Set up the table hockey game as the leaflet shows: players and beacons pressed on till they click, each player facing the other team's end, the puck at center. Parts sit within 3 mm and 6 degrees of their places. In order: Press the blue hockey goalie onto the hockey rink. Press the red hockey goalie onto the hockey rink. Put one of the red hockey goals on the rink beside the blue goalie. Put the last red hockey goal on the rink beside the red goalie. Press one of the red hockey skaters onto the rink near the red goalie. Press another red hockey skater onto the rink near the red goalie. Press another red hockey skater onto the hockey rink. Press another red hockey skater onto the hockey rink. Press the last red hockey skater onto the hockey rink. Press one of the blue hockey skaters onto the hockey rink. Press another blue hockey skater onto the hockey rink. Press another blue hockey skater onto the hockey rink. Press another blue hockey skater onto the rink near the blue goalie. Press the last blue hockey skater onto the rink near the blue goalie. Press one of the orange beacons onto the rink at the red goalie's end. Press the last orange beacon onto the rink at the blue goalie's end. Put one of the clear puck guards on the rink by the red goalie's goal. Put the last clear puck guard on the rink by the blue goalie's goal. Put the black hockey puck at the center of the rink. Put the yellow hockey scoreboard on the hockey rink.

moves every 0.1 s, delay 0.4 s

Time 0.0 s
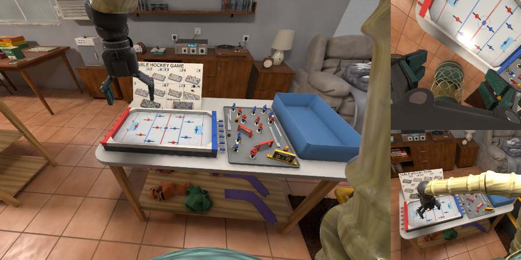C540 R447564368500600500597500523112e527457292

hold
B500500506
B500500521
R498500499 B500500538
B500500551
B500500555
B500500549
B500500534
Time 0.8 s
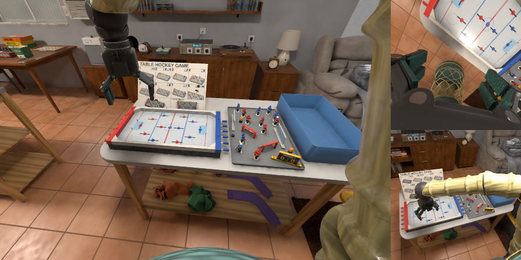C540 R447564368499600500597501523112e528457292

B500500516
R502500501
hold
hold
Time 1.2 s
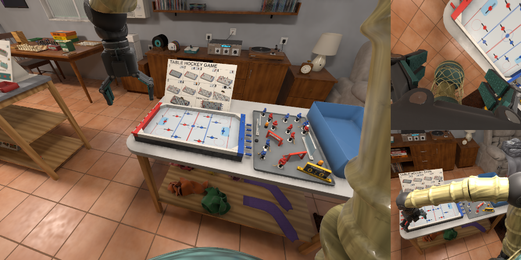C540 R447564368500600500597500523112e528457292

hold
R507503500500500500460
R518507500500501500460
R532512499500503500460
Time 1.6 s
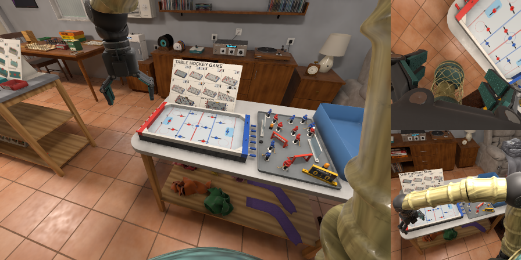C540 R447564368500600500597500523112e527457292

R543517499500506500460
R549520499500508500464
R551520499500510500500
R550520499500512499500
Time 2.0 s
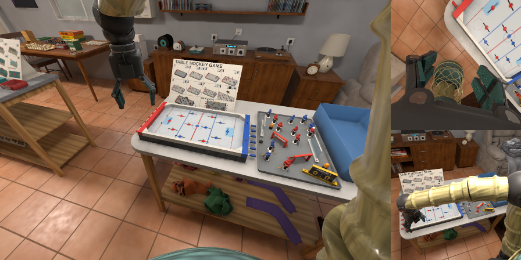C540 R455567368500600500598500521066e531456291

R550521499500512499500
R551521499500512499500e520497496
R553521499500512499500e520498497
R553521499500512500500e517499497
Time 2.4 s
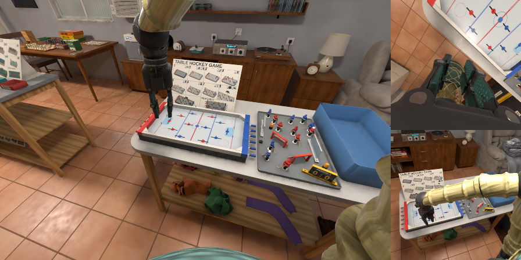C540 R474575367499600500600501508030e538454289

R551521499500511499500e514499497
R550520499500511499500
R551520499500512499500
R551521499500512499500
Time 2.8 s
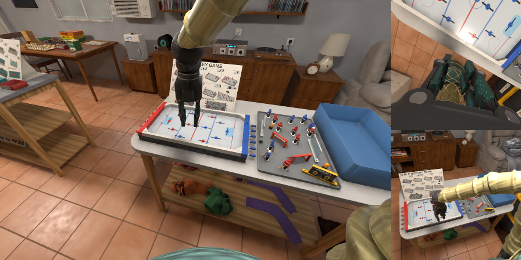C540 R496584367499600500599501490030e547453287

R551521500500512499500
R551521500500512499500
R551521499500511499500
R551521499500511499500e515504509
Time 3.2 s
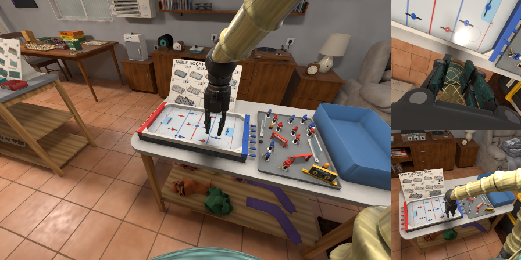C540 R521595366499600500596501471030e556453287

R552520500500512499500e516505510
R552520500500512499500e515506511
R551521500500511499500e515507512
R550520500500509498500e516508513
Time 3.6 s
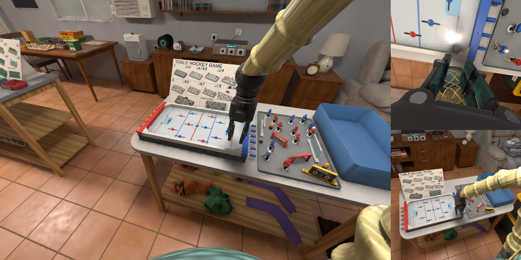C540 R544604366499600500589501454030e563455290

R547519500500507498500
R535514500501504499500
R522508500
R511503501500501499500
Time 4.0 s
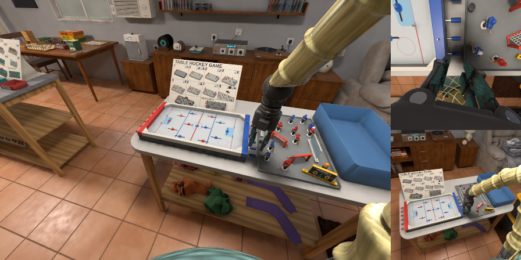C540 R564612365499600500581501442030e570457294

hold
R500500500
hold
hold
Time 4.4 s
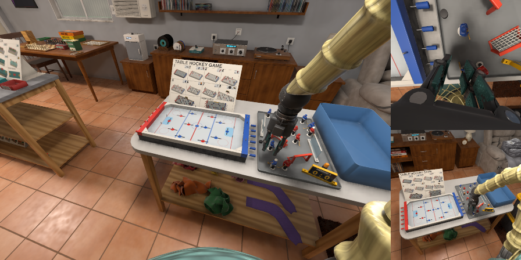C540 R577617365499600500578501437030e578460297

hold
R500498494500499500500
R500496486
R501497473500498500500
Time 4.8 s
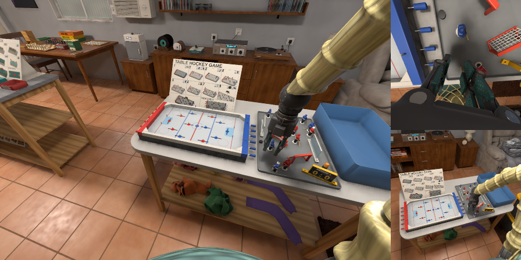C540 R577618365500600500578500437030e578460298

R502501464500497500500
R502512467500497500500
R501522476500497499500
R500523487
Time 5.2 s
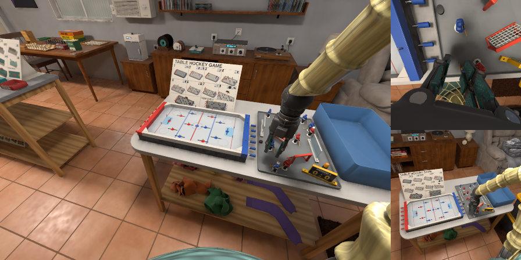C540 R578617361500600500578500438030e577459296

R500517495
R501508497
hold
hold
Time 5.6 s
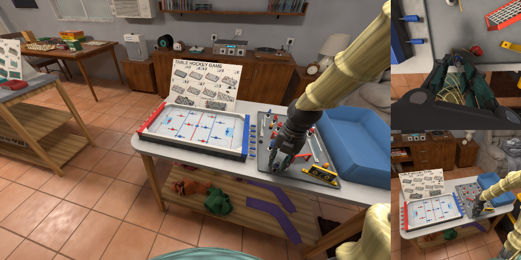C540 R578624348500600500581500442030e577459294

R498500501
hold
R500500500500500500470
hold
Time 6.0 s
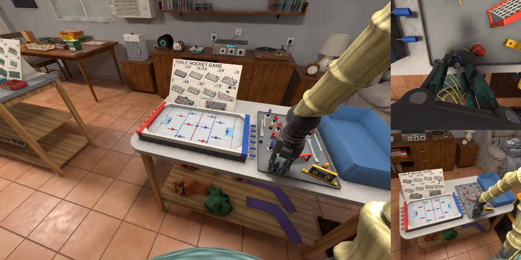C540 R578626347500600500581500442030e577460297

hold
hold
hold
hold
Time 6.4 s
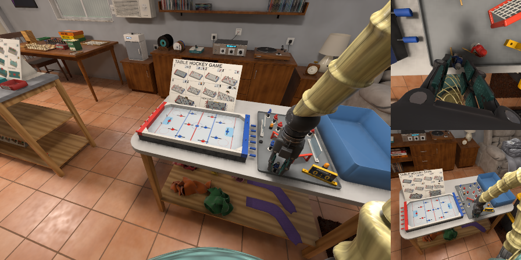C540 R578626348501600500581500442025e577460297

R499495500
R498486502
R494474508500499500500e503491476
R488465514500498500500e501490473
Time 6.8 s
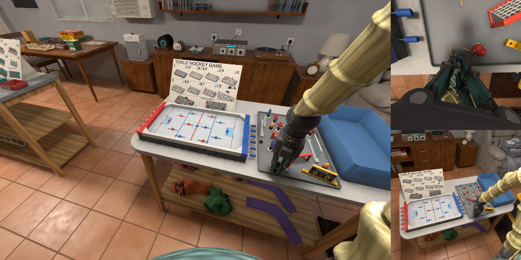C540 R578626348501600500581500442011e577460297

R481466523500496500500
R475472531500494500500
R471480536499493500500
R471485538499493500500
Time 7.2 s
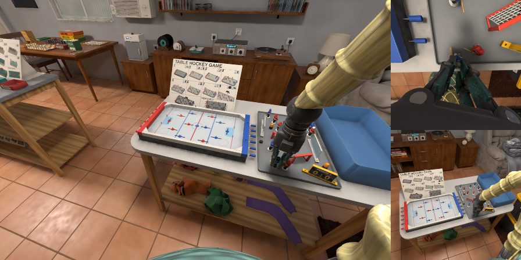C540 R576616351501600500582500443011e576456288

R470489539500492500500
R468492539501492500500
R467494540501493500500e490509526
R467496540500493500500
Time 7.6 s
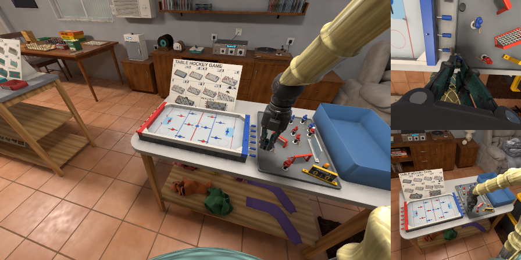C540 R566607364501600499586498450011e573455288

R468499540500493500500
R469503539500493500500
R473511534501494500500
R478520527501496500500
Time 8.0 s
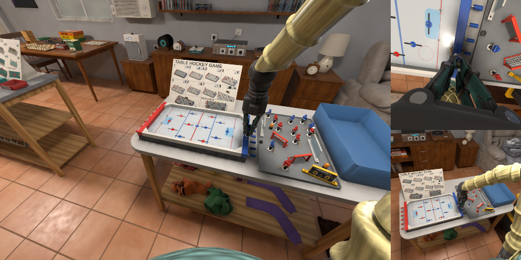C540 R552603381502600499592497460011e567458298

R487521516
R495517506
R500509500
hold
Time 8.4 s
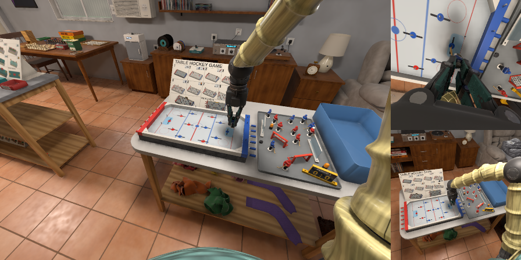C540 R539608398503600499595497469011e559466315

hold
R500500500500499500500
hold
R500499500500500500500
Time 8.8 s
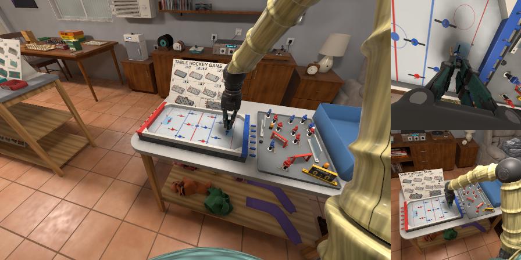C540 R537613400503600500595497470011e557469319

R500499499
hold
R500500500
R500501502
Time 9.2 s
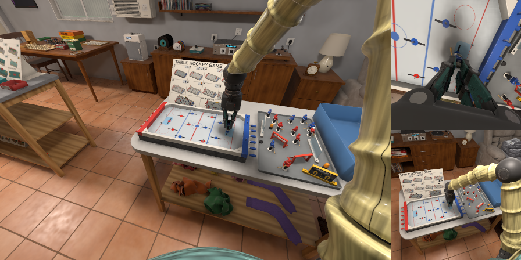C540 R538613400503600500595497470011e558469319

R500503502
R500504501
R499506500
R499507500
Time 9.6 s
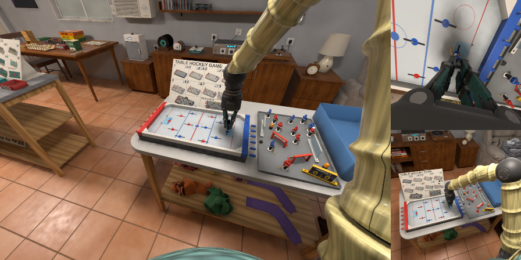C540 R538613400503600500595497470011e558469319

R499509500
R500509499e502505506
R500506499
R500503499
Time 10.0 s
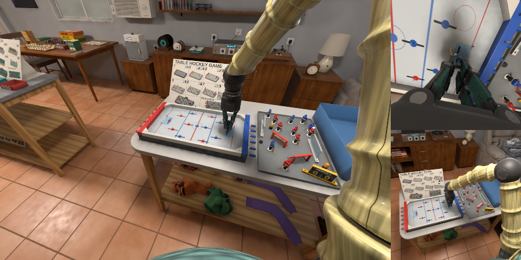C540 R538615401503600500595497470011e557470321

hold
hold
R500501499
R499499500
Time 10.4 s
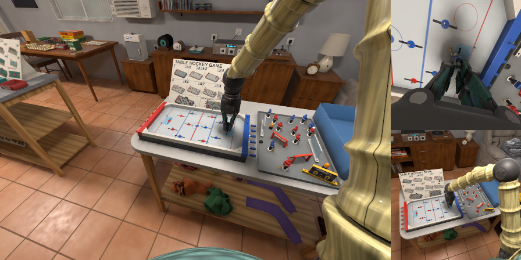C540 R538617401503600500595498470011e557471322

hold
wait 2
R500500500
R499502500
hold
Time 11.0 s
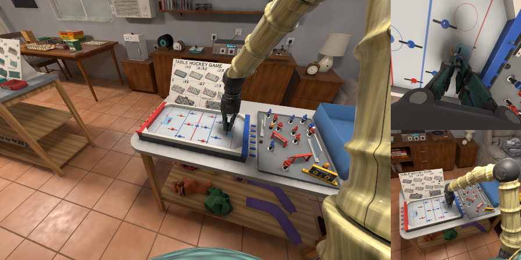C540 R537617401503600500595498470011e557471322

hold
R500502500499500500518
hold
R499502500
hold
R500496499
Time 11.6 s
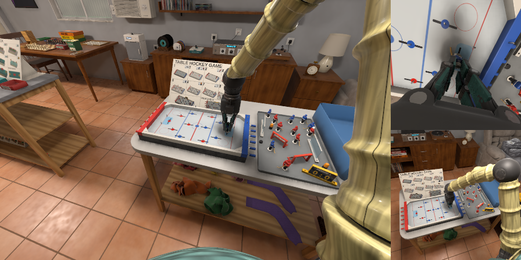C540 R537617401503600500595497470012e557471323

R501489499
R505479500
R512470500
R525472499500499500500
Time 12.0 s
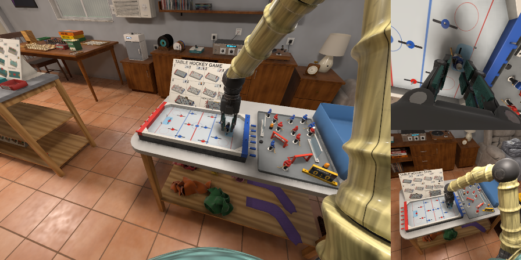C540 R537618400503600499595497470030e558471322

R539480500500497500500
R548491501500496500500e539500490
R552499501500495500500e542504493
R552502500500495500500e539506495
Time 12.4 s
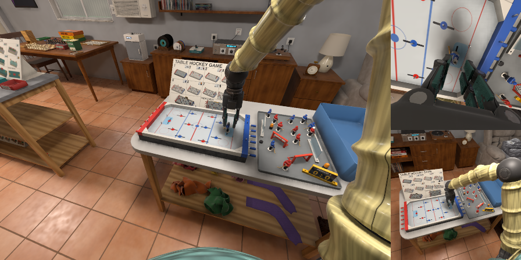C540 R541608400503600500595497470030e563467315

R551503500500495500500e536506495
R552503500500495500500
R553504500500495500500
R553504500500495500500
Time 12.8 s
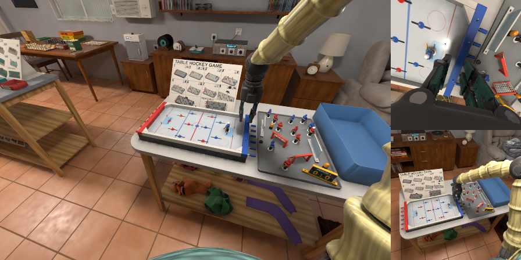C540 R562604400502600500597498476030e580468311

R552503500500495500500
R552503500500495500500e535512491
R551503500500495500500e534514492
R552503500500495500500e532514492
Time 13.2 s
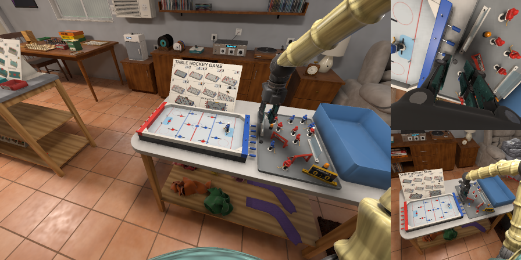C540 R582606400501600500599499483030e592470309

R552503501500495499500e530514492
R551503500500495499500e530515493
R551503500500495500500e529516492
R551503500500496500500
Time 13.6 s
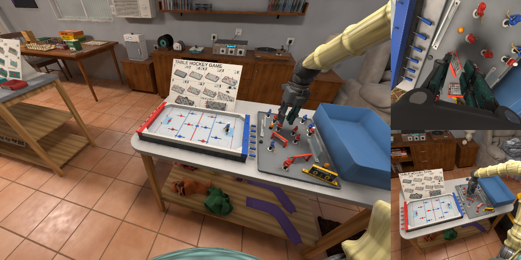C540 R605607400500600500600500491030e608476305

R549503500500497499500e508508502
R539502500500498499500e493499509
R527500500e491498509
R514499499e497500504
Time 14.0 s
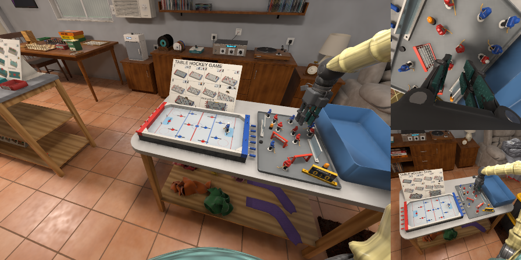C540 R628609400499600500600501498030e622483301

Re500501501
hold
R499500501
hold
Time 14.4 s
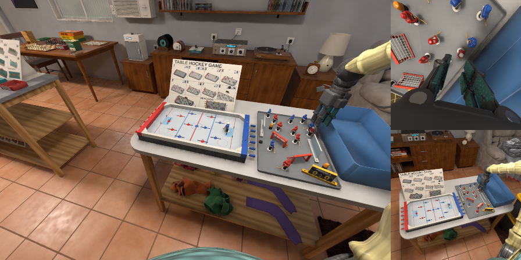C540 R645610400499600500600501502030e623485302

hold
hold
R498498500
R498498500
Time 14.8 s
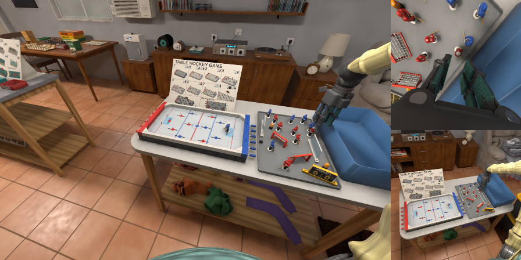C540 R647610400500600500600500502030e623485303

hold
hold
hold
R499505501500503500500
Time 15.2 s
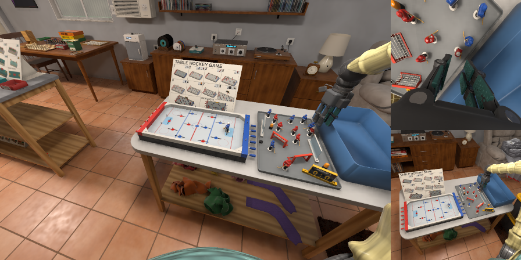C540 R647610400500600500600500502030e623485303

R497511503500507500500
R497516504500511500500
R497519503500515500500
R499522501500516500500
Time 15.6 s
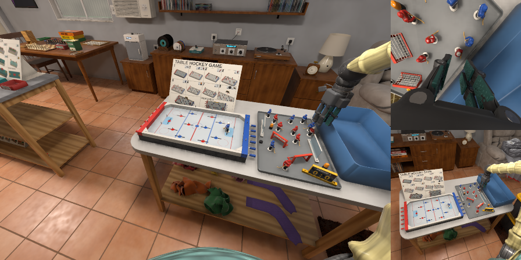C540 R647610400500600500600500501030e623485303

R499523500500514500500
R498521501501508500500
R498516501
R499507500
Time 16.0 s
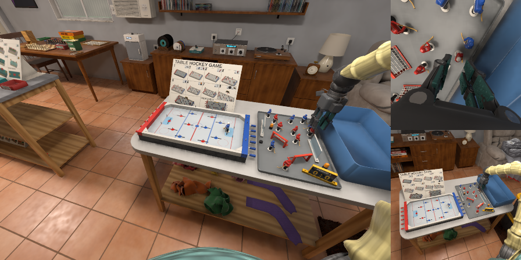C540 R646618402500600500598500483030e621487309

R499501499
hold
hold
hold
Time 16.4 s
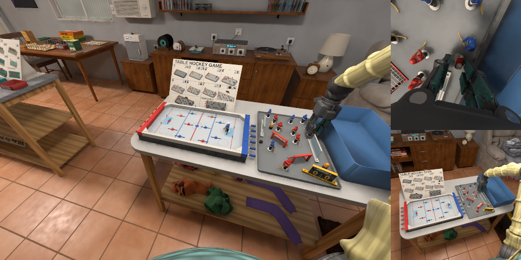C540 R646626402500600500596500473030e619490314

hold
R500500500
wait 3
R500499499500500500470
hold
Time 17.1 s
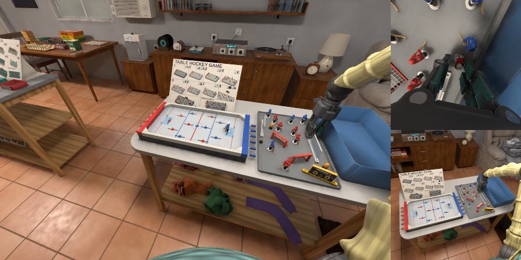C540 R646626402500600500596500473030e620490315

hold
R499500500
hold
hold
hold
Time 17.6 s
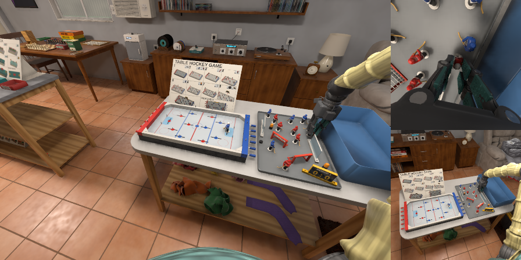C540 R646626402500600501596500473013e620490315

R499493500
R496483500
R486470501
R474462502
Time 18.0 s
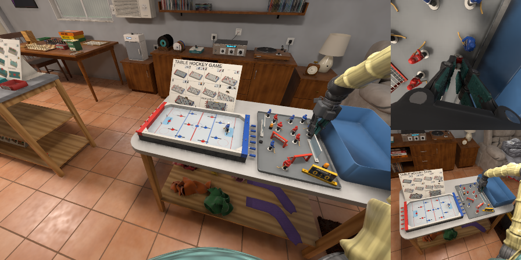C540 R646626402500600500596500473012e620490315

R461466503e476479493
R452474504e474482497
R448483505499501500500e472485502
R447489507e471487505
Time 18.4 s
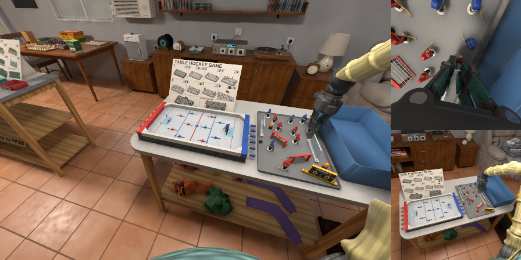C540 R640615403500600501596501473012e613483311

R446495506e471489507
R445496506e470491507
R443496506e470492507
R443497506e470493507
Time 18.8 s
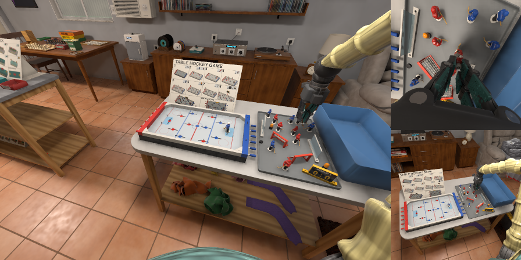C540 R622607405500600500596500472012e605477311

R444498506e470494507
R445497506e469495507
R445497506e469496507
R445497506e469497507
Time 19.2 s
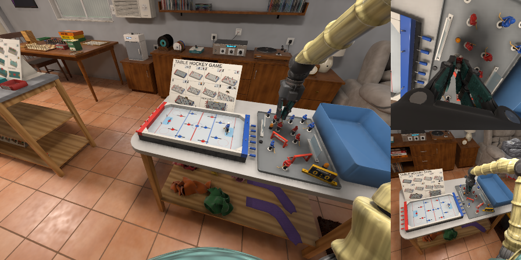C540 R597606408500600500596500472012e591473314

R445498506500501500500e468498506
R445498506e468499506
R444497506e468499506
R444496506e469500505
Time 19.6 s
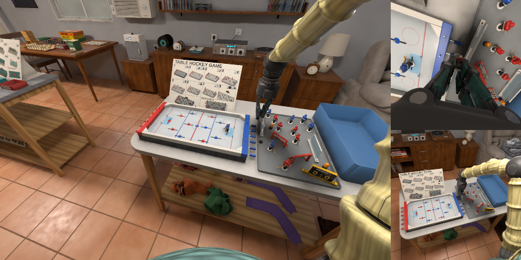C540 R573605411500600500596500472012e576471318

R445497506
R445498506
R445498506
R445498505
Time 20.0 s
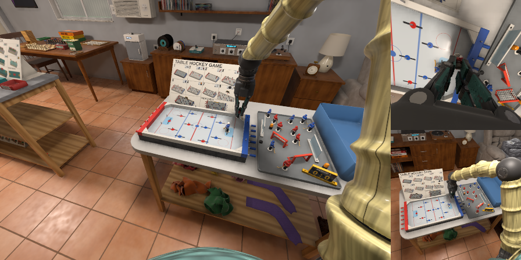C540 R546604414501600500596499471012e558470322

R445497505
R445497506
R445498506
R445498506501501500500
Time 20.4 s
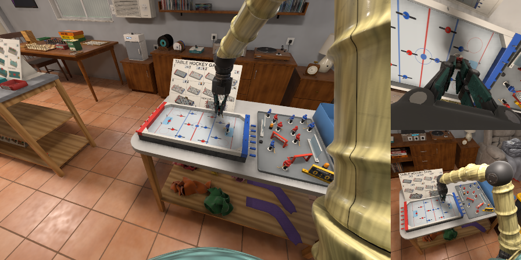C540 R525603416501600499596499471012e546471324

R445497506
R445498506
R445500506500500501500
R446504506
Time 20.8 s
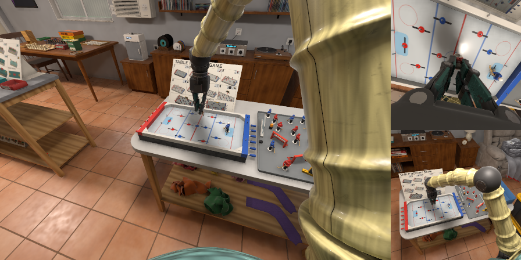C540 R501602419501600499596499471012e531474325

R451512505e474518510
R459521504
R476523503
R490520501
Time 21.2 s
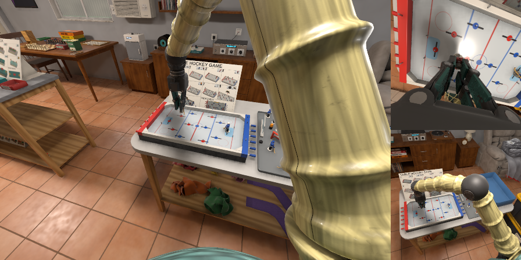C540 R477602422501600500595499470012e516479327

R499510500
hold
hold
hold
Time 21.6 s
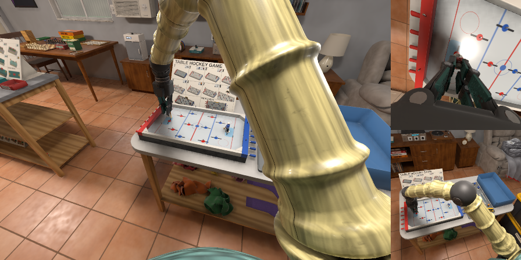C540 R462611424500600500595500470011e505489332

R500500500
hold
R501500500
hold
R501500500
hold
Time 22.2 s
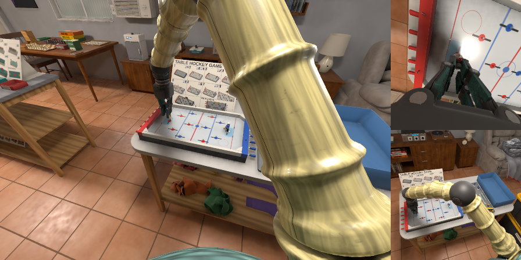C540 R462612424500600500595500470011e505489333

hold
R499502499
R498504498
R499505498
R500506499
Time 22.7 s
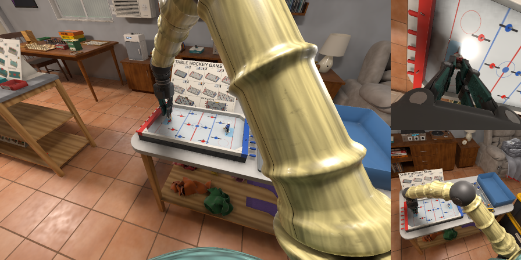C540 R463612424500600500595500470011e505489333

R500507500
R500508500
R500511500
R500514500
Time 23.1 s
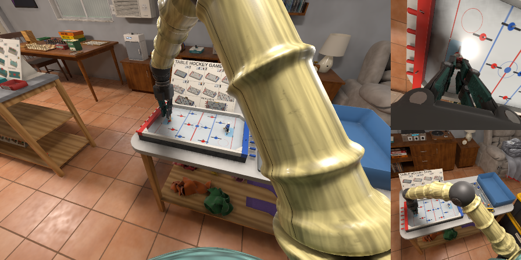C540 R462614423500600500595500470011e505489333

R499513499
hold
hold
R499501499
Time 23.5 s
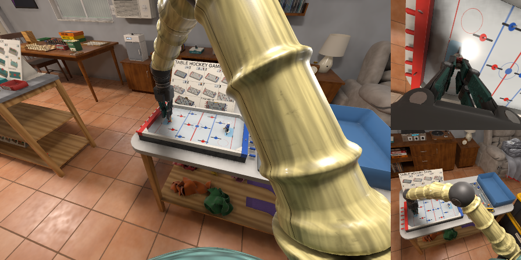C540 R462616424500600501595500470011e504490334

R500499500
hold
hold
hold
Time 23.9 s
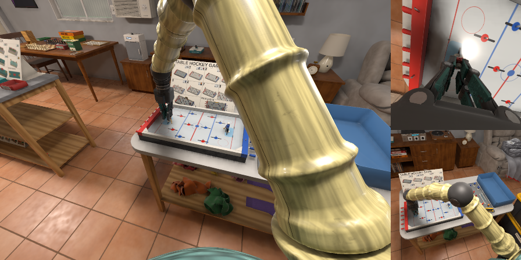C540 R462617424501600501595500470011e504491334

hold
hold
R500498499
hold
hold
R500500499
R499501499
hold
hold
R499501499500500501518
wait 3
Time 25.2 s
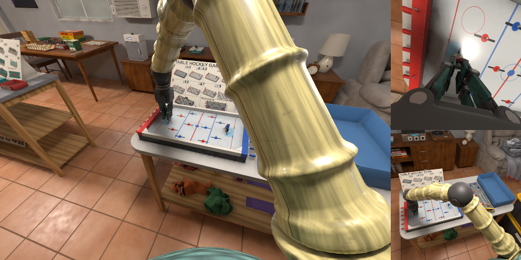C540 R462617424501600500595499470011e504491334

R500496500
R501488500
R506476498
R516464496500499500500
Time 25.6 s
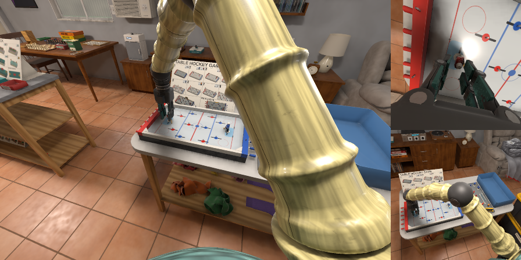C540 R462618423500600500595500470030e504491334

R529462494500497500500
R541470491500494500500
R549483489499492500500
R553492489499490499500
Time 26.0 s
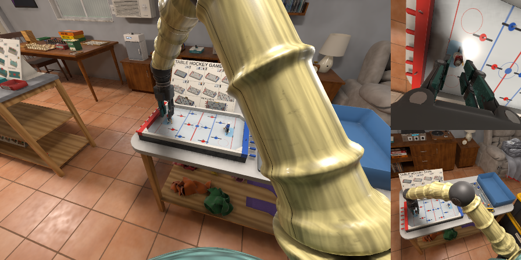C540 R463613423500600500595500470030e506488332

R554498489499490499500
R554502488500490500500
R555505488500490500500e545490497
R555507488500489499500
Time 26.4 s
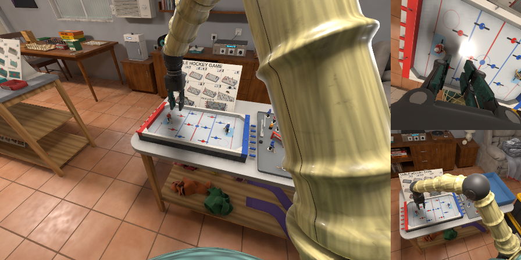C540 R482600419500600500598501480030e523476325

R554509489499490499500
R553509489499490500500
R554510488500490500500
R554510488500490499500
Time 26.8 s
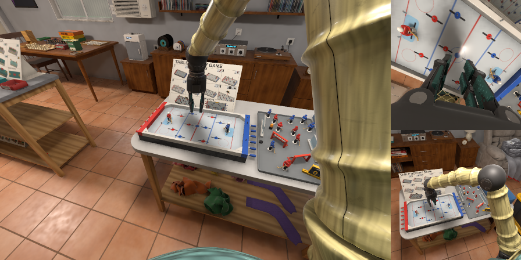C540 R503600414499600501600501493030e537472323

R553509488500490499500
R552509488500489499500
R553509488500489500500
R554509488500490500500e545505492
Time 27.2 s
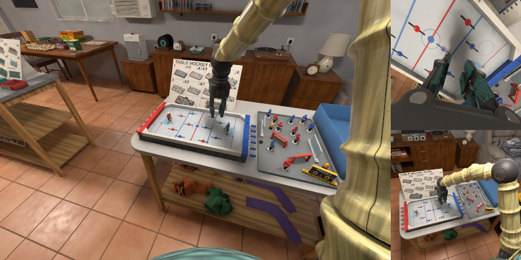C540 R530605408499600500599501511030e560470320

R553509488500490499500e543506491
R553509489500490499500
R553510488499490499500
R554509488499490499500
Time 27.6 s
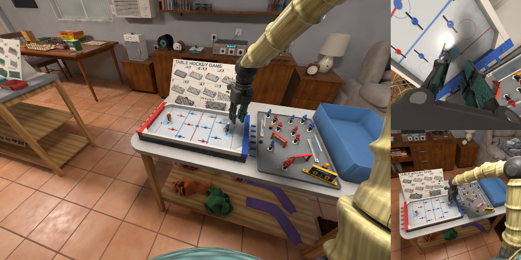C540 R553609403499600500596501527030e579471317

R553509489500491499500
R551508489500493499500
R542507491500495499500
R530504494e520507491
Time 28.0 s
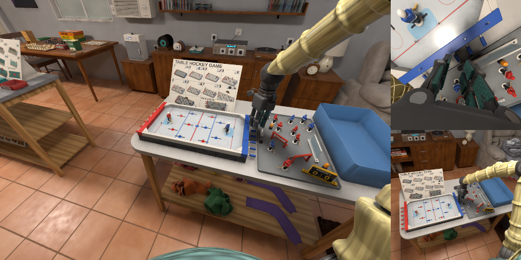C540 R573613398499600500592501540030e593473313

R517502497e512504495
R507500498e503501498
Re498499500
hold
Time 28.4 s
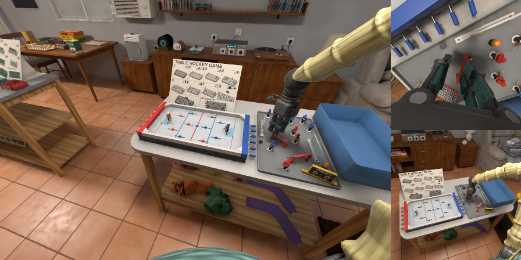C540 R595617393500600500587500550030e608477307

hold
hold
R498500501
hold
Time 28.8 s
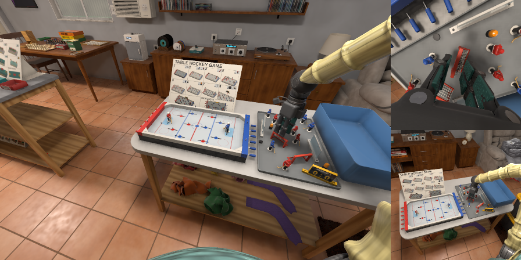C540 R600617392500600500587500550030e612478305

R499499501
hold
hold
R499500500
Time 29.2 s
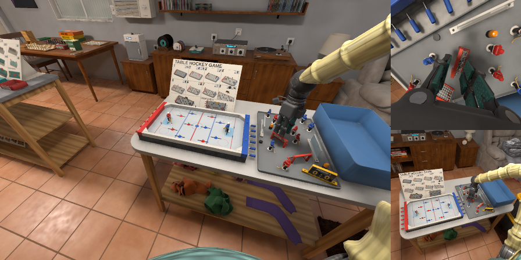C540 R599618393500600500587500550030e611478305

R499501500500500500496
R500508499
R501516498500501500500
R501517499
R501512499
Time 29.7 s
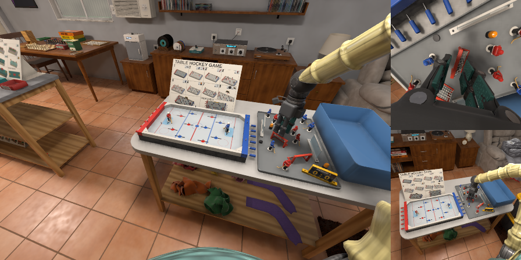C540 R599618393500600500587500550030e611478306

R500505499
R499501499
hold
hold
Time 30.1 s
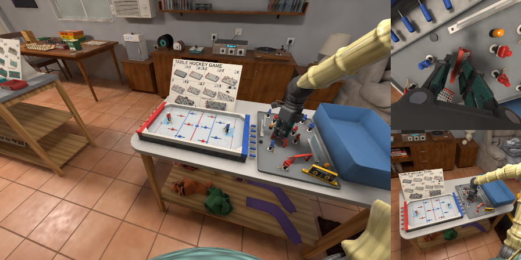C540 R600624392500600500587500549026e611480309

hold
hold
R500499499
hold
hold
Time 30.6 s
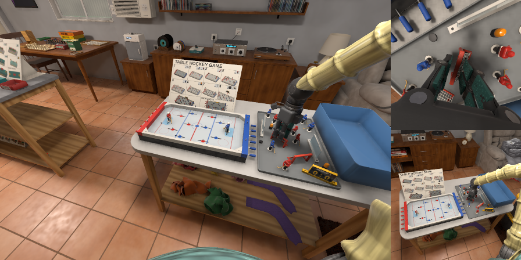C540 R600625392500600500587500549026e611480310

R500500500
hold
hold
R500499499500500500474
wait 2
R499500500
hold
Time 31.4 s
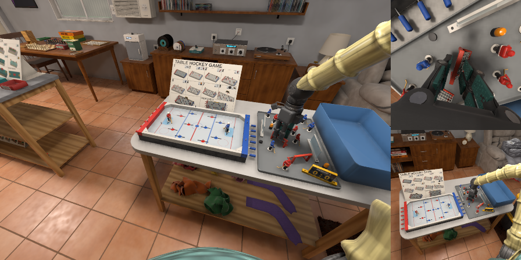C540 R600625392500600500587500549026e611480310

hold
hold
hold
R499493500
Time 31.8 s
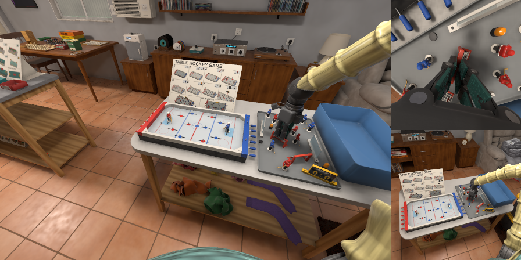C540 R600624392500600500587500549009e611480310

R498484500
R492471501500503500500
R485463502500506500500
R476464503500511500500
R469471504500516500500
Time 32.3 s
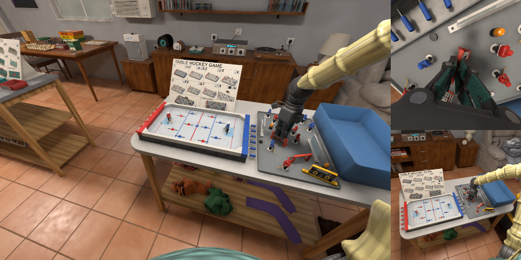C540 R600621392500600500587500549009e610479307

R464478506500518500500e467485501
R462483506500518500500
R460488506500518500500
R458491506500518501500
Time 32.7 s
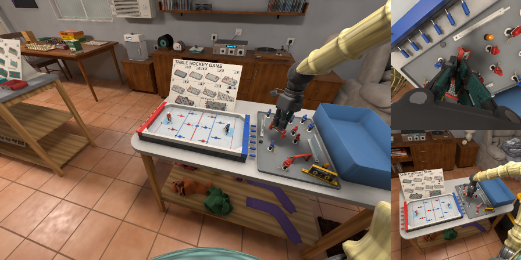C540 R590607394500600500594500534009e600471303

R456494507500517501500
R458496506500517500500
R458500506500518500500
R458504506500518500500
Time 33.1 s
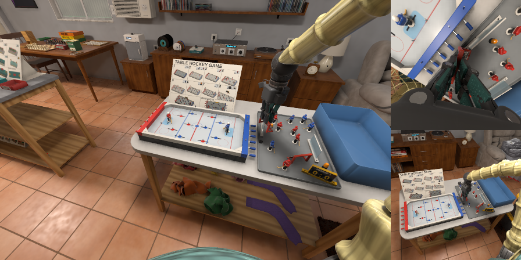C540 R573601396500600500600500508009e584465306

R462513505500515501500
R469521505500512501500
R482522503
R493518501501502500500
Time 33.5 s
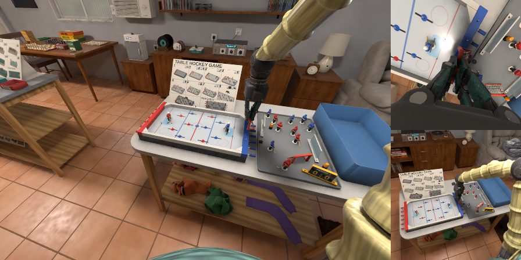C540 R557601399501600500599499484009e569464309

R499509499
hold
hold
hold
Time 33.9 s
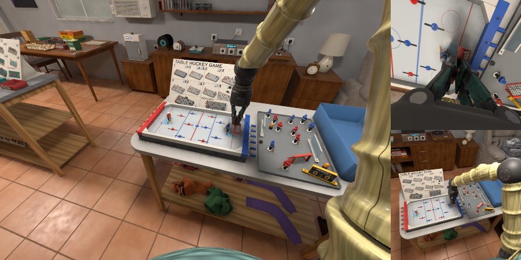C540 R546609401500600500595500470009e556466316

R500501501499500499500
R500503502499500498500
R500505501
R500505500
R501506499e504503504
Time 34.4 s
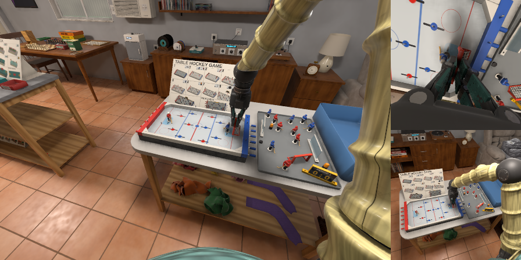C540 R546611401500600500595500470009e555467318

R500507500
R500507500
R499506500
hold
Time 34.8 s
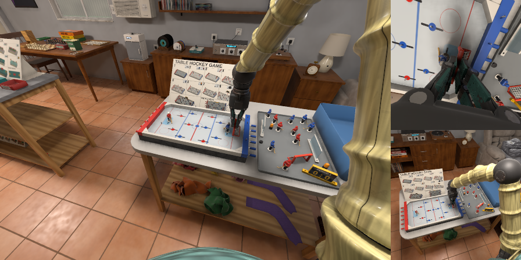C540 R546613401502600499595498470009e553468319

hold
hold
R500500499500500500514
R500500500500500500507
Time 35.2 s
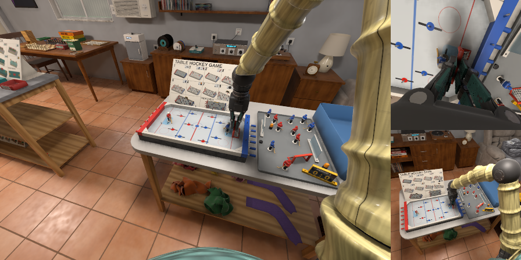C540 R546616401502600499595498470009e554470321

R499500500
R499500500
hold
hold
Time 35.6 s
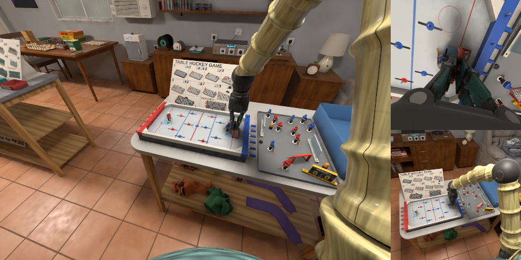C540 R546616401502600499595498470019e554470321

R500496500
R500490500
R500486499
R500485499
R500488500
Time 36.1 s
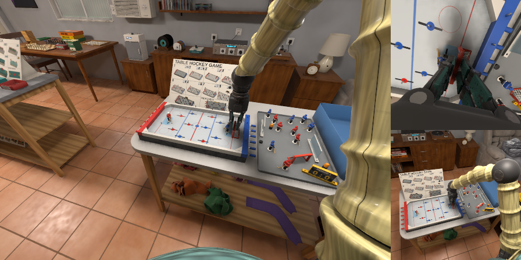C540 R546616401502600499595498470016e554470321

hold
hold
hold
hold
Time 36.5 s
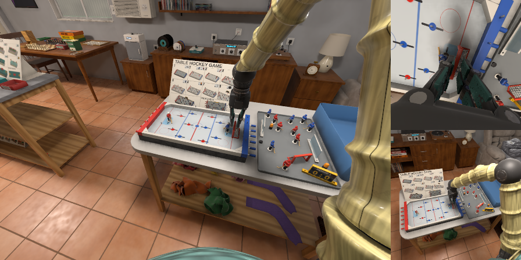C540 R546611401502600500595498470016e554467318

R506500496500500500510
R514501492500502500500
R524503486500508500500
R532504481500514500500
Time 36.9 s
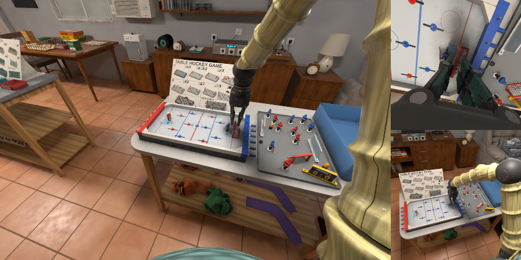C540 R546609401502600499595498470016e554467317

R534504479500517500500
R534504480500518500500
R534505480500519500500
R534504481500519500500
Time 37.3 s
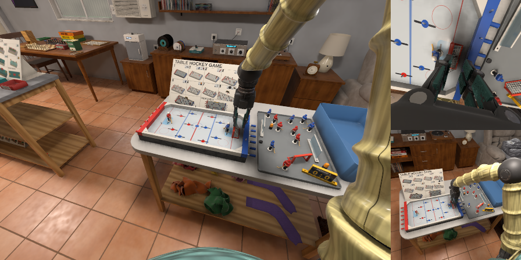C540 R552610398502600499594498465026e557466315

R533504480500519500500
R533504480500519499500
R534505480500519499500
R534504480500518500500
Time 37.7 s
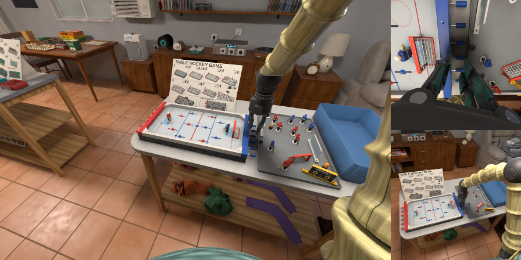C540 R567612389501600499581499441026e560464311

R533504481500518500500
R533504481500519499500e509499497
R533505480500519499500e509500497
R534504480500518500500
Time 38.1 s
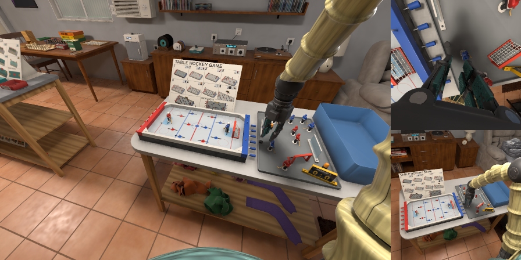C540 R582614380500600499561499420026e563463308

R535504480500517500500
R533504481500516499500
R526504484500510499500
R518502489499504499500
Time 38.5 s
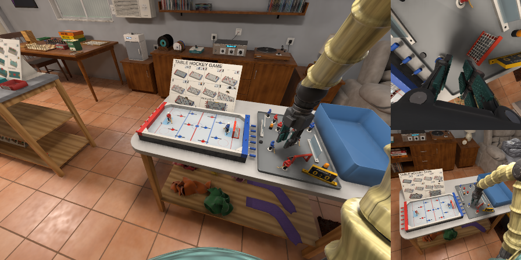C540 R598617370500600500533500405026e570462306

R509501495
R503500499
R500499499500500500500
hold
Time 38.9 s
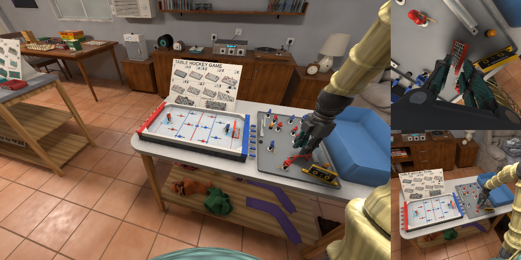C540 R610618364500600500515501401026e574462305

R499501500
R498507501
R498513501
R499514500
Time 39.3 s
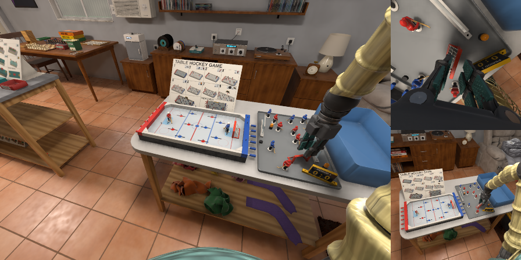C540 R613618362500600500513500401026e575463304

R500511500
hold
hold
hold
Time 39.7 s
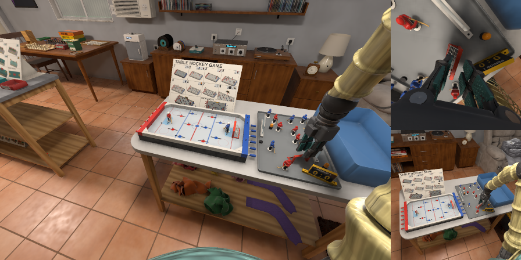C540 R613622362500600500514500401026e576465308

hold
R500500500500500500474
hold
hold
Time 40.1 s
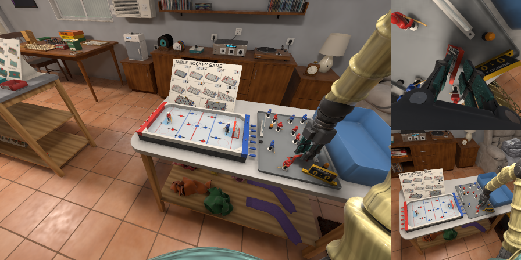C540 R613624362500600500514500401026e577465309

hold
hold
hold
R499491500
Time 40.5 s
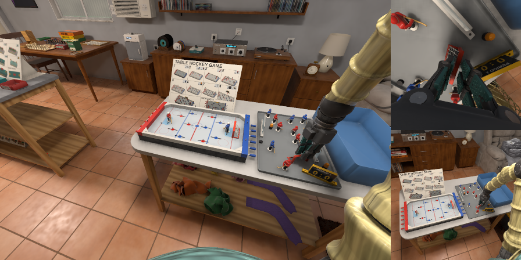C540 R613624362500600500514500401009e577465309

R497481500
R489468504
R479460508500498500500
R467462513500495500500
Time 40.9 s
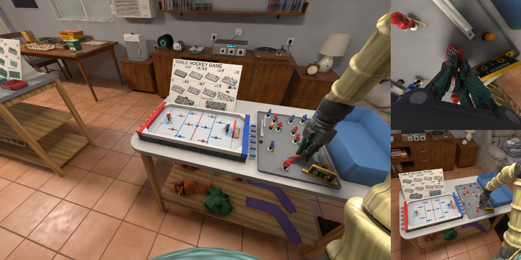C540 R613624362500600500514500401008e577465309

R459470516500493500500e471489484
R453478520500491500500e474493490
R450484521500489501500
R449489521500488501500
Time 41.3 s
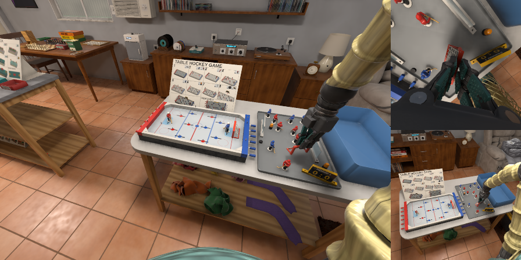C540 R606610365500600500516500401008e568460301

R447492522500488501500
R446495523500488501500
R447496522500488501500
R448497522500488501500
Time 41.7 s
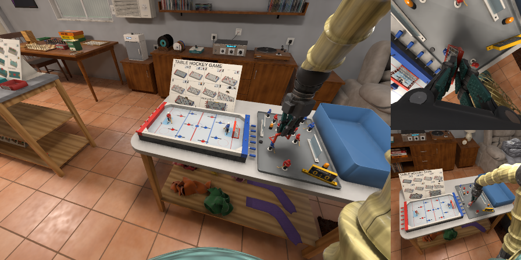C540 R583600375501600500532500405008e553457297

R448497522500488501500
R447497522500489501500
R447497522501489501500
R448497522501488501500
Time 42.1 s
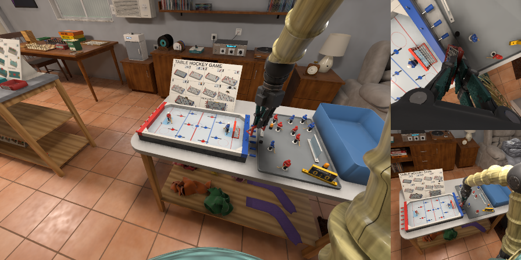C540 R563599383501600500546499411008e545457299

R448497522500488501500
R447497523500488501500
R447497522500488501500e486510513
R448497522501489501500e486510514
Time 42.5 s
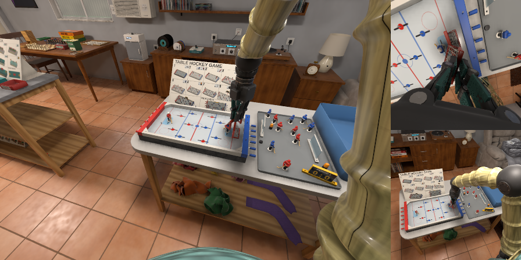C540 R538597394501600500563499422008e534461304

R449497522501489501500e484511515
R448497522501488501500e483513515
R447497522500488500500e483515516
R448497522500488500500e482516517
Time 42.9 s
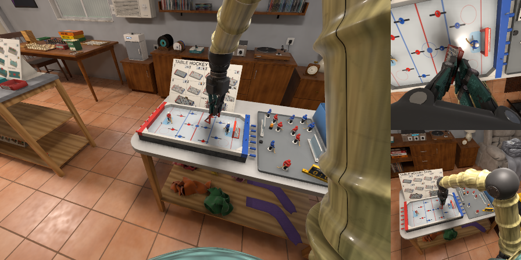C540 R515595404501600500575499434008e526465310

R448498522500488501500e482517517
R448500522501489501500
R449502522501489501500
R449508522501490501500
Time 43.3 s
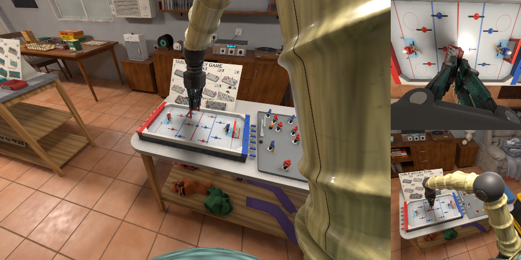C540 R495594413501600499585499447008e519469315

R452515521500491501500
R459526518500494501500
R469534513501496501500
R482532507
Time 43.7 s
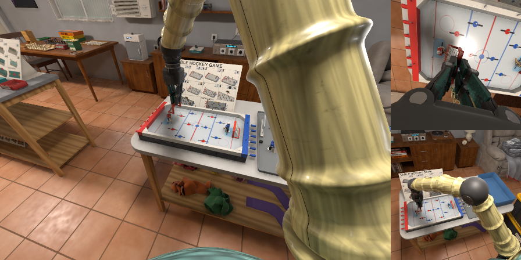C540 R470595424501600500593499464008e508481325

R494522503
R500511500
hold
hold
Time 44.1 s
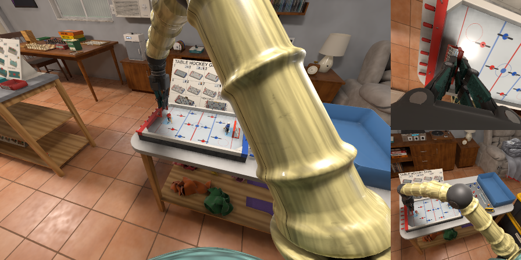C540 R456607430500600500596500470008e500492333

hold
R500502499500500499500
R500504498499500498500
R500506499
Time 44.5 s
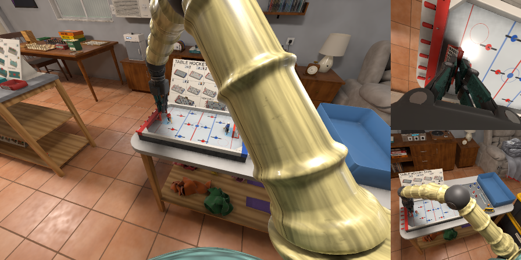C540 R456610430500600500595500470008e500493334

R500506500
R501507500
R501507499
R500507499
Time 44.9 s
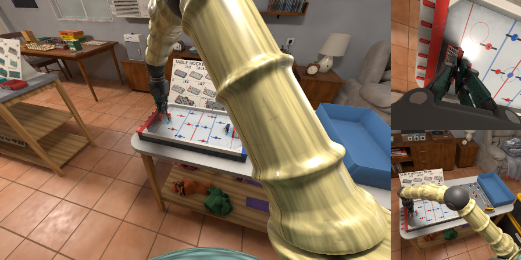C540 R456611429501600500595499470008e499494334

R500506500
hold
hold
R499501499500500500514
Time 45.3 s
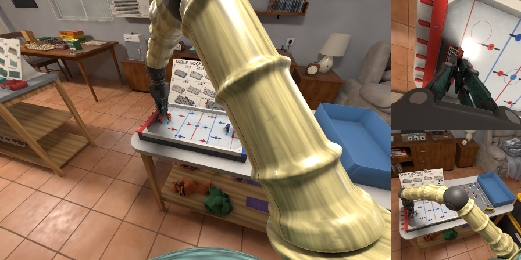C540 R456615429501600500595499470008e499495335

R499501499500500500507
hold
hold
R500499500
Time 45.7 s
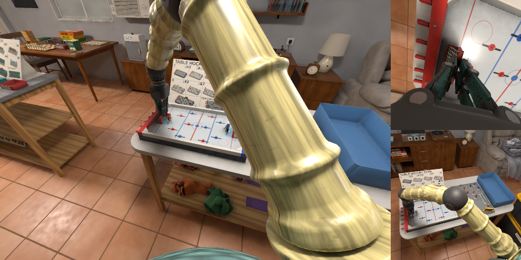C540 R456616429501600499595499470008e498496336

R500493500
R500488500
R500484500
R500485500
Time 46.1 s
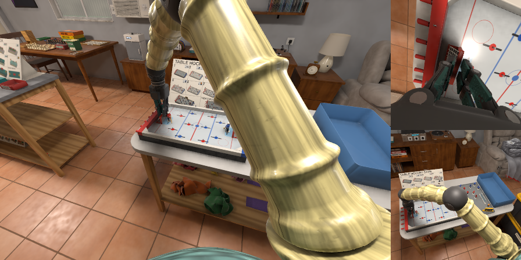C540 R456616429501600499595499470016e498496336

R500491500
hold
hold
hold
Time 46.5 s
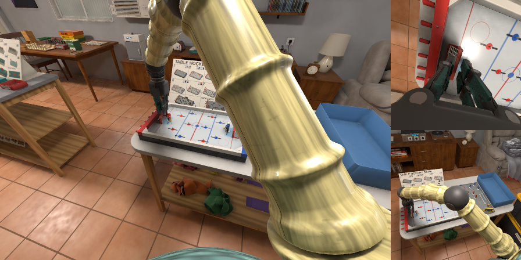C540 R456610429501600500595499470016e499494334

hold
R502493500500500500514
R507486500
R523484500
R539487501500499500500
R549495502500498500500
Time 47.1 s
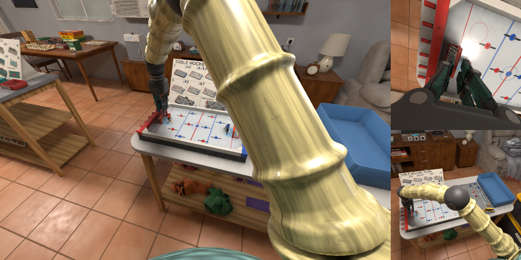C540 R456609429501600499595499470016e499494334

R552502502500497500500
R553504502500497500500
R554504502500497500500
R554505502500497500500
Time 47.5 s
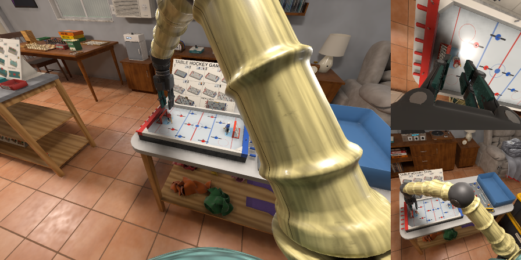C540 R466604430501600500596499471030e505488332

R554505502500497500500
R554505502500496499500
R555505502500496499500
R554505502500497500500
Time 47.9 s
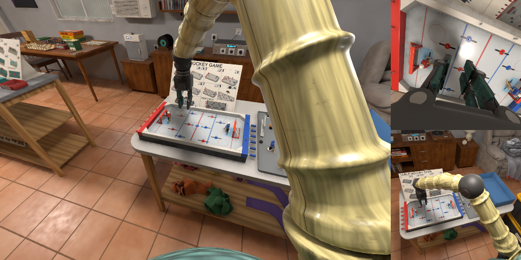C540 R492605430500600500597500476030e523483334

R554505501500497500500
R552504502500497499500e536499503
R552504502500497499500e536501503
R553505502500496500500e535502502
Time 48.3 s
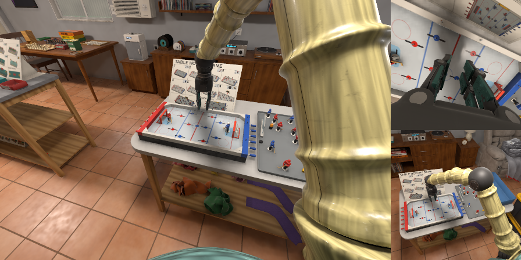C540 R512607431501600500598500481030e534481335

R554506501500496500500e535503502
R554505501500497500500
R553505502500497500500
R553505502500497499500
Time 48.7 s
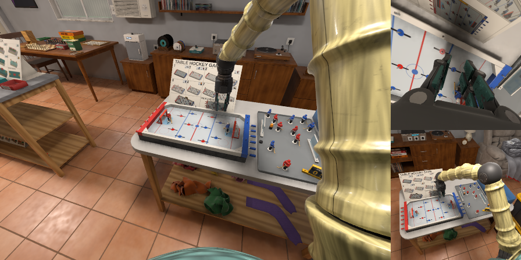C540 R536609432500600500599500485030e551481336

R553505502500497499500
R553504502500497500500
R553504502500496500500
R553505502500496500500
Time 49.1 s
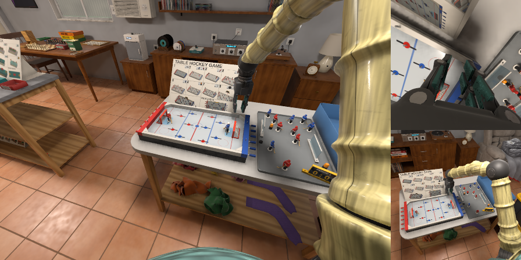C540 R562612432500600500600500491030e570484336

R553505501500497499500
R551504501500498499500
R547504501500498500500e530512497
R536503501e524510498
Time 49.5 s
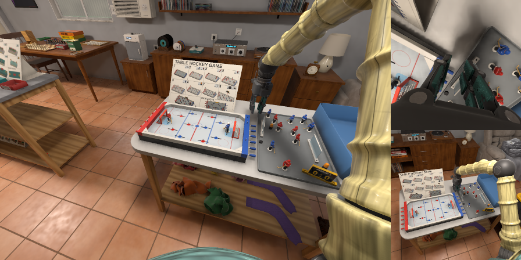C540 R583614433500600500600500496030e581486336

R523502501e513506499
R509500501e504502500
R502499499e500500499
Re499499499
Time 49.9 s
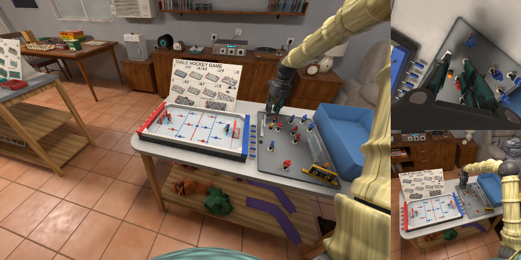C540 R607617433499600500600501500030e598492334

hold
hold
R498500500
R497500500
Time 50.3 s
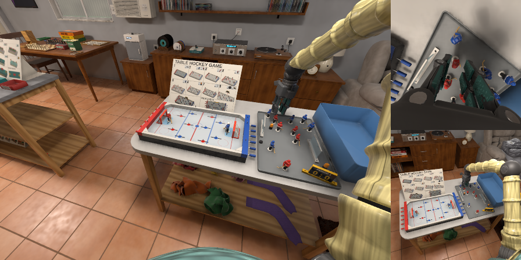C540 R612617434499600500600501500030e599493334

R497500500
hold
R499499500
hold
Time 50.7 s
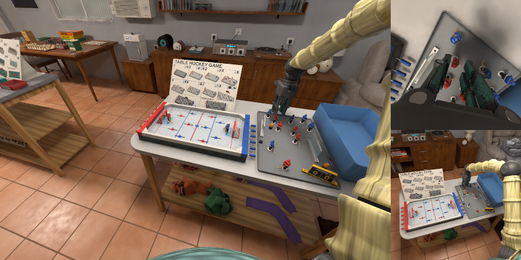C540 R612617434500600500600500500030e599493334

hold
R499506499
R498512498
R498517498500499500500
R499518499
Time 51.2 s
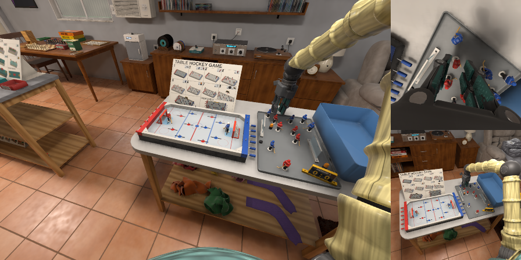C540 R611617434500600500600500500030e599493334

R500514499
R500508500
hold
hold
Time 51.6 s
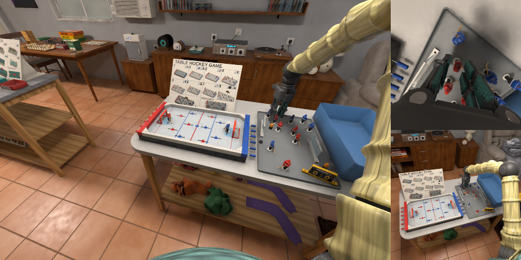C540 R610623433500600500600500501030e599495336

hold
hold
hold
hold
R500499499
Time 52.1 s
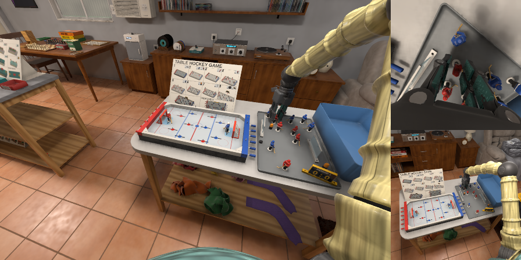C540 R611626433500600500600500501030e599497338

R501499499
hold
hold
R499499500
R499499500500500499470
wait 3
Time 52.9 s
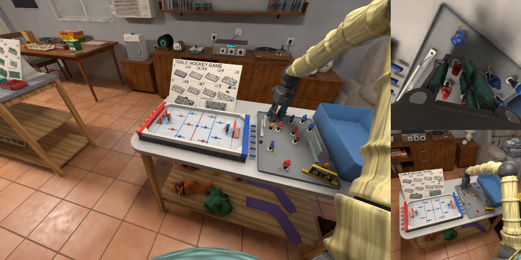C540 R611626433500600500600500501030e599497338

hold
hold
R499492500
R497482500
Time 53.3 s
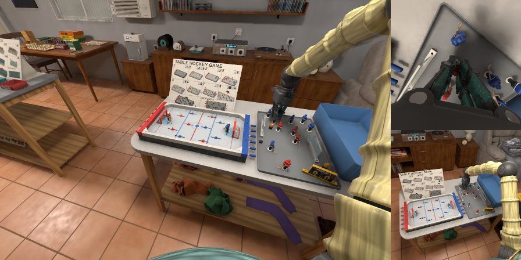C540 R611626433500600500600500501012e598497338

R489469500
R479461500501501500500
R466462500500502500500
R456470500499503500500e476482493
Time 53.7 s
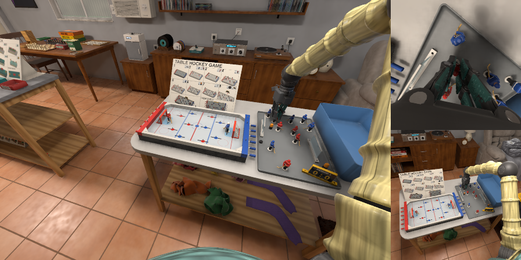C540 R611624433500600500600500501012e598496337

R450479501499504500500
R448486502500504500500
R446490502500504500500
R445494501500504500500
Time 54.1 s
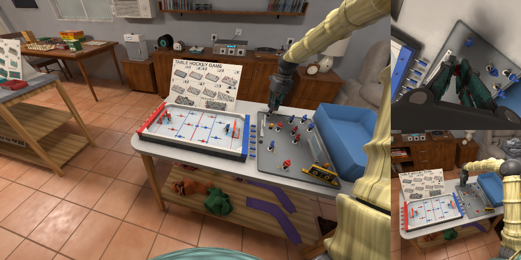C540 R600609434500600500600500499012e592488333

R444496501500504501500
R444497502500504501500
R445498502500504500500
R445499501500503500500
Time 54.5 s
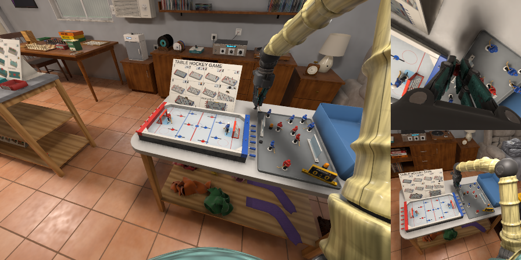C540 R574603435501600500600499492012e574482333

R445499501500503500500
R445498502500504501500
R445498502500504501500
R445499501500504500500
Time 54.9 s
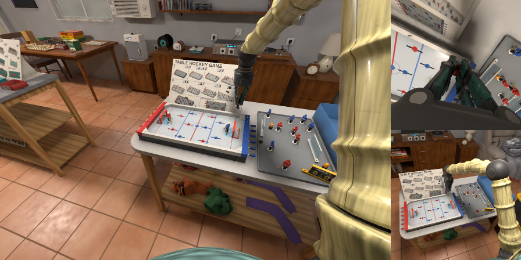C540 R553603435501600500599499487012e562481334

R446499501501504500500e468504501
R445498501501504500500
R446498501500504500500
R445499501500504501500
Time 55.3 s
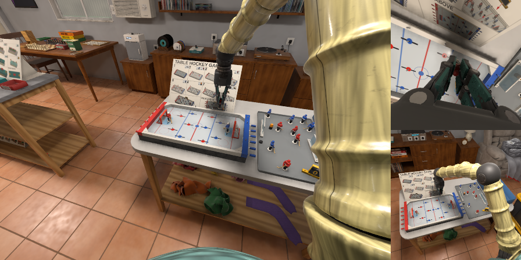C540 R529602436501600500598499481012e546481336

R445502502500504501500
R447505502500504500500
R452514501
R460522501
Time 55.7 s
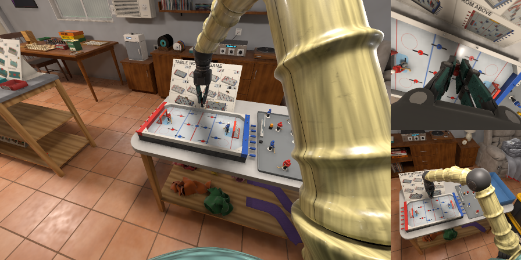C540 R505602437501600500597499475012e531483336

R476523501501501501500
R491518500
R499509499
hold
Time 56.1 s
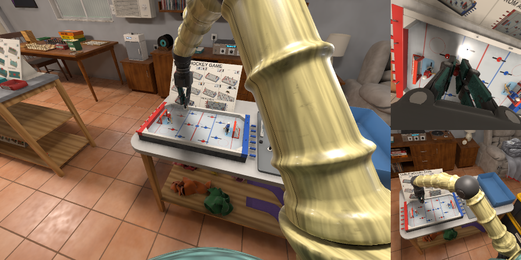C540 R483606438501600499596498471012e516489338

R500500500
hold
hold
hold
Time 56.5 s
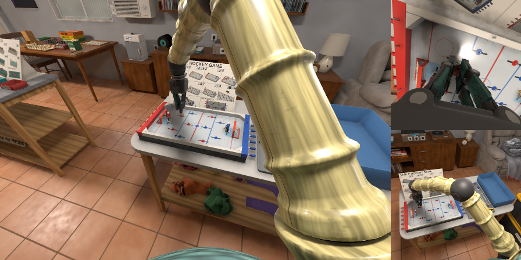C540 R479613438500600500595500470012e512494340

R502499500
hold
R501500500
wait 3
R499501500
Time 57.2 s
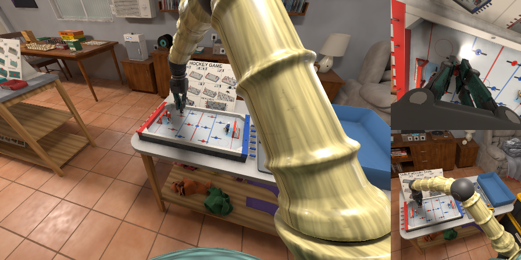C540 R479612439501600500595500470012e512494340

R498503500
R499504500
R500505500
R500507500
R500508500
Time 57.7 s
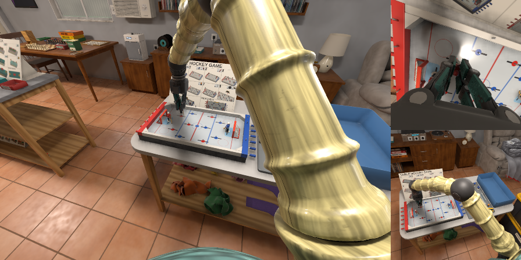C540 R479613439501600500595500470012e512494340

R500508499
R500508499
hold
hold
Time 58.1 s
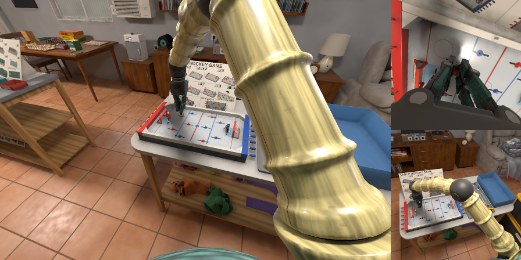C540 R479616439501600500595500470012e511495341

R500501499
R500499499
hold
hold
hold
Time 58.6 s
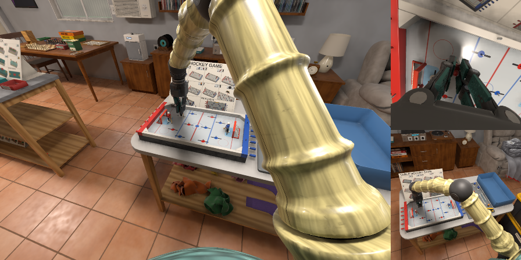C540 R479617439500600500595500470012e511496342

R500500500
R500502500
hold
hold
R500502499500500500518
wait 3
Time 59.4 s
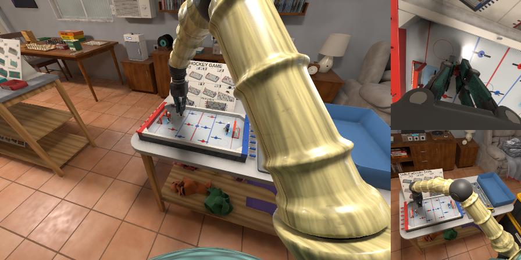C540 R479617439500600500595500470012e511496342

R500495500
R500488500
R505478499
R513470495
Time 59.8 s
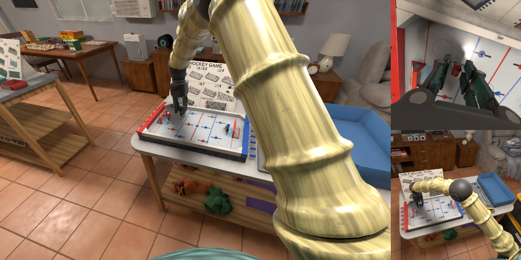C540 R479618438500600500595500470030e511496342

R527472491
R541482487500501500500
R549493485
R551500484499502500500
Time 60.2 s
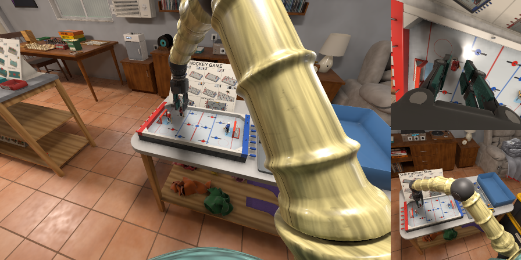C540 R481611438500600500595500470030e512494340

R551503484499502500500
R551505484500502499500
R552505484500502499500
R553505483500503500500
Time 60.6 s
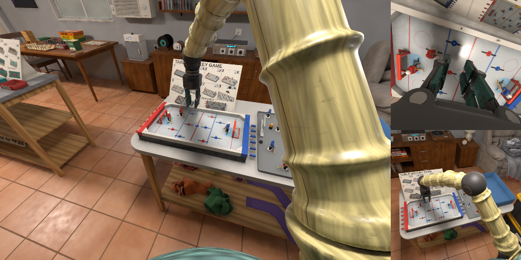C540 R501605431500600500595500468030e525482333

R553504483500503500500
R552505483e532492493
R550504484499502499500e532493493
R551505484499502499500e530494493
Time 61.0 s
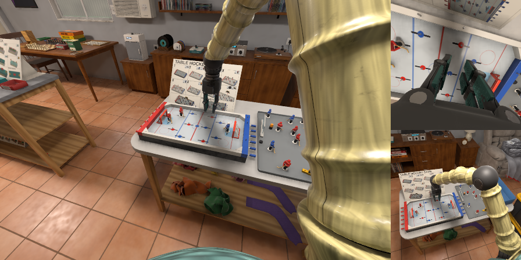C540 R524607424500600501594500465030e538476330

R551505484500502500500e528494492
R551505484500502500500e528495492
R551504484500503499500e529496492
R552504484e529498492
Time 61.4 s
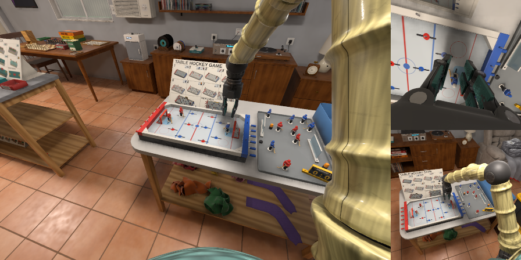C540 R544609418500600500593500462030e549474327

R552505483499502500500
R551505483499502500500
R551505484500503499500
R551504484
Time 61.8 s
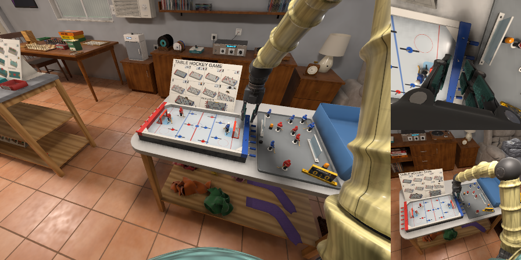C540 R569612410500600501591500459030e566472322

R551504483500502499500
R551504483500502500500
R551505484500502500500
R549505485
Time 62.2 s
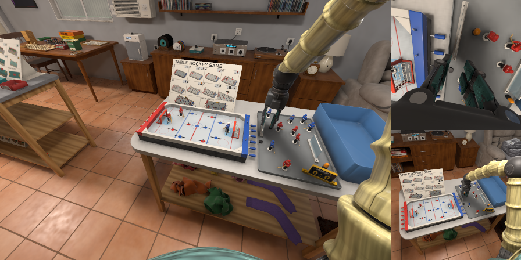C540 R592614402500600500590500456030e579471318

R540503488499501499500
R527502491
R515501495
R507499498
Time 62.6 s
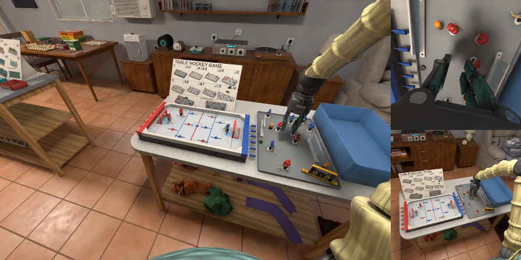C540 R611616396499600500589501454030e589473314

R501499499
hold
hold
hold
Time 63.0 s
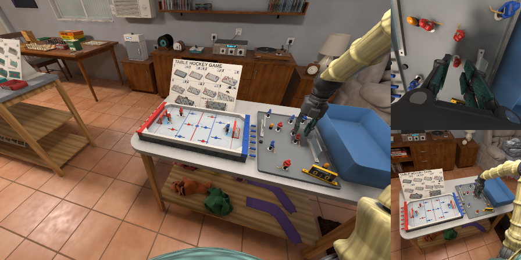C540 R622617392500600500588500453030e597474312

R499499500
R498499501
hold
hold
hold
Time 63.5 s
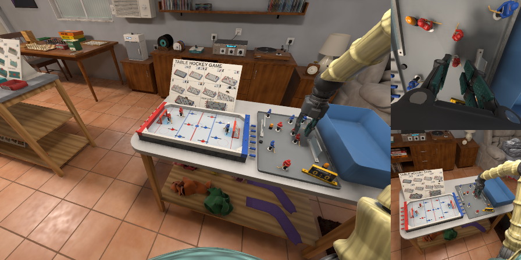C540 R622617392500600500588500453030e596474312

R500506500e505503501
R500513500
R500518500
R500518500
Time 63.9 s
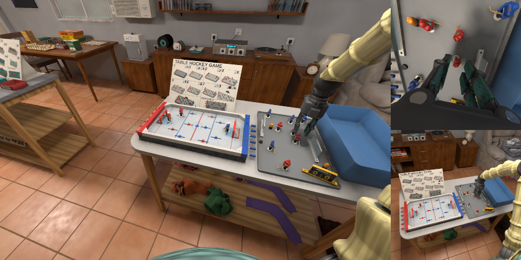C540 R622617393500600500588500453030e596474312

R499513500
R499507499
R500503499
hold
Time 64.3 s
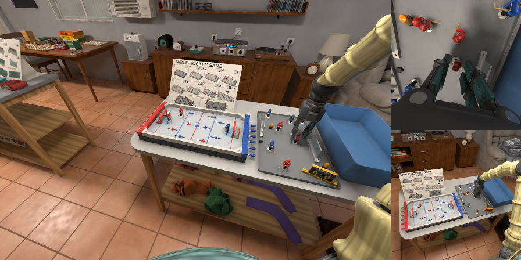C540 R622624393500600499588500453030e598477316

hold
R499499500
R499499500501500500470
hold
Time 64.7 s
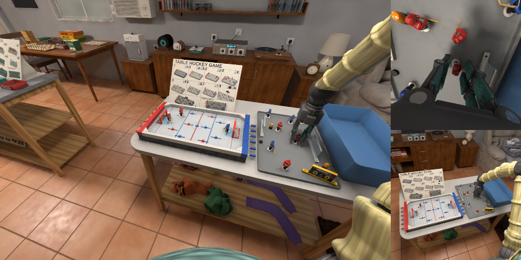C540 R622626393500600500588500453030e599478317

hold
hold
hold
hold
R499492500
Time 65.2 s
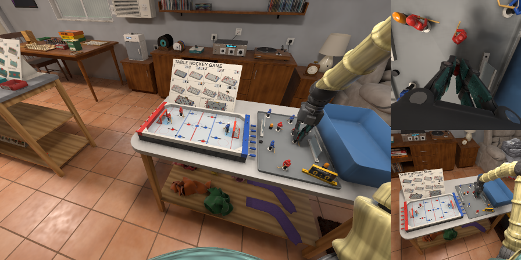C540 R622626393500600501588500453012e599478317

R497483500
R488470500
R476462502
R463465503
R454473504499499500500
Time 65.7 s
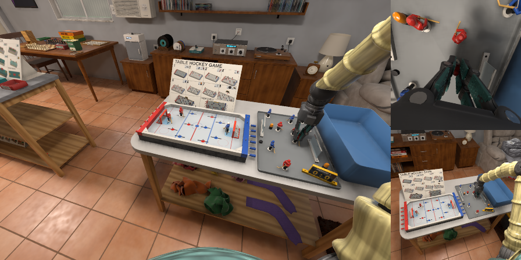C540 R622625393500600500588500453012e599478316

R451481505499498500500
R448486505499498500500e473490497
R447490505500498500500e474492499
R446492505500497501500e471494501
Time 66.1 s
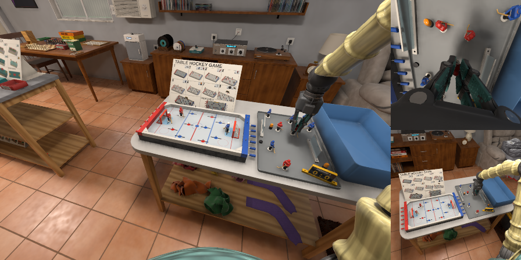C540 R610610394500600501588500453012e586468309

R444494506500497501500e470496503
R445495506500498500500e471497503
R446495505500498500500e471497502
R446495505500498501500
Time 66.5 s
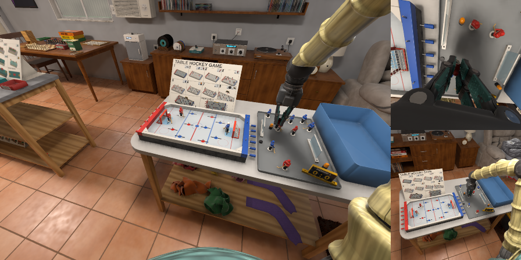C540 R587604396501600500590499456012e573465309

R446495505500498501500
R446495505500498501500
R445495505500498500500
R445494505500498500500
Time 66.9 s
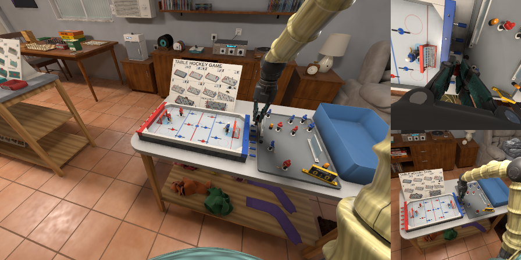C540 R564602399502600500591498459012e559463310

R446495506500498501500
R446495505500498501500
R446495505500498500500
R445495505501498500500
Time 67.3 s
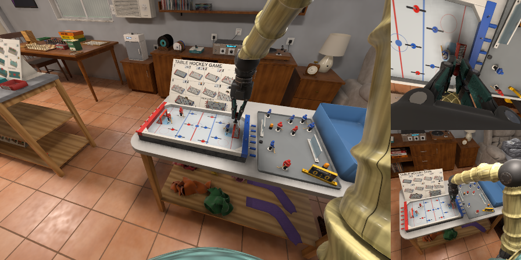C540 R540600401502600499593498462012e544464311

R446495506501498501500
R447496505500498501500
R447498506500498500500
R445501506500498500500
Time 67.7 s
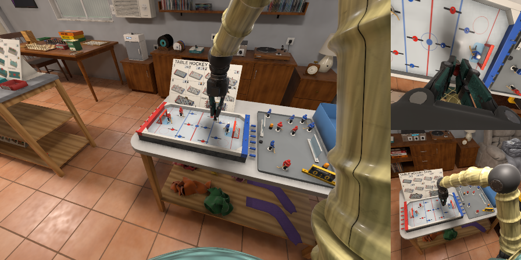C540 R516598404502600500594498465012e530465312

R446507505500498501500
R450513505500498501500
R459524504
R469533503
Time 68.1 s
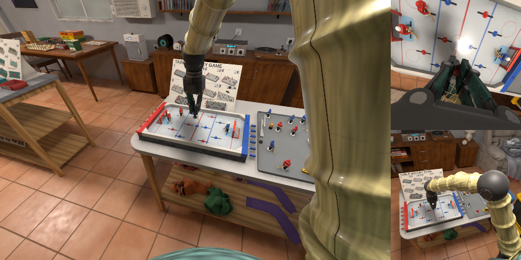C540 R495597406502600500595498467012e520468313

R482531502
R494521501
R500509500
R501503499
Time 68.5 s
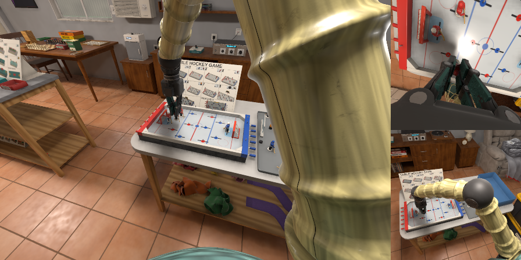C540 R474602408502600499595498470012e507475317

hold
hold
hold
hold
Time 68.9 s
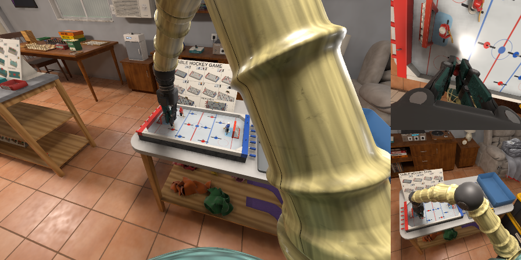C540 R469612409501600499595499470012e503480321

R502500500
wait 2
R500500500
hold
R499500500
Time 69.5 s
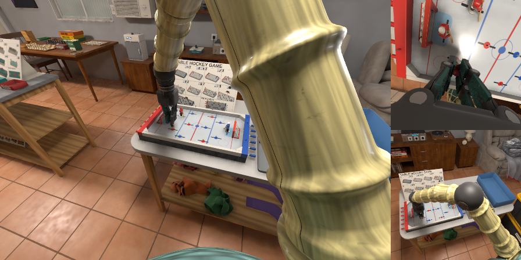C540 R470612409501600500595499470012e504480321

R500501500
R501503500
R501504500
R500505500
R500506499
R500507499
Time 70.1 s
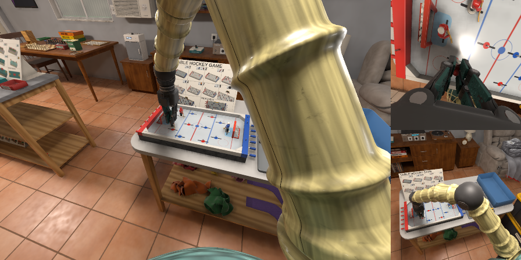C540 R470613409501600500595499470012e503480322

R500508500
R500509500
R500507500
hold
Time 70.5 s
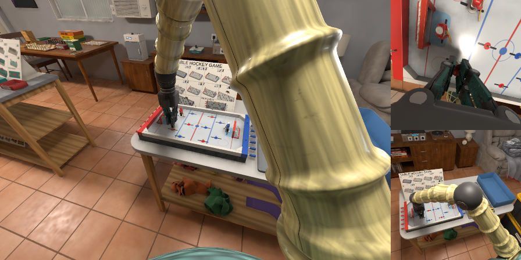C540 R470615409501600500595499470012e503481323

hold
R500501499500500499500
R500499500
hold
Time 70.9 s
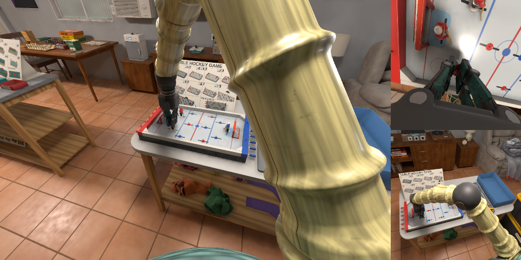C540 R470617409501600500595499470012e503482324

hold
hold
R500500500
R500502500
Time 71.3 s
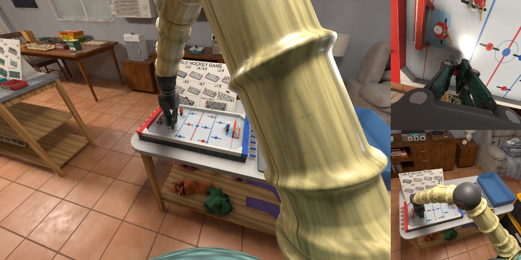C540 R470617409501600500595499470012e503482324

hold
hold
R500502500500500499518
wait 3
R500495499
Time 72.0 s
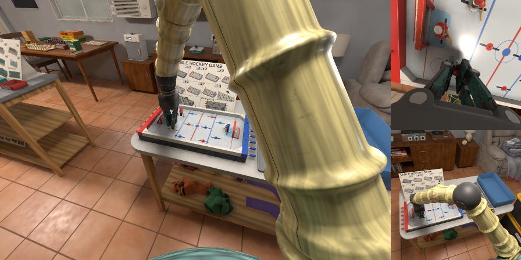C540 R470617409501600500595499470012e503482324

R500487499
R504476500
R511465501500499500500e518483489
R524464501500497500500e527481490
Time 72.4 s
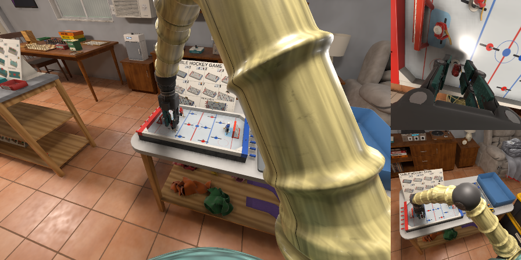C540 R470618409502600500595498470030e502483324

R540474502500494501500e535482494
R551488503499491501500e540486501
R555497504499488500500e543490505
R556504504500487499500e544494507
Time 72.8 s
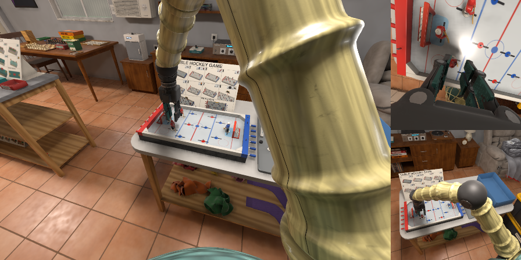C540 R473606409502600500596498471030e506478320

R555506503500487500500e544496507
R555506503500486500500e544498507
R556507503500486500500
R556508503500487500500
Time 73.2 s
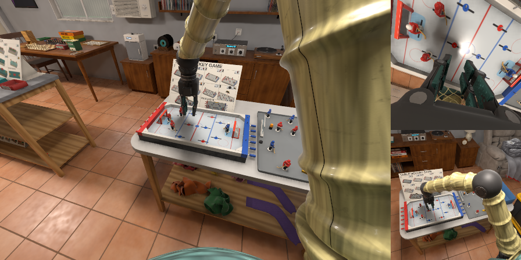C540 R498602410501600500599499488030e528471320

R556508503500487499500
R555507503500487499500
R555507503500487500500
R555507503500487500500
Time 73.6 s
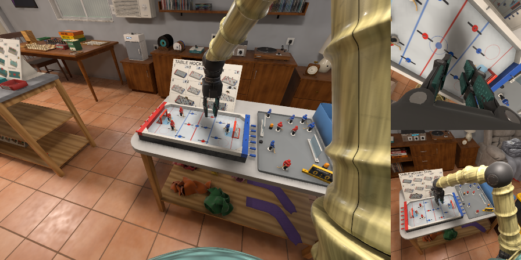C540 R520605411500600500600500506030e543470322

R555508503500486500500
R554507503500486499500
R555507503500487499500
R554507503500487500500e546513497
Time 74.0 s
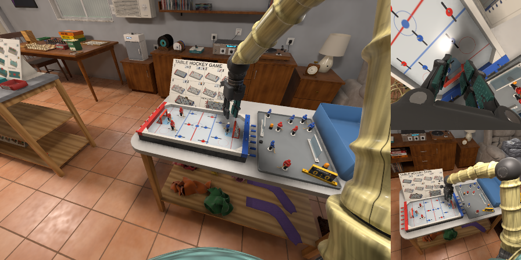C540 R544608413500600500596500526030e563472323

R555508503500487500500e547515496
R555507503500486499500e544515495
R555507503500486499500e541516494
R554506503500488500500
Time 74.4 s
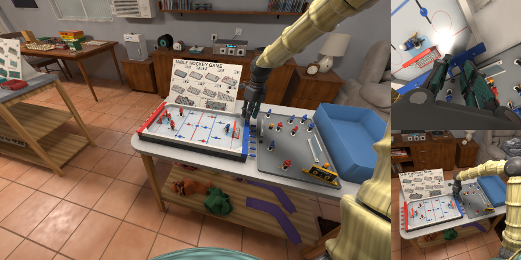C540 R568611414500600500589500546030e583476323

R552507503500491500500
R544506502500494499500
R530504501
R517501500
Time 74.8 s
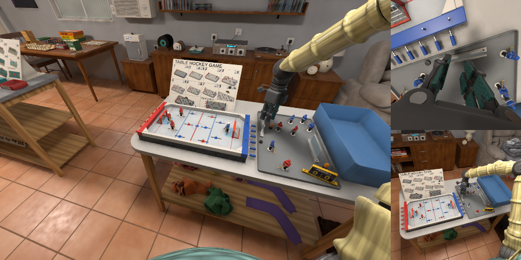C540 R592614415500600500578500563030e603483320

hold
R501499500
hold
hold
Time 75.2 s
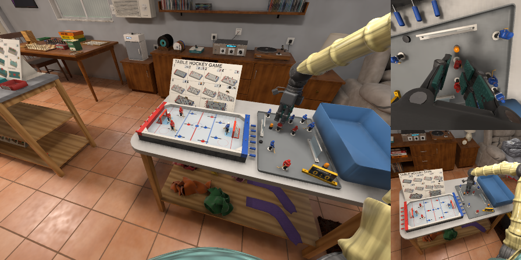C540 R609617416500600500573500569030e615489318

R498499500
hold
R497499500
R497499500
hold
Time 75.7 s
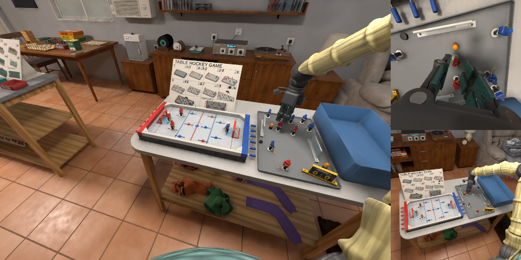C540 R610617416500600500573500568030e615489318

hold
hold
R499506500
R499513500
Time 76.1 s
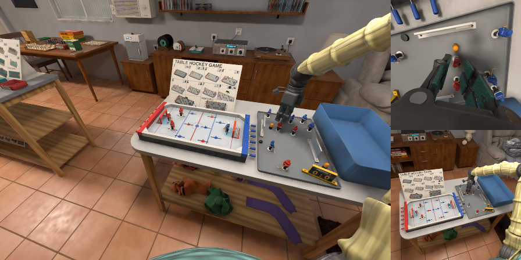C540 R609617416500600500573500568030e615489318

R500518500
R500518499
R499513499
R499508499
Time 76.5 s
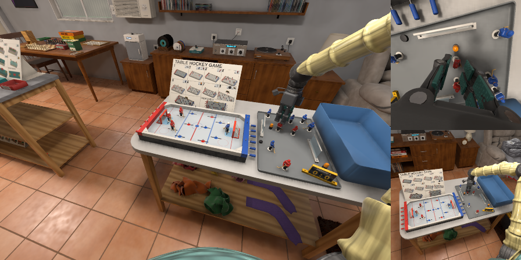C540 R609619416500600500573500568030e615490319

hold
hold
hold
hold
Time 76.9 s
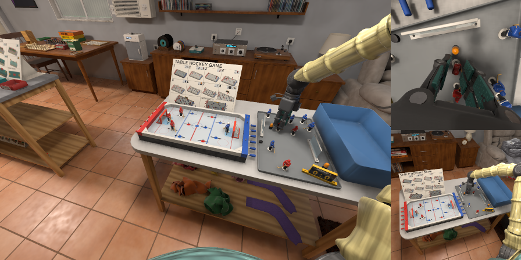C540 R609626416500600500573500568030e615493322

hold
R501499500
hold
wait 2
R499500499500500500470
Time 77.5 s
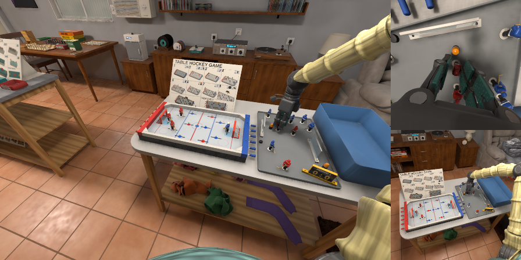C540 R609626416500600500573500568030e615493322

hold
hold
hold
hold
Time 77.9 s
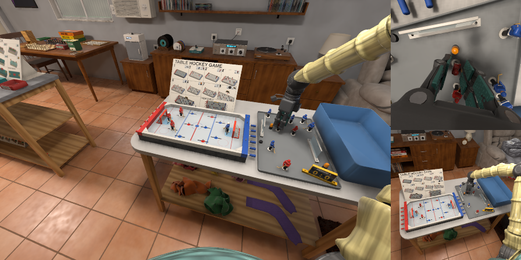C540 R610626416500600500573500568030e615493322

hold
R499491500e504499496
R497482500e502494492
R488471500500502500500
R476464500500504500500
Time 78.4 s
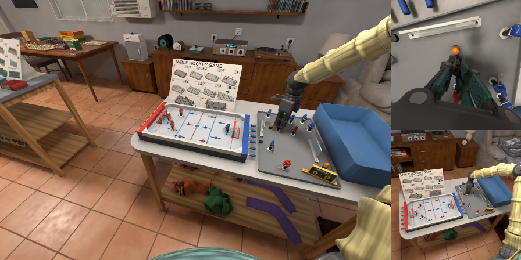C540 R610626416500600500573500568012e615493322

R463466500500507500500
R455474500500511500500
R451482501499514500500
R448488501499515500500
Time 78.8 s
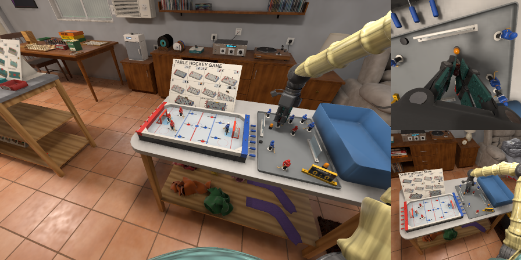C540 R606617416500600500574500567012e614490319

R446492501500515500500e461487507
R446494500500514500500
R445496500500514501500
R445497501500514501500
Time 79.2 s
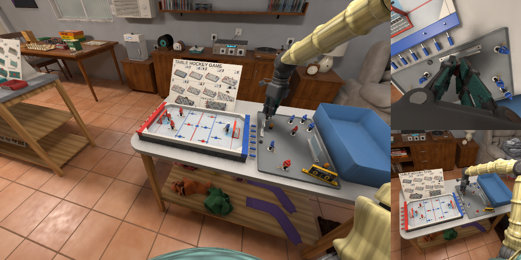C540 R584607416500600500586500550012e595479320

R445497501500514501500
R446497501500515500500
R446496501500515500500
R446496500500514500500
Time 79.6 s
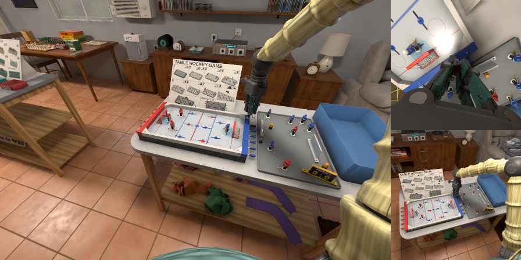C540 R563605417500600500594500533012e582475322

R446497500501514501500
R446497500501515501500
R446497501500515501500
R446497501500514500500
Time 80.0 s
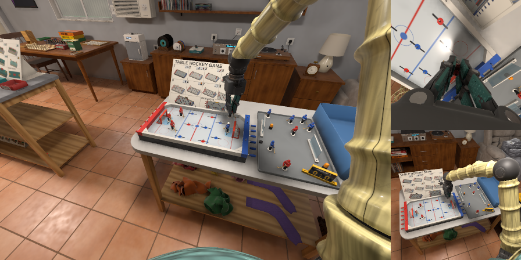C540 R540604418500600500599500511012e561473325

R447500501500514500500
R448503500500514501500e462508500
R452512500500510501500e467511504
R461521500500506500500e472514508
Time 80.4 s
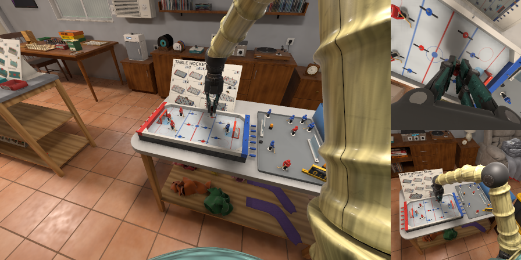C540 R516603418500600500599500489012e541472325

R477522501500503500500
R491518500
R499509500
hold
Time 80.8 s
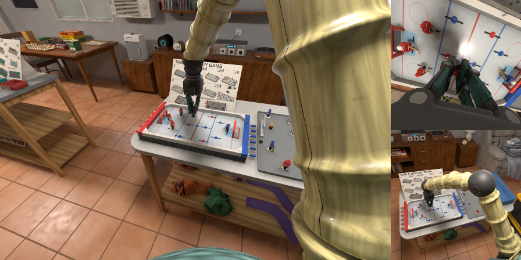C540 R493608419500600500596500471012e520478327

hold
hold
hold
R501500500
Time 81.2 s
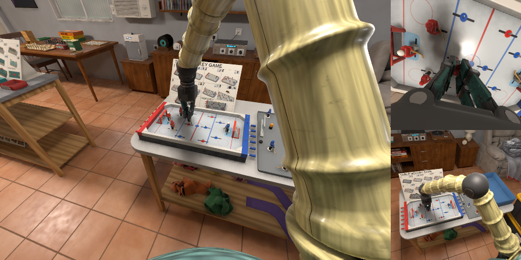C540 R490612419500600500595500470012e518480329

R502500500
hold
hold
hold
R499501500
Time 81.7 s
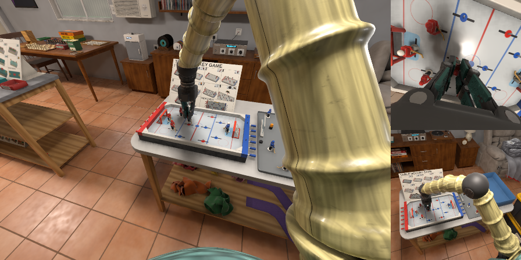C540 R490613419500600500595500470012e519480329

R499503500
R499505500
R499505500
R499506500
R500508500
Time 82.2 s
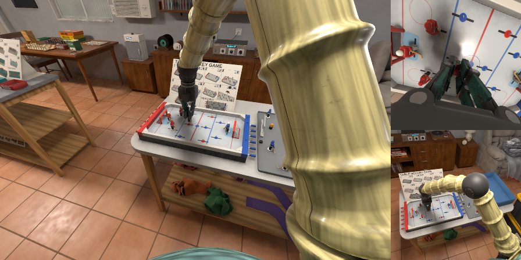C540 R491613419500600500595500470012e519480329

R500509500
R500507500
R500504499
hold
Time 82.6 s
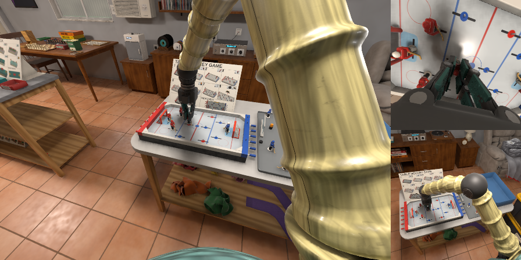C540 R490616419500600500595500470012e518482331

hold
R500501499
R501499500
hold
R500499499
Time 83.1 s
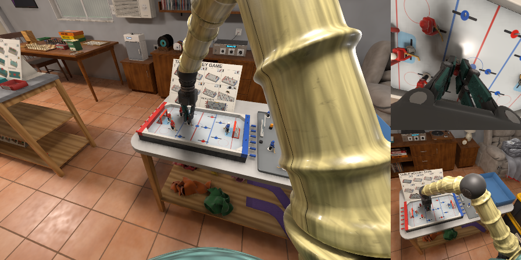C540 R490618419500600500595500470012e518482331

R501499499
hold
hold
R501500500
R501502500
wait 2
R501502500500500500518
R500502499
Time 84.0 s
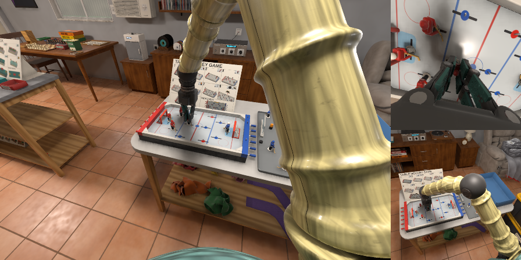C540 R490618419500600500596500470012e518483332

hold
hold
R500495500
R500489500
R503480498
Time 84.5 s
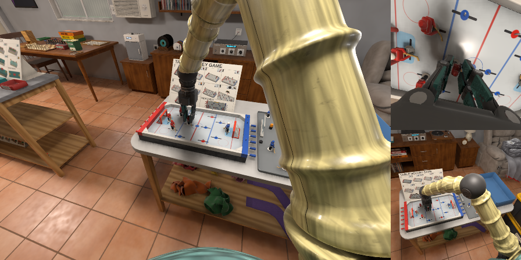C540 R490618419500600500596500470030e518483332

R510471493
R521472486501498500500
R534482478500495500500
R542493474499492500500
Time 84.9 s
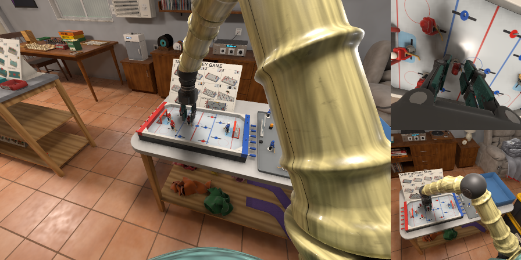C540 R490616419500600500596500470030e518482330

R544501473500491500500
R545505472500490500500
R544505472499490499500
R544506472499490499500
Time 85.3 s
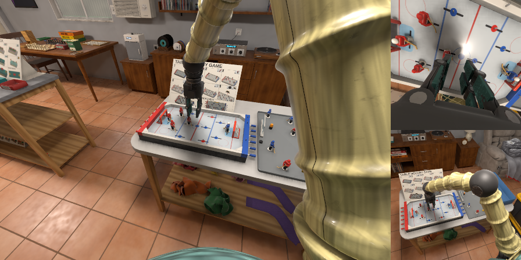C540 R499606413500600501596500474030e525473323

R544506472500490500500
R545506472500490500500
R546506472499491499500
R544506472499491499500
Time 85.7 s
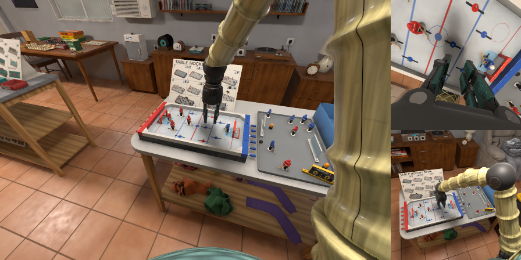C540 R519607401500600501599501488030e541467316

R543506472500490499500
R544505472500490499500
R544506472500490500500
R544506472499490500500
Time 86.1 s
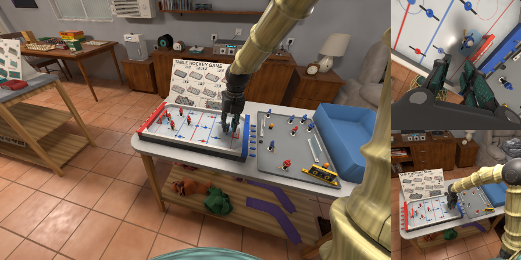C540 R538610388499600500600501503030e557463310

R544506473499490499500e535499481
R544505473500490499500e534500480
R544506472500491499500e533500478
R544506472500492499500e527500479
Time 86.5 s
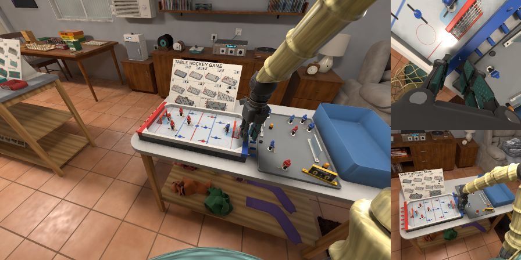C540 R557613376499600501598501518030e573461302

R542505474500493499500e506496484
R534503479499495499500e488493492
R524502485e485495497
R514501492e489497500
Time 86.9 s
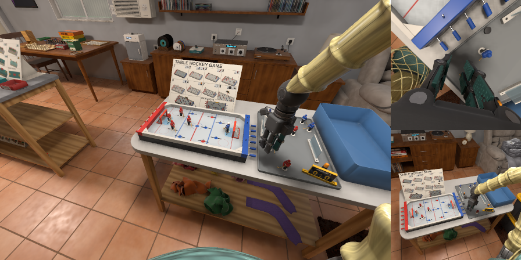C540 R576616363499600501595501532030e589461293

R506500497
R501499500500500499500
hold
R499500500
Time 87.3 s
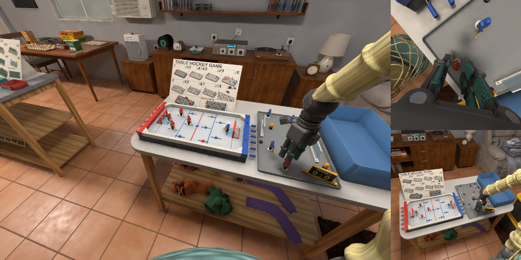C540 R591617354499600500592501540030e590460287

R499504500
R499509500500499500500
R498514501500498500500
R499517501
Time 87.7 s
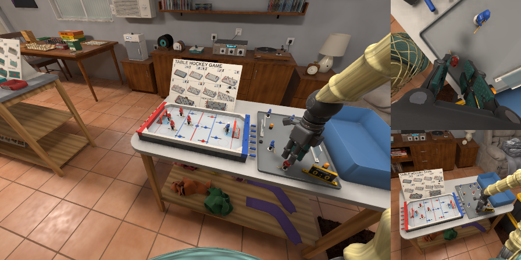C540 R593617353500600500592500539030e589459288

R500515500
R500510499
R499505499
hold
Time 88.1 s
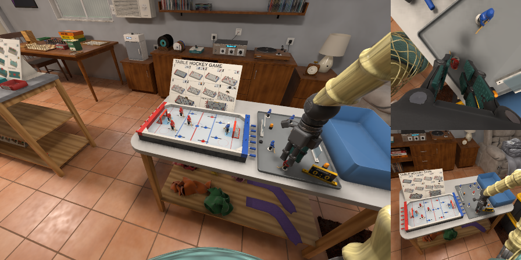C540 R592622353500600500591500541030e589462293

hold
hold
hold
hold
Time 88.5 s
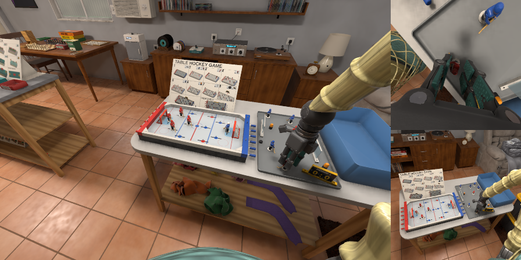C540 R592626353500600500591500541030e589463296

hold
R499499500
hold
hold
hold
R500500500500500500470
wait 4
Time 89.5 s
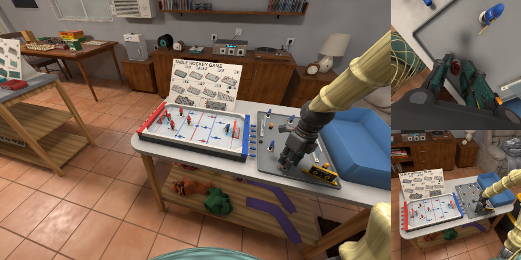C540 R592626353500600500591500541030e589463296

hold
hold
hold
R498492500
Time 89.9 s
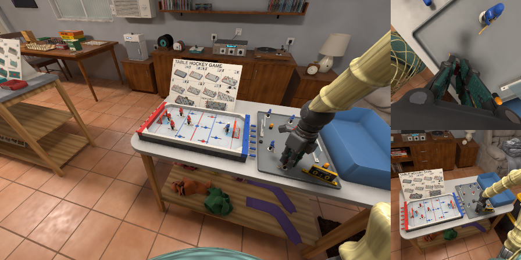C540 R592626353500600500591500541012e589463296

R496483501500499500500
R488474504500494500500
R481471507500489500500e489489480
R478477508500485500500e484491488
R477485509500482500500e487494495
R479490508500481500500e493498499
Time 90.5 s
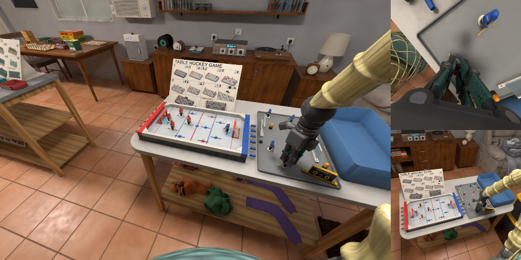C540 R591621354500600500591500542012e588461293

R481493507500481501500e499499500
R480494508500481501500e503501501
R478495509500481500500e506503502
R477496509500481500500e507504503
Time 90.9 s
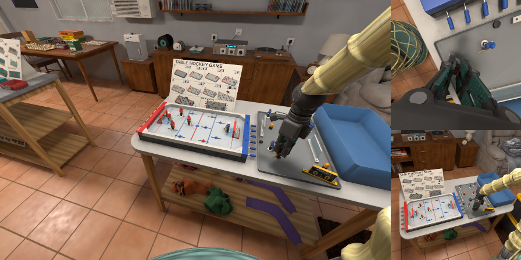C540 R581612358501600500578499563012e583457287

R478497508500481501500e507504505
R478498508500481501500e508504506
R478498508500481500500
R478498508500481500500
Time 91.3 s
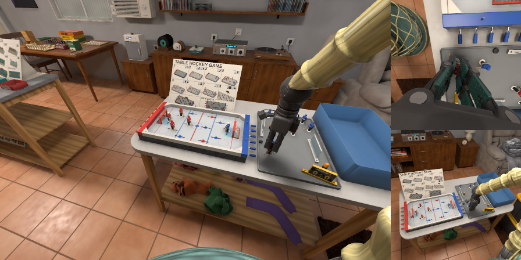C540 R572610361501600500556500583012e582458288

R478498509500481501500
R479498509500481501500
R479498508500481501500
R478498508501481500500
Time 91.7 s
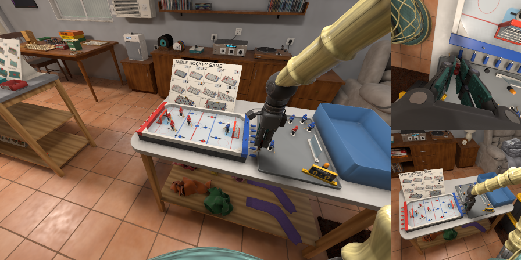C540 R561609365501600500527500596012e585460291

R477498508501481500500
R478498508500481501500
R478499509500481501500
R479499508500481501500
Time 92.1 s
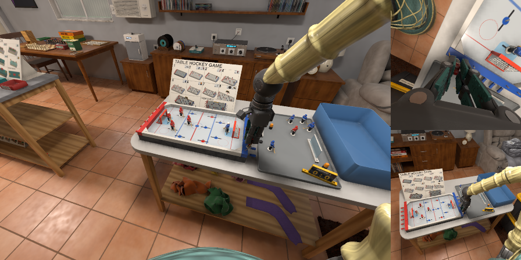C540 R552608369500600500498500600012e587462296

R478498508500481500500
R478498508500481500500
R478498508500481500500
R478498509500481501500
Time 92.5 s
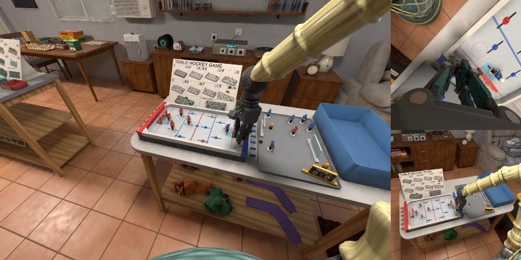C540 R544608373500600500473500596012e589464300

R478498509500481501500
R478499508500481501500
R478498508500481500500
R478498508500481500500
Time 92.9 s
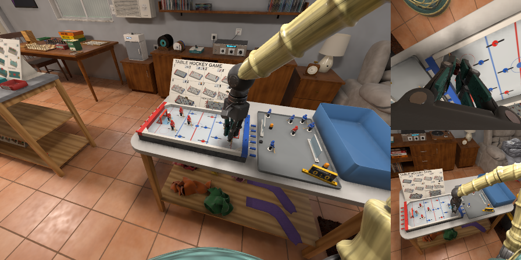C540 R533607377500600500443500582012e590469308

R478499508500481501500
R478499508500481501500
R477501509500481501500
R473505510501483500500
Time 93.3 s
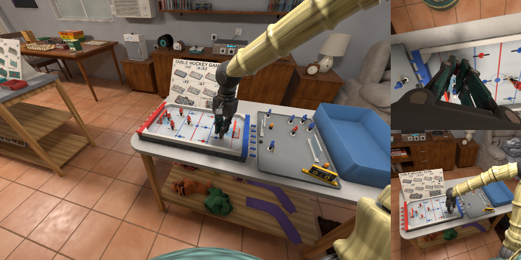C540 R524606381500600500422500562012e590473315

R472511511501485500500
R479514508500490500500
R489515504
R497509501
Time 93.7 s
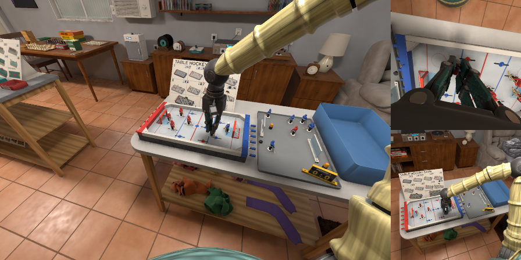C540 R513607385500600500408500538012e587478323

hold
R500500499
hold
hold
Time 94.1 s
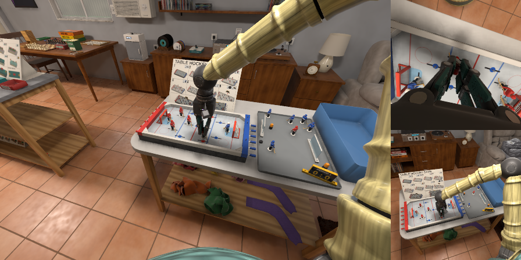C540 R507612387500600500405500530012e583481329

hold
R500501499
R500502499
R500504499
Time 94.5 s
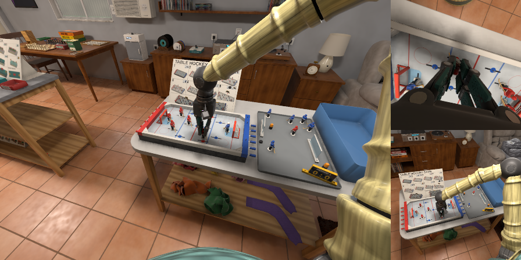C540 R507613387500600500405500530012e582481329

R500505499
R500507500
R500508500
R501509500
R501508500
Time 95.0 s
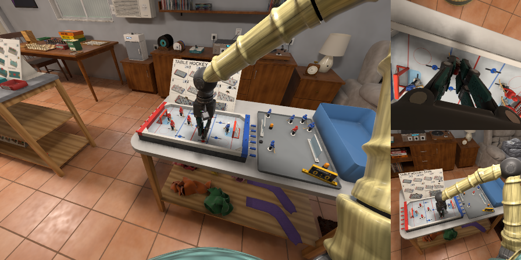C540 R508614387500600500405500530012e582481329

R501505499500500500500
hold
hold
R500501500
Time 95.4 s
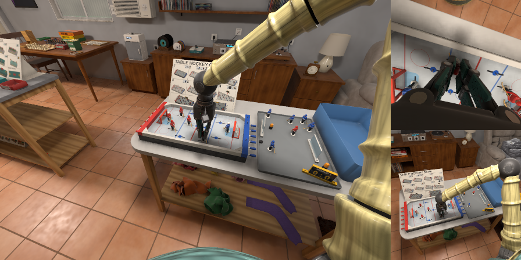C540 R508617387500600500405500530012e581482331

R500499499
hold
hold
hold
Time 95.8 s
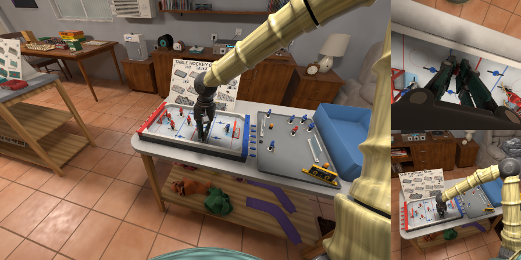C540 R507617387499600501405499530012e581482331

R499500500
R499502500
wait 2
R500502499500500500518
hold
R499501500
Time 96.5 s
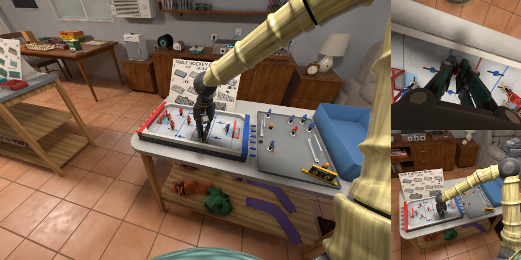C540 R507617387500600500405499530012e581482331

hold
R500496500
R500489500
R504479500
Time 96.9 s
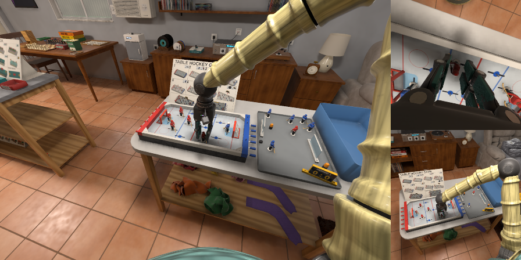C540 R507618387499600501405499530030e581482331

R512471502
R525472504500503500500
R539482507500506500500
R547493509499508500500e535504486
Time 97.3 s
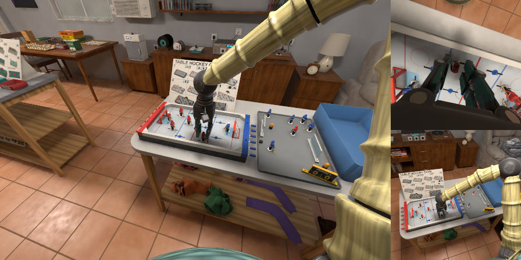C540 R507615387499600500405499530030e581482330

R551501509499510499500e533506488
R551505510500511499500
R551506509500511499500
R551506509500511499500
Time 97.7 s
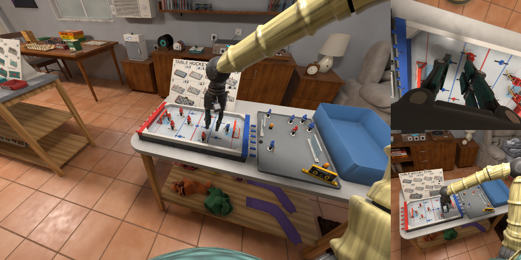C540 R521605389499600501407499536030e592479322

R552506509500511499500
R552506509500511499500
R552506509500511499500
R551506509500511499500
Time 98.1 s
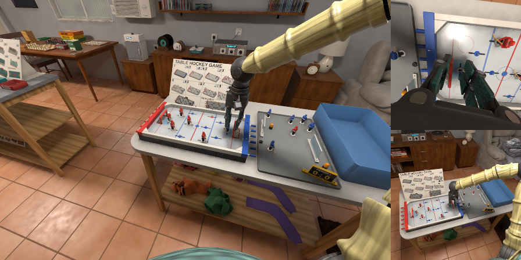C540 R543607393499600500413499550030e606482317

R550506510500511499500e521509491
R550507509500511499500
R551506510500511499500
R551506509500511499500
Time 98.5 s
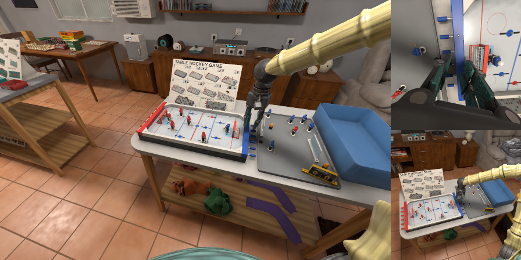C540 R566610397499600500423499564030e617485311

R551506509500511499500
R552505510500511499500e515510494
R552505510500511499500e515512495
R550506509500510499500e514511496
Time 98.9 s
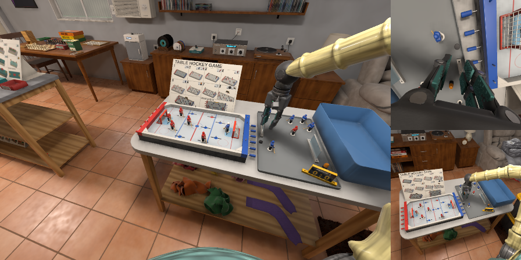C540 R591613401499600500436499577030e628491306

R547506508500508499500e512511498
R539504507501505498500e510510498
R527503505e507508499
R515501503500501499500e503504500
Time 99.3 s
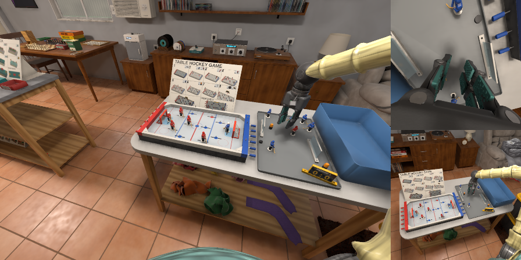C540 R613615405499600500449500586030e635497304

R506499501
R501499500
hold
hold
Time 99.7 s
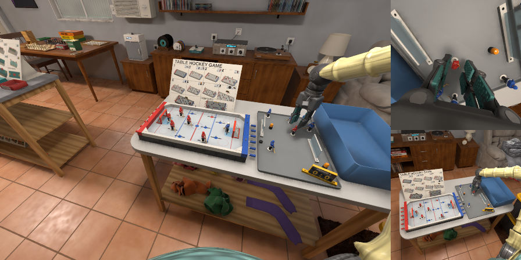C540 R625617407499600500453500588030e638500303

hold
R498506500
R498512499500499500500
R499517499
R500518500
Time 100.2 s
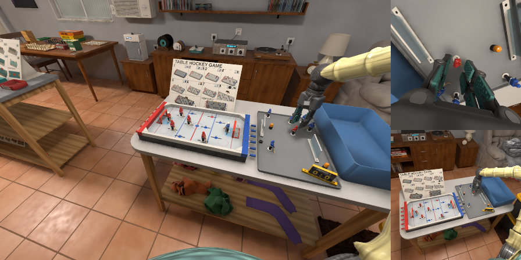C540 R626617407500600500454500589030e639500303

R500514500
R499508500
hold
hold
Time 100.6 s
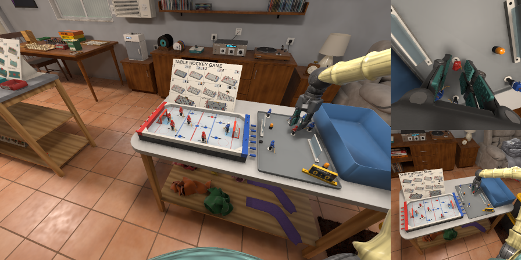C540 R626623407500600499453500588030e639503306

R500499499
hold
R499499500500500500470
R499499500
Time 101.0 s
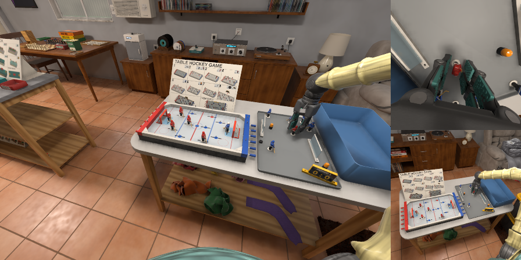C540 R626626407500600500453500588030e639503307

hold
hold
hold
hold
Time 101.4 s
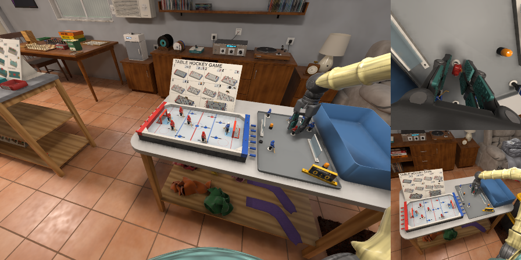C540 R626626407500600500453500588025e639503307

R499491500
R496482501501501500500
R486473503501505500500
R476469505500510500500
R471473507499514499500e478480506
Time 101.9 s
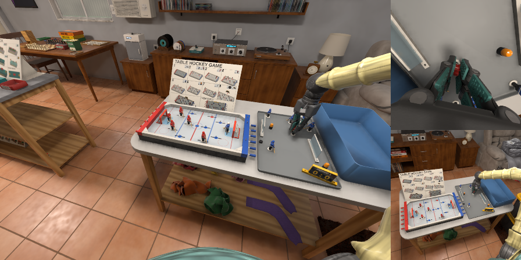C540 R626626407500600500453500588012e639503306

R471481506499518499500
R473489506500519500500
R475493506500519501500
R474493507500519501500
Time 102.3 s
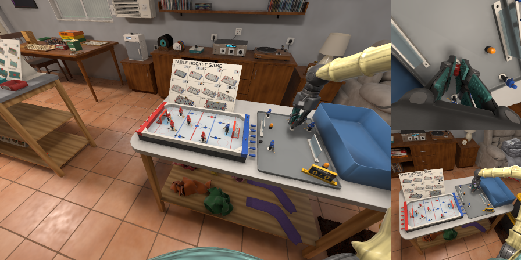C540 R621616408500600501460499592012e634497305

R471493508500519500500
R471495507500519500500
R472496507500519500500
R473497506500519500500
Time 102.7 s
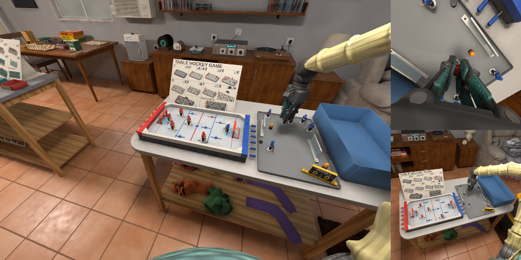C540 R609611411500600500487500599012e624490310

R473497507500519500500
R472497507500519500500
R472496507501519500500
R472496506501518500500
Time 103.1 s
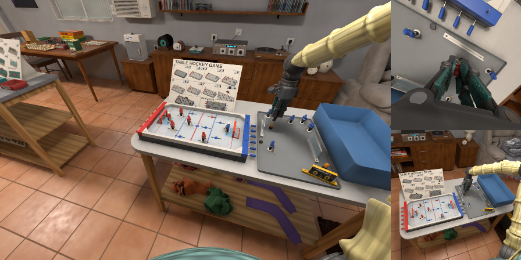C540 R597608415500600500516500599012e611485316

R473496506500518500500
R473497507500519500500
R473497507500519500500
R472497507500519500500
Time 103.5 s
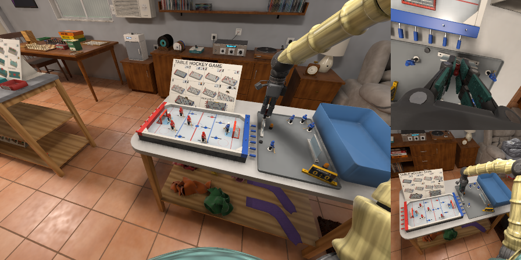C540 R586607418500600500543500590012e598481321

R472496507500519500500
R472497507500519500500
R473497507500519500500
R473497507500519500500
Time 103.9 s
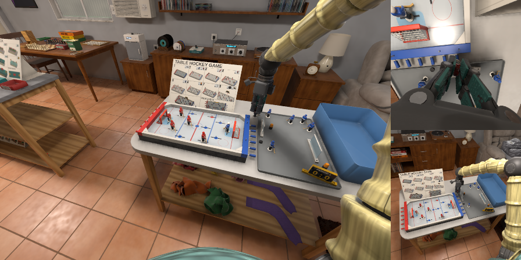C540 R574606421500600500567500574012e584478325

R473497506501519500500
R472497506501519500500
R472496507500518501500
R473497507500518501500
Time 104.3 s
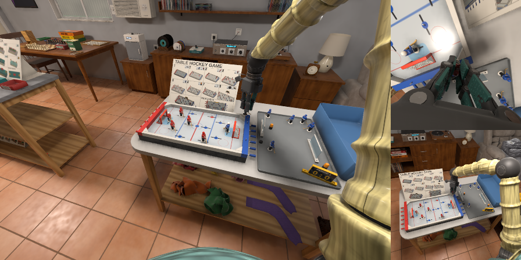C540 R561605425500600499587500549012e566476329

R473498507500519500500
R473497507500519500500
R472497507500519500500
R473500507500519500500
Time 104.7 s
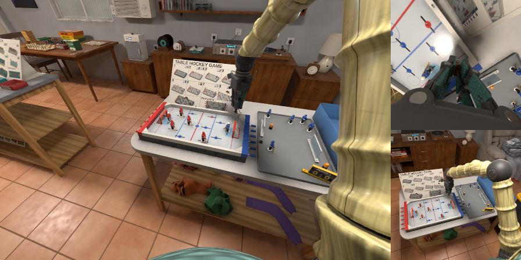C540 R549604428499600500598501522012e553477331

R472504507500518500500
R468511508500516500500
R468518508501513500500
R478521505501508500500
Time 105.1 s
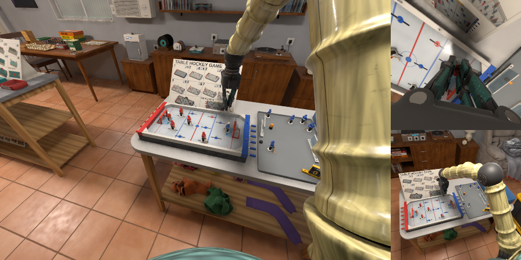C540 R537603431499600500600501493012e538479332

R490518502
R498509500
hold
hold
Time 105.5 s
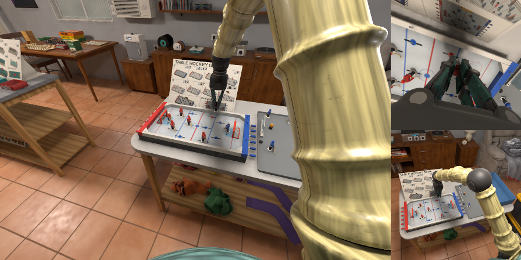C540 R524609435500600500596500471012e527484336

R500501501
R500504502
R500505502
R500505501
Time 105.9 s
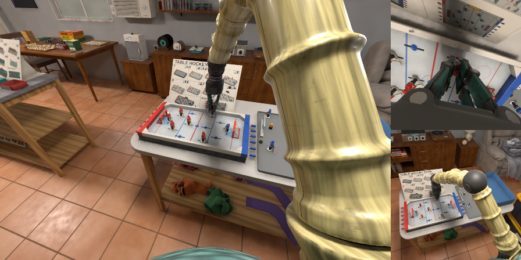C540 R523612435499600501595501470012e526485337

R501506499
R501508499
R500508500
R500508500
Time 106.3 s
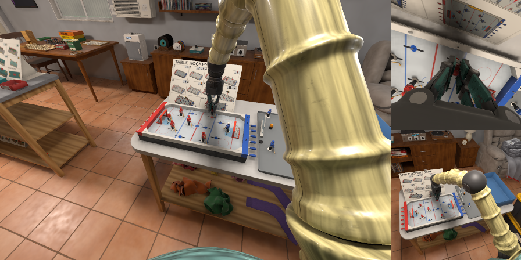C540 R523614436499600500595501470012e526486338

hold
hold
R500501499
R499499500
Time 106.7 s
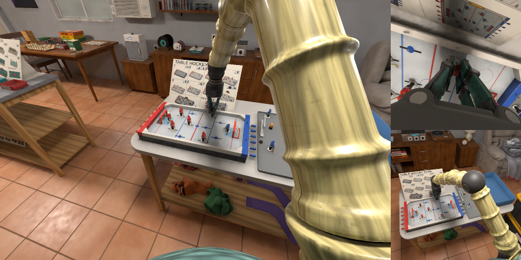C540 R523617436499600501595501470012e526487339

hold
hold
hold
R500500500
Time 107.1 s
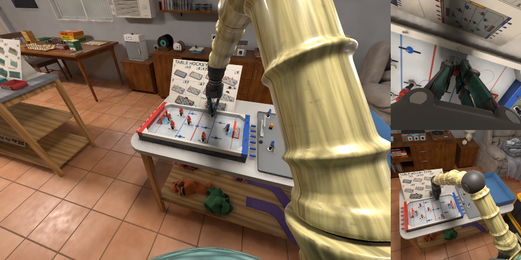C540 R523618436499600501595501470012e526487339

R500502500
hold
hold
R499502500499500500518
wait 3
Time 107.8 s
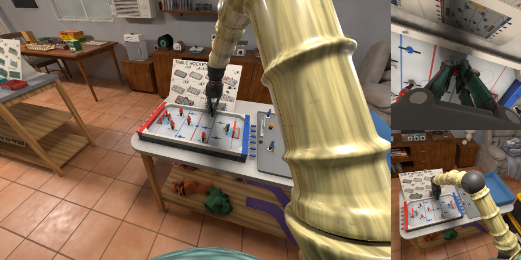C540 R523618436499600501595501470012e526488340

R501495499
R501489500
R505480500
R511471501
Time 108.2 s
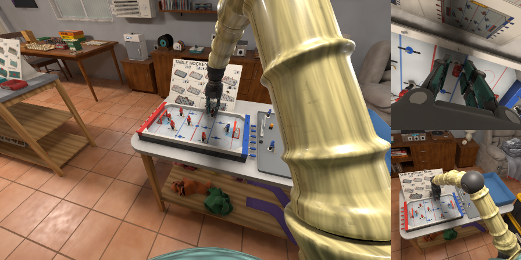C540 R522618436499600500595501470030e526488340

R524473503500503500500
R539484506500506500500
R548496508500508500500
R551504508499508500500
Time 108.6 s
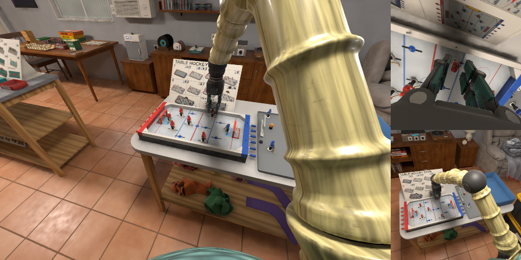C540 R525610436500600500595501470030e528484337

R551507507499509499500
R551508507500509499500
R551508507501509499500
R553508507500509500500
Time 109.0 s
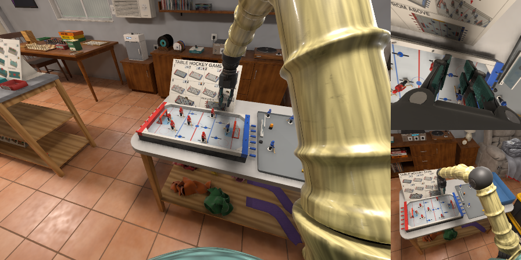C540 R544607439499600500592501460030e538484338

R552508507500509500500
R551508507500509499500
R549508507500509499500
R550508507500509499500
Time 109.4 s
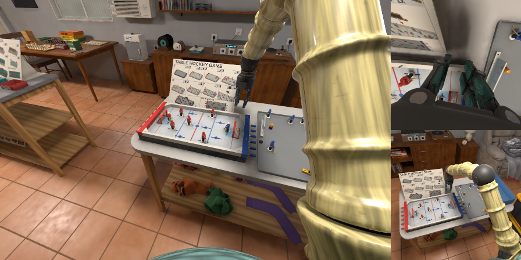C540 R564610442500600500586500449030e546487341

R551508507501509499500
R548508507501507500500
R538506506500505500500
R526503504
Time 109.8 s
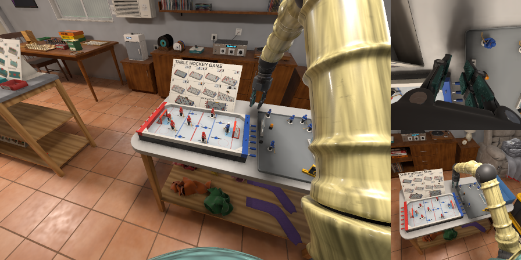C540 R586613445500600499579500438030e557492346

R514502502
R506500499
R502499499
hold
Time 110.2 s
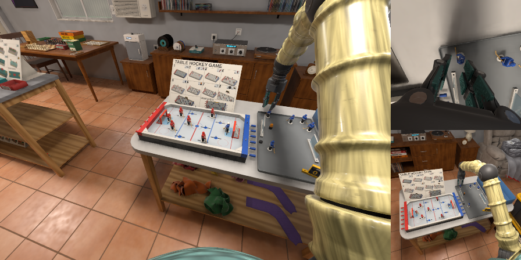C540 R605617447499600499572500431030e568498350

hold
R498499500
R498499500
R497499500
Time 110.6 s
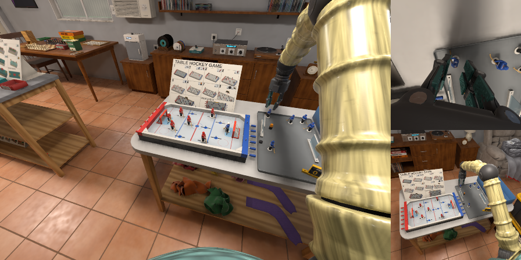C540 R608617447500600500572500431030e570500350

hold
R498499500
hold
hold
R500506499
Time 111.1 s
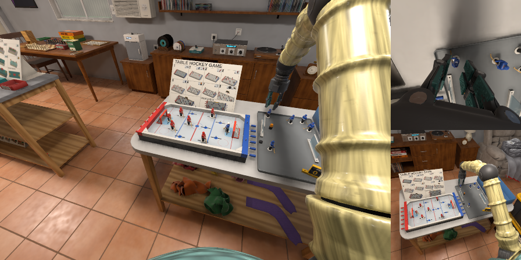C540 R608617448500600500572500431030e570500350

R501513498
R501517498
R500517499
R499513499
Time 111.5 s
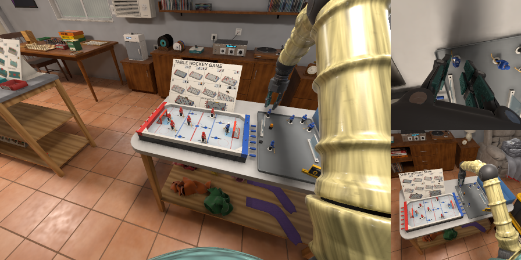C540 R607617448500600500572500431030e570500350

R500508499
R500503500
hold
hold
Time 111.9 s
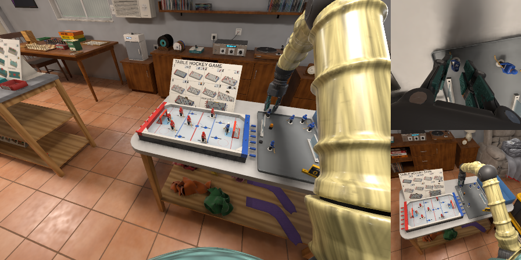C540 R608624447500600500572500431030e570502352

hold
hold
hold
R501500499
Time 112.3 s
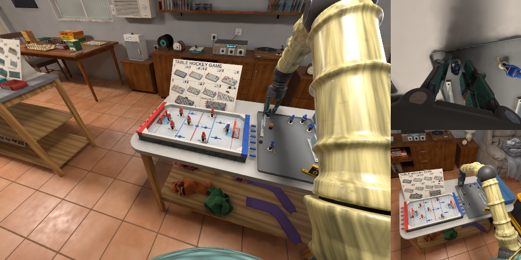C540 R608626447500600500572500431030e571504353

hold
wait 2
R500499499500501500470
hold
hold
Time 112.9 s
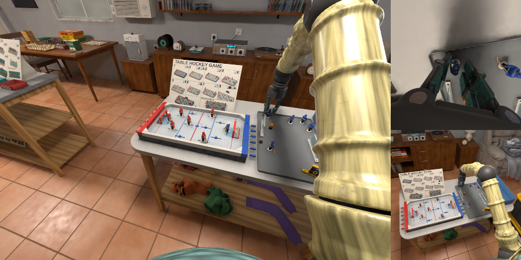C540 R608626447500600500572500431030e571504353

R499499500
hold
hold
hold
R499492500
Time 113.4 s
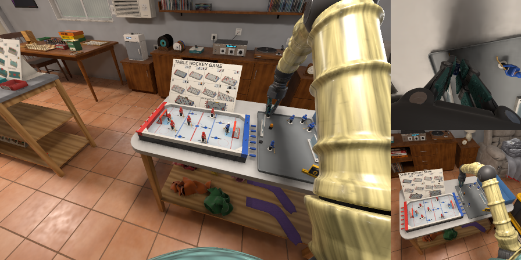C540 R608626447500600500572500430012e571504353

R498482500
R491469499500499500500
R483460498
R471458499500497499500
R462464499500495499500
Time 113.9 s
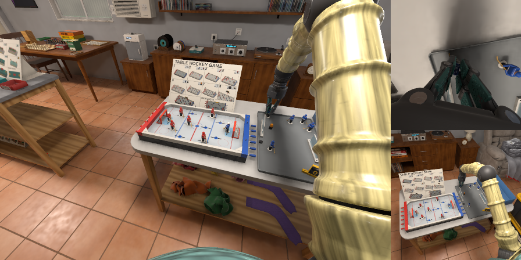C540 R608625447500600500572500430012e571503353

R455473498500494500500
R452480498499494501500
R449485498499493500500
R447489498500493500500
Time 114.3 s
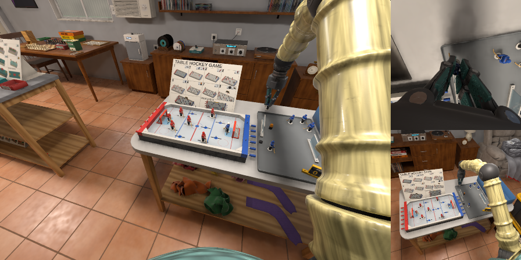C540 R601610447500600500573500432012e566495347

R444492498500493500500
R445494498500494501500
R446497498500494501500
R446499498500493500500
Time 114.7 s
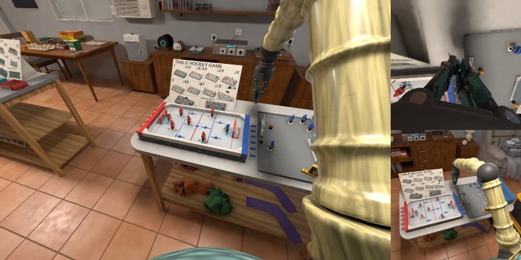C540 R581600446501600500579499439012e554488343

R446499498500493500500
R446499498499493500500
R447499498499493501500
R446500498500494501500
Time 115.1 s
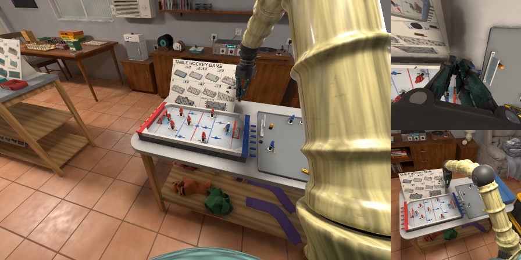C540 R557598446500600500585500447012e542485340

R446500498501494500500
R446501498500493500500e471505496
R447505498500493501500
R449512498500494501500
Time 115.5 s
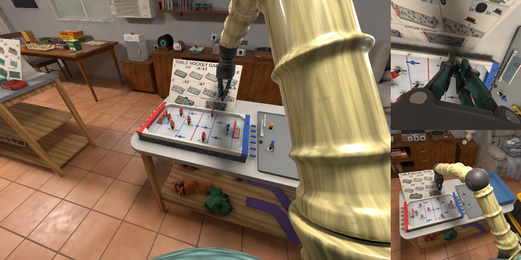C540 R533598445501600499590499457012e530486338

R457522498500496500500
R466529499500497500500
R480527499
R493521499
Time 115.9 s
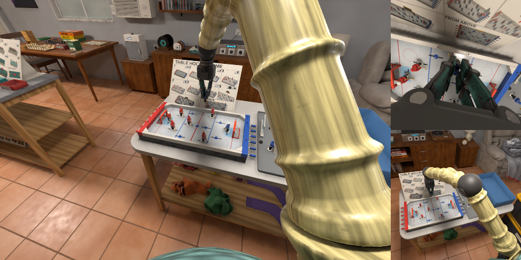C540 R510599445501600500594499466012e518488337

R499509500
R500502500
R500500499
hold
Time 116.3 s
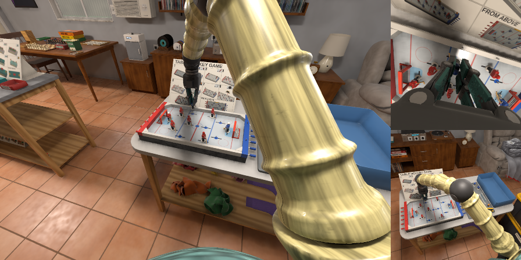C540 R495611444501600499596499470012e510495341

hold
R500501500
R501503500
R501505499
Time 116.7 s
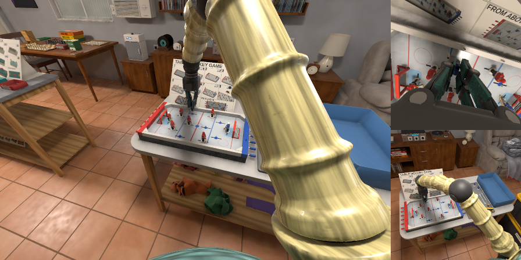C540 R495612444501600500595499470012e510495341

R501506499
R500507500
R500508500
R500509500
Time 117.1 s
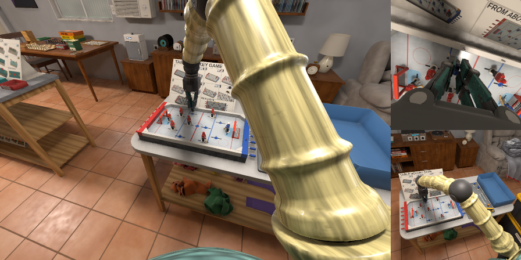C540 R495614444501600500595499470012e510496341

R500507499
R500505499
hold
hold
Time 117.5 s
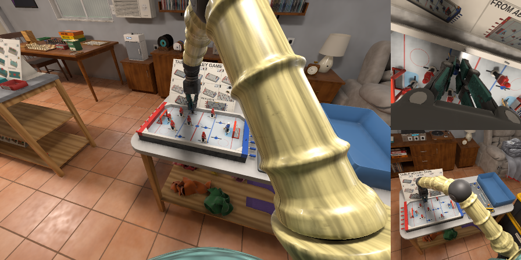C540 R495617444500600500595500470012e510497343

R501501499
R501499499
R500498499
hold
R501498499
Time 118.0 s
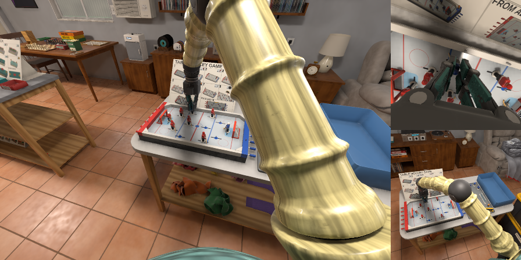C540 R495617444500600500596500470012e510497343

R500498499
hold
hold
R500495500
R500491500
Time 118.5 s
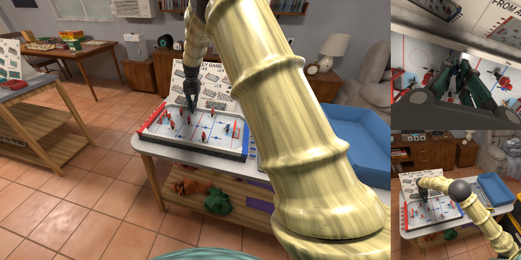C540 R495617444500600500596500470012e510497342

R500489499
R499490499
R499494500
hold
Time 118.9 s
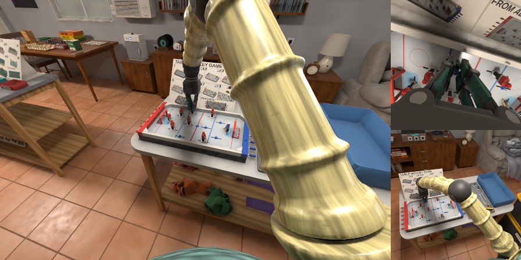C540 R495616444501600500595499470012e510496342

hold
hold
R500501500
R501503500
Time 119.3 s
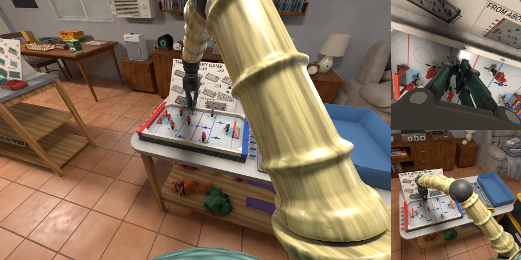C540 R495612444501600500595499470012e510495341

R501505500
R500506500
R499507500
R500508500
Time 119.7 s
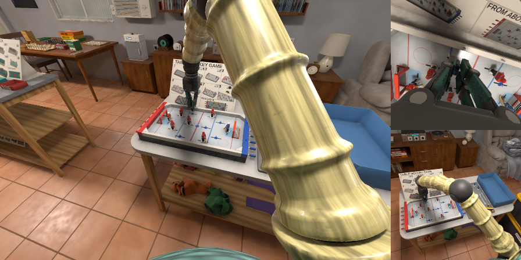C540 R495613444501600500595499470012e510495341

R500508500
R500507499
R500505499
hold
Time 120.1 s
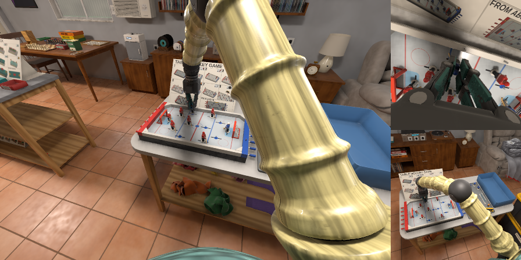C540 R495616444501600500595499470012e510497342

hold
R500501499
R500499499
hold
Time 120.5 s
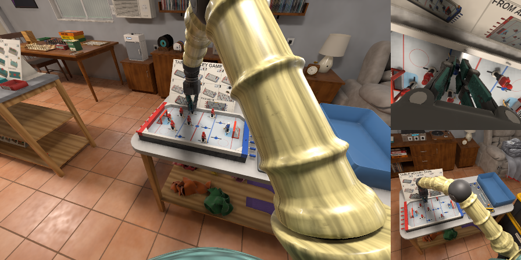C540 R495617444500600500595500470012e510497343

R500498499
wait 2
R500500499
R500501499
R500502499
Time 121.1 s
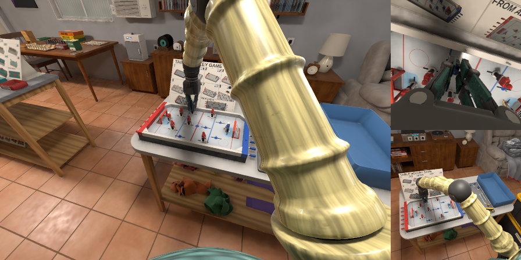C540 R495617444500600500595500470012e510497342

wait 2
R500502499500500500518
hold
R500501500
hold
R500495500
R500488500
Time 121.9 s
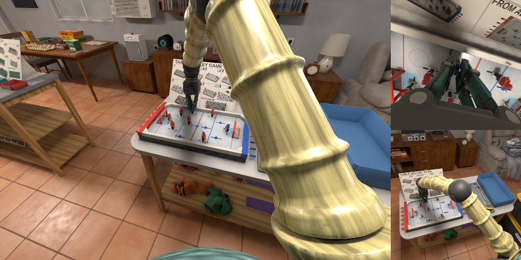C540 R495618444500600500595500470024e510497343

R505478499
R514470498
R529472497500501500500
R544483497500502500500
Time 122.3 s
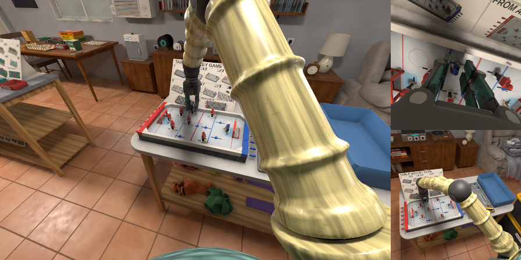C540 R495617444500600500595500470030e510497342

R553495496499503500500
R555501496499503500500
R554504496500503500500
R554505496500503499500
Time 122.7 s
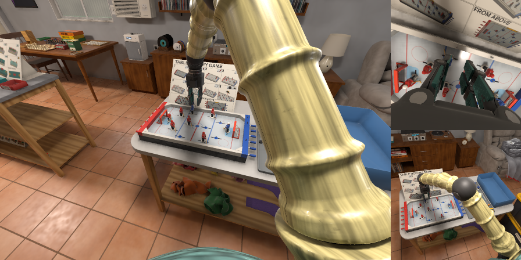C540 R501606443500600501595500470030e514491339

R555505495500503499500
R556506495500504500500
R556505496500504500500e526499502
R555505496500503499500
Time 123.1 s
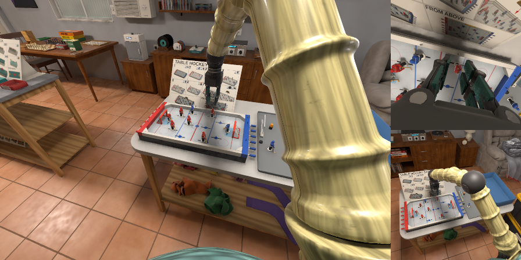C540 R525606441500600500594500465030e527486338

R554505496500503499500
R554505495500503500500
R554505495500503500500
R554505496500504499500
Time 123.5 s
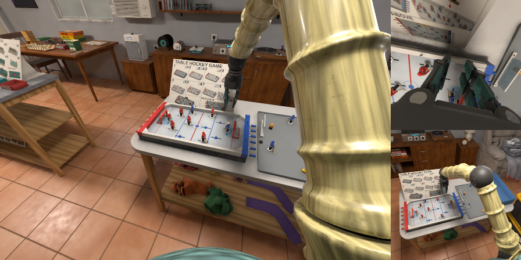C540 R552609439500600500592500460030e542485339

R553505496500504499500
R553505495500503500500
R555505495500503500500
R555505496500503500500
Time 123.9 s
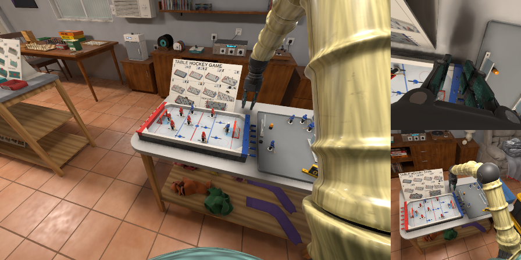C540 R573611437500600500590500456030e553485340

R554505496500503499500
R553505496500503499500
R553505495500503499500
R552505495500503500500
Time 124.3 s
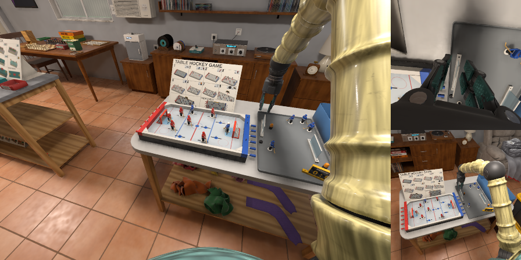C540 R597613435500600500588500452030e567487341

R544504496
R530503498
R516501499
R506499498
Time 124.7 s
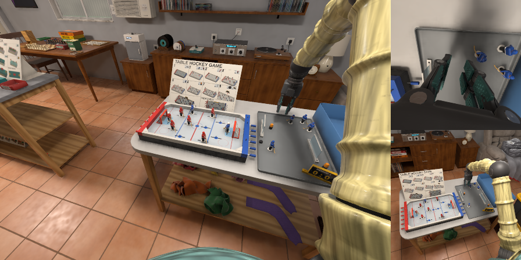C540 R620615433500600500585500448030e581492341

R501499498
hold
hold
hold
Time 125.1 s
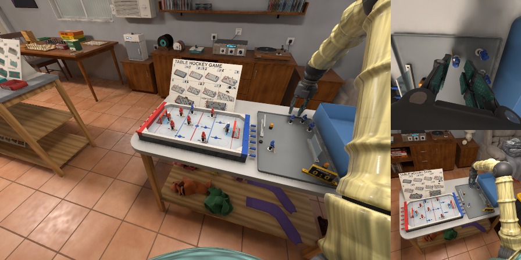C540 R635617432499600500585500447030e590495341

R498505500501501500500
R498512501
R499518500500501500500
R500518500
R500513500
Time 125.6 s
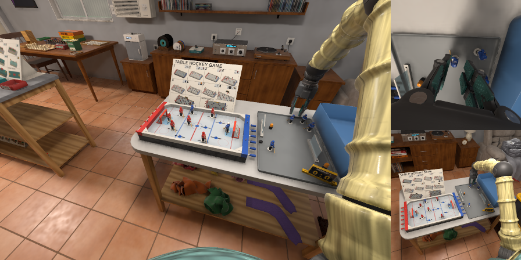C540 R635617432500600500585500447030e590495341

R499507499
R499503499
hold
hold
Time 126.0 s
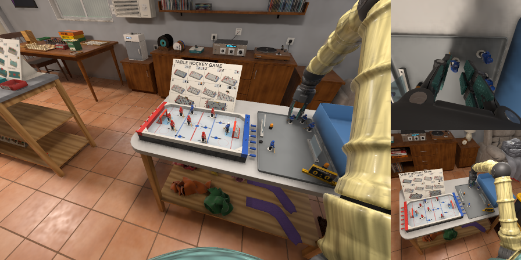C540 R635624432500600500584500445030e590498343

hold
R500499500500500499470
hold
R499499499
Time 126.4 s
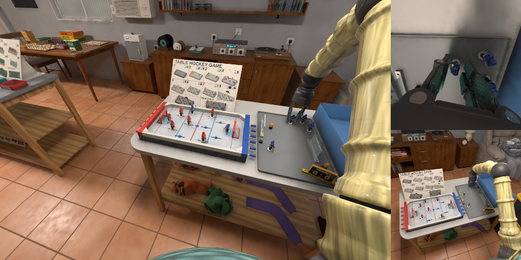C540 R635626432500600500584500445030e591500344

hold
hold
hold
hold
hold
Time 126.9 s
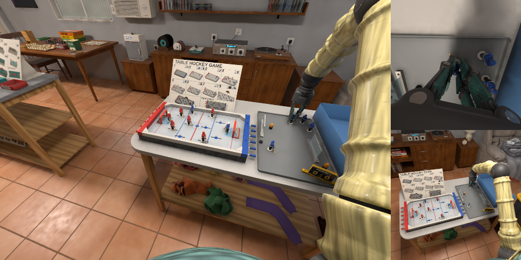C540 R635626432500600500584500445012e590499344

R499492500
R496482499
R484470496
R471465493
R459468490500498500500
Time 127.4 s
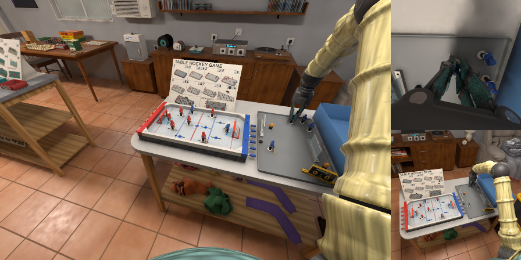C540 R635626432500600500584500445012e590499344

R452477487
R449485487499498501500
R447490487499497501500
R445492487499497501500
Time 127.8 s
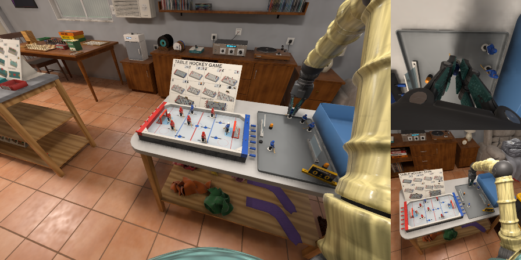C540 R626614430501600501584500446012e585492340

R445493486500497500500
R445493486500497500500
R444493487500496501500
R445493487
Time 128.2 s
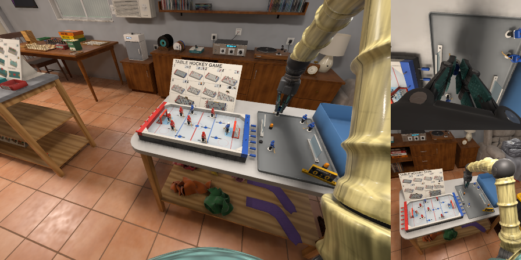C540 R601607424500600500586500450012e568479332

R446494487499497501500
R445494486499497501500
R445493487500497501500
R446493487500497500500
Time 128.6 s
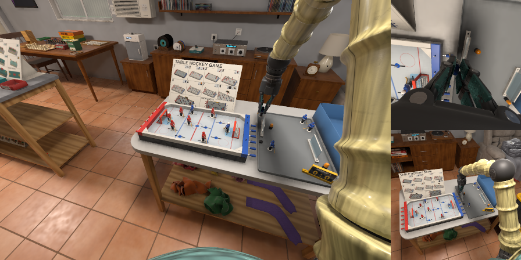C540 R577604418500600501589500454012e555473326

R446493486500497500500
R446494487500497501500
R446493487500497501500
R447493487500497501500
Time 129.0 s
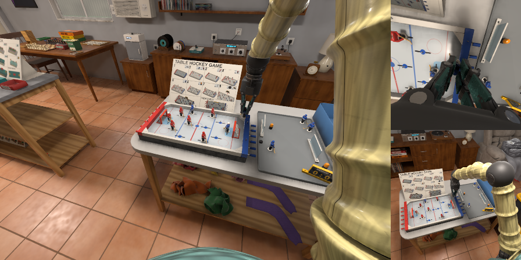C540 R553602413500600501591500458012e541469320

R446494487500497501500
R446494487500497501500
R446494487499496501500
R446496486499497501500
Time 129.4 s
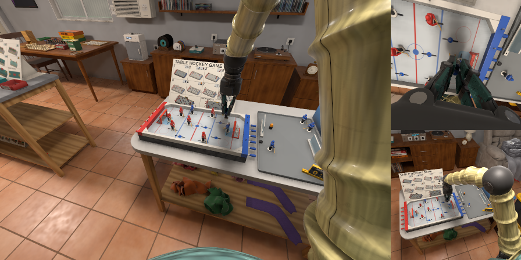C540 R533600408500600501592501461012e531467315

R446499487500497501500
R446505487500497501500
R449512487e485505499
R457523489500498500500e489508508
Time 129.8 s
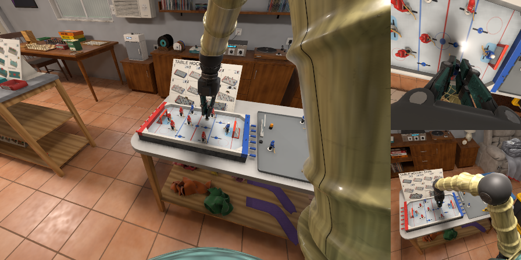C540 R509597402499600501594501466012e519466308

R468532493e493511516
R481530496e503510520
R493522499
R500510500
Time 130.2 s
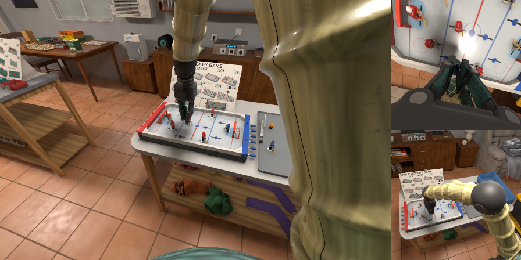C540 R485603397500600501595501470012e507469306

R500503499
hold
hold
R501500500
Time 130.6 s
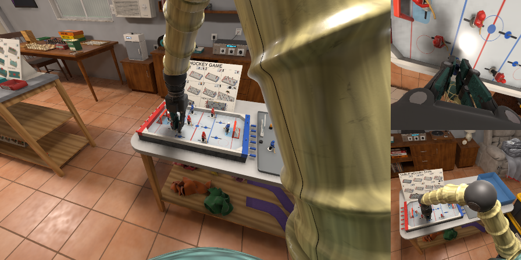C540 R480612396499600501595501470012e507472312

hold
R501500500
R502501500
hold
R500500500
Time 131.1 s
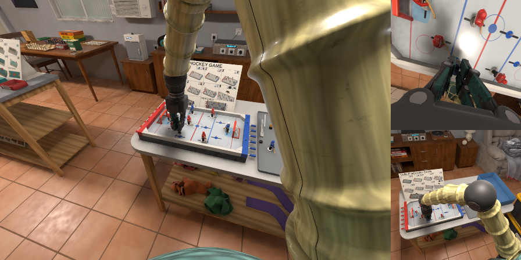C540 R480612395499600501595501470012e507472312

hold
hold
R500501500
R500503500
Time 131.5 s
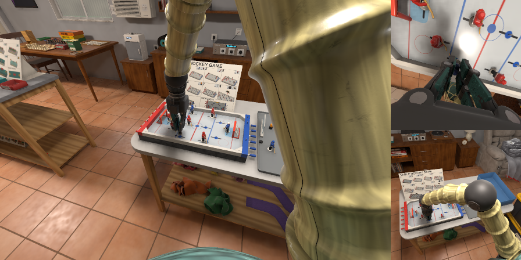C540 R480613395499600501595501470012e507472312

R500505499
R500506499
R500506500
R501508500
R501509500
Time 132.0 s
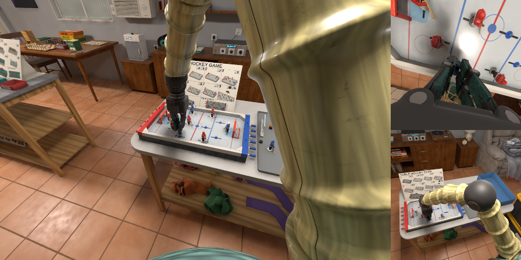C540 R480614396499600501595501470012e507473313

R500508500
R500505500
R501505500500501500500
hold
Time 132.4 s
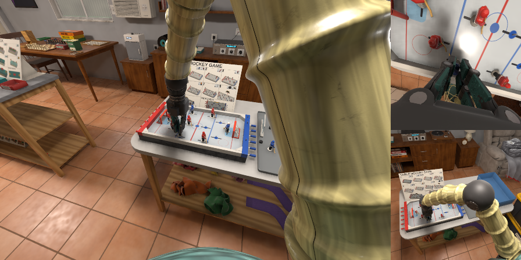C540 R480616396499600501595502470012e507474314

hold
R501502500
R501500500
R501499500
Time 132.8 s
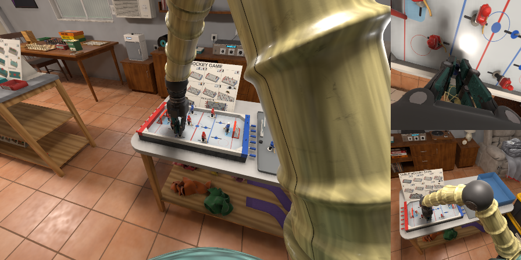C540 R480617396498600501595502470012e507474315

hold
hold
R501501500
R501502500
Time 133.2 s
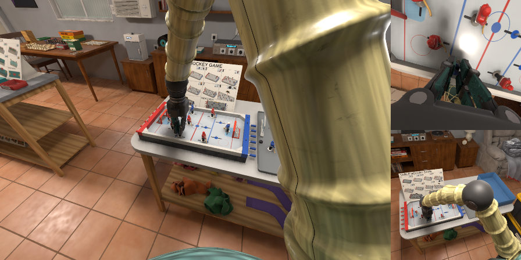C540 R480617395498600501595502470012e507474315

hold
R501503500
hold
hold
R501503500499500500518
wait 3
R499495500
R499487499
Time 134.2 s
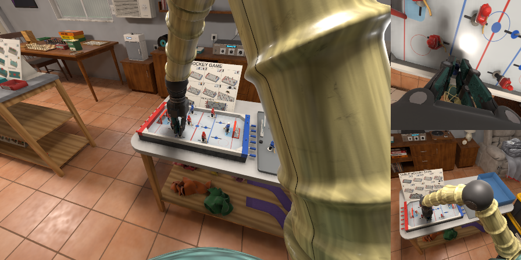C540 R480618395499600501596502471019e507474315

R505478500
R514471501
R527472503
R542482505500499500500
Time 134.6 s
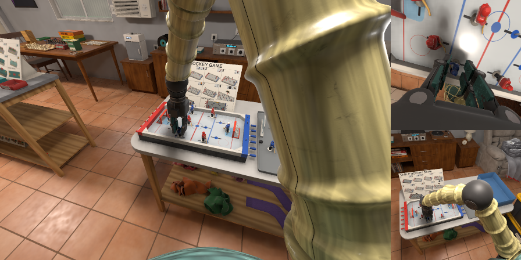C540 R480617395498600500595502470030e507474315

R551493507500498500500
R554500507500498500500
R554502506500498499500
R553503506500497499500
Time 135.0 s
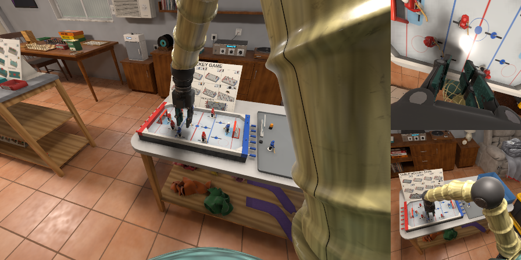C540 R489606396498600501595502470030e513469310

R553505506500497499500
R555505507500498499500
R554504507500498499500
R554504506500497499500
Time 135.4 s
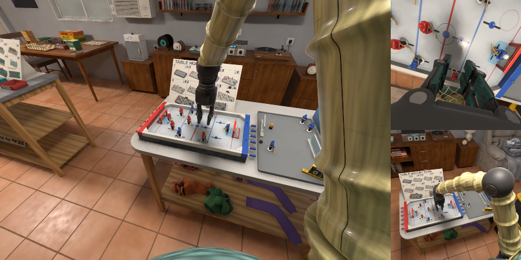C540 R512605399498600501596502474030e528466312

R553504506500497499500
R553504507500497499500
R553504507500497499500
R553505506500498500500
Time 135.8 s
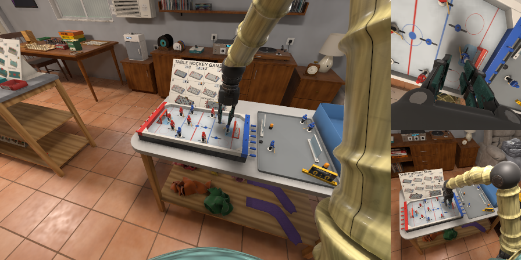C540 R536607402499600500597502477030e543466315

R553505506500498500500
R553504507500497499500
R553504507500497499500
R553504506500497499500
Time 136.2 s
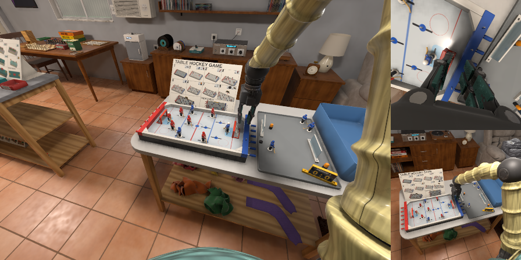C540 R559609404499600500598501482030e558468318

R553504506501497499500
R553504506501498499500
R553503506500498499500e534512502
R553504506500497499500e534514502
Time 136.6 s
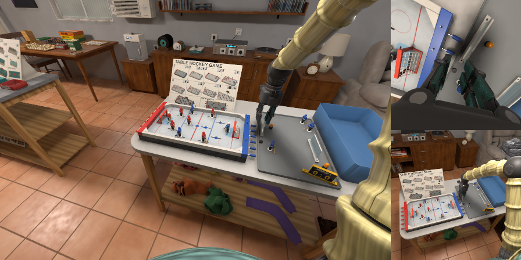C540 R583611407499600500599501486030e574471319

R553505506500497499500e532515501
R553504507500498499500
R553503506500498499500
R553504506500497499500
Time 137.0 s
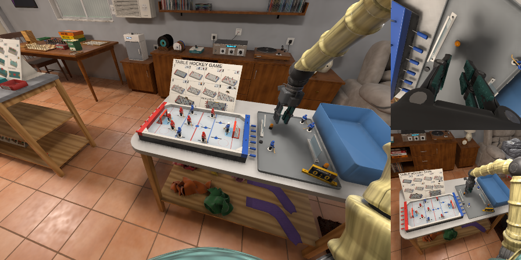C540 R606613409499600500599501490030e589476320

R552504506
R549504506501499499500
R541503505501499499500
R529501503
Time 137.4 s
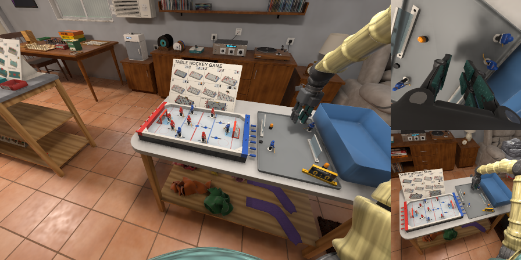C540 R633615412500600500600500494030e607485320

R515500502
R506500500
R500499499
hold
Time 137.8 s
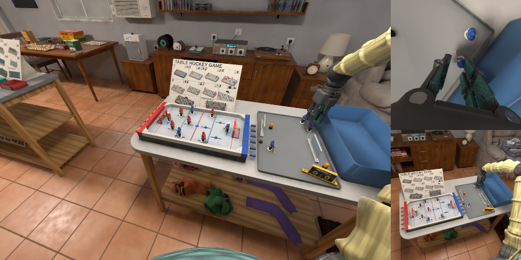C540 R650617414500600500600500496030e614491321

R498499500500500500500
R499503501
R499509501500499500500
R498515500
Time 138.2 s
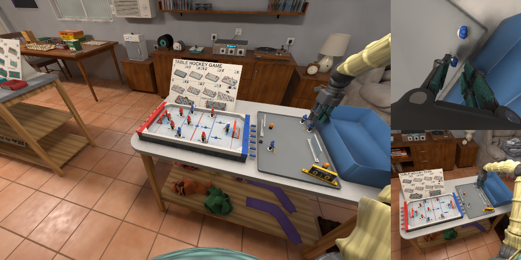C540 R653617414500600500600500496030e617493321

R498518500
R499515500
R500510500
R500505499
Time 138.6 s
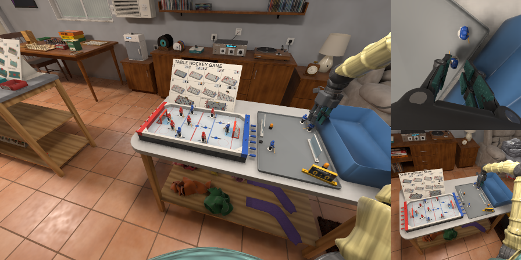C540 R652621415500600500600500497030e617495322

hold
hold
hold
hold
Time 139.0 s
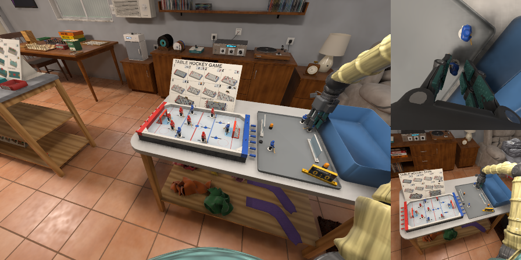C540 R652626415500600500600500497030e618497324

hold
R498498499
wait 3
R499500500500500500470
R499499500
hold
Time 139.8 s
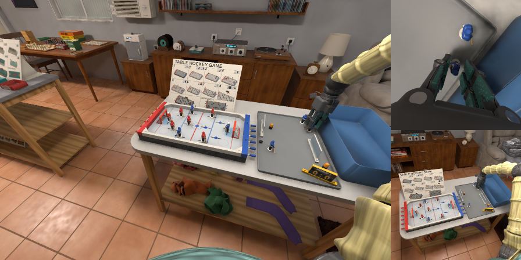C540 R652626415500600500600500497030e618497324

hold
hold
hold
R498491500
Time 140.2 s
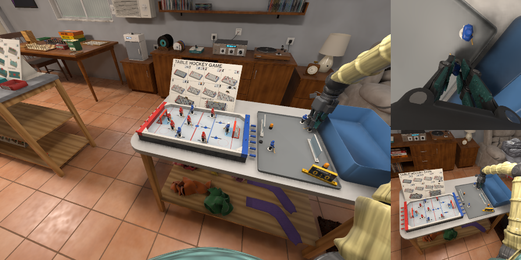C540 R652626415500600500600500497012e618497324

R494482499
R480473499
R465470499500501500500e481477491
R453475498500502500500e475477494
R447482497499503500500e471479497
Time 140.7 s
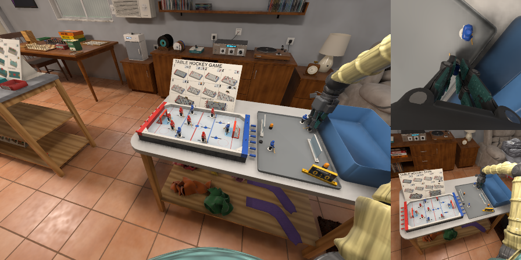C540 R651624415500600500600500497012e616495323

R445488497499503500500
R444492499500503500500
R446494499500504501500
R444493498500504501500
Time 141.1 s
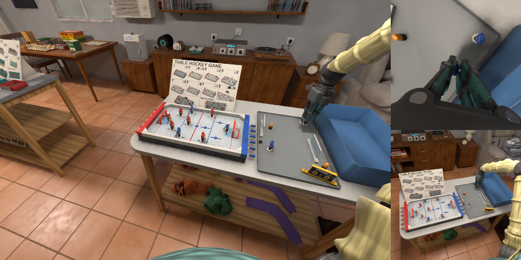C540 R638614414500600501600500495012e608487320

R443491498500503500500
R442491498500503500500
R443493499500503501500
R444493499500504501500
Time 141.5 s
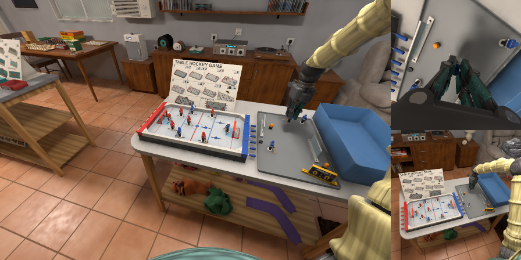C540 R615610414500600500599500490012e594479321

R445493498500504501500
R444492498500503500500
R444492497499503500500e468494497
R444493498499503501500e469495497
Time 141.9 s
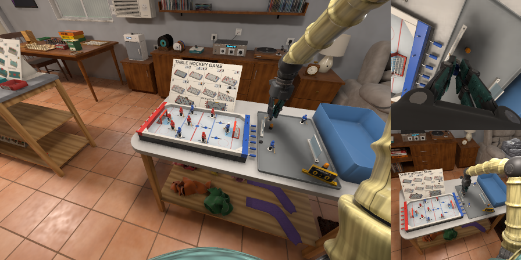C540 R590607414501600501599499485012e578473321

R445493499500503501500e467496496
R444493499500504501500e466496496
R443493498500504500500e465497496
R444494498500503500500e465498496
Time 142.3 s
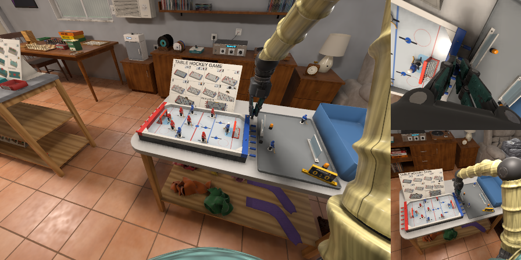C540 R566604413501600500598499480012e562470320

R445498498500503501500e465501497
R446504498500503501500e467504500
R452516499
R461525499500501500500
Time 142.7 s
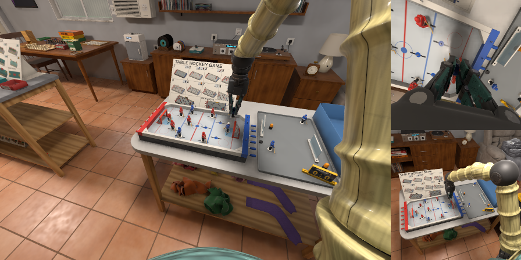C540 R538601412501600500596499474012e542468319

R477527499
R492520500
R499510500
R500503499
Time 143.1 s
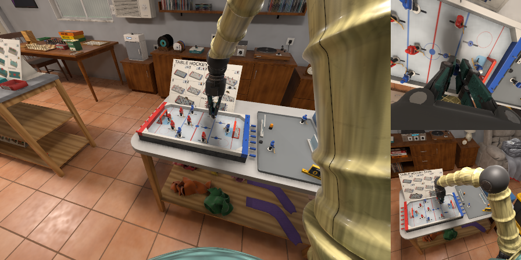C540 R519604412501600500596499471012e531470320

hold
hold
hold
hold
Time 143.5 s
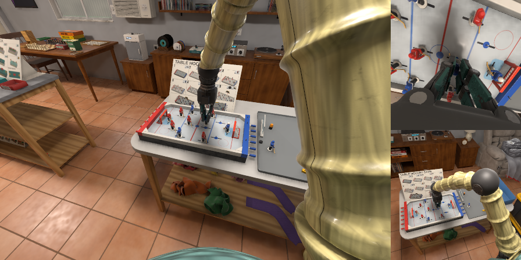C540 R512612412501600500595499470012e526474324

R502500500
hold
hold
R500500500
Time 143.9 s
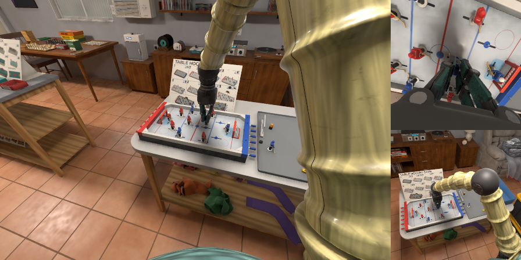C540 R512613412500600500595500470012e526474324

hold
hold
R499501501
R498503501
R498505500
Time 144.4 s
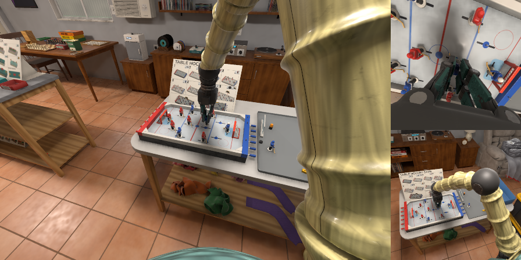C540 R513613412500600500595499470012e526474324

R499506500
R500507500
R500507500
R501508500
R501508500
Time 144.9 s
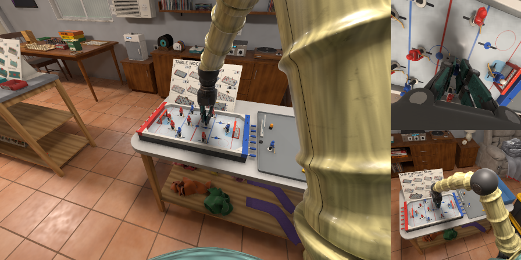C540 R512614412501600500595499470012e526475325

hold
R501503500500500500500
R501503500
hold
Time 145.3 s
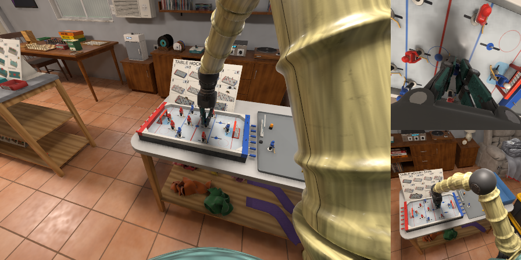C540 R512618412500600500595500470012e526477327

R501503500500500499500
R501501500
R501499500
hold
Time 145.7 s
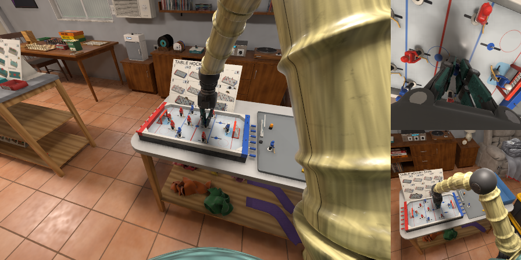C540 R512618412499600500595501470012e527476327

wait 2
R501501500
R501502500
hold
R500502500
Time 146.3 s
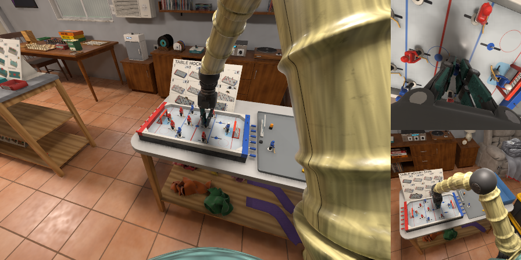C540 R512618412499600500595501470012e527476327

hold
hold
R500502500500500499518
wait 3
R500496500
R500489500
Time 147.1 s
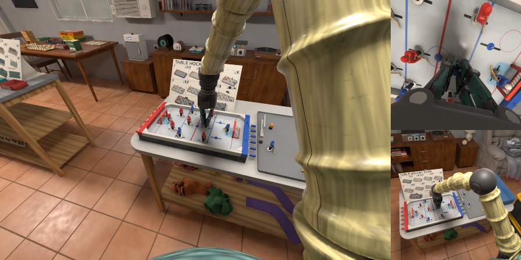C540 R512618412500600500595501470018e527476327

R502479499
R506468497
R516467493
R531475488500501500500
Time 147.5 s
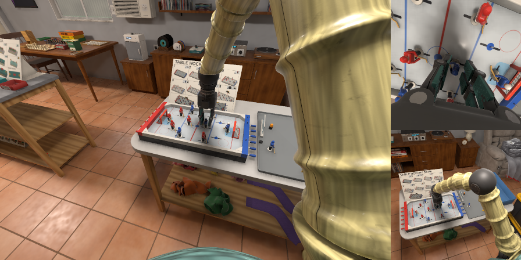C540 R512617412500600500595500470030e526476327

R542488484499502500500
R546499482499502500500
R547506482500502500500
R547510481500502500500
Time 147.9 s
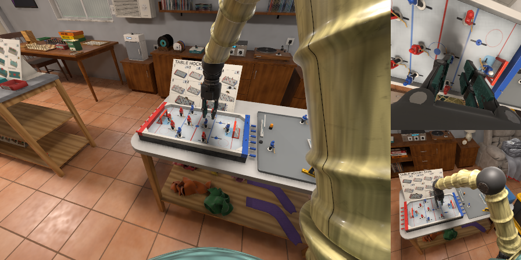C540 R518605410500600501595500470030e529471320

R547511481500502499500
R547512481500502499500
R547511482500502500500
R547512481499502500500
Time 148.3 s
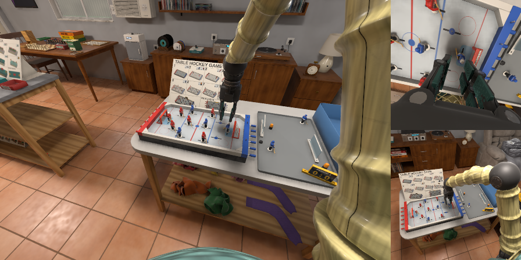C540 R540606401499600501594501467030e544465314

R546512481499502499500
R546512482500502499500
R545511482500502499500
R544510483500502499500
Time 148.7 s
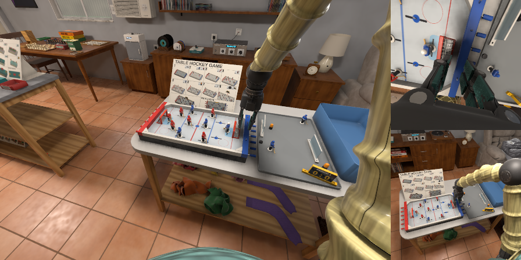C540 R558610394499600501593501464030e553464312

R536509486
R524506490
R513503494
R505501498
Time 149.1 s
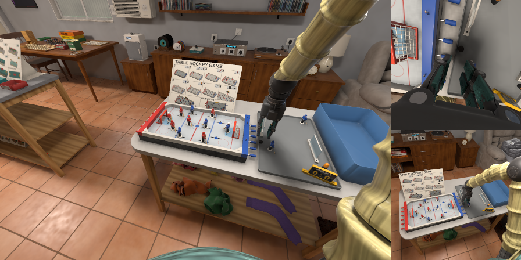C540 R578615386499600500592501461030e565464311

hold
R500499500
hold
hold
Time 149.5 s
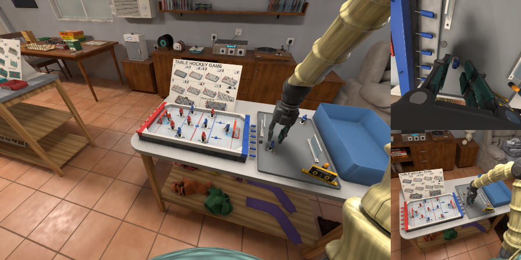C540 R588618382500600500592500461030e573465310

R498500500
hold
R498499500
hold
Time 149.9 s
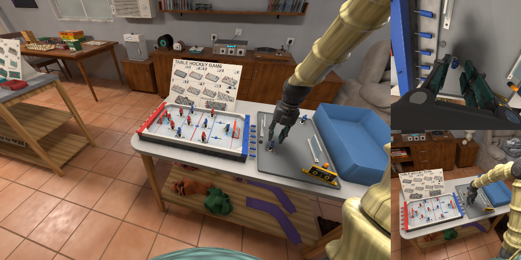C540 R588618382500600500592500461030e572465310

hold
hold
R499506498
R498512497500499500500
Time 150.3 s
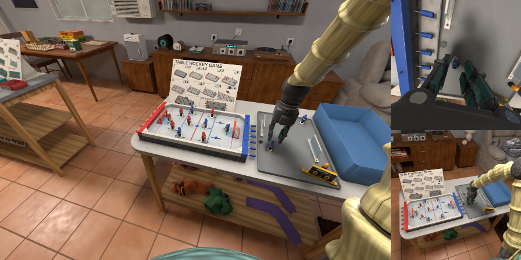C540 R587618382500600500592500461030e572465310

R498516498
R499517499
R500513500
R500508500
hold
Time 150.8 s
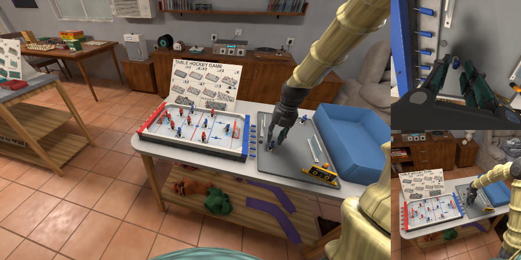C540 R587620381500600500592500461030e572466312

hold
hold
R499500500500500500470
hold
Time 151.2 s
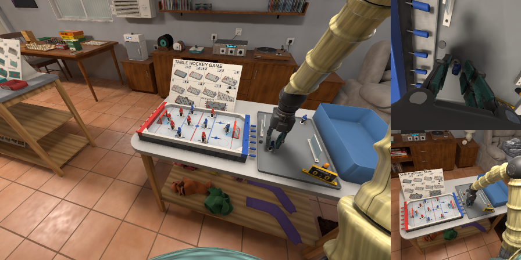C540 R587626381500600500592500462030e573469316

hold
hold
hold
hold
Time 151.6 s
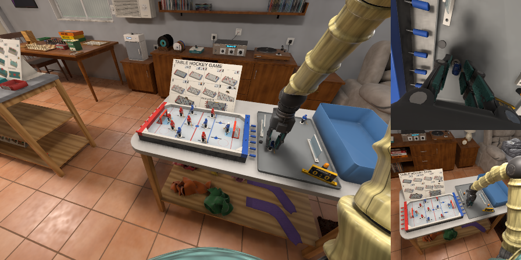C540 R587626381500600500592500462020e573469316

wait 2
R499492500
R498483500500499500500
R493477500500494500500
R488476502500488500500
R487481502500483500500
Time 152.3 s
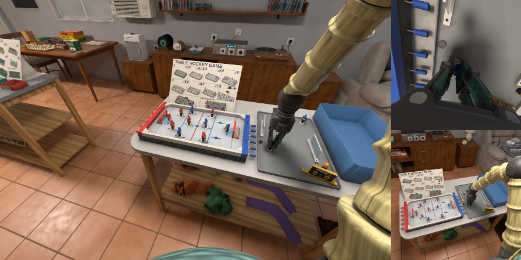C540 R587626381500600500592500462012e573468315

R489487502500481500500
R490491502500481500500e513499491
R490492502500482500500
R489492501500482500500
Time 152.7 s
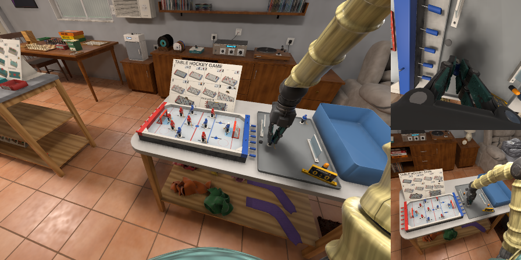C540 R583617382500600500596500474012e573464308

R489493501500481500500
R488494502500481501500
R489494502500482501500
R489494502500482500500
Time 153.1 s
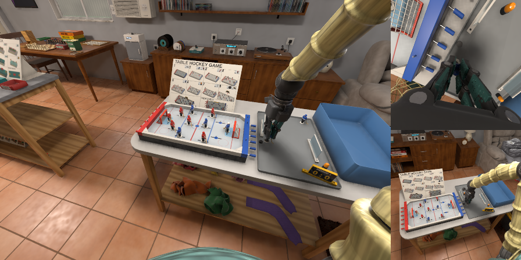C540 R579613383500600500600500498012e576463305

R488495502500481500500
R487495502500481500500
R488496502500481500500
R488496502500481500500
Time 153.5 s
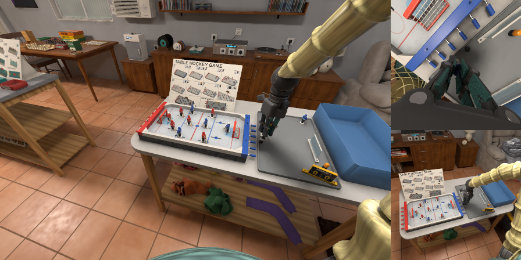C540 R574610383500600500596500527012e581463303

R488496502500482500500
R487496502500482500500
R488496502500481501500
R487496502500481501500
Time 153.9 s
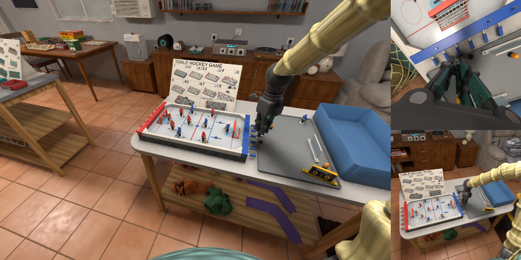C540 R569608384500600501585499553012e585464302

R487496502500482500500
R488497502500482500500
R487497502500481500500
R488497502500481500500e514507504
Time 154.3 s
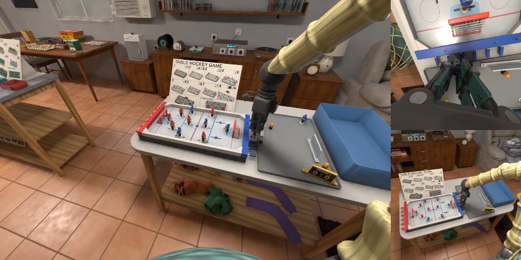C540 R564606385500600501566499575012e589466302

R487497502500482500500
R487498502500482501500
R487498501500481501500
R488497502500481500500
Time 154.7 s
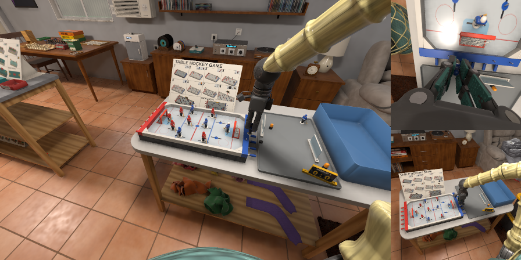C540 R559605386500600500543499590012e594468303

R487497502500481500500
R487497502500482500500
R487497502501482501500
R487498502501481501500
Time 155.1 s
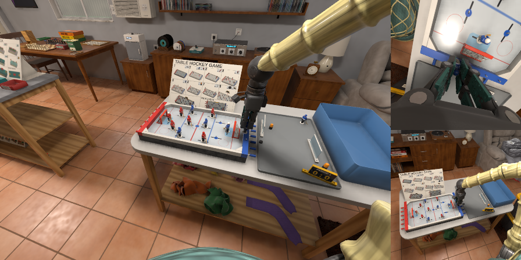C540 R553604387500600501516499599012e599471305

R488499501500481500500
R487498502500482500500
R487498502500482501500
R487498502500481501500
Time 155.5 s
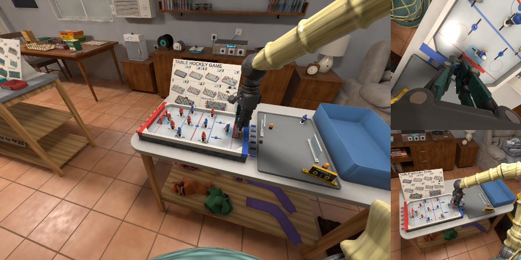C540 R547603388499600501484499599012e603475308

R487499502500481500500e507511510
R487499502500481500500
R487500502500481500500
R487500502500482500500
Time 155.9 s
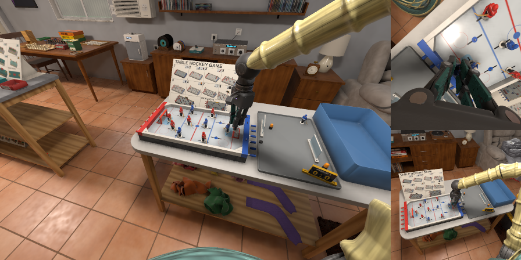C540 R542602389499600501457499590012e606478311

R487501502500482500500
R487501502500481501500
R487502502500481501500
R487504502500482501500
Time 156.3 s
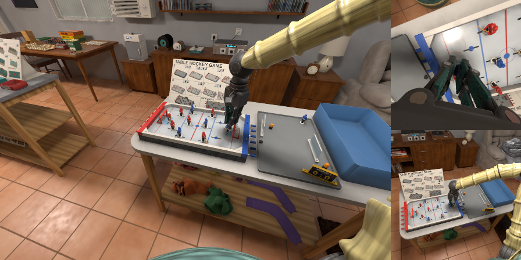C540 R537602390499600501435499576012e607481315

R486506502500482500500
R484512502500483500500
R484519502500485500500
R489521502500491501500
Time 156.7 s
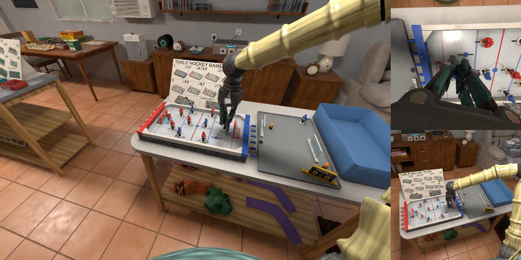C540 R530603391498600500415499552012e608486321

R495517501
R499509499
R499503499501500500500
Re500501501
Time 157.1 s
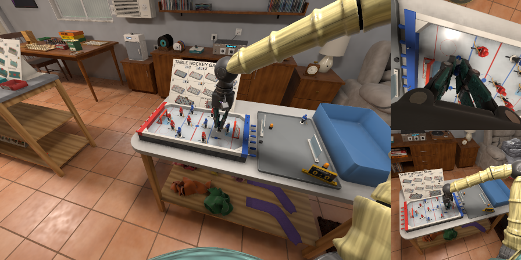C540 R524609392499600500405499531012e605490328

hold
hold
hold
hold
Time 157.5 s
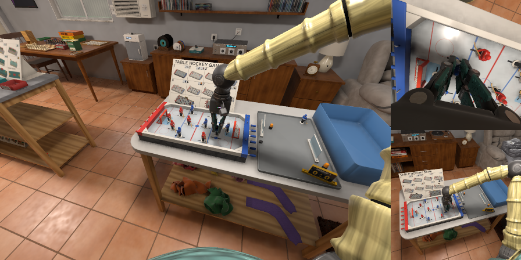C540 R523613392498600500405498530012e604491329

R500501499500500499500
R500502499
R499504499
R499505499
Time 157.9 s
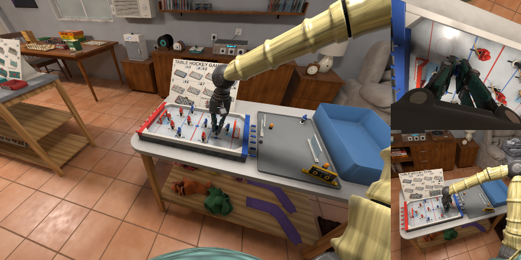C540 R523613392498600500405498530012e605492329

R500507500
R500508500
R500508500
R500507500
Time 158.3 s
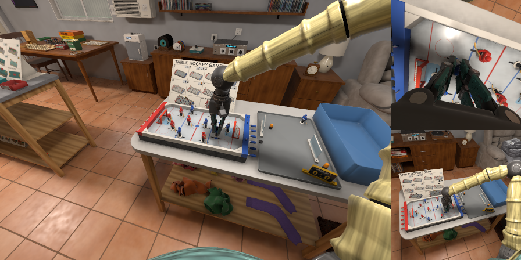C540 R523614392499600500405499530012e604491330

R500505500
hold
hold
R500502500
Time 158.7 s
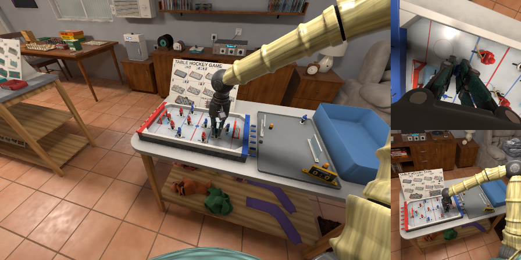C540 R523617392499600500405499530012e603492331

R500499500
hold
hold
hold
R499500500
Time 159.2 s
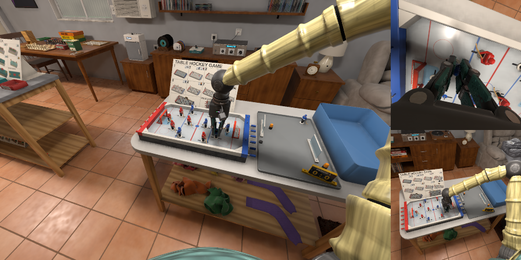C540 R523617392499600501404498530012e603492331

R499502500
hold
hold
R500502500499501500518
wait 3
R499495499
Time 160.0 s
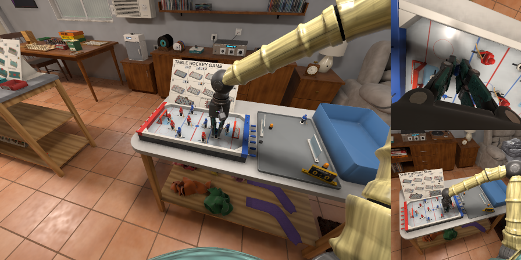C540 R523617392499600501404499530012e603492331

R499488500
R505479501
R513471504500502500500e517496484
R523472507500507500500e521497482
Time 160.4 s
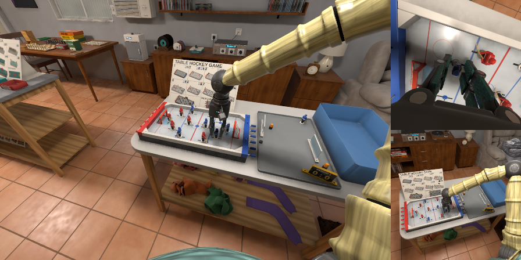C540 R523618392499600500405499530030e603492331

R532483510500513500500e519498483
R535493511500517499500e515498486
R531499510500519499500
R528501509500519499500
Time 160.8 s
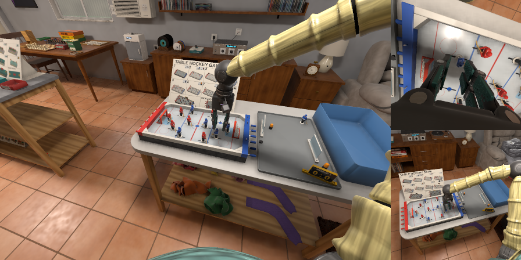C540 R527608393498600500406498533030e607491327

R528502509500519499500
R528503509500519499500
R528503508500519500500
R527503508500519500500
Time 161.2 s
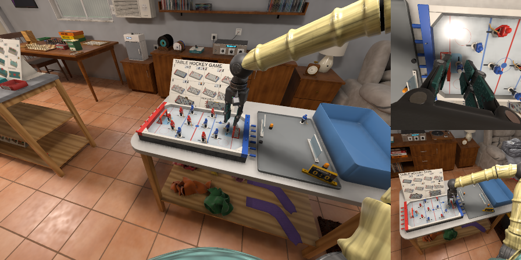C540 R541605398499600500417499556030e613490320

R526502509500518499500
R526503509500518499500
R526503509500519499500e503500497
R527503508500519499500
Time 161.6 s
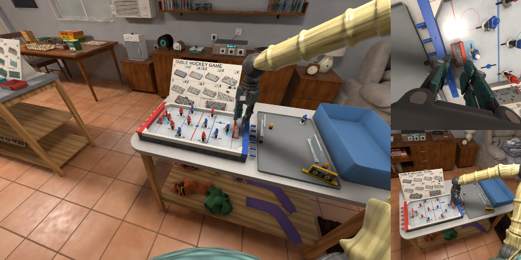C540 R554606401498600500436499577030e616489317

R527502509500519499500
R526502509500519499500
R526502508500518500500
R527503508501518500500
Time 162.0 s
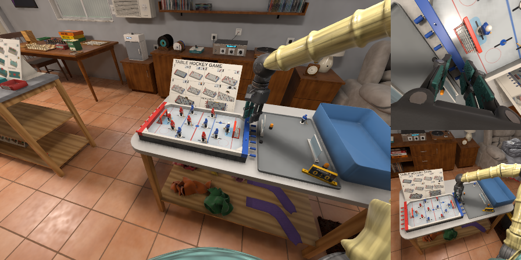C540 R567608406499600500464499593030e618489315

R527503508501519499500
R527502509500519499500
R527502509500519499500
R527503508500519500500e502503502
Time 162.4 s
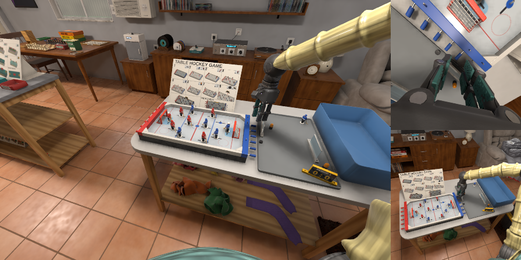C540 R579609410499600501491499600030e618489314

R527503508500518500500e502503502
R527503509500518499500e500502503
R526502509500518499500
R526503508500519499500
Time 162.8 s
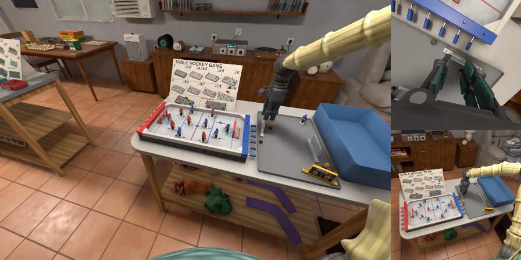C540 R591610413499600501520500598030e618489315

R527503508500519500500
R527503508500519500500
R527502509500519499500
R526502509500518499500
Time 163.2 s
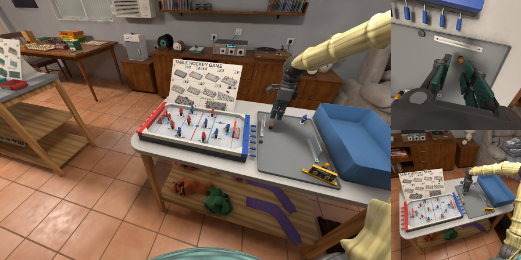C540 R602611417500600500543500590030e618490316

R526502509500518499500
R527503508500519499500
R527502508500519500500
R527502508500519500500
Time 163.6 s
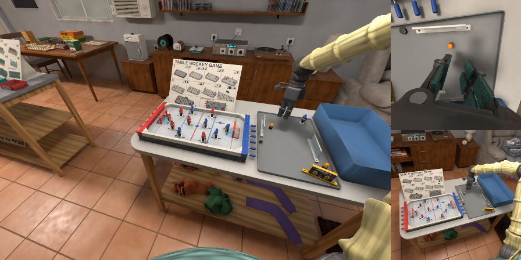C540 R615613421500600500570500572030e617492319

R527503508501518499500
R527503509501518499500e502509507
R527502509500519500500
R531503509500518500500
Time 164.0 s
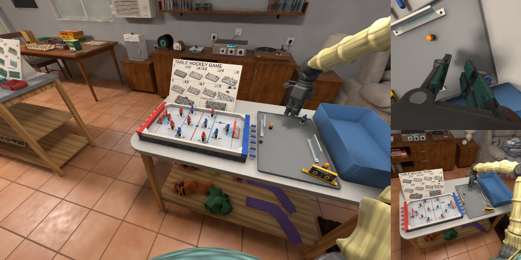C540 R627614425499600500587501549030e617494323

R536503511500516499500
R534503511500512499500
R525502509500507499500
R515502504
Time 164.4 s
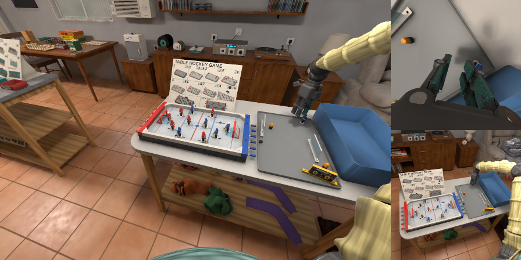C540 R640616429499600500597501523030e618499326

R505500501
R500498500501500500500
hold
hold
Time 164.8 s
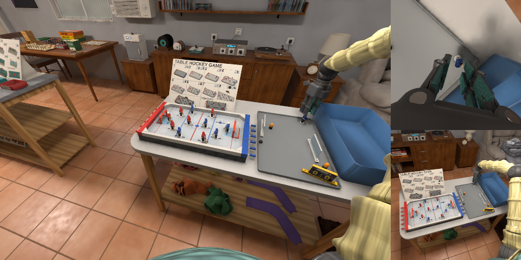C540 R651617432500600499599500511030e620505330

hold
R499506500
R499513500
R498517500
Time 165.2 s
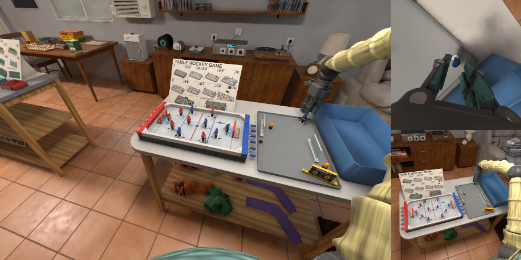C540 R652617432500600500599500511030e621505330

R499517500
R499513500
R499508500
hold
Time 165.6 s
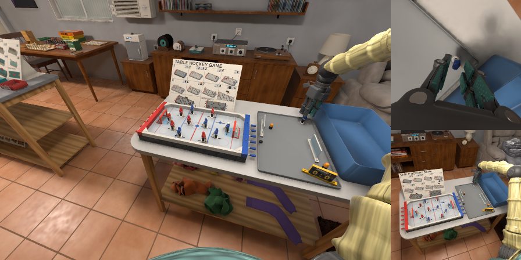C540 R652622433500600500599500511030e621507331

hold
hold
hold
R500499499500500500470
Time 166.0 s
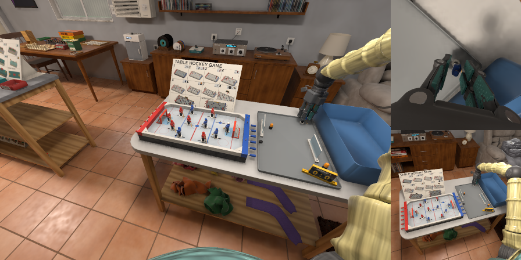C540 R651626433500600500599500511030e621509333

hold
hold
hold
hold
hold
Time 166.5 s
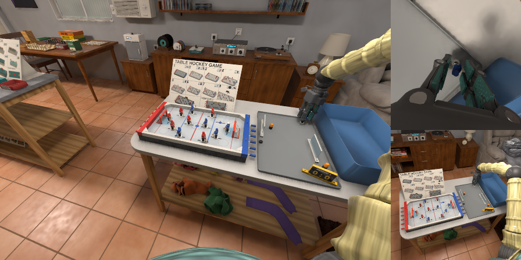C540 R652626433500600500599500511027e621509333

R498492500
R495484500500499499500
R484475498500495499500
R472472496500490500500e494480488
R468476496500485500500e497484488
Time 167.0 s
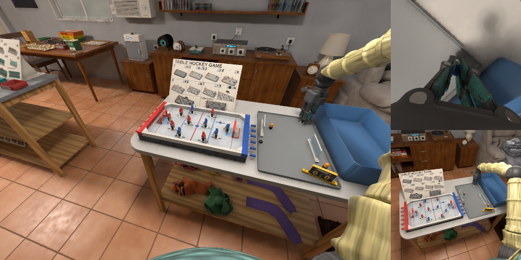C540 R652626432500600500599500511012e621508332

R469485496500482500500
R472492497499481500500
R475495498499482501500
R475497498500482501500
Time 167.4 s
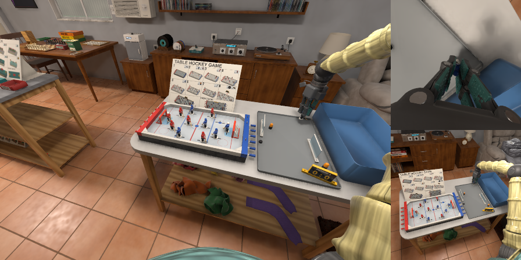C540 R645617432500600500598500518012e618502329

R475496497500481501500
R473495496500481500500
R472496497500482500500
R473496498500482501500
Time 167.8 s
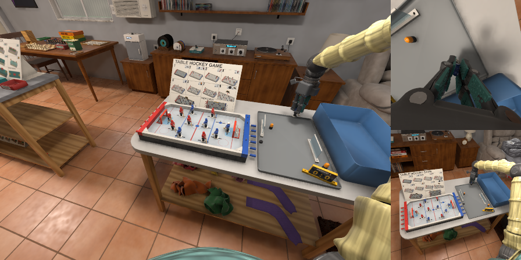C540 R632613431500600500588500547012e617498325

R474497498500481501500
R474497497500481500500
R474496497500482500500
R473496496500482501500e503500498
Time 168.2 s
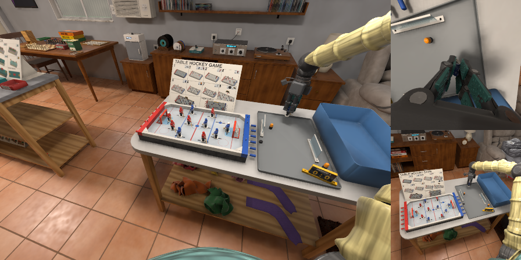C540 R622611430500600500574500568012e617496324

R474496497500482501500e504501498
R475497497500482500500e501500500
R474496497500481500500
R472496497500481500500
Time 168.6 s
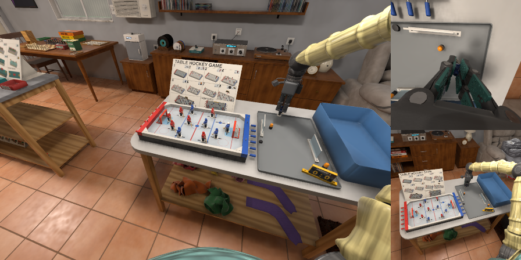C540 R611610429500600500552500586012e616495323

R474496497500482500500
R474496497500482501500
R474497497499481501500
R474497497500481500500
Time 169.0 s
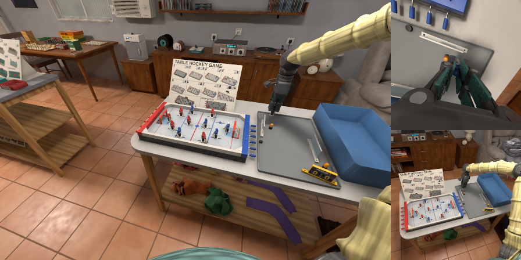C540 R599609428500600500526500597012e617495323

R473497497500482500500
R473496497500482501500
R474496497500482501500
R474497497500482500500e500504504
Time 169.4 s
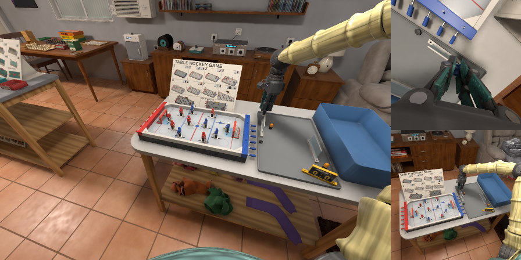C540 R587607427500600500494500600012e615495324

R474497497500481500500e499504504
R474496497500481501500e497502505
R474496497500482501500e496502505
R473497497500482500500e496503506
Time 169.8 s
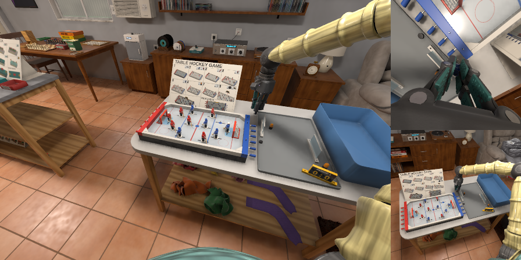C540 R575606426500600500467500594012e614495326

R474497497500482500500
R474496497500481501500
R474496497500481501500
R474498497500482500500
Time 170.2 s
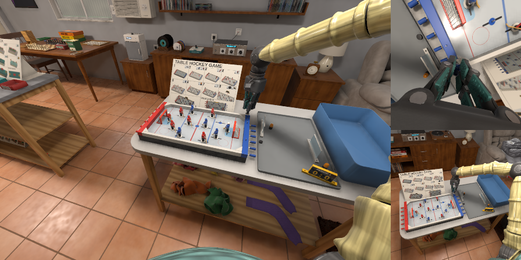C540 R564605425500600500442500582012e613496328

R473499497500482500500
R472499497500481500500
R471502497500482501500
R468510497500485501500
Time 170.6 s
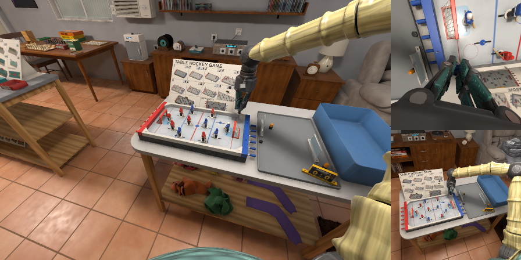C540 R554603424500600500424500564012e611497330

R467518497500488500500
R477520498500493500500
R490517498e496508509
R499509499
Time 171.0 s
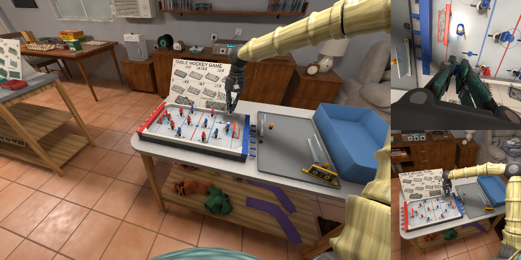C540 R540604422500600500408500538012e605498335

R501503500
hold
hold
R499501499500499499500
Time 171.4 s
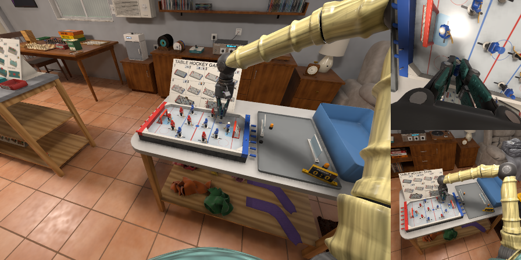C540 R532612422500600500405500530012e602501340

R498503500
R498504500
R500505500
R501506499
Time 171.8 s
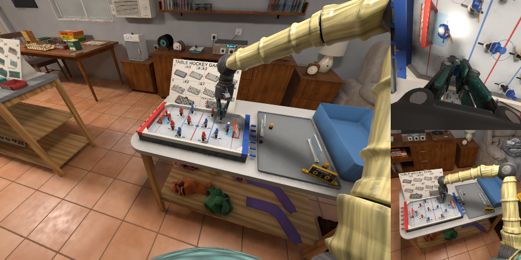C540 R532612422500600500405500530012e602501340

R501508499
R499508500
R499508500
R500504500
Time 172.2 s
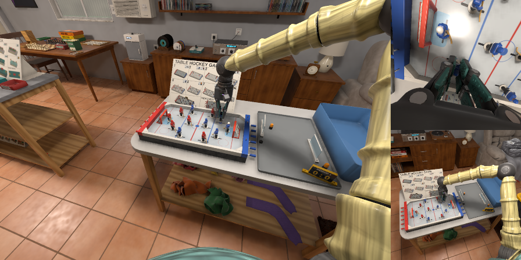C540 R532614422501600500404501529012e601501340

R500504500
hold
hold
R500501500
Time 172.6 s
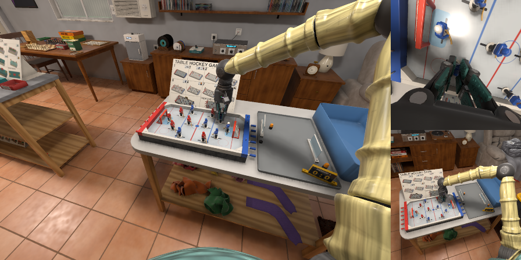C540 R532617422500600500404500529012e600502342

R499499500
hold
hold
hold
R500500500
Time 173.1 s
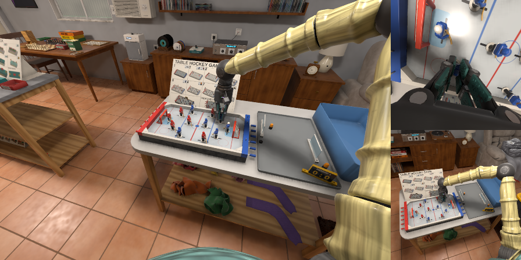C540 R532617422500600500404500530012e600502341

R500502500
hold
hold
R499502500500500500518
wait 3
R500496499
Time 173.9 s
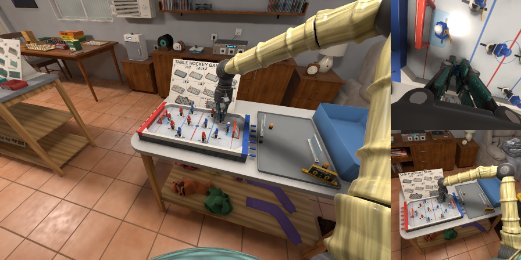C540 R532617422500600500404500530012e600502341

R501490499
R503482500
R506475500
R517479499
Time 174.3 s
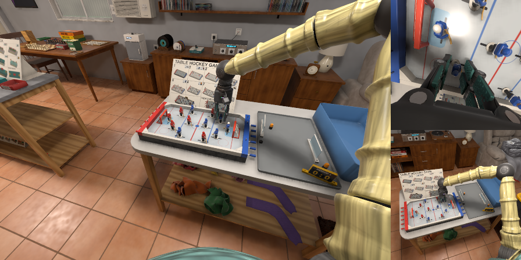C540 R532617422500600500404500529030e600502341

R533490499e525503487
R545501500e532509487
R550506500e533510486
R549506499e532511486
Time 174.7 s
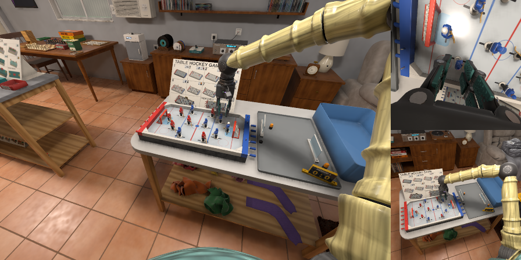C540 R534609422500600500404500529030e602500339

R549506498
R550507499
R550508499
R550507499
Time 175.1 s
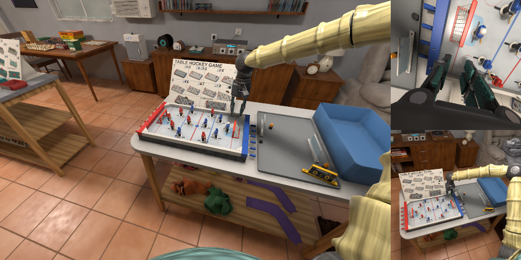C540 R556610421500600500404500529030e618504330

R550507499e529516484
R549506499500501500500
R546506499
R537505500
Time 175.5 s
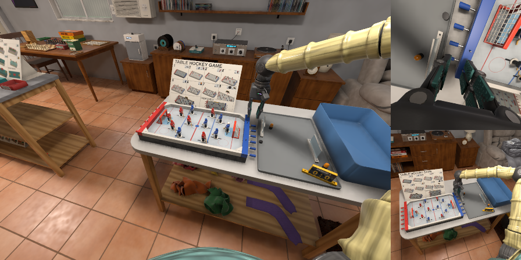C540 R579613421500600500404500529030e631509323

R524503500
R514501499
hold
hold
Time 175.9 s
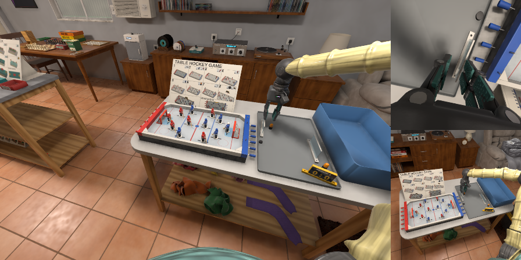C540 R596616420499600500405499530030e640515317

hold
R499500500
R499500500
R499503500500499500496
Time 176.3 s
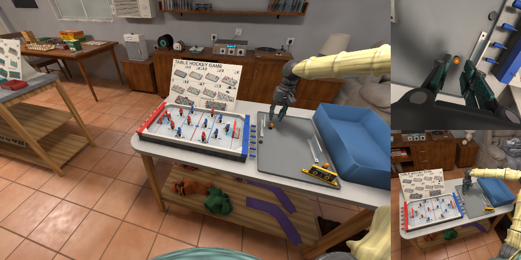C540 R602617420499600500405499530030e643517315

R498509499
R499517499e501508505
R500524499e501510507
R500526499e500510508
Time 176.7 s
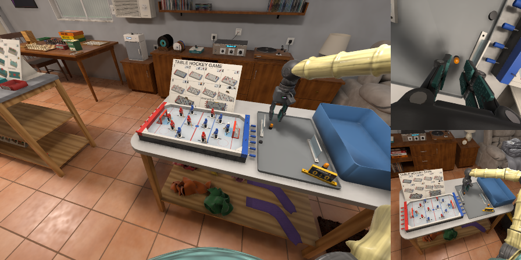C540 R602617420500600500405500530030e643516315

R499523500e499508507
R499518499e499507506
R499511499e500504504
R500506499e500503503
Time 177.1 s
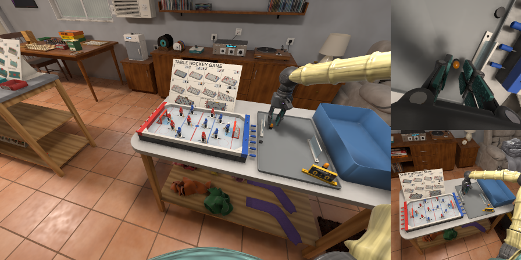C540 R602626420500600500404500529026e643519317

Re500502501
hold
hold
hold
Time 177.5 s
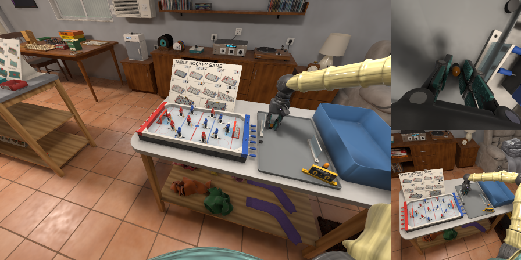C540 R602633420500600500404500529026e643522320

R499499500500500500474
hold
hold
hold
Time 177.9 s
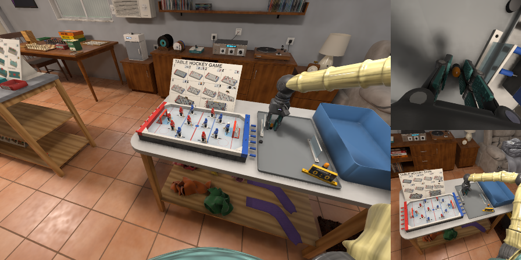C540 R602633420500600500404500529026e643522320

hold
hold
R500491499
R499481500
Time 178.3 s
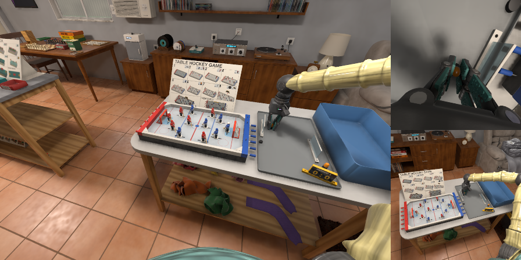C540 R602633420500600500404500529013e643522320

R494467501500501500500
R486457503e493483496
R472459507499503499500e484480504
R459467511500506499500
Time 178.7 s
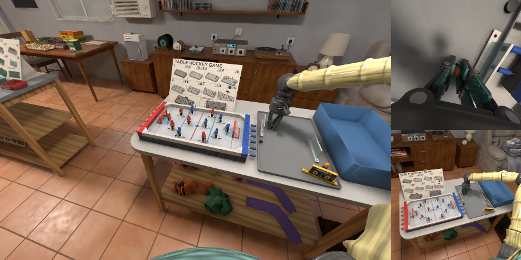C540 R602630420500600500404499529012e643521319

R452479513500509500500
R449486513500510500500
R447492513500511500500
R446494514500512500500
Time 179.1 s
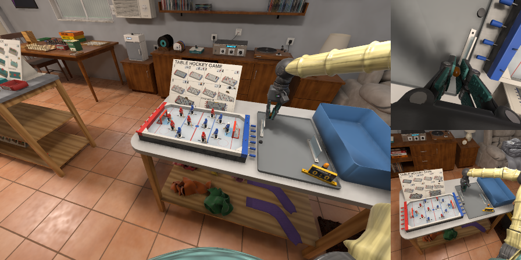C540 R593614423500600500406500533012e639515319

R444496515501512501500e461491524
R444497514501511501500e461494523
R446497514500511501500e458494522
R446496514500512500500e457495520
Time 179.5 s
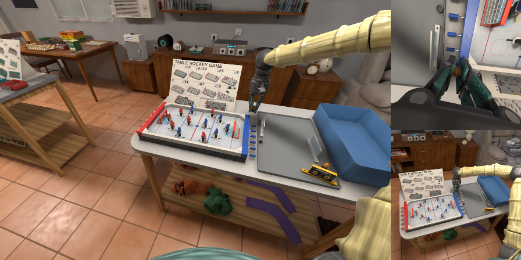C540 R568609429501600499413501550012e618504331

R446496514501512500500
R446497514501511500500
R446497514501511500500
R445497514501512500500
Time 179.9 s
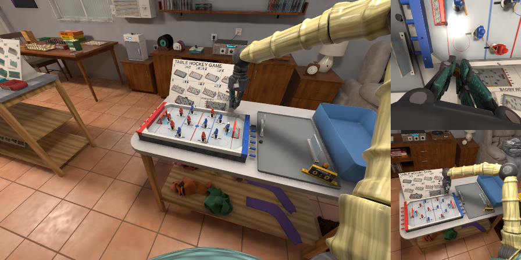C540 R547608435500600499422501562012e605502339

R446496514501512501500
R447496514501512501500
R447497514500512500500
R445497514500511500500
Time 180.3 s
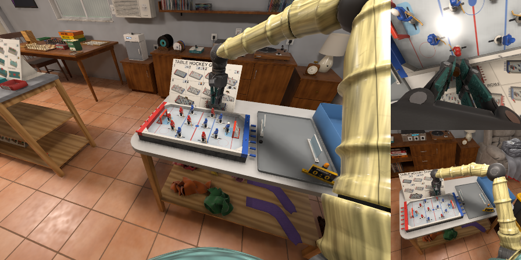C540 R524606442501600500434501575012e584501347

R445497514501511500500
R447497514501512500500e455515511
R447496514501512500500
R446498514501511500500
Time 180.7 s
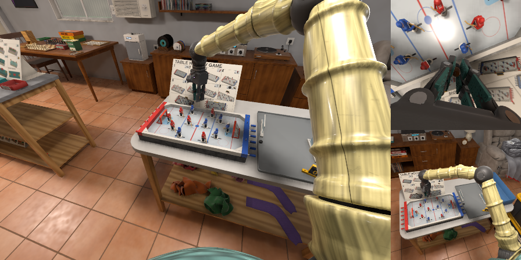C540 R500605448500600499449501586012e563503354

R445500514501511500500
R447503514501510500500
R452512513501507501500
R460521511501504501500
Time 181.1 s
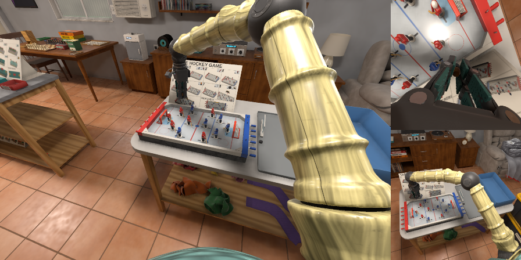C540 R474604455500600499466501594012e537511359

R476523507
R491519503500501500500
R499509500
R501503500
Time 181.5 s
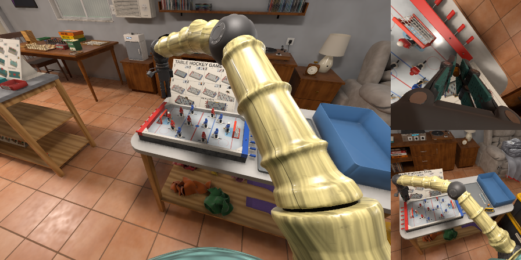C540 R453608461500600500477500597012e518526363

hold
hold
hold
R501500500
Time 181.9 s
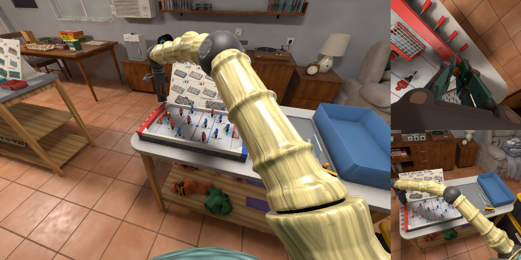C540 R450614462500600500478500598012e515530364

R501500500
R501500500
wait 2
R500502499
R500505498
R499506498
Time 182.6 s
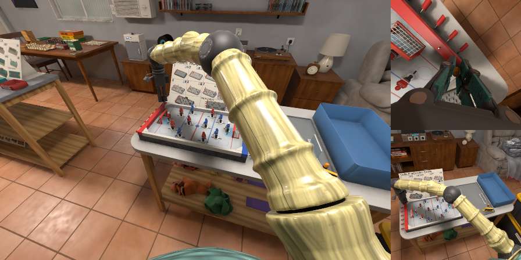C540 R451614462500600500478500598012e516530364

R498506499
R499507499
R500508500
R500508500
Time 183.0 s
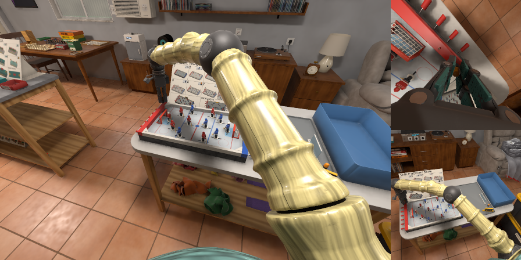C540 R451615462500600500478500598012e516530364

R500507500
R500505499
R500505499
hold
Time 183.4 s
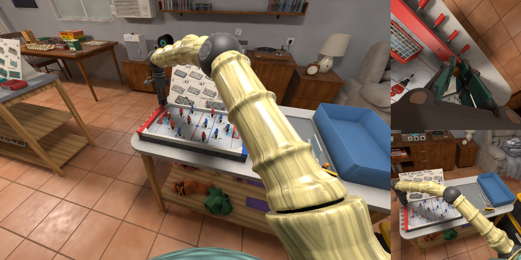C540 R450618462500600499478500598012e515531365

hold
R500502500
R500500500
R500499500
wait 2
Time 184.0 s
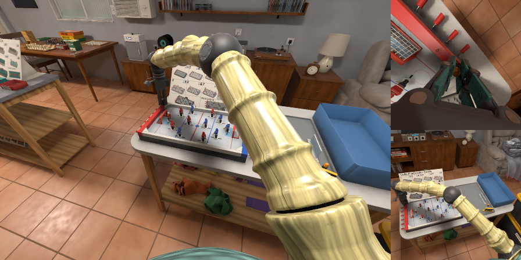C540 R450619462499600500478500598012e516531365

hold
R500501500
R500502500
hold
hold
R500503500500500499515
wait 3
R500494499
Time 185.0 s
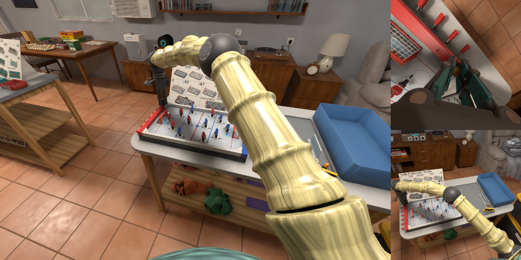C540 R450619462500600500478500598012e515531365

R500487499
R503476498
R509463495
R521462488500503500500
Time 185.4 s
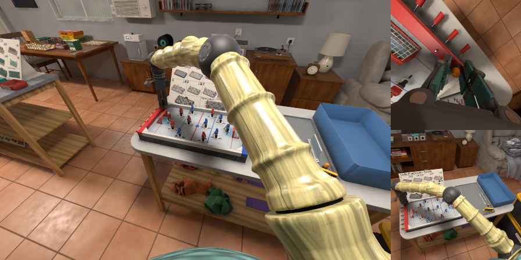C540 R451620462500600500478501598028e515532365

R534471480500506501500e538455487
R543484474500509500500e545455485
R548493472500513500500e542458483
R548499471499515500500
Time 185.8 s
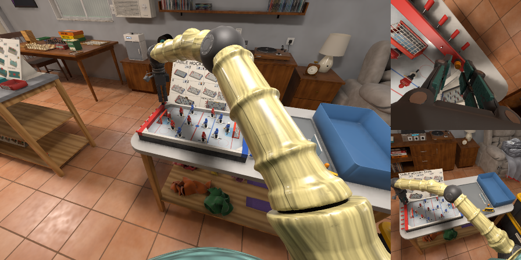C540 R452610461500600500478500598028e517526363

R548502471499517500500
R549504472499518500500
R550505472499518500500
R549505472499518499500
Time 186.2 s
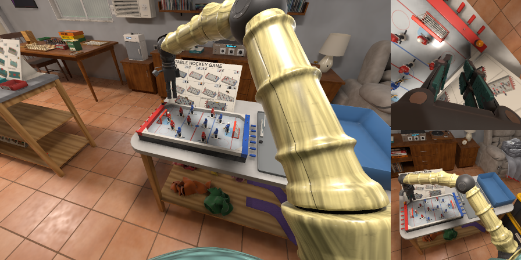C540 R469602450500600501492499600028e534506356

R548504472499518499500
R548504472500518499500
R549504472500517499500
R547504472499517500500
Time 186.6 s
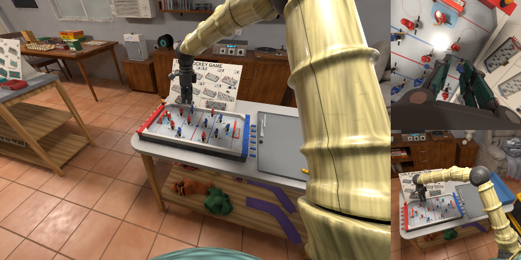C540 R493604436499600501521500598028e552489344

R547504472499518500500
R548504472499518499500
R548504472499517499500
R547504472500517499500
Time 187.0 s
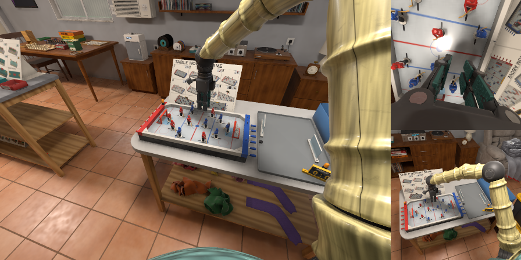C540 R515605424500600501546499589028e562480334

R548504472500518499500
R548504472499518500500
R548504472499517500500
R548504473499517499500e516491479
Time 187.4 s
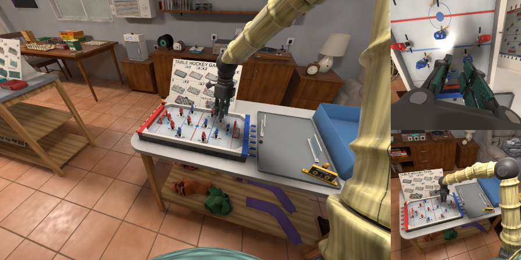C540 R533607413499600500565500576028e568475326

R548504472500518499500e514491480
R548504472500518499500e513491480
R548504472499517499500
R548504473499517499500
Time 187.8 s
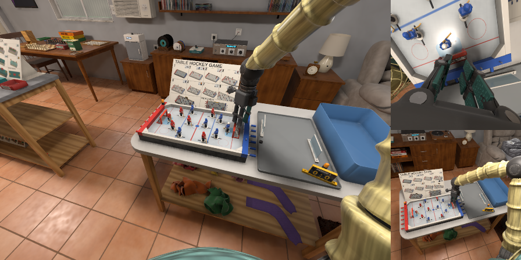C540 R556610399499600500585501553028e578468313

R548504473500518499500
R548504472500518499500
R548504472499517499500
R548504472499517499500
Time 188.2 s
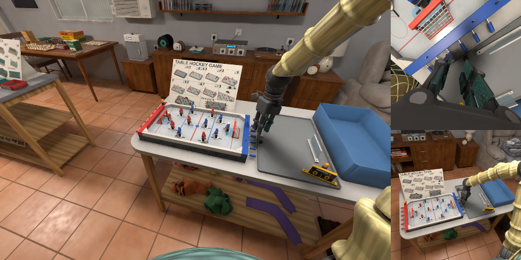C540 R575612388499600500595501532028e583466307

R548504473499518499500
R548504473500517499500
R548504472500515499500e507499491
R548504472499513499500e496498499
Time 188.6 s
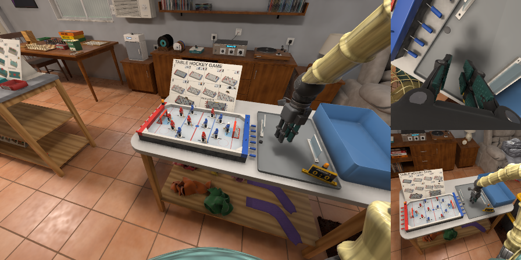C540 R596614376499600500600501505028e589464299

R546503474499509499500e489499507
R538502479500505499500e489500509
R528501485500503499500e491500509
R516501491e493501508
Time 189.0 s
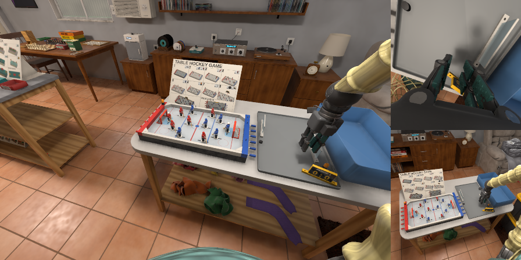C540 R617616363499600501598501480028e594463293

R506500497
hold
R499499500
hold
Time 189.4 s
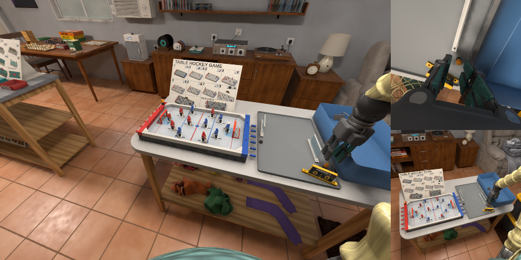C540 R633617354499600501595501470028e592463295

hold
hold
R499499501
hold
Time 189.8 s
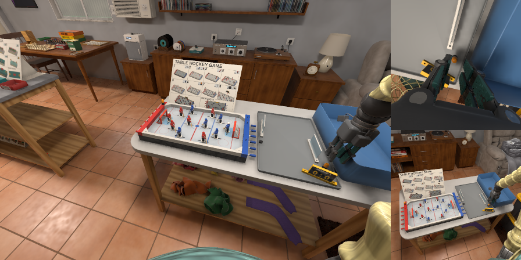C540 R635617353500600500595500470028e591463296

hold
hold
R498509500500500500504
R497518501
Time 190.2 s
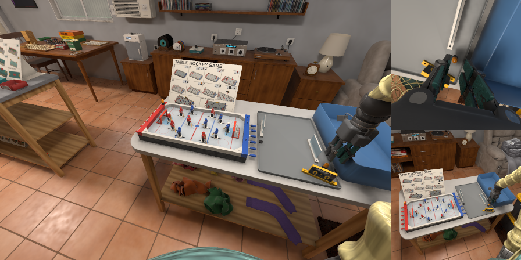C540 R635617353500600500595500470028e591463296

R498525501
R499527500
R499521499
R499513499
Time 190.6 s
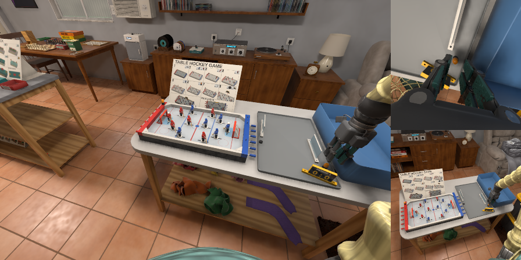C540 R634619353500600500595500470031e591464297

hold
hold
R500499500
hold
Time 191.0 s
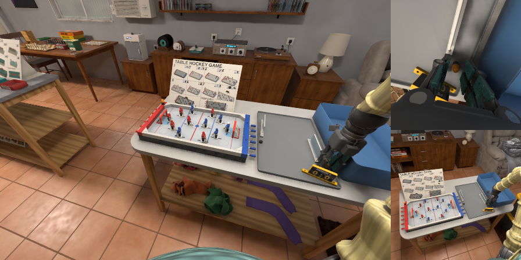C540 R634630353500600500595500470032e596469303

R500500500500500500468
hold
hold
hold
hold
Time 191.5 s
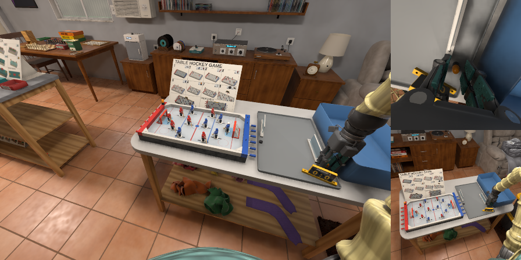C540 R634630353500600500595500470032e597470304

hold
R499492500
R498483501
R493471507
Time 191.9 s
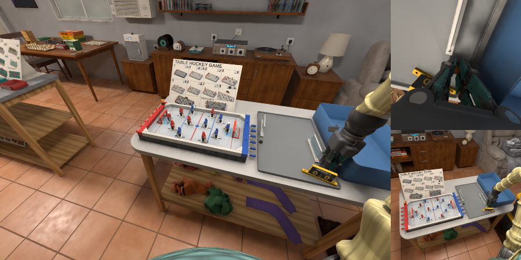C540 R634630353500600500595500470010e597470304

R486464514500499500500
R476469524499497500500
R469478533500496500500
R466487538500496500500
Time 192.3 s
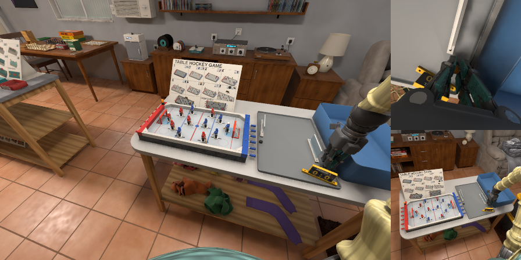C540 R633626354500600500595500470010e595468302

R464491538500496500500
R463493539500495500500
R463493539501495501500
R463493540501496501500
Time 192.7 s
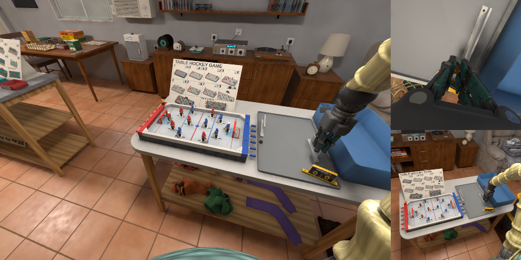C540 R623614366500600500597500474010e583463301

R463493540501496501500
R462494539500495500500
R463494539500495500500
R463493539501495501500
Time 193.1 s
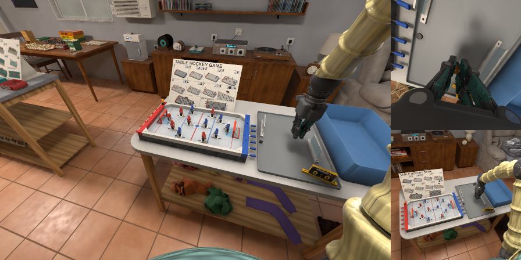C540 R607611383500600500598500481010e573464308

R464493539501495501500
R464494539501496500500
R464495539501496500500
R466501536501496501500
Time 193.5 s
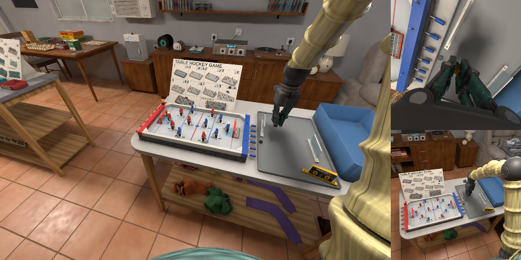C540 R591608400501600499599499488010e564468317

R470508531
R481514520500499500500
R491514509
R498509502
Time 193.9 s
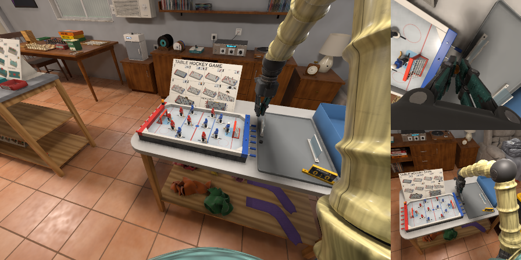C540 R574606419500600500600500495010e555474327

hold
R500500500
hold
hold
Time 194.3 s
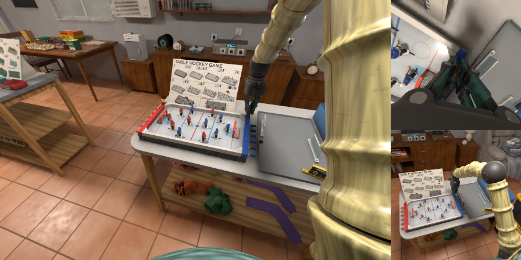C540 R568611425501600499600499496010e552478332

R502499501
R504500502
R502502502
R500504500
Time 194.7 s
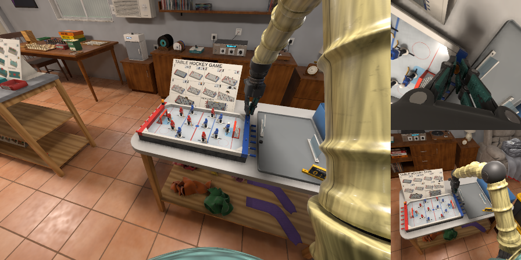C540 R568611425500600500600500496010e552479333

R499504499
R500505500
R500506500
R499508500
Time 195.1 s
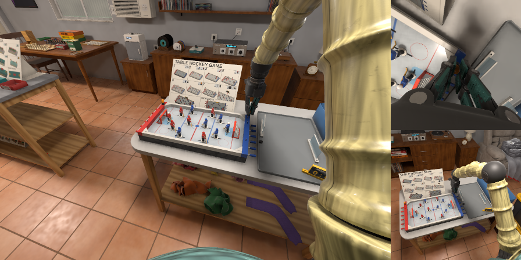C540 R569612426500600500600500496010e552479334

R499508500
R499508500
hold
R500505501
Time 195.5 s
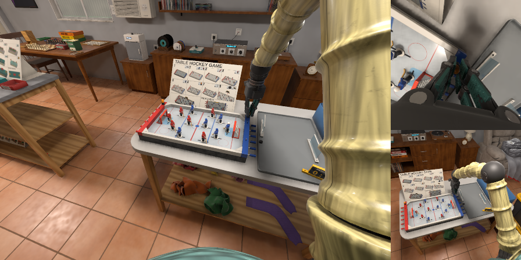C540 R569614426500600499600500496010e553480335

hold
hold
R499502501501500500500
R499499500
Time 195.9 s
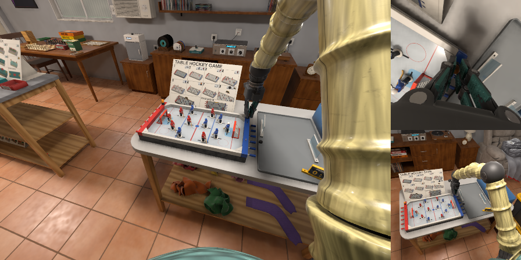C540 R569616426500600499600500496010e553481336

hold
hold
hold
R499500500
R499502500
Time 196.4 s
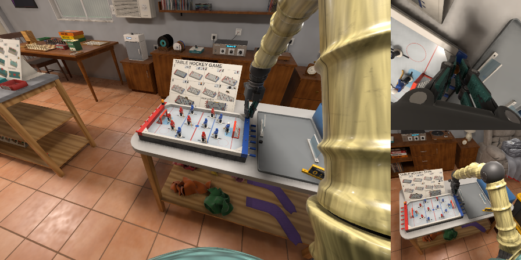C540 R569616425500600500600500496010e553481335

hold
hold
R499502500500500500517
hold
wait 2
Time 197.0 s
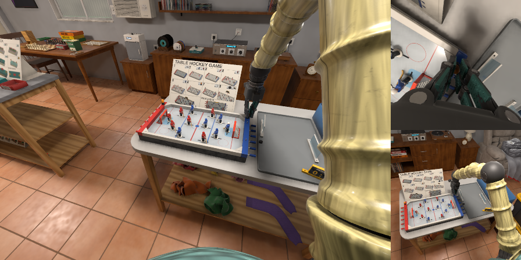C540 R569616426500600500600500496010e553481336

R501495500
R501489500
R503482499500501500500
R508476497500503500500
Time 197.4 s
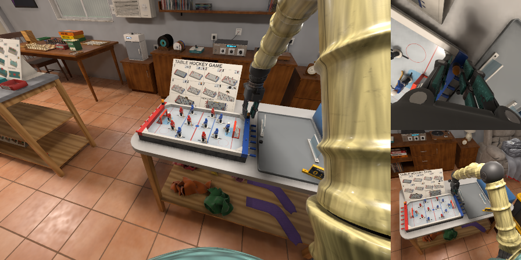C540 R569617426500600500600500496028e553481336

R517482495500507500500
R527498493500512500500
R534512492500516500500
R534519492500517500500e506508509
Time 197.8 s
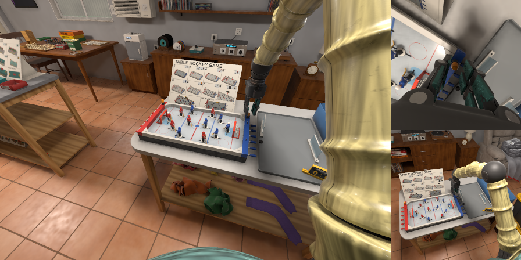C540 R570611425500600500600500495028e553479334

R528518492500514500500
R519514494500509499500
R512508496500504499500
R506503498
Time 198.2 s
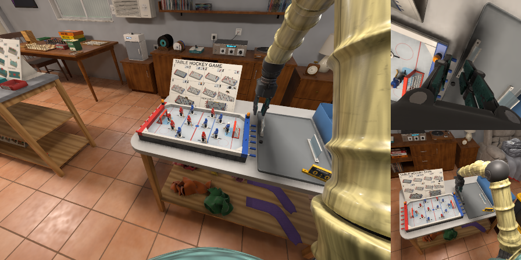C540 R582611422500600500597500476028e556478332

R501500500500500500500
R499499500
hold
R499499500
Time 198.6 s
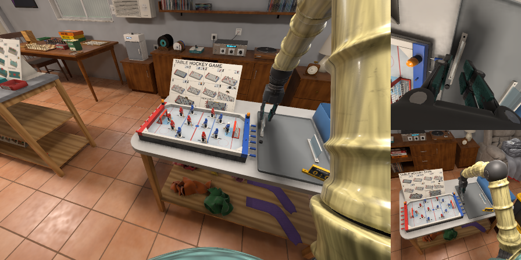C540 R590617420500600500594500465028e558481335

R499500500500500500494
R499506500
R501511499
R501515499
R500516499500501500500
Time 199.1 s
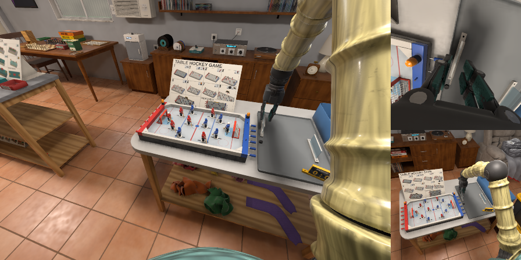C540 R590617420500600500594500465028e559481335

R500513500
R500507500
hold
hold
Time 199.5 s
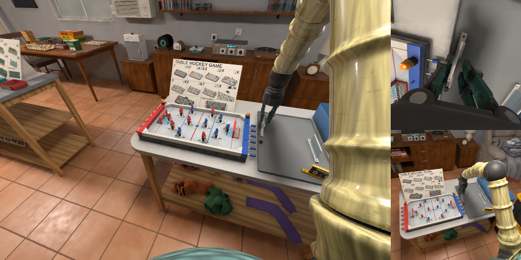C540 R590621420500600500594500465022e559483337

hold
hold
R500500500500500500478
hold
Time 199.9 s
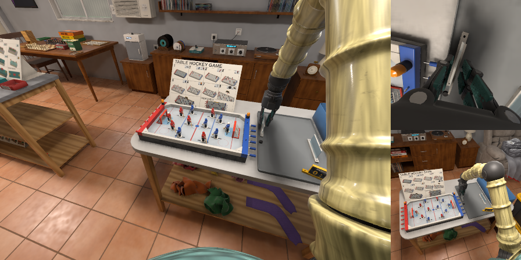C540 R590625420500600500593500464022e560484339

hold
hold
hold
hold
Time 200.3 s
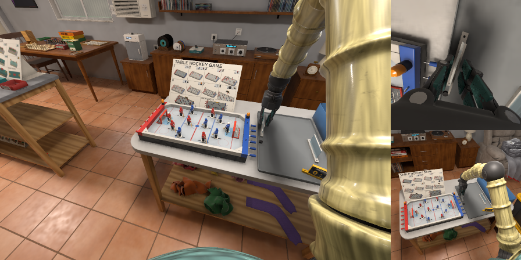C540 R590625420500600500593500464017e560484339

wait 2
R499492499
R498483500
R493469500
R486458501
R475456502
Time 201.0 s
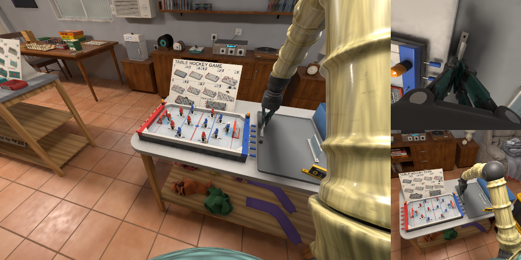C540 R590625420500600500593500464002e560484339

R465461503500499500500
R458470503
R454477503
R450483504
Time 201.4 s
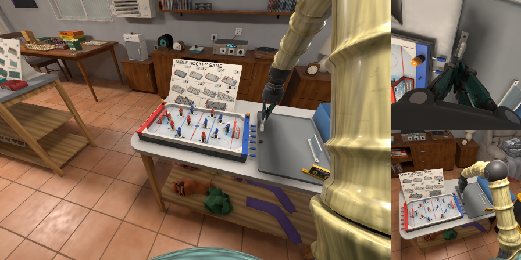C540 R586610420500600500593500464002e554477331

R449487505499499500500
R446492505
R446494505500499500500e467502496
R446496505e467504496
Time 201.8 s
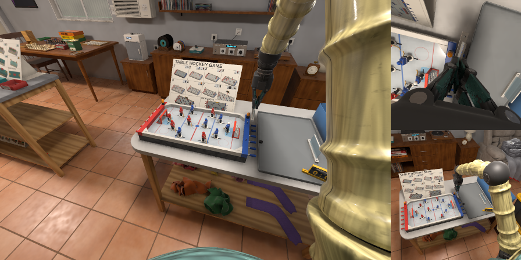C540 R570599422500600500594500465002e544473326

R446498504e470505497
R448501504500499501500e472506498
R447502505
R447502505
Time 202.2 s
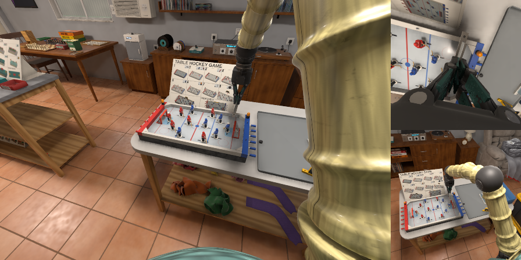C540 R547595424501600500594499466002e530473324

R447501504500499500500
R447501504
R447502504e482509501
R447502505501499501500e490508503
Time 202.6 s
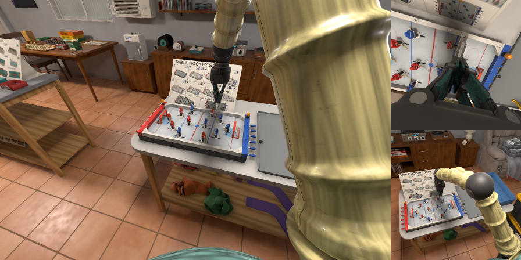C540 R524595427500600500594500467002e517476324

R448502505e494507506
R447502504e493509508
R447502504500499500500e494511510
R447502505e495513511
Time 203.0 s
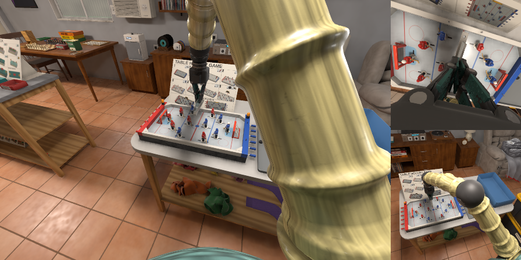C540 R501596429501600499595499468002e506481324

R448502505e497514514
R448502505e493516513
R448503504500499501500e492518514
R451509504e489521515
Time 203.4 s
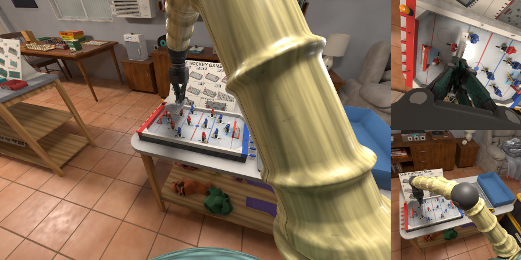C540 R478597431501600500595499469002e502485327

R458516504e493522517
R473519503e497518514
R489516501e499510508
R498508499e500503503
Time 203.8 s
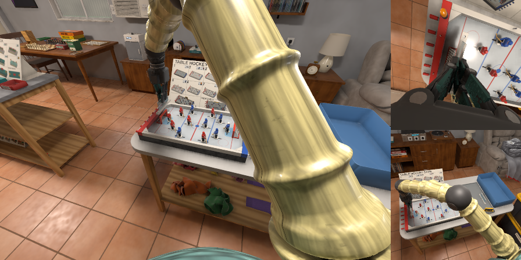C540 R452598433501600499595499470002e498495334

R500502499
hold
hold
hold
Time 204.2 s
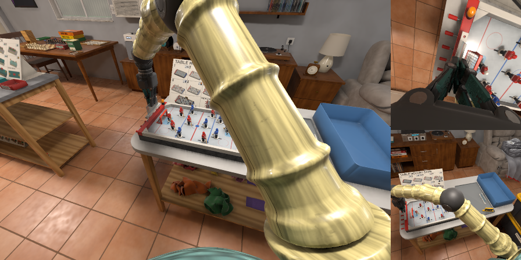C540 R442605434500600499595499470002e496500338

hold
hold
R502500500
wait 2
R499499499
hold
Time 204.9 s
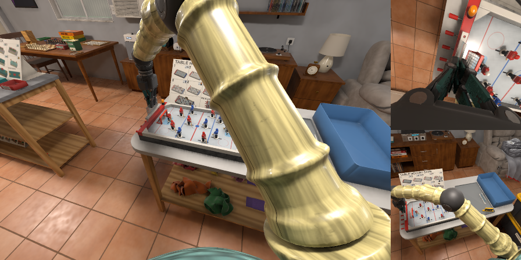C540 R442606434500600500595500470002e496500339

R499501499
R499503498
R499505497
R499505498
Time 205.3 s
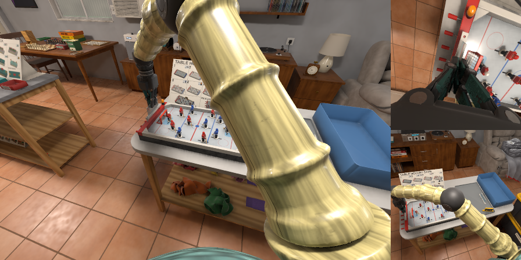C540 R442606434500600500595500470002e496500338

R500506499
R500507500
R500508500
R500506500
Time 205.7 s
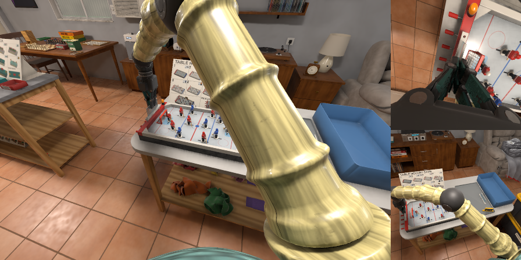C540 R442607434500600500595500470002e496501338

R500504500
hold
hold
R500503499501500500516
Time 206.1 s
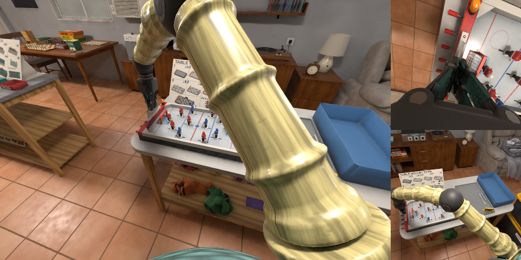C540 R442610434500600500595500470002e496502339

hold
R500501500
hold
R500494500
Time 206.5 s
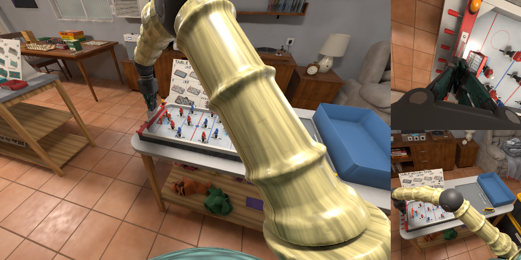C540 R442611434500600500595500470008e496502339

R500487500
R505478498
R514470495
R528472492
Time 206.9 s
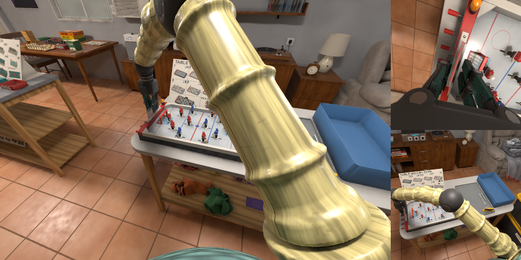C540 R442611434500600500595500470022e495502339

R542483488
R551494486
R553501486
R553504486499500499500
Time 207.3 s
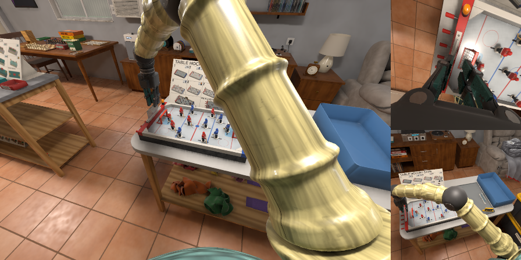C540 R448600432500600501595501470022e500493335

R553505485
R553506485e534483493
R555505485e535485493
R555505486
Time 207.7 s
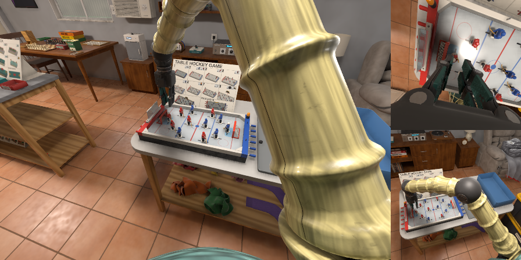C540 R468599426499600501595501470022e510485330

R553505485
R551505485
R552506485
R553505486
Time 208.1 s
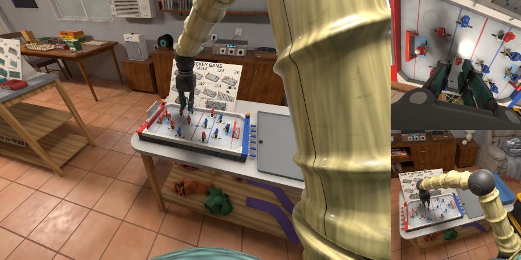C540 R494602419500600500595500470022e528475326

R554505485
R552505485
R552506485
R552505486
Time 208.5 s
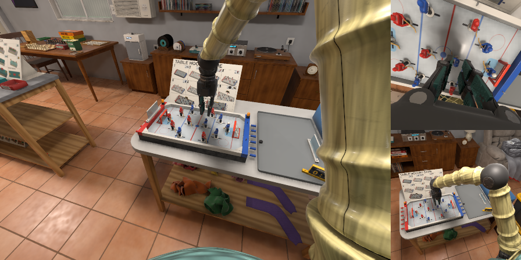C540 R514604413500600500595500470022e538471323

R553505485e535496492
R553505485
R553506485
R552505486
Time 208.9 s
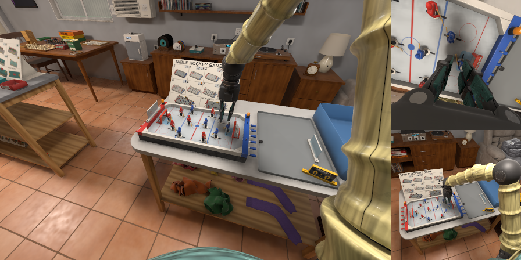C540 R541607405500600500595500470022e556468318

R552505485
R553505485
R553506485
R553506486
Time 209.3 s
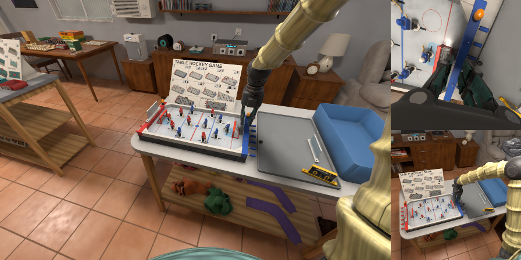C540 R564609399500600500595500470022e571467314

R552505486e534504488
R553505485e534505487
R553505485500500500500e531506487
R552505486e528506488
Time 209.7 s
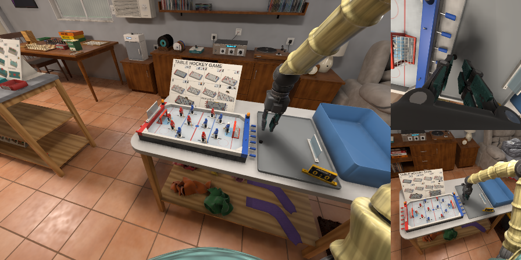C540 R584612393500600500595500470022e582467310

R552504486e528507488
R552504486e527508488
R551505486e518506493
R542504488e503502501
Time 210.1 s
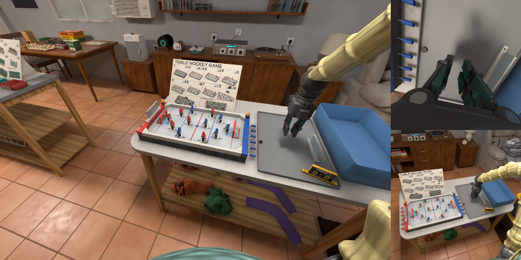C540 R610615385499600500595501470022e600470302

R528502492e493499506
R516500496e491499507
R507499498
hold
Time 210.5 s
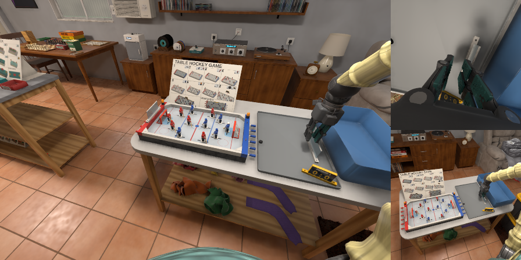C540 R629617380499600501595501470022e608473299

hold
R498499501
R499502501
R500508500
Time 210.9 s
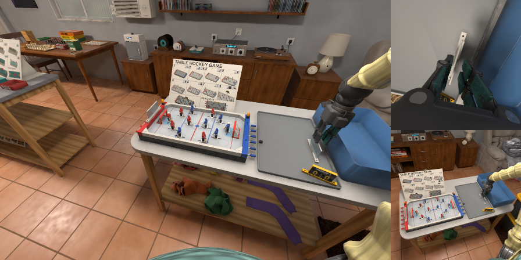C540 R636617378500600500595501470022e607473300

R500513499
R500515500
R500513500
R500510499
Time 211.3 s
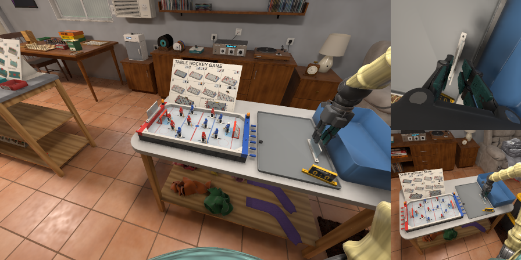C540 R636619378500600500595500470022e607473301

R499505499
hold
hold
hold
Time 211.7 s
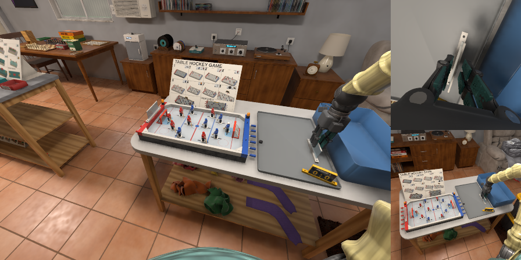C540 R636624378500600500595500470022e608475304

hold
R500500500500500500478
hold
hold
hold
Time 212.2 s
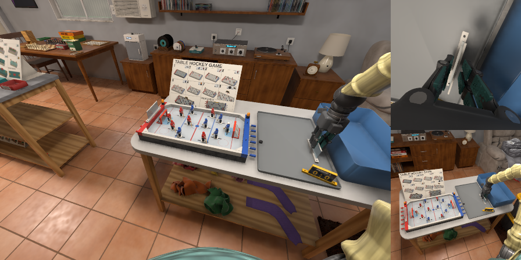C540 R636625378500600500595500470022e608476305

hold
hold
hold
hold
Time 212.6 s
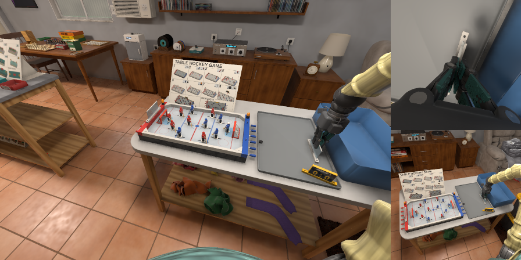C540 R636625378500600500595500470002e609476305

hold
hold
R499499500
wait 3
R498491500
R495482501
R483473503
R469469506
R458473509
R452480510
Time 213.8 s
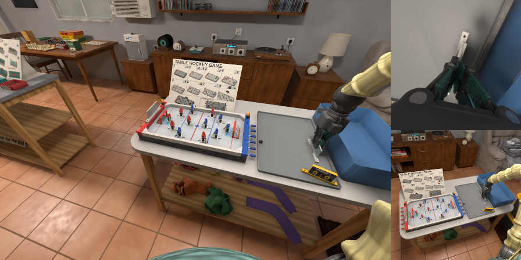C540 R635623378500600500595500470002e607474303

R449486512e472490502
R448488512e473492504
R447489512e471493505
R446489512e470494505
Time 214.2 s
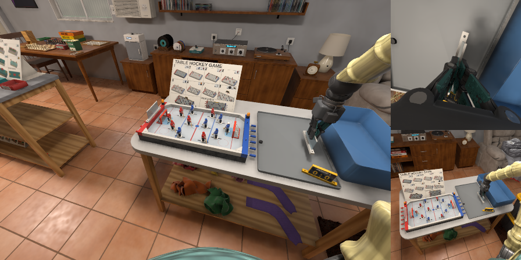C540 R621611382501600500595500470002e594467302

R447489512e470495505
R447489513e470495504
R447489513e471496504
R448491512e471498505
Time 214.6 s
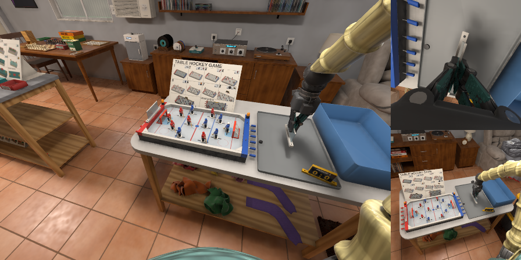C540 R601607386501600500595500470002e584464303

R451497511e473500508
R456504510e477503511
R472511507e486505512
R488514503e496506511
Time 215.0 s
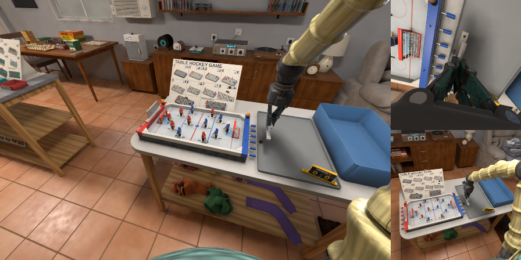C540 R576602393501600500595499470002e566462306

R497509500e501504506
R500503500500500500500e501502502
hold
hold
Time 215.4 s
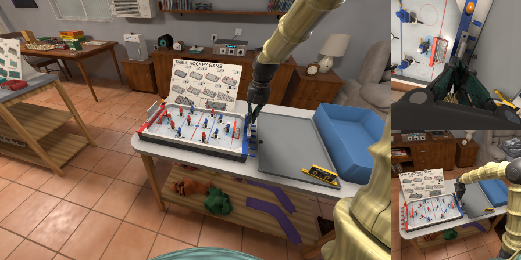C540 R560604396500600500595500470002e559464311

R501500501
R501500503
R502501502
R501503500
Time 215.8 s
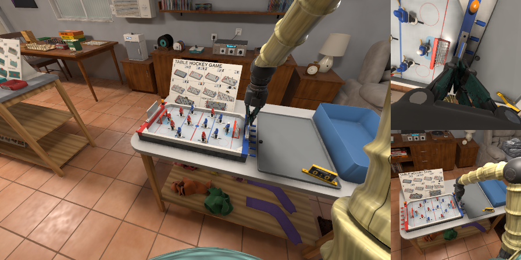C540 R560606397500600500595500470002e559464311

R500504500
R500505500
R500506500
R500508499
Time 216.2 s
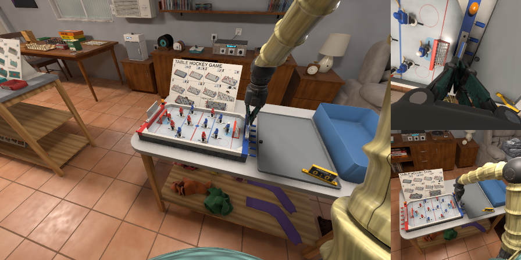C540 R561606397500600500595500470002e559464312

R499507499
R499506500
R499503500
hold
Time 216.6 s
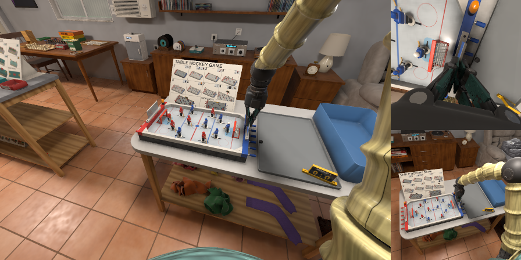C540 R561609398500600500595500470002e559465314

hold
R499502500500500501524
hold
R500502500500500500500
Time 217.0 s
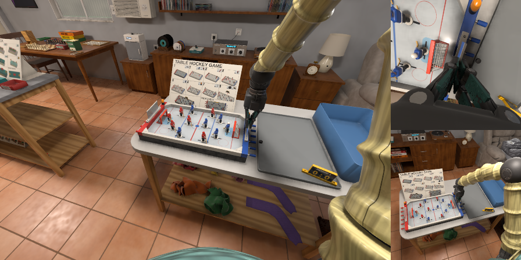C540 R560611398500600500595500470002e559466315

hold
hold
hold
R500495500
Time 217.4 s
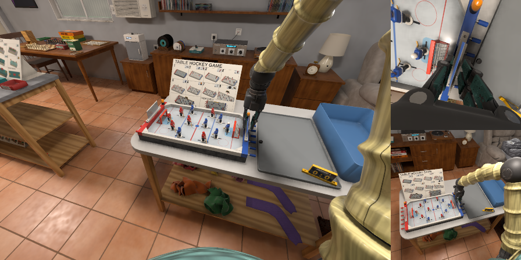C540 R560611397499600500595501470030e560466315

R500487500
R502481499500496500500
R505479498500489500500
R509482498500484500500
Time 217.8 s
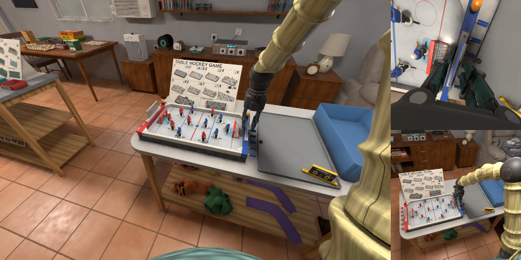C540 R560611397500600500595500470030e560466315

R511488498500482500500
R511493498500481500500
R512497498500481500500
R513501498500481500500
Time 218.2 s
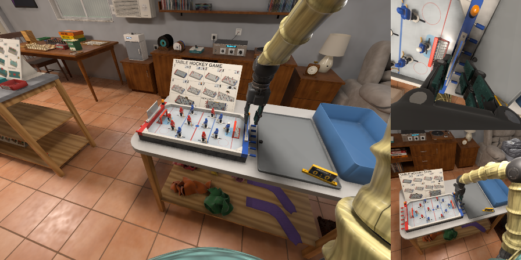C540 R562603397500600500598500481030e562464310

R513503497500481500500
R513505497500481500500
R512506497500481500500
R512506497500481500500
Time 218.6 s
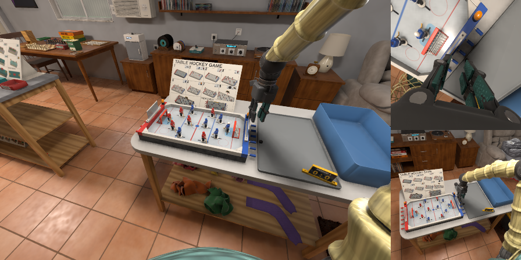C540 R567601396500600500600500509030e573463307

R511507498500481500500
R511508498500481500500
R510508498500481500500e525509500
R509509498500481500500e524510500
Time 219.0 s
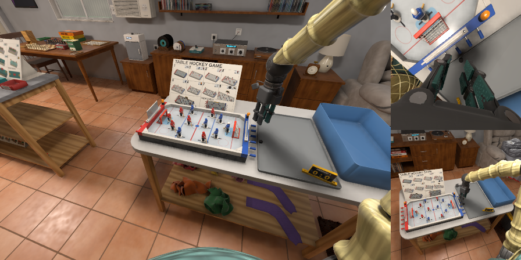C540 R573603395500600500593500538030e584466306

R509510498500481499500e522510501
R508511498500481499500e521511501
R507511498500481500500e521511502
R507511498500481500500
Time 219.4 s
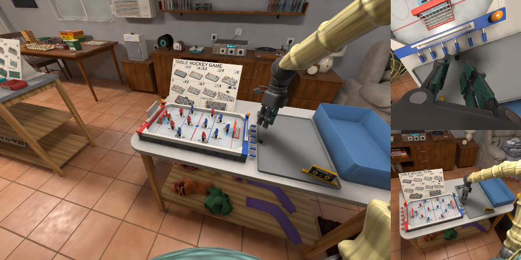C540 R578607394499600500578500563030e595470305

R506512499500481500500
R505515499500482500500
R505519499500483500500
R504521499500487500500
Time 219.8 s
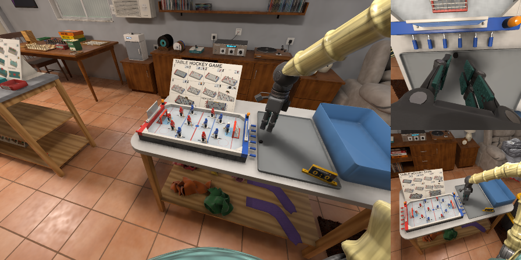C540 R581612393500600500556500583030e605475306

R502520499
R500514499
R499506499
R499501499501500500500
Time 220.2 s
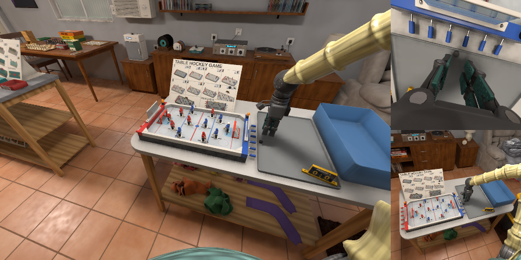C540 R584619393500600500533500595030e612480308

hold
hold
R500506498
R500514497
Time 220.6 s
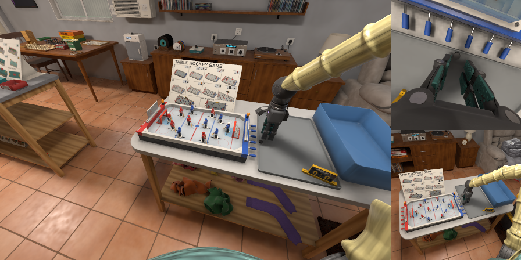C540 R584624393500600500530500595030e613483312

R500519498
R500520499
R500516499
R499509500
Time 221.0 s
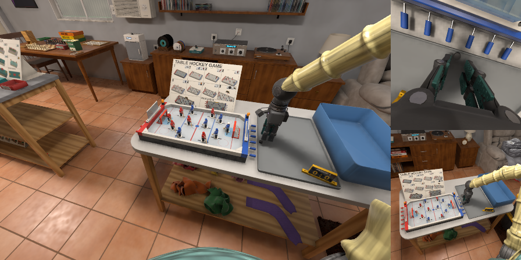C540 R584627392500600500530500595030e613484313

R499504500
Re504503500
hold
hold
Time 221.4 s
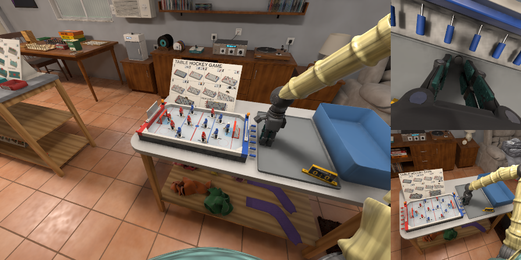C540 R584634392500600500530500595030e612486317

R500500500500500500470
hold
hold
hold
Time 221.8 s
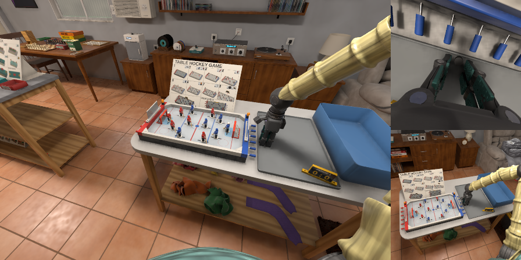C540 R584634392500600501530500595030e612487317

hold
hold
R499492500
R499482500
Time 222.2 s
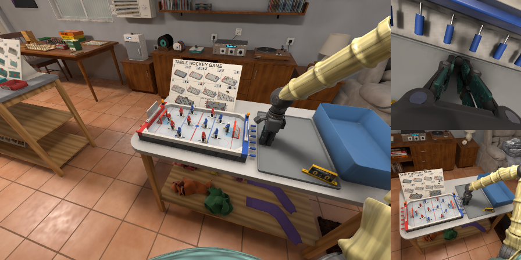C540 R584634392500600501530500595016e613487317

R497467500
R493456501499501500500
R487451502499505500500
R481452504500510500500
R474458506500514500500
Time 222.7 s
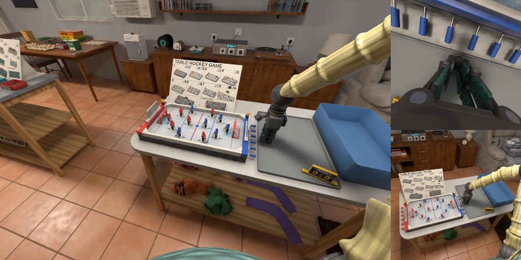C540 R584629392500600501530500595016e613485315

R468464506499517500500e471482495
R464472508499519500500e466484501
R460478509500519500500e462485504
R457484510500518500500
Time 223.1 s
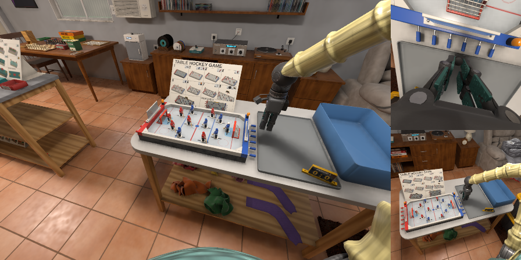C540 R576607394500600501543499590016e606474304

R454488510500518500500
R453493510500519500500
R453497510500519500500
R453500511501518501500
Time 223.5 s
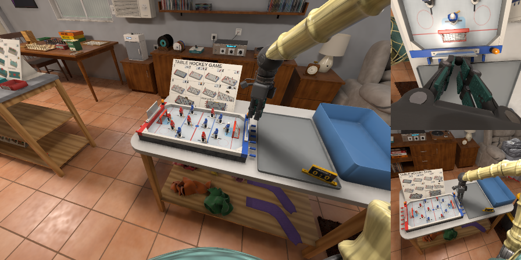C540 R561597397500600500564500577016e594469305

R453503510501518501500
R454505510500519501500
R454507510500519500500
R455511511501518500500
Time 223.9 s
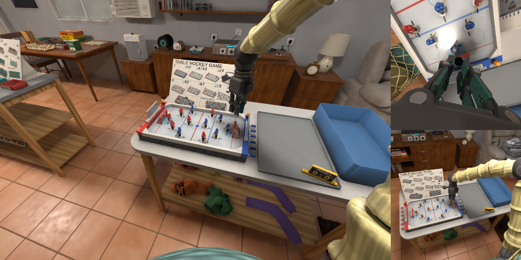C540 R539595402501600500584500553016e568465311

R457516510501518500500
R460523508500518501500
R465530507500517501500
R473538506501512500500
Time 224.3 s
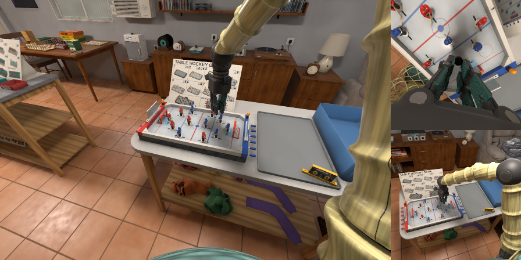C540 R519598407501600500596499528016e547467317

R482542504501507500500
R491534502
R498522501
R501510499
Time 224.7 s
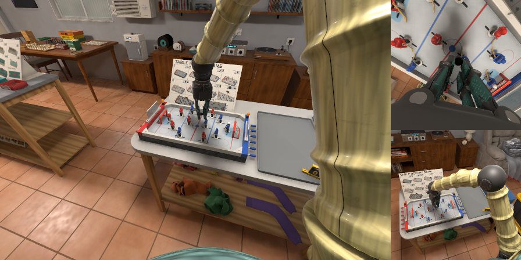C540 R505609410500600500600500505016e534472323

hold
R500500500500500500500
hold
hold
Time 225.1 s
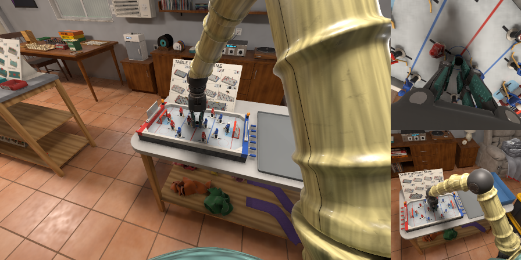C540 R501622411500600500600500501016e526479330

hold
R501503498
R501507497
R501509498
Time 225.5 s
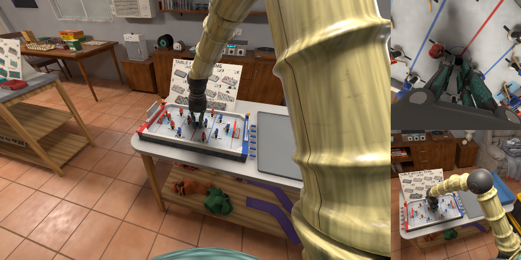C540 R501622411500600500600500501016e527479330

R500508499
R500505500
R499501500
hold
hold
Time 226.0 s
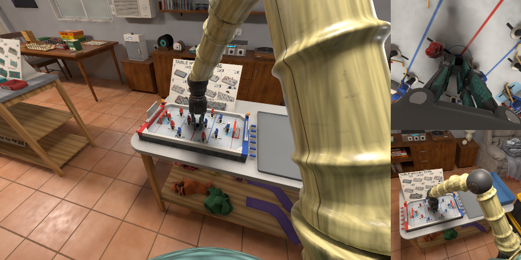C540 R502624411500600500600500501016e526480331

R499501500500500500515
R500501500500500500505
hold
hold
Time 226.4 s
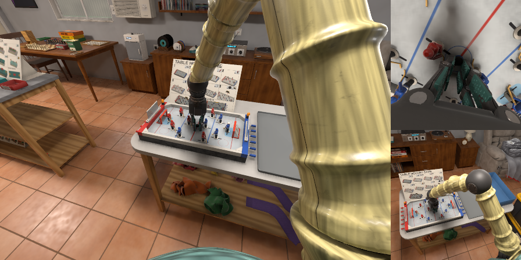C540 R501626411500600500600500501016e526481332

R499500499
R499494499
R500486500
R500474500
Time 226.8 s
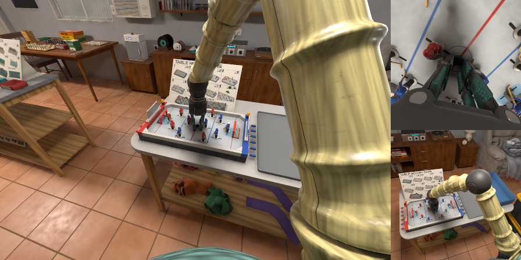C540 R501626411500600500600500501021e526481332

R500467500
R500471500
R500481500
R500491501e505497497
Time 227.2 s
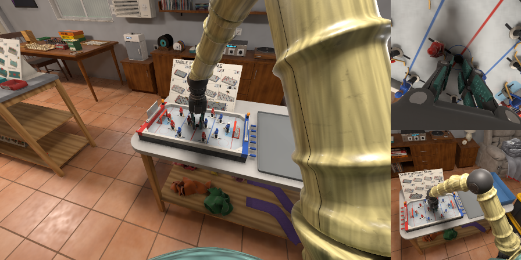C540 R501622411500600500600500501021e526479330

hold
hold
hold
R500492499500500500507
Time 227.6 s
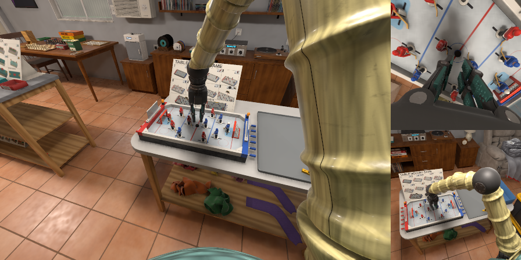C540 R501611411500600500600500501021e528474324

R504484497
R516476491500499500500
R528475484500497500500
R539482477500493500500
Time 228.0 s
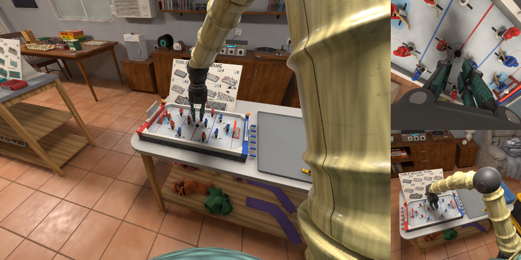C540 R501610411500600500600500501021e529474324

R545492474500490500500
R547499473499489500500
R548503473499489500500
R548504473499489500500
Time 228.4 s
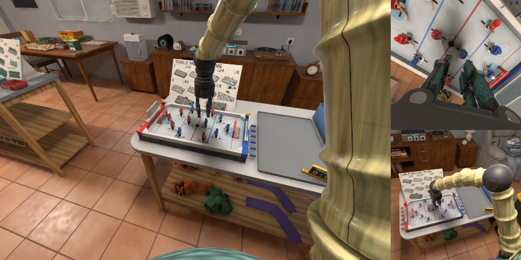C540 R510601406500600501600500505028e535468318

R548504473500488499500
R548503474500488499500
R548503473499488499500
R548504473499489499500
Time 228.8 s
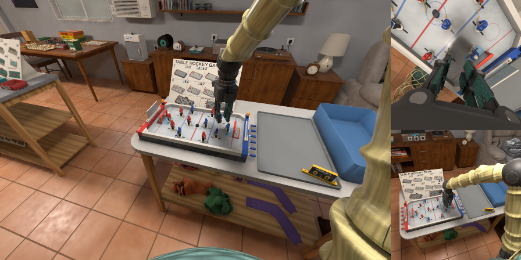C540 R531601394499600500598501521028e553462309

R547504473500489500500
R547504473500488500500
R548504473500488499500e531500477
R545504475499489499500e495492481
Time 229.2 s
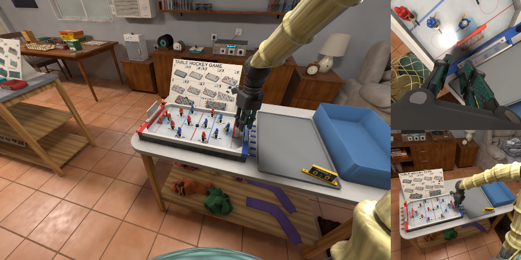C540 R554602380500600500592500540028e575460298

R542502477499490499500e466487488
R542501476500489498500e462487492
R546502474500489499500e471491494
R549504473500489500500e481495497
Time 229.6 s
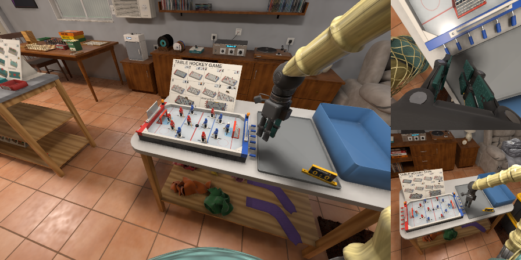C540 R574605369498600500583501555028e585459288

R549504474500488499500e489497498
R546504474500488498500e495499500
R546506474500489499500e501501502
R544513476500491499500e504504511
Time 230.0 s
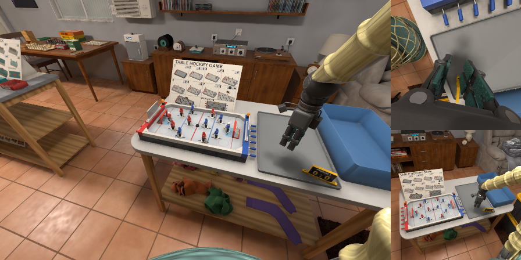C540 R592605359499600500574501567028e576455285

R540521479499494499500e505508521
R527523486499497499500e505510524
R513520493
R504512497
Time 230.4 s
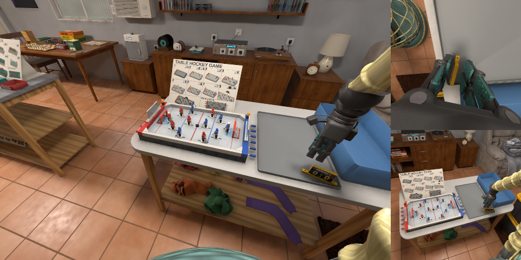C540 R612608347499600501562500578028e576455284

R501504499
hold
R499500501
hold
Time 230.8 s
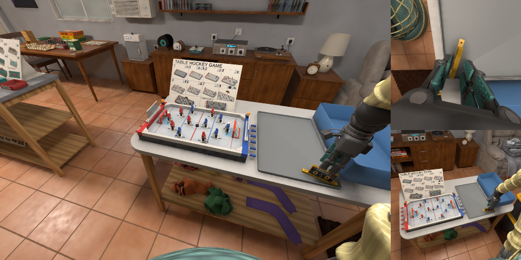C540 R621617342499600500559501581028e581458291

R499504500
R499509499500499500500
R499515499
R500517500
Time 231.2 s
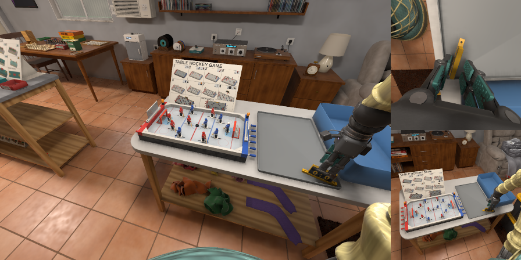C540 R621618342500600500559500581028e581459292

R500514500
R499509500
R499504500
hold
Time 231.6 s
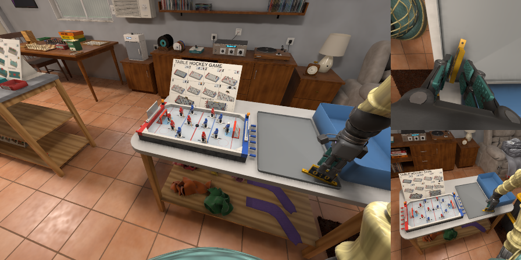C540 R621624342500600500558500581028e584461296

hold
R500499500500500500472
hold
hold
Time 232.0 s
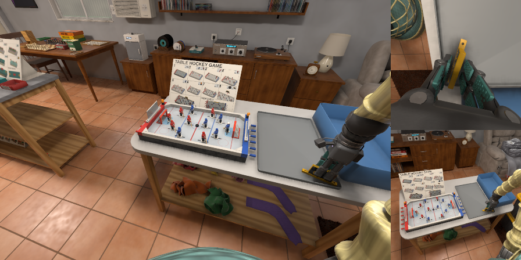C540 R621626342500600500558500581028e586463298

hold
hold
hold
R499491500
R498481501
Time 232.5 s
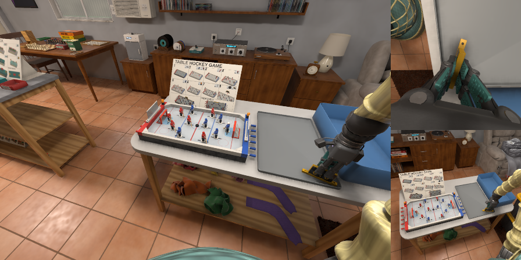C540 R621626342500600500558500581011e586463298

R493468505
R486458511e467484480
R478457520500498499500e454486489
R471463528500497500500e451491499
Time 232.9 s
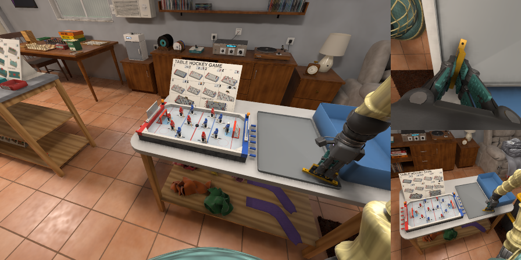C540 R621624342499600500558500581011e585462297

R467471533500497500500e459496503
R465478535500497501500e468499504
R463483537500497501500
R460487539500496501500
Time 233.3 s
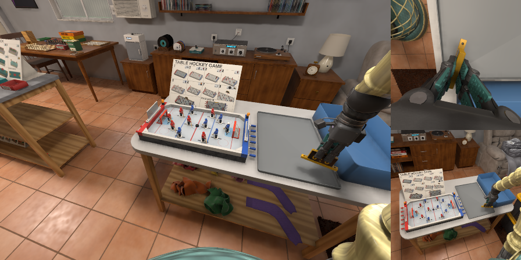C540 R614607349501600500557499582011e571456290

R459491539501496501500
R459493539501497501500
R460494539501497500500e478507517
R459496540501496500500e477509519
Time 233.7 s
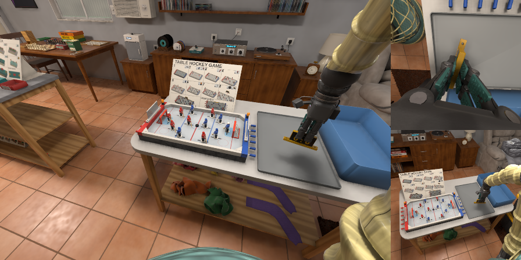C540 R596597366500600499552500585011e552455294

R459497539500496501500e480510518
R460496539500497501500e482511518
R460496539501497501500e482511518
R460496539501496500500
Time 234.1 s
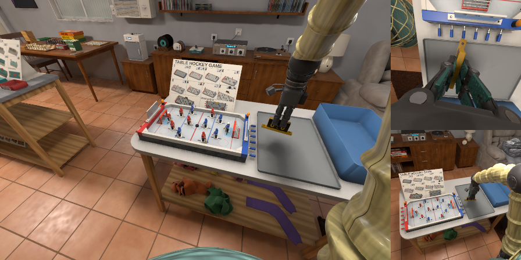C540 R581595381501600500548500588011e544457299

R459497539501496500500
R460497540501497501500
R461497540501497501500e483515521
R460496539500496501500e484516521
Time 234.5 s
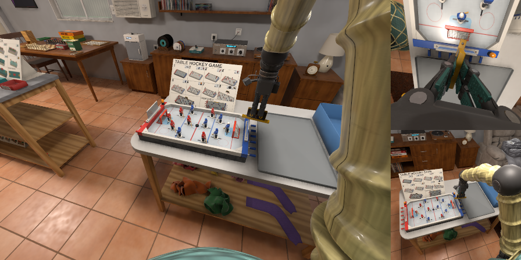C540 R564593398500600500544500590011e535462307

R459497539500496500500e492516521
R460497539501497500500e492518521
R461499539501497501500e488520523
R460502539501496501500
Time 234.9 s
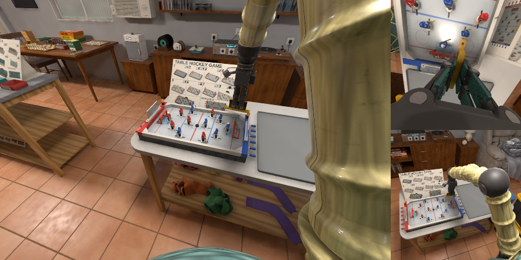C540 R546592415500600500539500592011e527468316

R460508538501496500500
R463515536
R469526531501499501500
R476534524501499501500e489530525
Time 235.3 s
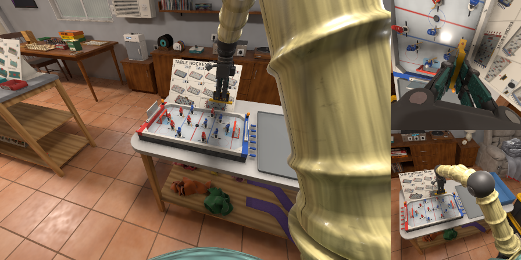C540 R529591433500600499534500594011e522476325

R487531513
R496522505
R500510500
hold
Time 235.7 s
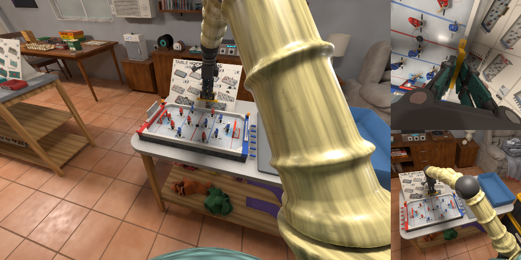C540 R513601448500600499530501595011e515492340

hold
hold
hold
hold
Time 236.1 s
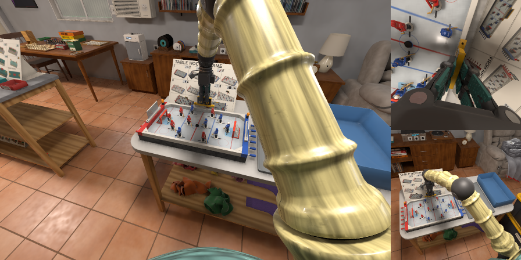C540 R512607450500600500530500595011e514495343

R502500500
hold
hold
hold
R498502499
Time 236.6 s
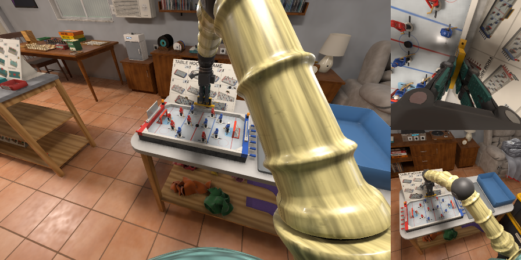C540 R512607450500600500530500595011e514495342

R498504499
R499505500
R499505500
R499506500
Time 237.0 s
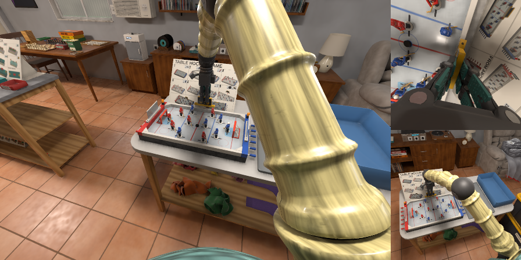C540 R512607450500600500530500595011e514495343

R500507499
R500507500
R500505500
R500503500
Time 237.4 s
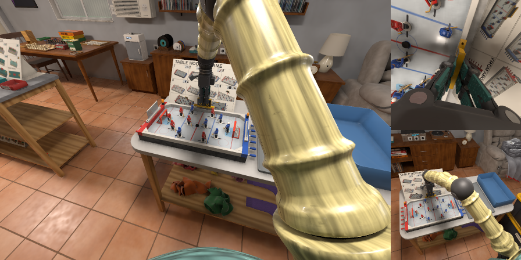C540 R512610450500600500530500595011e514496343

hold
hold
R500503499499500500539
hold
hold
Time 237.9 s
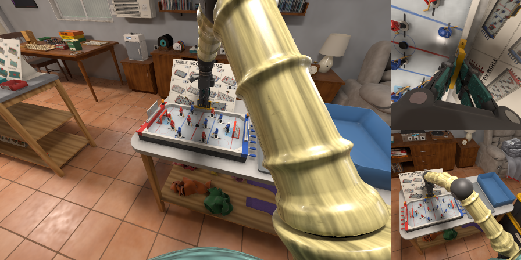C540 R512612450500600500530500595011e514497344

hold
R500499500
hold
R500496500
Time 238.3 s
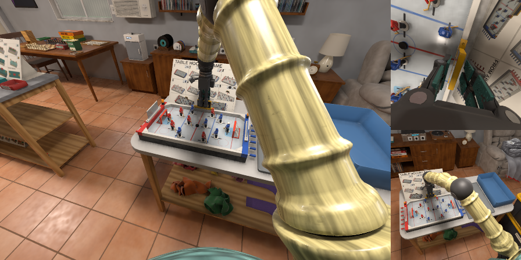C540 R512613449500600499530501595042e514497344

R500489499
R499478495
R499467489e497480481
R499460480e495473473
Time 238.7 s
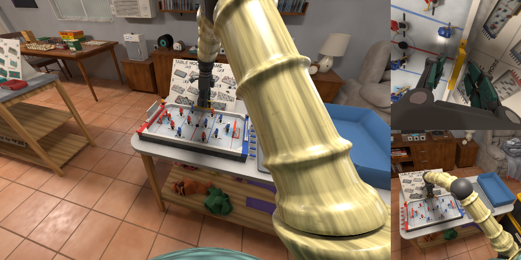C540 R512612449500600499530501595050e514497344

R498460471
R498463464
R498467460500500500500
R498471459
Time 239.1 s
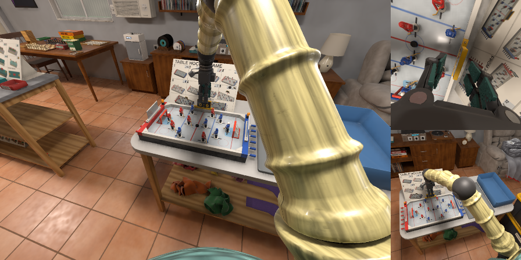C540 R512602446500600500530500595050e514493340

R498475459e494475461
R498481466
R498487476
R499493487
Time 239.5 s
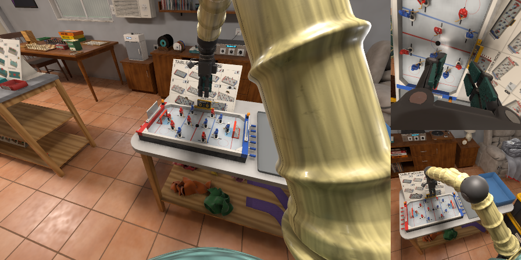C540 R511586428500600501530499595050e512475320

R500498495
hold
hold
hold
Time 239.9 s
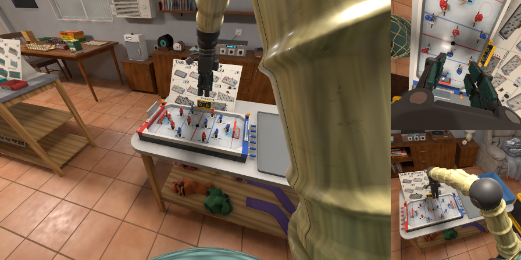C540 R510579417500600501530499595050e511469309

hold
hold
hold
hold
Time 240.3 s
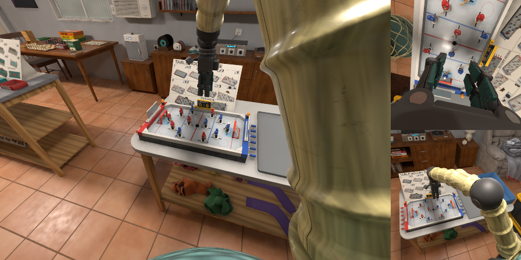C540 R510579417500600500530500595050e511469309

hold
hold
hold
hold
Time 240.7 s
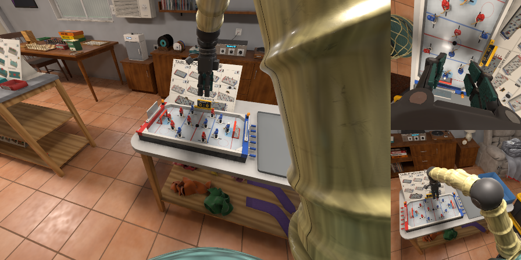C540 R510579417500600500530500595050e511469309

hold
hold
hold
hold
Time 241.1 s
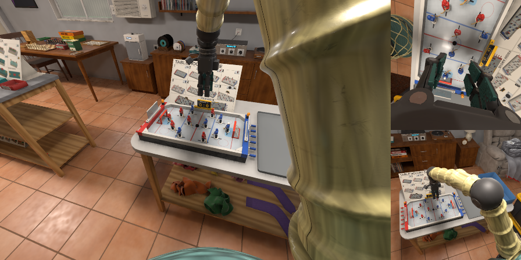C540 R510579417500600500530500595050e511469309

done
